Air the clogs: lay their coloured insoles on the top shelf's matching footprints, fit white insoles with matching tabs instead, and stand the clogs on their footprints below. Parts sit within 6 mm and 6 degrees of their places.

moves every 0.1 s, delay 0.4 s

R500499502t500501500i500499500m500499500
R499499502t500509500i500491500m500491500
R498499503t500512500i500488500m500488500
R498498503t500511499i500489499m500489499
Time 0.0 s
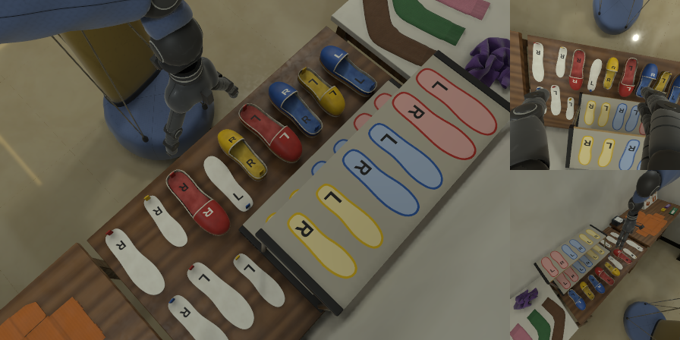C572 R470688348500600500564500577152t500408677i515590678m485590678e374568311

R499498503t500508499i500490499m500490499
Rt500506500i500489500m500489500
Rt500506500i500488500m500488500
Rt500506500i500488500m500488500
Rt500507500i500488500m500488500
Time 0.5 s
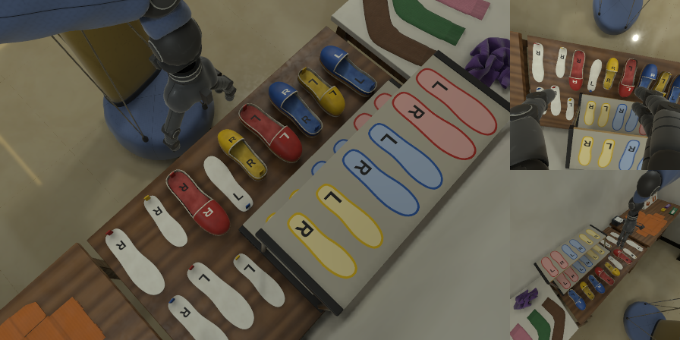C572 R469688348500600500564500577133t500421677i515577678m485577678e373568311

Rt500508500i500488500m500488500
R499498503t500509500i500488500m500488500
Rt500509500i500488500m500488500
R500498503t500509500i500488500m500488500
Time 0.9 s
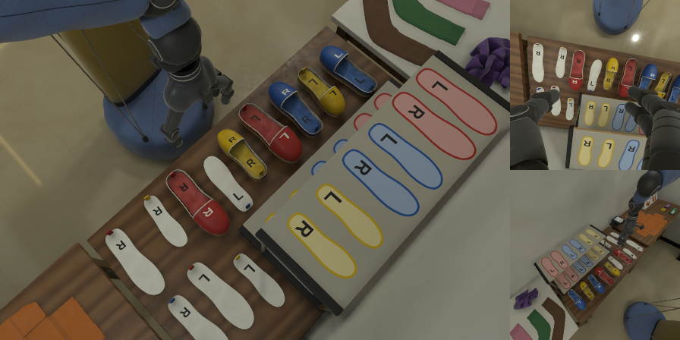C572 R469688348500600500564500577111t500429677i515562678m485562678e373568311

Rt500509500i500488500m500488500
Rt500510500i500488500m500488500
Rt500510500i500488500m500488500
R500498502t500512500i500488500m500488500
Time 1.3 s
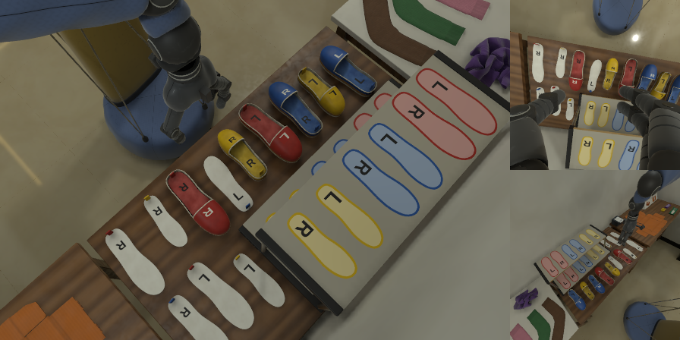C572 R469688348500600500564500577086t500440677i515548678m485548678e373568311

R500494502t500512500i500488500m500488500e499497499
R500486501t500512500i500488500m500488500e499489499
R500478502t500512500i500495500m500495500e499483499
R499473502t500512500i500495500m500495500e498480499
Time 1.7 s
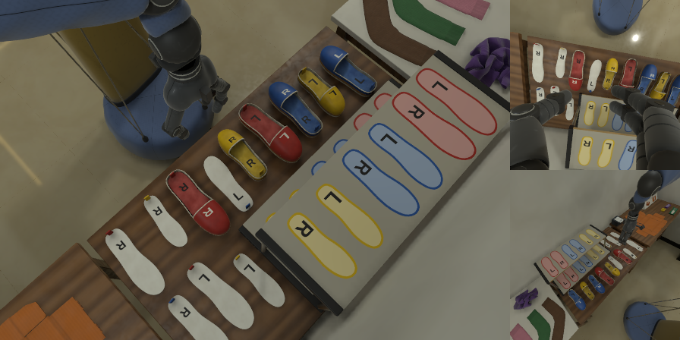C572 R469688349500600501564500577060t500452677i515533678m485533678e373568311

R499473502t500513500e498479499
R500473502t500502499i500497499m500497499e498479499
R500477501t500509496i500491497m500491497e499481499
R500479501t500517493i500485495m500485495e499482499
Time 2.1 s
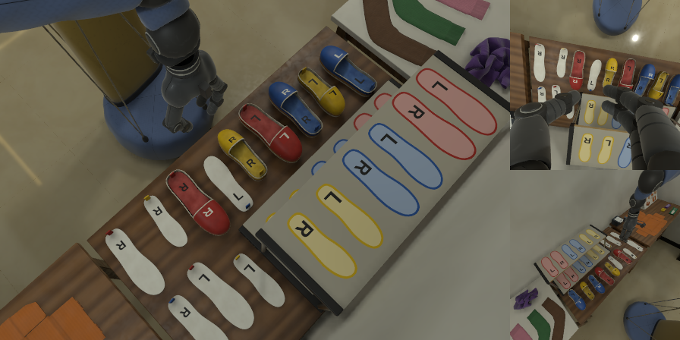C572 R469681349500600501564500577033t500467677i515522678m485522678e373560311

R500480502t500502501i500502501m500502501e500483498
R500479502t500498503e500482498
R500482502i500509503m500509503e500482498
R500488502e500489498
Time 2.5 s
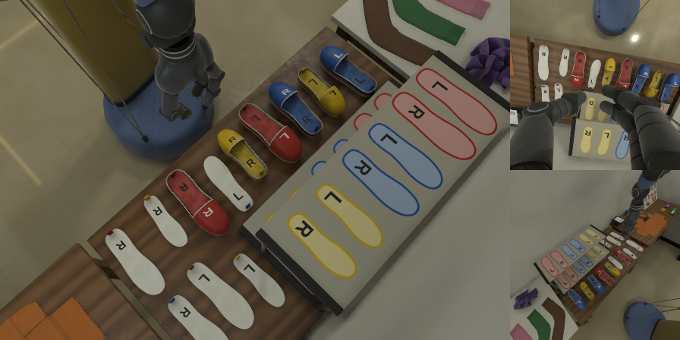C572 R469671348500600500564500577016t500477674i515516676m485516676e373550312

hold
hold
hold
hold
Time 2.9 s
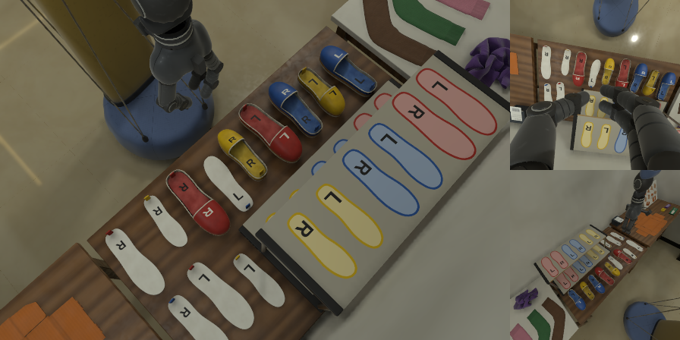C572 R469663349500600500564500577018t500479676i515519678m485519678e373543311

hold
B502502500
B508510500
B517521500
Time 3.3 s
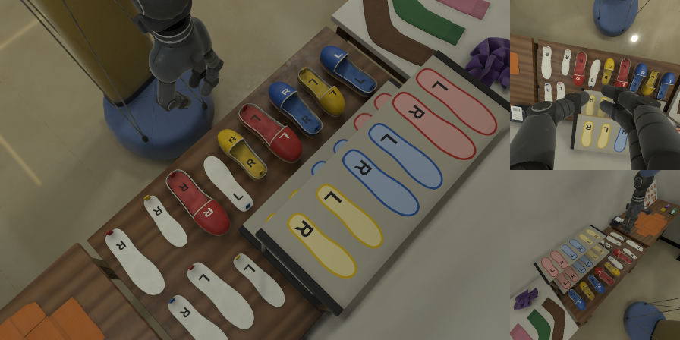C572 R469663348500600501564500577018t500479676i515519678m485519678e373543311

B526531500
B532539500
B536544500
B537545501
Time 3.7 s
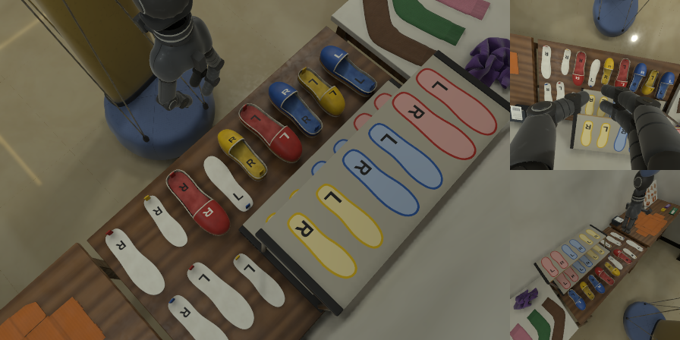C572 R472663349501600501564499577018t500479676i515519678m485519678e380543313

B535543501
B530537501
B523527500
B514516500
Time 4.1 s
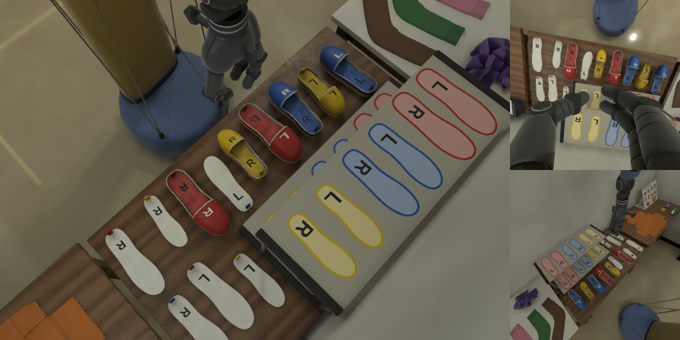C572 R496663354500600500564500577018t500479676i515519678m485519678e403543317

hold
hold
hold
R502499503
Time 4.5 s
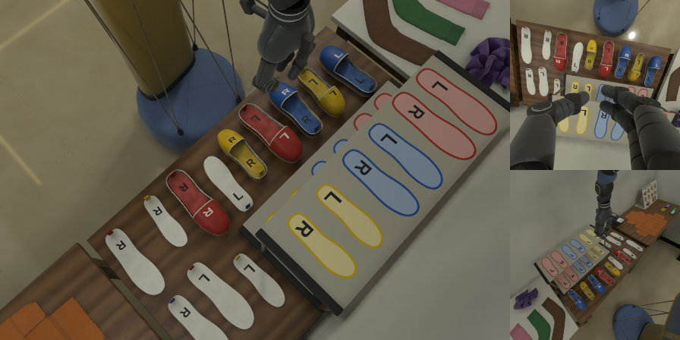C572 R513663357500600500564500577018t500479676i515519678m485519678e416543320

hold
hold
hold
hold
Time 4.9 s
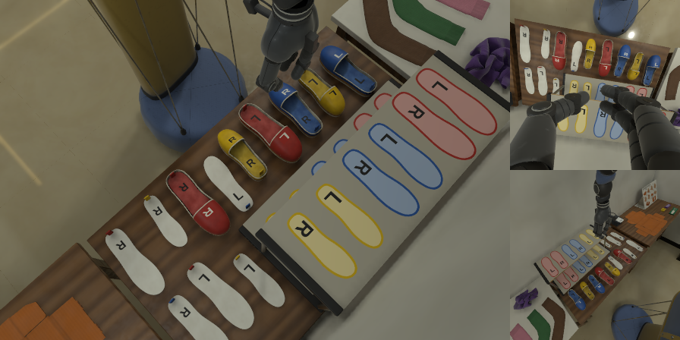C572 R512663357500600501564499577018t500479676i515519678m485519678e417543320

hold
hold
R503507504500502500500
R507517507500505500500
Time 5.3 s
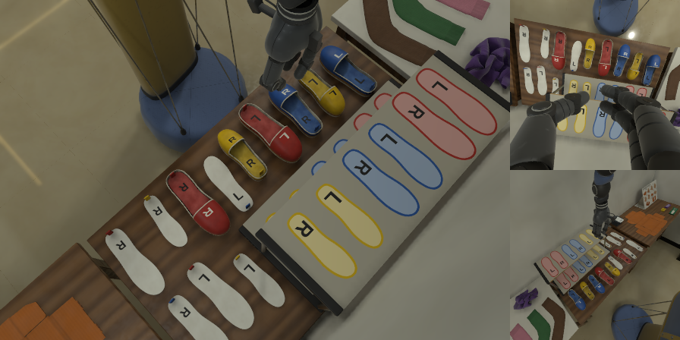C572 R514663358500600500564500577018t500479676i515519678m485519678e418543320

R512531511500508500500
R516543514499511500500e530524496
R518552516499513500500e536529497
R519556518500515499500e536535497
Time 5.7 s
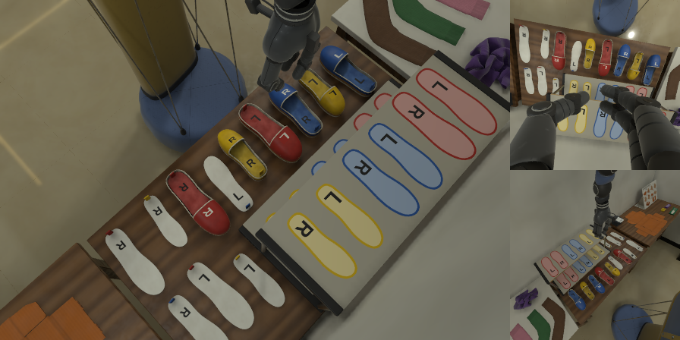C572 R514665358500600501565499576018t500479676i515519678m485519678e420545319

R519558518500515499500e537539498
R519558518500515499500e537542500
R519558519500515499500e537544502
R519559519500515499500e535546503
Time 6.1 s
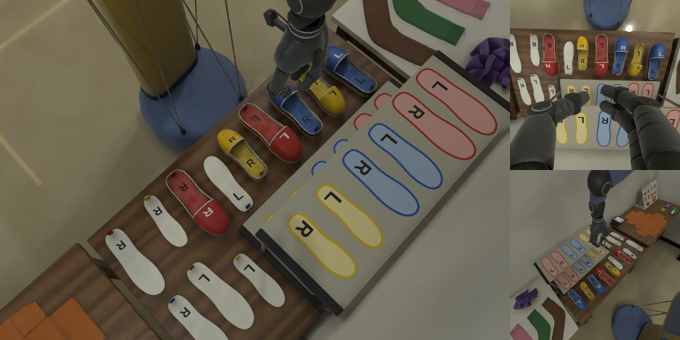C572 R521685363499600500577500563018t500479676i515519678m485519678e436556319

R519558518499515499500e534547505
R519559518499516499500e532548507
R519559518500516498500e529549509
R519559518500515498500e529549512
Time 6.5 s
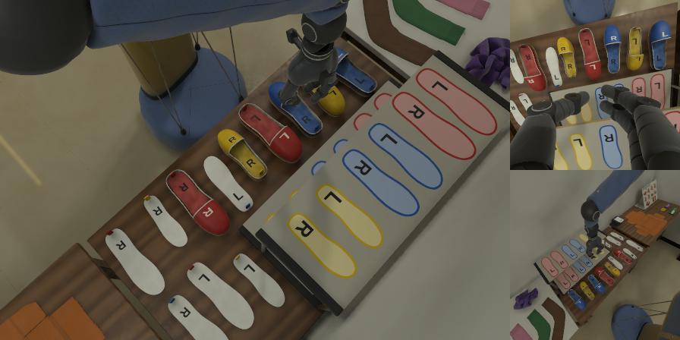C572 R530711371499600501590501544018t500479676i515519678m485519678e454574320

R519558517499514499500
R519556516499514499500
R516550514500513499500e517545512
R513541512500511498500e513536511
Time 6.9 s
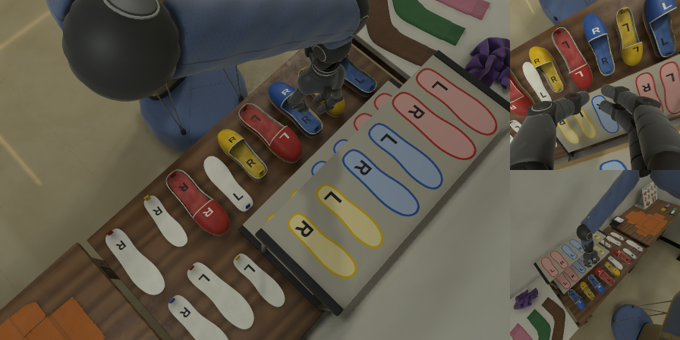C572 R538737378499600500597501522018t500479676i515520678m485519678e468594325

R509529509499507498500
R506518506499505499500
R503508504
hold
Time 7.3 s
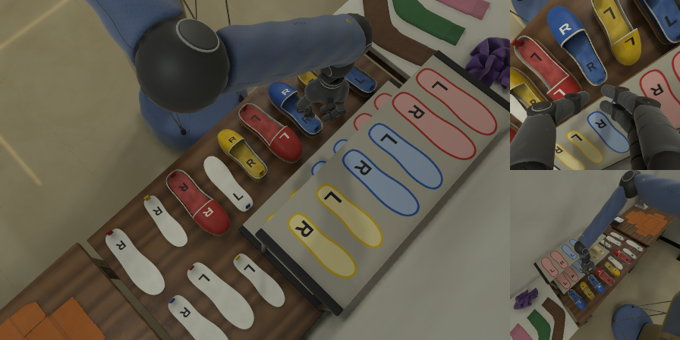C572 R546760384499600500600501503018t500479676i515520678m485520678e478612331

hold
hold
hold
hold
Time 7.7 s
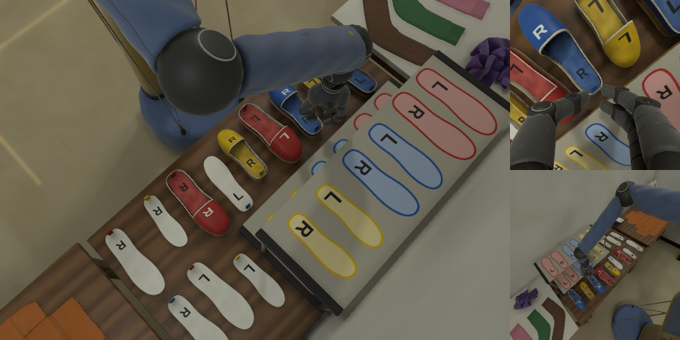C572 R548768386500600500600500496018t500479676i515520678m485520678e479617333

R501498501
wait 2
R500499501
hold
R499500501
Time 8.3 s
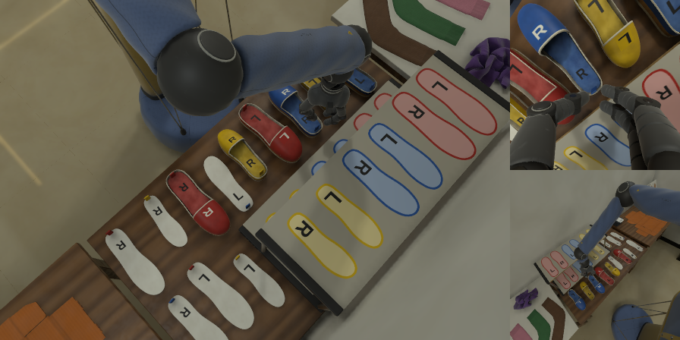C572 R548768386500600500600500497018t500479676i515520678m485520678e479617332

R499506502
R498512503
R498518503
R499521502500501500500t500503500i500497500m500497500e502514504
R500518501t500505499i500496499m500496499
R500512501t500502500i500497500m500497500
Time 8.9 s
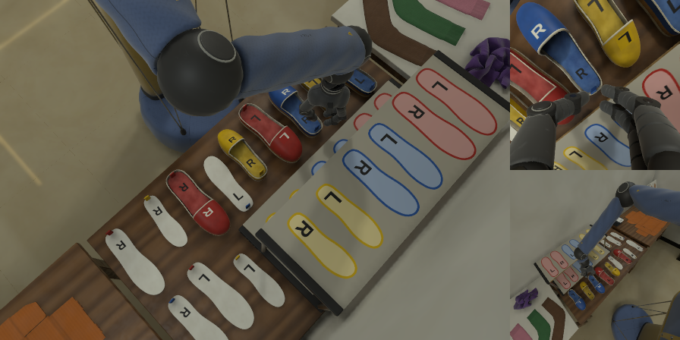C572 R548770386500600500600500497018t500479676i515520678m485520678e480620333

R499507501t500506498i500495498m500495498
Rt500513495i500490496m500490496
Rt500499501i500501501m500501501
Rt500498503i500500502m500500502
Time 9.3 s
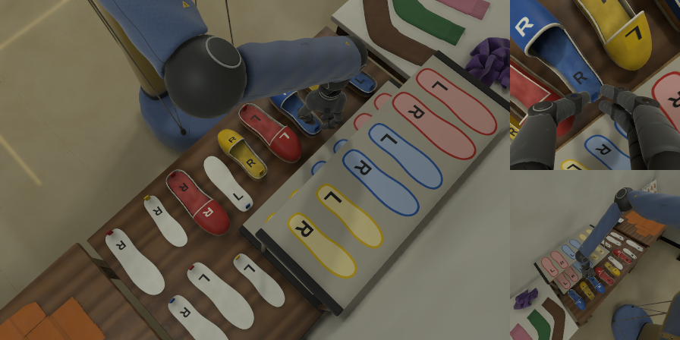C572 R548778386500600500600500496012t500482676i515517678m485517678e481625335

Rt500493503i500500502m500505502
Ri500496501
Ri500495500
Ri500495500
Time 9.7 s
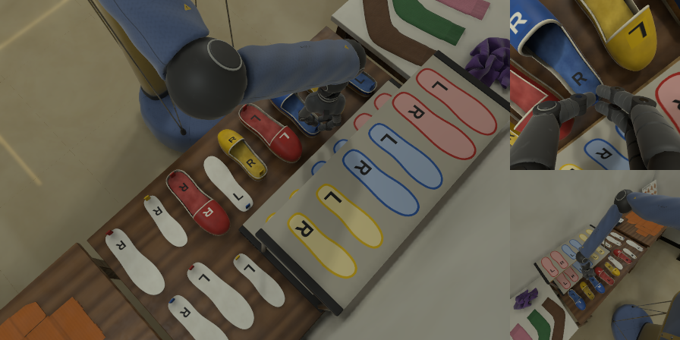C572 R547779386500600500600500496003t500488675i515512677m485513677e481625335

Rt500505498i500497498m500496499
Rt500514494i500492495m500489496
Rt500504500i500499500m500496500
Rt500500502i500501502m500498501
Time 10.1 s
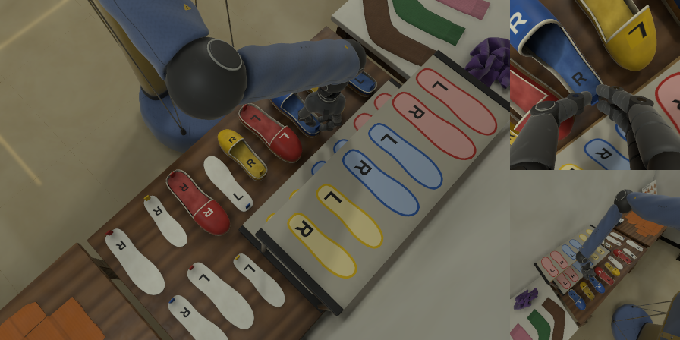C572 R548779386500600500600500496007t500483676i515509678m485516678e481625335

Rt500500501i500501500m500499500
Rt500512495i500490496m500490496
Rt500521489i500483492m500483493
Ri500484493m500484493
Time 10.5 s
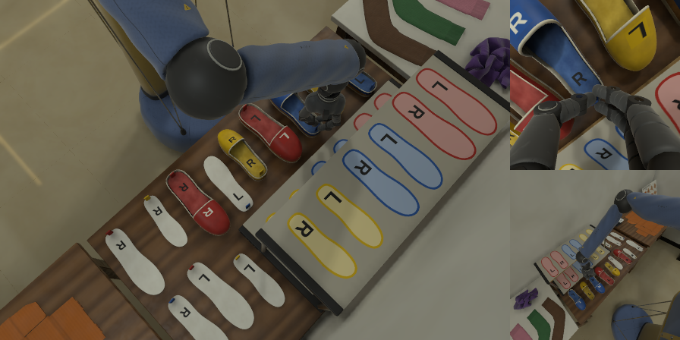C572 R548779386500600500600500496000t500489676i515506677m485511677e481625335

Rt500518490
Rm500485493
Rt500518490
hold
R500498501
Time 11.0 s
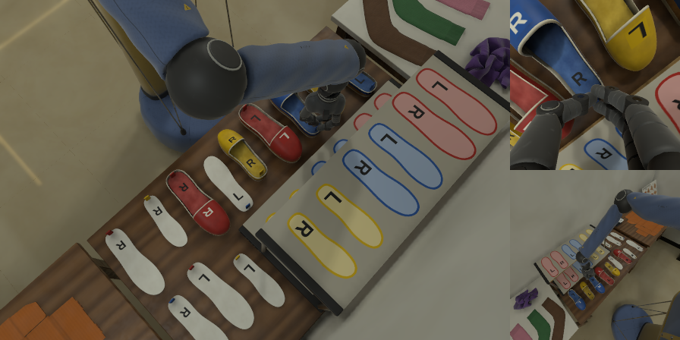C572 R547779386500600500600500496000t500493674i515502675m485507676e481625335

R499496502499500498500
R499494502498500496500
R498492502497500494500
R497491503496500493500
R497490504496500493500
R498488504495499493500
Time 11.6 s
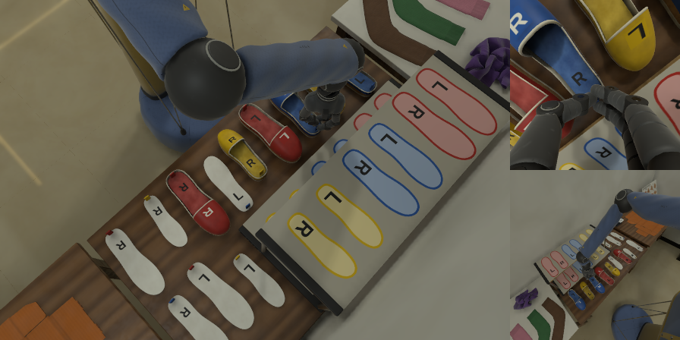C572 R548778387503600499600497496000t500493674i515502675m485507676e479625334

R497486504494499494500e500492499
R497485504494500495500e503491501
R500485502493501495500e503492500
R502485499493501494500
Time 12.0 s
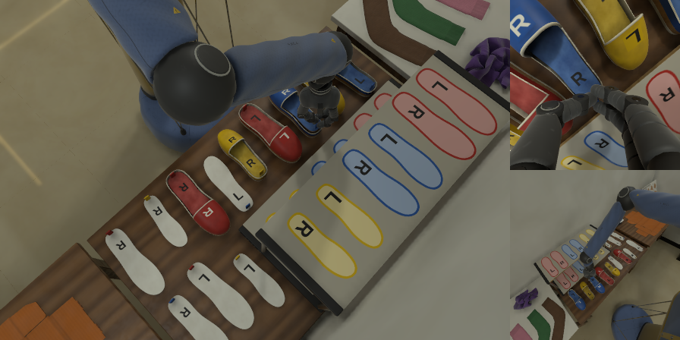C572 R547774387513599492599487497000t500493674i515502675m485507676e476623331

R504484496493501494500e496501497
R505483495493500494500e491508495
R506480494493500494500e494503497
R507477493494501495500e500493500
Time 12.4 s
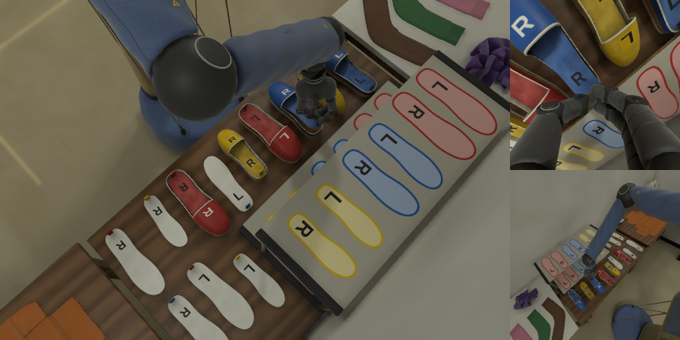C572 R547768387521596483598478498000t500493674i515502675m485507676e478619331

R513475487e498485497
R518476480499500500500e494483494
R519475478e493482494
R516476482e494484495
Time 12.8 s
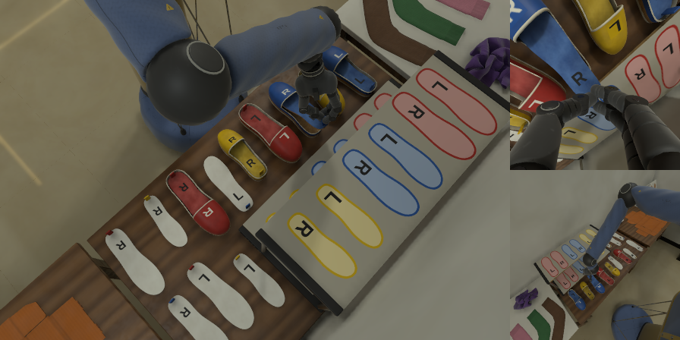C572 R550760384529592474595470500000t500493674i515502675m485507676e476618330

R510477489e495485496
R504482497e497489497
R501489501
hold
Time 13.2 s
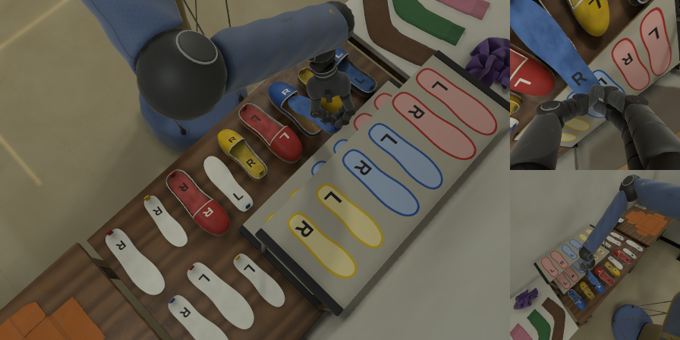C572 R557750375529592473595470500000t500493674i515502675m485507676e474610328

Rm500484493
R500499501
R499498501500499500500
R498493501500495501500
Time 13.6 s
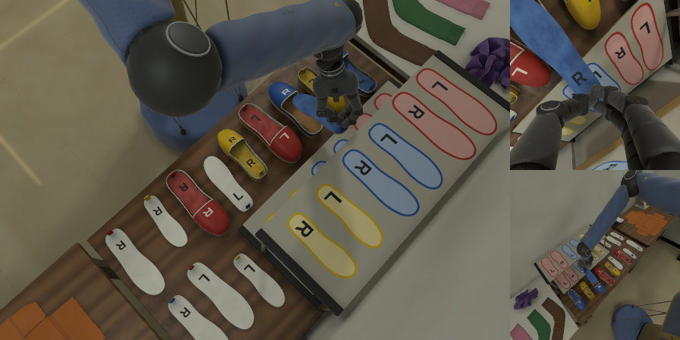C572 R558745374529592473595470500000t500493674i515502675m485507676e473607327

R497488500501490501500
R497480498502483502500
R495474496502477503500e470477483
R495469495503472504500e467471483
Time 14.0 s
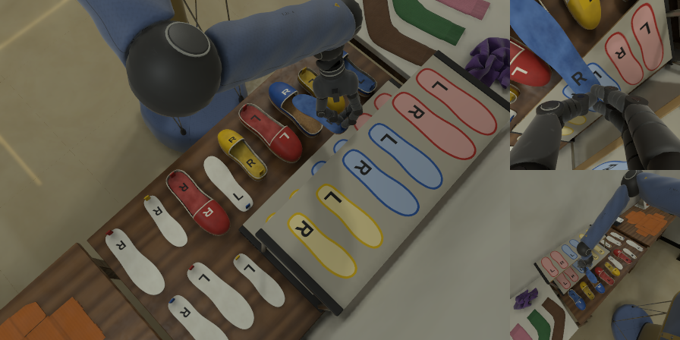C572 R558745373529592474595470503000t500492674i515501675m485507676e472606327

R496467494503469505500
R497467493502467505500
R498469493502467505500e477474492
R498472493501467505500e486475497
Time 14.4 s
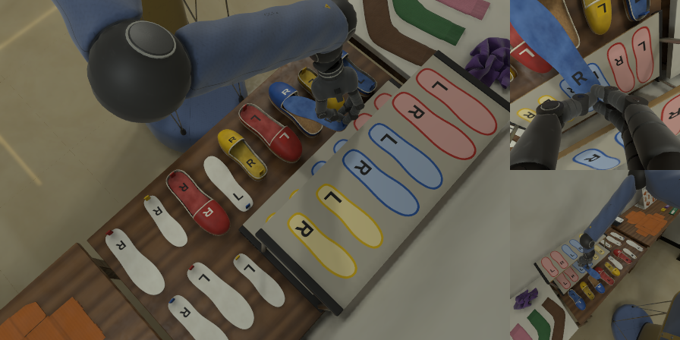C572 R556735372532594487591474532000t500492674i515501675m485507676e461596320

R499473492500467505500e492476500
R500475491500467505500m500484492e498477503
R500477490500467505500e502477505
R500480490499467505500e508478508
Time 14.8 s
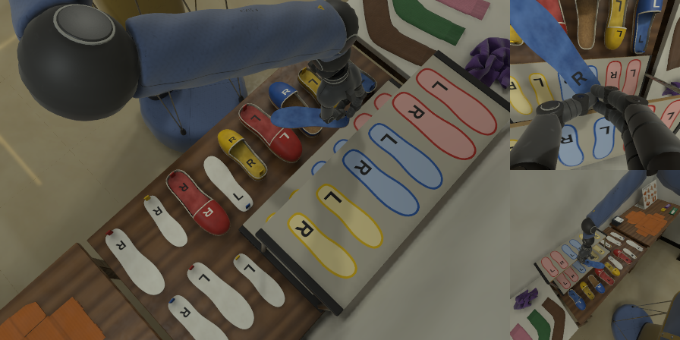C572 R555722369528596503567478571000t500492674i515501675m485507676e451585317

R501482490498467504500e513481510
R502484490497466504500e512493507
R502486490497466504500e516495509
R502490490497467503500e519491512
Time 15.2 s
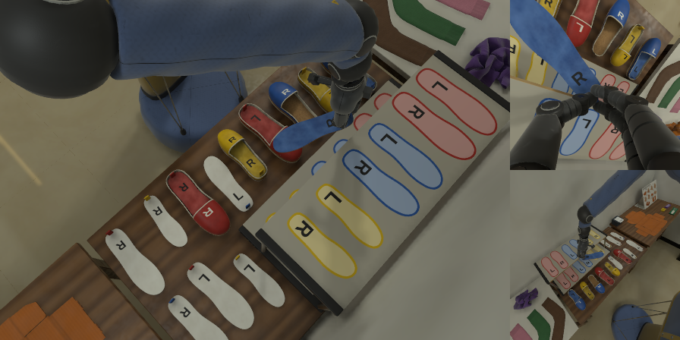C572 R554713364517598514526482595000t500492674i515501675m485507676e452574319

R503491489496467502500e518496510
R503493489496467502500t500518491e519496511
R503496489496467502500e519500510
R504497489496466501500e518503509
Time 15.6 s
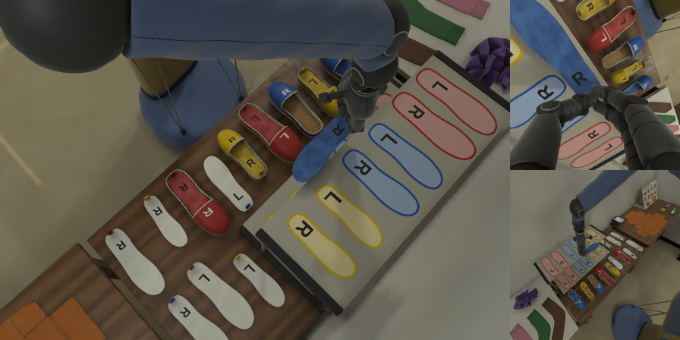C572 R555708359505599516477486596000t500492674i515501675m485507676e457569323

R503501488496466501500i500486493e515507507
R503502487496467500500e513507506
R504504488496467500500e515504508
R504507488496467499500e511509504
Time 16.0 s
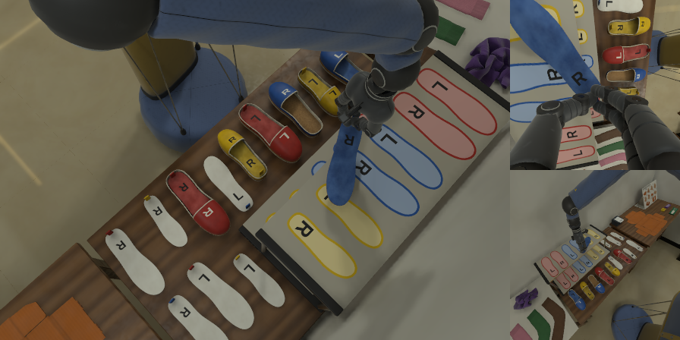C572 R556706353496599511434489574000t500493674i515502676m485507676e464568327

R504509488497468499500e508511502
R503510489497471499500e504517498
R503508491497476499500e503515498
R501507494498483499500
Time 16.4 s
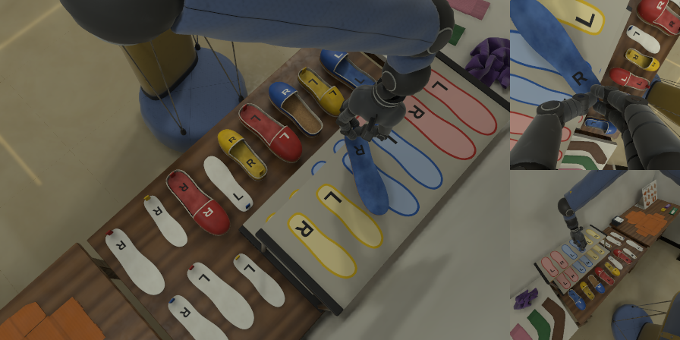C572 R558709347493600503406492534000t500492675i515501676m485507676e469570329

R501504497499489499500
hold
hold
R500498502499500500500
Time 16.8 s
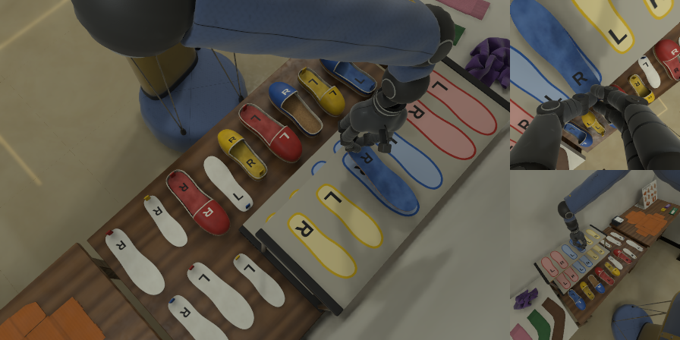C572 R559713342494600498400494498000t500492675i515501676m485507676e469574328

hold
R500500501
R499504499500500499500
R498509497499500498500
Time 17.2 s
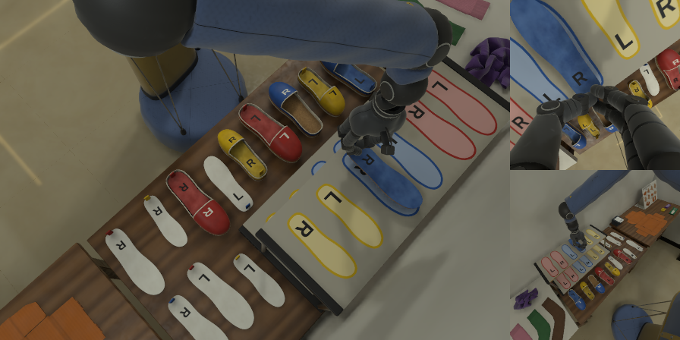C572 R559714342494600497400494494000t500492675i515501676m485507676e470574329

R497513496
R497515497499499499500
R498512499
R499509501
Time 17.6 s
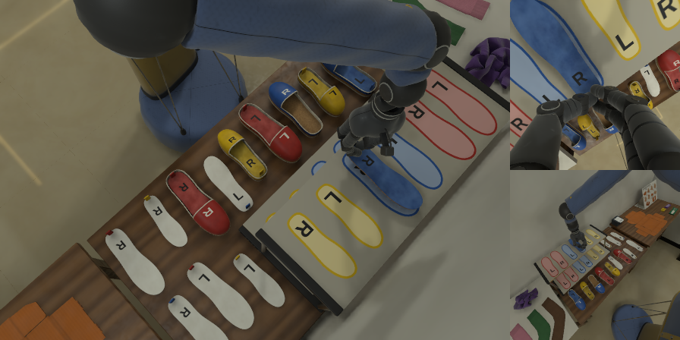C572 R559716341495600497400495494000t500492675i515501676m485507676e469575328

R500504502
hold
Rm500484492
hold
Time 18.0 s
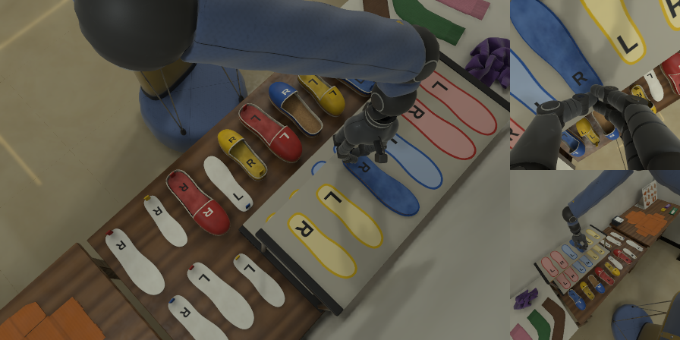C572 R558722339496600496400496493000t500493674i515501676m485507676e469579327

Rt500516492i500488494m500485493
R500500502t500511495i500492496m500490495
R500499502t500507497i500495498m500492497
Rt500505498i500496499m500494498
Rt500503499i500498499m500496499
Rt500501499i500499499m500498499
Rt500499500i500500499m500500499
Rt500498500i500501500m500502500
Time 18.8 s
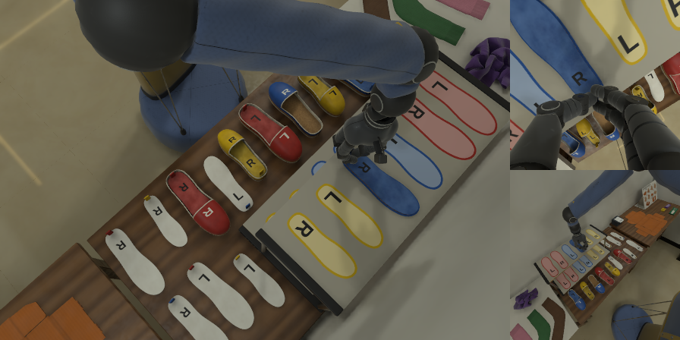C572 R558722339496600496400496493000t500491675i515503676m485508677e469579327

Rt500497500i500503500m500503500
Rt500496500i500504500m500504500
Rt500489501i500513501m500511501
Rt500489501i500513501m500511501
Rt500494501i500511501m500506501
Ri500506501
hold
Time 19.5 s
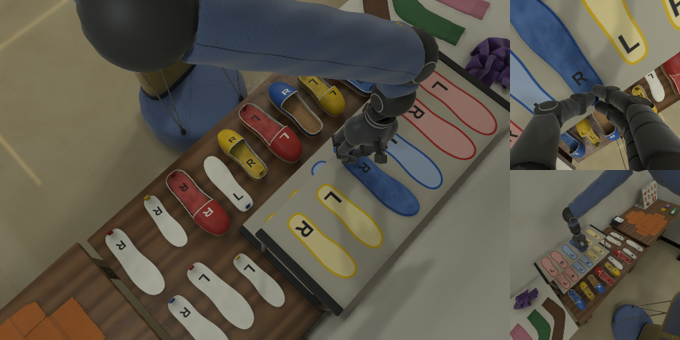C572 R558722339496600496400496493000t500487675i515506676m485512676e469579327

hold
R500490501
R499481502
R494475506
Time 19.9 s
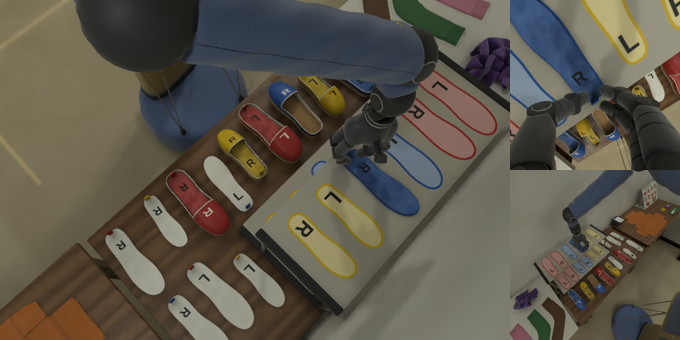C572 R558722340496600496400496493017t500479676i515519678m485520677e469579327

R487475512
R476485523500500499500e484490493
R466499534501500499500e481498490
R460512538e482507489
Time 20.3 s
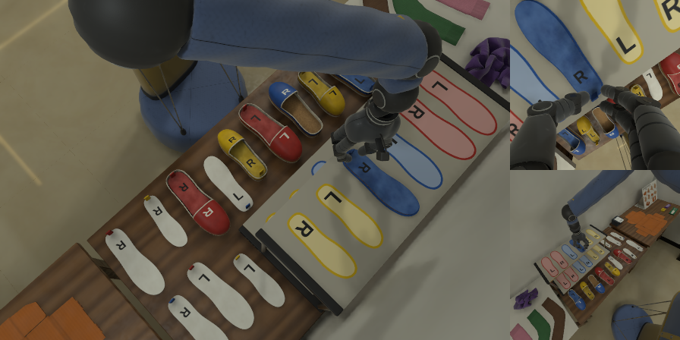C572 R557716340497600496400496493017t500479676i515519678m485519677e467575327

R459522539e487514490
R459529538501500500500e489520490
R460532538502499500500e491523491
R460534537e492526491
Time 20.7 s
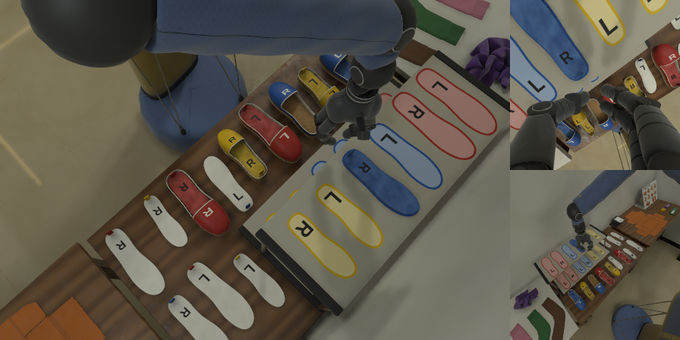C572 R544715353498600496400498493017t500479676i515519678m485519677e459573323

R461535535e497528494
R462537535501500500500e497530494
R463538535e498532495
R463538533e500535497
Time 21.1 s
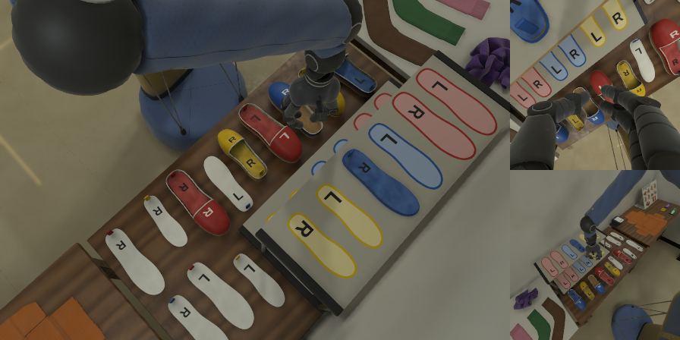C572 R527728368499600497400498492017t500479676i515519678m485519677e455581319

R463539533501500500500e500535498
R464539533e502537499
R466538531501499499500e499540501
R470534528e488549497
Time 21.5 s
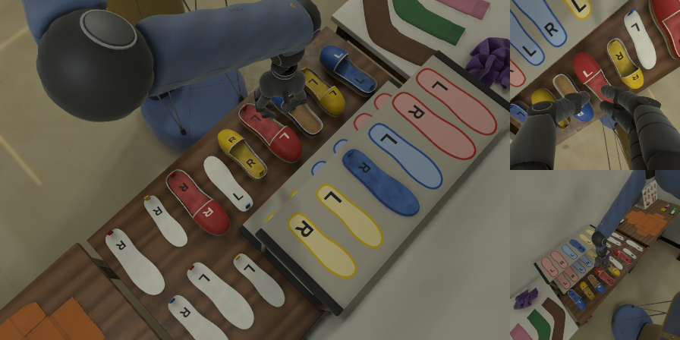C572 R511745383499600498400499492017t500479676i515519678m485519677e456595318

R475528523e477555494
R481520517e476548495
R488512511e484529497
R495505506
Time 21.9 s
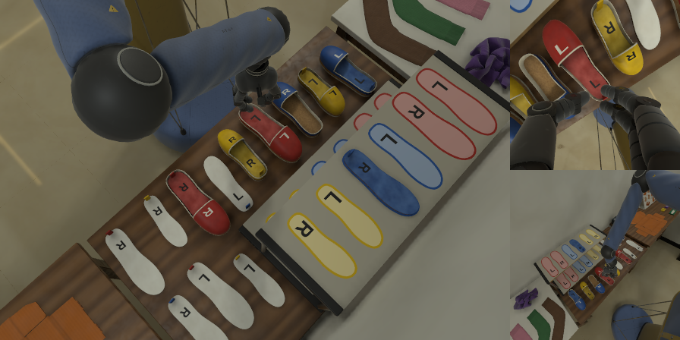C572 R496761396500600499400500492017t500479676i515519678m485519677e456612318

hold
hold
hold
R500506501
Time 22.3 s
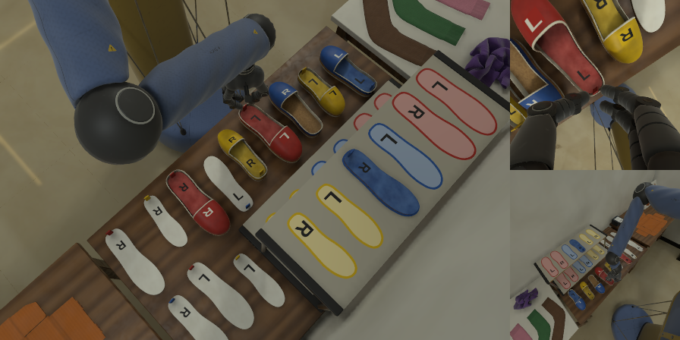C572 R491768400500600500400500492017t500479676i515519678m485519677e450626318

R500513501500501500500
R500519501
R500521501t500503500i500498500m500497500
R500518501t500506498i500496499m500496499
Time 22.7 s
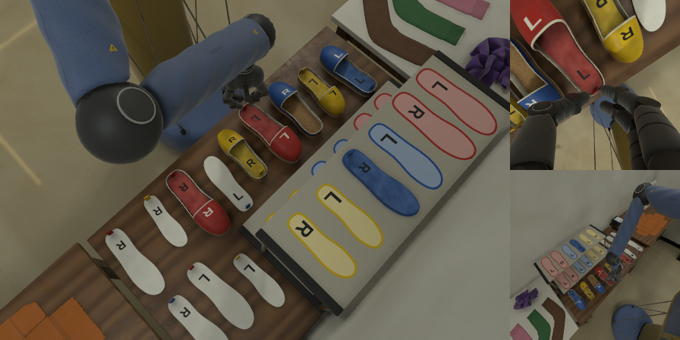C572 R491769401500600500400500492017t500479676i515519678m485519677e450627318

R500513501t500502500i500498500m500498500
R500506501t500507498i500495499m500495499
Rt500514494i500489496m500489496
Rt500501500i500499500m500499500
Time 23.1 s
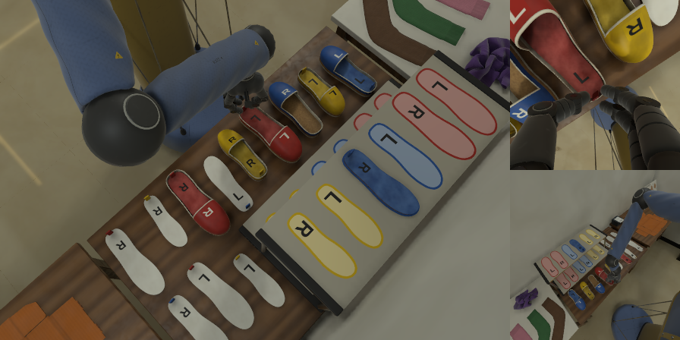C572 R491778400499600500400499493013t500482676i515518678m485517677e450633319

Rt500497503i500500502m500501502
Rt500492504i500501503m500505503
Ri500498501
Ri500495500
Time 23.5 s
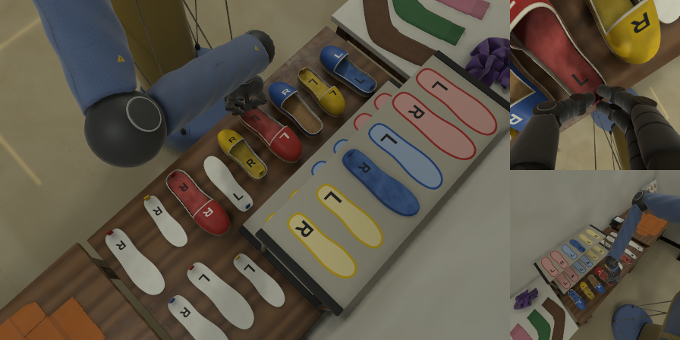C572 R491780400500600500400500492000t500491673i515510675m485511675e450635319

Ri500495500
Rt500510496i500493497m500492497
Rt500503500i500498500m500496500
Rt500503501m500496501
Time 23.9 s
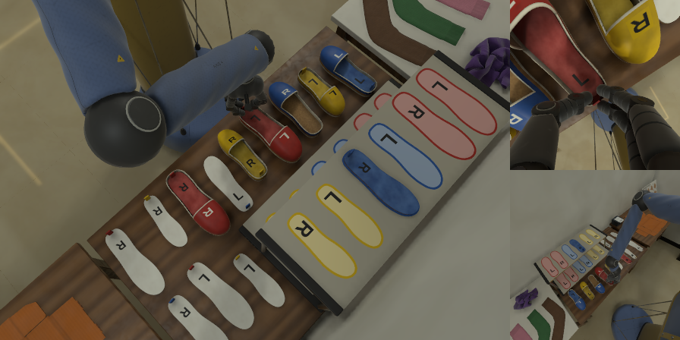C572 R491780400500600500400500492007t500484676i515511678m485515678e450635319

Rt500501502m500497501
Rt500503501m500495500
Rt500507497i500494498m500493497
Rt500517491i500485493m500486493
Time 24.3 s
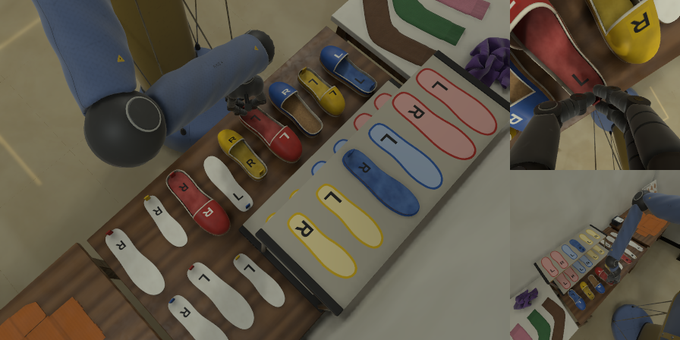C572 R491780400500600500400500492000t500488677i515507678m485511679e450635319

Rt500526484i500478489m500479489
Rt500525485m500479489
hold
hold
R500496501501500502500
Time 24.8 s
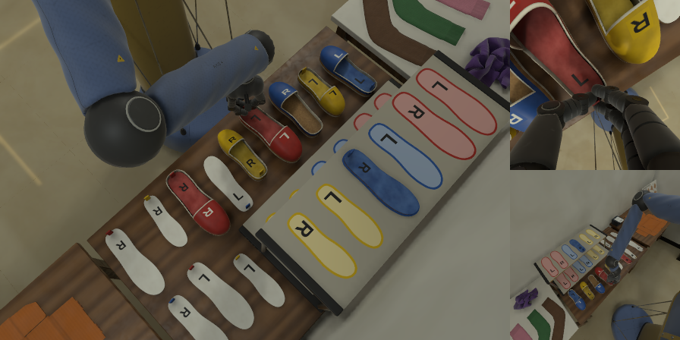C572 R491780400500600500400500493000t500492675i515502676m485507677e450635319

R501493500502500504500
R503491500502500506500
R503489499503500508500
R503486499504500508500e509485501
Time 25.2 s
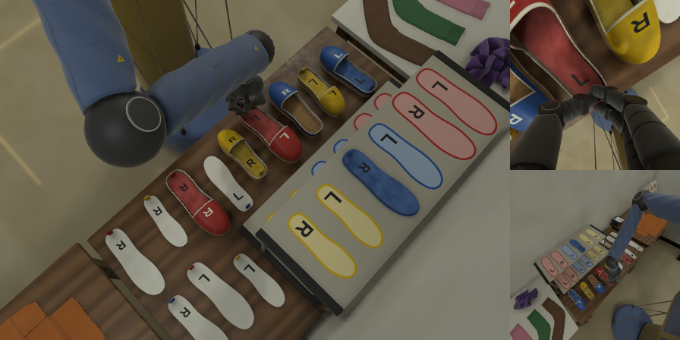C572 R491779400499600501400499492000t500493675i515501676m485507677e450634319

R503484499504500508500e506487500
R501483500505500507500e501490499
R499482502506500507500e498490497
R495482506507500507500e498489497
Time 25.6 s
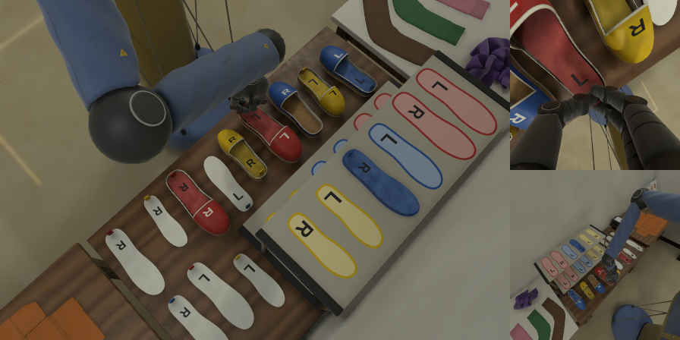C572 R492775400489599505401489492000t500493675i515501676m485507677e453630320

R492481509507499507500e498492498
R490479511505499506500
R487478513504500504500
R481478519502500502500
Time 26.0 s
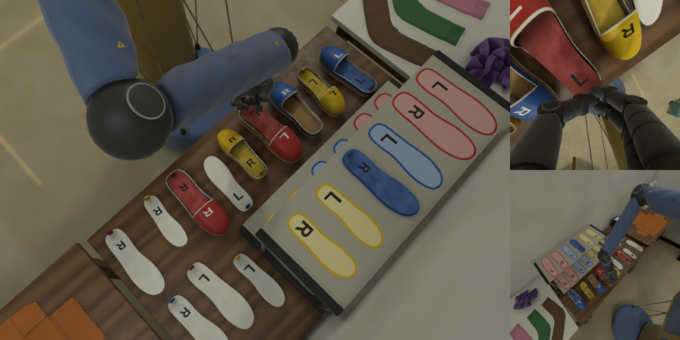C572 R491768401478597514403480490000t500493675i515501676m485507677e454625319

R476478524500500500500
R475477525499500500500
R478477522e500491499
R487479515
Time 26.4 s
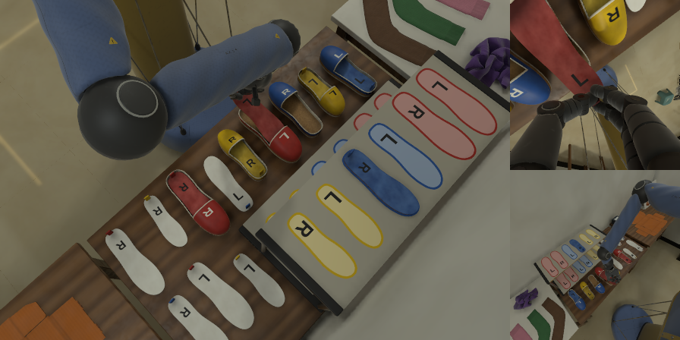C572 R485759406473594520404475488000t500493675i515501676m485507677e452622317

R495482507
R499489503t500523487
R500495501
hold
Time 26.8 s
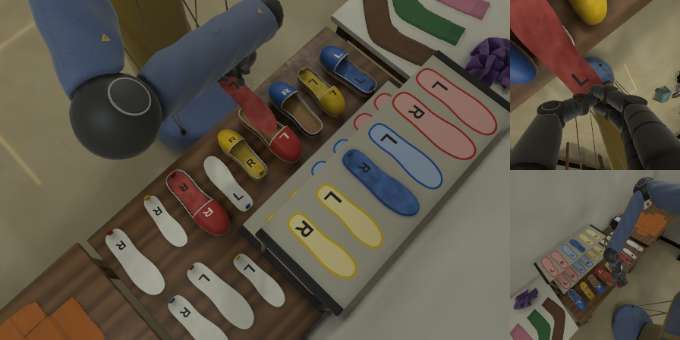C572 R476750415473595519404475489000t500493675i515501676m485507677e452618317

hold
R506494502499500500500
R514487502499500499500
R525477503498500498500
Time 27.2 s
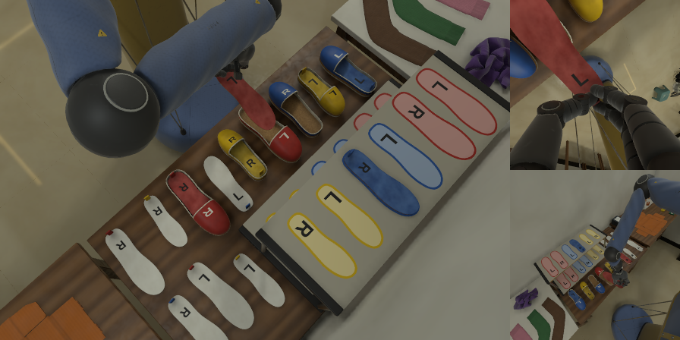C572 R476747415473594519404475488000t500493675i515501676m485507677e452617317

R534469504497500497500
R544464504496500497500
R549463503496500497500
R552463502497500496500e524465514
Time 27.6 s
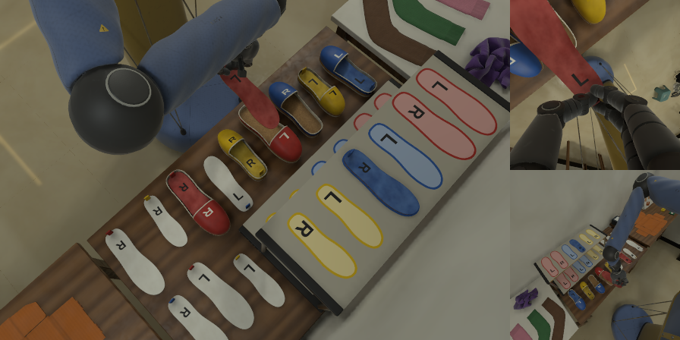C572 R482742415474595518404476489000t500493675i515501676m485507677e455613318

R552465501497499496500
R554468500496500497500
R556471499496500497500
R557475499497500496500
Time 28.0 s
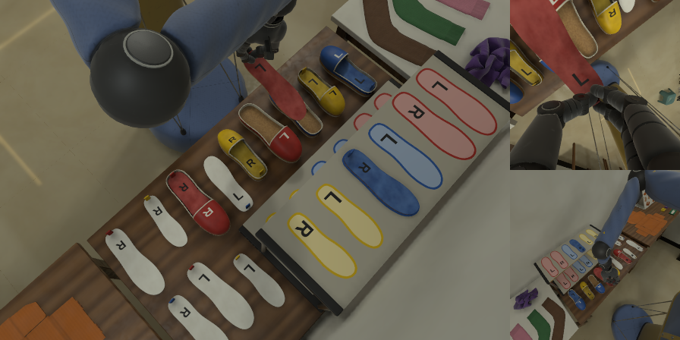C572 R502727416479597513402480490000t500493675i515501676m485507677e467599323

R558477497497500496500e523481519
R559481496497500496500e527475525
R560484496497500496500e529467530
R560488495497500496500e528476530
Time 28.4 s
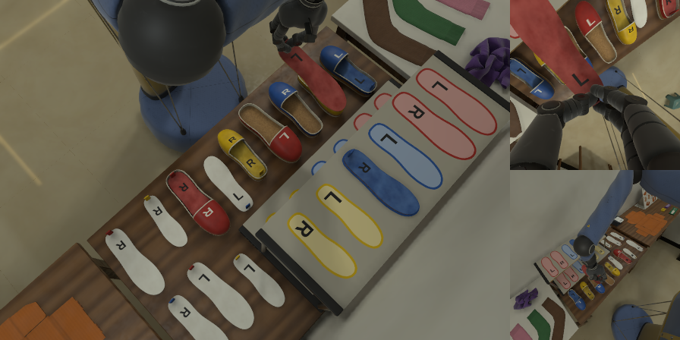C572 R527715414483598508402484490000t500493675i515501676m485507677e478589331

R562490493497500496500e526489527
R561495491497500497500
R561499491497500497500
R561503491497500496500
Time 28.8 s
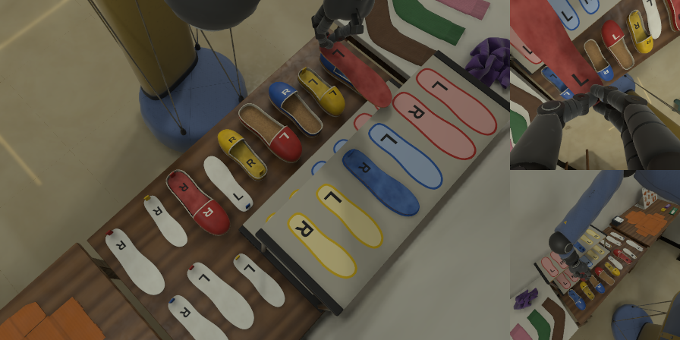C572 R553708412487599504401488491000t500493675i515501676m485507677e490577343

R561505491
R559508490498501497500
R557510489497501497500e529514537
R549511491497500497500
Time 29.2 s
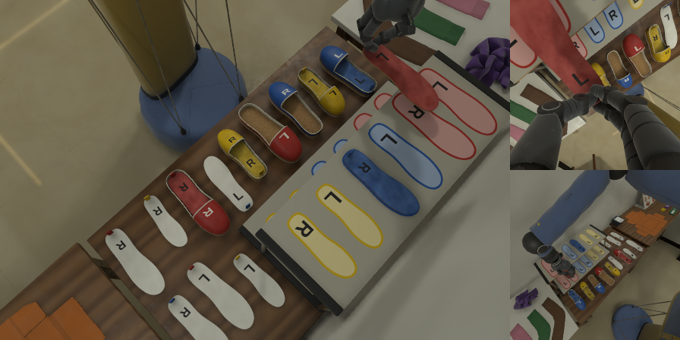C572 R580708407490600501401490491000t500493675i515501676m485507677e502577356

R541510492498500497500
R528508494
R517506496
R507503499499500498500
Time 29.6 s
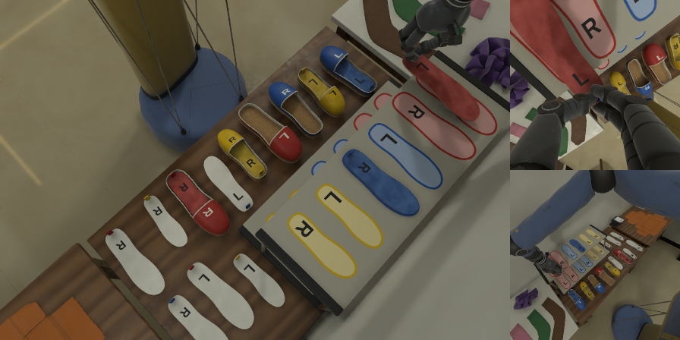C572 R605712402492600499401492492000t500493675i515501676m485507677e515583371

hold
R499499501499500499500
hold
R500500501
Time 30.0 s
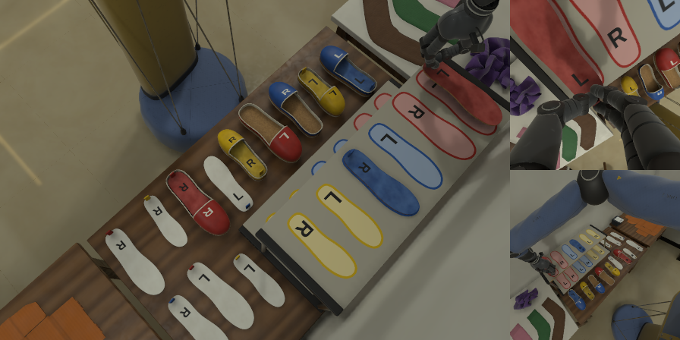C572 R614715400494600498400494493000t500493675i515501676m485507677e519587378

R498505499
R497510497
R496514497499500499500
R496515497
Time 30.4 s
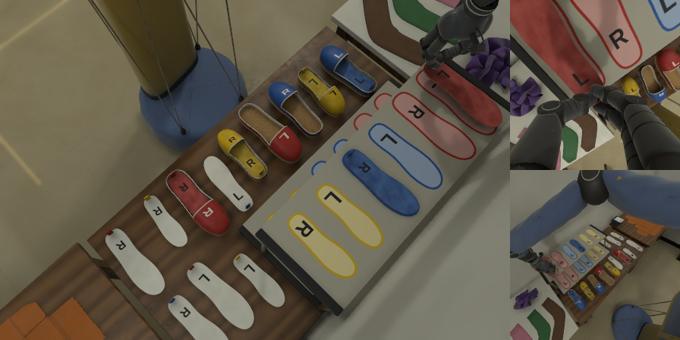C572 R614715400495600498400494493000t500493675i515501676m485507677e519587378

R497513499
R499509500
Rm500479489
R499500502
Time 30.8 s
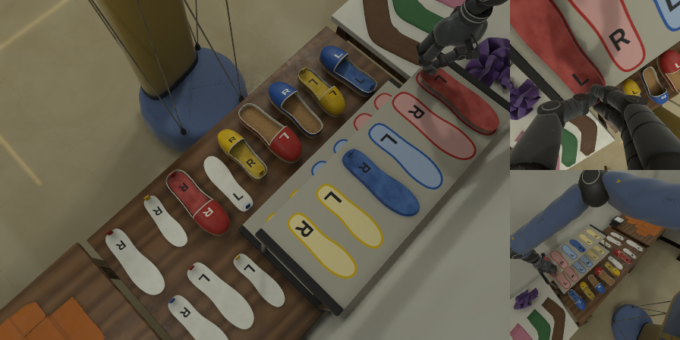C572 R613721398495600497400495493000t500493675i515501676m485507677e519590376

R499501501
hold
Rt500521489i500484492m500481491
R500500501t500516492i500488494m500485493
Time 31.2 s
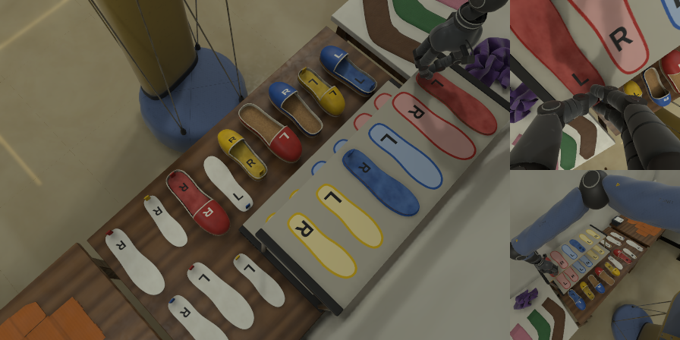C572 R612723398495600497400495493000t500493675i515501676m485507677e519592376

R500499501t500510495i500492496m500489495
Rt500507498i500495498m500492497
R499499501500499500500t500504499i500497499m500494498
Rt500502499i500499499m500498499
Rt500500499i500500499m500500499
Rt500499499i500501499m500502499
Rt500497500i500503500m500503500
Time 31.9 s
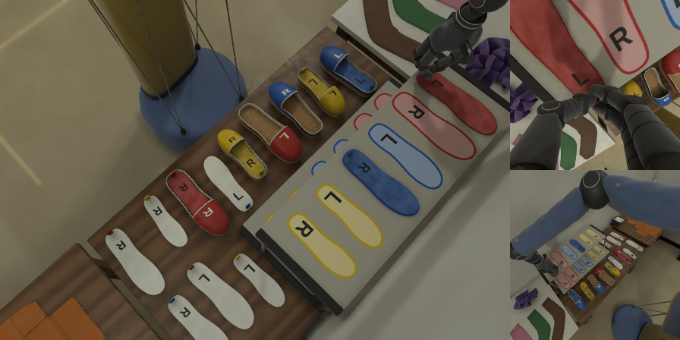C572 R612723398495600497400495492000t500492676i515502677m485507677e519592376

Rt500496500i500504500m500504500
R500499502t500488501i500514501m500511501
Rt500486501i500514501m500512501
Rt500493501i500511502m500507501
hold
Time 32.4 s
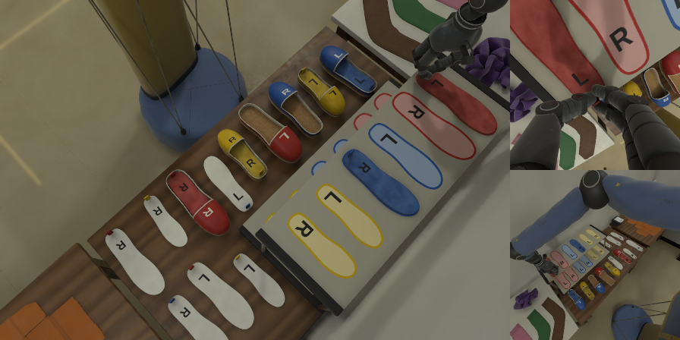C572 R612723398495600497400495492000t500490675i515504676m485510677e519592376

Rm500499500
Ri500501500
Ri500501500
hold
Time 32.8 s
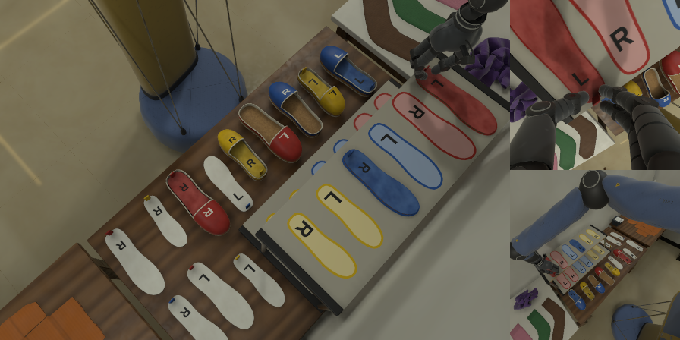C572 R612723398495600497400495492019t500478676i515518678m485520678e519592376

hold
R499491501
R498483502
R495476504500501500500
R488475508
R475483515500501500500
R463495520500501499500
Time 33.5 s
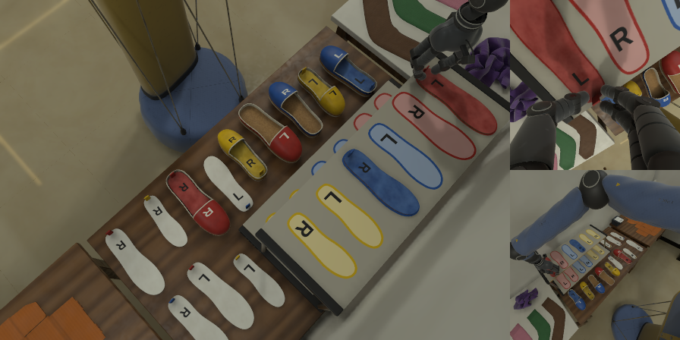C572 R612721398496600497400495492018t500479676i515519678m485520678e518589375

R455510524501502499500e484503475
R453520525501503500500e486509478
R454528525
R456532524501502500500
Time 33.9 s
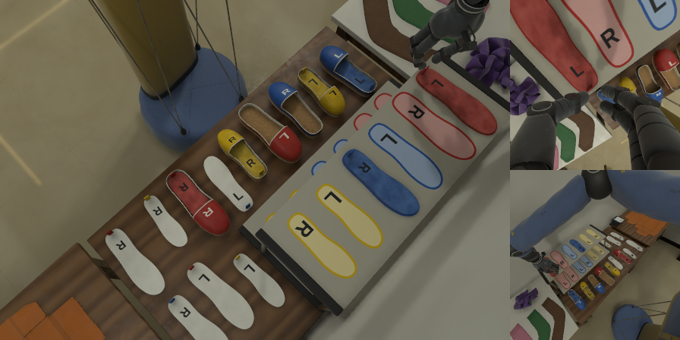C572 R605713402496600497400496493018t500479676i515519678m485520678e512583368

R457535523501502500500
R457537522501502500500
R459538521501502500500
R460539521501502500500e496527493
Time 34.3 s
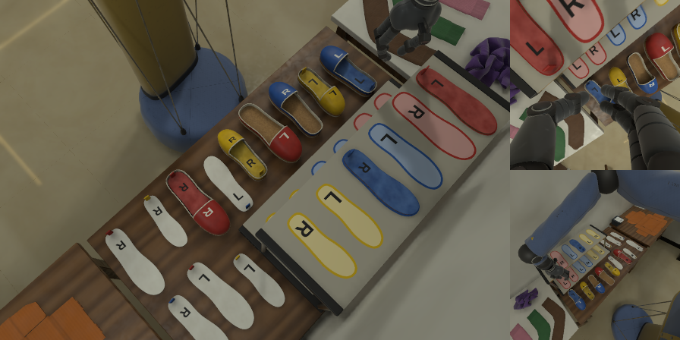C572 R585722412498600498400498496018t500479676i515519678m485520678e507589359

R460539520500502500500e497529496
R461540520500502499500e497532497
R462541519
R465538518501501499500
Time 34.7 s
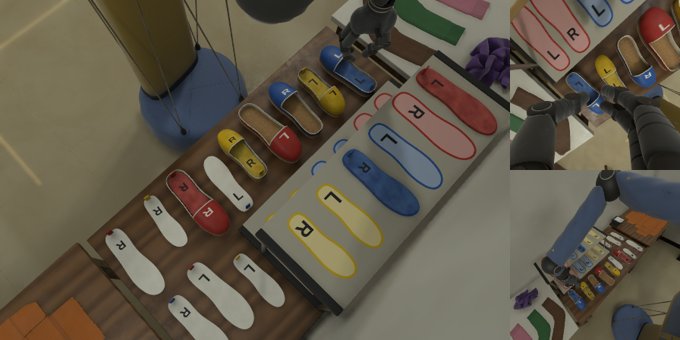C572 R567739421499600499400499499018t500479676i515519678m485520678e504600354

R469534516501502500500
R474527513
R482519510500501500500
R489512507
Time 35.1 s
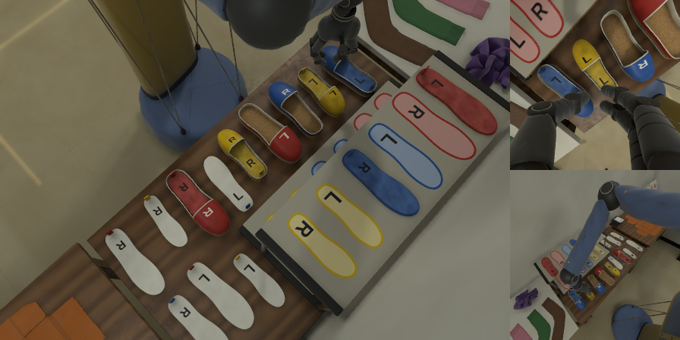C572 R551756429500600499400500502018t500479676i515519678m485520678e503614353

R495505504
R498501502
hold
hold
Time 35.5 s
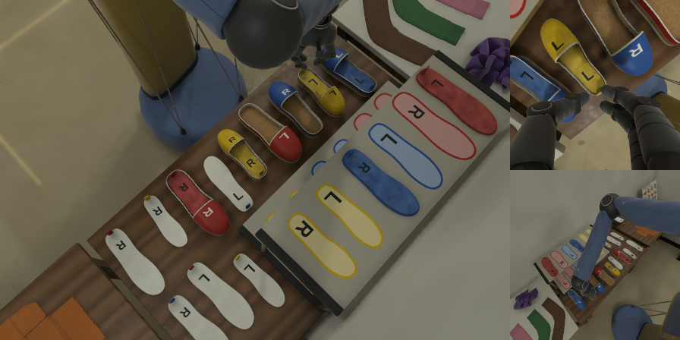C572 R541767434500600500400500504018t500479676i515519678m485520678e502622354

R500505501
R499512501
R498518501
R499521500500501499500t500503500i500497500m500497500
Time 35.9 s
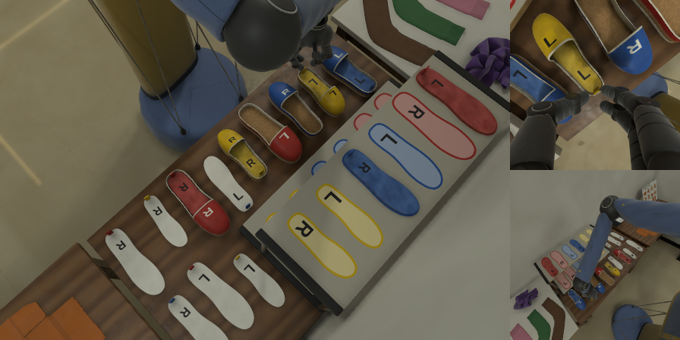C572 R540769434500600500400500504018t500479676i515519678m485520678e501623354

R500519500t500504499i500496499m500497499e499513503
R500513501t500502500i500498500m500498500
R500506501t500505499i500496499m500497499
Rt500511496i500492497m500492497
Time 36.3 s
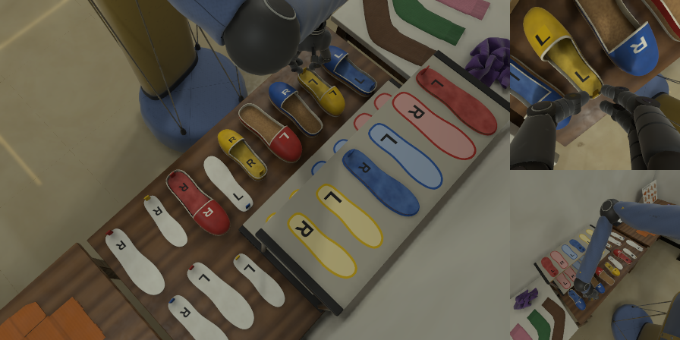C572 R540776434500600500400500505017t500479676i515519678m485519678e501629354

Rt500501500i500498500m500499500
Rt500500502i500499501m500500502
Rt500499503i500499502m500500502
Rt500502501i500497501m500497501
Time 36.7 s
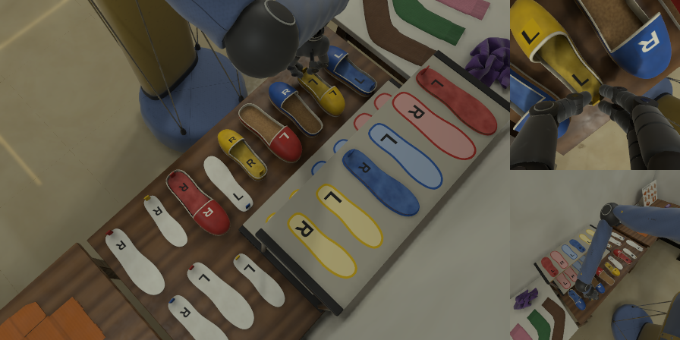C572 R540780434500600500400500505006t500486675i515513677m485514676e501631355

Rt500505500i500495500m500495500
Rt500505500i500495500m500495500
Rm500495500
Rt500503499i500497499m500497499
Rt500510495i500493496m500492496
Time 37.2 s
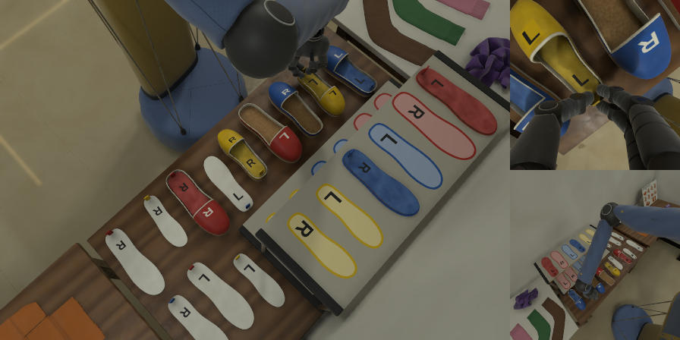C572 R540780434500600500400500505000t500488677i515510678m485512678e501631355

Rt500517490i500488493m500487493
Rt500517490i500488494m500486493
R500497501501500502500i500489495m500486494
R501495501502500504500t500515493
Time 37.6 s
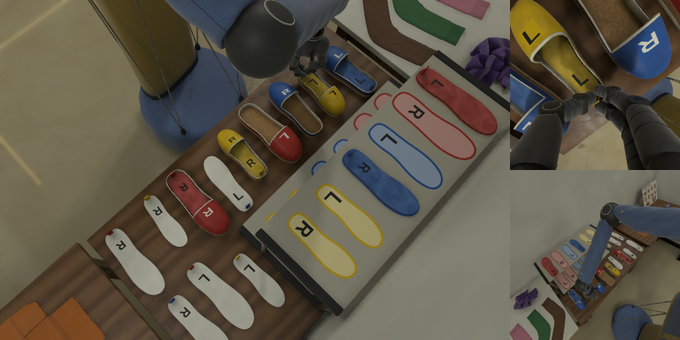C572 R540780434500600500400500505000t500492676i515506677m485509678e501631355

R502494500502499506500
R502493499503499507500
R502491499504500507500t500515492
R502490499505500506500
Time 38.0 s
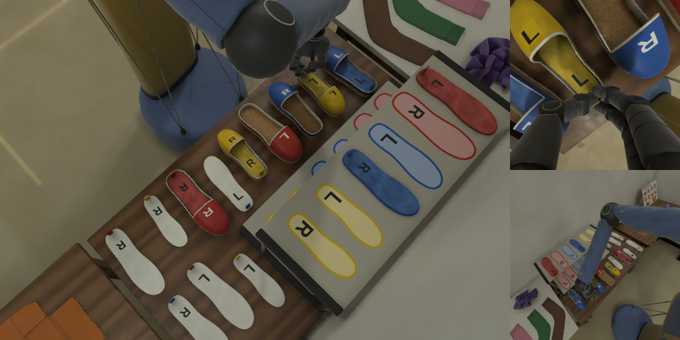C572 R540779434498600502400498505000t500494675i515503676m485508677e501630355

R502489498505500506500i500489495m500485493
R502487498506500506500
R502487499506500505500
R501487500506500505500
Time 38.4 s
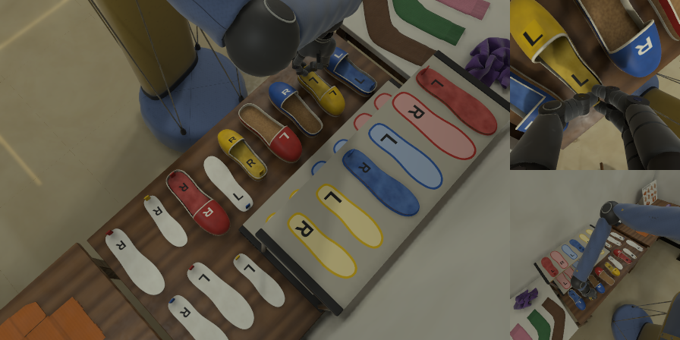C572 R541776433488599507401488504000t500494675i515503676m485509677e501628354

R499487502507500506500
R497486505507500506500
R493486510504499504500
R488484516502499501500
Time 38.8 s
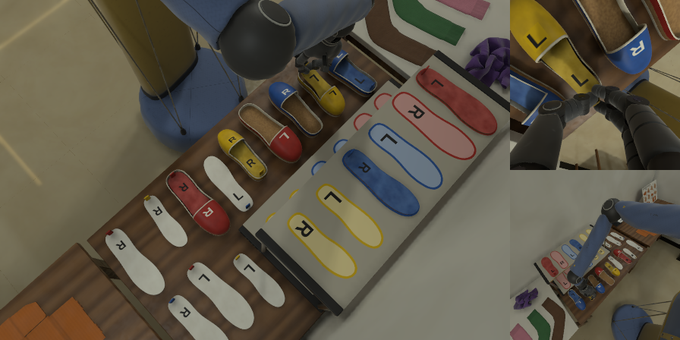C572 R541771433480597516402480502000t500494675i515503676m485508677e499627352

R483482522500500500500
R480480525499501499500e502492500
R481479524
R484478520499500500500
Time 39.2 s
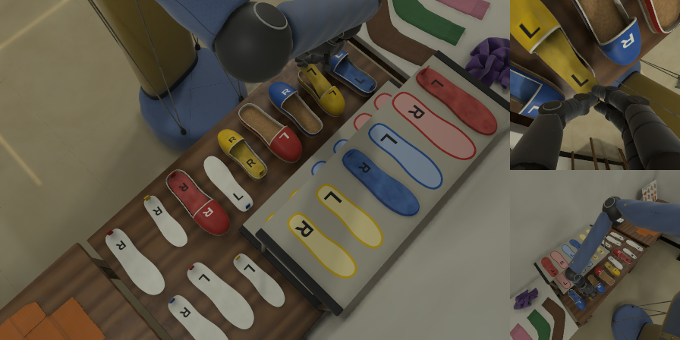C572 R538765436475594523403474499000t500494675i515503676m485508677e498625350

R491480512
R497483506
R499491502
R499497501
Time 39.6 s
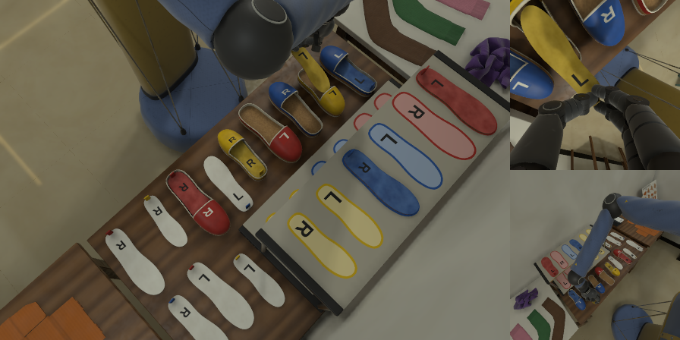C572 R530756446476595521403476501000t500494675i515503676m485508677e498621350

hold
hold
hold
hold
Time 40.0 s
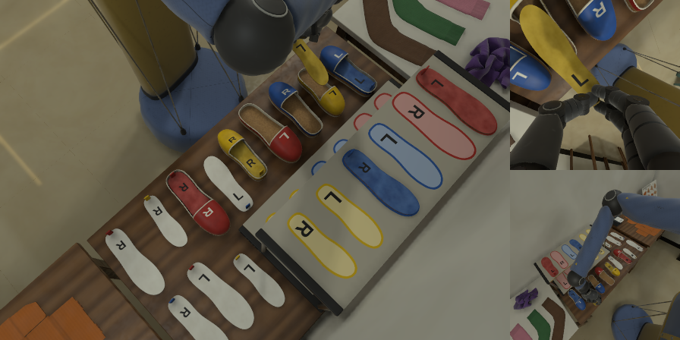C572 R529752447476595521403475501000t500494675i515503676m485508677e498619349

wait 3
R497495496
R495488488499501500500
R493479478498501499500
R490473469498502498500
R488467461497502498500
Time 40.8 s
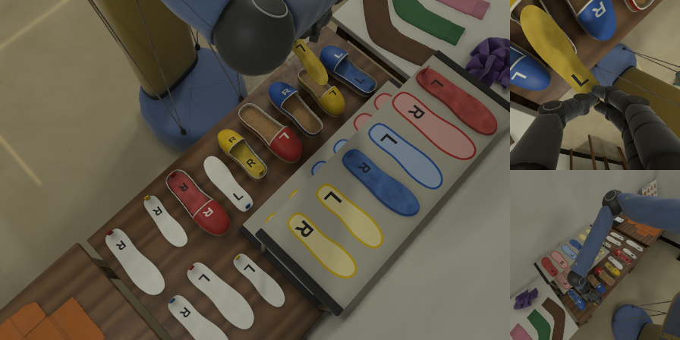C572 R529751446476595521403475500000t500494675i515503676m485508677e498618349

R488464456497502498500e468463471
R489464454496502498500
R491466452496502498500
R493468450496501499500
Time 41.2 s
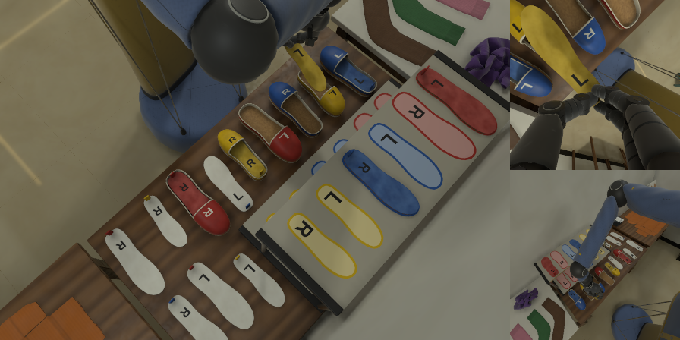C572 R525741433479596519403478504000t500494675i515503676m485508677e488609338

R494470449496501499500
R496472448496500498500e464471482
R498474447496500498500e465473484
R501477446496499499500e469477487
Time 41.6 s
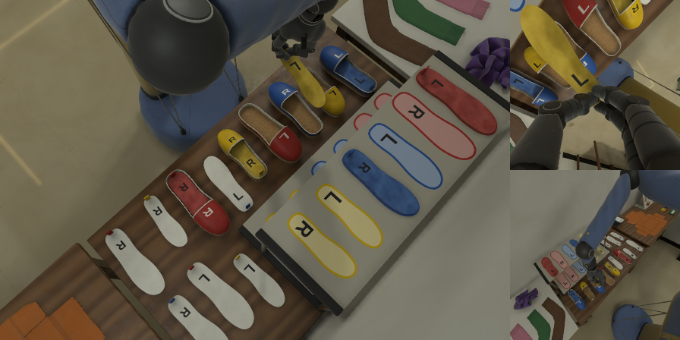C572 R521726411483597515402482508000t500494675i515503676m485508677e472593327

R504480445496499499500e470481488
R507484444496499498500e474485491
R510486443496498498500e478487493
R512490443496497498500e484492495
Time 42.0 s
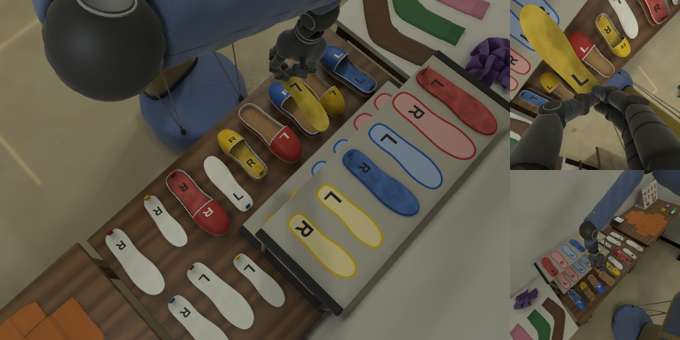C572 R520715387486599510401485508000t500494675i515503676m485508677e457582320

R515494444497496498500e488496496
R518498445497496498500e496498499
R520501445496496498500
R522503447496495497500
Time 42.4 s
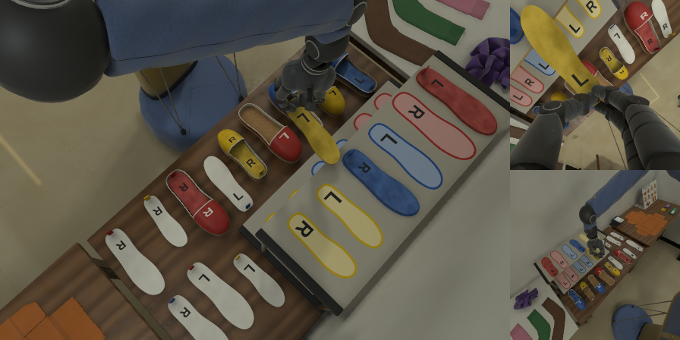C572 R524710362488599505401488506000t500494675i515503676m485508677e446576317

R523506451497495497500
R521508458497495498500e513506504
R518508466497496498500e515505505
R514505478498497499500e510506503
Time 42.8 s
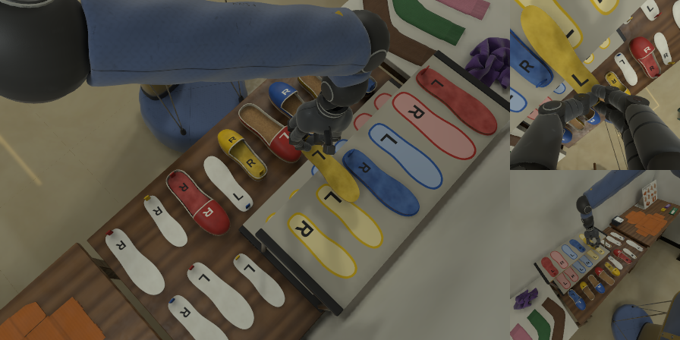C572 R532711337491600501400491500000t500494675i515503676m485508677e445575316

R509503487499498499500e508507502
R505501495
hold
R500499502499500499500
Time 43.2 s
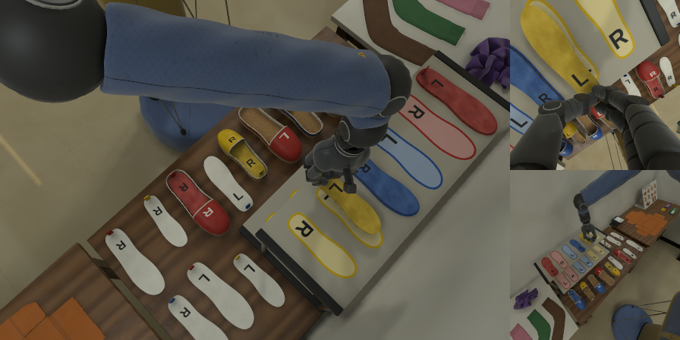C572 R540714321492600499400492494000t500494675i515503676m485508677e450577318

hold
Rt500514493m500484492
hold
hold
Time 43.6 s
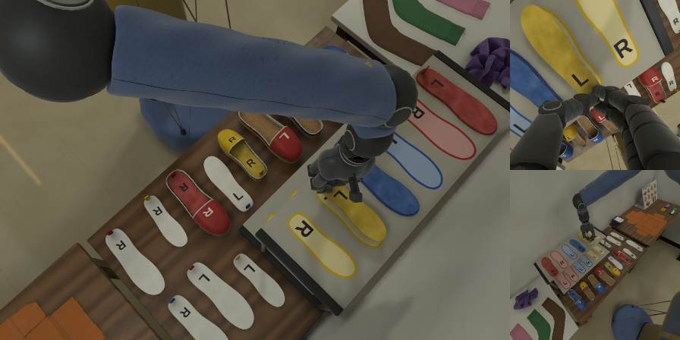C572 R541715319493600498400493493000t500494675i515503676m485508677e450577318

R500498503
hold
hold
hold
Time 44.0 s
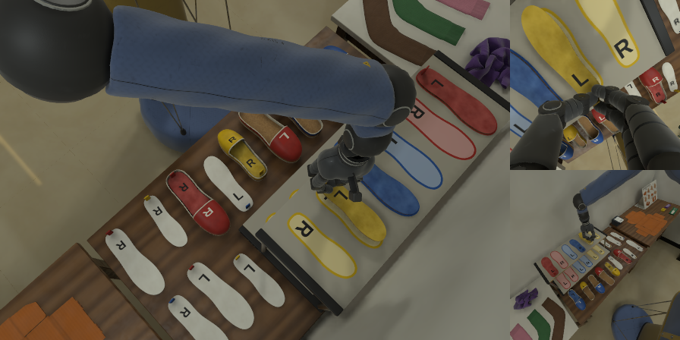C572 R541715319494600498400493493000t500494675i515503676m485508677e450578318

R499503499
R498509497
R498513496500501501500
R499514497
R500512499
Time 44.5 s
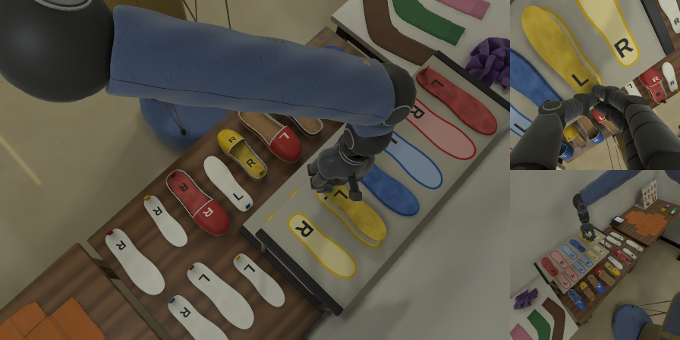C572 R541716319494600498400493493000t500494675i515503676m485508677e450578318

R499508501
R499503502499500499500
hold
hold
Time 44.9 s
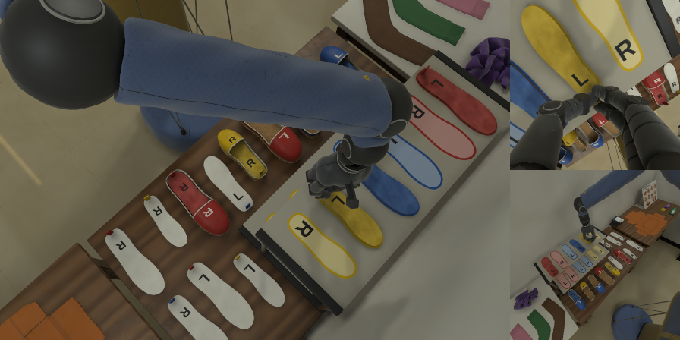C572 R541722317492600498400492494000t500494675i515503676m485508677e452582318

hold
R500499502t500510495i500493497m500488495
Rt500507497i500495498m500490496
Rt500505498i500497499m500492497
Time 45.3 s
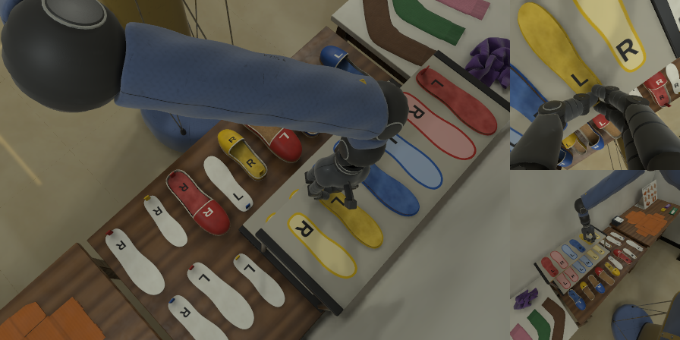C572 R541723317493600498400493494000t500494675i515503676m485508677e452583317

Rt500503499i500498499m500494498
Rt500501499i500499499m500498499
Rt500500499i500500499m500501500
Rt500498500i500502500m500502500
Rt500497500i500503500m500503500
Rt500496500i500504500m500504500
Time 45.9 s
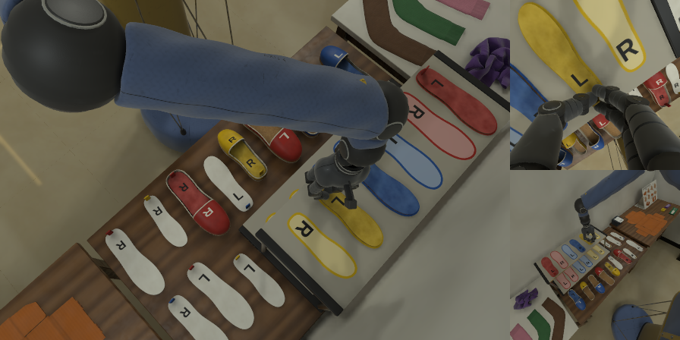C572 R541723317493600498400493494000t500492676i515504676m485508677e452583317

Rt500489500i500512501m500511500
Rt500489501i500512502
Rt500493501m500505501
hold
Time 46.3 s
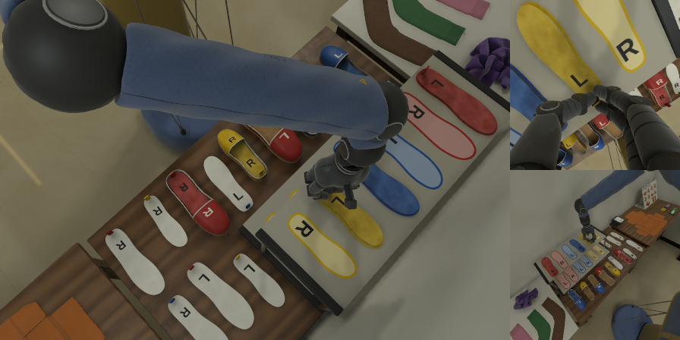C572 R541723317493600498400493494000t500489675i515507676m485512677e452583318

Ri500502500
hold
Ri500501500
hold
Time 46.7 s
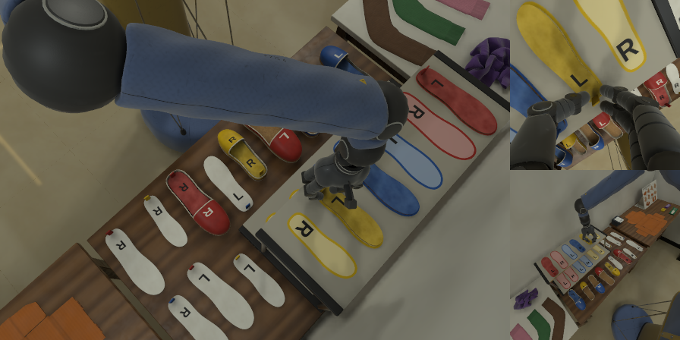C572 R541723317493600498400493494017t500479676i515519678m485519678e452583317

hold
R500490502
R499481502
R493474503
R483475506
R467483510
R453495513501501499500e459495487
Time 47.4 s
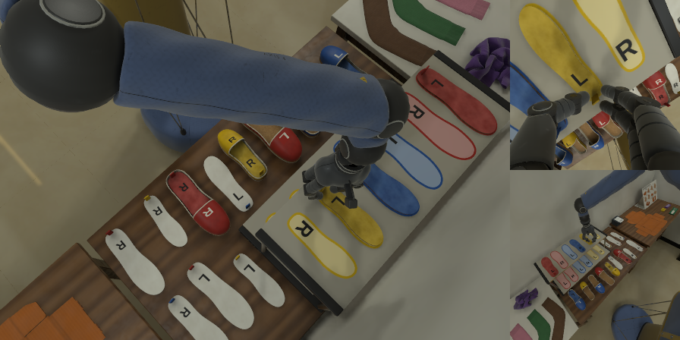C572 R541719317493600498400493494017t500479676i515519678m485519678e451580317

R444507515
R442515515
R442522516501500500500
R444526515501500499500e455517489
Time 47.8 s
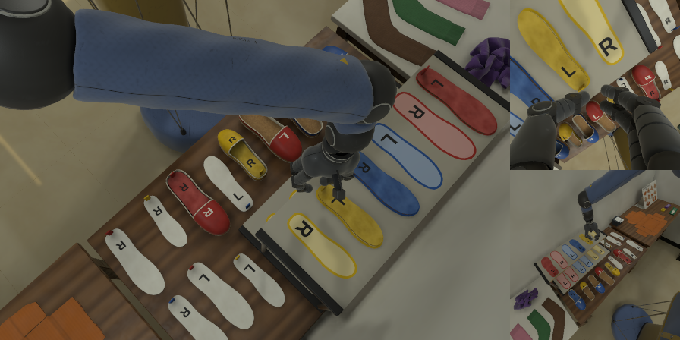C572 R528713321494600498400494495017t500479676i515519678m485519678e437575313

R446528515501501499500e457518491
R446529515e459520493
R447531515e459522494
R447533514500500499500e459524496
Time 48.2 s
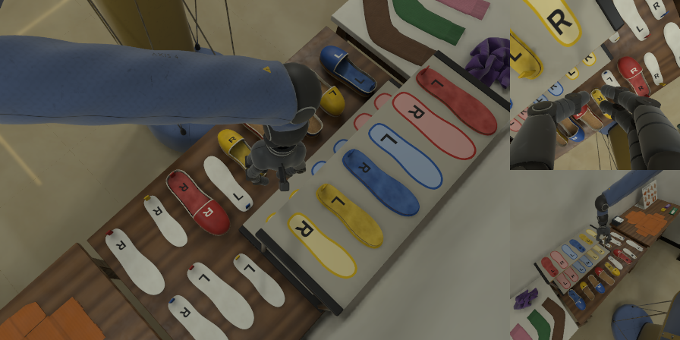C572 R503722327496600498400496495017t500479676i515519678m485519678e416580308

R449533514e458523497
R449534514501501499500e460523499
R450535514
R449535514500501499500
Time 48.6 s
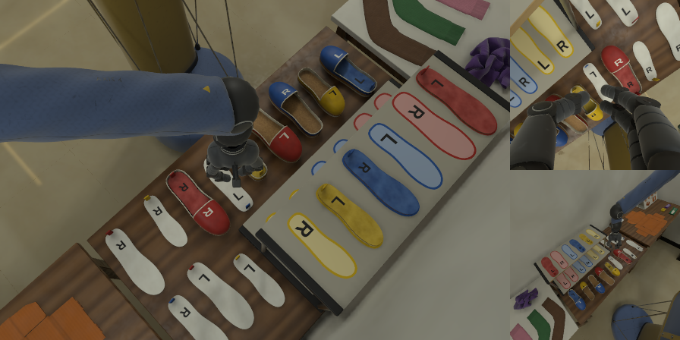C572 R480736333497600499400497496017t500479676i515519678m485519678e398588306

R450535513
R452534513
R459531512501501499500e460524507
R466526510e458529510
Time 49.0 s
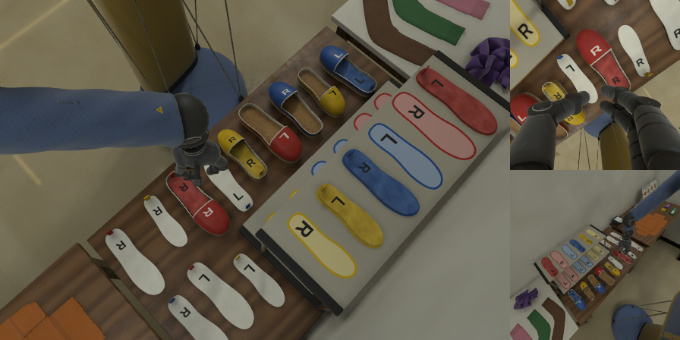C572 R458751339499600499400499497017t500479676i515519678m485519678e381598306

R475518507e462527510
R484511505e473517507
R493504503e486508504
hold
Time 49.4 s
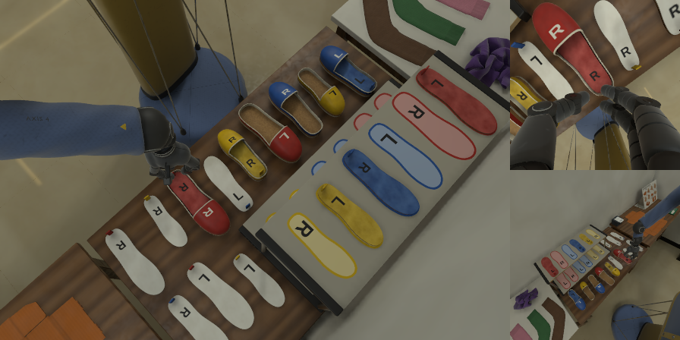C572 R440765343499600500400499498017t500479676i515519678m485519678e365609309

hold
hold
R500505501e495509502
R501512501e494515502
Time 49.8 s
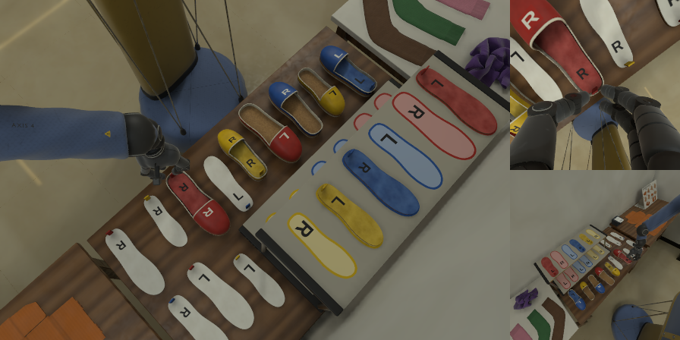C572 R436768344500600500400500498017t500480676i515519678m485519678e358614311

R501518501499501499500e497518503
R501519500t500502500i500497500m500497500e499517503
R501517500t500506498i500496499m500495498e500514502
R500512501500500500500t500502500i500498500m500498500
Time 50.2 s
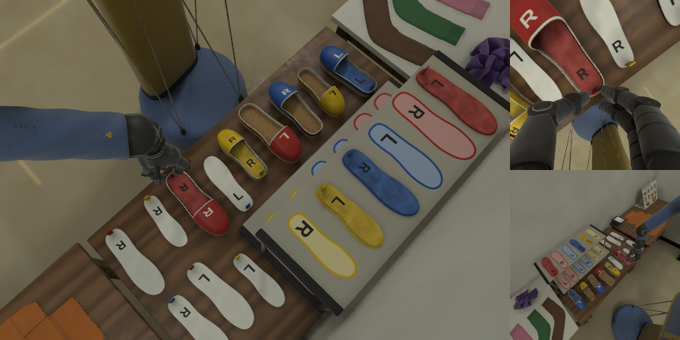C572 R436771344499600500400499498017t500480676i515519678m485519678e358618311

R500506502t500507498i500495498m500494498
Rt500498501i500501501m500501501
Rt500498501i500501501
Rt500501501i500499501m500498501
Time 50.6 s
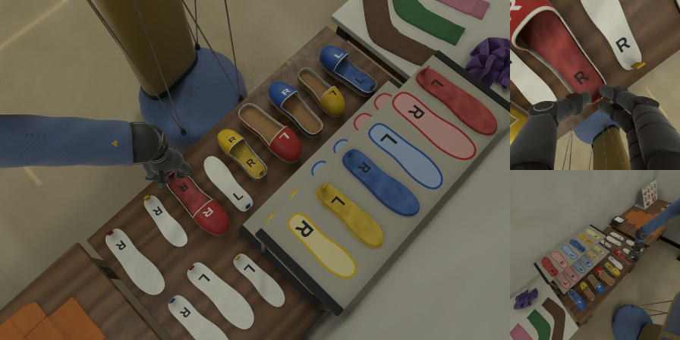C572 R436779344500600500400500499011t500483675i515516677m485516677e359623312

Ri500496500m500496500
Rt500504500i500495500m500495500
Rt500504500i500495500m500495500
Rt500504500i500495500m500495500
Rt500504500i500495500m500495500
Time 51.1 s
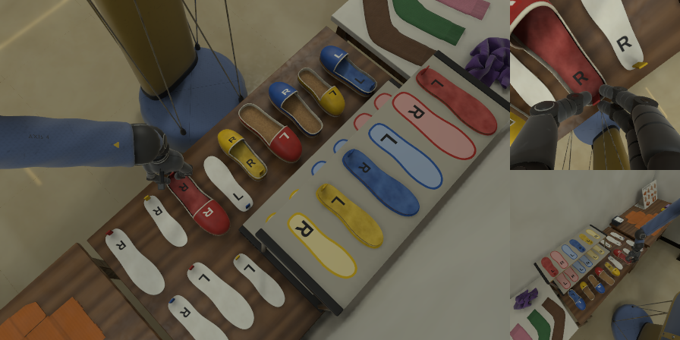C572 R436779344500600500400500499009t500484676i515515678m485515678e359624312

Rt500503499i500497499m500496499
Rt500511494i500492495m500490495
Rt500518490i500487493m500485492
Rt500518490i500488494m500484492
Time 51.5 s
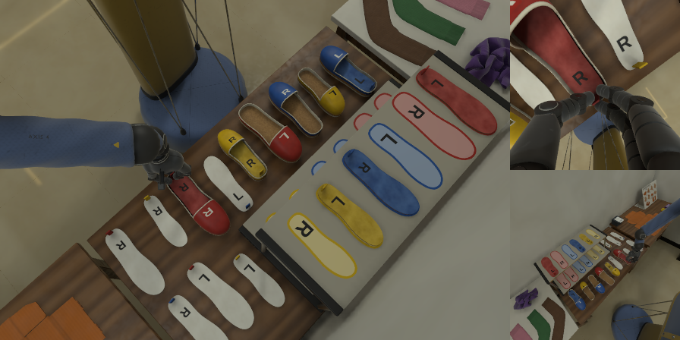C572 R436779344500600500400500499000t500489676i515509678m485509678e359624312

Ri500489495
Rt500516492
R500496501501500502500
R501493500502500504500
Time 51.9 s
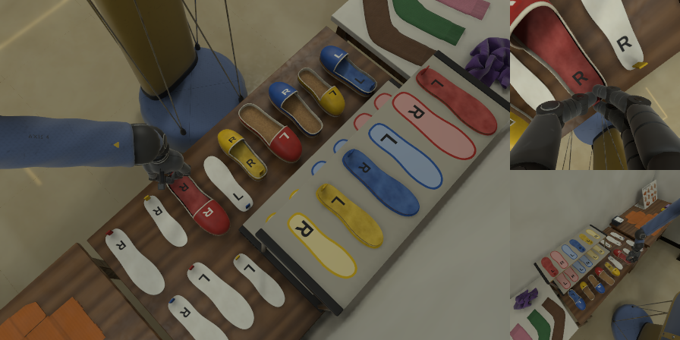C572 R437779344500600500400500499000t500492674i515503675m485507677e359624312

R503490499503500506500t500518491i500490495m500483492
R503488499503500508500i500489495
R503486498504500508500t500519490i500488494m500482491
R503485498505500508500t500521488i500486493m500479489
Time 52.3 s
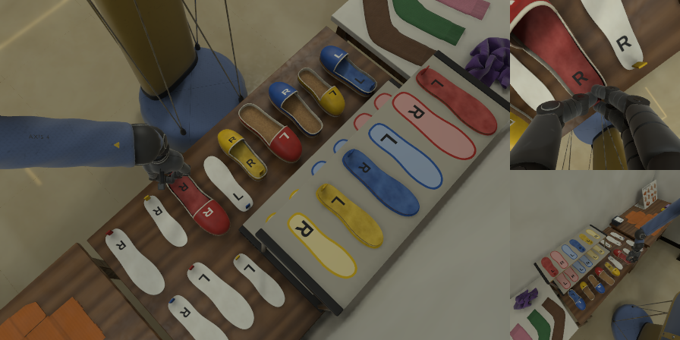C572 R436779344498600501400498499000t500493674i515503675m485507677e361623311

R501483500506500507500t500522487i500485492m500478489
R498482503506500507500t500523487
R495481506506501507500
R493480509506501507500
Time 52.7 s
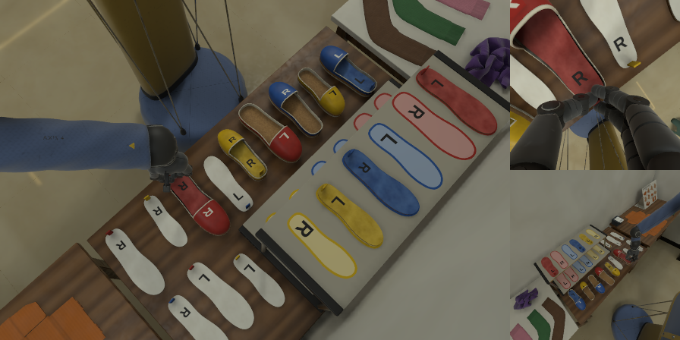C572 R437774343488599507401488499000t500493674i515503675m485507677e369622309

R490479512506500506500
R488477514505500505500t500522487
R483477519502500502500e486491502
R478478525500500500500e476490504
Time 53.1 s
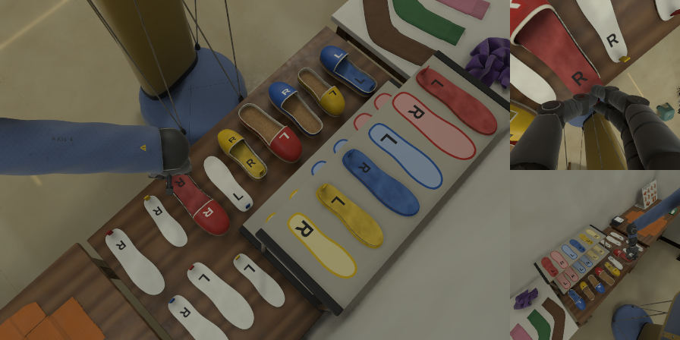C572 R436767345478596516402479498000t500493674i515502675m485507677e372619308

R476478527e474491505
R479477524
R487478515
R495481507
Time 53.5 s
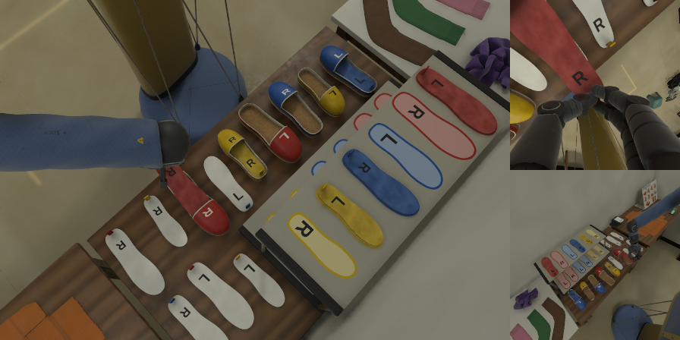C572 R430758352474594521403474496000t500493674i515502675m485507677e365615309

R499489502
R501496502
hold
hold
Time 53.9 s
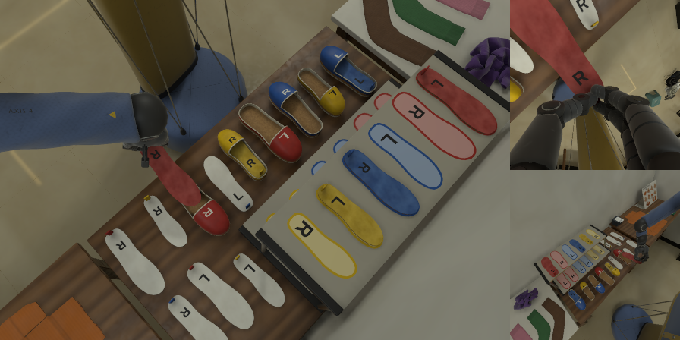C572 R422748360475595520403475496000t500493674i515502675m485507677e358612311

R506495505499499500500
R514490508499499499500
R525483513498498498500
R534478518498498498500
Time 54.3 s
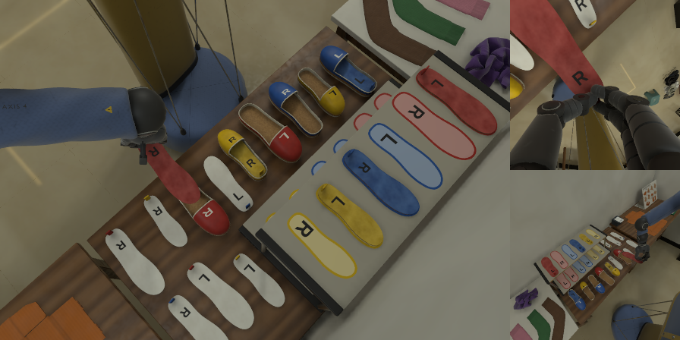C572 R422747360474594521403474496000t500493674i515502675m485507677e358612311

R544475522498497498500t500522488m500477488e544494491
R549473523498497497500e550491492
R551472523498497497500e553490494
R551473522497497497500e554491496
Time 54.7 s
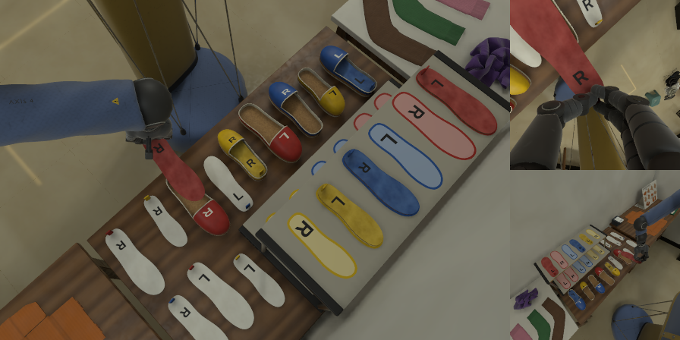C572 R430742363475595518403476495000t500493674i515502675m485507677e367611308

R552475521498497497500e555489498
R553476521498498497500
R554476519498498497500
R555477518498498497500
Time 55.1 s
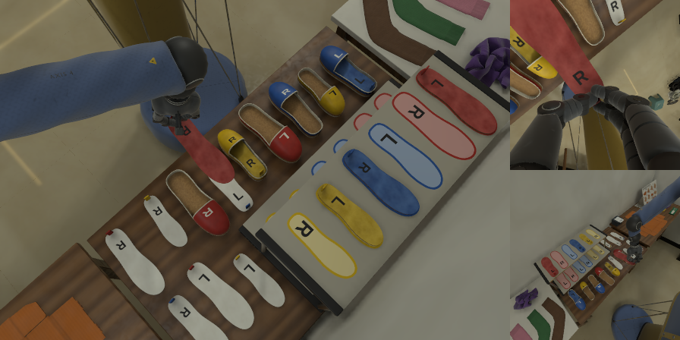C572 R452731372478597514403479491000t500493674i515502675m485507677e392607305

R555480516498498498500e552486507
R556481515498498498500
R555483513498498497500
R554485512498499497500e543485513
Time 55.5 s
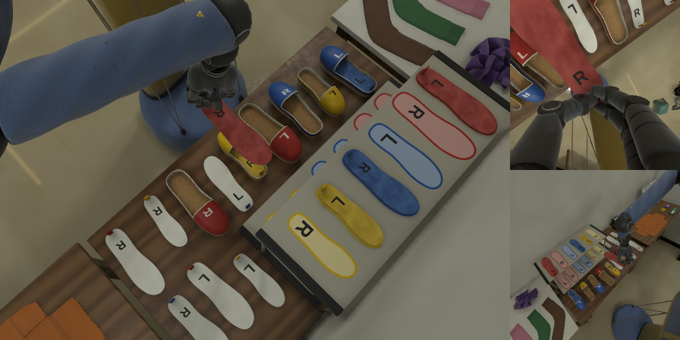C572 R475721380482598510402483488000t500493674i515502675m485507677e418602306

R554488510498499497500e548461519
R557488509498499497500e554441528
R560488507498499497500e550454529
R561491506498500497500e542480525
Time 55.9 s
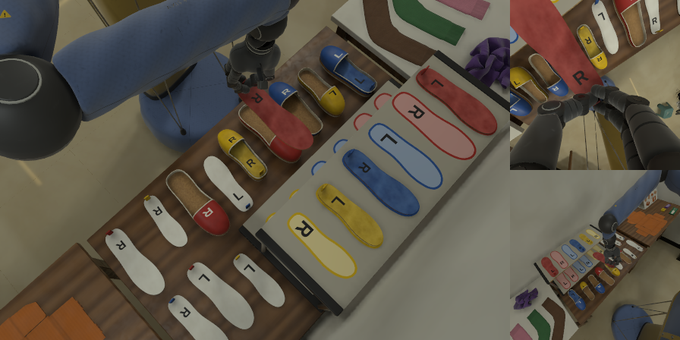C572 R499714385484599507402485486000t500493674i515502675m485507677e441596312

R560494503498500497500e536495521
R559496502498500497500e535501521
R560498500498501497500e535503522
R560500500498501497500
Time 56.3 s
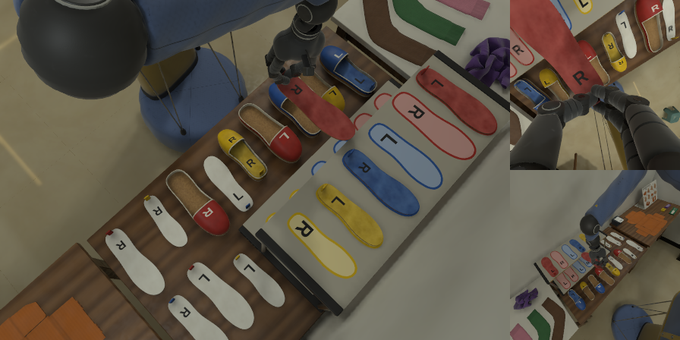C572 R525710388487599504402487485000t500493674i515502675m485507677e463577324

R560502499498501497500
R560504498498501497500
R559506496498502498500
R557507494498502498500
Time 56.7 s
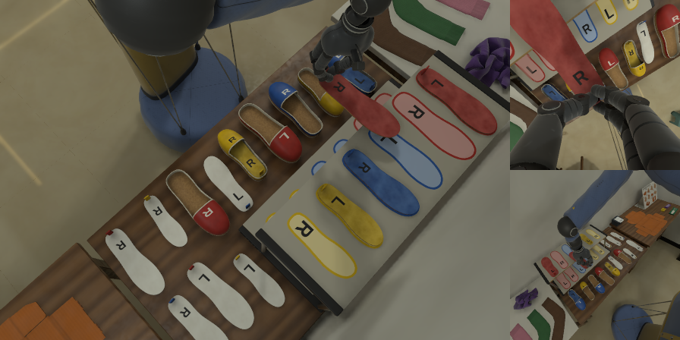C572 R551709387489599502401490486000t500493674i515502675m485507677e480578335

R550508494498502497500e530512528
R541507494
R529505495499501498500
R519503497
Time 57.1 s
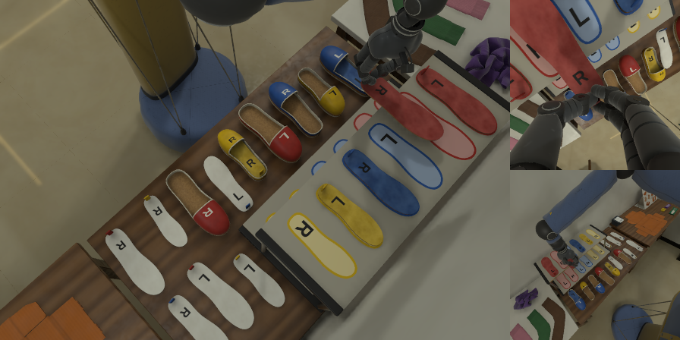C572 R577711386491600500401491488000t500493674i515502675m485507677e496582347

R509502499
hold
R499499501499500499500
hold
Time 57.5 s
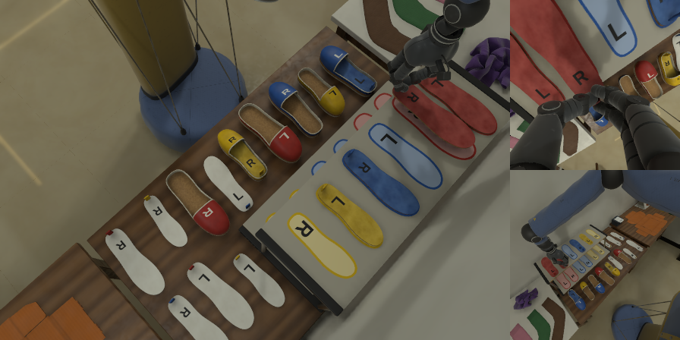C572 R594714383493600499401492490000t500493674i515502675m485507677e504585356

R500499501
R499503499
R498508497
R498512495500501499500
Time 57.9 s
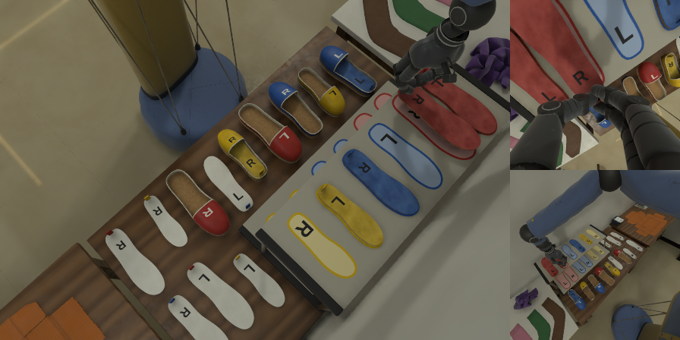C572 R595715382493600499401493490000t500493674i515502675m485507677e504585356

R498514496
R498512498t500521488m500476487
R499509501
R500505502
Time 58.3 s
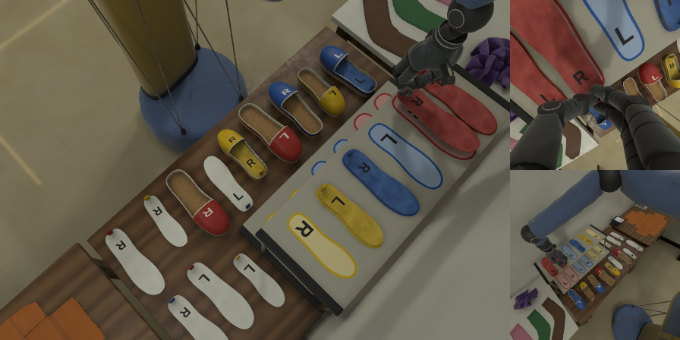C572 R595718381494600499401493491000t500493674i515502675m485507677e504588355

hold
hold
R500499501t500519490i500487494m500478489
Rt500514493i500491496m500482491
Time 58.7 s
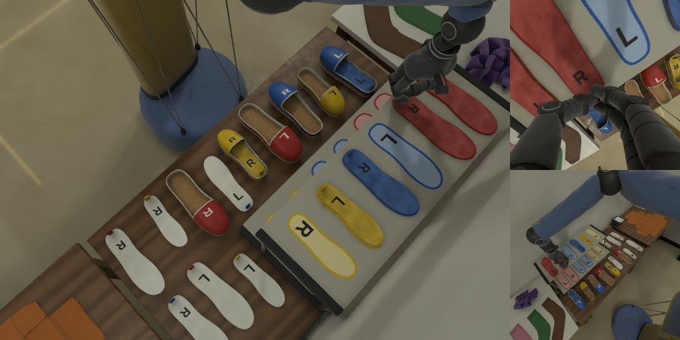C572 R594723380494600499401494491000t500494674i515502675m485507677e504591355

Rt500509497i500495498m500486494
Rt500505498i500497499m500491496
Rt500502499i500499499m500497499
Rt500500499i500500499m500501500
Rt500499499i500501499m500502499
Rt500497500i500503500m500503500
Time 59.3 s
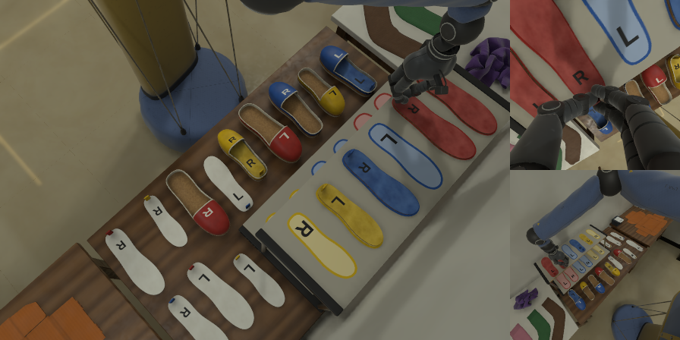C572 R594723380494600499401494491000t500492675i515503676m485508678e504591355

Rt500496500i500504500m500504500
Rt500488501i500512502m500510500
Rt500487501i500512502m500511500
Rt500492501i500510502m500507500
Rt500498501m500502501
R500498502500500501500i500503501
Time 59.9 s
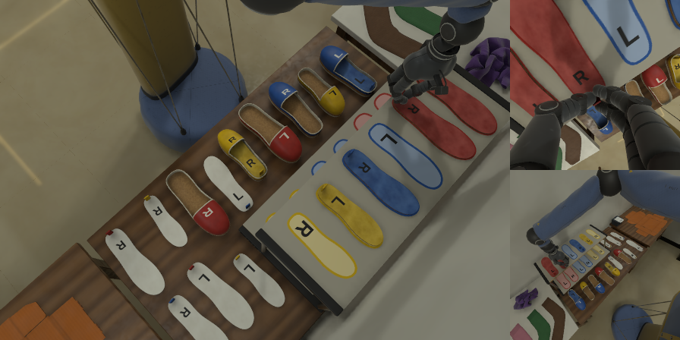C572 R595723380494600499401494491000t500488675i515507675m485512678e504591355

hold
hold
hold
R499490501
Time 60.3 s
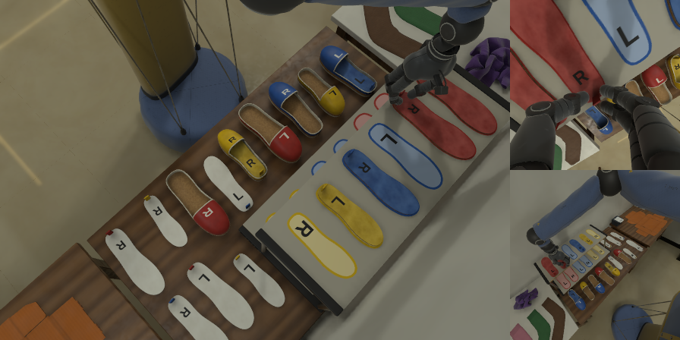C572 R594723380494600499401494491018t500479676i515518677m485520678e504591355

R499481502500501500500
R499475507499506500500
R498476513499512501500
R498483519498521502500e507497509
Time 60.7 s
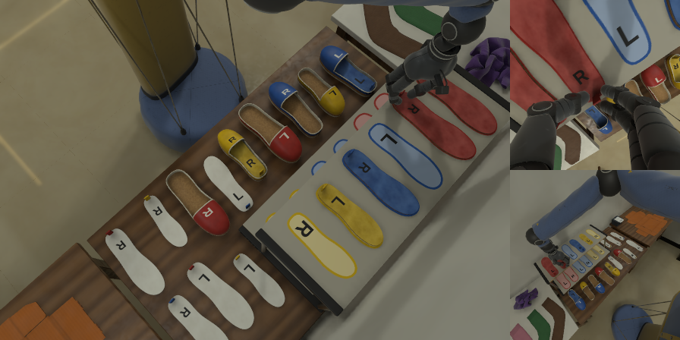C572 R594723380493600499401493491018t500479676i515519678m485520678e504590355

R498492523498529503500e512495516
R498501526498533503500e515502518
R498505525498534504500e514502518
R497509524499534504500e513509515
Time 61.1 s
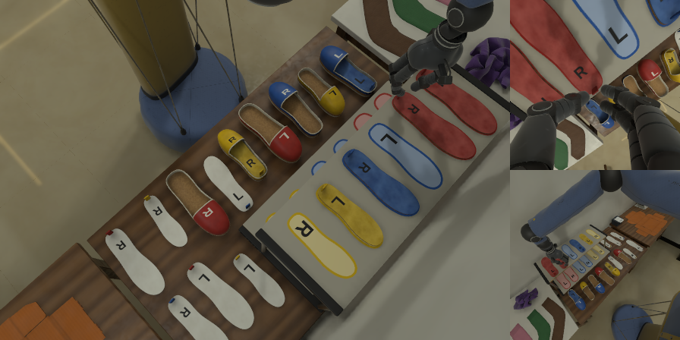C572 R594713383493600499400493504018t500479676i515519678m485520678e504586356

R498511522499534504500e511509513
R498515521500534504500e510516511
R498516521500533504500
R498518521500533503500e503526500
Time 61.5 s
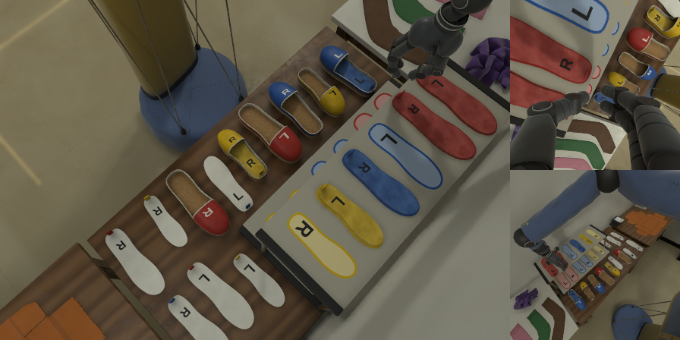C572 R593714393488599501415489551018t500479676i515519678m485520678e509585362

R498519518501534503500e501523499
R498520518502534503500e498527495
R498522518502534503500e496536491
R498523516503534503500e490539488
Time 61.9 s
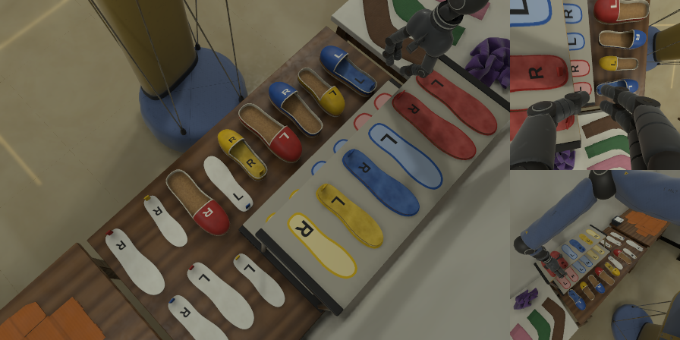C572 R592721402484598508451485586018t500479676i515519678m485520678e511593364

R499524515504534502500
R499525514504534502500
R498527514503534501500
R499527513504534501500
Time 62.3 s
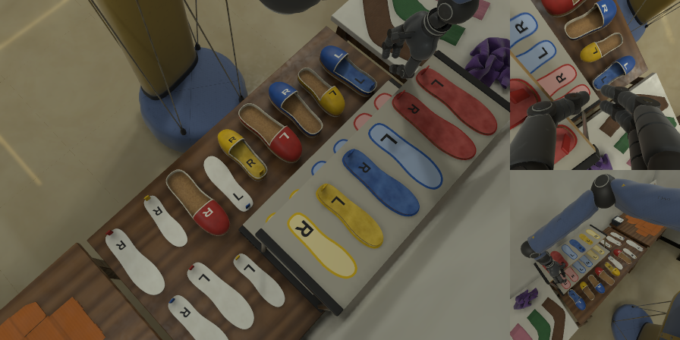C572 R592730410485597518500482598018t500479676i515519678m485520678e508606360

R500528512504534500500
R500529511504534499500e475543485
R500530511504534499500e474542487
R500531510505533499500e472544489
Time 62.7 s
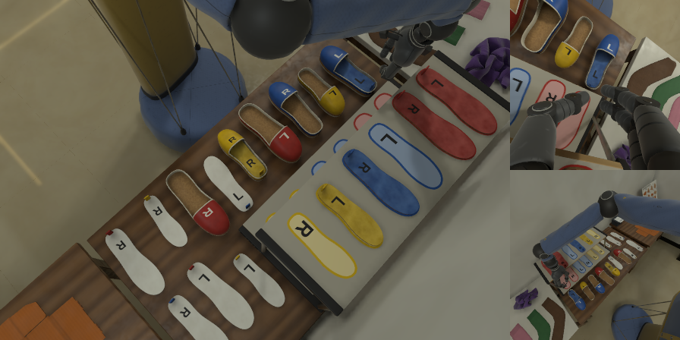C572 R592742415494596528549478585018t500479676i515519678m485520678e500624353

R500532509504532498500e472547493
R501528507503529497500e472548497
R501524505503524497500
R501517504502517498500
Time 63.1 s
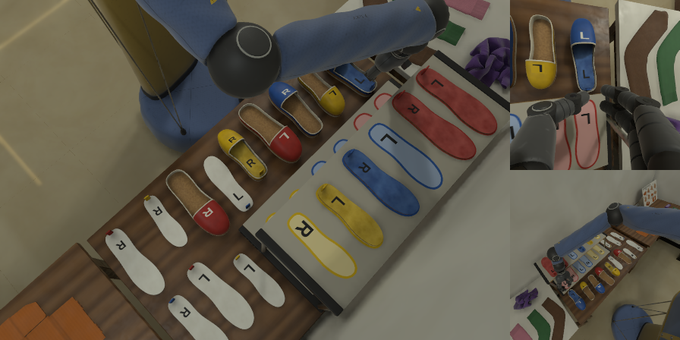C572 R593755420510594533584474549018t500479676i515519678m485520678e490642347

R501511503501511498500
R501505502500506499500
hold
R500498502
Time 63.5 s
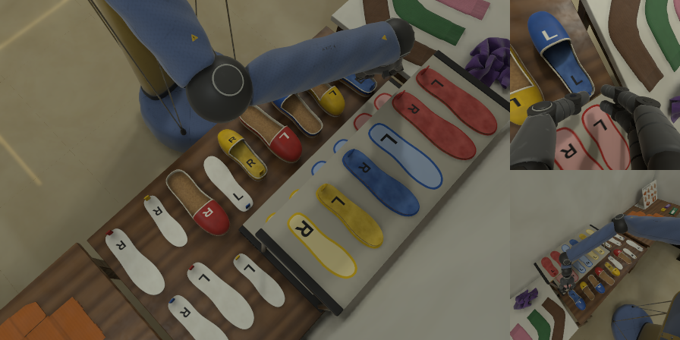C572 R593766422525592531595471511018t500479676i515519678m485520678e480658347

hold
R499500502
R499505502
R499511502
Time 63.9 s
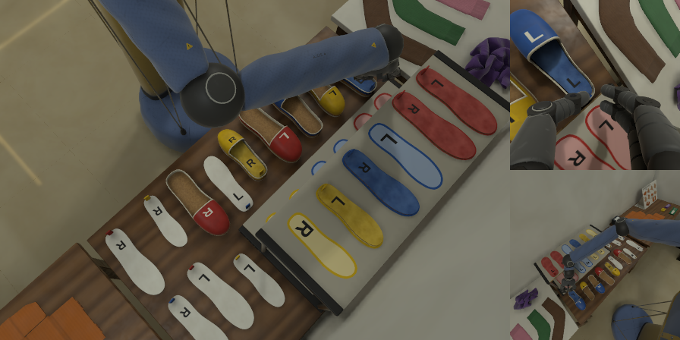C572 R594769422528592529595470504018t500479676i515519678m485520678e479660347

R498517502
R498520501t500503500i500497500m500497500
R499518501t500506498i500496498m500495498
R500512501500501499500t500502500i500498500m500497500
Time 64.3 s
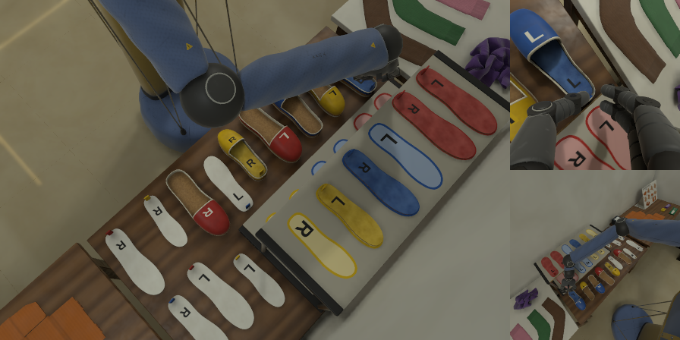C572 R594770422528591529595470504018t500479676i515519678m485520678e479662347

R500506501t500506498i500495498m500494498
R499501501500500500500t500499501i500500501m500501501
hold
Rt500501501i500499501m500498501
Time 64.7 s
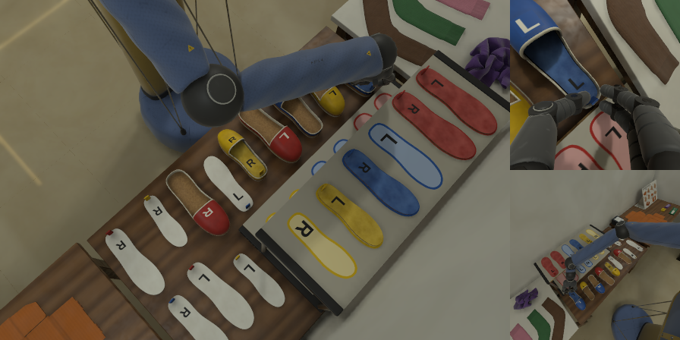C572 R593778422528591529595470504011t500483676i515516677m485516677e478666350

Rt500503500i500496500m500496500
Rt500504500m500495500
Rt500504500i500496500m500495500
R500499501t500504501i500496501m500495500
Rt500504500i500496500m500500499
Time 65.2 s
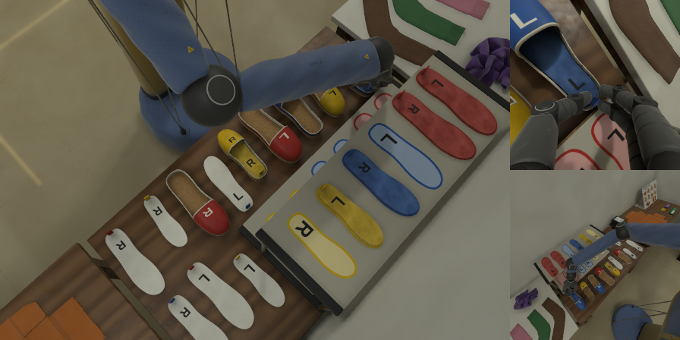C572 R593779422528591529595470503008t500484676i515515678m485515678e478666350

Rt500500499i500500499m500498499
Rt500505497i500496497m500494497
Rt500510495i500493496m500489496
Rt500509496i500494498m500491497
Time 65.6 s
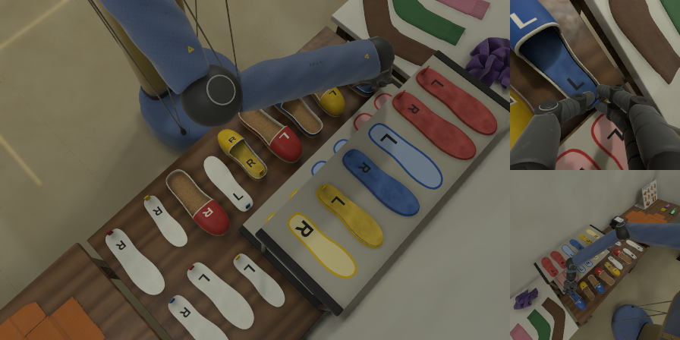C572 R593779422528591529595470503000t500489677i515510678m485510679e478666350

Rm500492497
hold
R499497502499500498500i500497499m500491497e499498497
R499494502498500496500
R498492502498500494500i500496499
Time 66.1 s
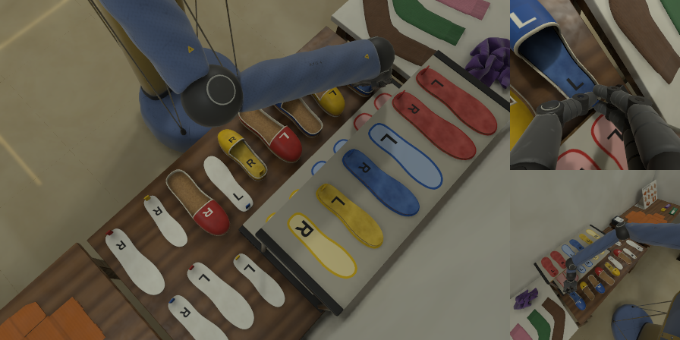C572 R593779422528591529595470503000t500492675i515505676m485509678e478666350

R497491503497500493500t500508496m500491496
R497491503497500492500t500509496i500496498m500490496
R497489503496500492500i500495498
R497488504495500493500t500511495i500494497m500489495
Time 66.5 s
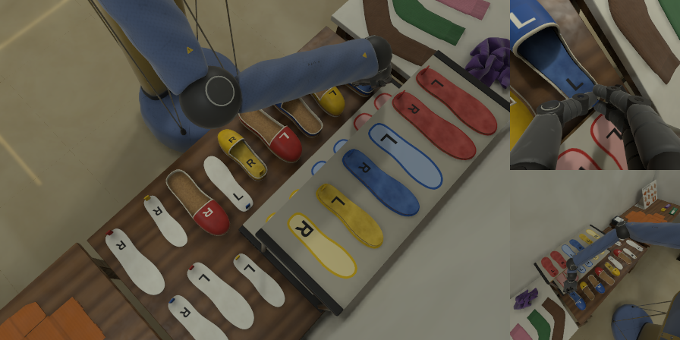C572 R593778422532591528594466504000t500492675i515505676m485508678e475666347

R497486504495500494500m500488495
R499485502494499494500t500511495i500494497
R502484499494499494500t500512494m500487494e498492494
R505484497494499494500e500491495
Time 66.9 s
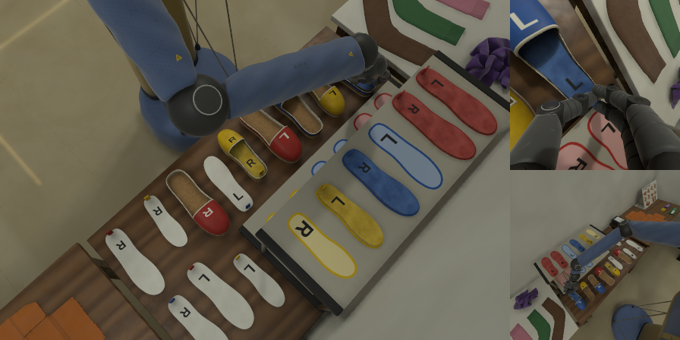C572 R592774423542588523590456506000t500492675i515504676m485508678e470666344

R506484496494500493500i500494497e499493495
R504484498493500493500
R501484499493500493500
R498483503493500493500
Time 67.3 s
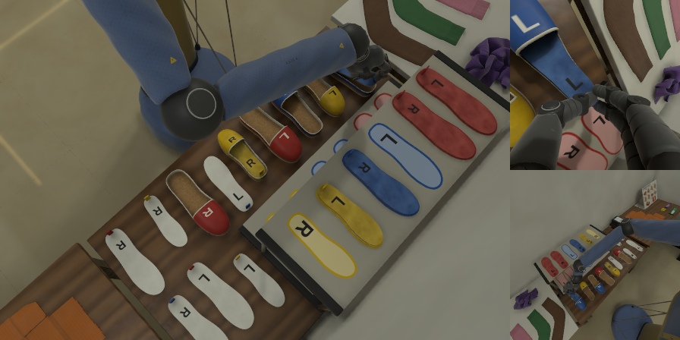C572 R592768423549586516585449511000t500493675i515504676m485508678e469663341

R496484505494500493500
R496485505494500494500
R498484503494500494500
R508479495e502488495
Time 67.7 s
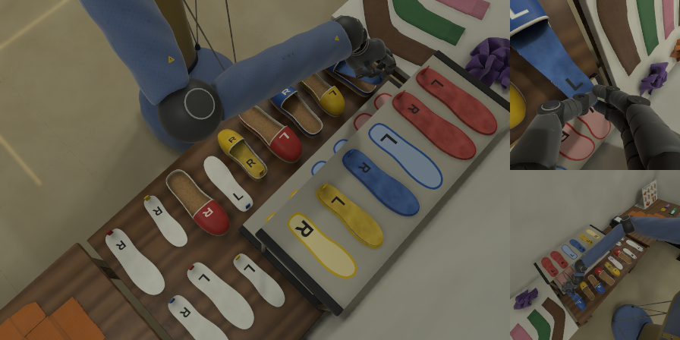C572 R594761421558581508580442516000t500493675i515504675m485508678e468661339

R518475485500500499500e505482495
R522471481t500513494i500493497m500486494e506481495
R518472484e505483495
R511475490
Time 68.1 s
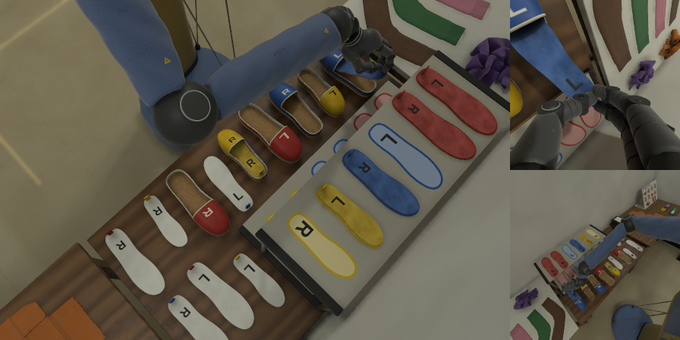C572 R593754422565576501574437522000t500493675i515504675m485508678e467659337

R504480497
R500488501
R500495501
hold
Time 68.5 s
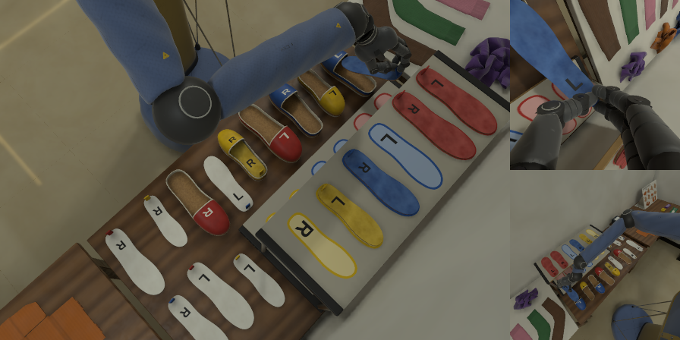C572 R602743414565576502574436521000t500493675i515504676m485508678e469651335

hold
hold
hold
R498494501500496501500
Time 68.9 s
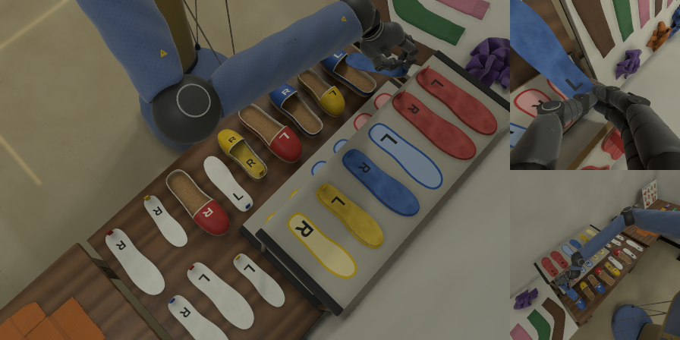C572 R602739414565576502574436521000t500493675i515504676m485508678e469650335

R496488499501490502500
R493481496501483504500t500514493i500492496m500485492e491476485
R491476494502476505500t500515493i500491496m500484492e491467483
R490470491502470506500t500517491i500489495m500482491
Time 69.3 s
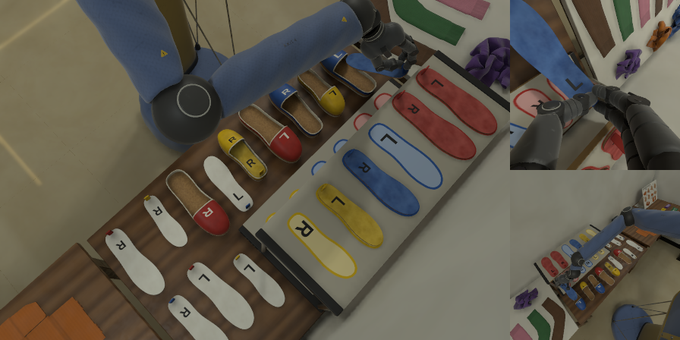C572 R602738414564576503574437523000t500493675i515504676m485508678e469649334

R489469489501467507500t500519490i500487494m500480490
R490469489500466508500
R491471489500466508500e519457502
R491472488499465508500e525454508
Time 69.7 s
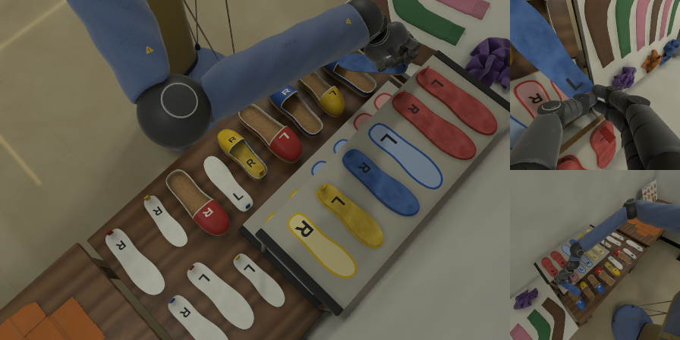C572 R598729411555580524566440545000t500493675i515503675m485507678e465637327

R491474487498465507500t500519490e533454515
R492476487498466507500e540454522
R492479486497466507500
R492481484495465506500
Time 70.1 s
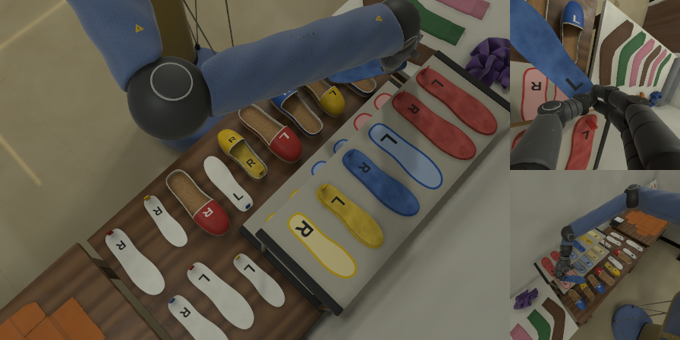C572 R593718406529584545542446574000t500493675i515503675m485507677e471619327

R493482484495465506500
R492486483494466505500
R492488482494466504500
R492490480494465504500e550460567
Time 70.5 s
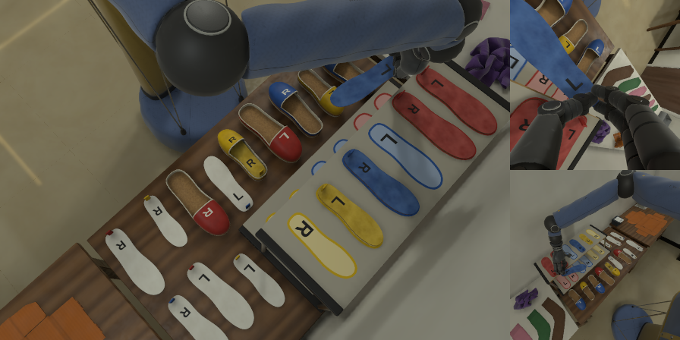C572 R588710400498587548504452587000t500493675i515503675m485507677e487599337

R493493479493465504500
R493496478493465503500
R493499477493465502500
R492502474493464501500
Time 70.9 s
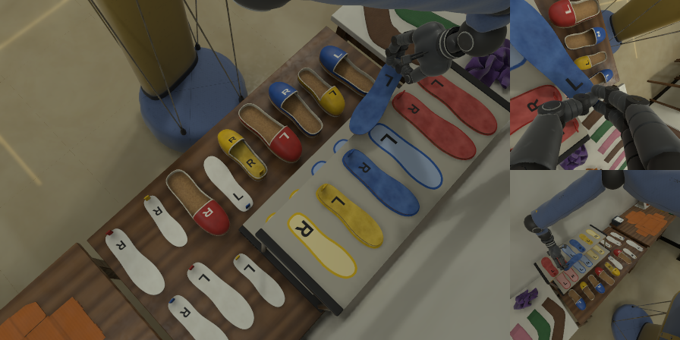C572 R584706391472589535463456582000t500493675i515503675m485507677e505581358

R492506472493464501500e518495537
R492510471493465501500e511504521
R493512470493466501500e506507510
R494513472494470500500e502508500
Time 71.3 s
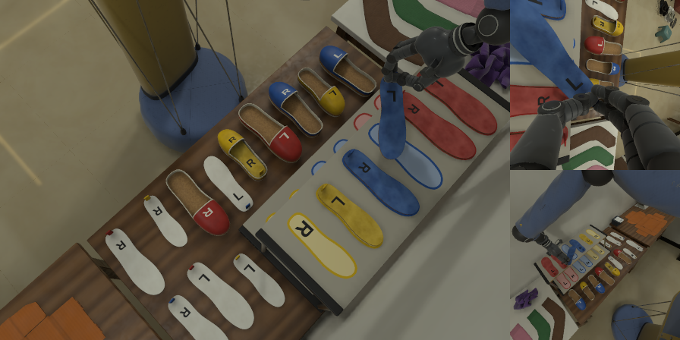C572 R581706380458590509427461556000t500493675i515503675m485507677e517570380

R495512477495475500500e500508496
R496510483496481500500e499510493
R498506490497488500500e499511493
R499503496498494500500e500510496
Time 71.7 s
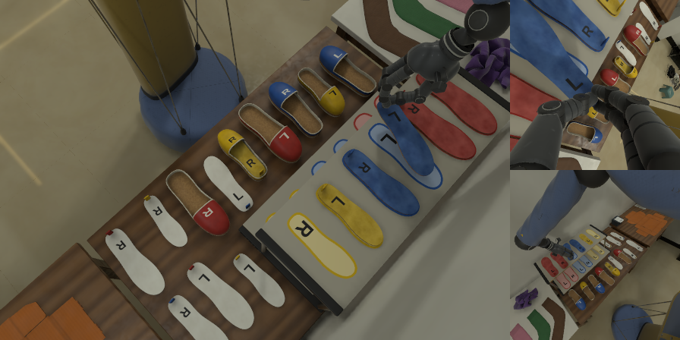C572 R578711366460590482409463519000t500493675i515503675m485507677e519570383

hold
hold
hold
R498504498
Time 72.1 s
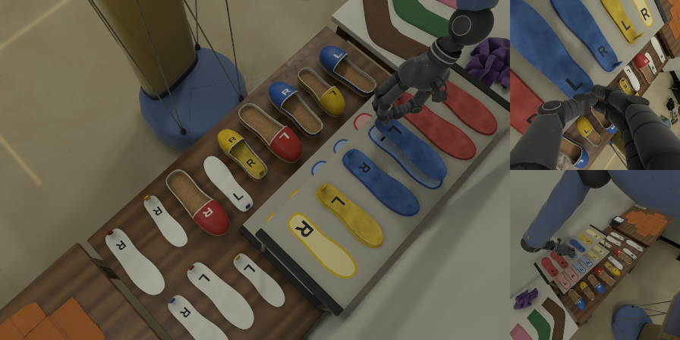C572 R578714360465589471407464502000t500493675i515503675m485507677e518572380

R497510495500499500500
R497514495
R498515497500499500500
R499513499
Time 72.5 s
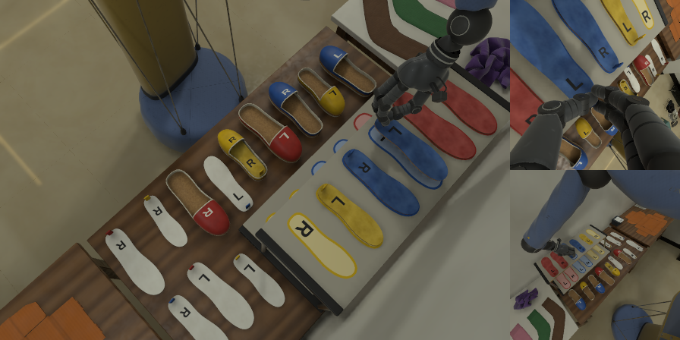C572 R577715360465589471407464502000t500493675i515503675m485507677e518573380

R500509501
R500503501499500500500
R499501502
hold
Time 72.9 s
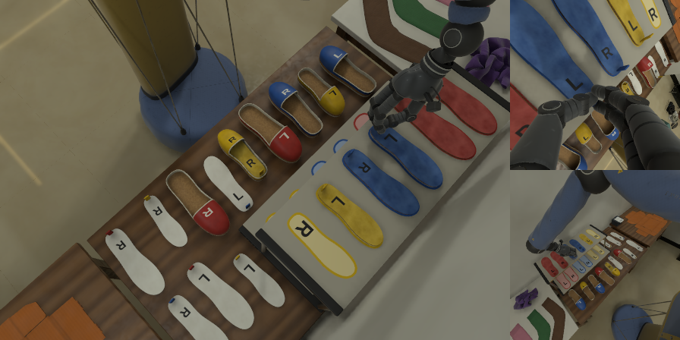C572 R577722358465589471407463500000t500493675i515503675m485507677e518578379

Rm500479489
Rt500516492i500489495m500481491
R499500501t500511495i500493497m500485493
R499499502t500507497i500496498m500488495
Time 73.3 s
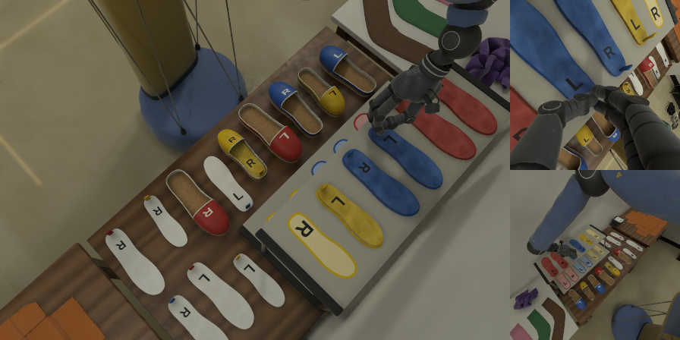C572 R577723357465589470407463501000t500494675i515503676m485508678e519579379

Rt500505498i500498499m500489496
Rt500503499i500499499m500493497
Rt500501500i500499500m500497499
Rt500499500i500499500m500501500
Rt500498500i500501500m500502500
Rt500497499i500503499m500503499
R499499501t500496500i500505500m500504500
Rt500488501i500512501m500510500
Rt500489501i500511502m500509500
Rt500493501i500509502m500506500
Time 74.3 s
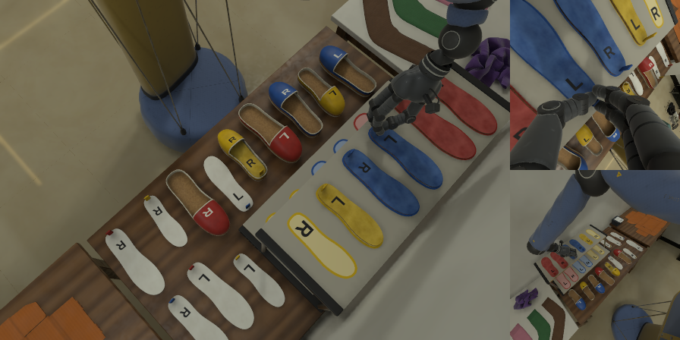C572 R577723358465589470407463501000t500491676i515505676m485510678e519579379

Ri500505501
hold
hold
R499491502
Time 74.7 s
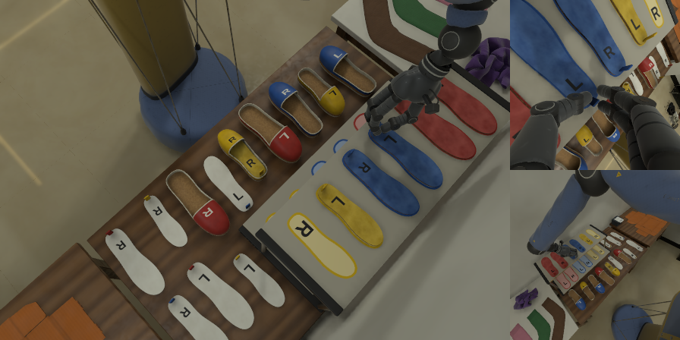C572 R577723357465589470407463501015t500480676i515516677m485519678e519579379

R498482502500501500500
R494475500501504499500
R489474500502510498500
R480481499502518496500
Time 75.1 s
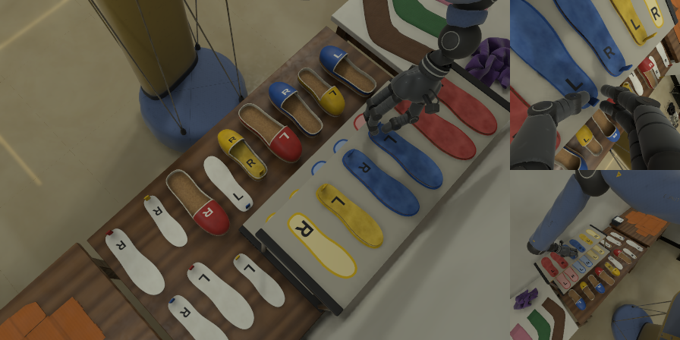C572 R577722358465589470407463501018t500479677i515519678m485520678e518578379

R473490497503525495500
R469498496503530494500
R469503496502532494500e465508453
R469507497502532495500
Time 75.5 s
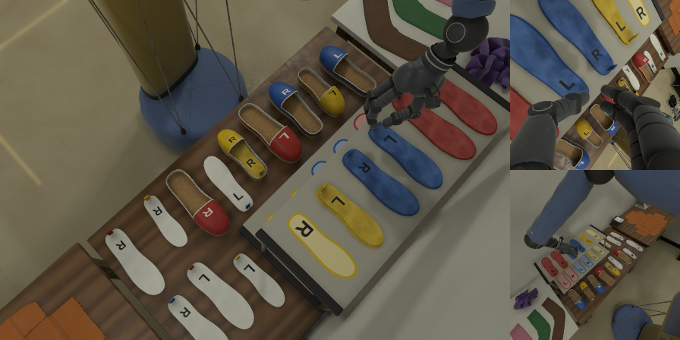C572 R572712357464591477407467514018t500479677i515519678m485520678e512570371

R470509499501532495500
R470512499500532495500
R471515498500532495500
R472516498500532495500
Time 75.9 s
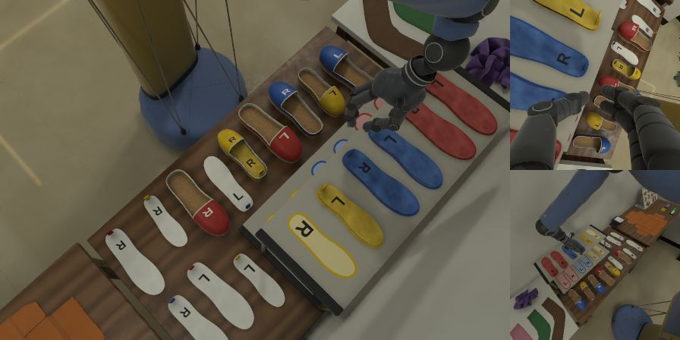C572 R559713356467594495419474553018t500479677i515519678m485520678e495572350

R472517498499533495500e454525464
R473519498498533496500e453524467
R473520499498532496500e454526471
R474521499497532496500e456527475
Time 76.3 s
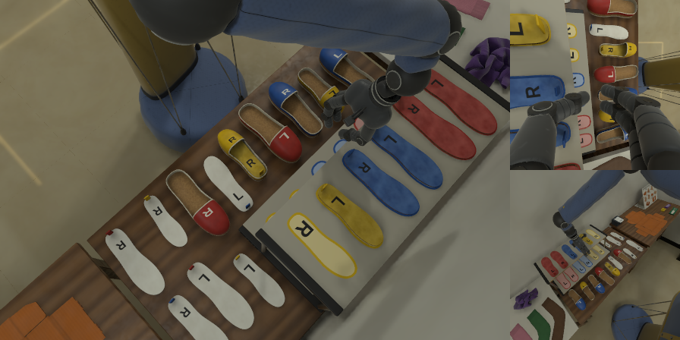C572 R547720355475596509451480585018t500479677i515519678m485520678e475581331

R474522499497533497500e456527477
R474522499497533498500e458527480
R474524499497532498500e461528484
R475525498496532498500e464527487
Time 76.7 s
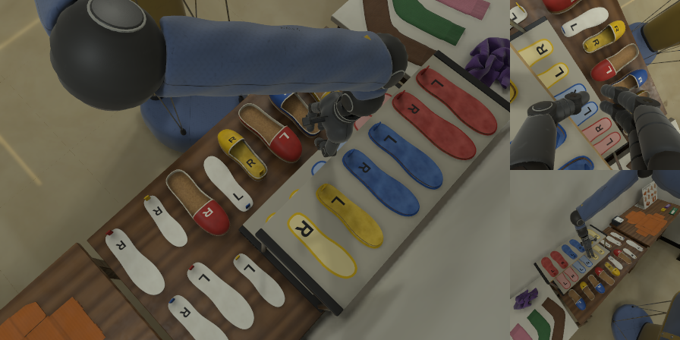C572 R536729354487598514496485599018t500479677i515519678m485520678e455591318

R476525498496533498500e469524489
R476526499496533499500
R477526500496532500500
R478526499496532500500
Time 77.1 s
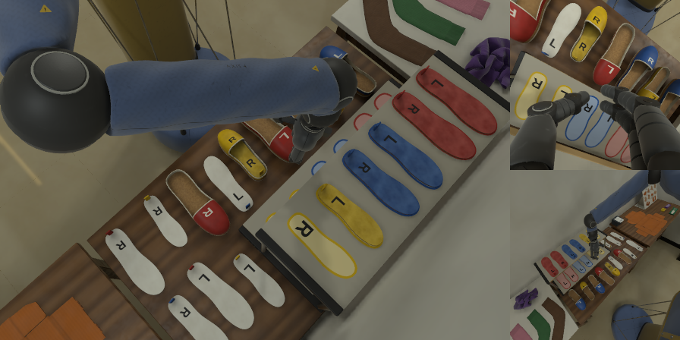C572 R525739353497599513543490590018t500479677i515519678m485520678e438601311

R477528498496533501500e481523497
R477528498496532501500e486522499
R479527498496531501500e488522500
R482524499497527501500e491521501
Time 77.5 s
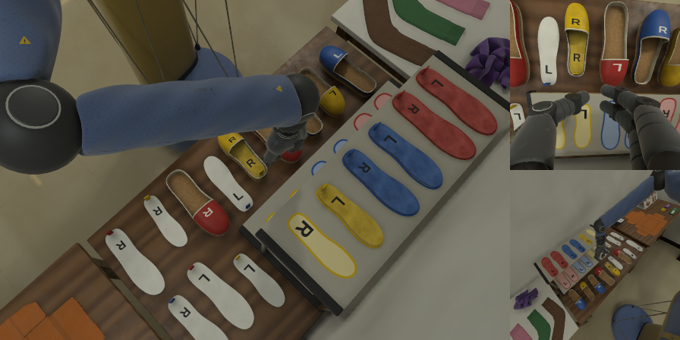C572 R515751352502600507581494559018t500479677i515519678m485520678e428612309

R486520499498522502500e494517501
R490514500499516501500e495513501
R494509500499511501500
hold
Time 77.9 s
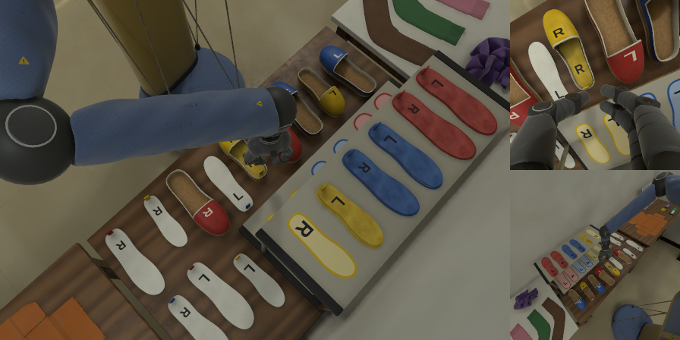C572 R506763350502600501598498517018t500479677i515519678m485520678e423620308

R499500501
hold
hold
hold
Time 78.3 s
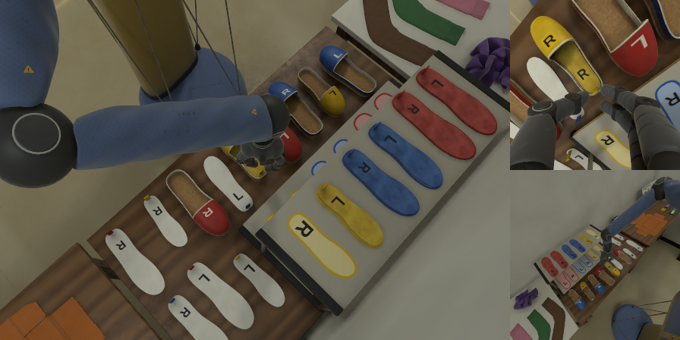C572 R503768350500600500600500500018t500479677i515519678m485520678e422624309

hold
hold
R500498501
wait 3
R500505501500501500500
R500512501
R500518502
R501520502500501499500t500503500i500497500m500497500
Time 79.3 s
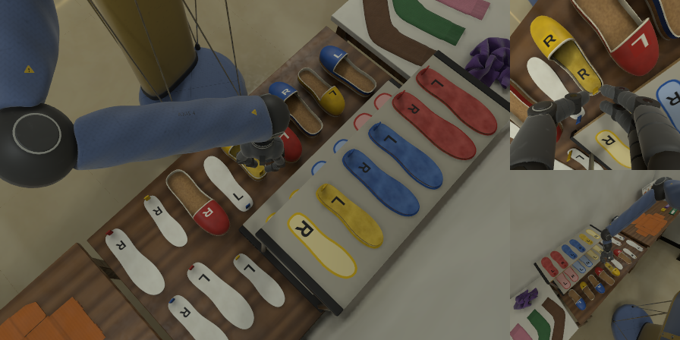C572 R503768349500600500600500500018t500479677i515519678m485520678e422624309

R500518502t500505498i500497499m500497499
R500512501t500502500i500498500m500498500e503507502
R499506502t500506498i500496499m500496499
R499501501t500499501i500500501m500499501
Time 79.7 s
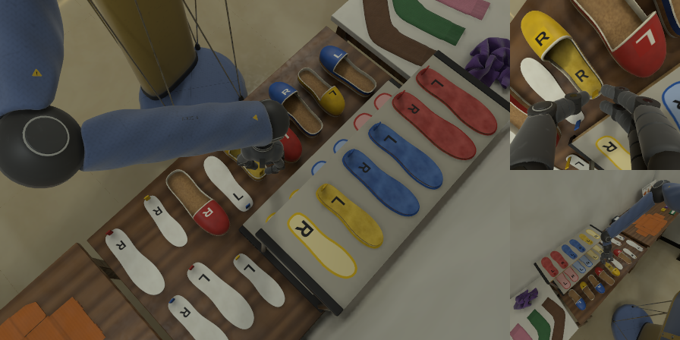C572 R503776349500600500600500499017t500480677i515519678m485519678e423629310

Rt500504499i500496499m500497499
Rt500501502i500497501m500498501
Rt500503501i500496501m500496501
Rt500503501i500496501m500497501
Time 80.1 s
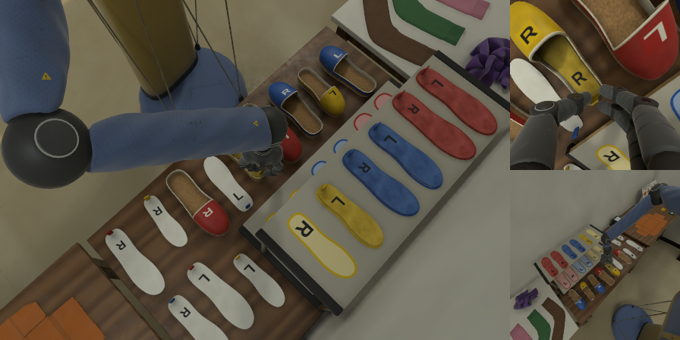C572 R503780350500600500600500499008t500485675i515515677m485516677e424631310

Rt500505500i500494500m500495500
Rt500505500m500494500
Rt500505498i500496498m500495498
Rt500511495i500491496m500491496
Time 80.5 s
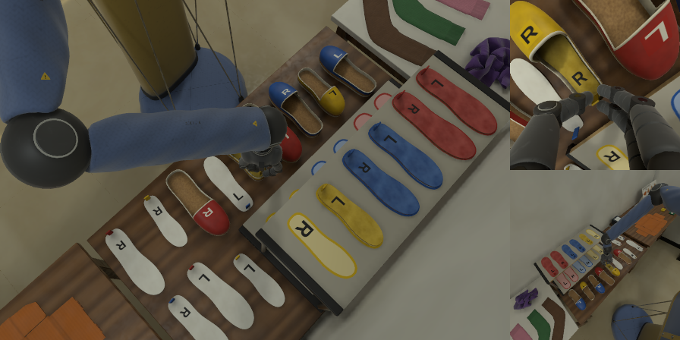C572 R503780349501600500600499499003t500487677i515512679m485513679e423631310

Rt500517491i500487494m500486493
Rt500517491i500487494m500485493
R500498502499500500500m500485493
R500497502499500498500
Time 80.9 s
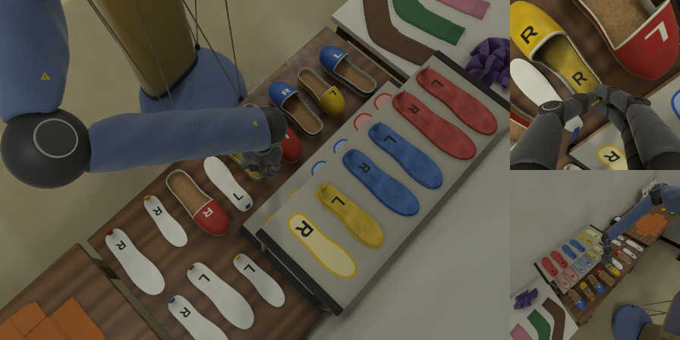C572 R503780349501600500600499499000t500492676i515506677m485509678e423631310

R499495502498500496500
R497493502497500495500
R497492504497499494500
R498491504496499493500
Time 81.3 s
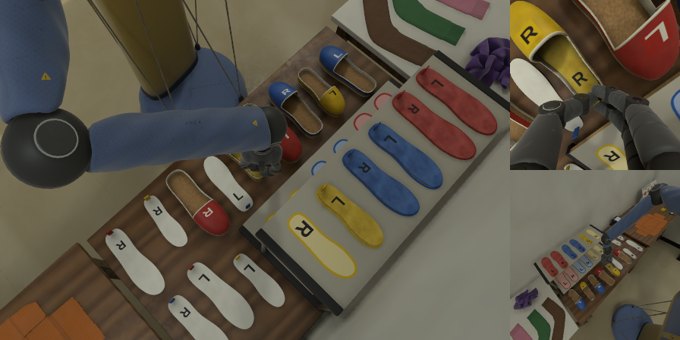C572 R503779350502600499600498499000t500493675i515503676m485508677e423631310

R497490503495500493500
R497488504495500493500
R497487504494500494500
R498487504494500494500
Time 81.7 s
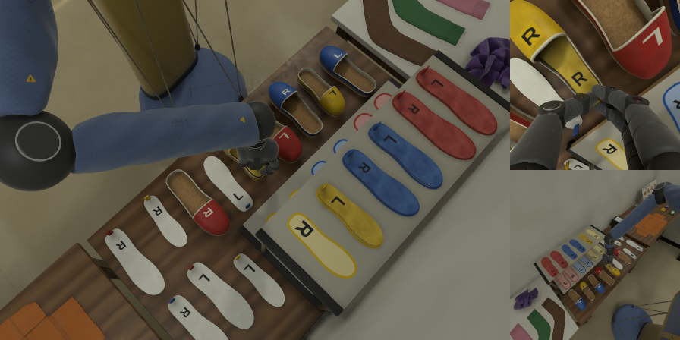C572 R502777350510599495599490500000t500493675i515503676m485508677e416630309

R499487503494500495500m500485493e492495498
R501487501494501495500
R504486498494501494500
R507485492495501496500
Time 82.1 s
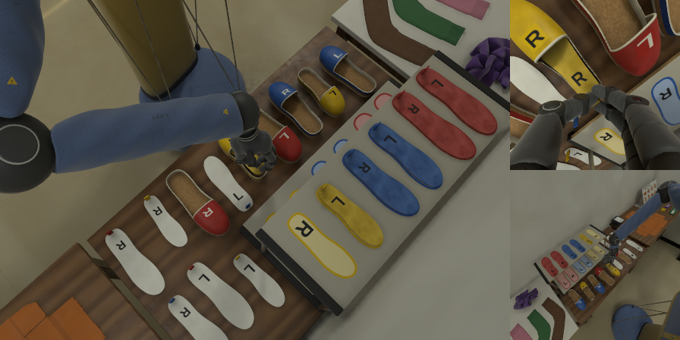C572 R502772351519597486598480501000t500493675i515503676m485508677e410629308

R512483488497500498500
R518481483500500500500
R520479479501500501500e504484498
R519477479501500501500e504483498
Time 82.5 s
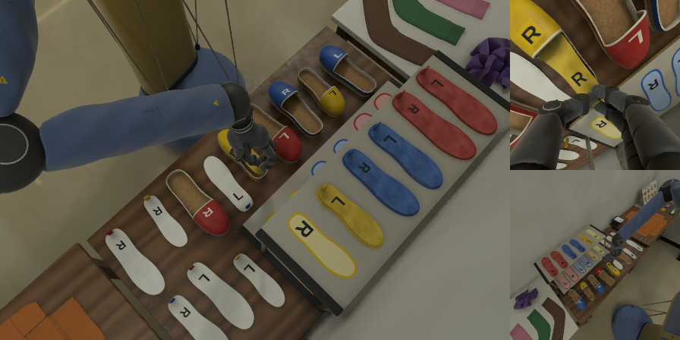C572 R503766349526594478596474502000t500493675i515503676m485508677e408627307

R516477483e502485498
R509479491
R504482497
R500490501
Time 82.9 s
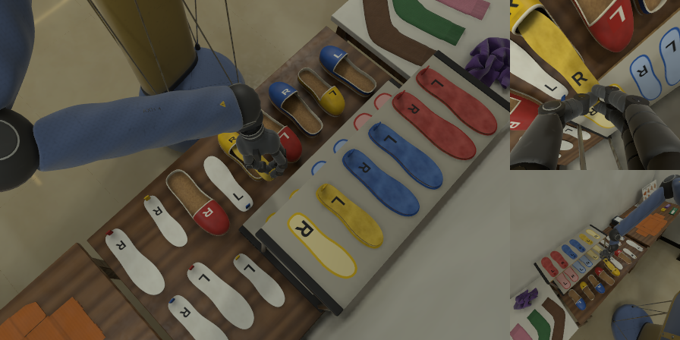C572 R511758340526594479597474502000t500493675i515503676m485508677e409621307

hold
R500498501
hold
R500498501500499500500
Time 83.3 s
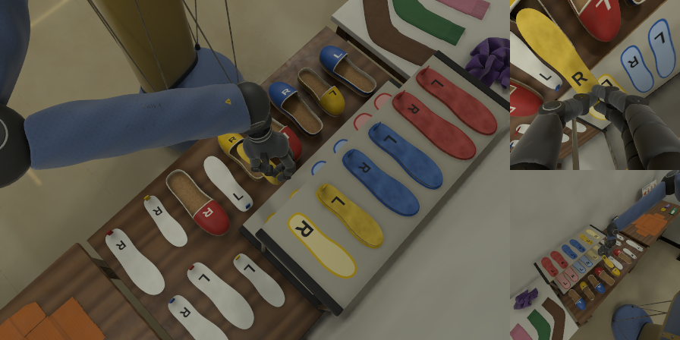C572 R513751337526594479597474502000t500493675i515503676m485508677e409617306

R499494500500496500500
R498487498501491501500
R496479495501484502500
R495472493502477502500e474480498
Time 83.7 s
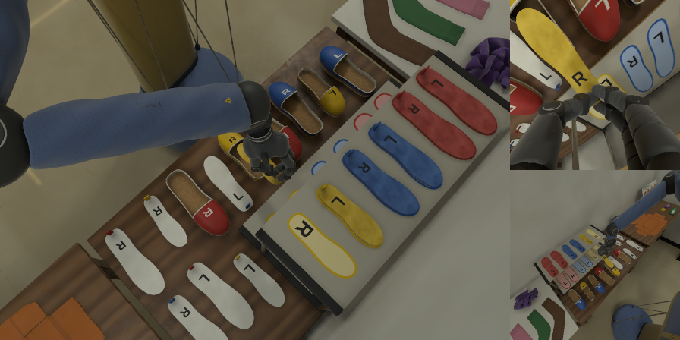C572 R514751337526594479597474502000t500493675i515503676m485508677e409617306

R495467491502472503500e474476498
R495465490502468504500e476476498
R496467489502467504500e482478499
R497468489501467504500e490479500
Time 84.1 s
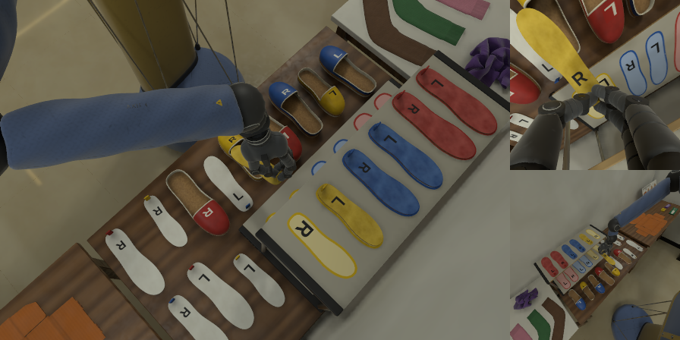C572 R512744335528595487594476524000t500493675i515503676m485508677e401611305

R498470489500468504500e496479500
R500471488500468504500
R501474489500467504500
R501478489499467505500
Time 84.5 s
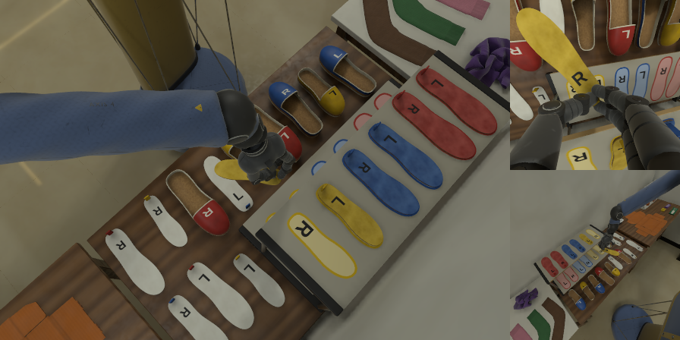C572 R510730330526597502574480565000t500493675i515503676m485508677e394601305

R502478488498467504500e520481502
R503480489498467504500e522480502
R503483489498467503500e525482503
R504485489497467503500e529482504
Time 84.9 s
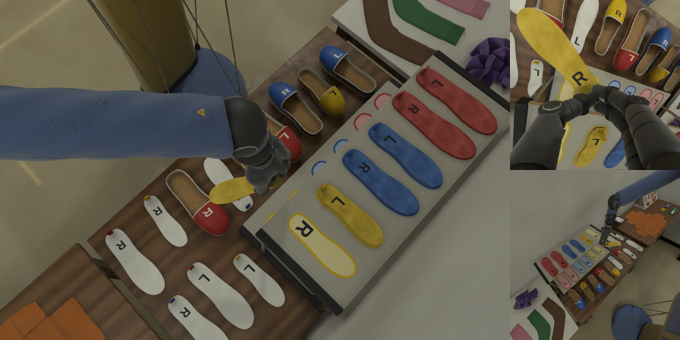C572 R510720325517598512535483592000t500493675i515503676m485508677e396593305

R505488489497467503500e531483505
R507489489497467502500e529485505
R507491488497467502500e530485506
R507494488497467502500e531485507
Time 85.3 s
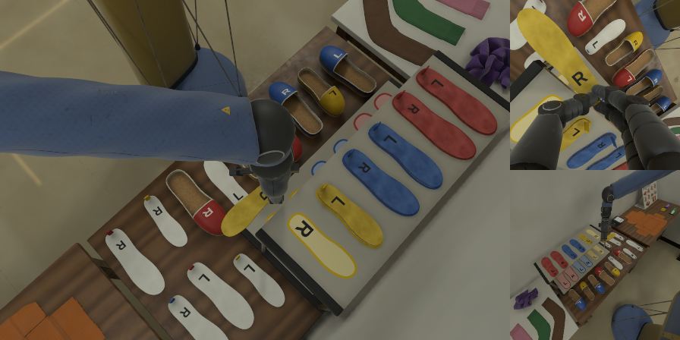C572 R511713320506599515488486598000t500493675i515503676m485508677e406584306

R508496488497467501500e527491506
R509498489497467500500e520503503
R509500489496467500500e520505503
R510502488496467500500t500515493m500484493
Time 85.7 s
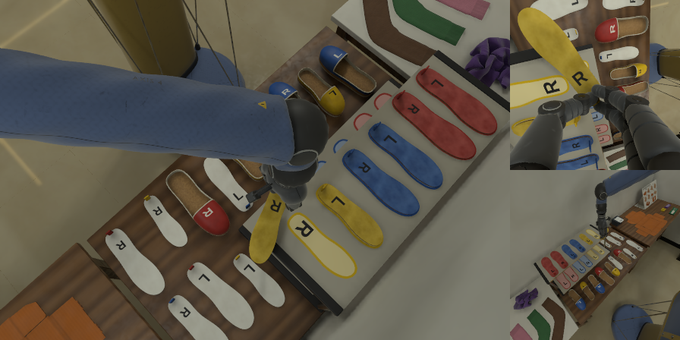C572 R514710314497599512442488581000t500493675i515503676m485508677e418577309

R511504488497467500500
R511506489497468500500e516510502
R510506491498473499500e510513500
R508507492498478499500
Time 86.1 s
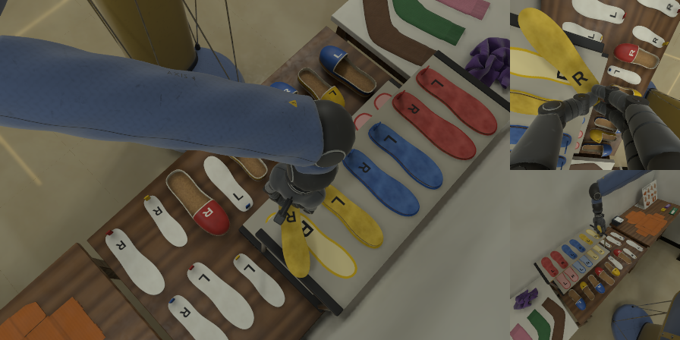C572 R518711308493600505411491544000t500493675i515503676m485508677e426576311

R506504495498483499500
R503502498499489499500
R502499500
hold
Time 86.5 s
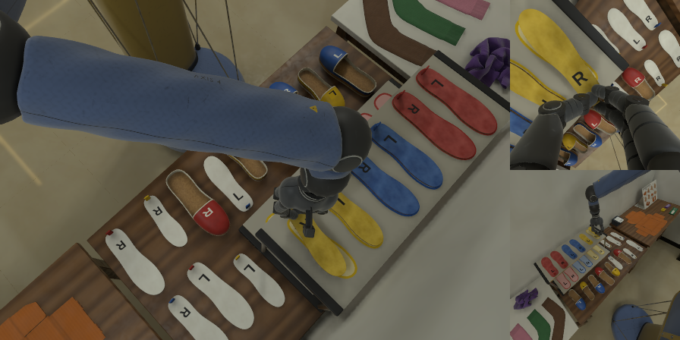C572 R522714302492600500400492505000t500493675i515503676m485508678e432578312

R500498501499500500500
hold
R500499501
R499504499
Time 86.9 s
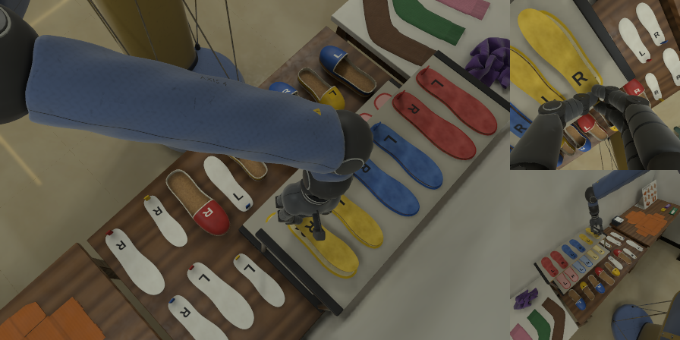C572 R523715301493600498400493495000t500493675i515503676m485508678e433578312

R498509497
R498513497
R498514497
R499512499
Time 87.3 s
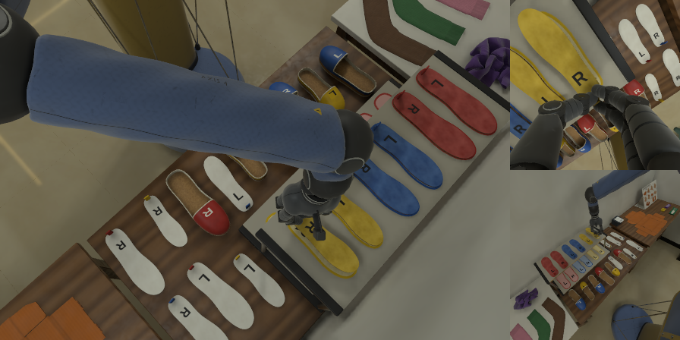C572 R523716301493600498400493495000t500493675i515503676m485508678e433578312

R500508501e500514498
Re499513498
R499501502
hold
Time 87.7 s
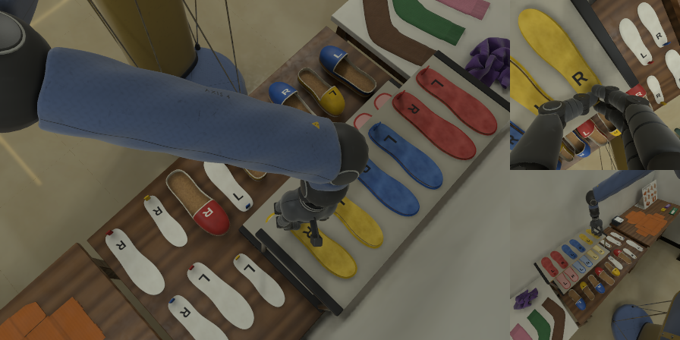C572 R523722299493600498400493495000t500493675i515503676m485508678e434582311

hold
R499499502t500510495i500492497m500487494
R499498502t500507497i500495498m500489495
Rt500505498i500496499m500491496
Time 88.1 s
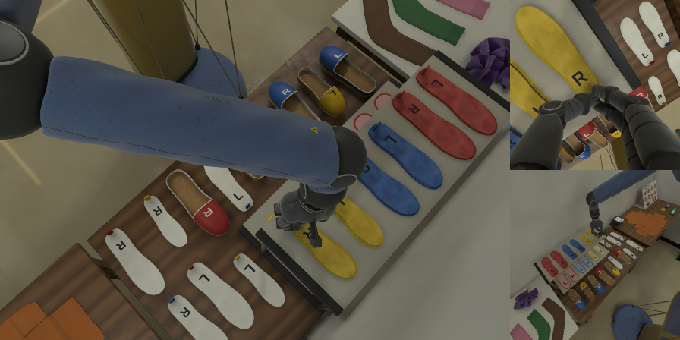C572 R523723299493600498400493495000t500494675i515503676m485508677e433584311

R499498502t500504499i500498499m500494498
Rt500502499i500499499m500498499
Rt500500499i500500499m500501500
Rt500498500i500502500m500502500
Rt500497500i500503500m500503500
Rt500496500i500504500m500504500
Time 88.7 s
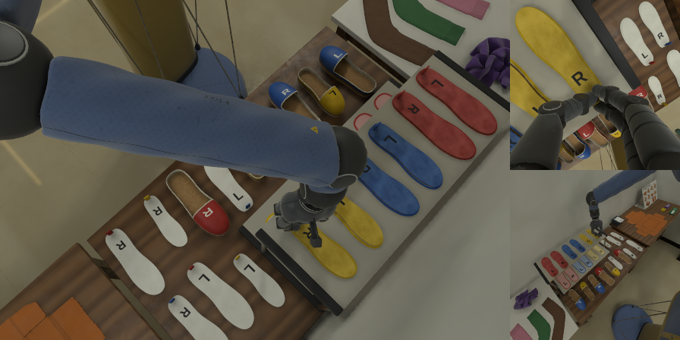C572 R523723299493600498400493495000t500492676i515504677m485508678e433584311

Rt500488500i500512501m500511500
Ri500512501
Rt500493501m500505500
Ri500505501m500501500
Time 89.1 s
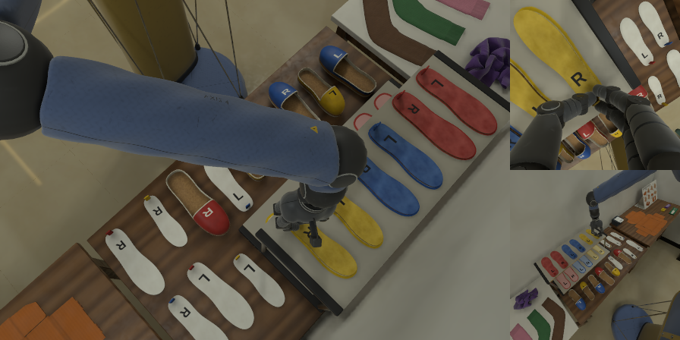C572 R523723299493600498400493495000t500490676i515506677m485511678e433584311

hold
hold
R500490501
R499481502
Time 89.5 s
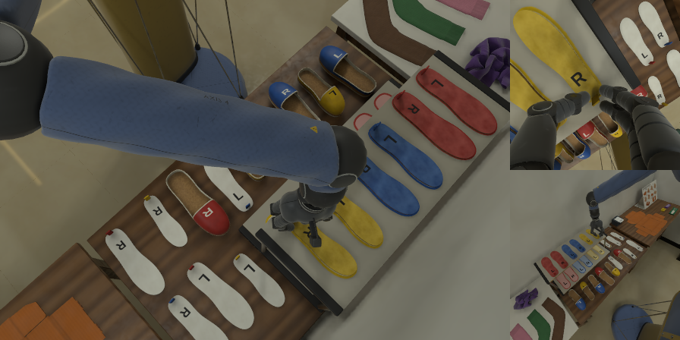C572 R522723299493600498400493495017t500479677i515518678m485520678e433584311

R493475504500499499500
R484476506
R468485508501498499500
R453500510502497498500e451501491
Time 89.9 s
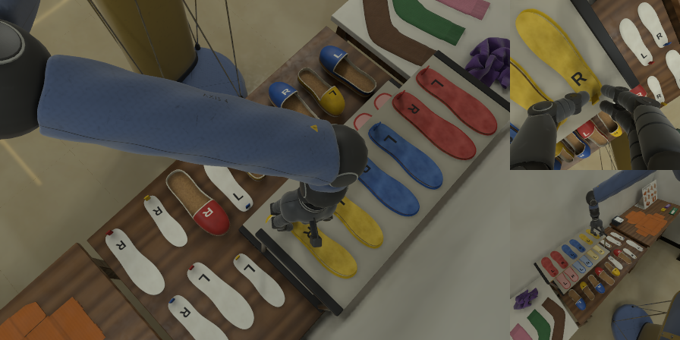C572 R522719299493600498400493495018t500479677i515519678m485520678e432582311

R446515510502497497500e446509491
R446526507502497497500e446517492
R450536504502498497500e452524494
R456542500502498497500e458525496
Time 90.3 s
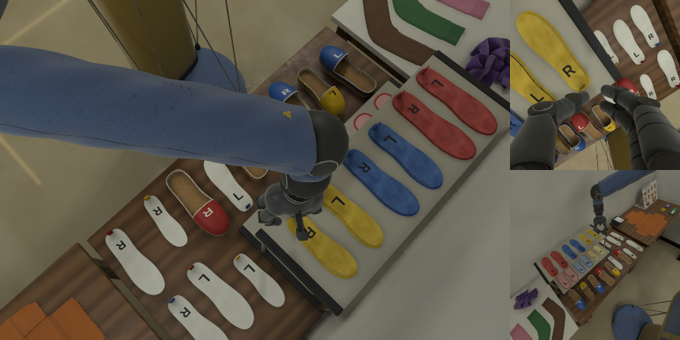C572 R510714302496600498400496492018t500479677i515519678m485520678e416579308

R462547495502499497500e469527498
R468550489502500497500
R477552483503500497500
R486552478502501497500
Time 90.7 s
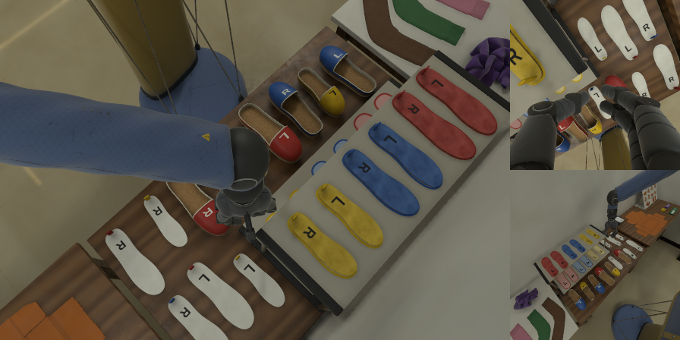C572 R488729303501600501401501488018t500479677i515519678m485520678e395587306

R496552473502502498500e515530498
R506548470501503498500
R513538472501503498500e520535501
R515529477501503498500e514540502
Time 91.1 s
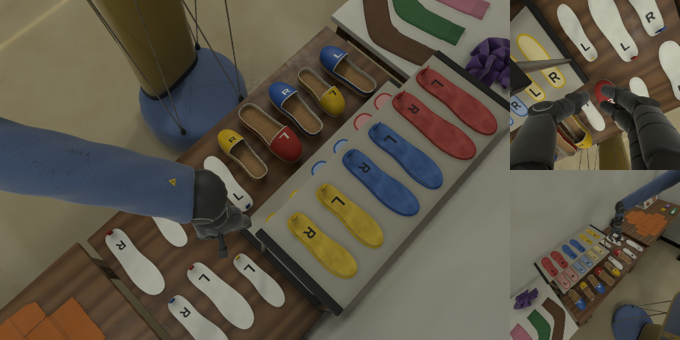C572 R478752296504600505401505488018t500479677i515519678m485520678e389599305

R512519483e509533503
R509511489499502499500e510522502
R506503495499501499500
hold
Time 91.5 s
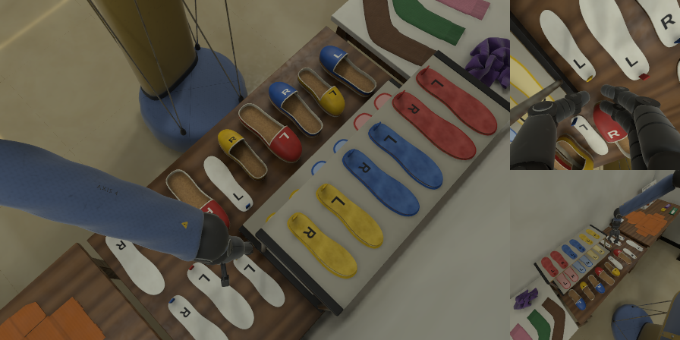C572 R482770284506599508400507493018t500479677i515519678m485520678e397613305

hold
hold
R502505504
R504511506
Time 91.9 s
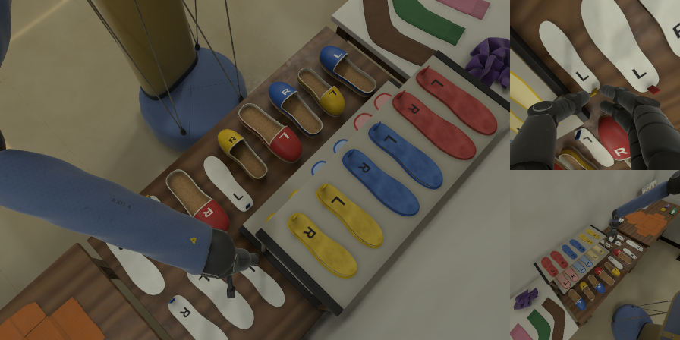C572 R484773280507599508400508494018t500479677i515519678m485520678e399618306

R504517506500501500500
R503519505t500503500i500497500m500497500
R502517504t500505498i500496499m500497499
R500513502t500502500i500498500m500498500
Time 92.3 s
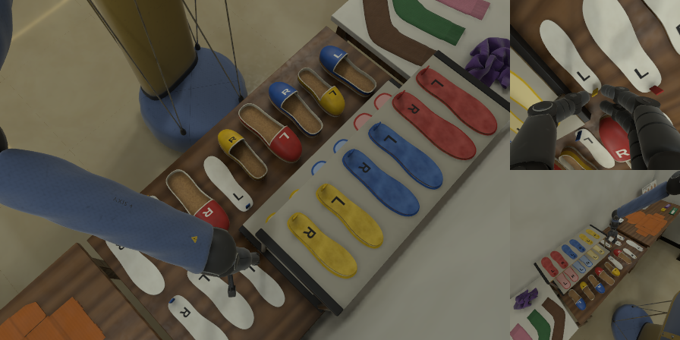C572 R485776281507599507400508494018t500479677i515519678m485520678e400620306

R500506501t500506498i500496499m500496499
Rt500499501i500500501m500499501
hold
Rt500502501i500497500m500498500
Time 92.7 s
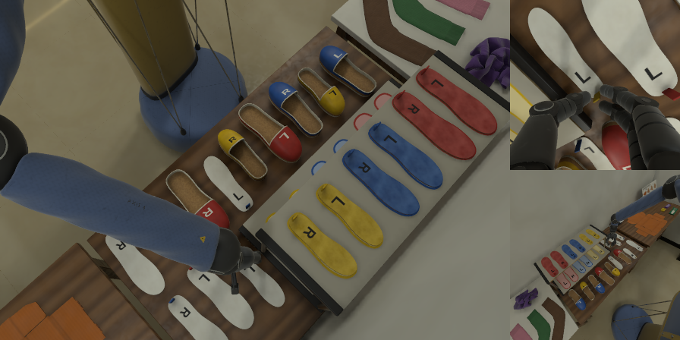C572 R486784282507599508400508495012t500483676i515516678m485517677e404625307

Rt500504500i500494500m500495500
Rt500505500m500495500
Rt500505500i500495500m500495500
Rt500505500i500495500m500495500
Rt500502499i500498499m500498499
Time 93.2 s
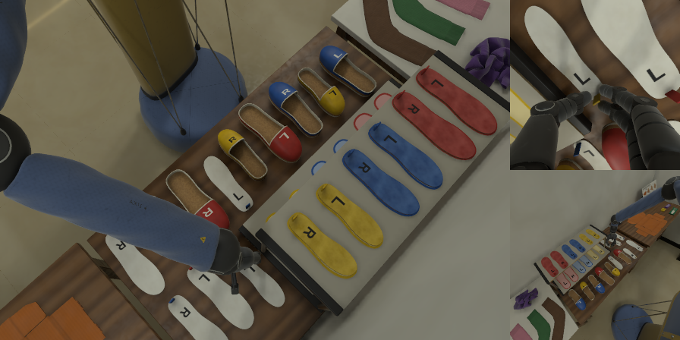C572 R486785282507599507400508495008t500484677i515514678m485515678e404625307

Rt500508496i500493497m500493497
Rt500514492i500489494m500488494
Rt500517491i500487494m500485493
R500497501499500500500
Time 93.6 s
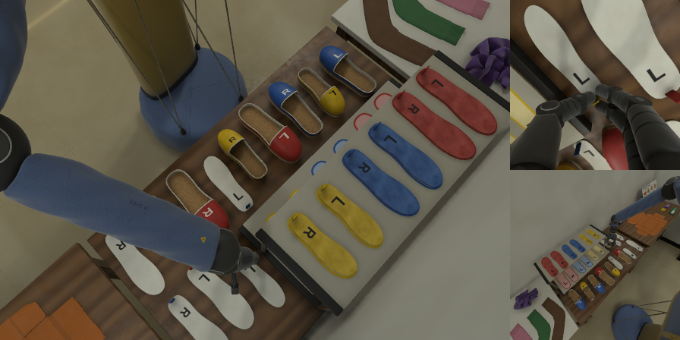C572 R486785282507599507400508495000t500490677i515508678m485510678e404625307

R500490502498500501500t500514493
R498481503497501503500
R491472510498504503500
R482467521499507502500
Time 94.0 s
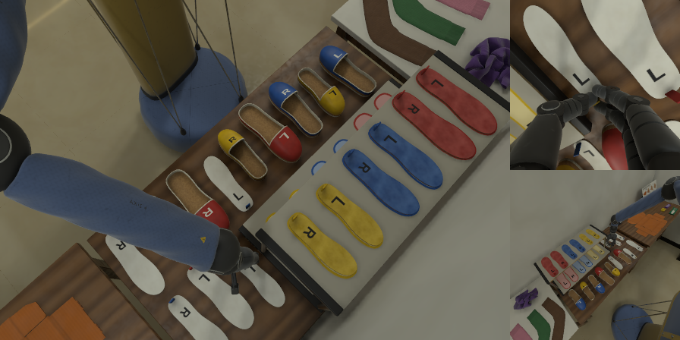C572 R486785282507599507400508495000t500493674i515503676m485508677e404625307

R475465533500509502500e467481498
R475464543501510502500e468481499
R479468550502510502500
R485473555503509502500
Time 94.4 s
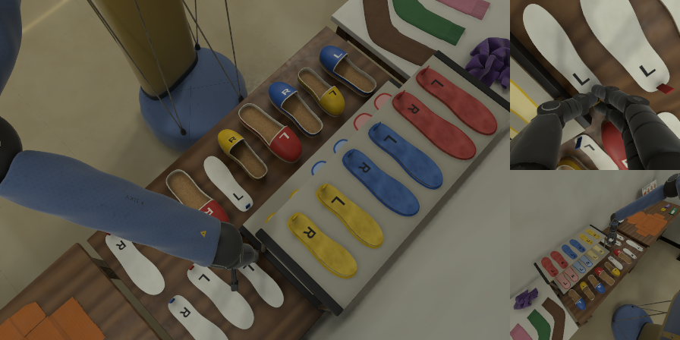C572 R483776285504600504400504499000t500493675i515503676m485508677e396619306

R492477558503507502500
R496480561502506502500
R501483562502505501500e502500500
R505486563503504501500e511500499
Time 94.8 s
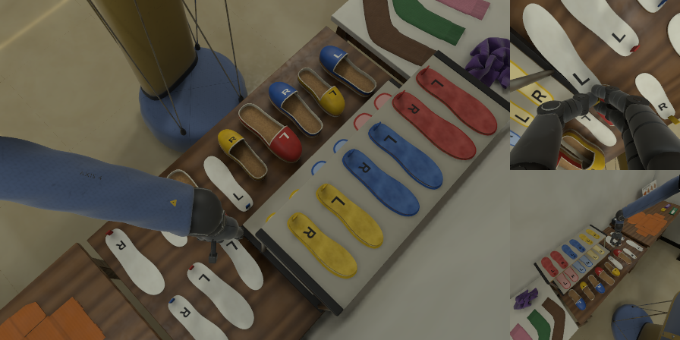C572 R474762304503600504401503513000t500493675i515503676m485508677e382612306

R508489563503503502500e520501498
R512491563502502502500e527505498
R516494562502501501500e533508499
R517495562502501501500e538508500
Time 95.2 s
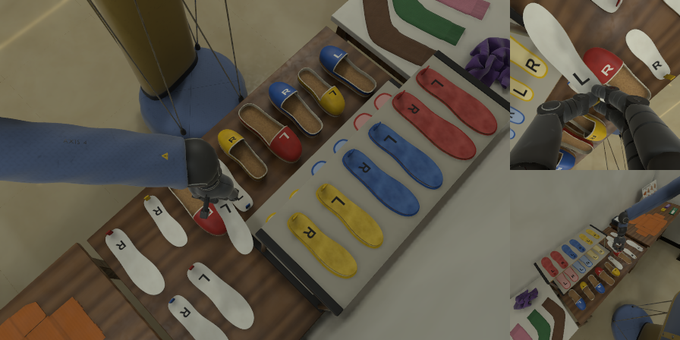C572 R473754329502600506402501522000t500493675i515503676m485508677e382611306

R519496561502500501500e543508501
R522497560502499501500e548510503
R524498559502498501500e552512506
R525499559502498501500e555512509
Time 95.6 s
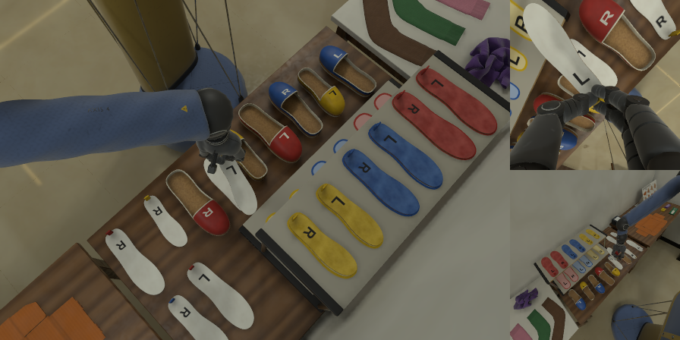C572 R479751356501600509403499525000t500493675i515503676m485508677e397613305

R526501559502498501500e556514512
R528501557502497500500e556513515
R529501556502497500500
R529503556501497501500
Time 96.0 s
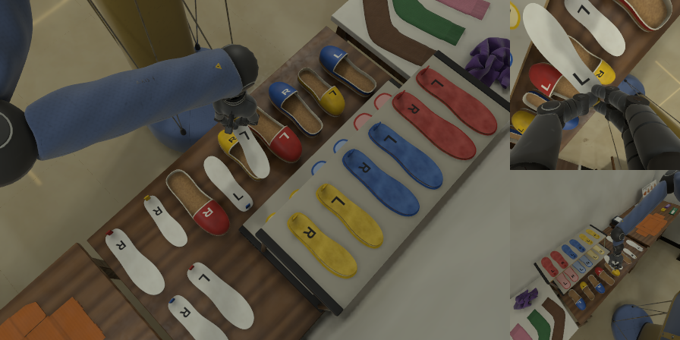C572 R489750381499599511403497523000t500493675i515503676m485508677e422618308

R531504556501496501500
R533504555502496500500e555513529
R533504554502496500500m500486493
R533505553501495500500
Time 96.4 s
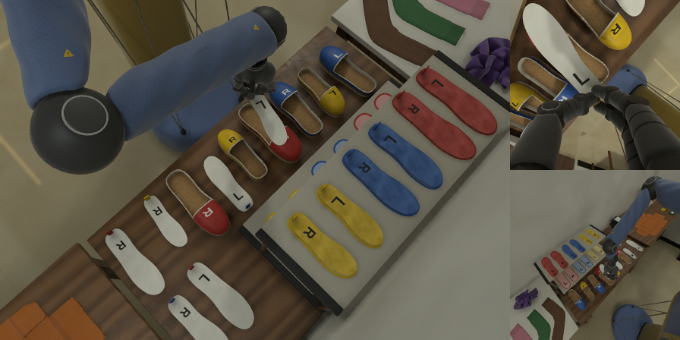C572 R501751405498599513402495519000t500493675i515503676m485508677e449624317

R533506552501495500500
R534506550501496500500e545512537
R530506543501496500500e538509534
R525505535501497500500e529508529
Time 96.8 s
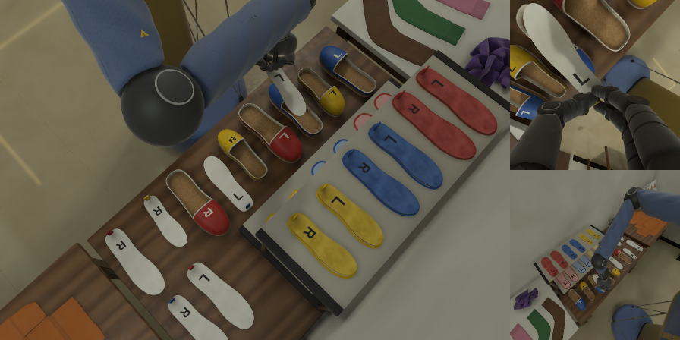C572 R515754428495599515401493512000t500493675i515503676m485508677e474630331

R517503525501498500500
R511502517500498499500
R505501508500499499500
hold
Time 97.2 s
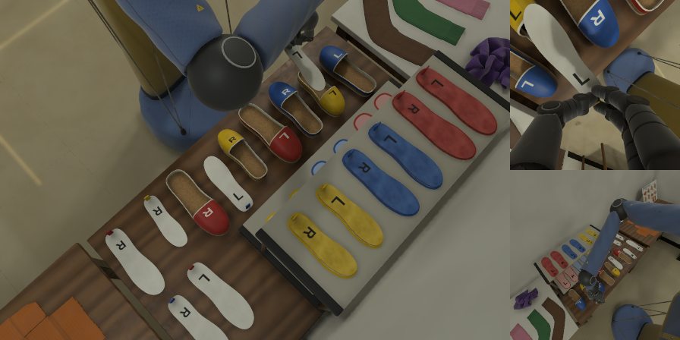C572 R529757448493598516400492506000t500493675i515503676m485508677e491634346

R500499501t500513494
hold
hold
hold
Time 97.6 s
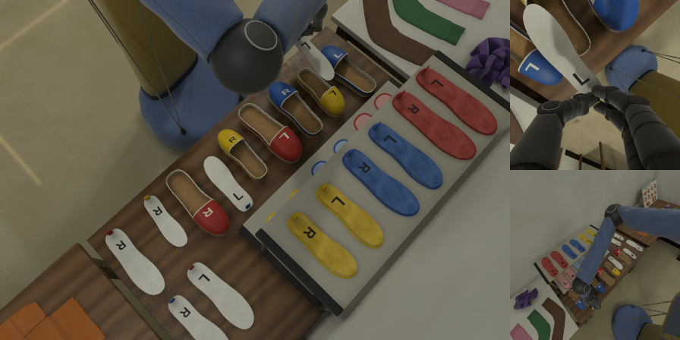C572 R533758454493598516400492504000t500493675i515503676m485508677e495635350

Rt500514493m500485493
R499499501
hold
hold
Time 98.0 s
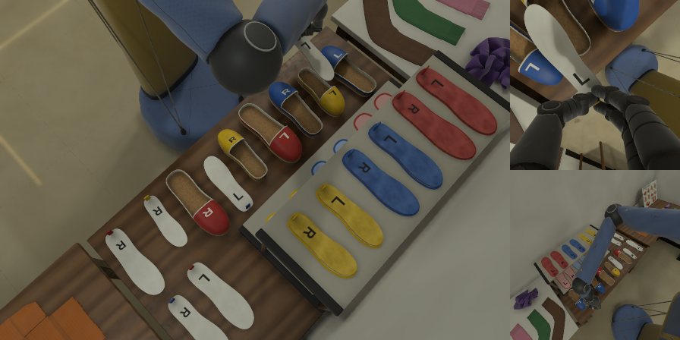C572 R534758454493598517400492504000t500493675i515503676m485508677e495636350

hold
R498500498501499501500
R497499493503499503500
R496499487506498506500
R495500482508498507500
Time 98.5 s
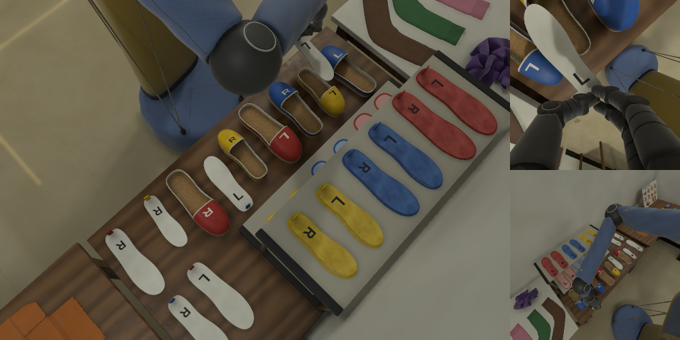C572 R533758454493598517400492504000t500493675i515503676m485508677e495636350

R501504478507498506500
R508508477504498504500
R514513478503499503500
R517515480
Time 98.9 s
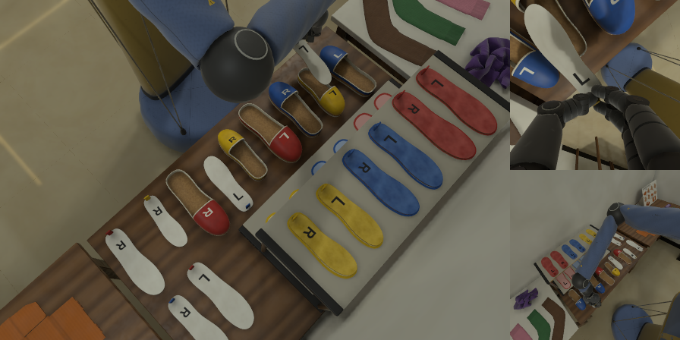C572 R531758448486596524401485500000t500493675i515503676m485508677e489636345

R517514481501500501500
R514512484500500500500
R509511489497501498500
R505509495495501496500
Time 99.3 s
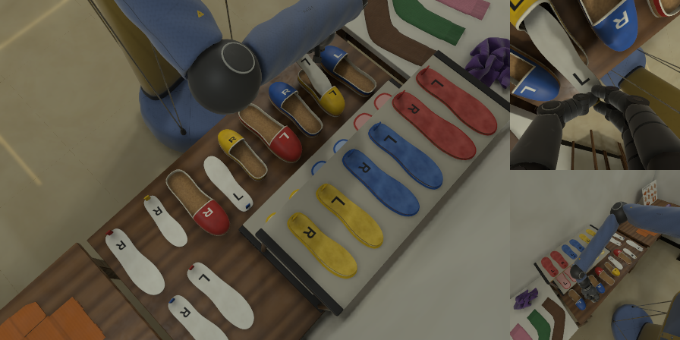C572 R536764438480594529402480498000t500493675i515503676m485508677e486638343

R502508499494500495500t500513494
R501508500494500496500
R500507501495500496500
R500507502496500496500e502500502
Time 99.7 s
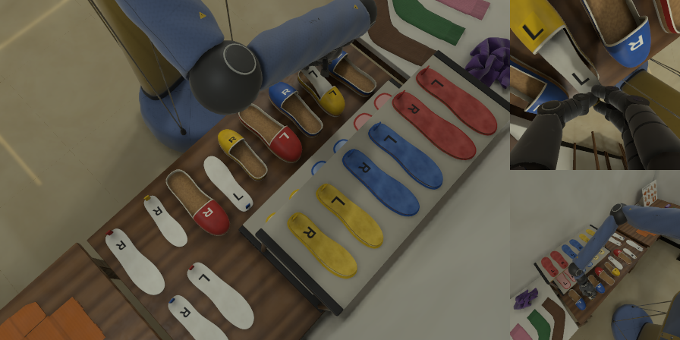C572 R541769433482595527402482499000t500493675i515503676m485508677e487639343

R499507502496500496500
R498507503495500496500
R498507503495500496500
R498506503496500496500
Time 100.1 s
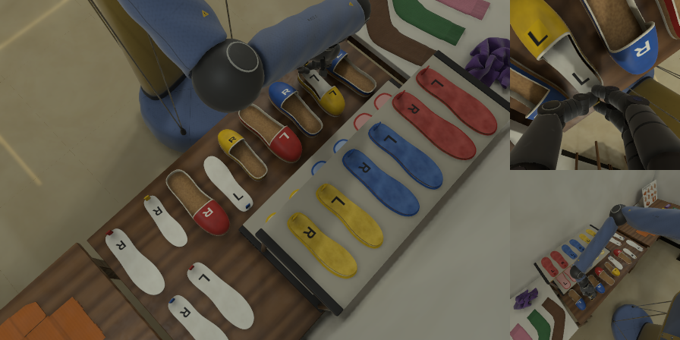C572 R541773433488597520401488500000t500493675i515503676m485508677e488639345

R498506503496501497500
R498507503495500497500
R498506503496500497500
R499505504496500497500
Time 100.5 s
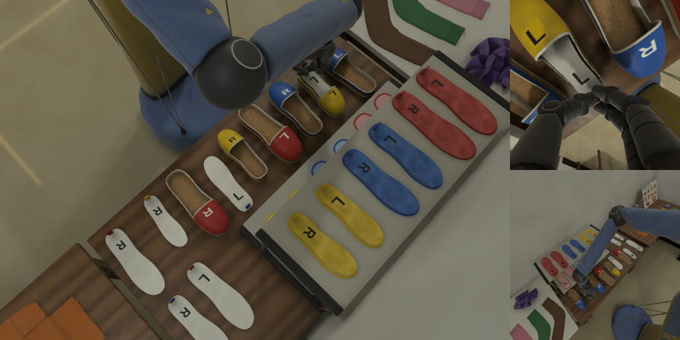C572 R541776433494599513400493500000t500493675i515503676m485508677e489641346

R499504503496500497500
R499504503497500497500
R499502501498500498500
hold
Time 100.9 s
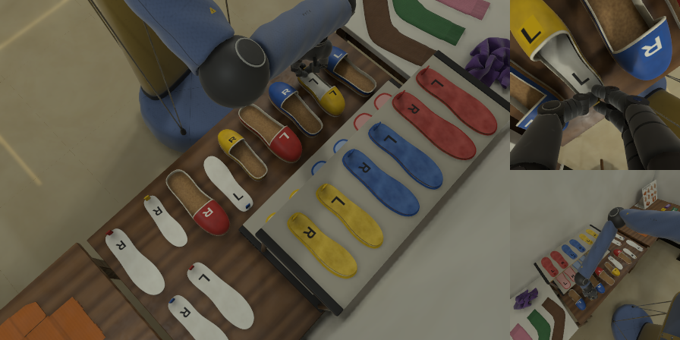C572 R540779434498600508400498501000t500493675i515503676m485508677e490642348

hold
hold
Rt500507497i500495498m500492497
Rt500499500i500499500m500499500
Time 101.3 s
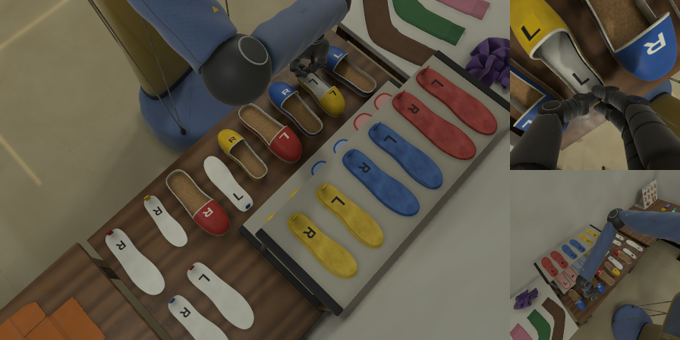C572 R540780434501600505400501501000t500493675i515503676m485508677e491643349

Rt500498500i500501500m500501500
Rt500497500i500503500m500503500
Rt500497500i500504500m500504500
Rt500491500i500511500m500509500
Rt500489501i500512501m500511500
Rt500492501m500507501
Ri500506502m500503501
Ri500503501
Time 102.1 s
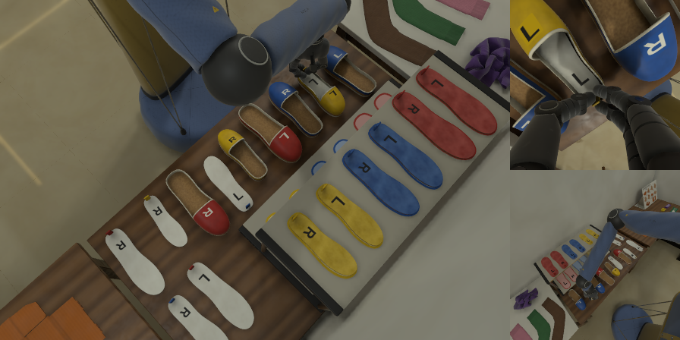C572 R540781434501600505400501501001t500487675i515508676m485513677e491643349

hold
Ri500502501
Ri500503501
hold
hold
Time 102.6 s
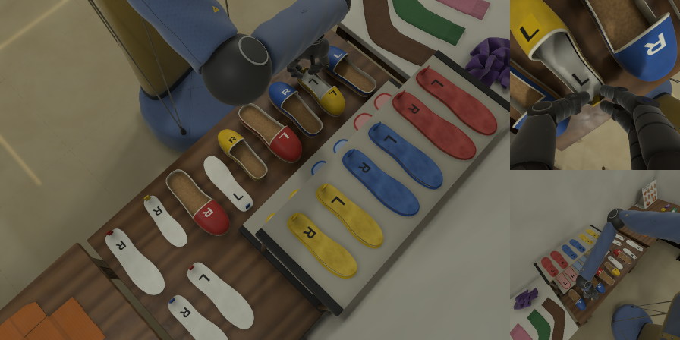C572 R540781434501600504400501501017t500480676i515518678m485520678e491643349

R499491501i500503501
R499482500
R496474494i500501500
R491472486i500499499
R484472471500499501500
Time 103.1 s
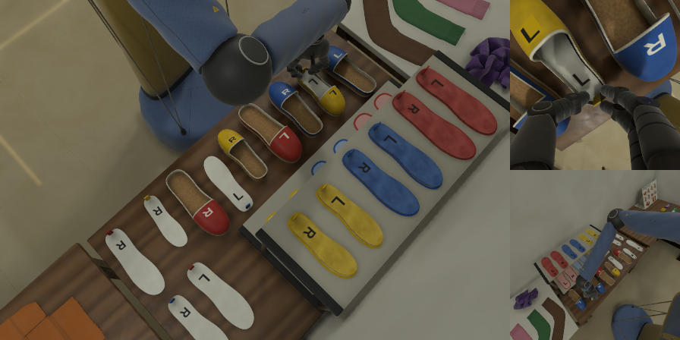C572 R540780434501600504400500501018t500480676i515519678m485520678e491642349

R478476457i500499500e469475467
R474480449499499500500e461474463
R471484447499498500500e455478463
R470487446e451482465
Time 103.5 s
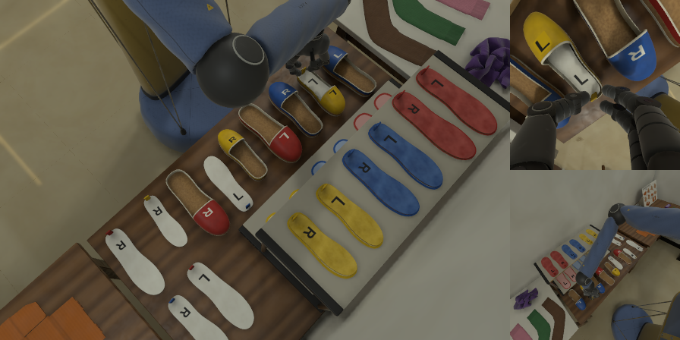C572 R537769429501600504400501501018t500480676i515520678m485520678e486634341

R470489445500499501500e449483468
R471491445499499501500e449483471
R471493445499499501500e448485474
R470495445499498501500e446486476
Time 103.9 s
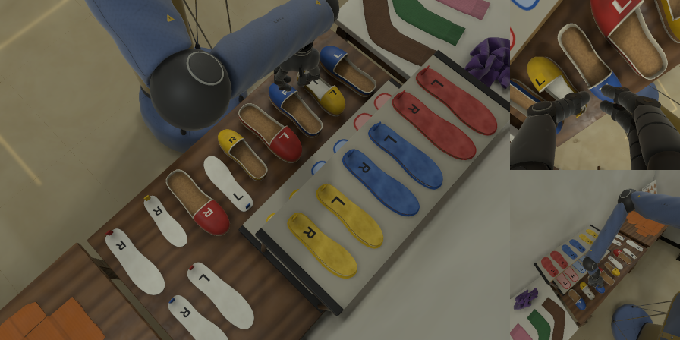C572 R525762407501600504400501498018t500480676i515520678m485520678e467624325

R469497445e445488479
R469498445499499500500e445489482
R469499445499499500500e446490485
R469500445e447492488
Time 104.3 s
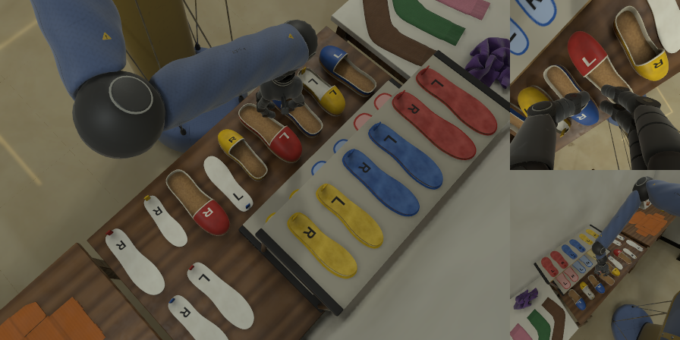C572 R513759382500600503400500497018t500480676i515520678m485520678e444617314

R470500445499499500500e449494491
R470502446499498500500e452494493
R470503446e455499496
R470504445e451508498
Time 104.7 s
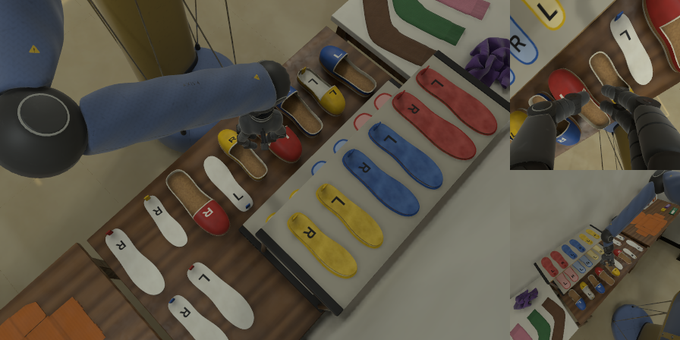C572 R499758358500600502400500495018t500480676i515520678m485520678e420612307

R469506446499499500500e454511500
R468507446e461506501
R469507446499499500500e470499501
R470509446499499500500
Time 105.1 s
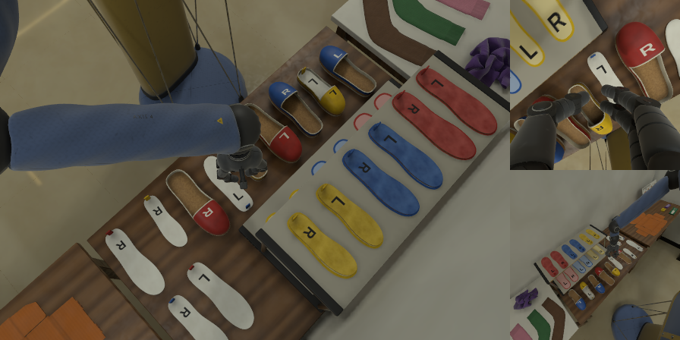C572 R486760334500600502400500493018t500480676i515520678m485520678e399612305

R471510447498499500500
R470511447498499500500
R471511449
R474511455499499500500e487511503
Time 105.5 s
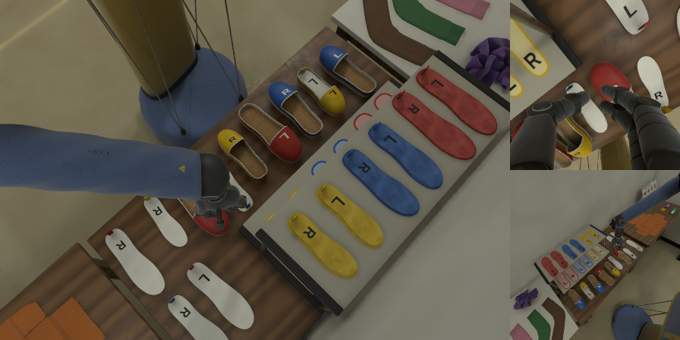C572 R472764310500600502400500491018t500480676i515520678m485520678e385612306

R479509464e490513503
R484507475e495510502
R490504485e499506501
R496501493e502504500
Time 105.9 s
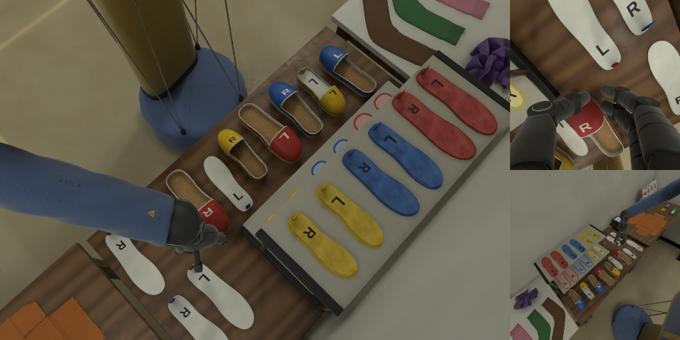C572 R459770287500600501401500490018t500480676i515520678m485520678e377615307

Re503501500
R501498501499500500500
hold
hold
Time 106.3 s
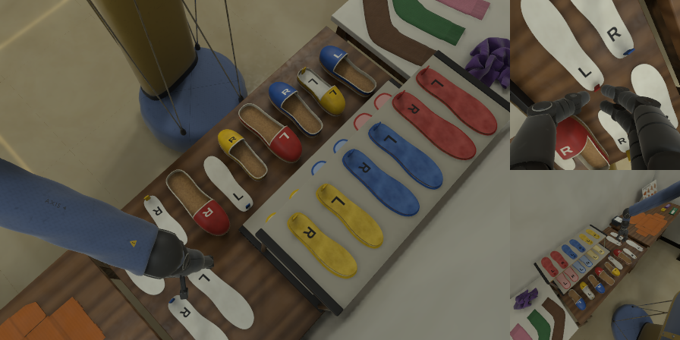C572 R453773276500600501401500489018t500480676i515520678m485520678e375617307

hold
hold
R500497501
hold
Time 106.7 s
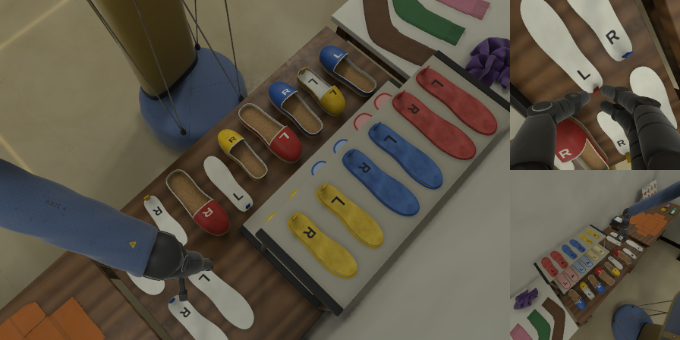C572 R453773276500600500401500489018t500480676i515520678m485520678e375617307

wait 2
R500505501
R500512501
R500517501
R500519501t500502500i500497500m500497500
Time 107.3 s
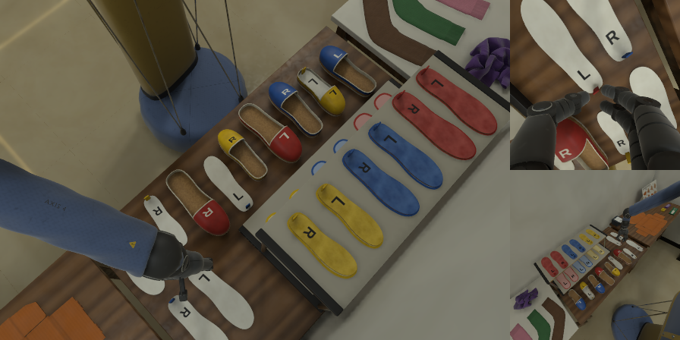C572 R453773276500600500401500489018t500480676i515520678m485520678e375617307

R500517501t500505498i500495498m500495498
R501512502t500502501i500497500m500497500
R499506502t500507498i500494498m500494498
R499500501t500499501i500500501m500500501
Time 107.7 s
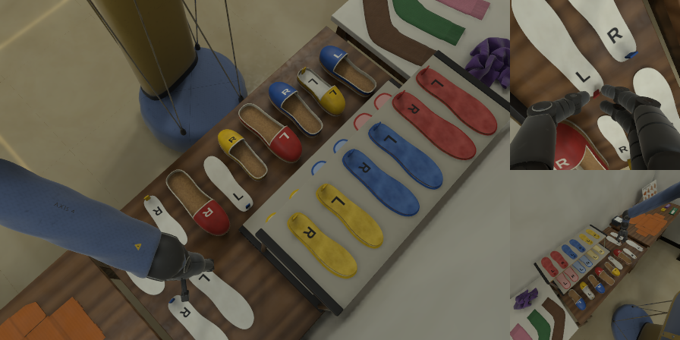C572 R453780276500600500401500489017t500480676i515519678m485519678e379621307

Rm500501501
Rt500501501i500498501m500499501
Rt500503501i500496501m500496501
Rt500504500i500495500
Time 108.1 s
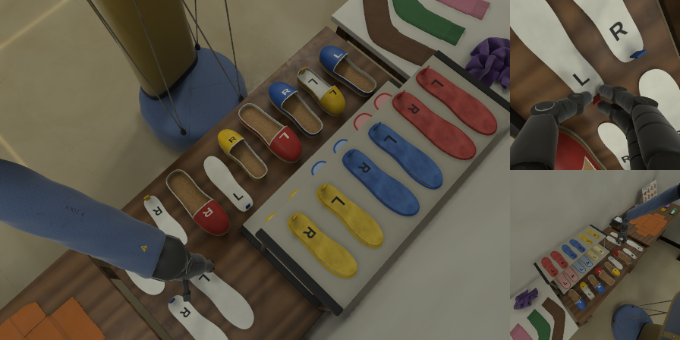C572 R453784276500600500401500489006t500485675i515514677m485514677e380623307

Rt500504500i500494500m500495500
Rt500505500i500495499m500494499
Ri500496500
Rt500504498i500496498m500496498
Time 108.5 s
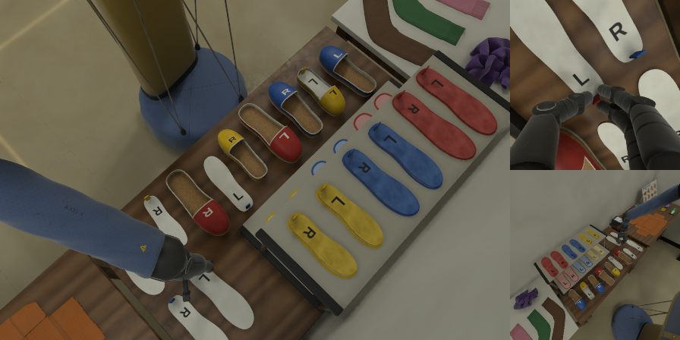C572 R453784276500600500401500489004t500486677i515512679m485513679e380623307

Rt500514493i500489495m500488495
Rt500523486i500482490m500481490
R500497501499501500500t500525485i500481490m500479489
R500490502498501501500m500478489
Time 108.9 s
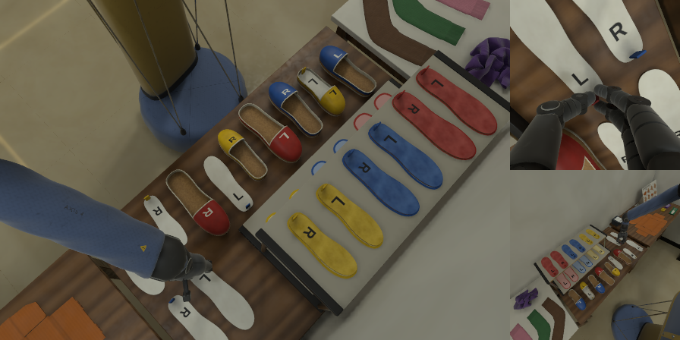C572 R453784276500600500401500489000t500490677i515507678m485509678e380623307

R500481504497500502500t500523487
R500471515498500503500
R499466529499501503500
R499464542500502502500e487484500
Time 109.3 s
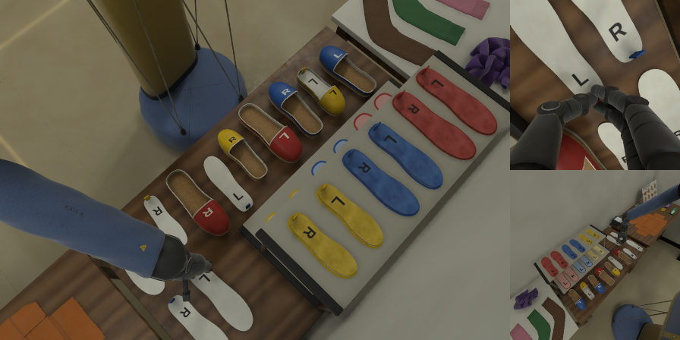C572 R453783276499600499400499490000t500493674i515502675m485507677e380622307

R499465551501502502500
R501468556502502502500
R501473558502502502500
R503477560502502502500
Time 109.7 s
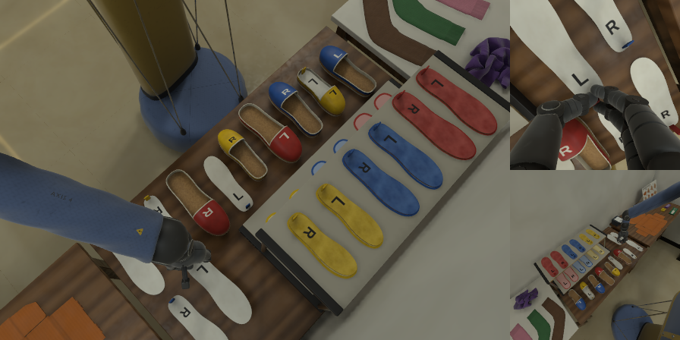C572 R453770286496600496400496492000t500493674i515502675m485507677e374615307

R505480562502501502500e507497499
R506483563502501502500e514498498
R508485563502501502500e518500497
R508488563503500502500e522504497
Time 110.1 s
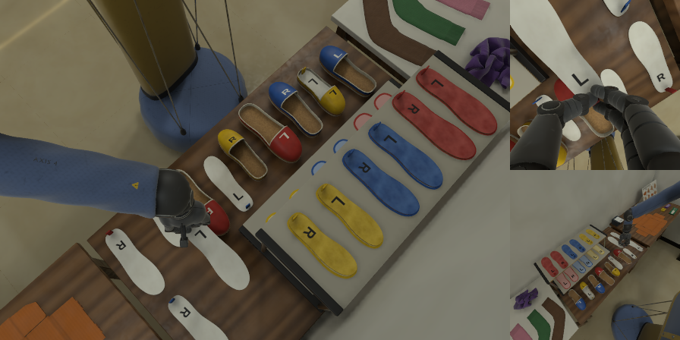C572 R454758310494600498400494494000t500493674i515501675m485507677e369612308

R509489564e527504497
R510492564502500501500e532505497
R511493564502501502500e538507497
R512496564502500502500e543510498
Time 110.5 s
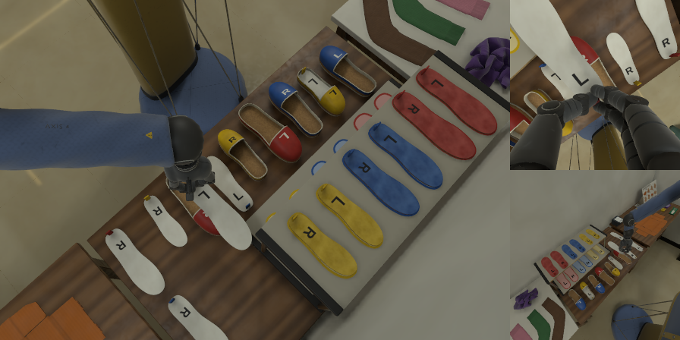C572 R457752337492600500400492495000t500493674i515501675m485507677e377611307

R513497564502500502500e550512501
R514499563502500502500e553514503
R515501562502499502500e555515505
R516502562502499501500e557517509
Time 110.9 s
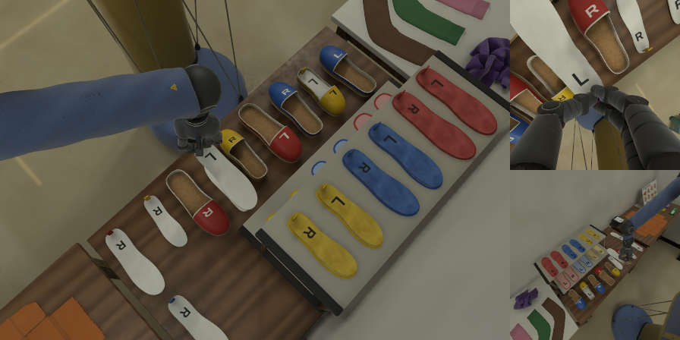C572 R462749364490599502401490495000t500493674i515501675m485507677e394614305

R516503562502499501500e560519514
R516506561502499502500e561522518
R518508558502499502500e558522521
R516509551502499501500e548521521
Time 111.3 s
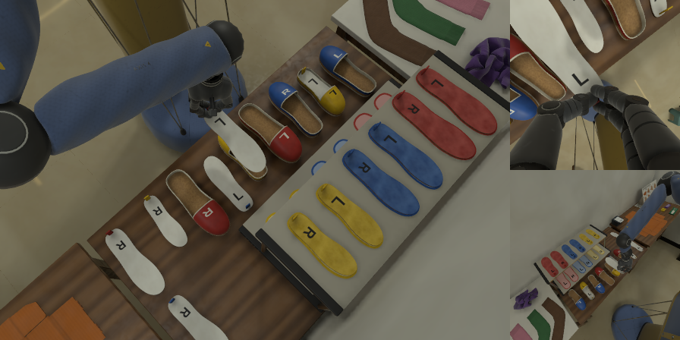C572 R468749390488599504401488494000t500493674i515501675m485507677e421621308

R513508541502499501500
R509506530
R506503520
R503501510
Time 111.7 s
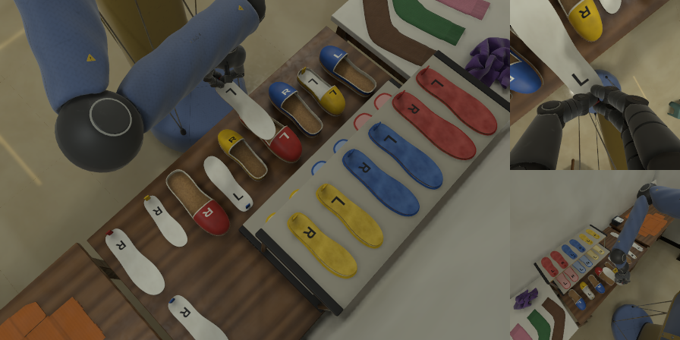C572 R476753414485599507401485492000t500493674i515501675m485507677e449630318

hold
hold
hold
R500498498502499501500
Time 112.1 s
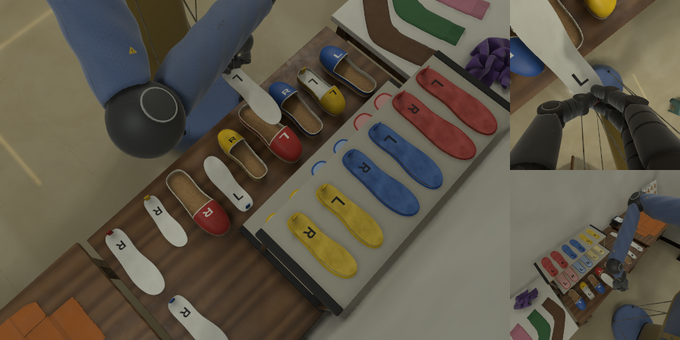C572 R479755423484598508402485491000t500493674i515501675m485507677e457635323

R499497493503498503500
R497496486505498505500
R497496482507498507500
R502499478507498506500
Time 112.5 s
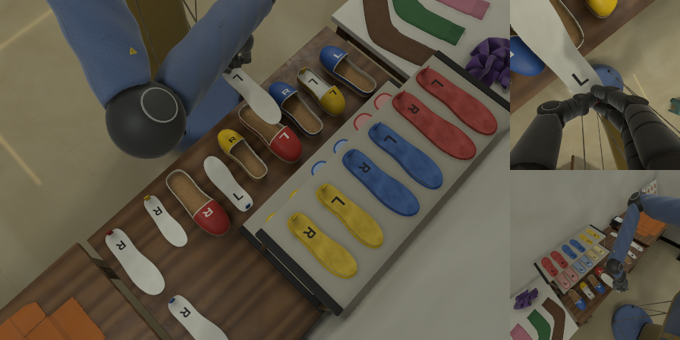C572 R479755423483598509402484490000t500493674i515501675m485507677e456634322

R509503478505498505500
R515508479e495495497
R520512481501499501500
R521514482501499501500
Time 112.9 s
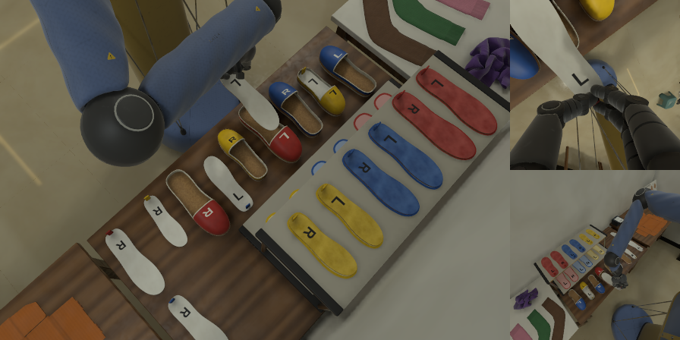C572 R478754415475595517404477485000t500493674i515501675m485507677e447631317

R518515485t500522488m500478489
R513515489498500498500
R508515493496500496500
R506514494495501495500
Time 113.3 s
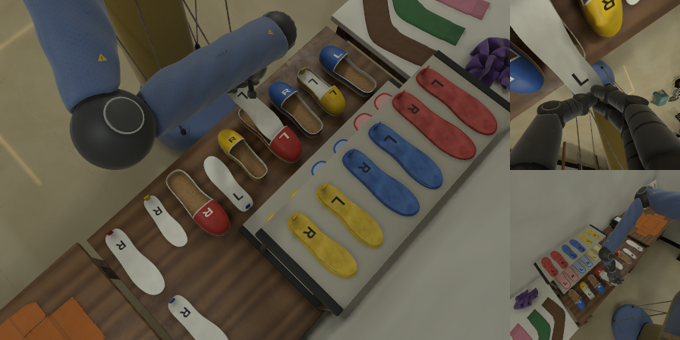C572 R486760406471594520405474483000t500493674i515501675m485507677e447631317

R506512495495501495500
R506510496495500495500
R505509497495500495500
R502509499495501495500
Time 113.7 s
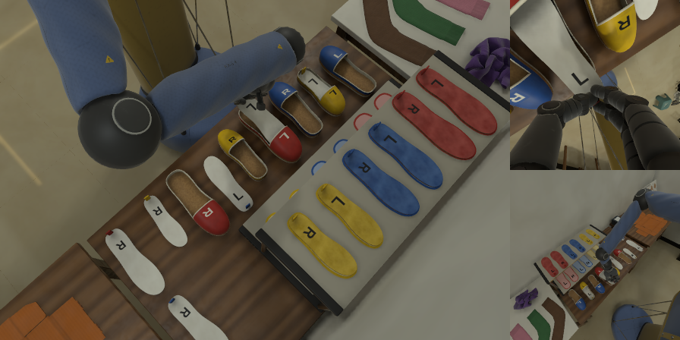C572 R490767401475595516404477484000t500493674i515501675m485507677e448634318

R500509501496500495500
R498509502496500496500
R498509503496500496500
R498508503496500496500e500504501
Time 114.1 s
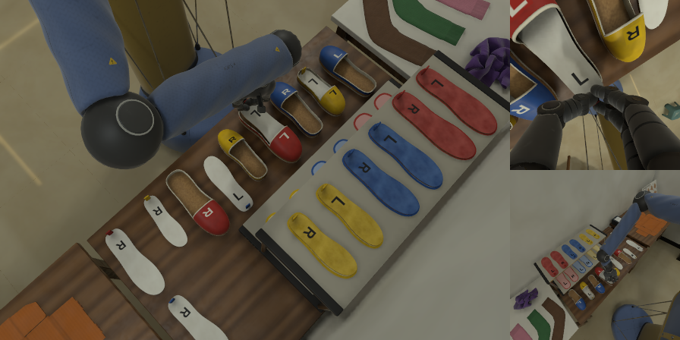C572 R493772399481598510402483486000t500493674i515501675m485507677e448636319

R498507503496500496500
R499507502496500496500
R498507503497500496500
R498506503497500496500m500477488
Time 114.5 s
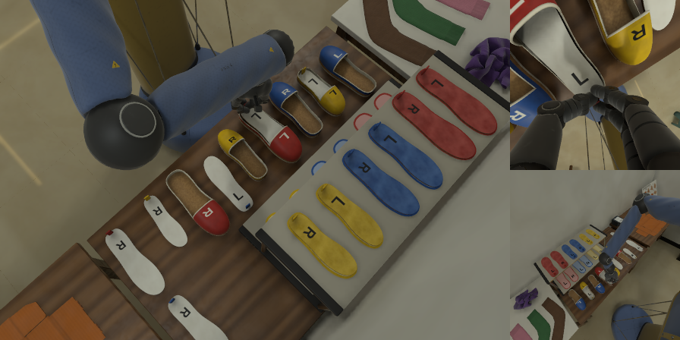C572 R492776400487599505402488487000t500493674i515501675m485507677e448639320

R498505503497500497500
hold
hold
hold
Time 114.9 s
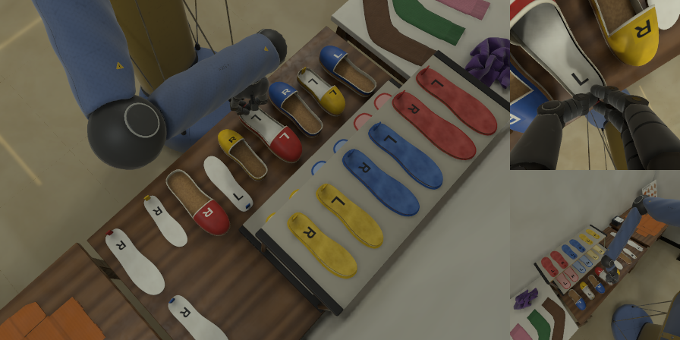C572 R491779400493600500401493488000t500493675i515501675m485507677e448641320

R500500501t500511494i500492496m500488494
Rt500499500i500499500m500499500
Rt500499500i500501500m500501500
Rt500498500i500503500m500503500
Rt500497500i500504500m500504500
Rt500491500i500511500m500509500
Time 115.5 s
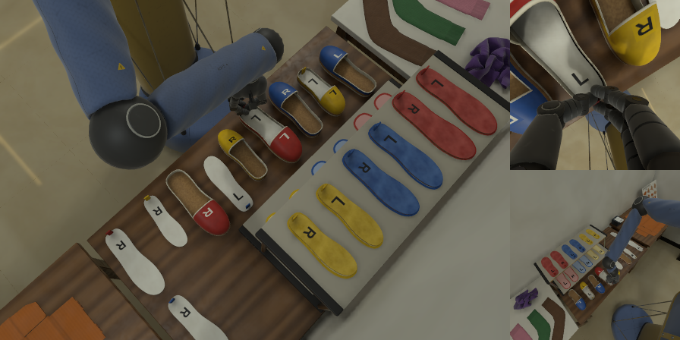C572 R491780400494600498401494488000t500491675i515502676m485507677e448642321

Rt500487501i500513501m500511500
Ri500511502m500509501
Rt500496501i500507502m500504501
Rt500500501
Ri500502501
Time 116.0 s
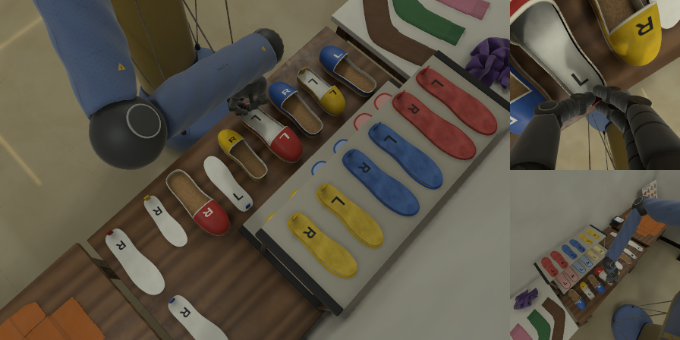C572 R491780400494600498401494488004t500485675i515509676m485514677e448642321

hold
hold
R500490501
R499481500
R497475493
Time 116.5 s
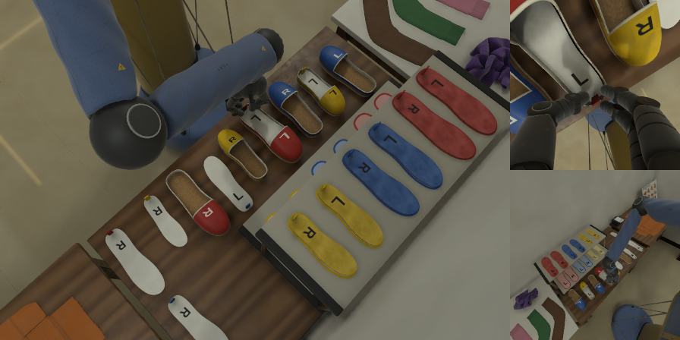C572 R491780400494600498401494488018t500479677i515519678m485520678e448642321

R494473484
R488475466
R483480453500500500500e449473477
R480485444e440473477
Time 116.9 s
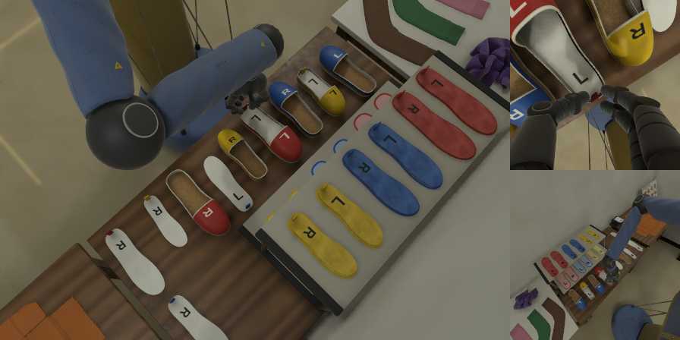C572 R491774399494600498401494488018t500479677i515519678m485520678e447638319

R480488441500500499500e438476482
R480491441e437479485
R480492440500500499500e440481490
R480495440
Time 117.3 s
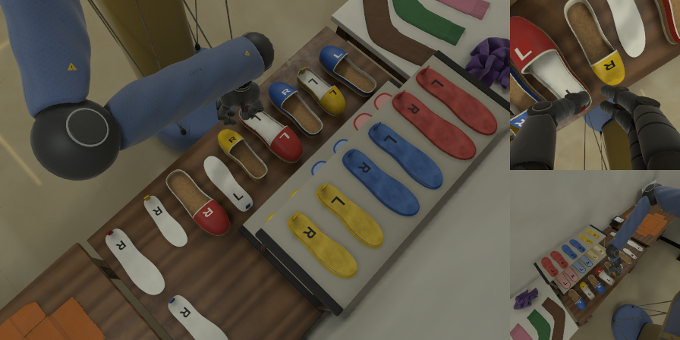C572 R484765380495600498401494488018t500479677i515519678m485520678e428627310

R480496439
R479499440500501499500
R479500440e457492501
R479500440e464490501
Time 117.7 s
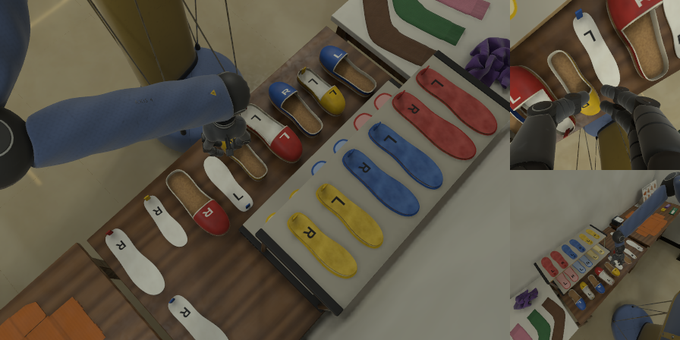C572 R476762354496600499401496487018t500479677i515519678m485520678e402619306

R480500440499500499500e468492502
R479503441e472497503
R480503440e477498503
R480504440500500499500e482500503
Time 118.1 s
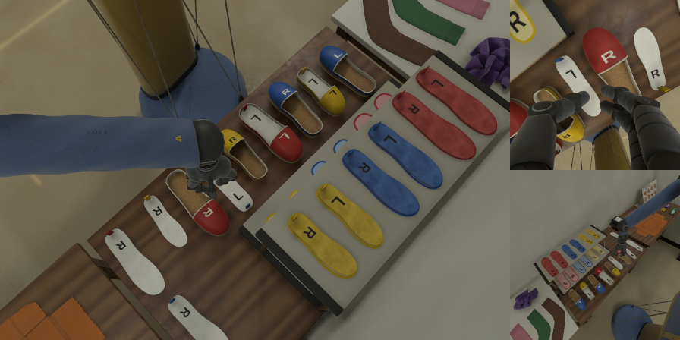C572 R466763327497600500401497488018t500479677i515519678m485520678e384614306

R479505440e488502502
R479506441499500499500e494501501
R479507441
R480506441499501499500
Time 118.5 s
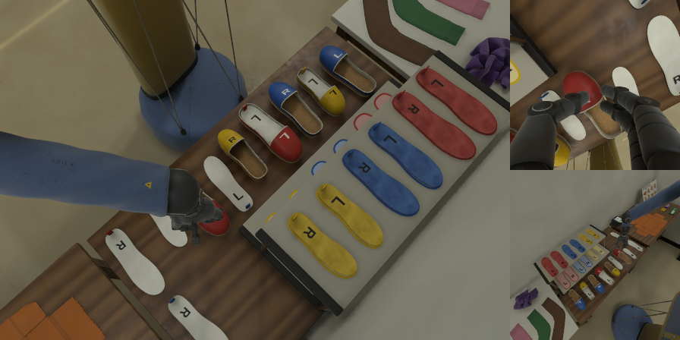C572 R457765300498600501401498488018t500479677i515519678m485520678e373613307

R481508444499501499500
R483508451
R486506459
R490504471
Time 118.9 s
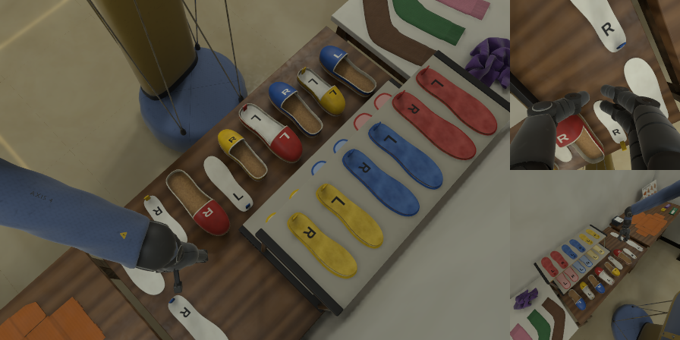C572 R448769274499600501401499489018t500479677i515519678m485520678e371614308

R494502482e510504500
R497499492e507502500
R499498499499500500500e505502500
hold
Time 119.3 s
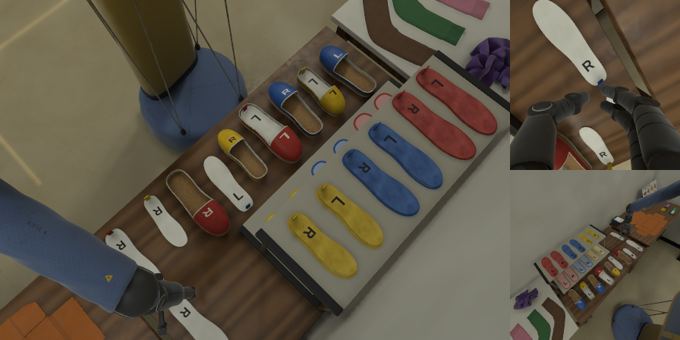C572 R442773255500600501401500489018t500479677i515519678m485520678e375617307

hold
R500505502
R500512502
R500518502
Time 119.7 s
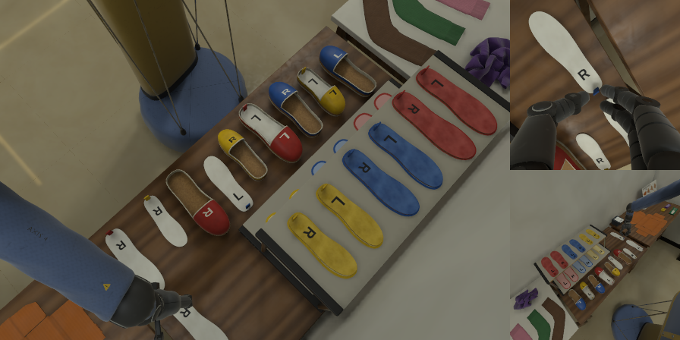C572 R441773253500600500401500489018t500479677i515519678m485520678e375616307

R500519501500501499500t500503500i500498500m500497500
R500517502t500506498i500495498m500495498
R500512501499500500500t500502500i500498500m500497500
R499506502t500506497i500495498m500495498
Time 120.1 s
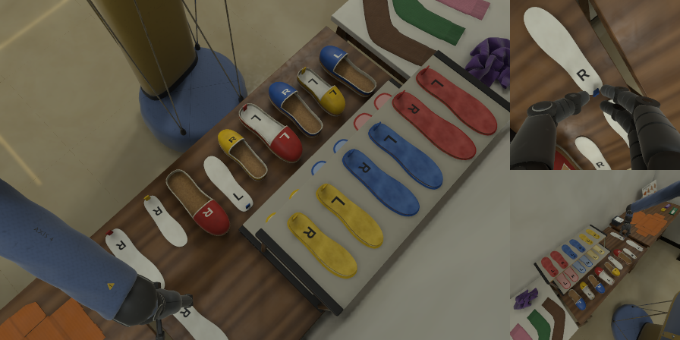C572 R441778253500600500401500489018t500479677i515519678m485520678e378619307

Rt500499501i500501501m500500501
Rt500505499i500497499m500497499
Rt500499502i500499501m500499501
Rt500503501i500497501m500497501
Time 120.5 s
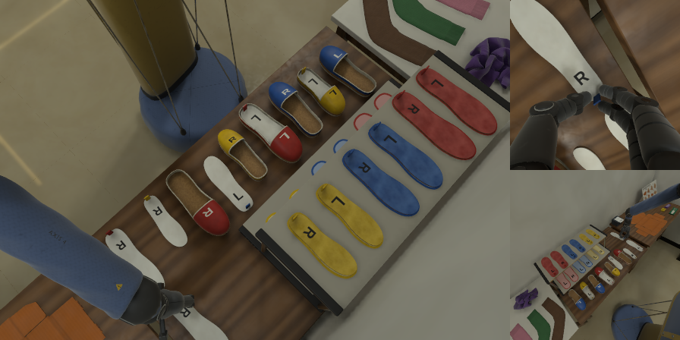C572 R441785253500600500401500489010t500483676i515516677m485516677e380623307

Rt500502501i500497501m500497501
Rt500504500i500496500m500496500
Rt500505500i500495500m500495500
Rt500501500i500499500m500499500
Rt500508496i500493497m500493497
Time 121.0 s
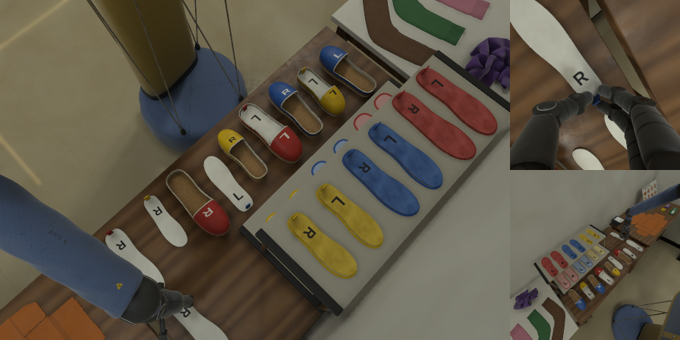C572 R441785253500600500401500489004t500487676i515513678m485513678e380623307

Rt500516492i500487494m500486494
Rt500522488i500483492m500481491
hold
Rm500482491
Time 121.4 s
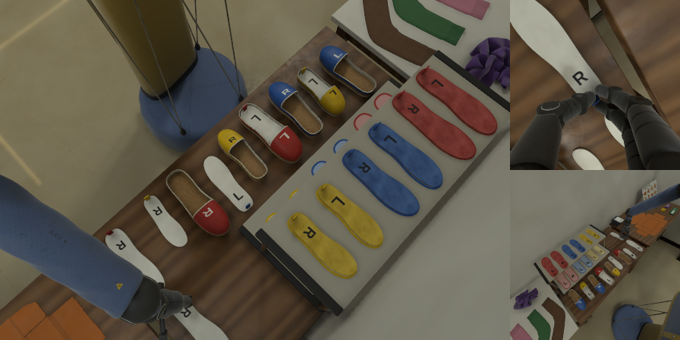C572 R441785253500600500401500489000t500490676i515508677m485510678e380623307

R500496502
R500489502498500501500
R502481504497502503500
R509475516498510503500
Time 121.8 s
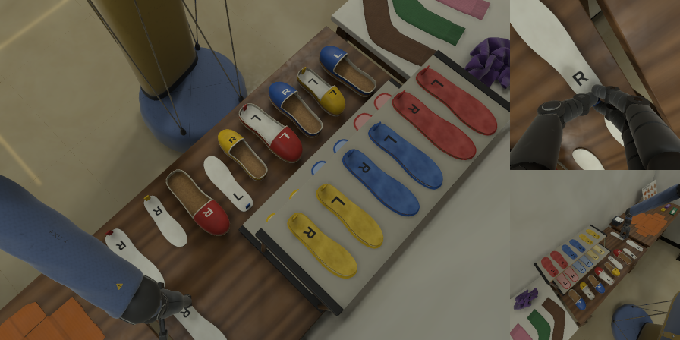C572 R441785253500600500401500489000t500494674i515503675m485508677e380623307

R517473528500519502500
R525473539501527502500m500481491e504495499
R531475545502532501500e509498498
R534477547503534501500e510500499
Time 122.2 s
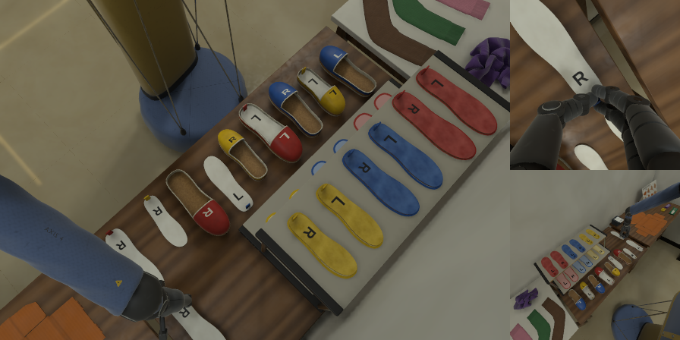C572 R442778256497600497400497496000t500494674i515503675m485508677e378620307

R534479548504535501500e512503499
R535481547504535500500e512504499
R536483547503535500500e513506499
R537484547503535500500e511507500
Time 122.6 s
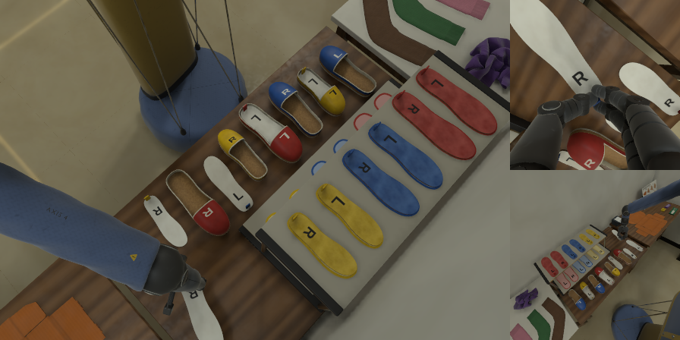C572 R455768273495600501408495539000t500494674i515503675m485508677e378617307

R537485546503535499500e511508500
R537487545503535499500e512508500
R538488545503535499500e513509500
R539489545503535498500e514510500
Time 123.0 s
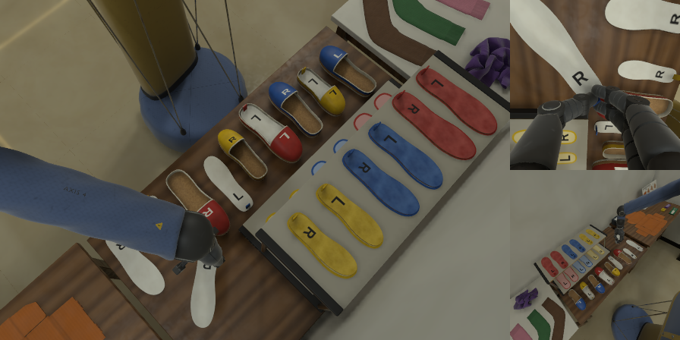C572 R470761293497600507440493580000t500494674i515503675m485508677e382618307

R539489544503535498500
R539490544502535498500
R540491544502535497500
R541493544502535497500e522513502
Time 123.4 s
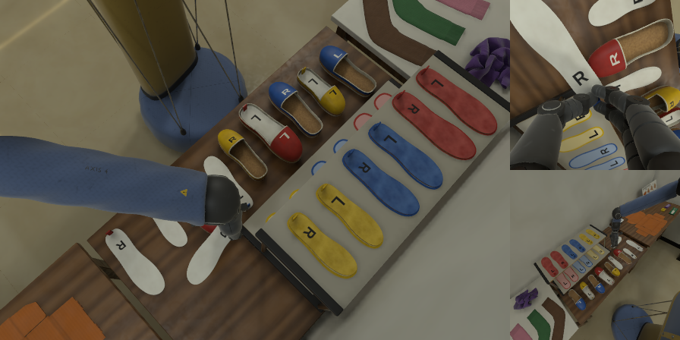C572 R487756312504599510488491599000t500494674i515503675m485508677e387621306

R542493543501535497500e529514503
R543494543501535497500e532515504
R543496543501535497500e536516505
R544496542500535497500
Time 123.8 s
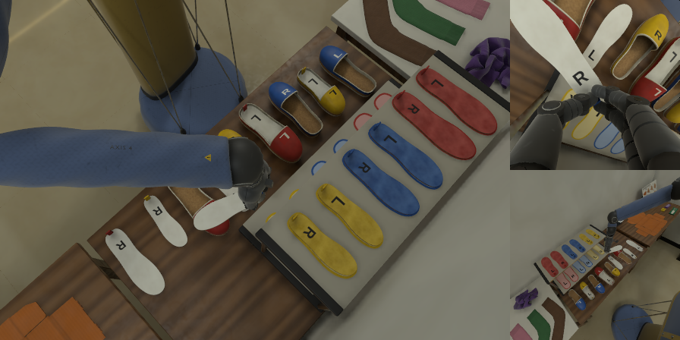C572 R505752330512599508539488591000t500494674i515503675m485508677e396627307

R544498542500535497500
R545499541499534497500
R544500540499533497500e558517518
R540501536499530497500e555514519
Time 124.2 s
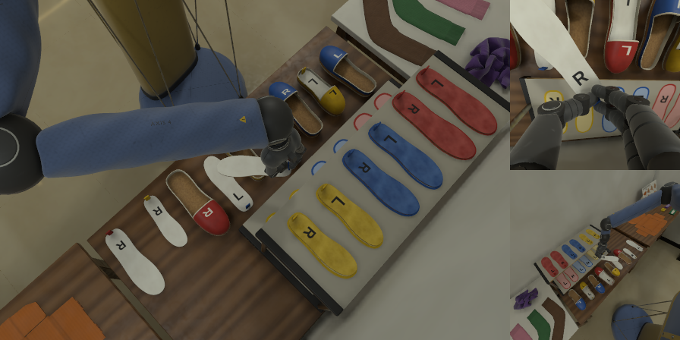C572 R524751347519598501579485560000t500494674i515503675m485508677e413633309

R534500530498525497500e548512519
R523500522498518498500t500518491i500488494e536508515
R515499514499512499500e526499510
R507499507e514494504
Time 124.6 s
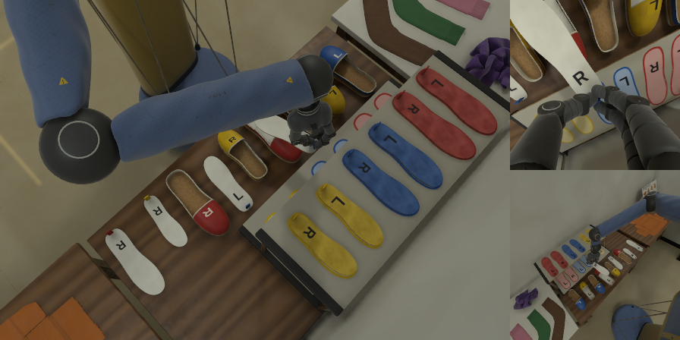C572 R543751363520597490597481516000t500494674i515503675m485508677e437641316

hold
R499499501500500500500
Ri500487494m500480490
R501499502
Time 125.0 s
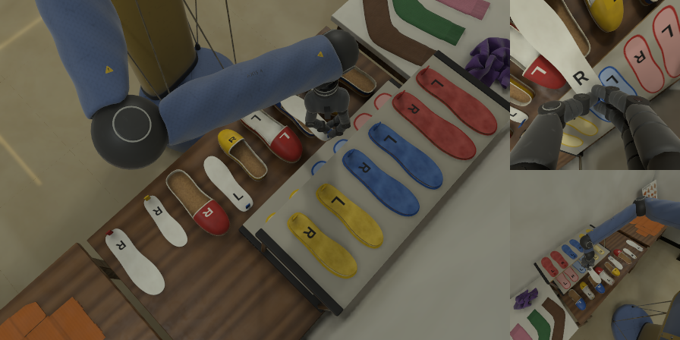C572 R551752369520597485598480498000t500494675i515503675m485508677e450641321

R503499504498500499500
R505498506496499497500
R508498509494498495500
R510499512492498494500
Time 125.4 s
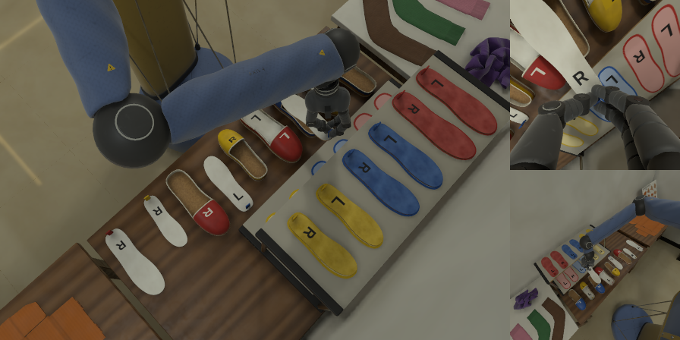C572 R551752369520597485598480498000t500494675i515503676m485508677e450641321

R507502515492498494500
R502505517494498495500
R493510519496499497500
R486514522
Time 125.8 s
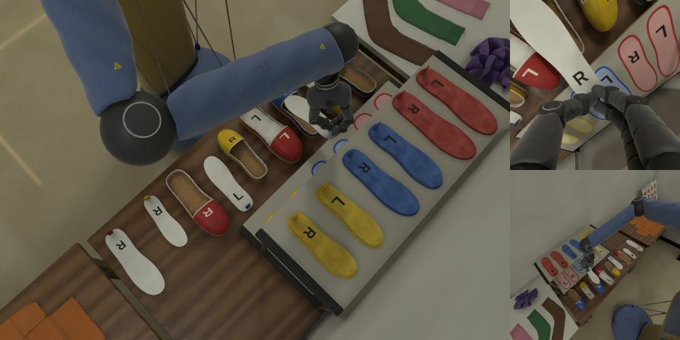C572 R554752372526594477596473502000t500494675i515503676m485508677e454642323

R484517521e499513504
R486518517e498512504
R491518513503500502500e496511502
R495516508505500504500
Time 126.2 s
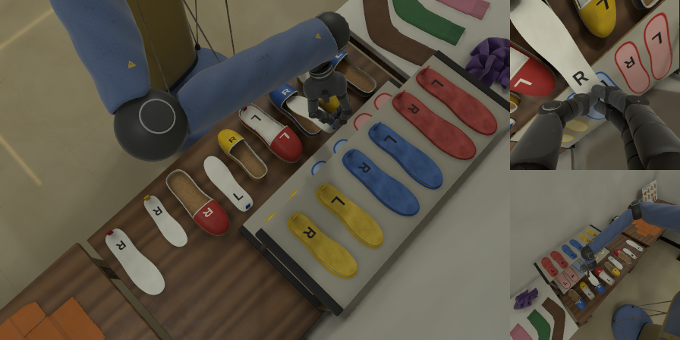C572 R552756380531591472595469505000t500494675i515503676m485508677e456647326

R496512506506499505500
R495510506505499505500
R495509506505500504500
R496509505505500504500
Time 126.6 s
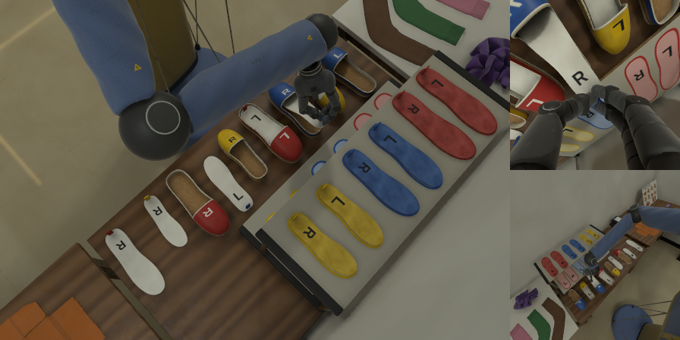C572 R548765385528593475596472504000t500494675i515503676m485508677e456652328

R498508503505499504500
R500507502505500503500
R500507502504500503500
R500508501504500504500
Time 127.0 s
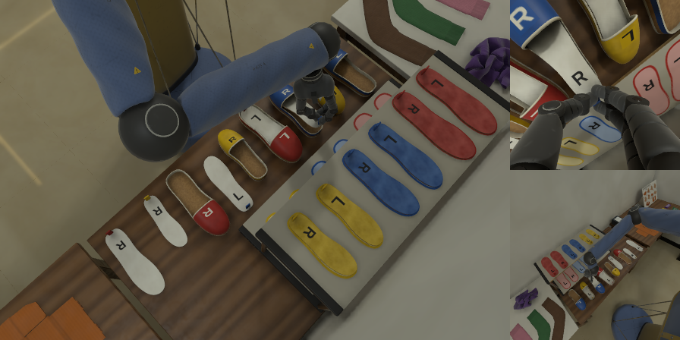C572 R546770387522596483597478503000t500494675i515503676m485508677e455654328

R501508500504500504500
R501507499504500503500
R501506500504500503500
R501506499504500503500
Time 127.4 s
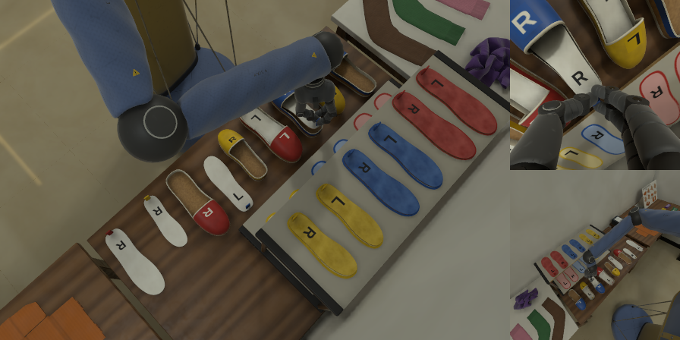C572 R546773388517598489599483502000t500494675i515503676m485508677e454656329

R502505499503500503500
R502505499503500503500
R501505500503500502500e502500501
R501504500503500502500
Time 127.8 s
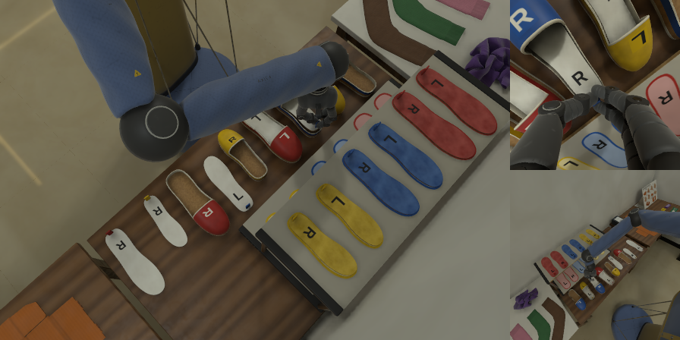C572 R546777387512599496599488501000t500494675i515503676m485508677e454657329

R501501500
R500499501
hold
hold
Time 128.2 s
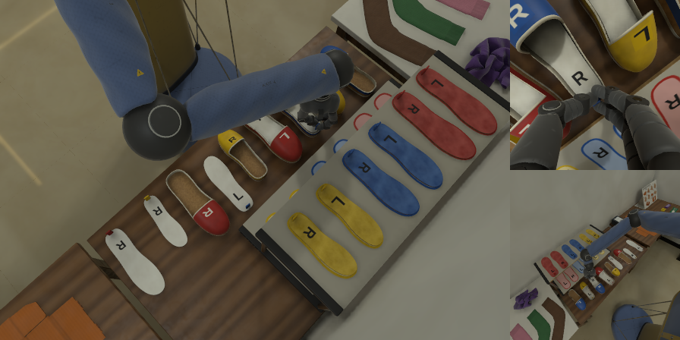C572 R547780386509600500600491500000t500494675i515503676m485508677e456657330

Rt500514493i500490495m500484492
Rt500505498i500497499m500494498
Rt500499500i500501500m500501500
Rt500498500i500502500m500502500
Rt500497500i500503500m500503500
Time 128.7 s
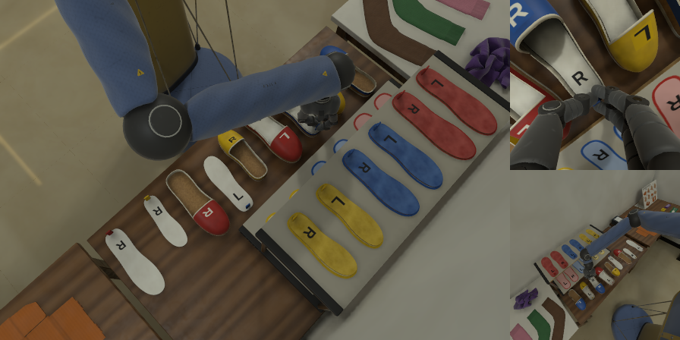C572 R547780386508600501600492500000t500494675i515503676m485508677e456657330

Rt500496500i500504500m500504500
Rt500488501i500512501m500510500
Rt500488501i500512502m500510500
Rt500492501m500506500
Ri500505501
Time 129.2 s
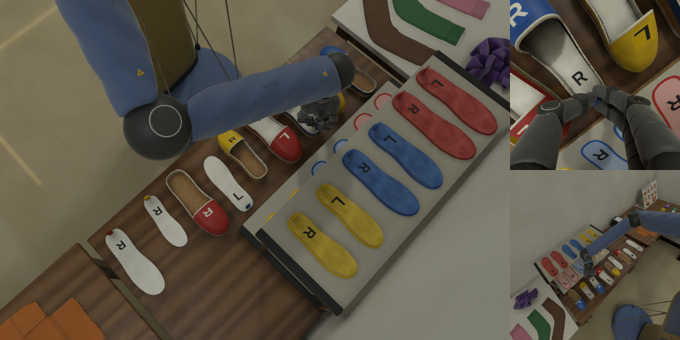C572 R547780386508600501600492500000t500491675i515506676m485511678e456657330

hold
Rm500499500
hold
hold
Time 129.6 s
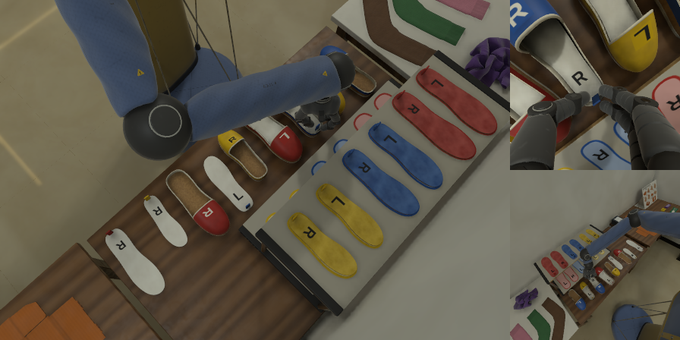C572 R547780386508600501600492500018t500479676i515518678m485520678e456657330

R500491501
R499482501
R493474498500496500500
R484473493500491501500
R470475485500482501500
R458479478500475501500e462476475
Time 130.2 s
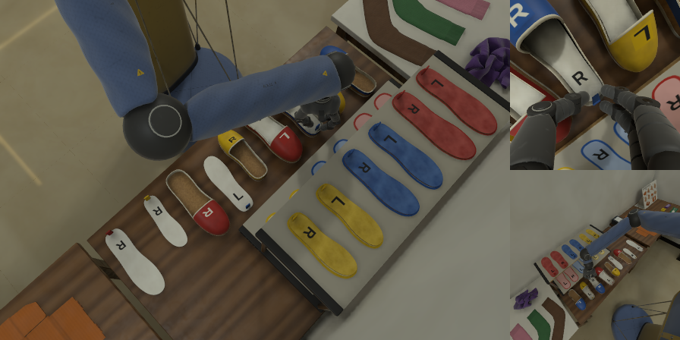C572 R547778386508600501600492500018t500479677i515519678m485519678e455656329

R450483473500470501500e455475475
R447486471499468502500e451476476
R445491471499468502500e450480480
R446493471500468502500e448483483
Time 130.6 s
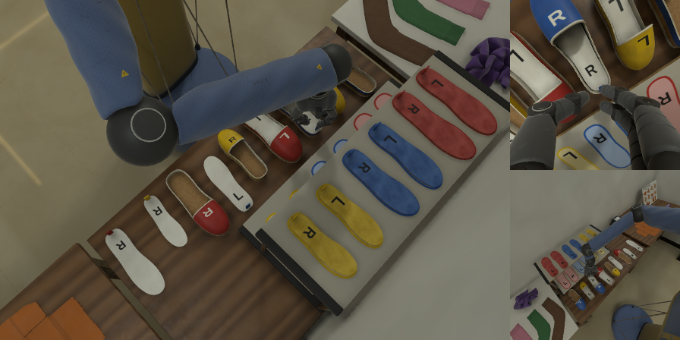C572 R538767381508600502598492520018t500479677i515519678m485519678e444647321

R446495471500468502500e447482485
R446497471499468501500e446483488
R445498471499468501500e446483491
R445499471499468501500e446485494
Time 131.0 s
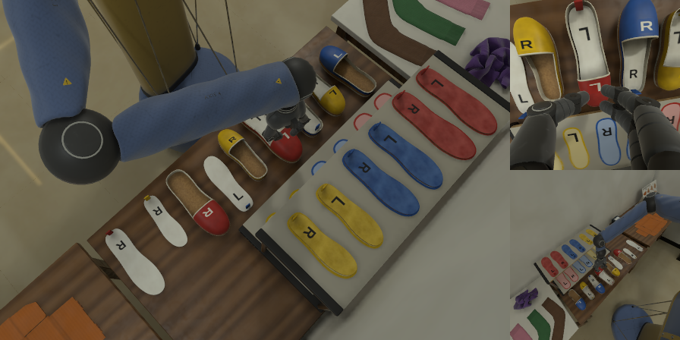C572 R515762369505600503578494562018t500479677i515519678m485519678e422638312

R445501470499467501500e445485496
R445501471499467501500e446486499
R446502471499468501500e445486501
R446503471499468500500e446486504
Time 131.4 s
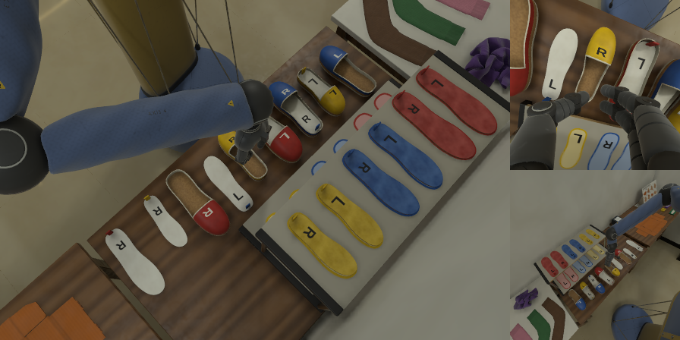C572 R491761356502600504540495591018t500479677i515519678m485519678e399630308

R445504471499468500500
R445503471499468500500
R445504471499469500500
R445505471499469500500
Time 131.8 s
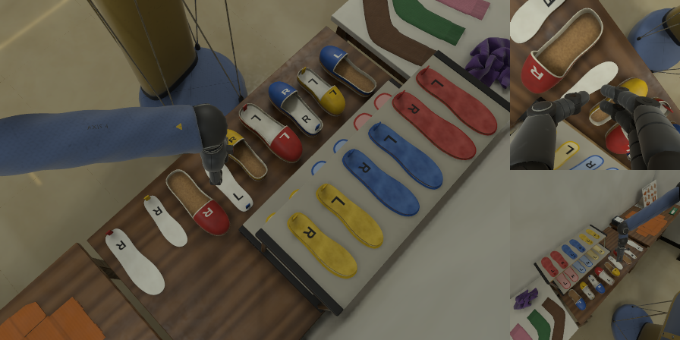C572 R467763343500600504493496600018t500479677i515519678m485519678e375624308

R446506471499468500500e452487514
R446506471499468500500e456487515
R446506471499468499500
R445507471499468499500
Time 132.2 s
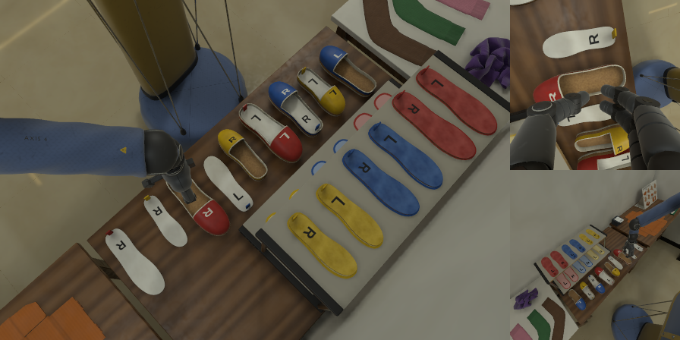C572 R443765330499600502448498585018t500479677i515519678m485519678e352619313

R445507472499469499500
R448507473499470500500
R455506476499474500500
R463505480499478499500
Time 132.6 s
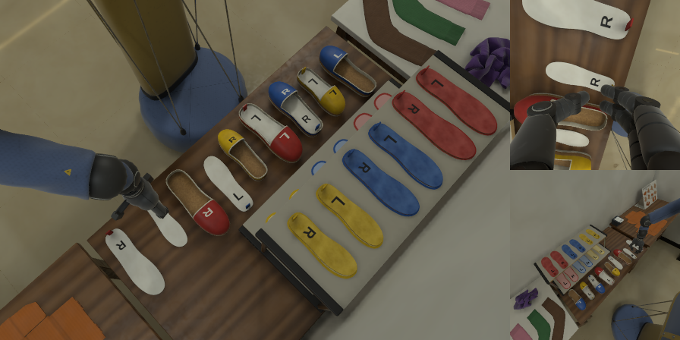C572 R419768317499600501415499552018t500479677i515519678m485519678e333614321

R473503487499484499500
R482502492499490500500
R491500496500495500500
hold
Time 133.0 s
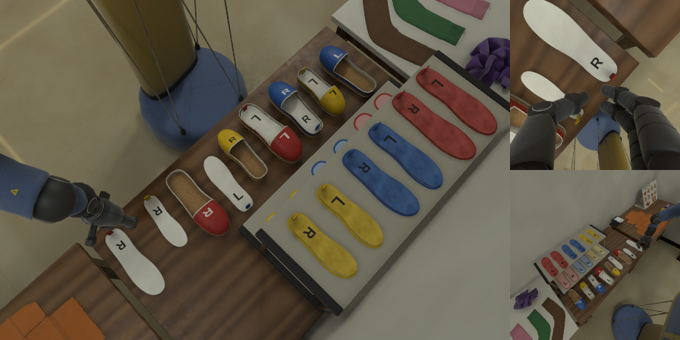C572 R398772305500600500401500513018t500479677i515519678m485519678e321612328

hold
hold
R501504501
R501511500499500501500
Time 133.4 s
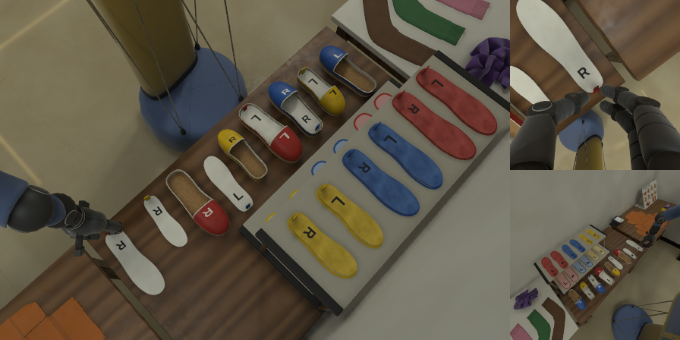C572 R391773302501600500400501499018t500479677i515519678m485519678e318611329

R501517499
R501519499t500503500i500497500m500497500
R500516501t500507498i500495499m500496499
R499511502t500503500i500498500m500498500
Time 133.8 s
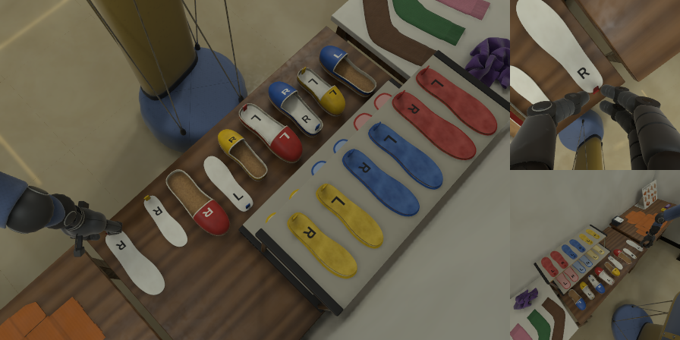C572 R392775302500600500400500500018t500479677i515519678m485519678e320612328

R500505501t500508497i500494498m500494498
Rt500498501i500501501m500500501
Ri500501501
Rt500500502i500498501m500499501
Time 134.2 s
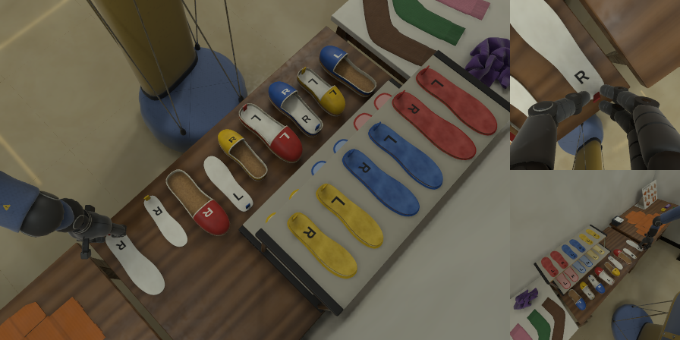C572 R392783301499600500400499500011t500483676i515516678m485517677e324615326

Rt500503501i500495500m500496500
Rt500505500i500494500m500495500
Rt500505500i500495500m500495500
Rt500505500i500495500m500495500
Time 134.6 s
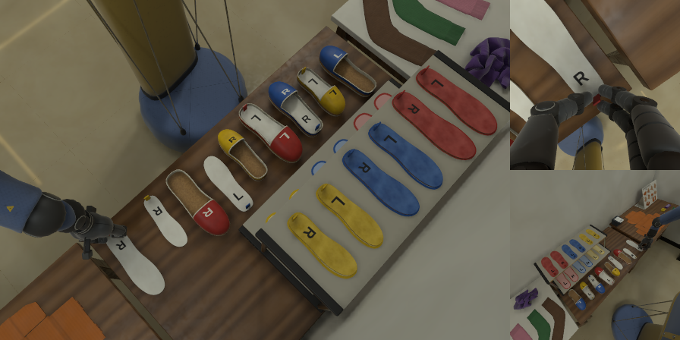C572 R392784301500600500400500500010t500483676i515516678m485516678e325615325

Rt500501500i500499500m500499500
Rt500508496i500493497m500494497
Rt500518490i500486493m500486493
Rt500527484i500479489m500478489
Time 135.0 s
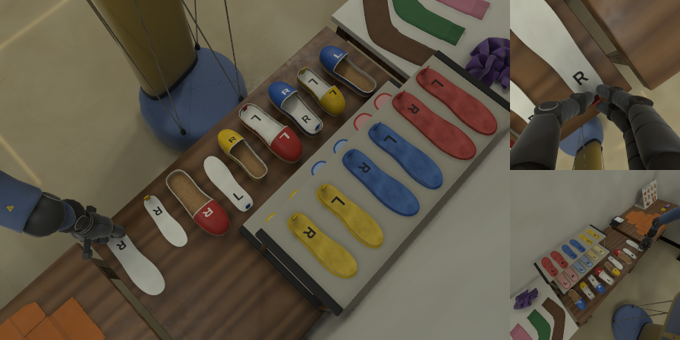C572 R392784301500600500400500500000t500488677i515509678m485510678e325615326

R500497502t500524486
R500491502499501501500
R501483503497501503500
R505474511498500503500
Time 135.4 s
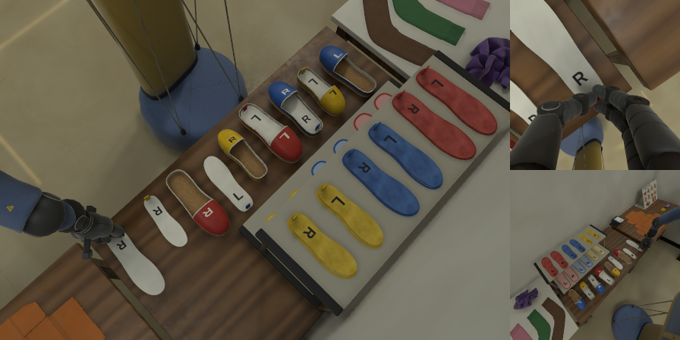C572 R392784301500600500400500500000t500493674i515503676m485508677e325615325

R509468522499500503500
R513466533500500503500
R517467542502500502500
R520470548503500502500
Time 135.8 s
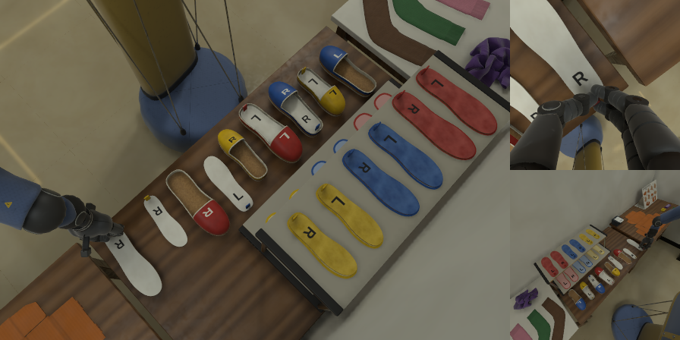C572 R393778303497600497400497500000t500494674i515502676m485508677e322613327

R521473550503500502500e509498494
R523477551503500503500
R525478554503500503500
R525482555503499503500
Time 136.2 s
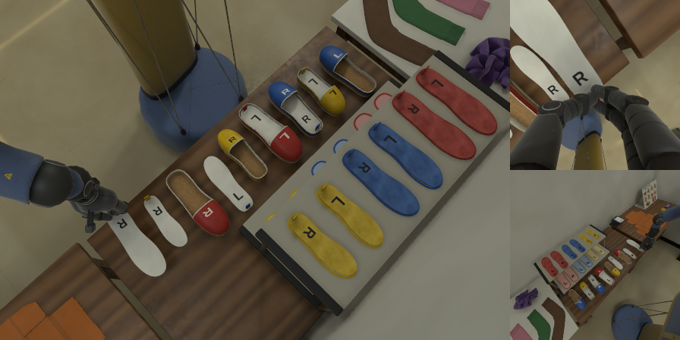C572 R399764319494600499400494500000t500494674i515502676m485508677e320611328

R526487553503500503500
R528491551504500503500e541510480
R528495548504500503500t500522487m500479489e548511480
R526500541503500503500e546512482
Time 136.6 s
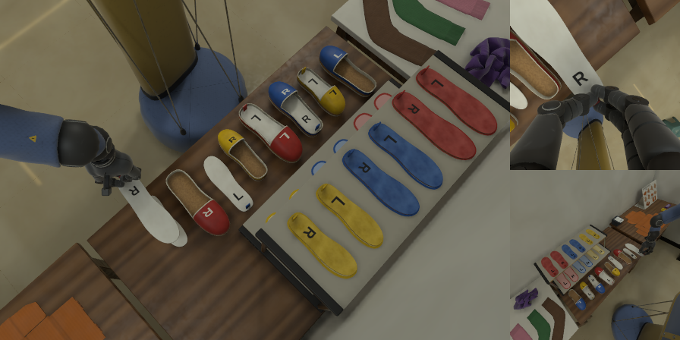C572 R409755341490600502400490499000t500494674i515502676m485508677e328612323

R522503534503500503500e541512486
R516504524e529509491
R511503515502500501500e517505495
R505501508e506501498
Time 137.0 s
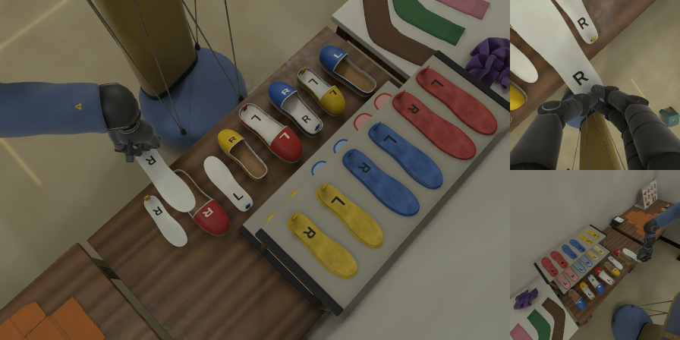C572 R421753361486599506401486499000t500494674i515502676m485508677e348617314

hold
hold
hold
R499498497501500501500
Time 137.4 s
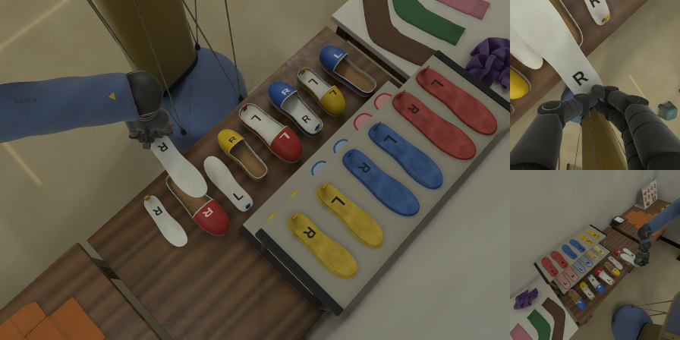C572 R426755368484598509401484498000t500494674i515502676m485508677e359620311

R498497493503499503500
R497496487506497505500
R497495483508497506500
R501498480507497505500
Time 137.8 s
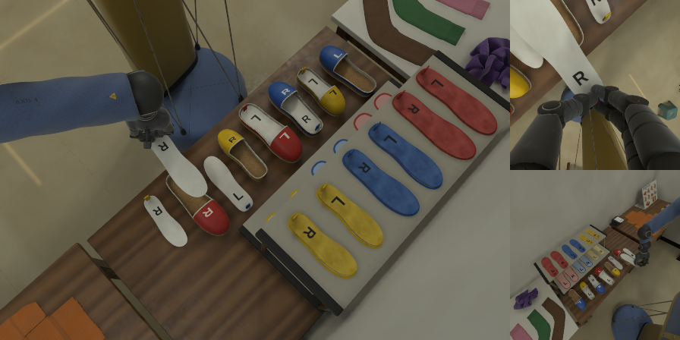C572 R426755367484598510401484498000t500494674i515502676m485508677e359620311

R507503478505498504500
R514508478503499503500
R518511479
R519514481500500501500
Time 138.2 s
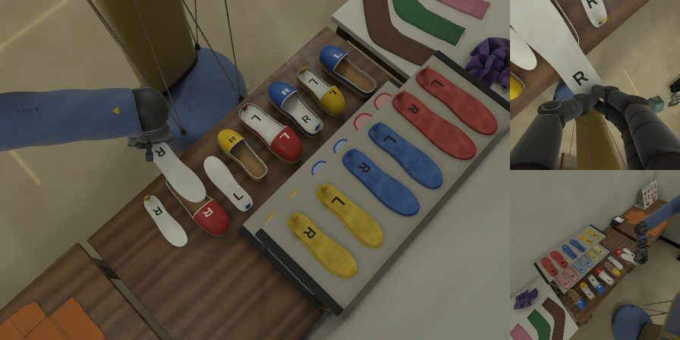C572 R425754360476595519403477492000t500494674i515502676m485508677e360618311

R517515484e524504496
R512515488498500499500e514504498
R508514492496499497500
R506513494495499495500t500522488m500478488
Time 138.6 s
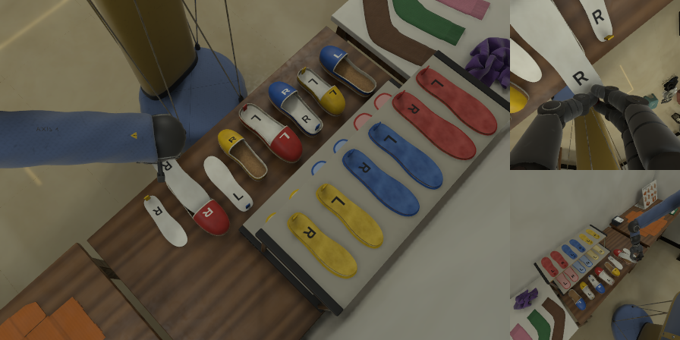C572 R431760350473594522404474490000t500494674i515502676m485508677e368621309

R506512494494500494500
R506510495494500495500
R504509497495499495500
R502509499495499496500
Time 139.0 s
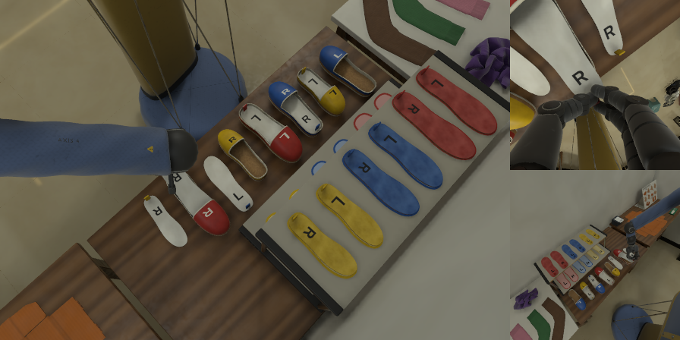C572 R436767345475595518403477491000t500494674i515502676m485508677e372623309

R500509501495500496500
R499508502496500496500
R498508503496500496500
R498508504496500496500
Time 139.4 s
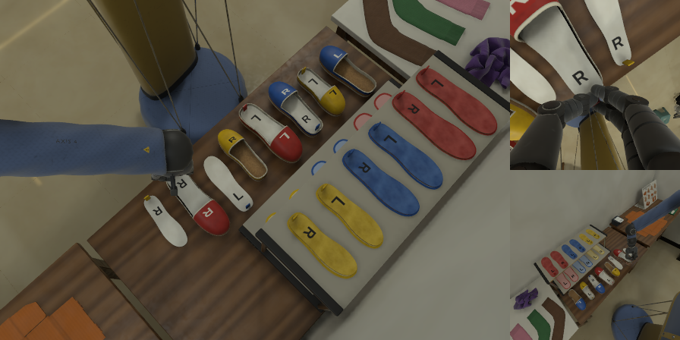C572 R438772343481598511402482491000t500494674i515502676m485508677e371624309

R498508503496500496500
R499507502496500496500
R499506503496500496500
R499506504497500497500
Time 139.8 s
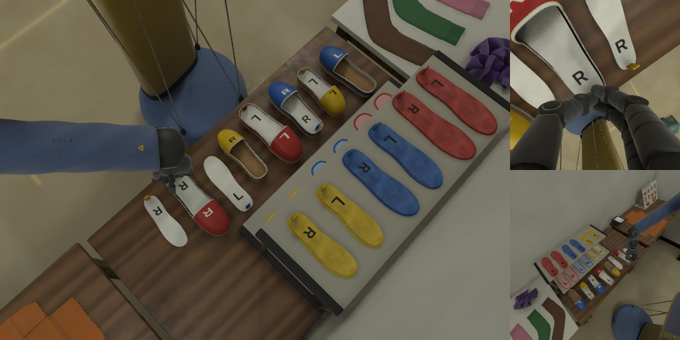C572 R437776344487599505401487492000t500494674i515502676m485508677e368626310

R498508503497500497500
hold
Rt500523486m500480491
hold
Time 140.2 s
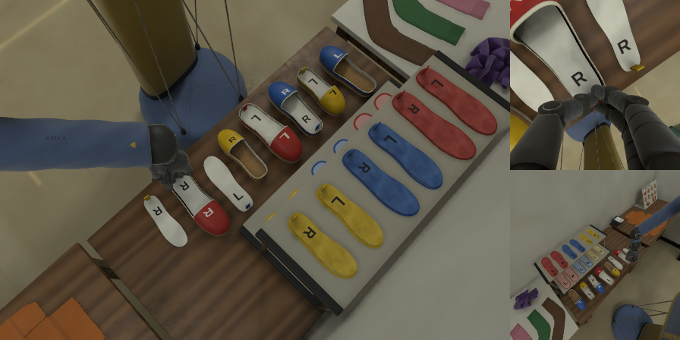C572 R437778344492600500401492493000t500494674i515502676m485507676e364627311

hold
Rt500518490i500487494m500484493
Rt500506497i500496498m500495498
Rt500499500i500501500m500501500
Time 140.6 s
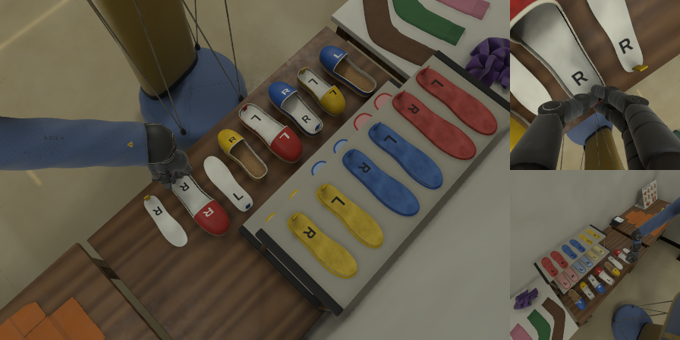C572 R437780344493600499400493493000t500494674i515502676m485507676e364628311

Rt500498500i500502500m500502500
Rt500497500i500503500m500503500
Rt500496500i500504500m500504500
Rt500489501i500512501m500511500
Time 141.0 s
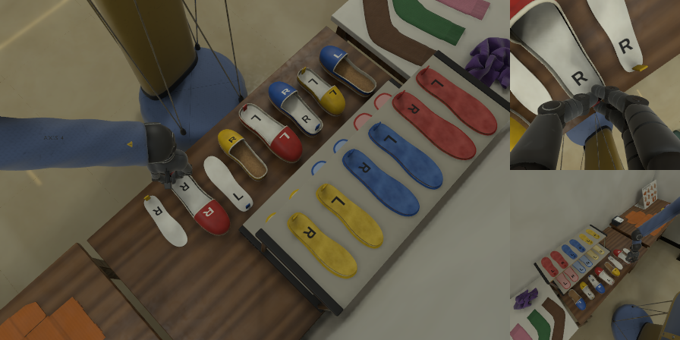C572 R437780344493600498400493493000t500493675i515503676m485508677e364628311

Rt500487502i500512502m500512501
Rt500491501i500510501m500507501
Rt500497501i500506501m500501501
hold
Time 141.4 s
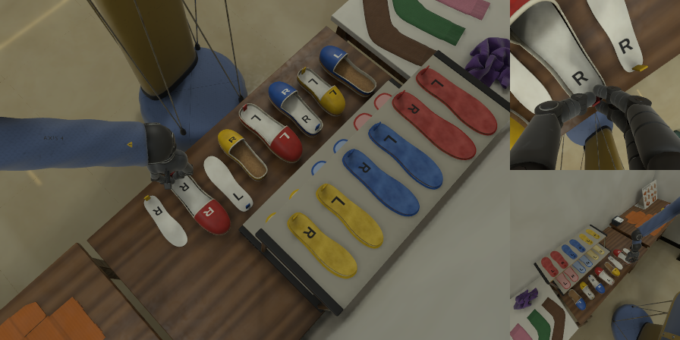C572 R437780344493600499400493493002t500487675i515509676m485514677e363628311

hold
R500491502
R499482501
R495475497500501500500
R489473492500502499500e475482504
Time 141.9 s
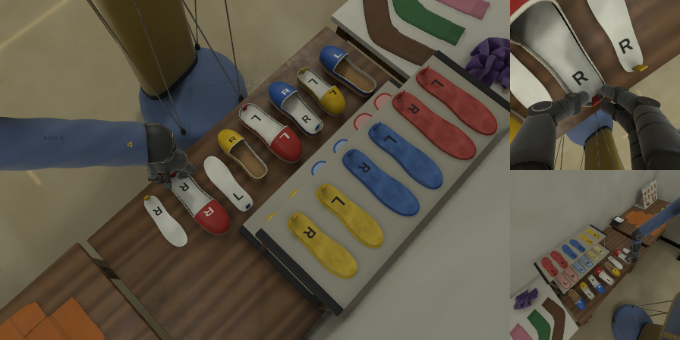C572 R437780344493600499400493493018t500479677i515519678m485520678e363628311

R478482482500504498500
R468493473501506497500
R465502471501507496500
R469506475500506497500
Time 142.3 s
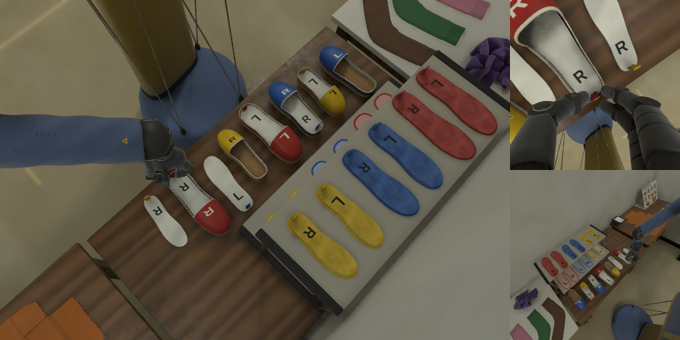C572 R436772343494600498400494494018t500479677i515519678m485520678e357623312

R478506482500505498500
R487504489500503498500
R493502495
hold
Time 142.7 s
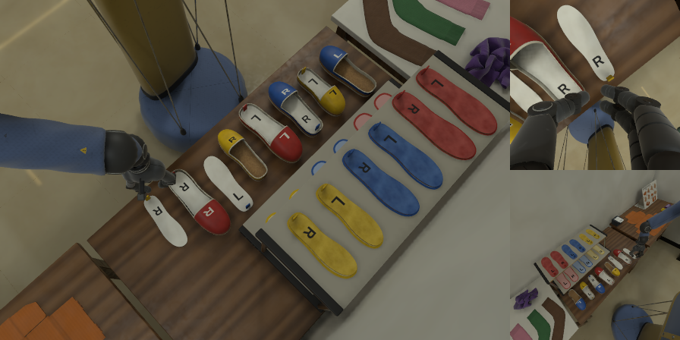C572 R423771332498600500400498503018t500479677i515519678m485520678e338618319

hold
hold
R500505501
R500512501
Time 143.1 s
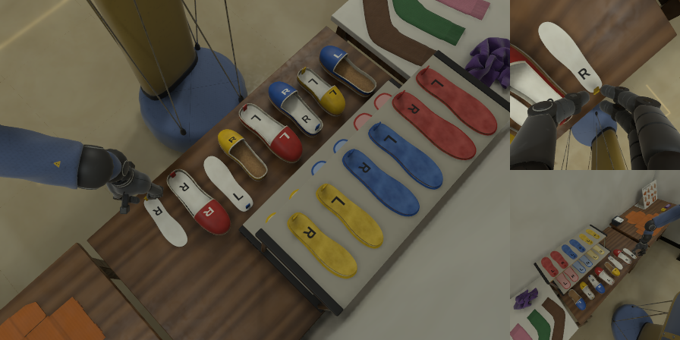C572 R417773327500600500400500506018t500479677i515519678m485520678e334617321

R499517501
R500519500500501500500t500503500i500497500m500497500e513506495
R500517501t500505498i500497499m500496499
R500512501t500502500i500498500m500497500
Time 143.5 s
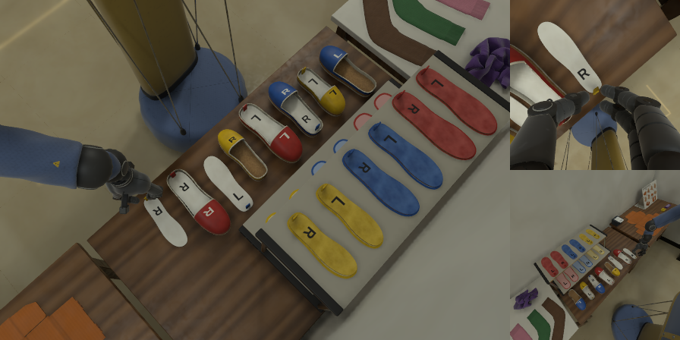C572 R417775327500600500400500506018t500479677i515519678m485520678e335618320

Rt500506498i500496499m500496499
R500500501499500500500t500499501i500500501m500500501
hold
Rt500502501i500498501m500497501
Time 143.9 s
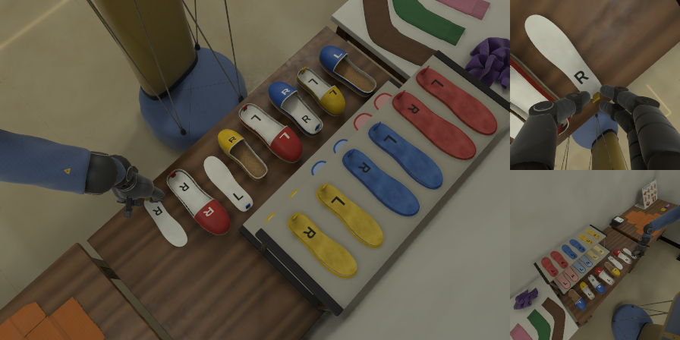C572 R417783327500600500400500507012t500482676i515517677m485517678e340621318

Rt500504500i500495500m500495500
Rt500505500i500494500m500494500
Rt500505500i500494500m500494500
Rt500505500i500494500m500495500
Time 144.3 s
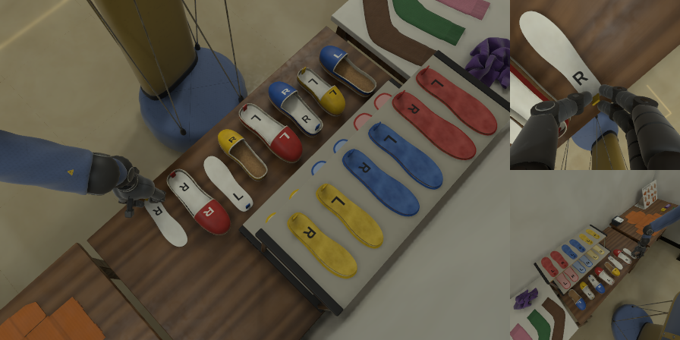C572 R417784327500600500400500507011t500483677i515516678m485516678e340621318

Rt500502499i500498499m500497499
Rt500508496i500494497m500492496
Rt500514492i500489494m500487493
Rt500517491i500487494m500485493
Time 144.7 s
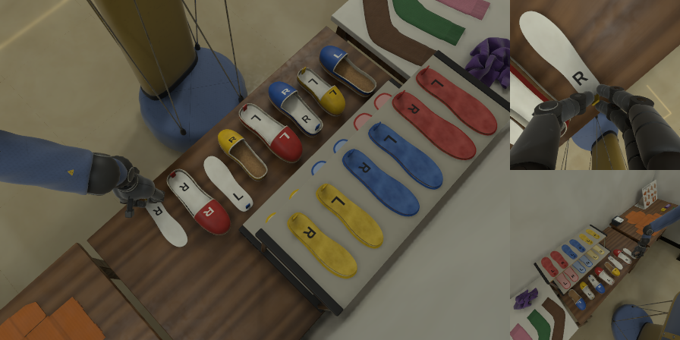C572 R417784327500600500400500507000t500489677i515510678m485510679e340621318

R500497502i500490495
R500490502499500502500
R502483501498502503500t500515493
R511476502498509503500
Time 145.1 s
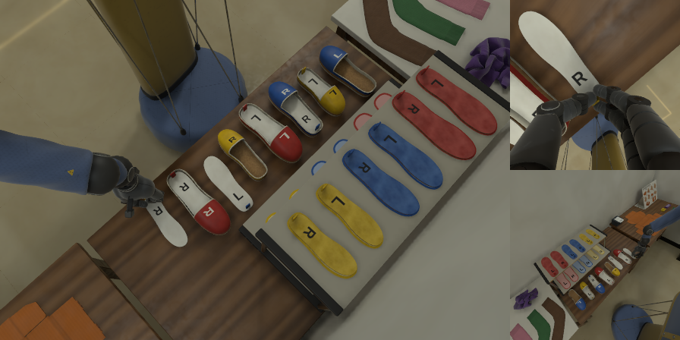C572 R417784327500600500400500507000t500492675i515504676m485507677e340621318

R519473503499518503500
R528473503501526502500m500485493
R533476502502531502500i500491496
R534479502502532501500e526501491
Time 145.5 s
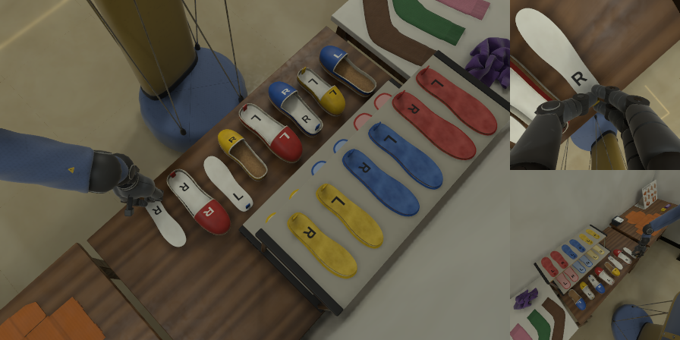C572 R418779327497600498401497510000t500493675i515503675m485507677e341620318

R534482502502533501500e524499491
R534484502502533500500e523501493
R534485502501533500500e520502494
R534487503501532500500e519502494
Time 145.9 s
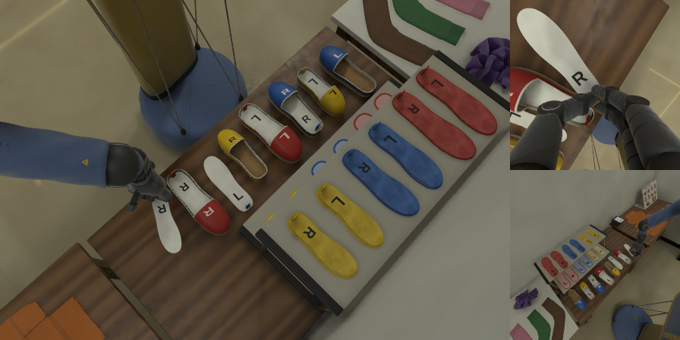C572 R430769328495600501412495548000t500493675i515503675m485508678e349619314

R533488503502532500500
R533489502502533499500
R534490502501533499500
R534492503501533498500
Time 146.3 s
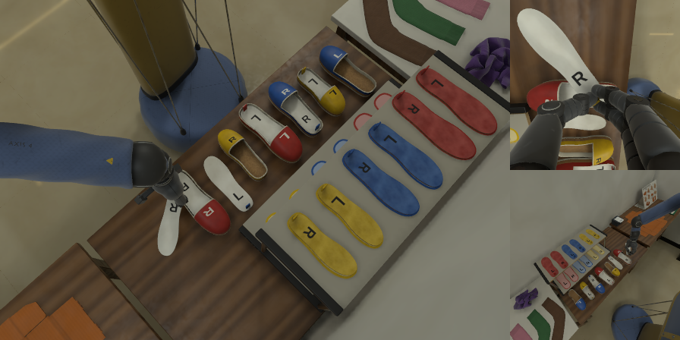C572 R445763328496600506445493583000t500493675i515503676m485508678e359620311

R533493503501533498500e514505498
R533493503501533498500e514504498
R534493502501532498500e514505498
R533495503500532498500e515507498
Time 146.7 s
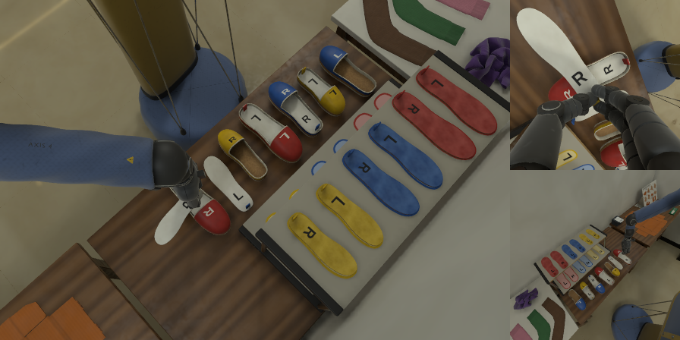C572 R460759328501600509491491599000t500493675i515503676m485508678e366622310

R533496503500533498500e517507498
R533497503500533498500
R533498503500533498500
R533498504499533497500
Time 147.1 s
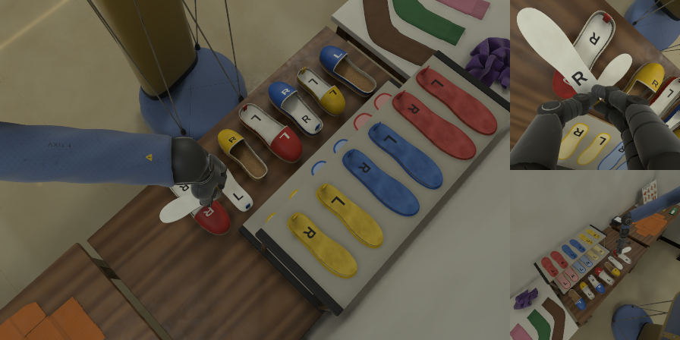C572 R474757329508599508538489592000t500493675i515503676m485508678e373624309

R533498504499532497500
R533499504499532498500e528511500
R532501504499531498500e530509500
R529501503499527498500
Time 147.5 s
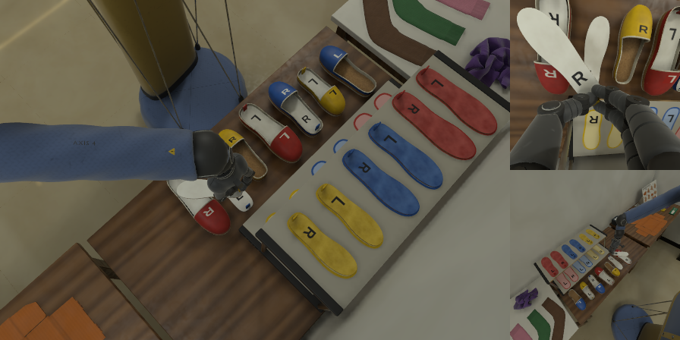C572 R489756329513599503577488562000t500493675i515503676m485508678e382628308

R523501503499522499500
R516500503499516499500
R510499502499511499500
R505499502
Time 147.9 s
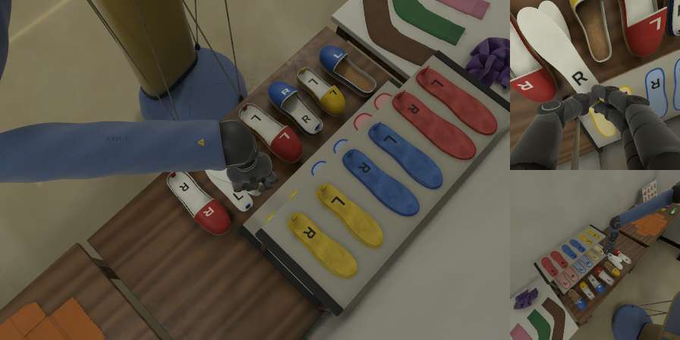C572 R503757330516599495597485521000t500493675i515503676m485508678e394632308

hold
R500498501499500500500
hold
hold
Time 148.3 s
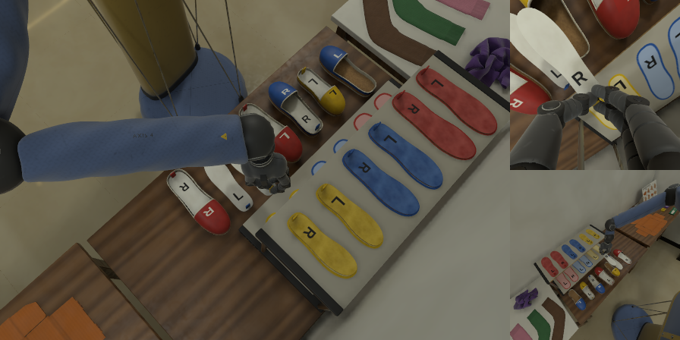C572 R510758330516598491599484500000t500493675i515503676m485508678e400635309

R501499505499500499500
R502499510497499497500
R504499515494498494500
R504500519492498492500
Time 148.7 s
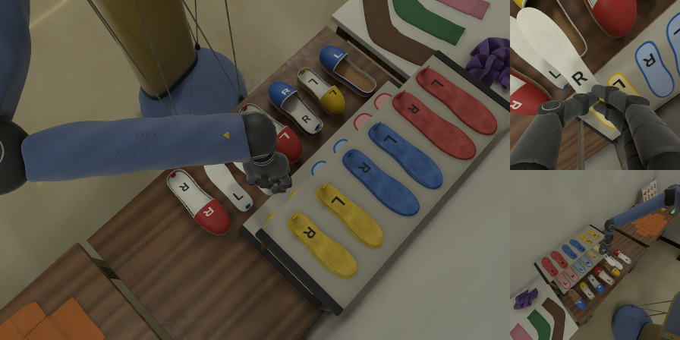C572 R510757330516598490599484500000t500493675i515503676m485508678e400635309

R500504522493499493500
R494507524495499495500e492508502
R487512525497499497500e490509502
R483514523498500498500e488511503
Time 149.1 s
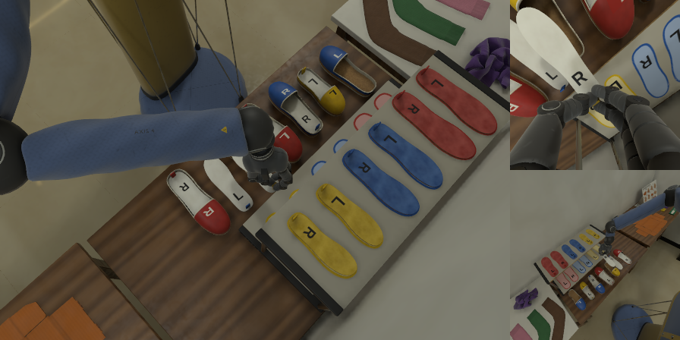C572 R512758334522596484598478502000t500493675i515503676m485508678e398637309

R481515521498500498500e486511503
R483514520
R489512514502500501500
R494510508504500504500
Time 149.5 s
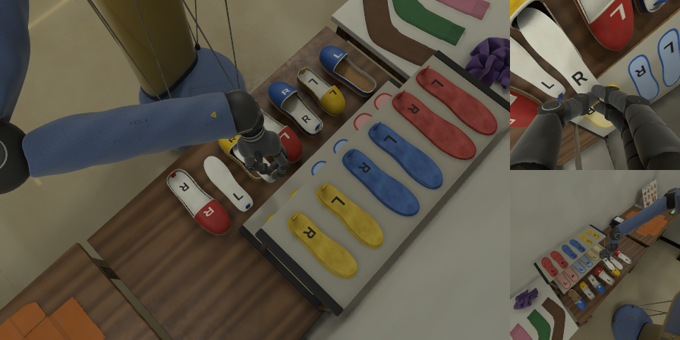C572 R508762344528593478596472505000t500493675i515503676m485508678e396641310

R497508504505499505500t500514493m500484492
R499506503505499504500
R499506501505500504500
R500506501504500504500
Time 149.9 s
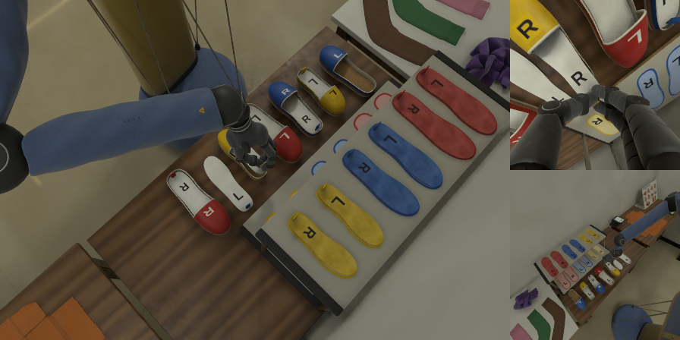C572 R502768350528594479596472505000t500493675i515503676m485508678e394645311

R501506500504500504500
R502506500504500504500
R502506500504500504500
R501506500504500504500
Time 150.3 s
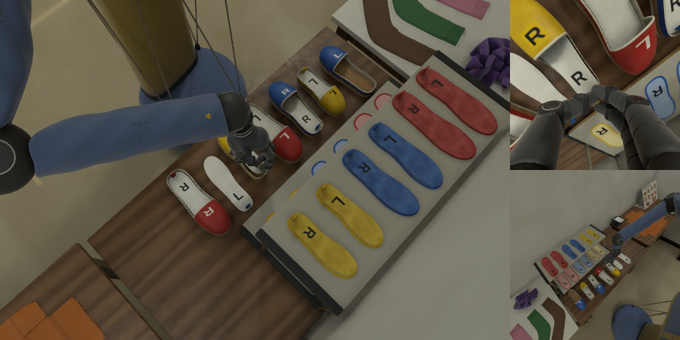C572 R501772351522596486598478504000t500493675i515503676m485507677e397645311

R501506499504500504500
R502506499504500504500
R502505499504500503500
R501505500503500503500
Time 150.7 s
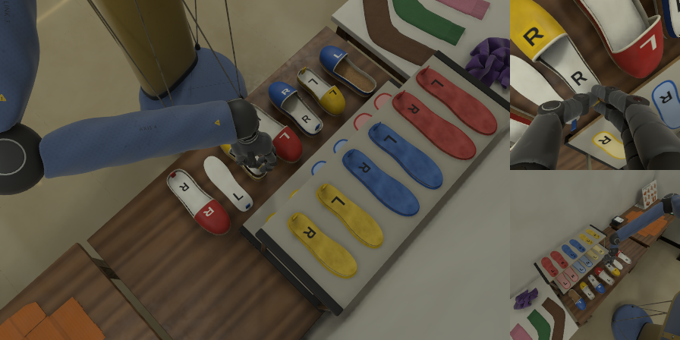C572 R502775351516598492599484503000t500493675i515503676m485507677e400646312

R501505500503500503500
R501503500503500503500e508498500
R501501500
hold
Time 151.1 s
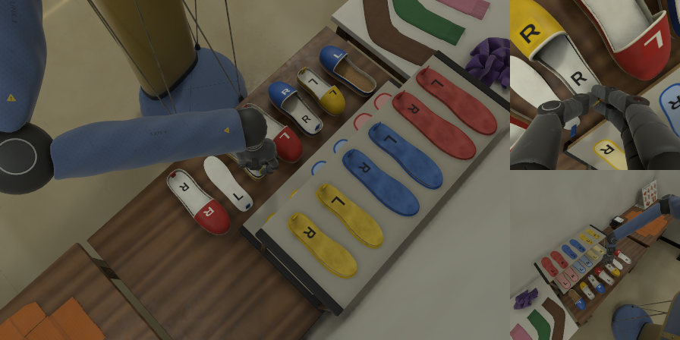C572 R503779350511599498599489502000t500493675i515503676m485507677e403647312

hold
hold
hold
Rt500510495i500493497m500488495
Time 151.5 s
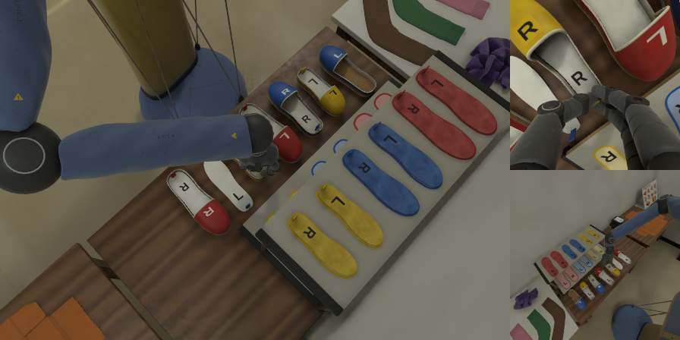C572 R503780349508600501600492502000t500493675i515503676m485507677e406647312

Rt500504498i500498499m500496498
Rt500499500i500501500m500501500
Rt500498500i500502500m500502500
Rt500497500i500503500m500503500
Rt500496500i500504500m500504500
Rt500489501i500512501m500510500
Rt500489501i500512502m500510500
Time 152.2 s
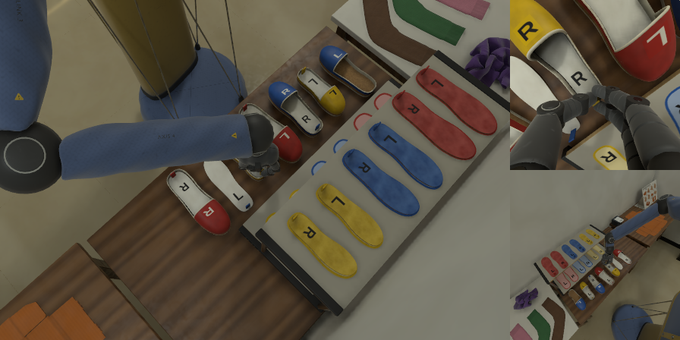C572 R503780349508600501600492502000t500492675i515504676m485509678e406647312

Rt500493501m500506500
Ri500505501
hold
hold
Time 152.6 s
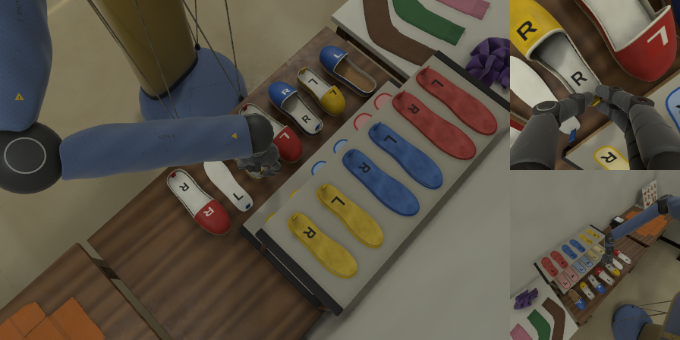C572 R503780349508600501600492502012t500482676i515514677m485517678e406647312

R499490501
R499481500
R498473495501500500500
R495472487502501500500
R488480472503502499500
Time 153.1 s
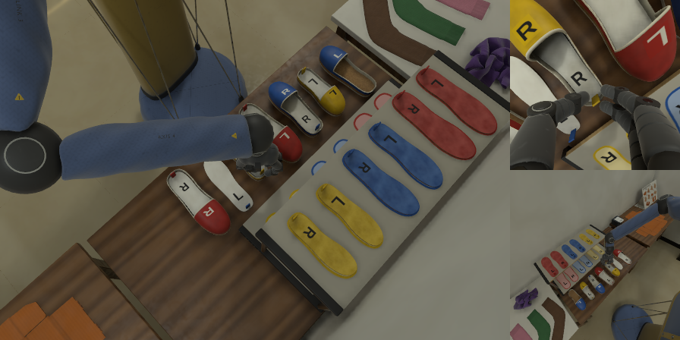C572 R503780349508600501600492502018t500479676i515519678m485519678e406646312

R482493459504503499500e468487496
R480503456504503499500e472491498
R483507462504502499500
R488507473503502499500
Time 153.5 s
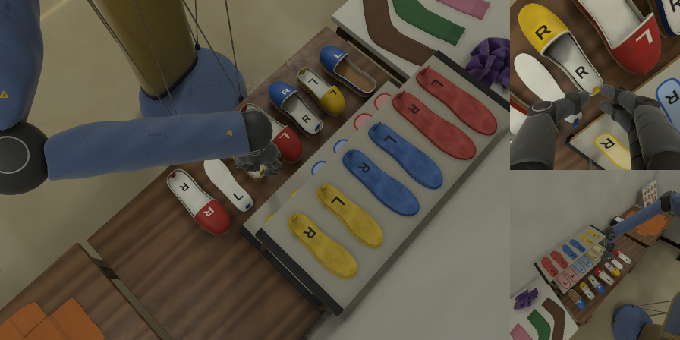C572 R501770345509600503600491501018t500479676i515519678m485519678e398640310

R492505483
R497502493
hold
hold
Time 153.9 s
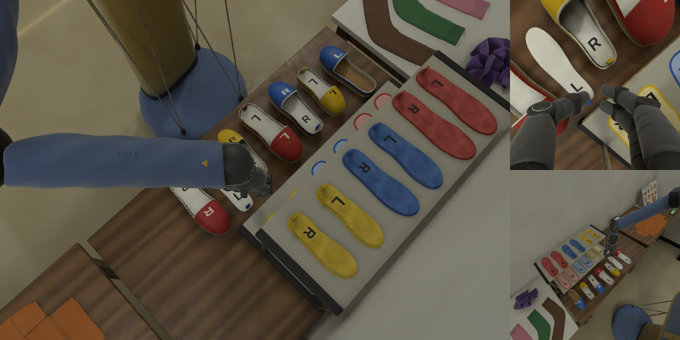C572 R494771327510599509599490496018t500479676i515519678m485519678e388638310

hold
R499505501
R499512501
R499518501
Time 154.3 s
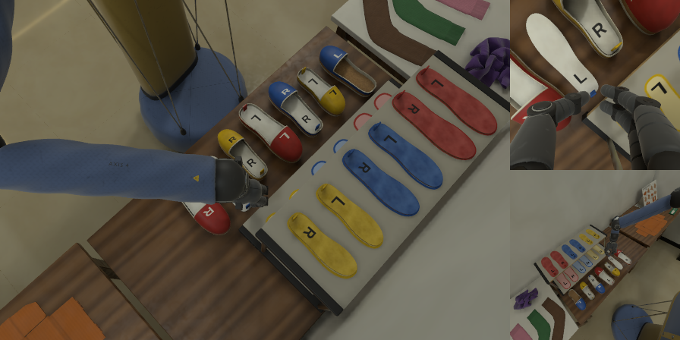C572 R492773324511599509599490496018t500479676i515519678m485519678e387638310

R500519501500501500500t500503500i500498500m500497500
R499517501t500505498i500496499m500497499
R499512501t500502500i500498500m500498500
R500506501t500505498i500496499m500496499
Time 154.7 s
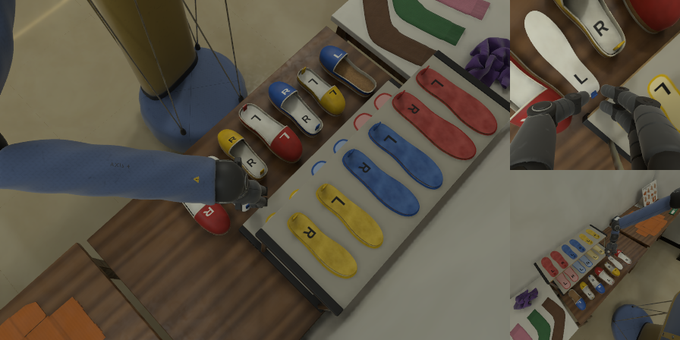C572 R492777324511599509599490496018t500479676i515519678m485519678e388640310

Rt500512495i500490496m500490496e503498499
Rt500501500i500499500m500499500
Rt500504499i500496499m500496499
Rt500497504i500501503m500501503
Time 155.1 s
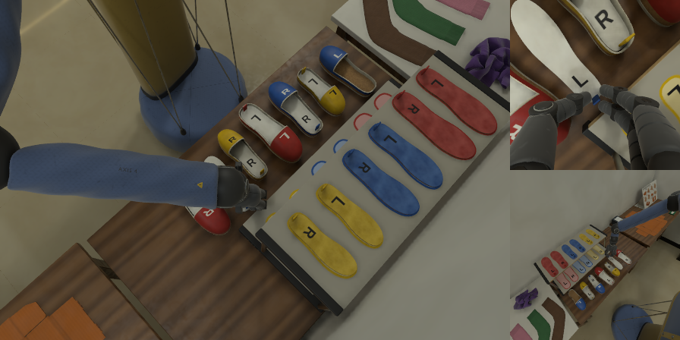C572 R492784324510599509599490495012t500483676i515516677m485517677e390644311

Ri500499502
Rt500500503i500499502m500499502
Rt500504500i500496500m500496500
Rt500505500i500495500m500495500
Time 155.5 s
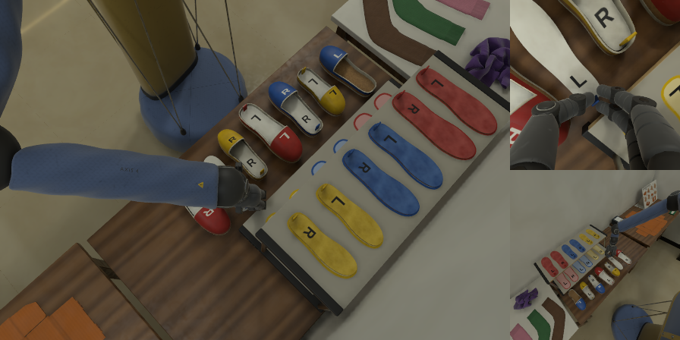C572 R492784324511599509599490495000t500489674i515511676m485512676e390643311

Rt500506497i500495498m500496498
Rt500513493i500490495m500489495
Rt500521488i500485492m500483491
Rt500521488i500485492m500482491
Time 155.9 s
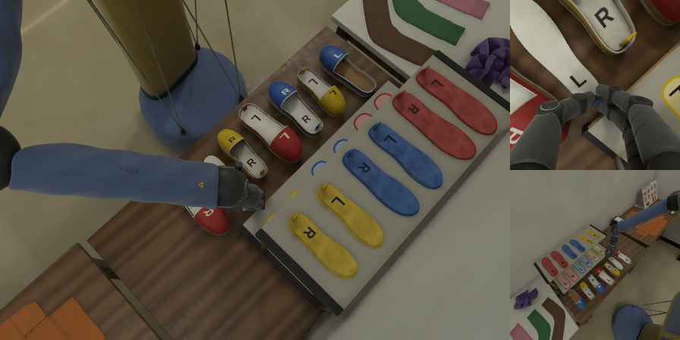C572 R492784324511599509599490495000t500490677i515509678m485510678e390643311

Rt500519490
R499497501
R499490501501500499500i500487494
R501480501502499497500
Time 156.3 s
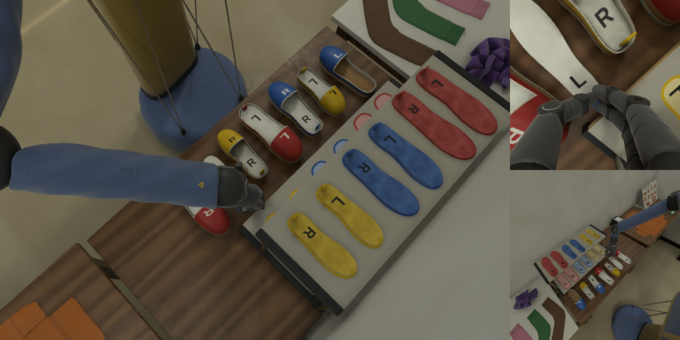C572 R492784324511599509599490495000t500494674i515504676m485509677e390643311

R506467505502497496500m500482492
R514456511501494497500
R524453519499493498500
R534454526497493498500e520488496
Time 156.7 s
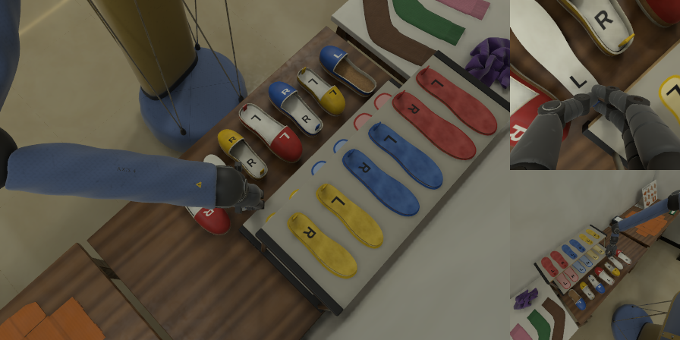C572 R492780324513599510599488495000t500494674i515503676m485509677e387641310

R539460533496493497500m500482491e528491497
R542467537497494497500e533494498
R544474539497496497500e538499500
R545478541497497496500e542503503
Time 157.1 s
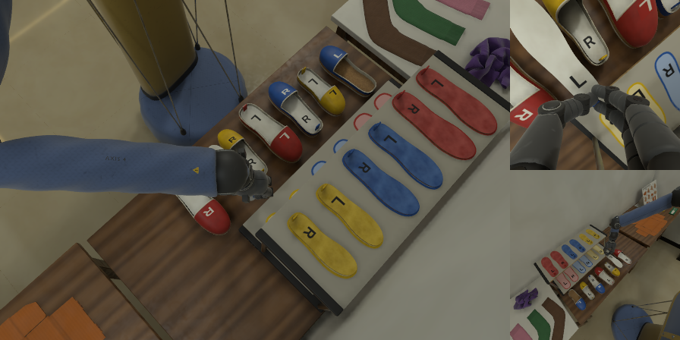C572 R502761331516598510598483505000t500494675i515503676m485508677e390635309

R546482542497498496500e543503504
R546485543497499496500
R547488543496499496500
R547491543496499496500e551507512
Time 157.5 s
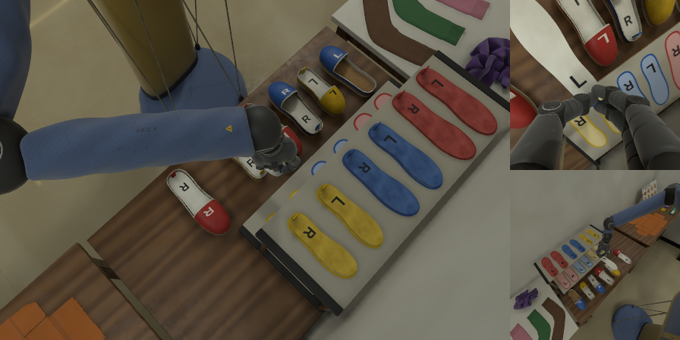C572 R521750347521598506597479512000t500494675i515503676m485508677e406634309

R547493543497500496500e552508515
R548494543497501496500e552508517
R547496543497501496500e552508520
R548497543496501496500e552509523
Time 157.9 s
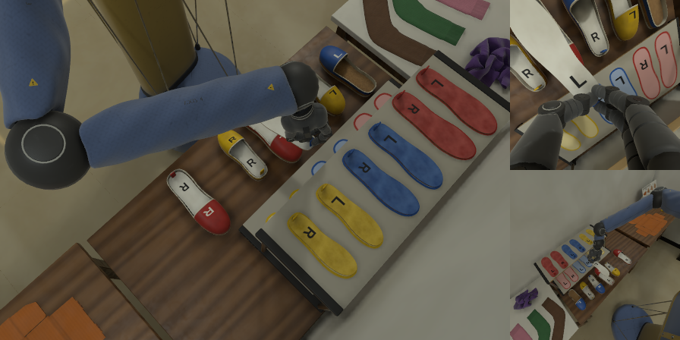C572 R541745365526597502595474515000t500494675i515503676m485508677e428636312

R548498543496501495500e551509526
R548499543497502495500e551510530
R548500541497502496500e550508532
R547502540497502496500e548508534
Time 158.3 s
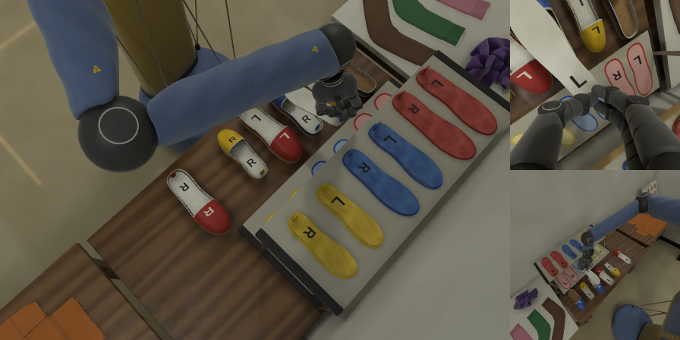C572 R563744382531595497594470515000t500494675i515503676m485508677e452639321

R541502535497502496500e540507531
R534502528497501497500
R524501519498501498500
R515500513499501498500
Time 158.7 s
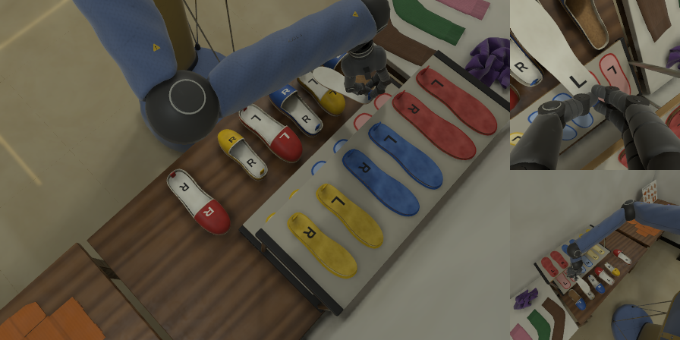C572 R584745399536593492593465514000t500494675i515503676m485508677e475642335

R507499507
R502499503
hold
Rm500481491
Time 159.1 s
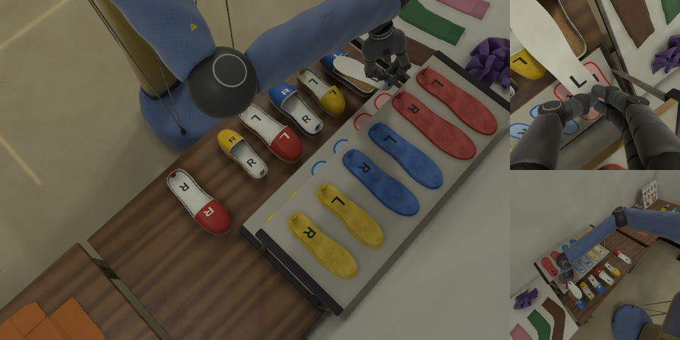C572 R596746408539591488592463513000t500494675i515503676m485508677e485644344

hold
hold
hold
R499499502
hold
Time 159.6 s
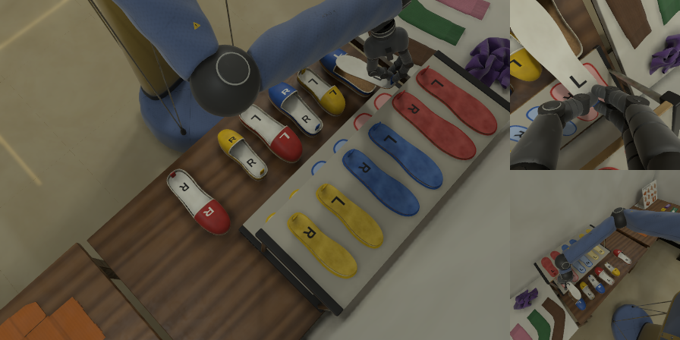C572 R596746409539591489592462514000t500494675i515503676m485508677e486644345

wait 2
R502499504498499499500
R504499508496499497500
R507499512494499494500
R509500515493498493500
R506503517493498493500e509504510
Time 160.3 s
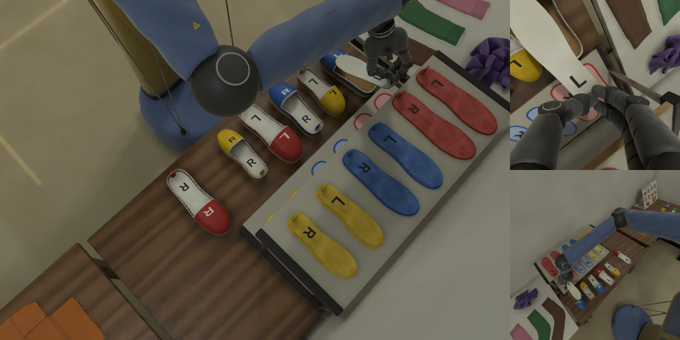C572 R596746409540591488591462514000t500494675i515503676m485508677e486645345

R500508519494499494500e508506510
R491513520496499496500e503511508
R483518519e498515506
R483519516500500500500e497514504
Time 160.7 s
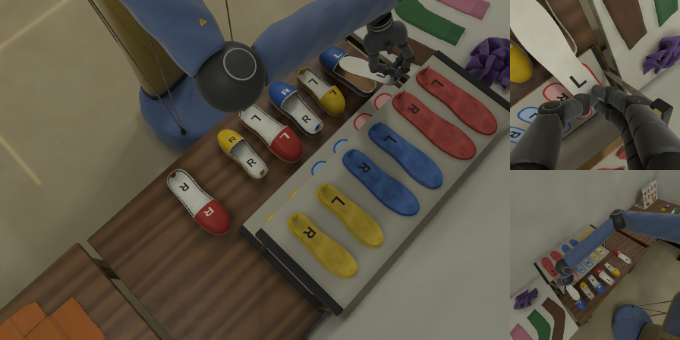C572 R600746413547586482588456520000t500494675i515503676m485508677e490646349

R488517512501500501500
R496514506503500503500t500518491m500480490
R501512501504500505500
R504511498505500506500
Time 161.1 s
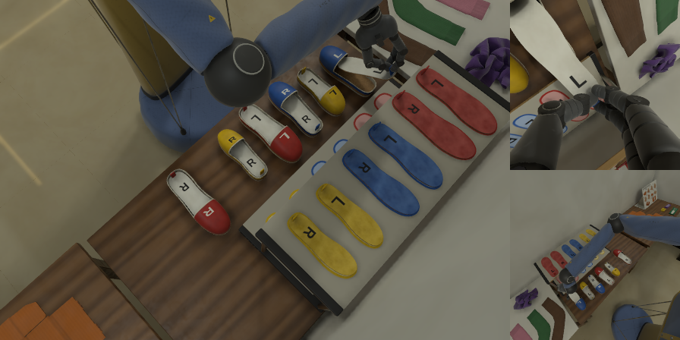C572 R595753421551583478585453523000t500494675i515503676m485508677e490651352

R503511498506500506500
R501511499506500506500
R500511501506500505500e499503501
R498511503505500505500
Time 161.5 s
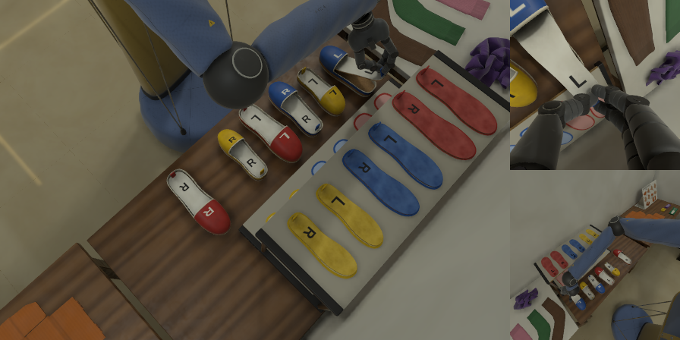C572 R594759423547586482588457520000t500494675i515503676m485508677e490654353

R496511504505500505500
R495511506505500505500
R496509505505501505500
R497508504504501505500
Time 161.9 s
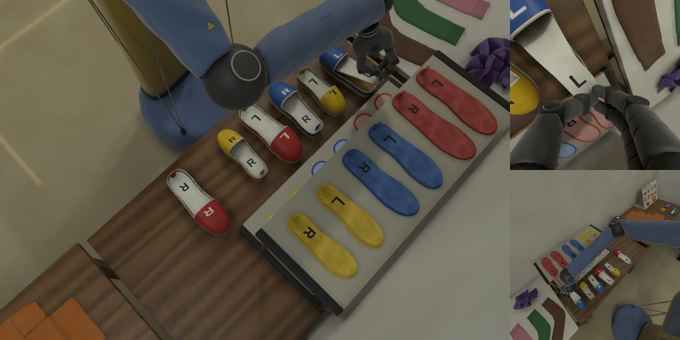C572 R595765422539591490591462517000t500494675i515503676m485508677e489656354

R498508503504500504500
R499508502504500504500
R500508500504500504500
R501508500503500504500
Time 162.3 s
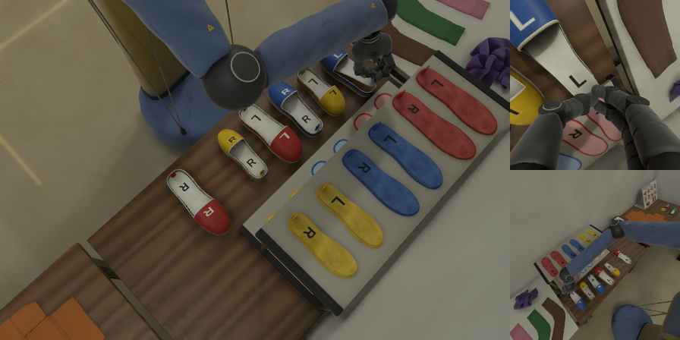C572 R593770424532595496594468513000t500494675i515503676m485508677e489659355

R501508500503500504500
R502507500504500504500
R502506499504500503500
R502506499503500503500
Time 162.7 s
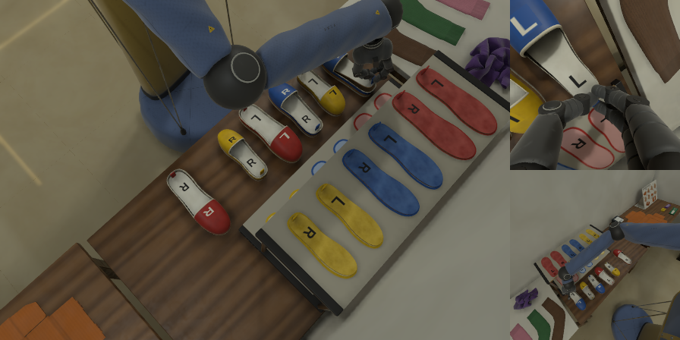C572 R592774424527596502596473512000t500494675i515503676m485508677e489661357

R501506499503500503500
R501505500503500503500
R501504500502500503500e505499505
hold
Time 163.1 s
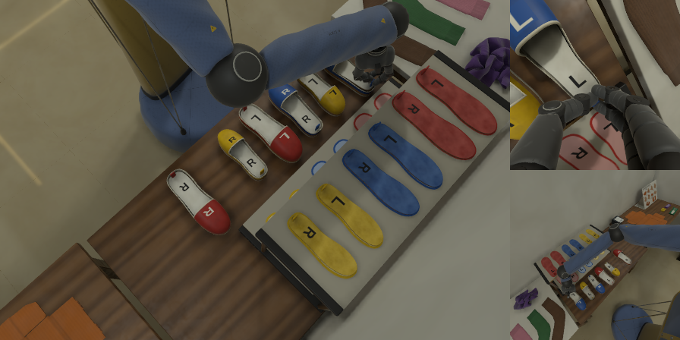C572 R593778424521597507597478511000t500494675i515503676m485508677e490662358

R500500501
hold
hold
Rt500509496i500493497m500489495
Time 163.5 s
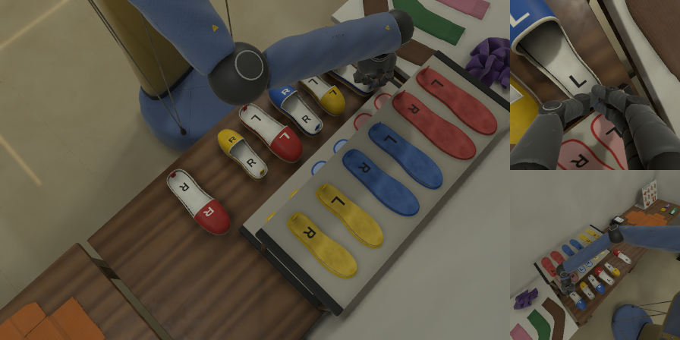C572 R593780423517598511598482510000t500494675i515503676m485508677e491662360

Rt500501500i500499500m500499500
Rt500499500i500501500m500501500
Rt500497500i500503500m500502500
Rt500496499i500503499m500503499
Rt500491500i500509500m500508500
Rt500487501i500512501m500511500
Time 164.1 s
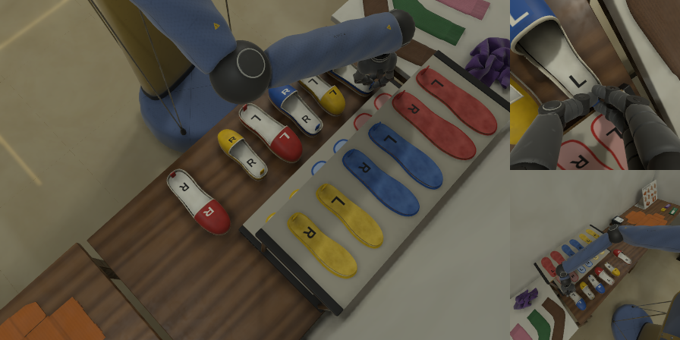C572 R593780423517598511598482510000t500493675i515504676m485509678e491662360

Rt500490502i500510502m500508501
Rt500495501i500507502m500503501
hold
hold
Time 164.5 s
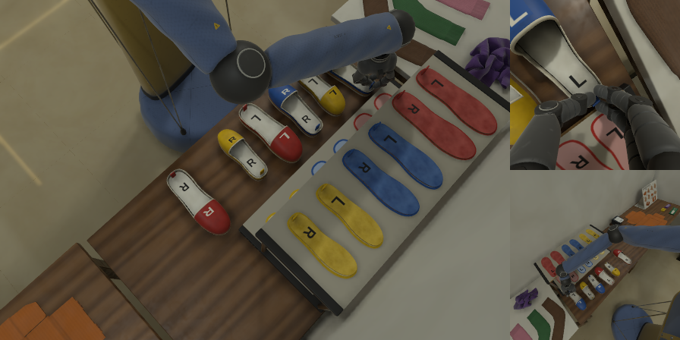C572 R593780423517598511598482510004t500486675i515510676m485515677e491662360

hold
R500492501
R499485501
R497477500
R492472499499499501500t500496500i500505500m500504500
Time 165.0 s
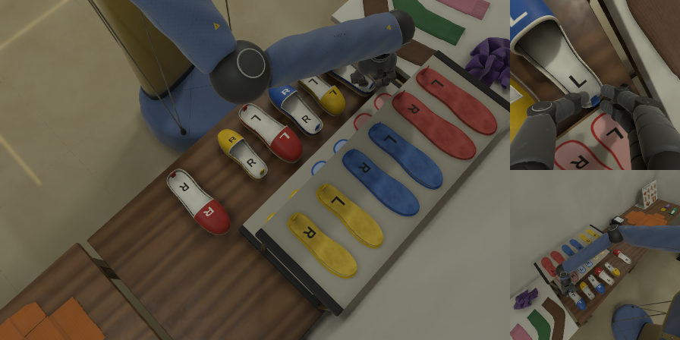C572 R593780423517598511598482510018t500479676i515519678m485520678e491662360

R480472495496496501500t500487500i500513500m500512500
R467476491494493501500t500480500i500521500m500520500e491481480
R458480487493491501500t500475500i500525500m500525500
R453482485492490502500t500477500i500524500m500524500
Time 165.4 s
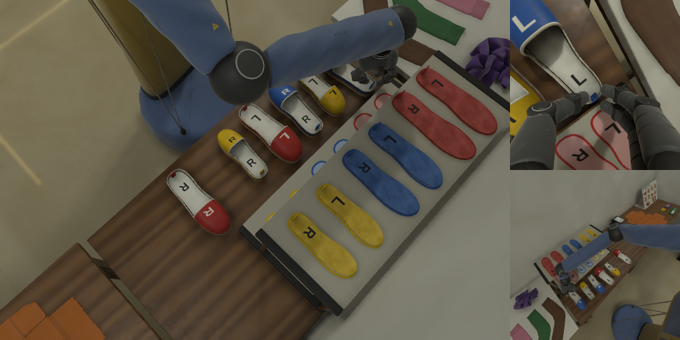C572 R592773423517598511598482510018t500479676i515519678m485520678e490659357

R450486485491490502500
R450488485491490501500e487474477
R448493484491490501500e489467477
R448495483491490501500e485475479
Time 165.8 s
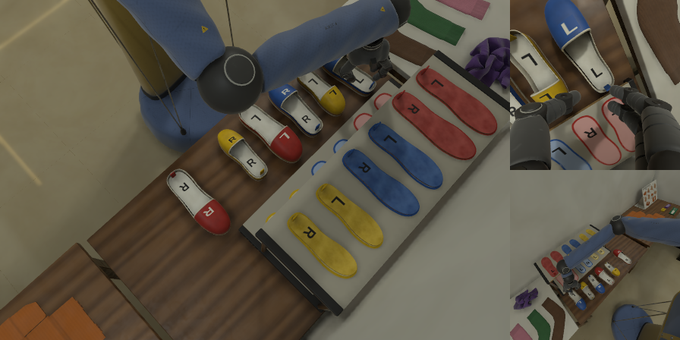C572 R578764418516599504596484522064t500455677i515542678m485542679e484651346

R447498485491489501500e482484481
R447500484491489500500e487475483
R448502484491490500500e487478484
R448504485492490500500e481490485
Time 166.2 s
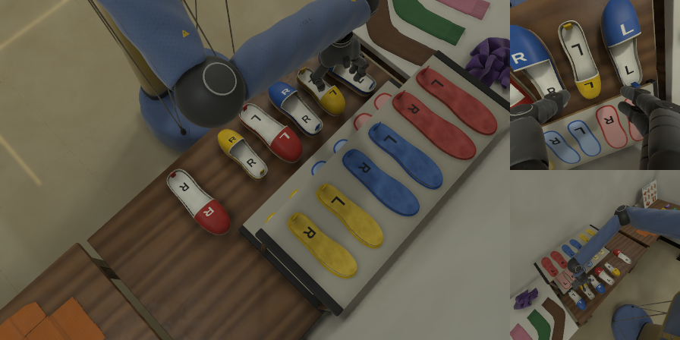C572 R556759411516598493592488538087t500445677i515554678m485554678e477641336

R447508486492490499500e476501486
R448510486491490498500
R451513487491490498500
R455516490492491498500e466522488
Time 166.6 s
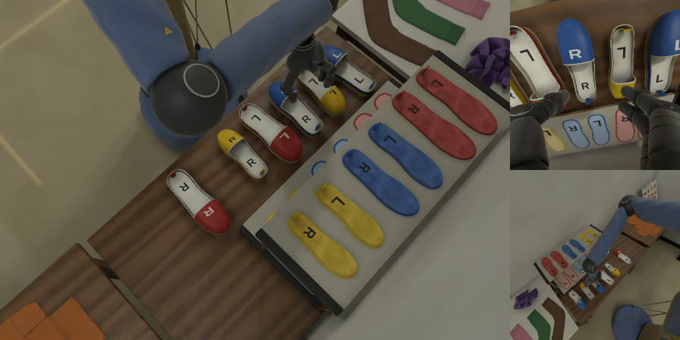C572 R533760403519597483584492553087t500445677i515554678m485554678e470633329

R462516493494493498500e465523490
R469514494495494499500
R479510496496496499500
R487507499497497499500
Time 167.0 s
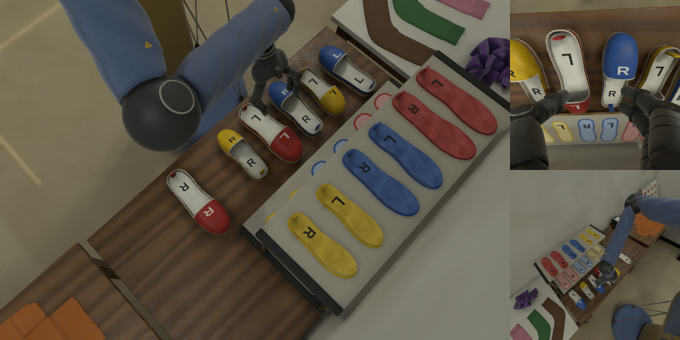C572 R512765397526593475575497566087t500445677i515554678m485554678e457639324

R493503500
R498500501
hold
hold
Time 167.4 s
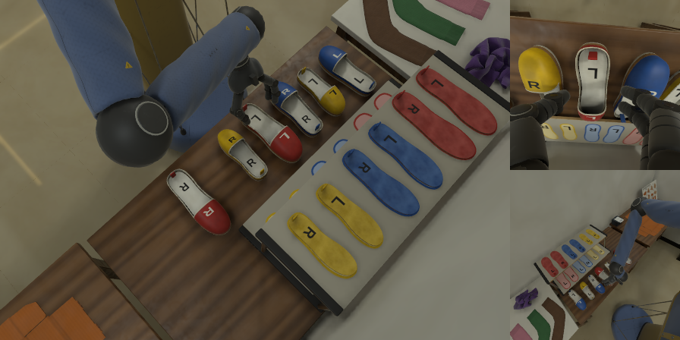C572 R500770394530591471570500572087t500445677i515554678m485554678e449644322

hold
hold
hold
R501498502
hold
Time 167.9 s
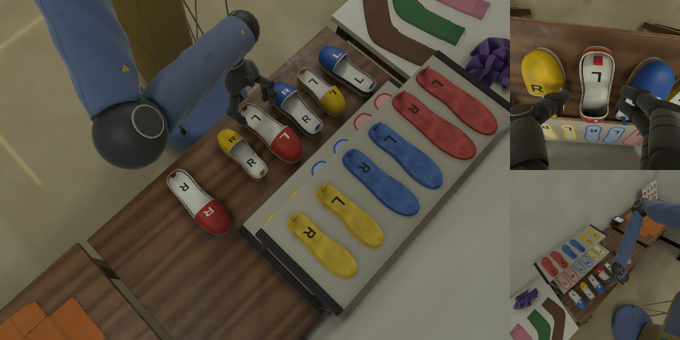C572 R499771394530591471569500572087t500445677i515554678m485554678e448645321

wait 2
R499505502
R498511502
R498517503e492509500
R499520503e492509500
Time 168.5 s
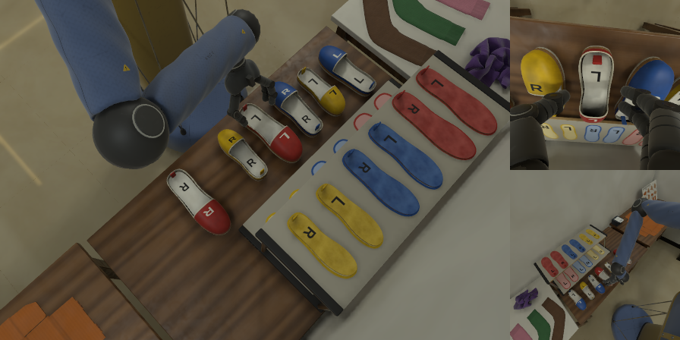C572 R499771394530591471569500572087t500445677i515554678m485554678e449644322

R499520503e492509500
R499518502t500503500i500497500m500497500e492507499
R499515502t500507500i500495500m500495500e493505499
R500510501t500502500i500498500m500498500e495502499
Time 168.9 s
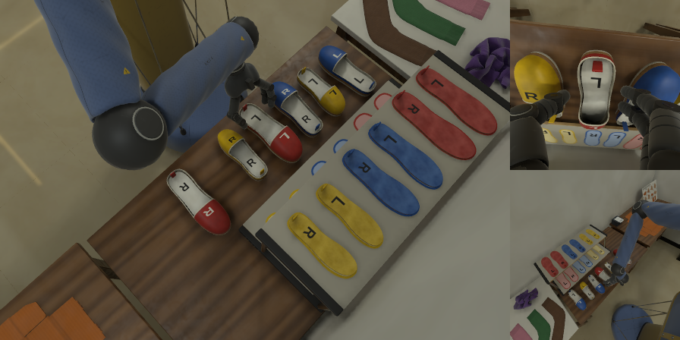C572 R499778395530591471569500572087t500445677i515554678m485554678e447649323

R500505501t500508499i500494499m500494499
Rt500498500i500501500m500501500
Ri500501500
Rt500504500i500496500m500496500
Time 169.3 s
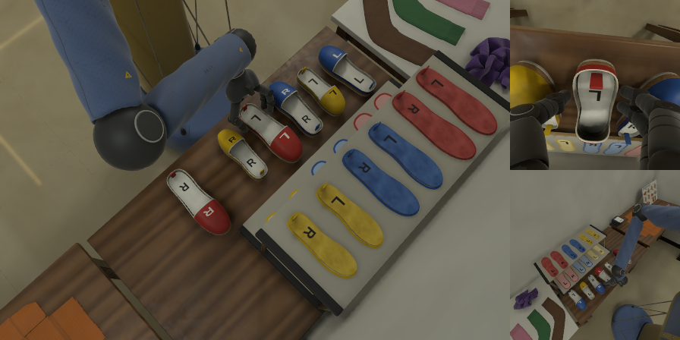C572 R499786395530591471569501572079t500449677i515551678m485551678e446652323

Rt500505500i500495500m500495500
Rt500505500i500495500
Rt500505500i500495500m500495500
Rt500500501i500495500m500499500
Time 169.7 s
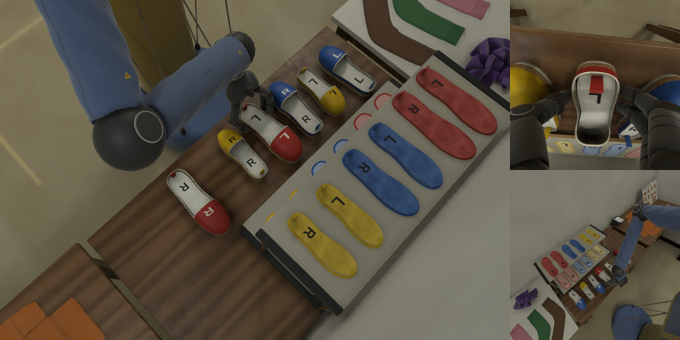C572 R499786395530591471569500572078t500449676i515550678m485550678e445652323

Rt500501500i500499500
Rt500512498i500492499m500491499
Rt500524494i500483497m500482497
Rt500532491i500476495m500475495
hold
Rt500531491i500474494m500474494
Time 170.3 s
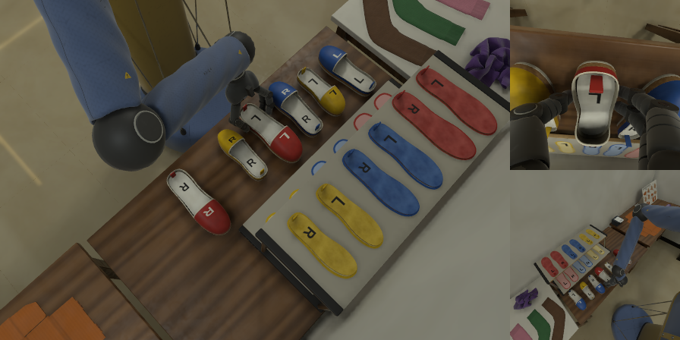C572 R499786395530591471569500572067t500455676i515544678m485545678e445652323

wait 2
R500493502498500498500
R500485502497500497500
R505474502497499497500e501494498
R513464501497499497500e509489499
R527458502498499497500e519483502
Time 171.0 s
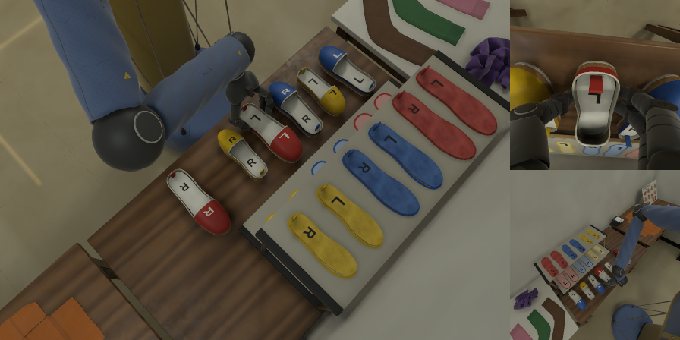C572 R499786394531591471569500572065t500457676i515543678m485544678e445652323

R540459503e530479507
R550465505e537480511
R556472509e540483515
R558479511e539486517
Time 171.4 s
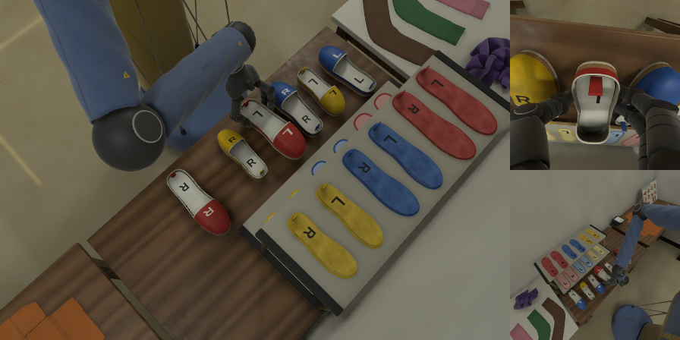C572 R502774394535588468568499573065t500457676i515543678m485544678e449648323

R559483512e537489520
R559487513e536491522
R559490514499501499500e544479525
R559493514e544478528
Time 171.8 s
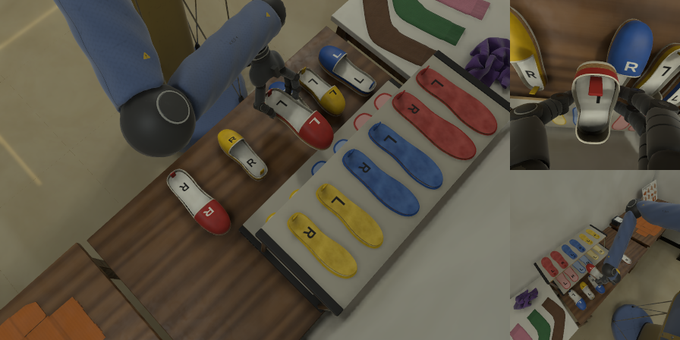C572 R525761396536588468568499573065t500457676i515543678m485544678e466640329

R560494515499501499500e536488526
R559496515e529500527
R558497515499501499500e528502528
R557499515e527503529
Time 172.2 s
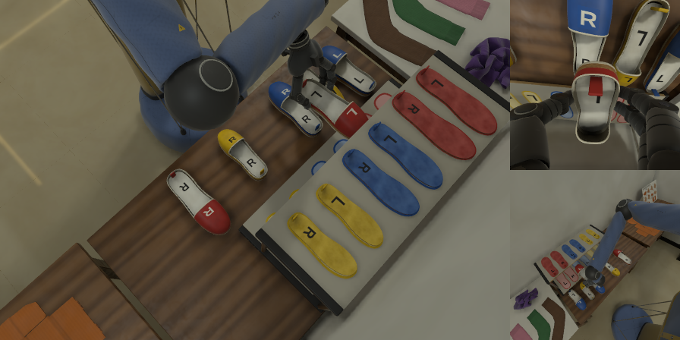C572 R550757401535588467569500573065t500457676i515543678m485544678e486633341

R556500515500501499500e526504531
R549500513500501499500e522504528
R540500511499501499500
R527500508
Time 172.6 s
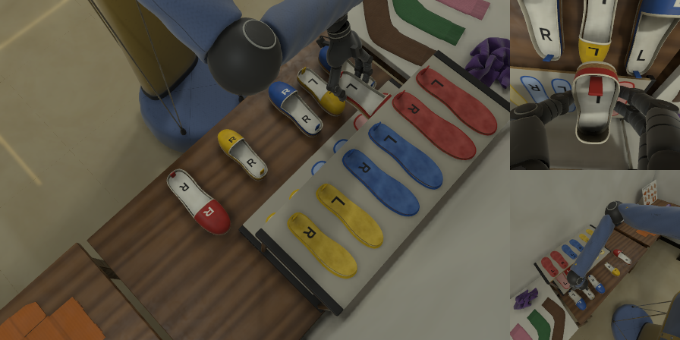C572 R576757407534588466570501572065t500457676i515543678m485544678e499633354

R517499505
R508499502500500498500
hold
hold
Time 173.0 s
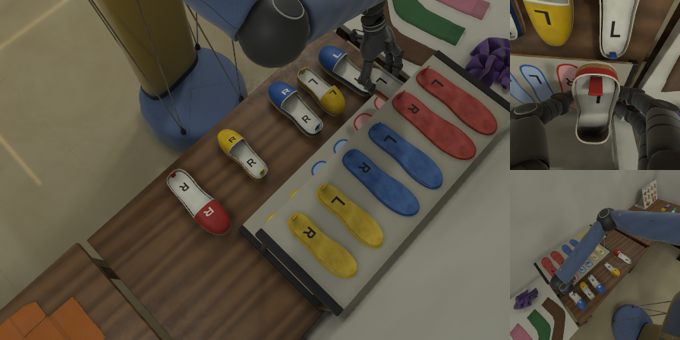C572 R596758411533588465571501570065t500457676i515543678m485544678e508634365

R499498501
hold
hold
hold
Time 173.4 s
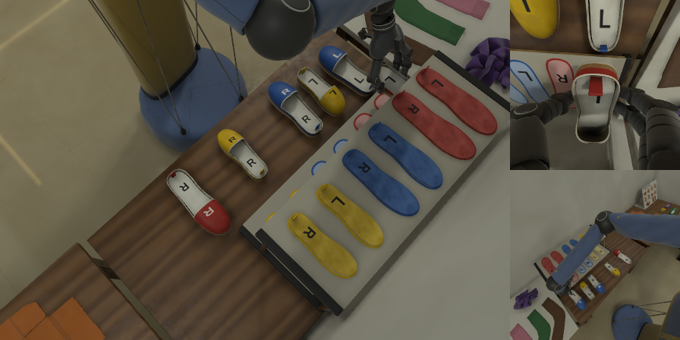C572 R600758412534588466571500570065t500457676i515543678m485544678e508635366

hold
R499498501
hold
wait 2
R502504499
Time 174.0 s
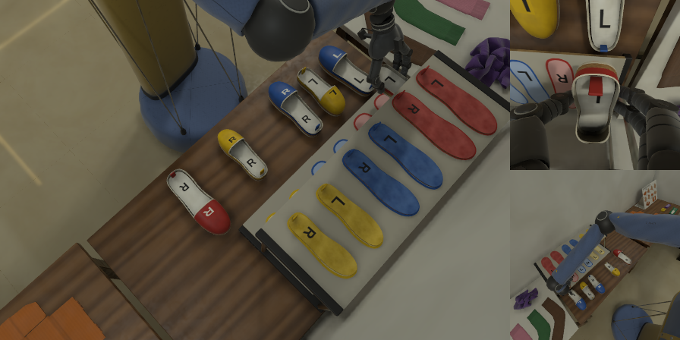C572 R600758412534588466571500570065t500457676i515543678m485544678e508635366

R505511496
R508518493500501500500
R510522492
R511525491e500513506
R511525490500500499500e500512506
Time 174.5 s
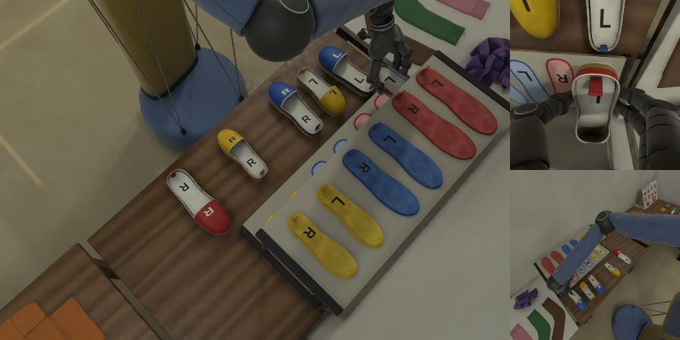C572 R600760411534588465571500570065t500457676i515543678m485544678e508636366

R511523490e500513507
R510520491500501499500e500512507
R507514493
R504509496500500499500
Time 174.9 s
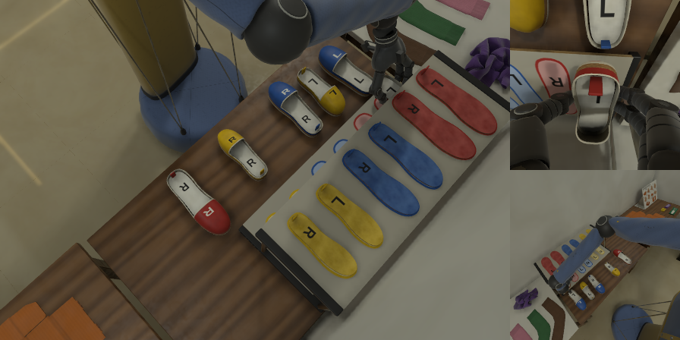C572 R605770407533588466572500569065t500457676i515543678m485544678e508642369

R502504499
R500500501
hold
hold
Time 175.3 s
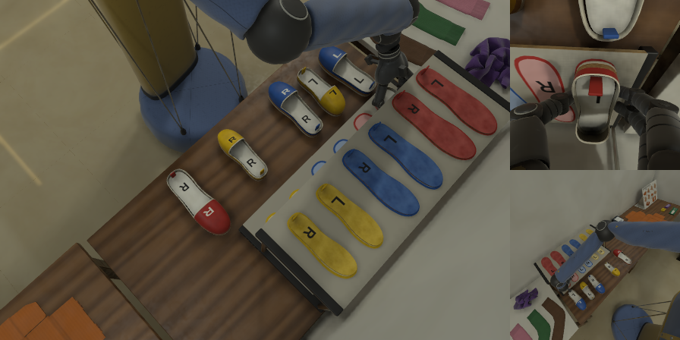C572 R609779403533588466573500569065t500457676i515543678m485544678e508646371

R500499501500500500500t500516497i500487498m500487498
Rt500499500i500499500m500499500
Rt500498500i500501500m500501500
Rt500498500i500502500m500503500
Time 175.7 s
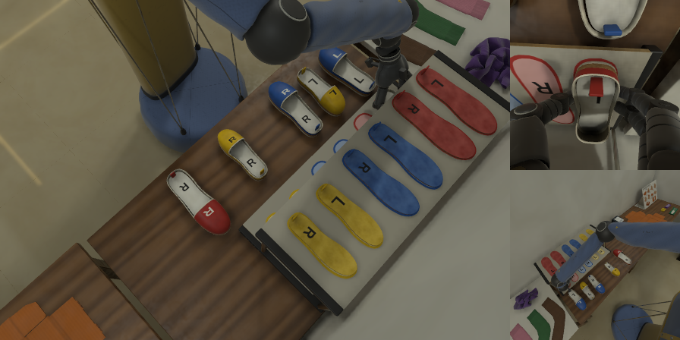C572 R609779402533588466573499569065t500457676i515543678m485544678e508646371

Rt500497500i500504500m500504500
Rt500495500i500505500m500505500
Rm500503500
Rm500501500
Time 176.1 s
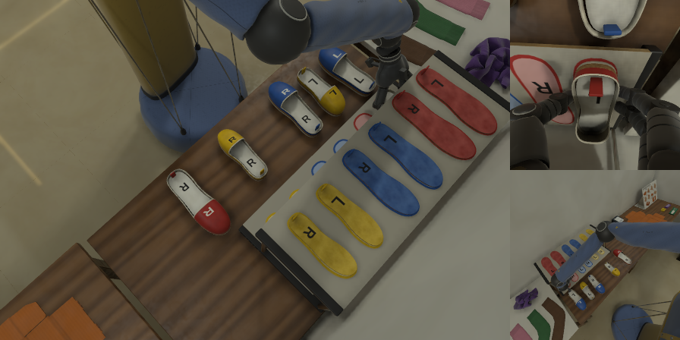C572 R609779402533588466572499569070t500453676i515546678m485547678e508646371

hold
Rt500500501
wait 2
R494497507
R488494514
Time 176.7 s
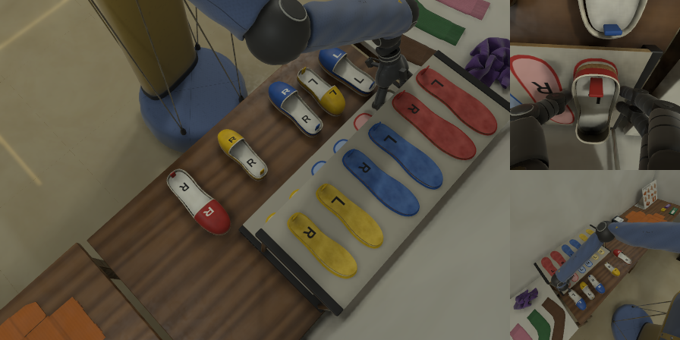C572 R609780402533588466573499569079t500449677i515550678m485550678e508646371

R482486520
R479478521500499500500t500499500i500501501m500501500e499491493
R477474517500494501500e496483485
R477476511500487501500e490479476
R476481502501478502500e481473464
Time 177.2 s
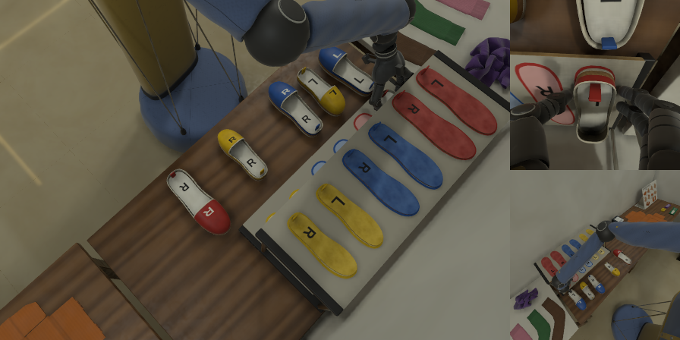C572 R605777407533588466572499569078t500449677i515550678m485550678e507646370

R473486495501471503500
R473489492501467503500
R474492491501466503500e469470459
R475494491501466503500e471472465
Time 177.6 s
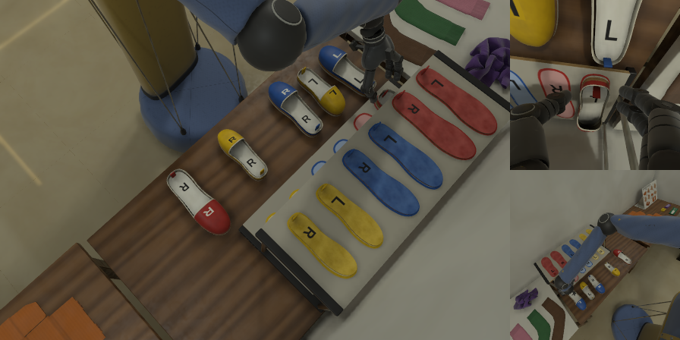C572 R595767412538589474558499581080t500449677i515551678m485551678e503636359

R477495491501466503500e472474469
R477496490501466503500e472482473
R478497489500466503500e467494472
R478499488500466503500e471497477
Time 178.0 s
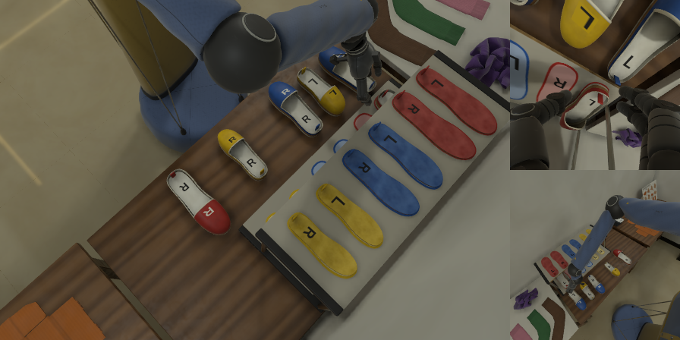C572 R584764409543590494513500599080t500448677i515551678m485551678e491623343

R479499488500466502500e476497482
R480499489499466502500e480500486
R480500490499466502500e483504489
R481500491499466502500e489502493
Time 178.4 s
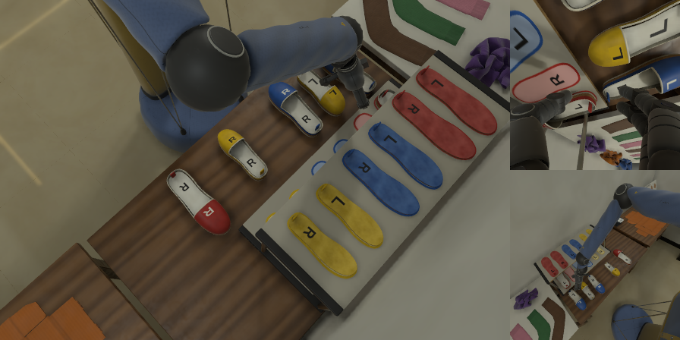C572 R574763405537592514464500593080t500448677i515551678m485551678e479618332

R480501490498467502500e500492499
R481502491498467502500e510487505
R482503492498466502500e507495505
R482503492498466501500e507500505
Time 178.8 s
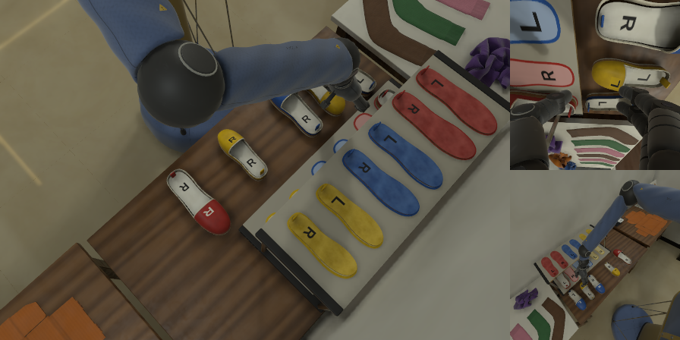C572 R565763401524593528423500564080t500448677i515551678m485551678e472618327

R481504492498467501500e508502506
R482505493498467501500e511507508
R483505494498467501500e513505510
R483506495497467500500e515506511
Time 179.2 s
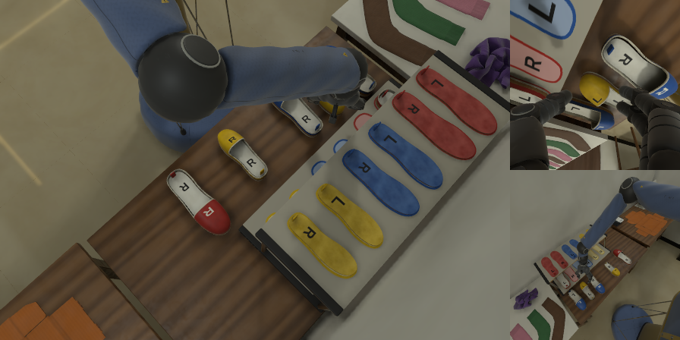C572 R556765397507594533402500519080t500448677i515551678m485551678e475614329

R484507496497468500500e515505512
R486507497498472500500e513503511
R489506498498477500500e508507508
R492504498499483500500e506507506
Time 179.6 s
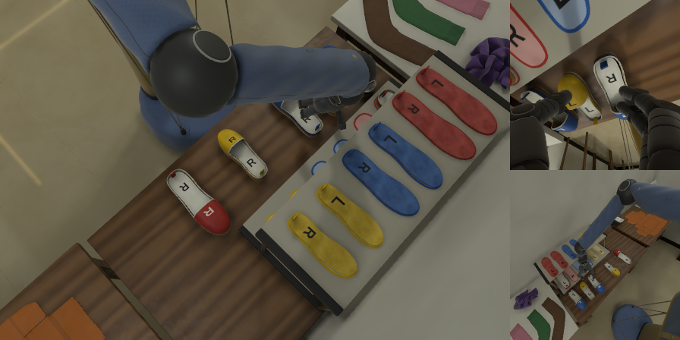C572 R548768393491595530405500470080t500448677i515551678m485551678e479616332

R494503500499489500500e508505506
R498500500499495500500
R500499502
hold
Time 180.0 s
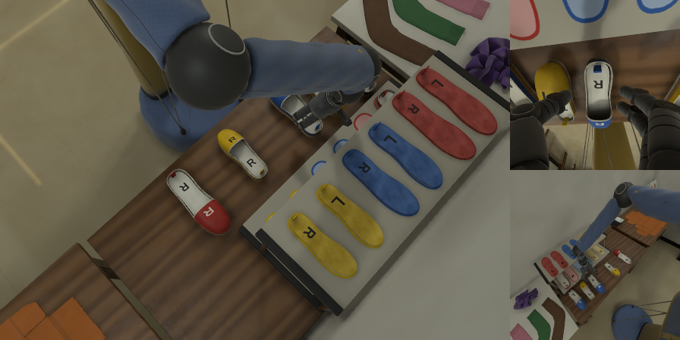C572 R543771391482596524421500439080t500448677i515551678m485551678e482618335

hold
R500505501
R500511501
R500517501
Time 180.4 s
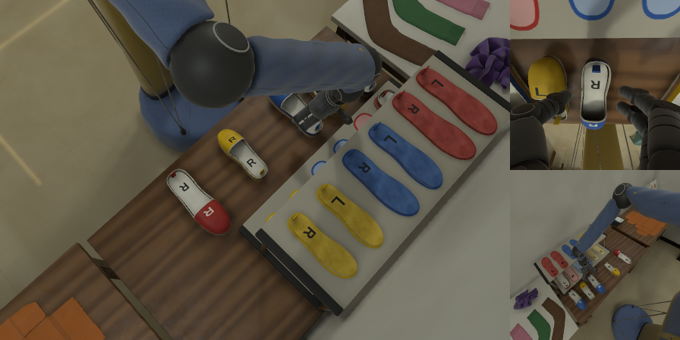C572 R542771391481596522424500435080t500448677i515551678m485551678e484618336

R500520500500501500500
R499521501e499524504
R500518501t500502500i500497500m500497500e495527502
R500514501t500507499i500495499m500495499e496523502
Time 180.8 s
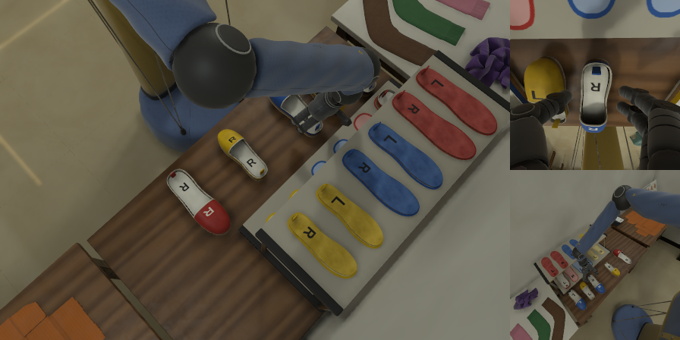C572 R542776391481596522424500435080t500448677i515551678m485551678e484621337

R499511501t500502500i500498500m500497500
R499505502t500508499i500493499m500493499
R500501501t500498500i500501500m500501500
Ri500501500
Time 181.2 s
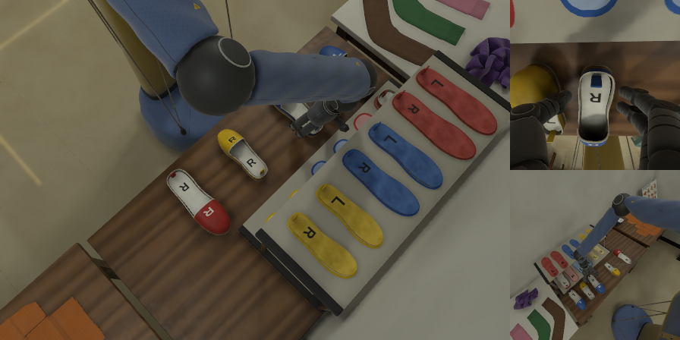C572 R542785391481595523423500436075t500451677i515548678m485548678e483631338

Rt500504500i500496500m500496500
Rt500505500i500495500m500495500
Ri500495500
Rt500505500i500495500m500495500
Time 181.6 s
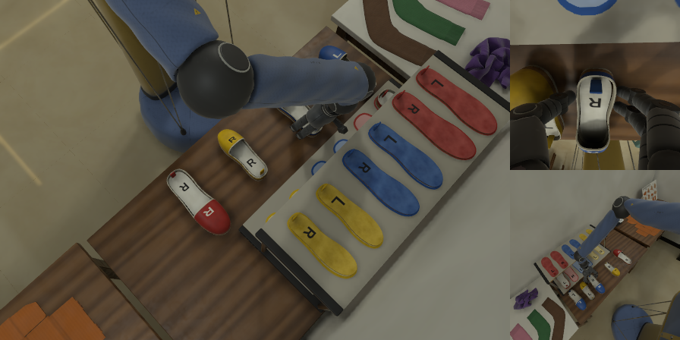C572 R542786391481596522423500436072t500452676i515547678m485546678e483632338

Ri500499500
Rt500500501m500500501
Rt500511498i500492499m500493499
Rt500522494i500482496m500483496
Rt500531490i500475494m500476494
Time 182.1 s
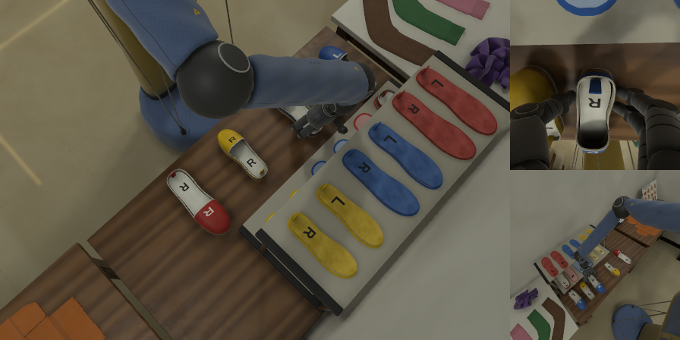C572 R542786391481596522423500436062t500458677i515542678m485542678e483632338

hold
Rt500531490i500475494m500475494
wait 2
R500492501501500501500
R500486501503501503500
R499478498504507503500
R497472495504514502500
R495470491503523501500
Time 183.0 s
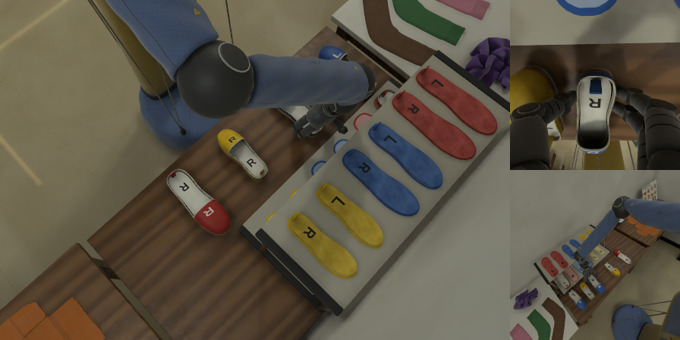C572 R542786391481596522423500436057t500461676i515540678m485540678e483631338

R494473490502530501500
R494477489501533501500
R495480489501533500500
R496482489501532500500
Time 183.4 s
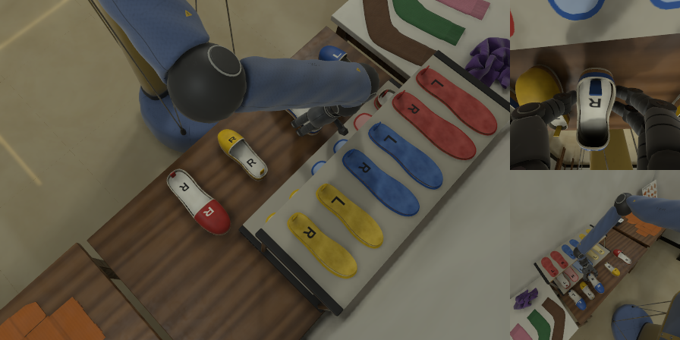C572 R542776389482594530415500448057t500461676i515540678m485540678e474628330

R497485489501532500500e456506482
R498487490501533500500e459506485
R497488489500533500500
R498489489500533500500
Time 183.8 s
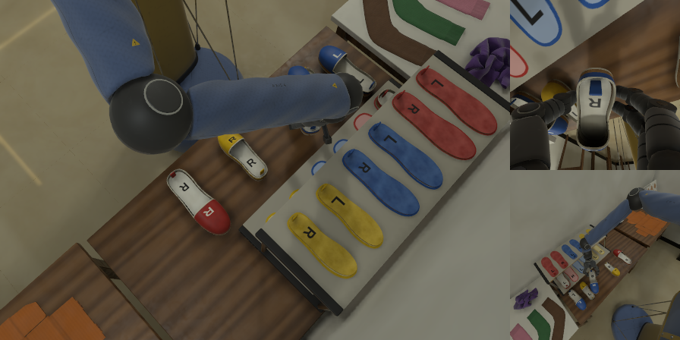C572 R540767384498594535400500494057t500461676i515540678m485540678e452630319

R498490489501533499500
R499491489501532499500
R499493490500532500500e476507496
R501493490500533500500e480506497
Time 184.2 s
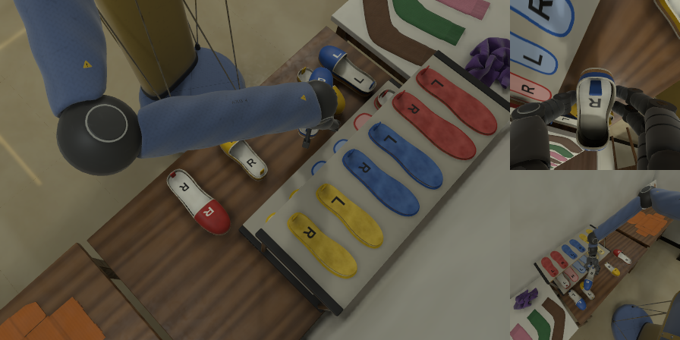C572 R539762379515594532409500542057t500461676i515540678m485540678e436633314

R501494490500533499500e482508498
R501495490500532499500e486508499
R501495489500532499500
R502495489500533500500
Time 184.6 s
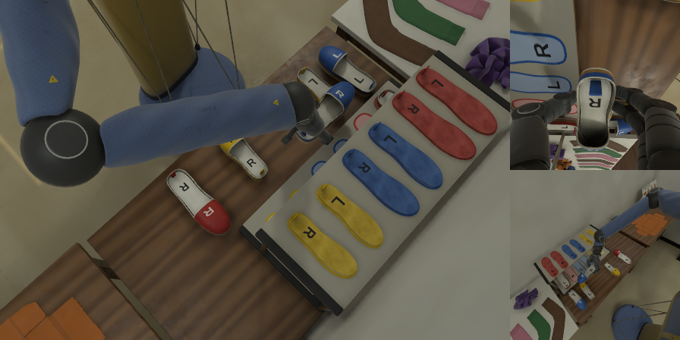C572 R539759373528594521440500580057t500461676i515540678m485540678e425636312

R502497489500533500500
R503497489500533500500e509507504
R504498489499533500500e514506504
R504498490499532500500e518507506
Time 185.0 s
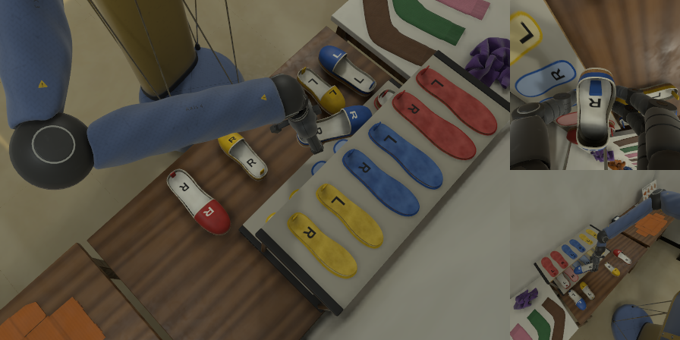C572 R540757367535593505485500599057t500461676i515540678m485540678e422640312

R504499490499531500500e520508507
R504499490499527500500e520507507
R503499492499522500500e519506507
R503499495499516500500e515504506
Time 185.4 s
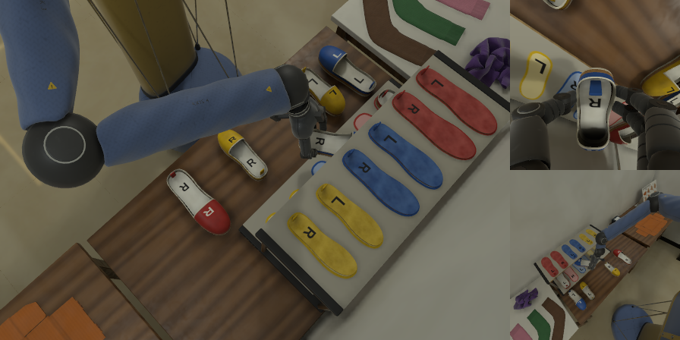C572 R541757361533594488534500594057t500461676i515540678m485540678e428643314

R502498497499511500500
hold
hold
hold
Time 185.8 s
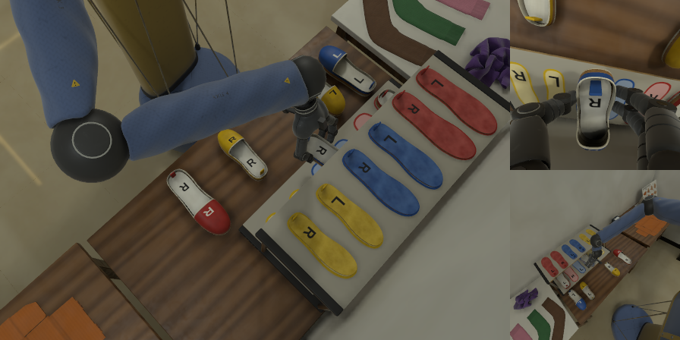C572 R543757356527593477566500575057t500461676i515540678m485540678e435645317

R502504500
R504512498500501500500
R505520495
R507525493
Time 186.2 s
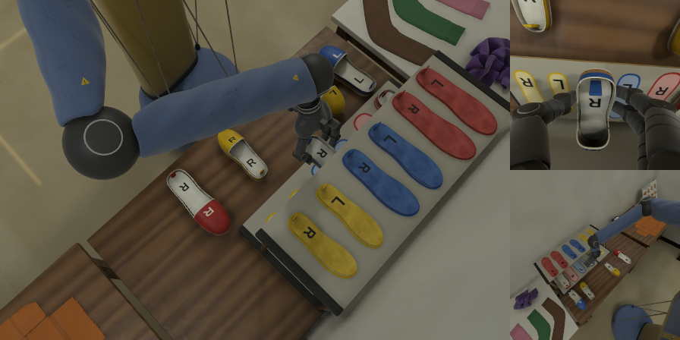C572 R543757356525594475571500570057t500461676i515540678m485540678e437645318

R509527491500500499500
R511524489501501499500e502510504
R512520488
R514516488
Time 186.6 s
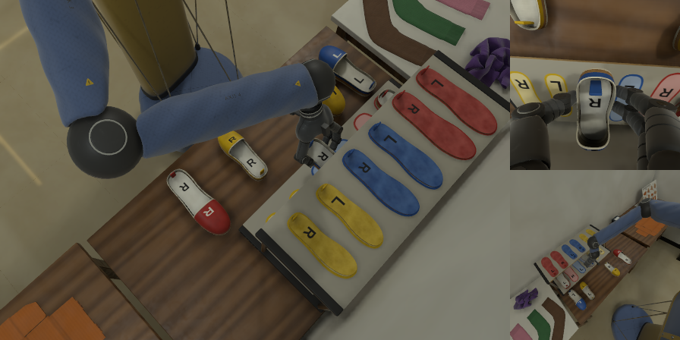C572 R545764354524594475572500570057t500461676i515540678m485540678e438650319

R510512490
R506508494
R503503498500500499500
hold
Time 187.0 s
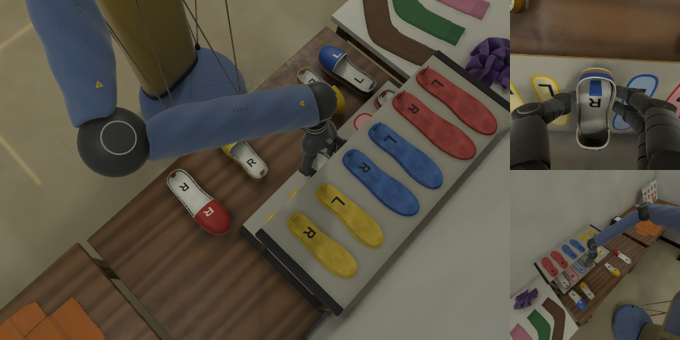C572 R550775348524594476572500569057t500461676i515540678m485540678e440653322

hold
hold
R499499501500500500500t500516496i500487498m500487497
Rt500499500i500499500m500499500
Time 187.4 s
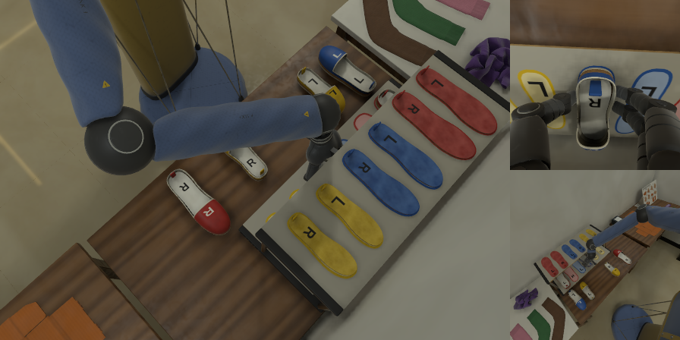C572 R553779346524594476572499569057t500461676i515540677m485540678e441655322

Rt500499500i500501500m500501500
Rt500498500i500502500m500502500
Rt500497500i500503500m500503500
Rt500494500i500505500m500505500
Rt500494500i500505500
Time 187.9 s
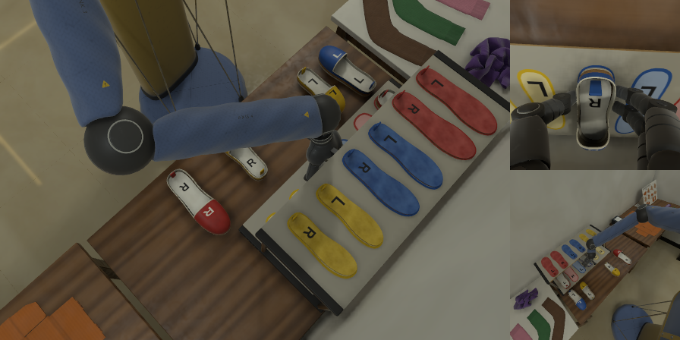C572 R553779346524594477572499569060t500459676i515541678m485541678e441655322

Rt500496500i500502500m500502500
hold
hold
hold
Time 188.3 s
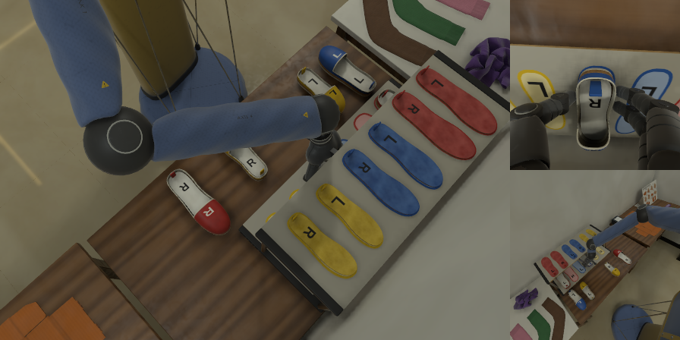C572 R552779345524594476572499569068t500455676i515545678m485545678e441655322

hold
R494496507
R488493514
R482485520
R480477523500499500500t500496500i500504500m500504500e491491494
R484473526500493501500
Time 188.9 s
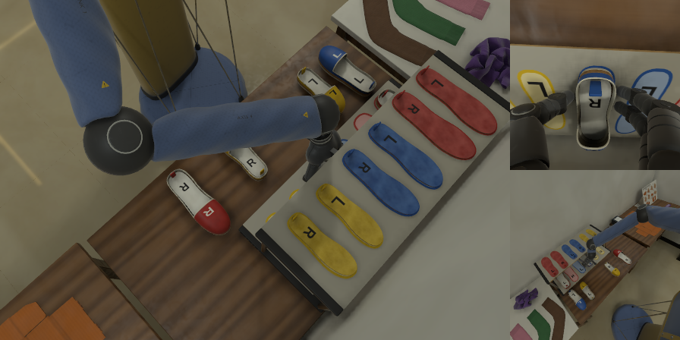C572 R552779346524594476572499569072t500452676i515546678m485546678e440655322

R492474529500486501500m500504500
R500479533500477501500
R506484535500469501500
R510487535500466501500e504488497
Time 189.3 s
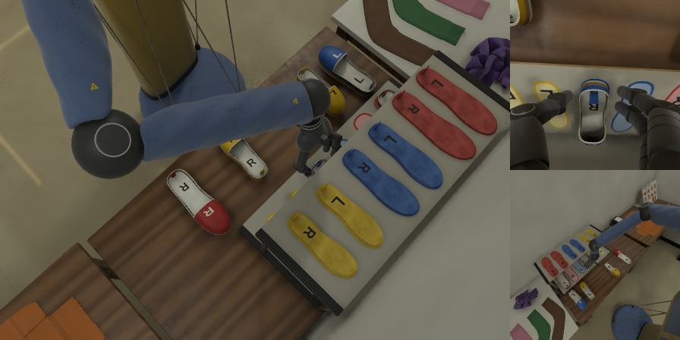C572 R544770356525594477569499572077t500449676i515549678m485549678e436651320

R512489535501466501500e508487498
R514491535501465501500
R515492533501465501500
R515494531500465501500
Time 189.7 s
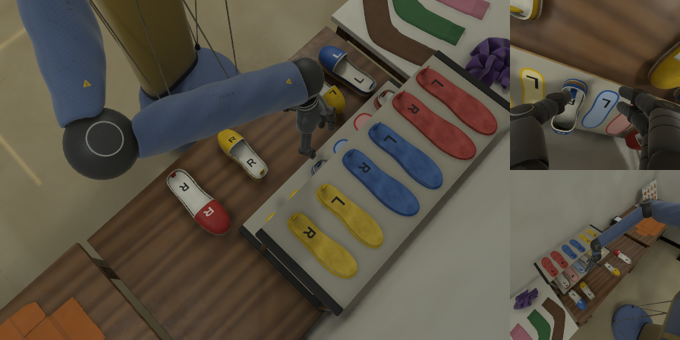C572 R546763370531594488534500594079t500448676i515550678m485550678e437647318

R516495531500466501500
R516497530500466501500e526492508
R517498530500466501500e530490510
R517498529500466500500e533489512
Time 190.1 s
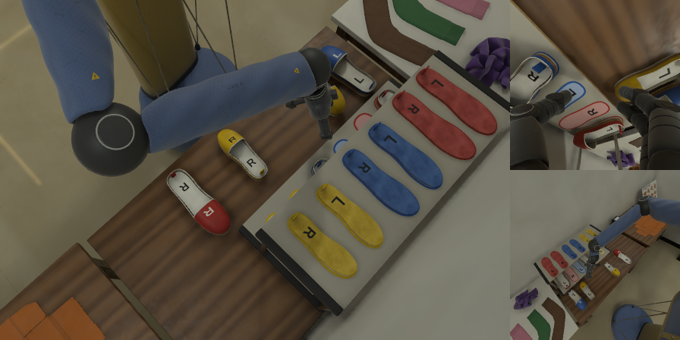C572 R552760384531595505483500598080t500448676i515550677m485551678e443643319

R517499529500466500500
R518500527500466501500
R519501527500466501500
R519502526499465500500
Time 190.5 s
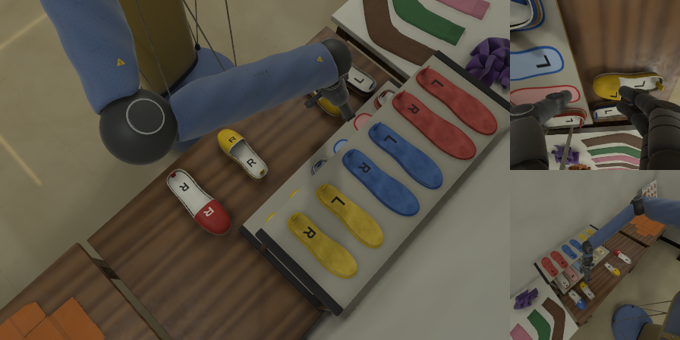C572 R560760397524595519437500577080t500448676i515550677m485551678e457638323

R519503525499466500500
R519504525499466500500e549487535
R519505524499466500500e550486539
R520506523499466500500
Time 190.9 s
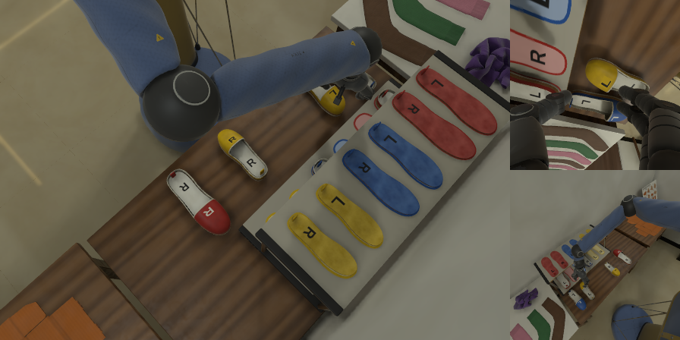C572 R567761408510595528406500535080t500448676i515550677m485551678e475634333

R520508523499466500500
R520509521499466500500
R519510519499467500500
R518509516500471499500
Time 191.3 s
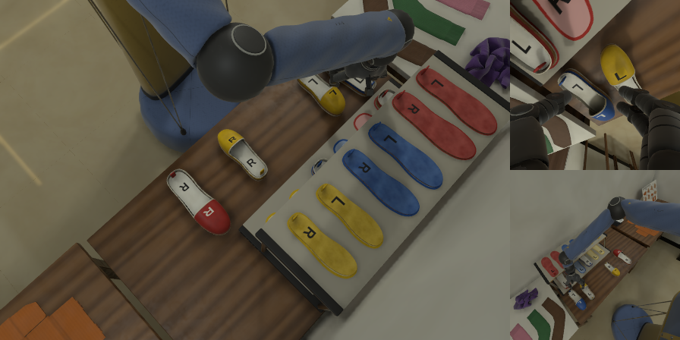C572 R576764419495596529401500485080t500448676i515550677m485551678e496628349

R515508513500476499500
R510507508499483499500
R506504506499489500500
R502501502499495500500
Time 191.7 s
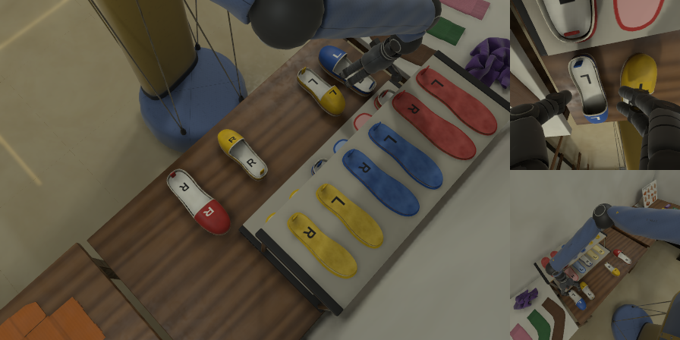C572 R584769426482595524420500440080t500448676i515550677m485551678e514625371

hold
R499499500
hold
R499500501
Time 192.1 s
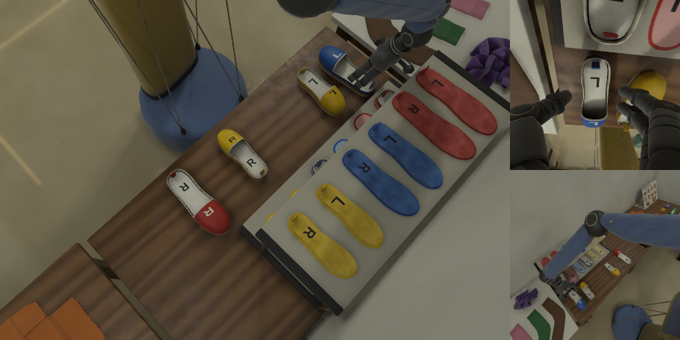C572 R587771429478596520432500426080t500448676i515550677m485551678e520625381

R499505501
R499511501e499517505
R499518501e498526507
R499521501e499526510
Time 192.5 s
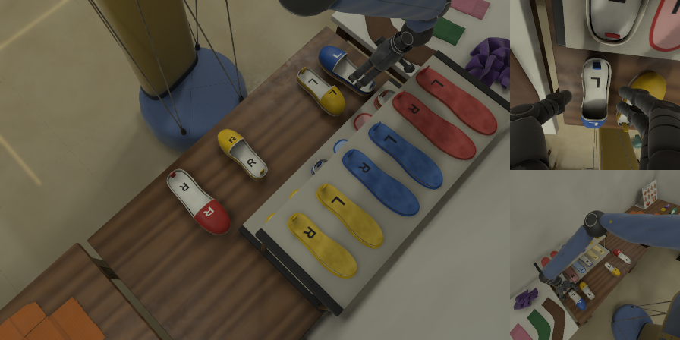C572 R587772428479596519432500427080t500448676i515550677m485551678e520625381

R500521502
R500518501t500503500i500498500m500497500
R500515502t500506500i500495500m500496500
R500510501500500499500t500502500i500498500m500497500e499516506
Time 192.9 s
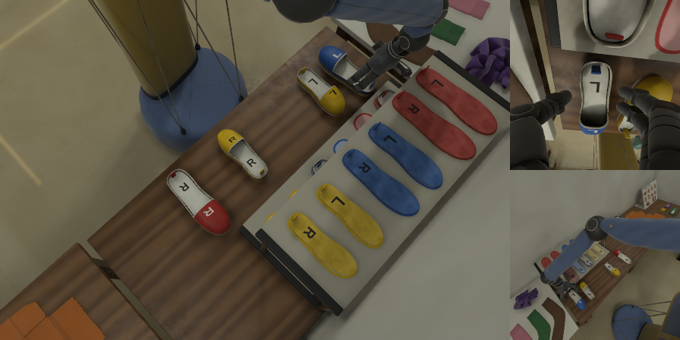C572 R587779428478596520432500427080t500448676i515550677m485551678e519633383

R499506501t500507500i500494500m500494500
Rt500499500i500501500m500500501
Rm500501500
Rt500504501i500496501m500496500
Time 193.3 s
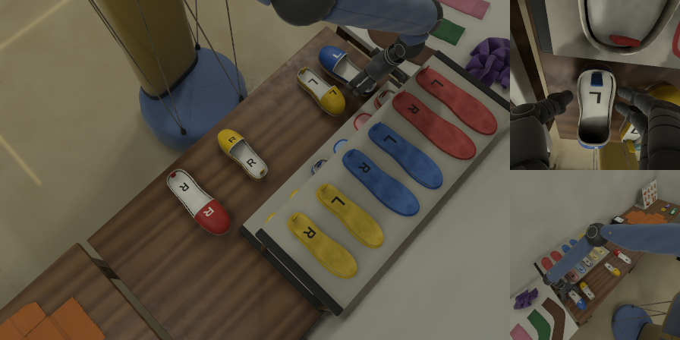C572 R587786429478596520432500427073t500452676i515547678m485548678e519639386

Rt500505501
Rt500505500i500495500m500495500
Rt500505500i500495500m500500499
Rt500505500i500495500m500501500
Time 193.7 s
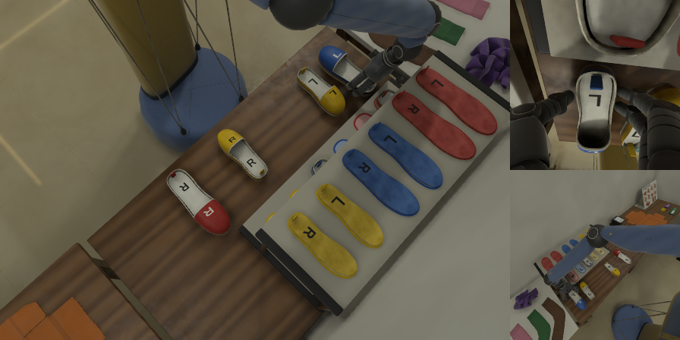C572 R587787428479596520432500427071t500453676i515546678m485546678e519640386

Rt500501500i500499500m500499500
Rt500511497i500491498m500490499
Rt500522494i500482496m500481497
Rt500531490i500475494m500475495
hold
Rt500531490i500475494m500475494
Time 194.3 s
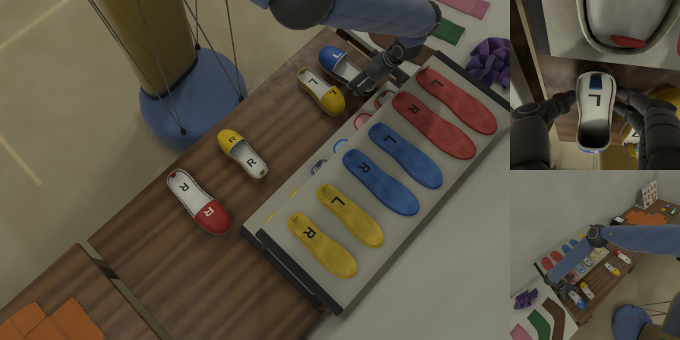C572 R587787428479596520432500427060t500460677i515541678m485542678e519640386

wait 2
R500492501502500502500
R499485500503501503500
R498477498503508503500
R495472495502516503500
R491472491502525502500
R489475488501531501500
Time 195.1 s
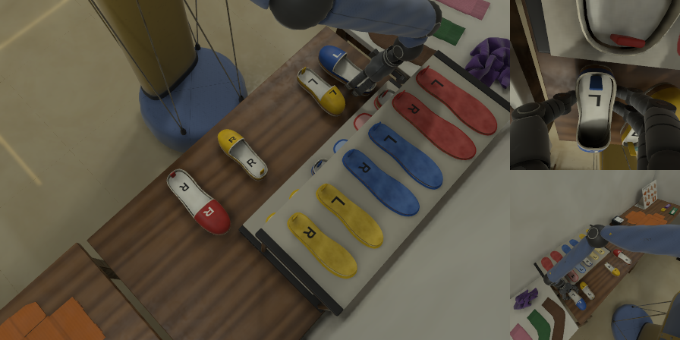C572 R587785429477595521432500427058t500461676i515540678m485541678e519638385

R488478485501534500500
R489480484501534500500
R489484483501534500500
R490486483501534500500
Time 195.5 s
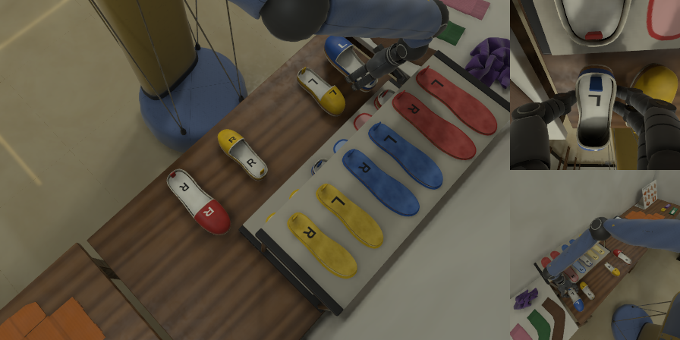C572 R585774426482594529414500449058t500461676i515540678m485541678e508636367

R490488483501534500500
R490489482501533500500
R489490481501533500500
R489491481501534500500
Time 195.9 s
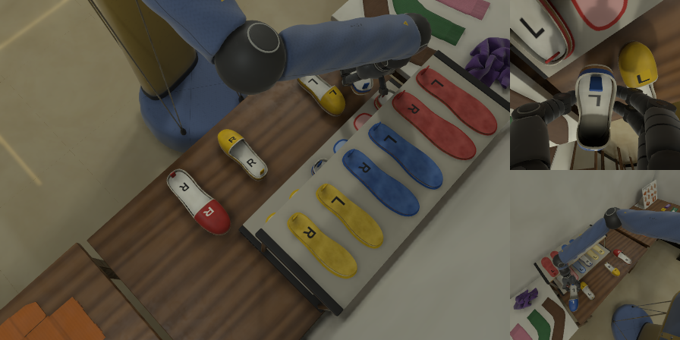C572 R581766418499594534400500498058t500461676i515540678m485541678e489641346

R490491481501534500500e464511480
R490493481501534499500e467510483
R490493480501534499500
R490494480501533500500
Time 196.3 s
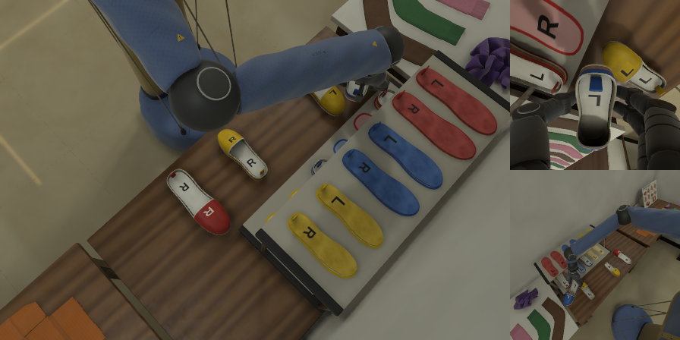C572 R577762410516594530412500547058t500461676i515540678m485541678e471647334

R491494480500533500500
R491496480500534499500
R490497479500534499500
R490496480500534500500e491506499
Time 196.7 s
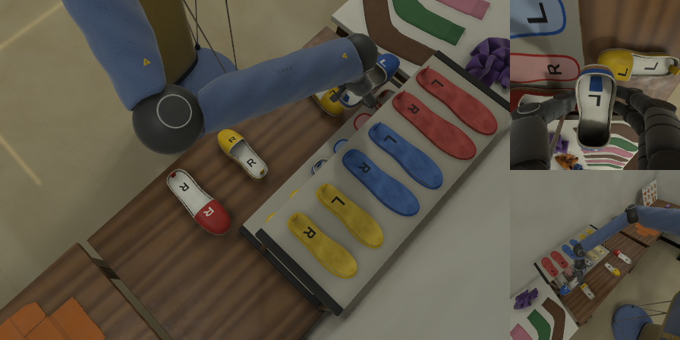C572 R573759400530594519446500584058t500461676i515540678m485541678e458651328

R491497479500534500500e497504501
R492497479499534500500
R492498479499533500500
R493497479499532499500
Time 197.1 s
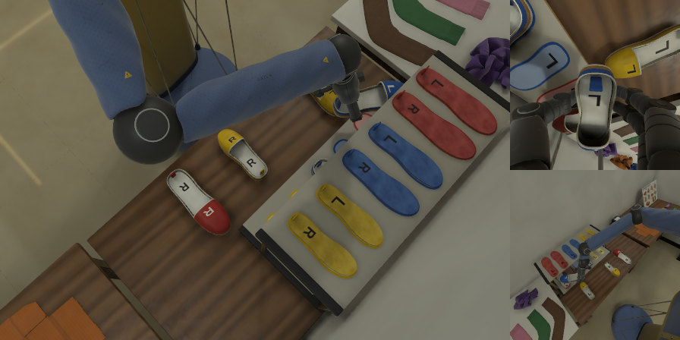C572 R569758390535593503494499600058t500461676i515540678m485541678e451655327

R493499482499529500500
R494499486499524500500e513495504
R496499490499517500500e514487501
R498498493499511500500e512486500
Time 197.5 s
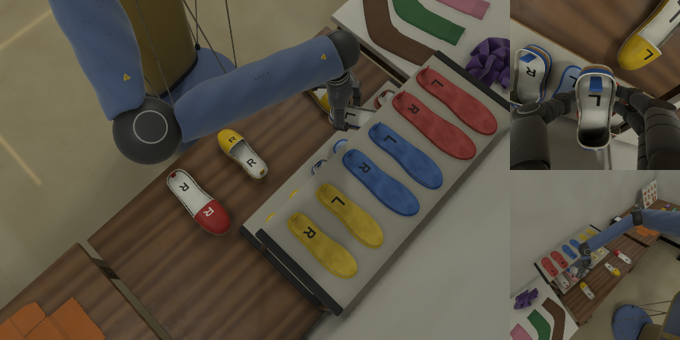C572 R565757380532593485543499590058t500461676i515540678m485541678e452658328

R498498497499506501500
hold
R500498502
hold
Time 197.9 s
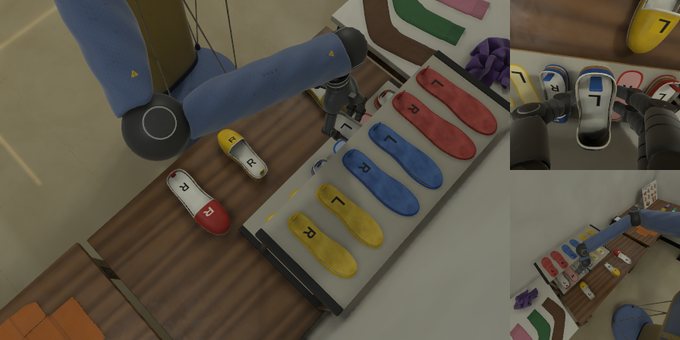C572 R563758373526593476569499572058t500461676i515540678m485541678e457654329

hold
hold
R500505501
R500514501
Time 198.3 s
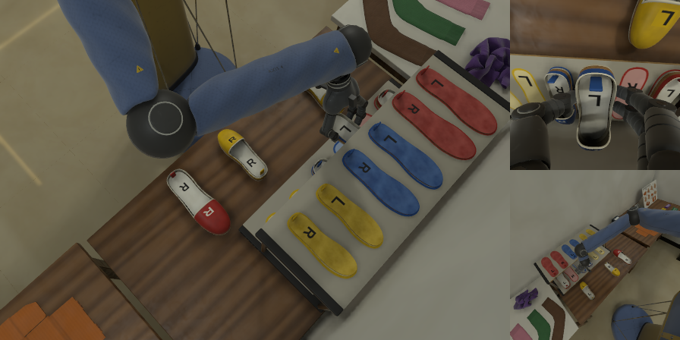C572 R562758372525593474572500570058t500461676i515540678m485541678e458653330

R502523499500500499500
R505527496501500499500
R508527492
R512524489501501500500
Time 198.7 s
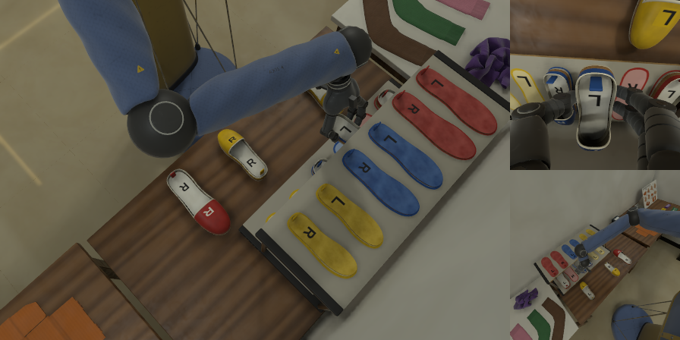C572 R563761372525594474572500570058t500461676i515540678m485541678e458655330

R516518485501501500500
R518512483501500500500e507500504
R513509488
R508506493
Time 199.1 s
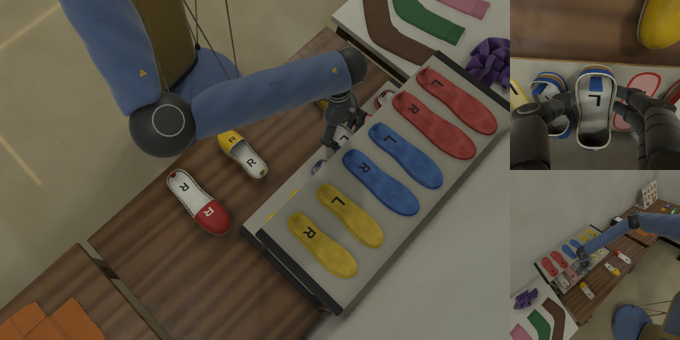C572 R566773369524594476572499569058t500461676i515540678m485541678e458661333

R503503498
hold
hold
Rt500523494i500481496m500481496
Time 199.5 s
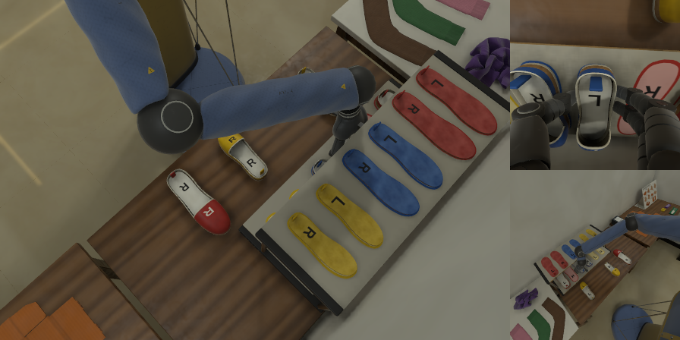C572 R572779363523595477572499569058t500461676i515540678m485541678e460661335

Rt500508498i500493499m500493499
Rt500499500i500501500m500501500
Rt500498500i500502500m500502500
Rt500497500i500503500m500503500
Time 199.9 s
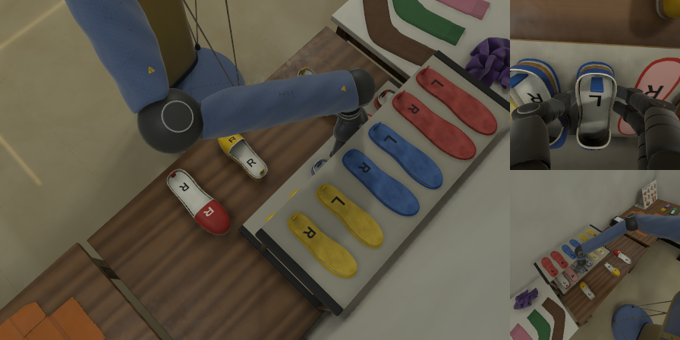C572 R572779363523594477572499569058t500461676i515540678m485541678e460661335

Rt500497500i500504500m500504500
Rt500494500i500505500m500504500
R500499501t500496500i500503500m500502500
hold
Rm500499500
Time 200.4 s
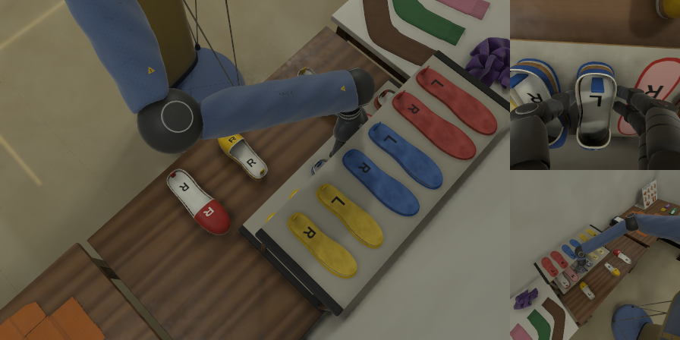C572 R572779363524594477572499569064t500457676i515543678m485544678e460662334

hold
hold
R494497507
R488493513
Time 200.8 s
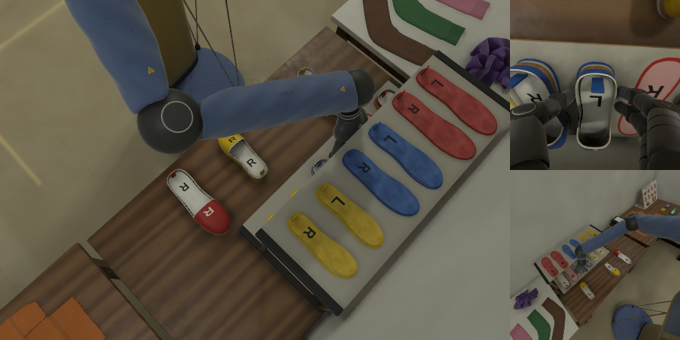C572 R572779363524594477572499569071t500453676i515546678m485547678e460662334

R482485519
R479478522500499500500t500498501m500501500
R477475518500494501500
R476475512500487501500t500499500i500501500e482484483
R475480505500478501500
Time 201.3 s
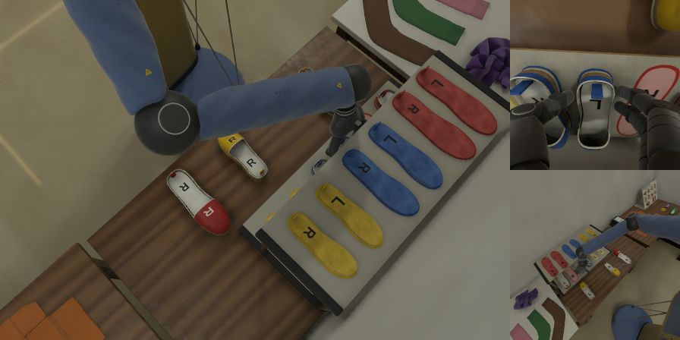C572 R568776367524594477572499569071t500453676i515546678m485546678e458662333

R473486500501470501500
R472491496501467501500
R473492494500466501500
R474495494500466501500e462483482
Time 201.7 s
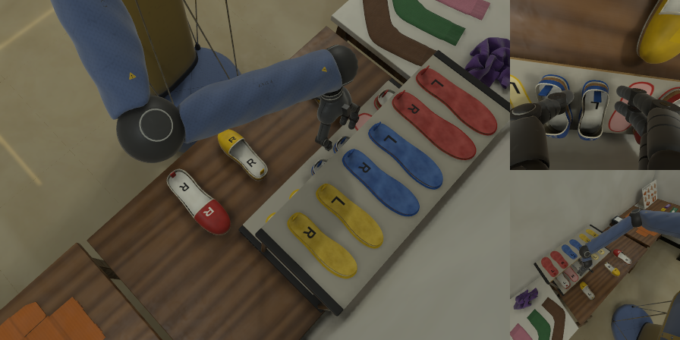C572 R558767373528594481558499582073t500451677i515547678m485547678e449656326

R475497494501466501500e465482484
R476497493501466501500e469484487
R477498492500466500500e473484489
R477499492500466500500
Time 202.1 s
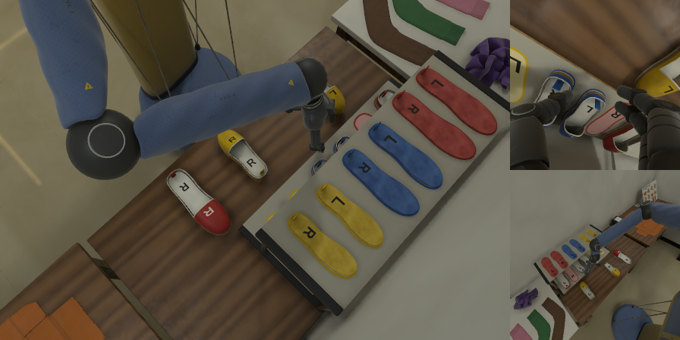C572 R546764371532595496512500599073t500451676i515547678m485547678e432649317

R477500492500466501500
R477500491500466501500
R477501492500467501500
R478501491500467500500
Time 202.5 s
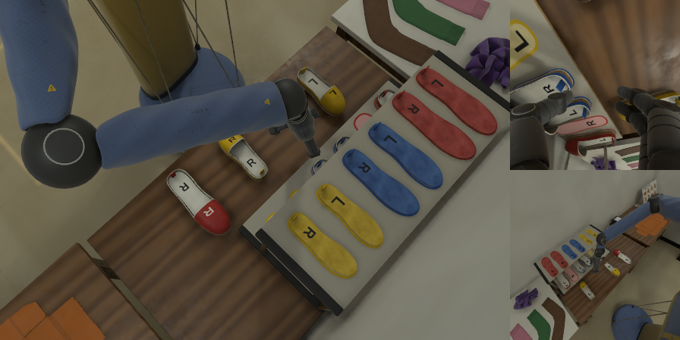C572 R536764368529595512462500592073t500451676i515547678m485547678e421642313

R479502491500466500500e503486497
R479503492499466501500e509485498
R479502492499467501500e512487499
R478503492499467501500e513489500
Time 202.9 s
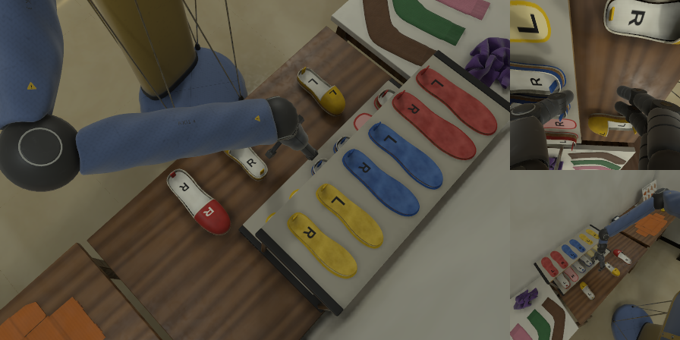C572 R525764364519595524422500563073t500451676i515547678m485547678e417636310

R479503491499467500500e515488500
R479503492499466500500
R479504492499466501500
R480504492499467501500
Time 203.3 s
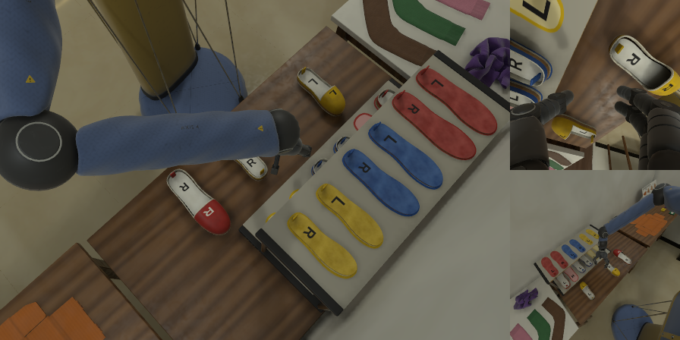C572 R516766360505595529401500517073t500451676i515547678m485547678e420630310

R480505493500468501500
R482504494500472500500
R485503495499477500500
R489502497499484500500
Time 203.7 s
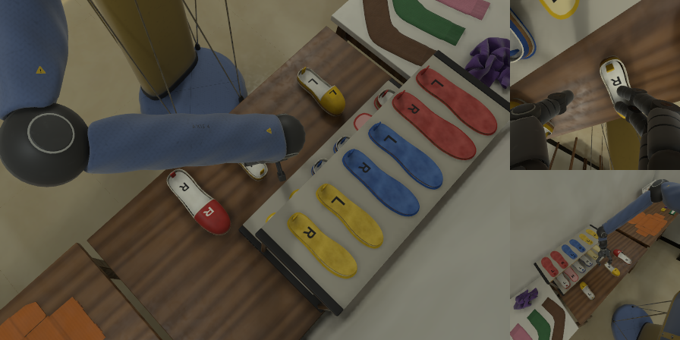C572 R506769356491596528406501467073t500451676i515547678m485547678e427625310

R493501498499489501500e510494502
hold
hold
R500499501500500500500
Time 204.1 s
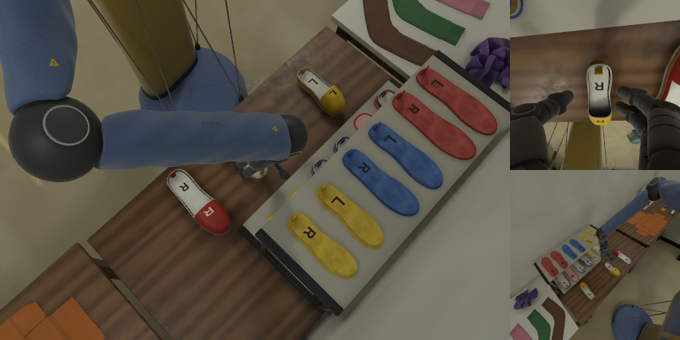C572 R499771354483596523423501437073t500451676i515547678m485547678e431622311

hold
hold
R500504501
R501511501
R501518501
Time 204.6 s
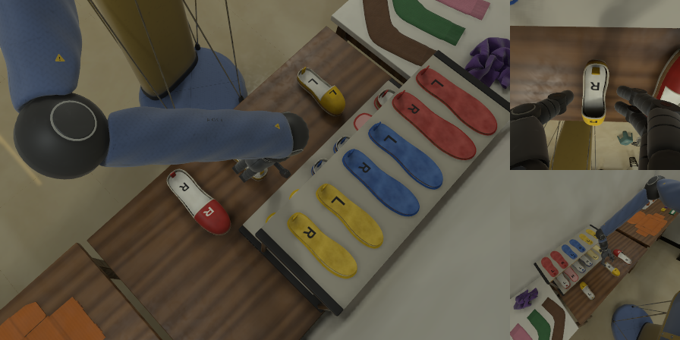C572 R499771353481596522426500433073t500451676i515547678m485547678e433621311

R501521501
R500520501499500500500
R499517502t500503500i500497500m500497500
R500514501t500507500i500495500m500495500
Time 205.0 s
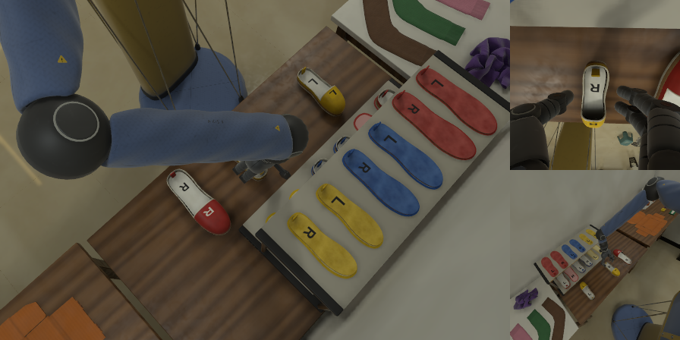C572 R499775353481596522426500433073t500451676i515547678m485547678e435624312

R500511501t500502500i500498500m500497500
Rt500508499i500493499m500493499
R500501501t500498500i500501500m500501500
R500499501t500503500i500497500m500496500
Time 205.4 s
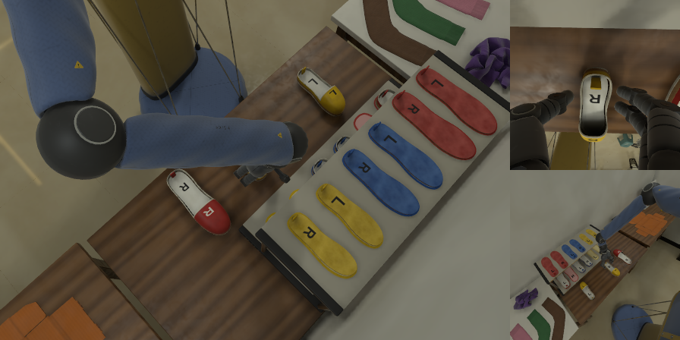C572 R499784353480596522426500433071t500453676i515546678m485546678e437630313

Rt500504501i500496501m500495501
Rt500504500m500495500
Rt500505500i500495500m500495500
Rt500505500i500495500m500500499
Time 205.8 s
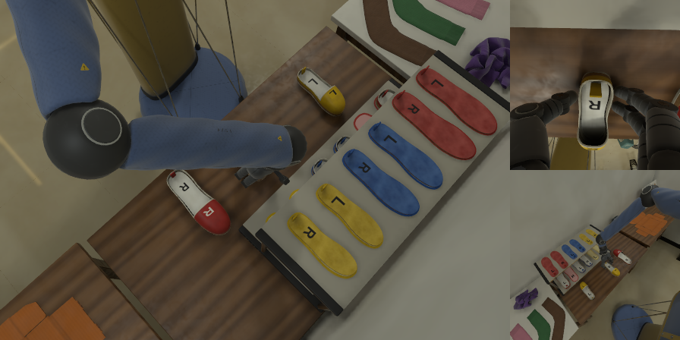C572 R499786353481596522426500433062t500457676i515542677m485542678e437631314

Rt500500501i500495500
Rt500510497i500492498m500491498
Rt500522493i500483495m500482496
Rt500531489i500477493m500476494
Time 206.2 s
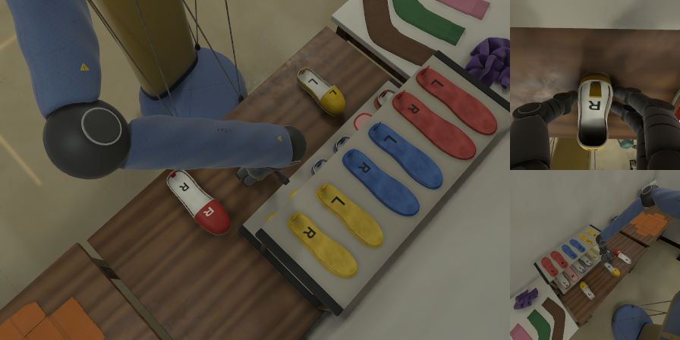C572 R499786353481596521426500433054t500462677i515537678m485538678e437631314

hold
Rt500530490i500476494m500476494
hold
hold
R500492501502500502500
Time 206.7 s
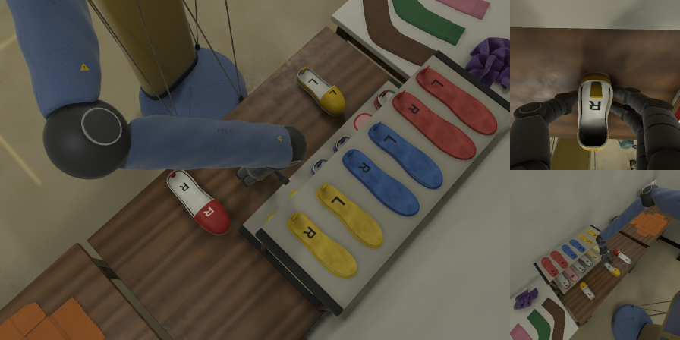C572 R499786353481596521426500433050t500464676i515536678m485536677e437631314

R500485500503501503500
R501479497503507503500
R501475495503515502500
R501475491503524501500
R500478489502530501500
R500482487501532500500e460501492
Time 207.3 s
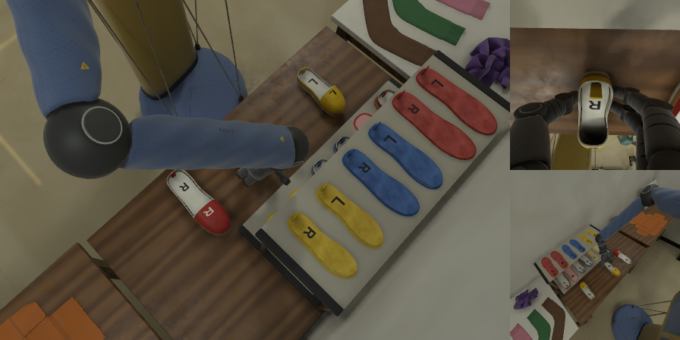C572 R499783353479595524424500435050t500464676i515536678m485536678e437629313

R501484488500533500500e459500493
R502486488500533500500e457503495
R502487489500533500500e459504496
R501488488500533499500
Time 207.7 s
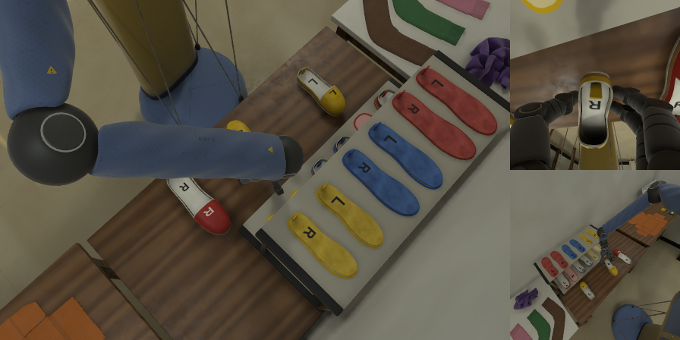C572 R500773348488594533406500467050t500464676i515536678m485536678e421627309

R500490489501533499500
R500490488501533499500
R501491489500533499500
R502491489500533499500
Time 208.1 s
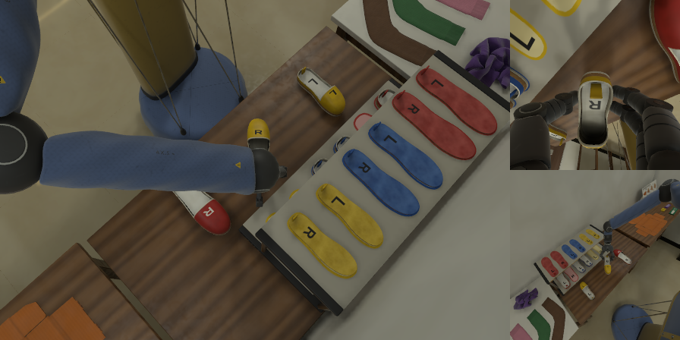C572 R501768343505594534401500516050t500464676i515536678m485536678e403628307

R502492490500533500500e474501502
R502492489500533500500
R502492490500533499500
R501493489500533499500
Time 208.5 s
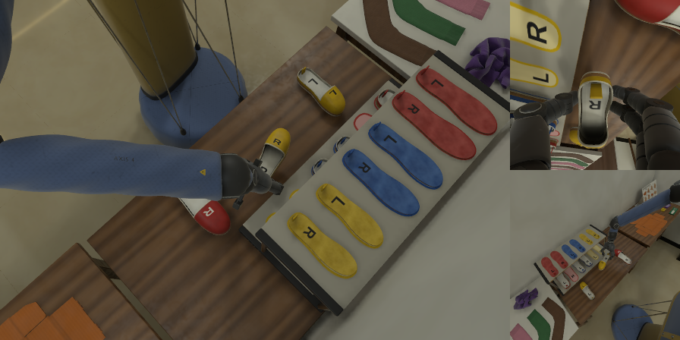C572 R502764337522594527421500561050t500464676i515536678m485536678e387630308

R502493489500533499500
R502494489500533499500e492503502
R503494489500533499500e497503501
R503494490500533500500e501506501
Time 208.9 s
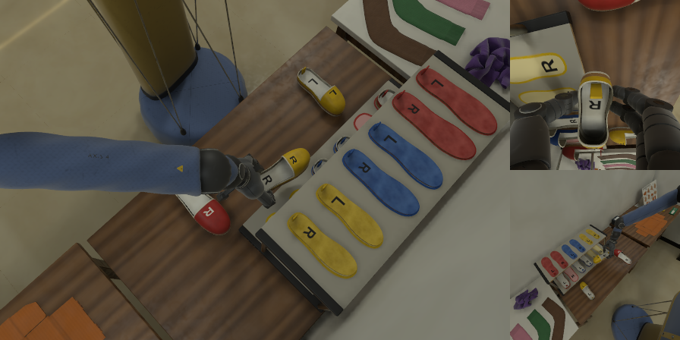C572 R503761331532594514460500592050t500464676i515536678m485536678e379631309

R503495490500533500500e506505500
R504494489500533499500
R504495489499531500500
R503495491499527500500
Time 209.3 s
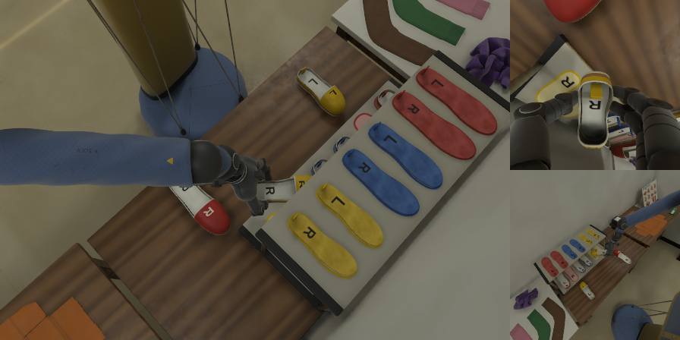C572 R504760325535593497509500600050t500464676i515536678m485536678e377633310

R504495493499523500500
R502497494500517500500
R502498497500511500500
R501498499499505500500
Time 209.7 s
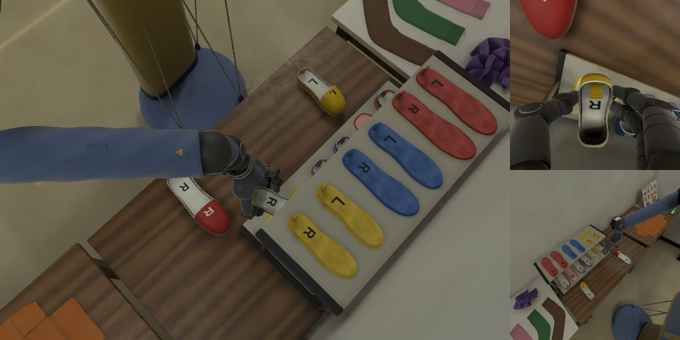C572 R505758319530593481554500584050t500464676i515536678m485536678e383635309

R500497501
hold
hold
R501505500
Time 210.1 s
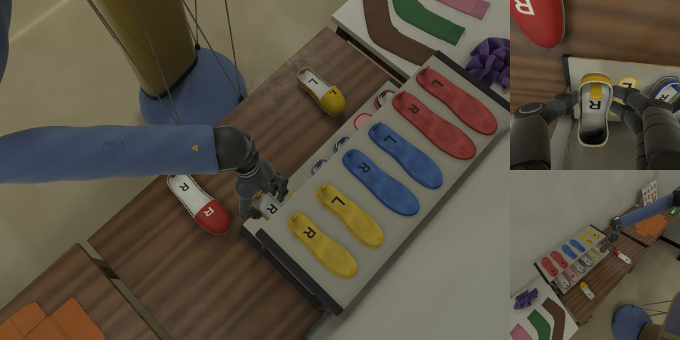C572 R506758316525593475571500570050t500464676i515536678m485536678e387637309

R503512498
R505520496500501500500e507509502
R508525494e510510502
R510526492501500499500e511512503
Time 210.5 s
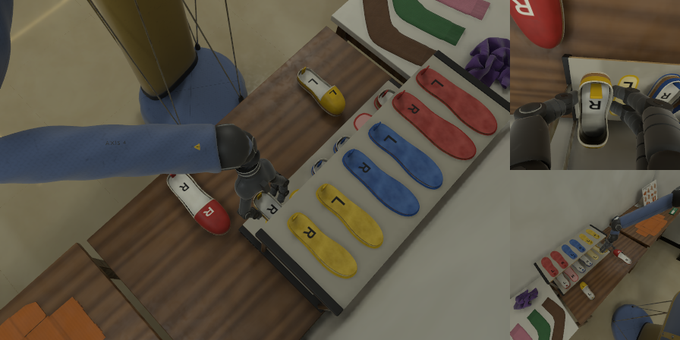C572 R506758316525593474571500570050t500464676i515536678m485536678e387637309

R510525490
R512520488501500500500
R513515487
R512510490500501500500
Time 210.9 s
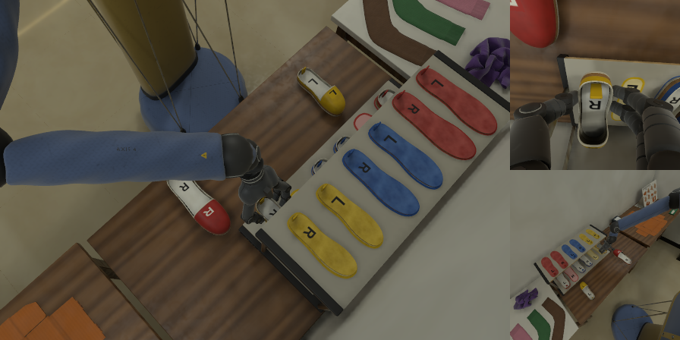C572 R509768314524594475572500570050t500464676i515536678m485536678e392641310

R507507495
R503502499500500500500
R500499501
hold
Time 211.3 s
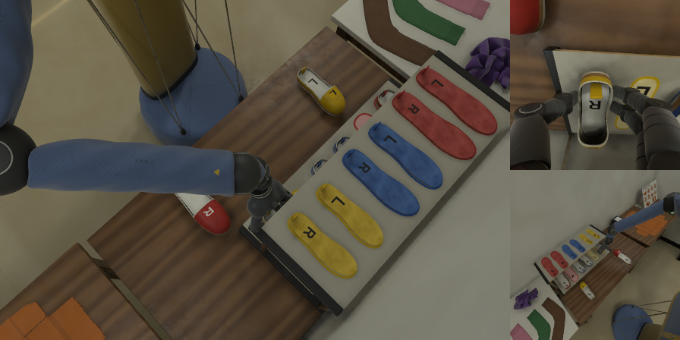C572 R514777308524594477572499570050t500464676i515536678m485536678e398646312

Rm500475492
Rt500523494i500482496m500481495
Rt500508498i500494499m500493499
Rt500499500i500501500m500501500
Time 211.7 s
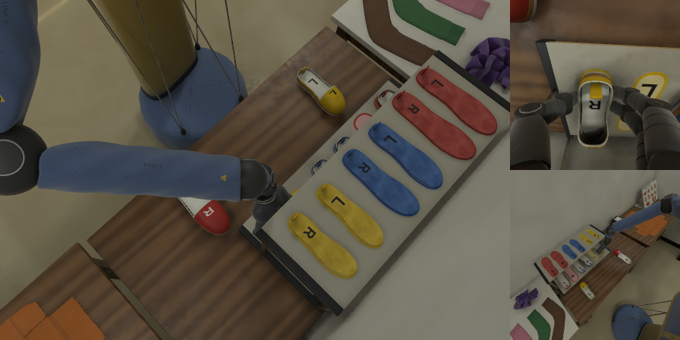C572 R516779307524594477572499569050t500464676i515536678m485536678e399646312

Rt500498500i500502500m500502500
R500499501t500498500i500503500m500503500
Rt500497500i500504500m500504500
Rt500495500i500505500m500504500
hold
Ri500502500
hold
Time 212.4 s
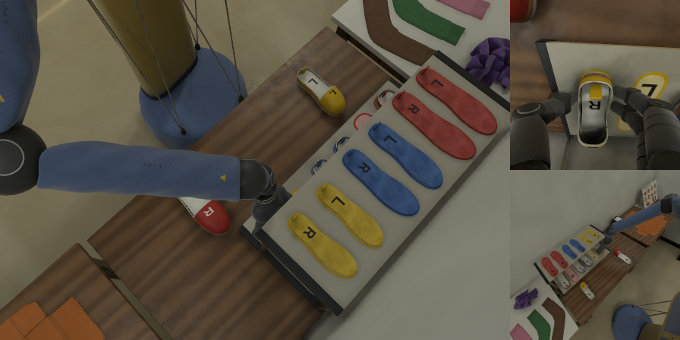C572 R516779307524594477572499569057t500460676i515539678m485539678e399646312

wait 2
R495496506
R489494512
R483487518
R479480521t500496500i500504500m500505500e481489497
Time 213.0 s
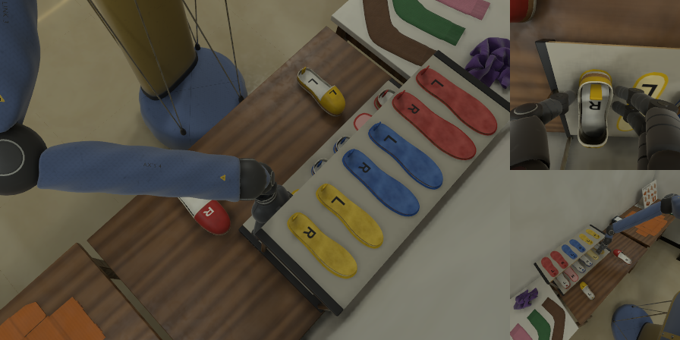C572 R516779307524594477572499569064t500456676i515542678m485542678e399646312

R476474522t500489500i500512500m500512500e478484496
R472472521
R463476521501500501500
R453483521t500497500
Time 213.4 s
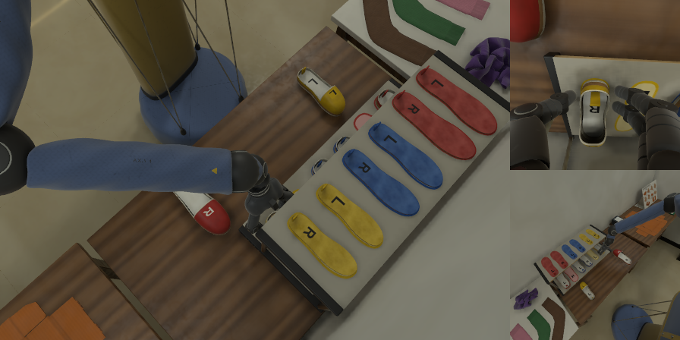C572 R509774313524594476572499569065t500455676i515543678m485543678e392644311

R446490520501501501500i500501500
R444495519501501501500e456488506
R444500518501501502500e457489507
R445504517e455490509
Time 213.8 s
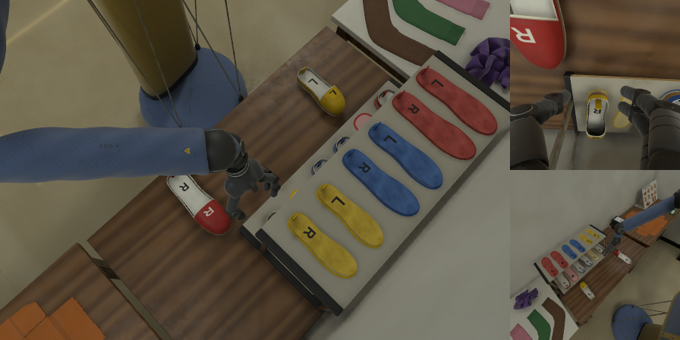C572 R493764322524594477572499569086t500445676i515554678m485553678e378638311

R446508516501501501500e455490511
R448510515e458491513
R455511514501500501500e465493512
R464511511501500501500e473493509
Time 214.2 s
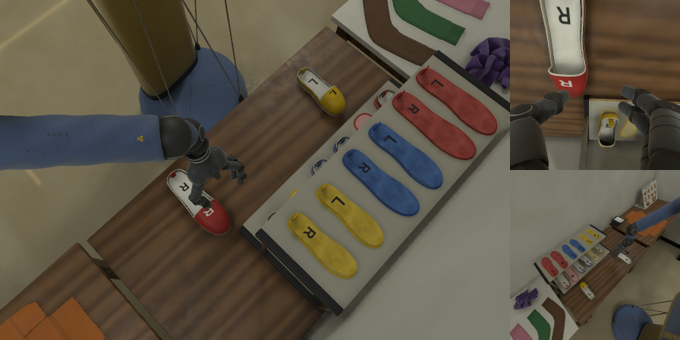C572 R469764330522595477573500568087t500445676i515554678m485554678e358633314

R476508507
R484505505
R492502503
hold
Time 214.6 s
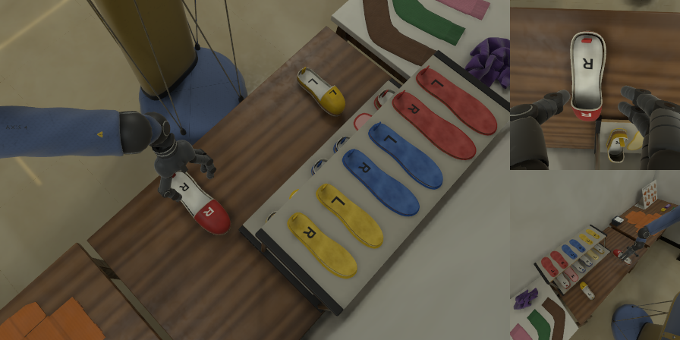C572 R450769335520595478574500568087t500445676i515554678m485554678e344630318

hold
hold
R500498501
hold
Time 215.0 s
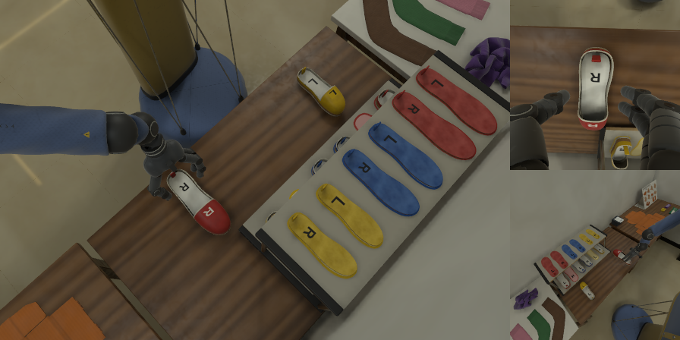C572 R445771336520596478574500568087t500445676i515554678m485554678e340629319

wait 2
R500504502
R499510502
R499516502500501500500
R499520501
R500520501
R499517502t500501500
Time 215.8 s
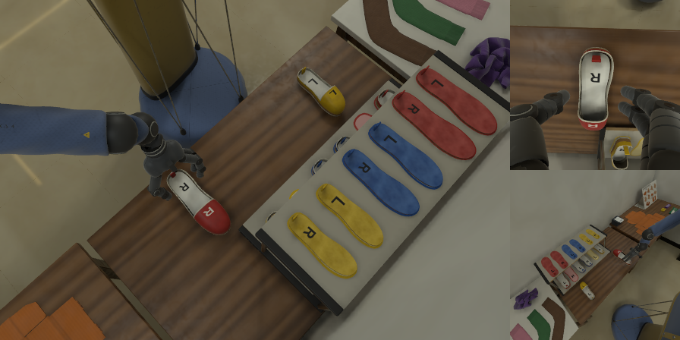C572 R445773336520596479574500568087t500445676i515554678m485554678e341630319

R500513502t500507500i500495500m500495500
R499511501t500503500i500497500m500497500
Rt500509500i500493500m500493500
R500500502t500499500i500500501m500501500
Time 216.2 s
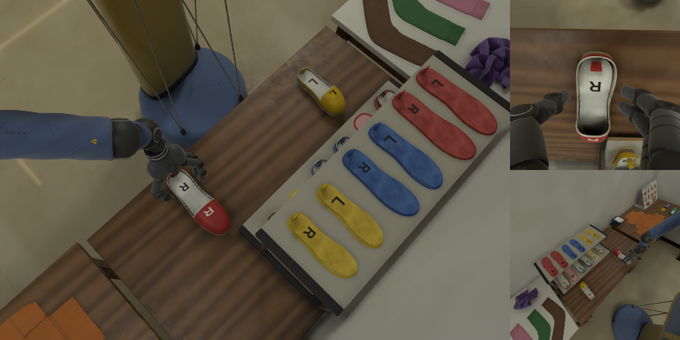C572 R445781336520596479574500567087t500445676i515554678m485554678e344634319

Ri500501500m500501500
Rt500504500i500496500m500496500
Rt500505500m500495500
R500499501t500505500m500495500
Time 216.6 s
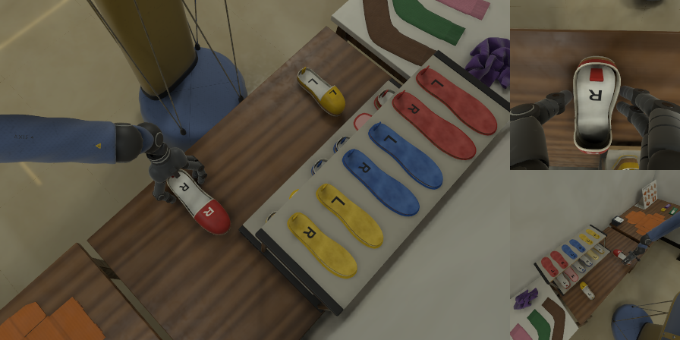C572 R445786336520596478574500567075t500451676i515549678m485549678e345636319

Rt500500501i500495500m500495500
Rt500499500i500495500m500495500
Ri500500499m500495500
Rt500507499i500496500
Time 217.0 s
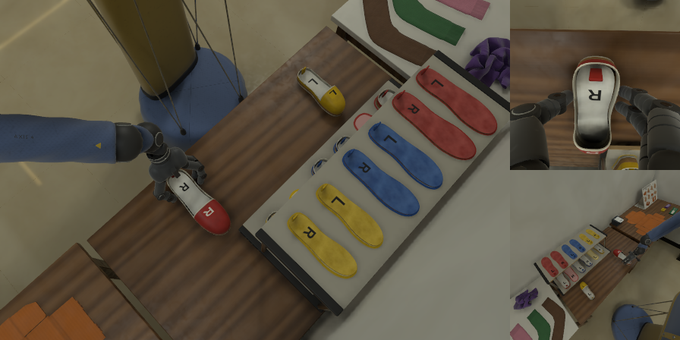C572 R445785336520596478574500567071t500453677i515546678m485546678e345636319

Rt500520496i500488498m500489498
Rt500531493i500479496m500480496
Rt500532492i500476495m500477495
Rt500532491i500474494m500475494
hold
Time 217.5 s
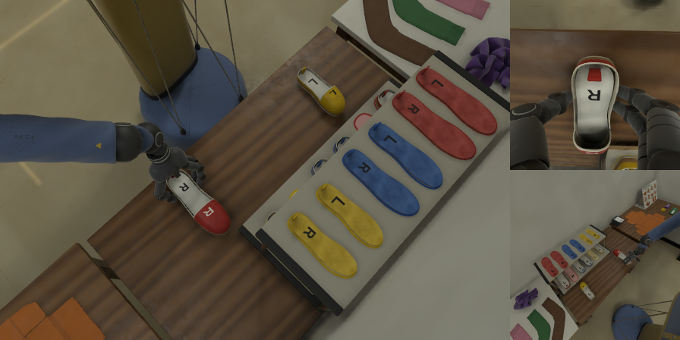C572 R445786336520596478574500567068t500453677i515544678m485543678e345636319

hold
R500492502498500499500
R501485503496500498500
R508479506496499497500
R518475510496499497500
R533473518e520503492
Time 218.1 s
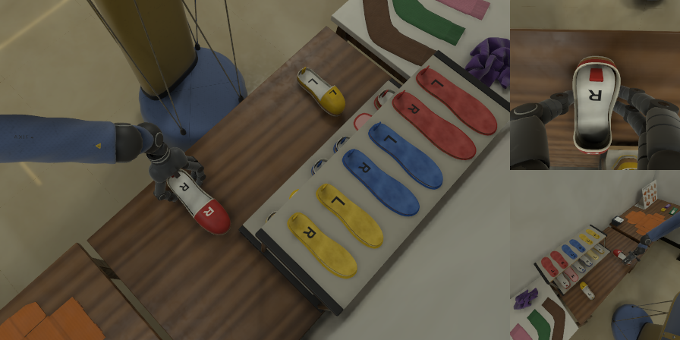C572 R445785337520595478574500567065t500456676i515544678m485542678e344636320

R546473523499499499500e537508488
R553476525e548514488
R555479526500499500500e554517489
R555482527500499500500e560518491
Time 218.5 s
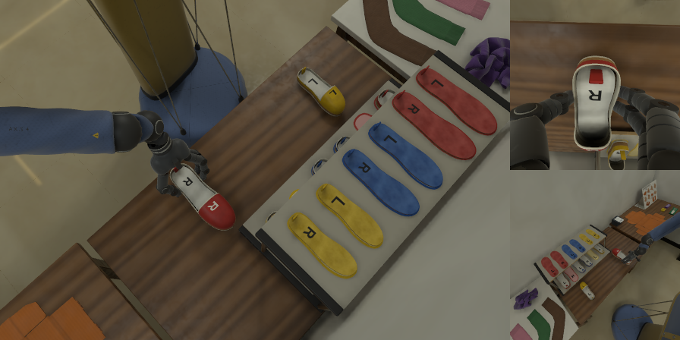C572 R453775341524593474574500568065t500456676i515543678m485542678e347635318

R555483526499499500500e565516493
R556485526e568515495
R556487526499499500500e569514499
R557488526e569512503
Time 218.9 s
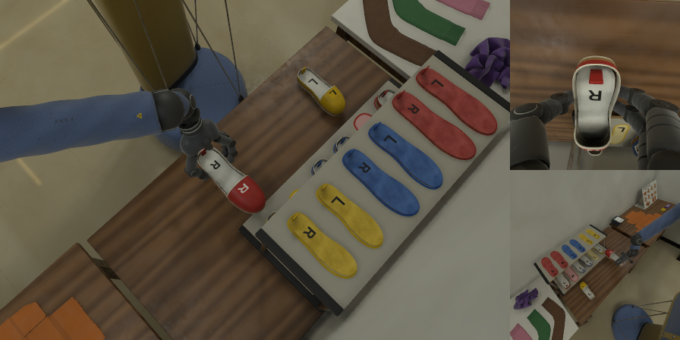C572 R476767351525593475572499569065t500456676i515543678m485542678e370642313

R557489526e568510506
R557489526e567508509
R556491526499499500500e564506512
R557491525e561505515
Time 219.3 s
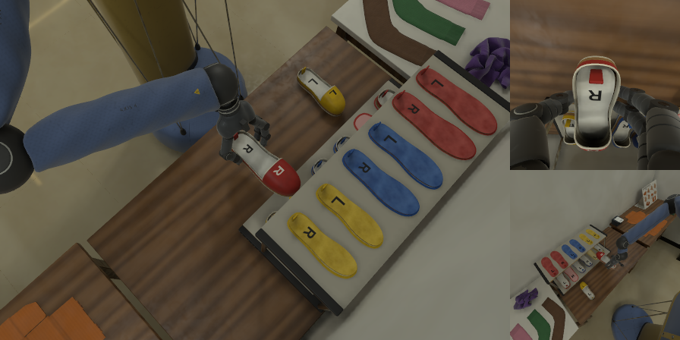C572 R500762361525593474571500570065t500456676i515543678m485542678e401648313

R557492525e559505518
R557493524e556504520
R557494523e553503522
R557495524e551503524
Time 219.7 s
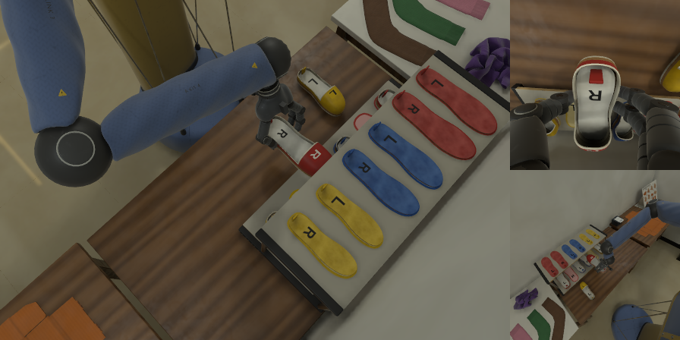C572 R525759371525593475571500571065t500456676i515543678m485542678e430651318

R557496524e555491524
R557496523e562468523
R555497521e557469525
R548497518500501499500e542487526
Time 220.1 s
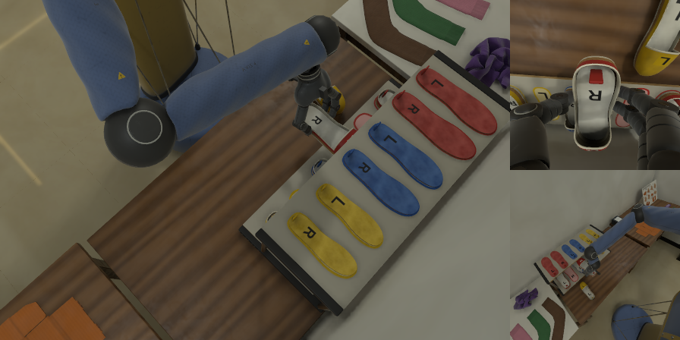C572 R550757381525593475571500571065t500456676i515543678m485542678e455653328

R538499515e528500522
R527498510
R517499506
R508499504
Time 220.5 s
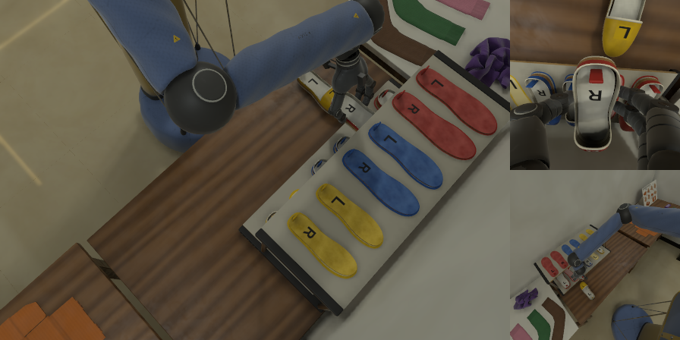C572 R574758389525593474571501570065t500456676i515543678m485542678e480643339

hold
R500498502
hold
R500499501
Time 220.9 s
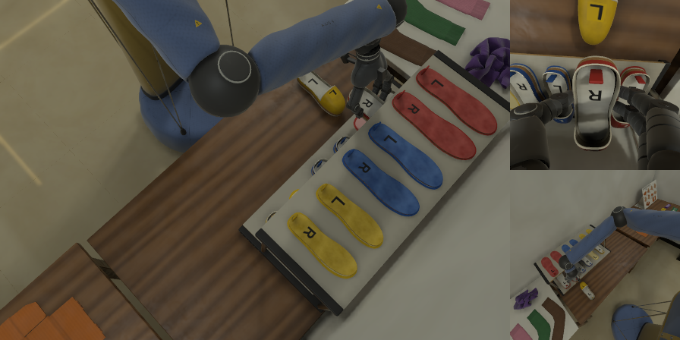C572 R583758392525594475572500570065t500456676i515543678m485542678e486643344

R500505499
R500512498
R501521495
R503526493
R506527491500499499500
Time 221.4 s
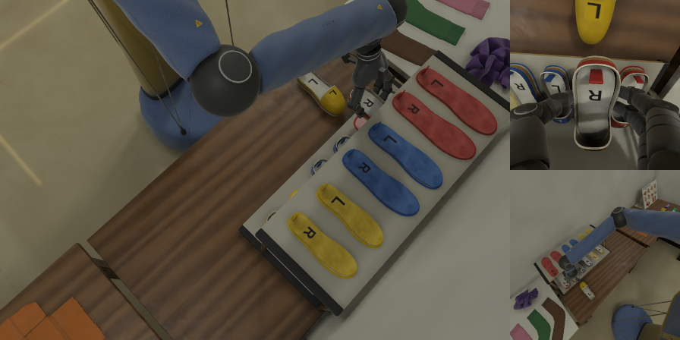C572 R583759392525593475572500570065t500456676i515543678m485542678e486644344

R510525490e499510504
R515519488500499499500
R517514488
R514509490500499499500
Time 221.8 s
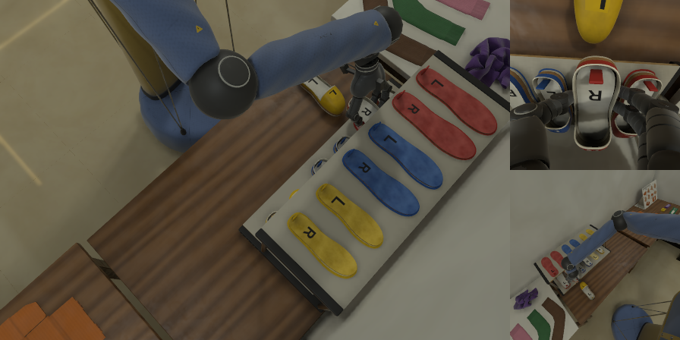C572 R585770388525594475571500570065t500456676i515543678m485542678e484650346

R508507494
R503502498
hold
R500499501
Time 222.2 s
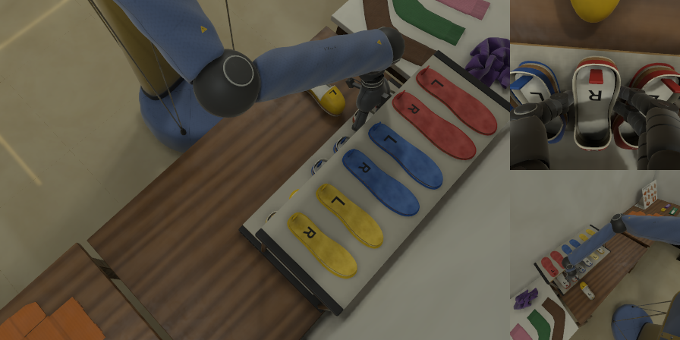C572 R591778383525594476571499571065t500456676i515543678m485542678e486652349

hold
R500499501500500500500t500524495i500481497m500481496
Rt500508499i500493499m500493499
Rt500499500i500501500m500501500
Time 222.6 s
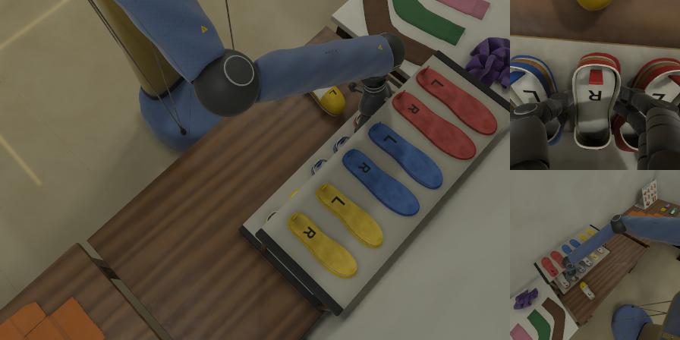C572 R592779382526594476570499571065t500456676i515543677m485542678e486653349

Rt500498500i500502500m500502500
Rt500497500i500503500m500503500
Rt500496500i500504500m500504500
Rt500495500i500505500m500505500
Rt500497500i500505501
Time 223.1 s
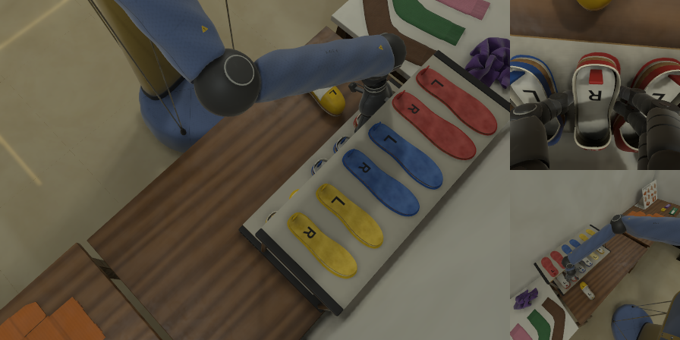C572 R592779382525594476570499571070t500453676i515546677m485545678e486653349

Ri500503501m500502500
Ri500501500
hold
Ri500498500
Ri500499500
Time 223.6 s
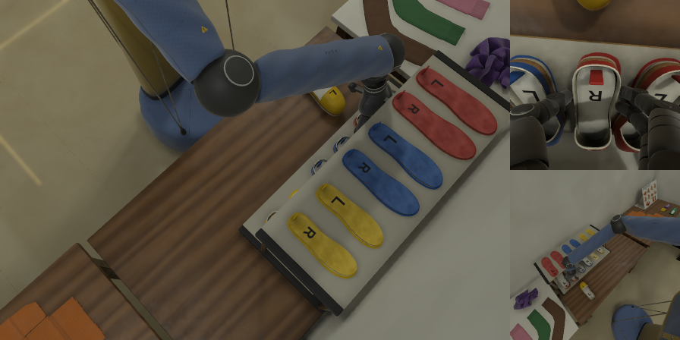C572 R592779382526594476570499571079t500449676i515550678m485549678e486653349

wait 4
R499499502
hold
hold
R500499501
hold
R499499502
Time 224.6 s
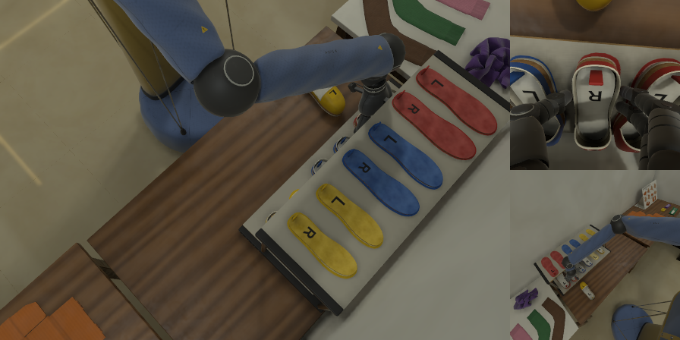C572 R592779382526594476570499571078t500449676i515550678m485549678e486653349

R494497507
R489494512
R483486517
R478479521e496493493
R476475525t500506500i500495500m500495500e498491494
R474475528500501501500t500502500i500497500m500498500e499493496
R467481534501502502500t500509499i500493499m500493499e500499499
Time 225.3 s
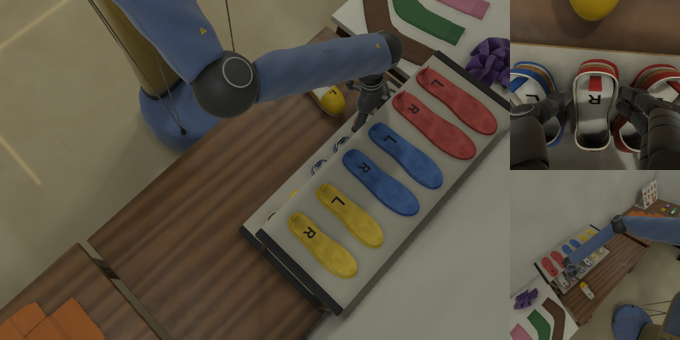C572 R589778385526594476570499571078t500449676i515550678m485549678e484653347

R461488540t500499500i500501500m500501500e504499503
R458496543501502503500i500501500m500501500e514490508
R458501544501502503500e524478512
R459505544501502503500e529475517
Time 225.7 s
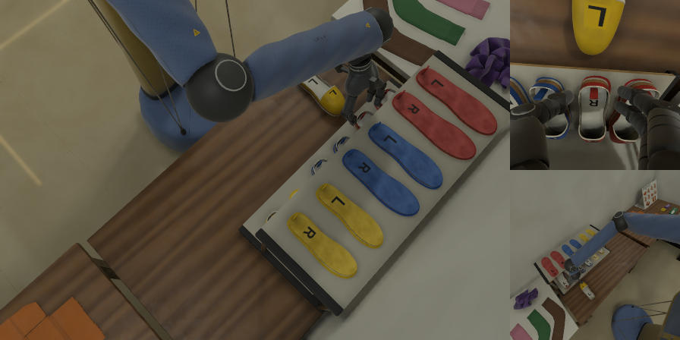C572 R578767396526594476571498571072t500452676i515547678m485547678e483650345

R460508541501502503500e526484520
R465508536501502503500e520493518
R471508529501502502500e520490518
R479506521e515493514
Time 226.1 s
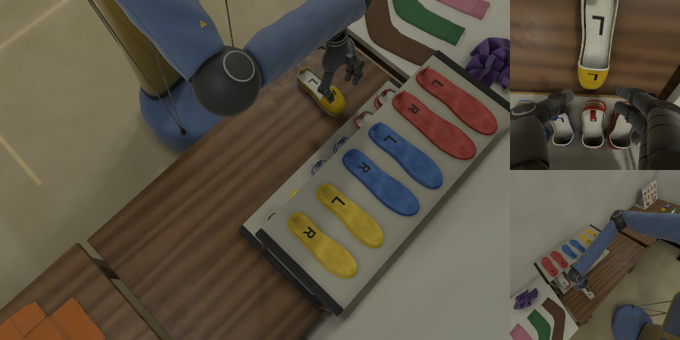C572 R560767414523595477573499569073t500452676i515547678m485547678e491643349

R487504514500501502500e507501508
R493502508e501504502
Re500501500
hold
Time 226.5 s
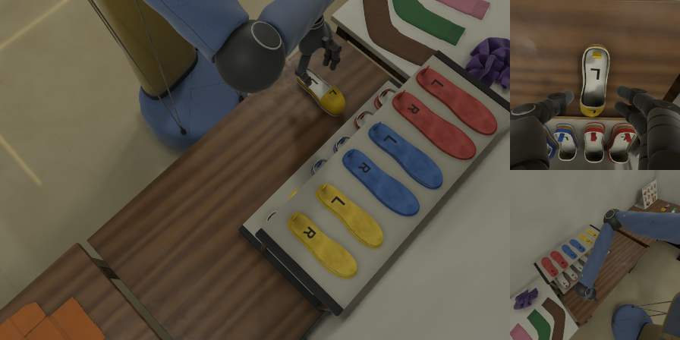C572 R546770428521595478574499567073t500451676i515547678m485547678e499639356

hold
R500505502
R499512502500501500500
R499518502
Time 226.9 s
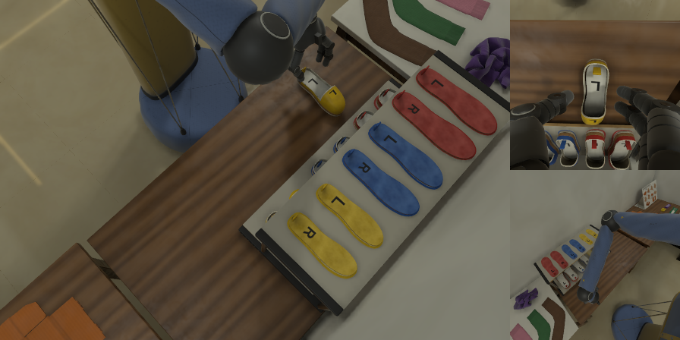C572 R544771430519596478575500566073t500451676i515547678m485547678e500640357

R499521502
R499521502
R500518501t500503500i500498500m500497500e497511502
R500515501t500507500i500495500m500495500e497508501
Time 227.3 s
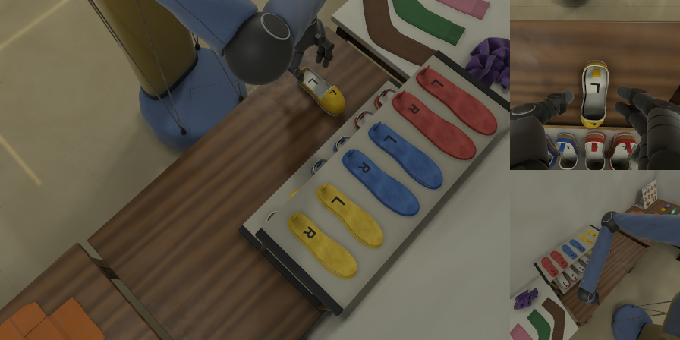C572 R544775431519596478576500566073t500451676i515547678m485547678e500643358

R500511501t500503500i500498500m500498500e497507500
R499506502t500508499i500493499m500494499e497504498
Rt500498500i500501500m500501500
hold
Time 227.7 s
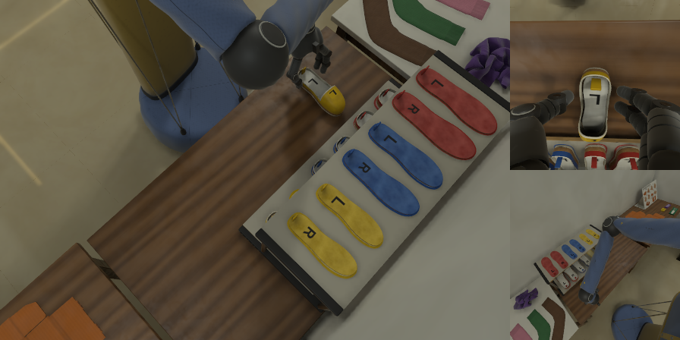C572 R544784431519596478576501566071t500453676i515546678m485546678e499649360

Rt500503501i500497501m500496501
R500499501t500505500m500495500
Rt500505500m500495500
Rt500505500i500495500m500495500
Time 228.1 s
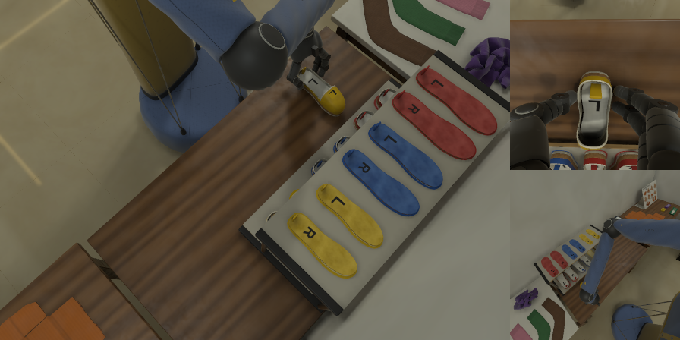C572 R543786431519596478575500566063t500457676i515542678m485542678e498650360

Rt500505500i500495500m500495500
Rt500499500i500495500m500499500
Rt500505499i500496499m500495499
Rt500518496i500488497m500487497
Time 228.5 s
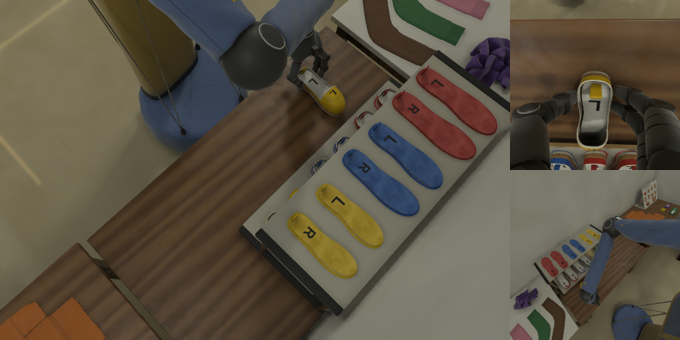C572 R544786431519596478575500566056t500460676i515539678m485539678e498650360

Rt500530490i500480494m500479494
Rt500531489i500478493m500476493
Rt500531489i500476493m500475493
hold
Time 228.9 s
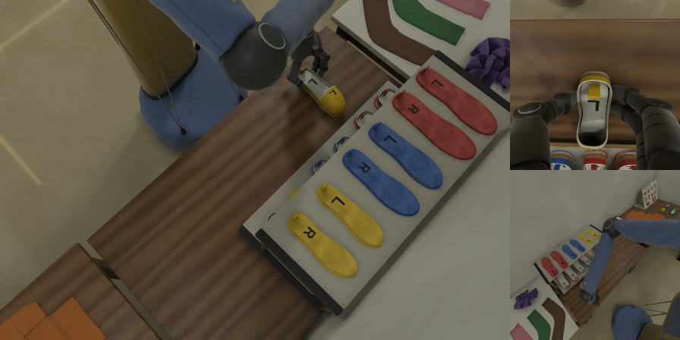C572 R544786431519596478575500566053t500461677i515536678m485537678e498650360

hold
R500492502498500498500
R499485500497500497500
R495476492496500497500
R491469480496501497500e496478484
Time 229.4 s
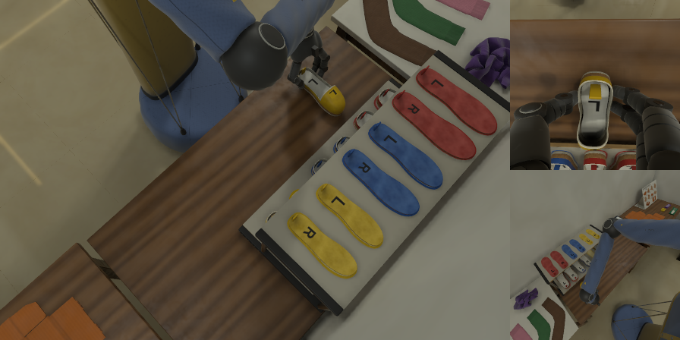C572 R543786431519596478576500566050t500464676i515535678m485537678e498650360

R486467465e485471470
R483468453e472469458
R482472446e463469453
R483475443499499500500e456471452
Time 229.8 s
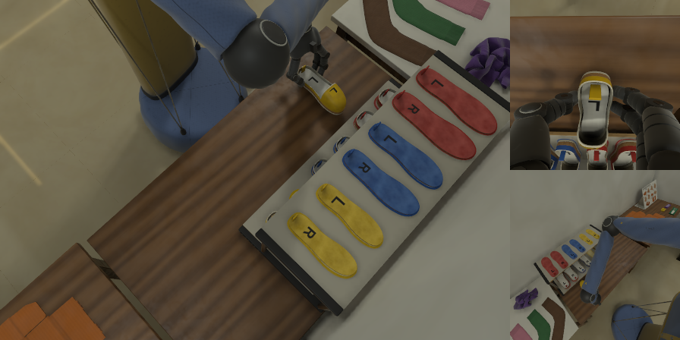C572 R542777427523594473576500565050t500464676i515535678m485537678e498644357

R485479442e452474455
R487482441500499500500e447474457
R488485440500499500500e443478460
R489487439e442481464
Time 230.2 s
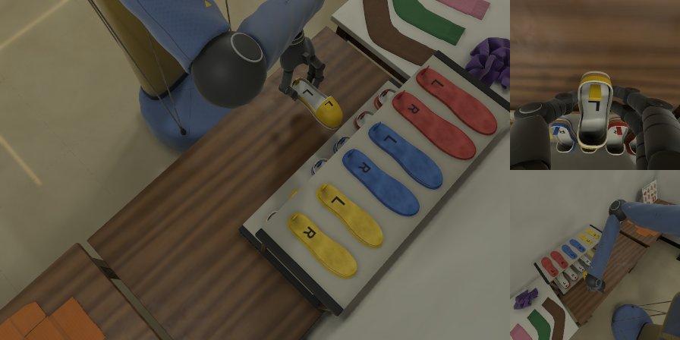C572 R534765404524593473575500566050t500464676i515535678m485537678e483631338

R490490438500499500500e442483469
R492492438500498500500e444483473
R492494438499498500500e448486478
R494495440499498500500e451489481
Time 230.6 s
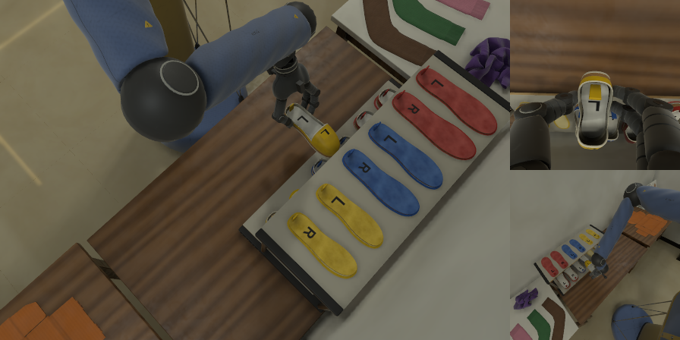C572 R529759378524593473575500567050t500464676i515535678m485537678e460621321

R496497447500498499500e459491487
R497498456
R498498469500499500500
R499499481
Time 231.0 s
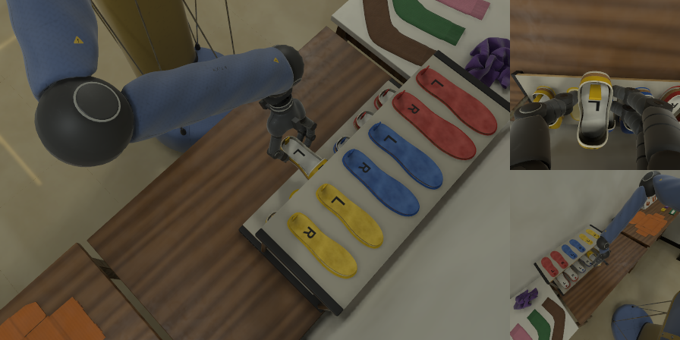C572 R525757350524593474573500569050t500464676i515535678m485537678e438614312

R500499492
R499498498499500499500
R499498501
hold
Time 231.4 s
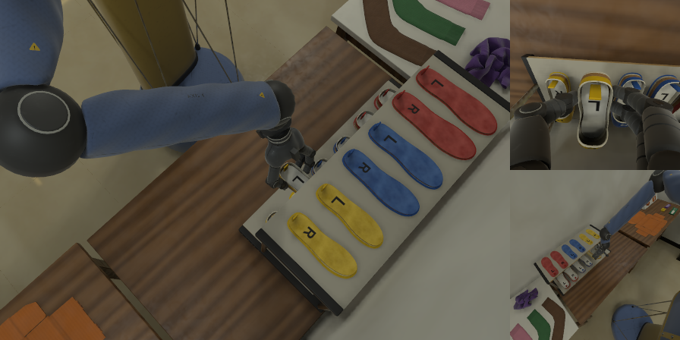C572 R524758335525594475571500570050t500464676i515535678m485537678e429612309

R500500502
R502505501
R503511499
R505519496500500500500e507512503
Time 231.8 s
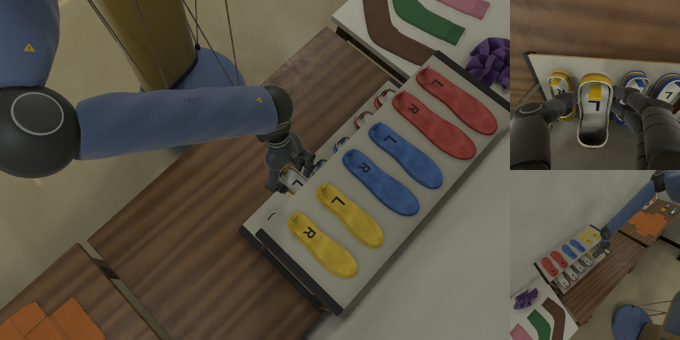C572 R524758334525593475571500570050t500464676i515535678m485537678e427612309

R507525494
R508528493501500500500
R510526491501500500500
R513520488501500500500e511514505
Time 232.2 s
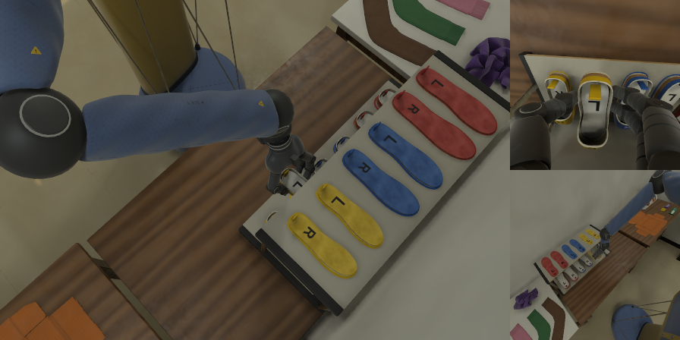C572 R526763333525594475571500570050t500464676i515535678m485537678e430615309

R515515486501500500500e512510505
R512510490
R507507495
R502502498
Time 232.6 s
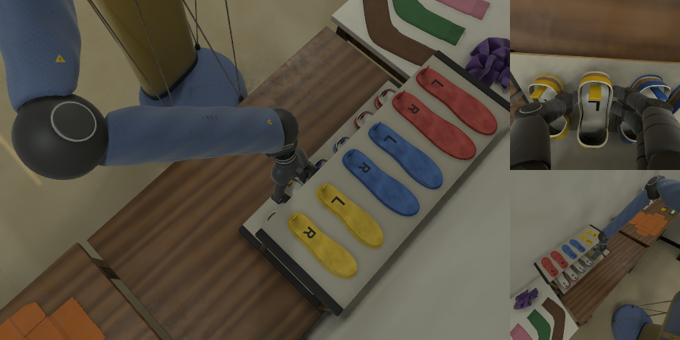C572 R530775329524594477571499570050t500464676i515535678m485537678e434622311

R500499500
hold
hold
R500499501500500500500t500523493i500482495m500480495
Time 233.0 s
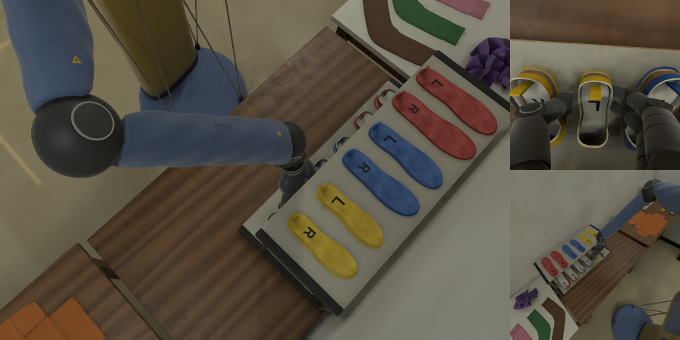C572 R534779325524594477572499570050t500464676i515535678m485537678e437624312

Rt500508498i500494499m500493499
Rt500499500i500501500m500501500
Rt500498500i500502500m500502500
Rt500497500i500503500m500503500
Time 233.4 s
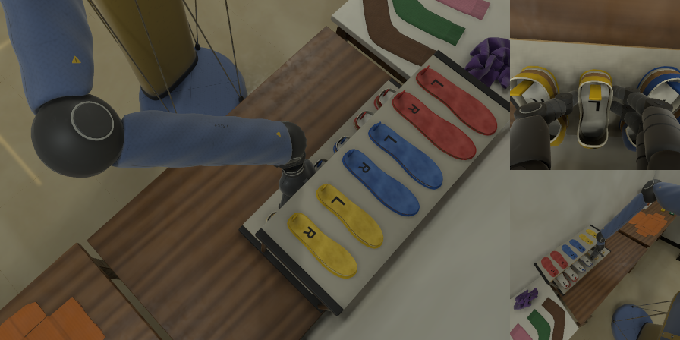C572 R534779325524594477572499570050t500464676i515536678m485537678e437625313

Rt500496500i500504500m500504500
Rt500495500i500505500m500504500
hold
Ri500502500m500501499
hold
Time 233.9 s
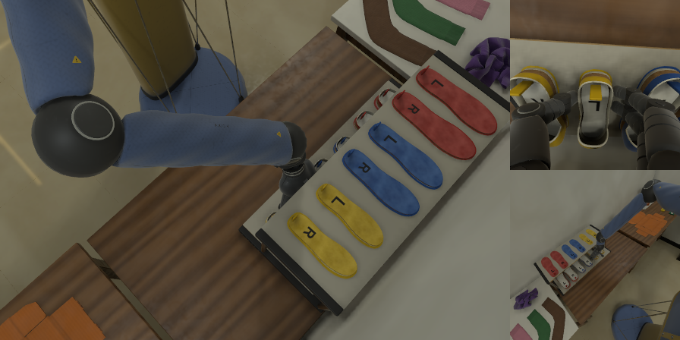C572 R534779325524594477572499570058t500460676i515539678m485540678e437625313

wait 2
R495497507
R489494513
R483487518e490493496
R480479522t500495500i500505500m500504500
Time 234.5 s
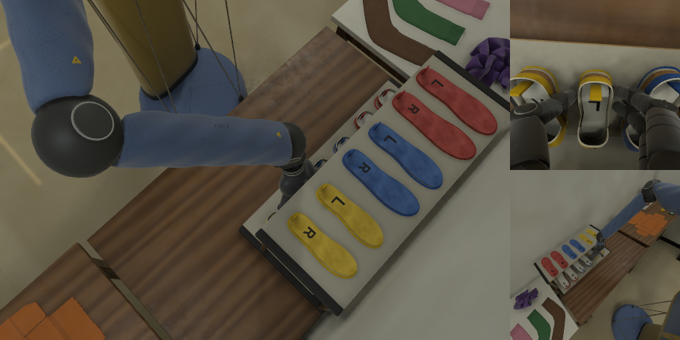C572 R534779325524594477572499570064t500456676i515543678m485543677e437625313

R479470526t500487500i500513500m500513500
R480465529t500486500i500514500m500514500e488483495
R481463535e493481496
R482463541i500505500m500505500e498483498
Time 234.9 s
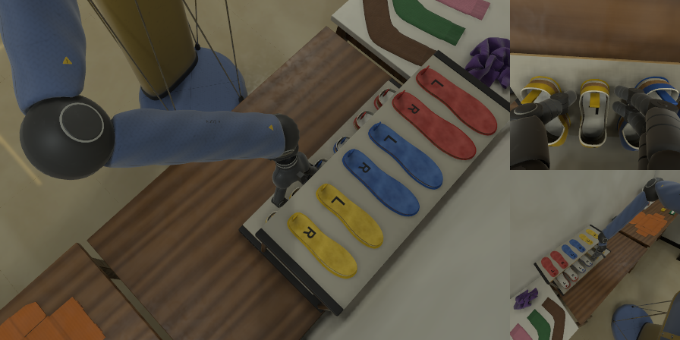C572 R527774332524594477571499570066t500455676i515543678m485543677e432621311

R483464544e504485501
R483468544e509486502
R485472539
R488477532
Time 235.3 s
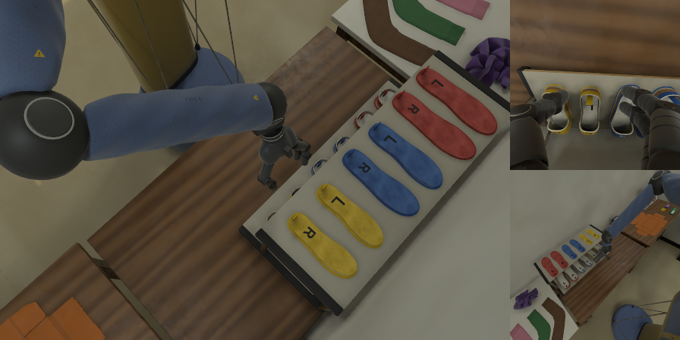C572 R519759346525594477571498570092t500442676i515557678m485557678e428614309

R492483523
R495489515
R497494508
R499497503500500501500
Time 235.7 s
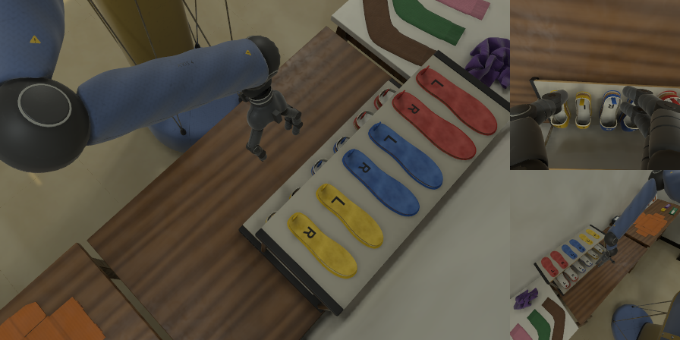C572 R512747362525594477571498570093t500442676i515557678m485557678e432608309

R500499502
hold
hold
hold
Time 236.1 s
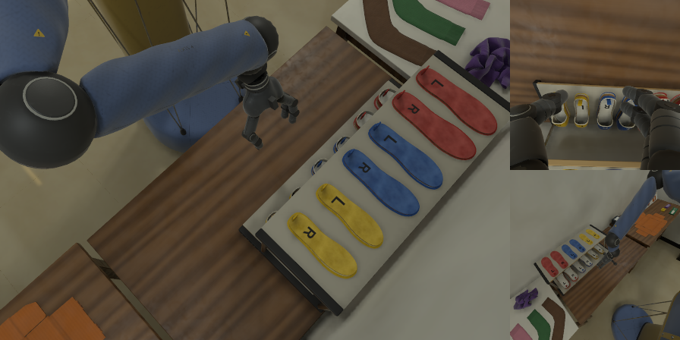C572 R511744366524594478571499570093t500442676i515557678m485557678e434607310

hold
hold
hold
hold
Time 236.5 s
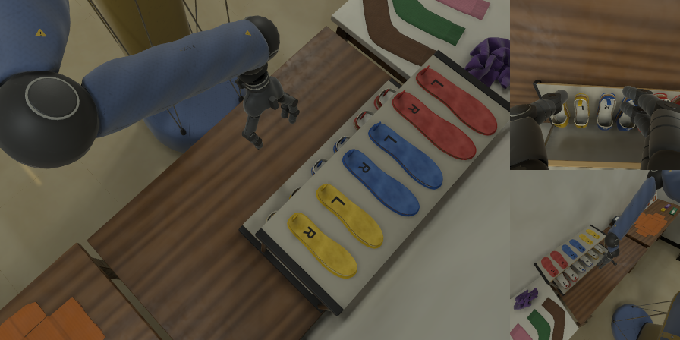C572 R511744366524595478571499570093t500442676i515557678m485557678e435607310

hold
hold
hold
hold
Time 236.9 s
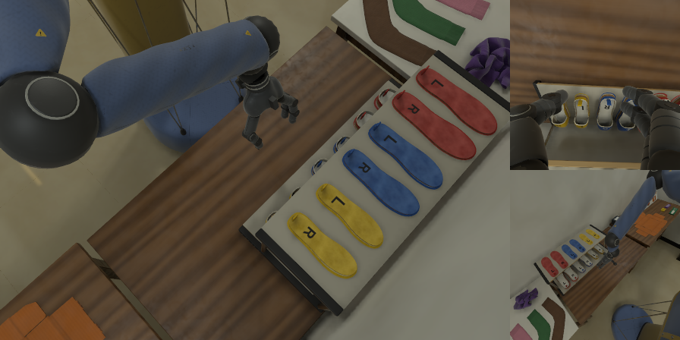C572 R511744366524595478571499570093t500442676i515557678m485557678e435607310

hold
hold
hold
hold
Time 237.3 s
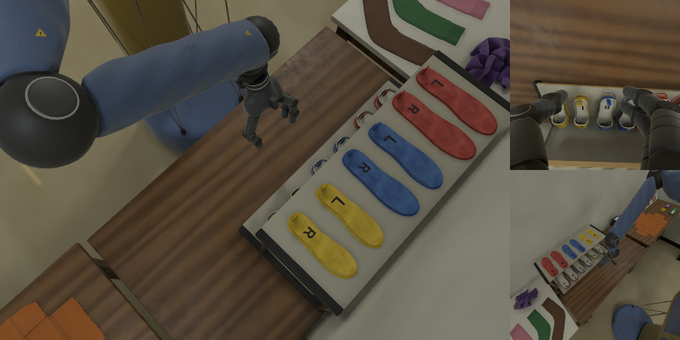C572 R511744366524595478571499570093t500442676i515557678m485557678e435607310

done
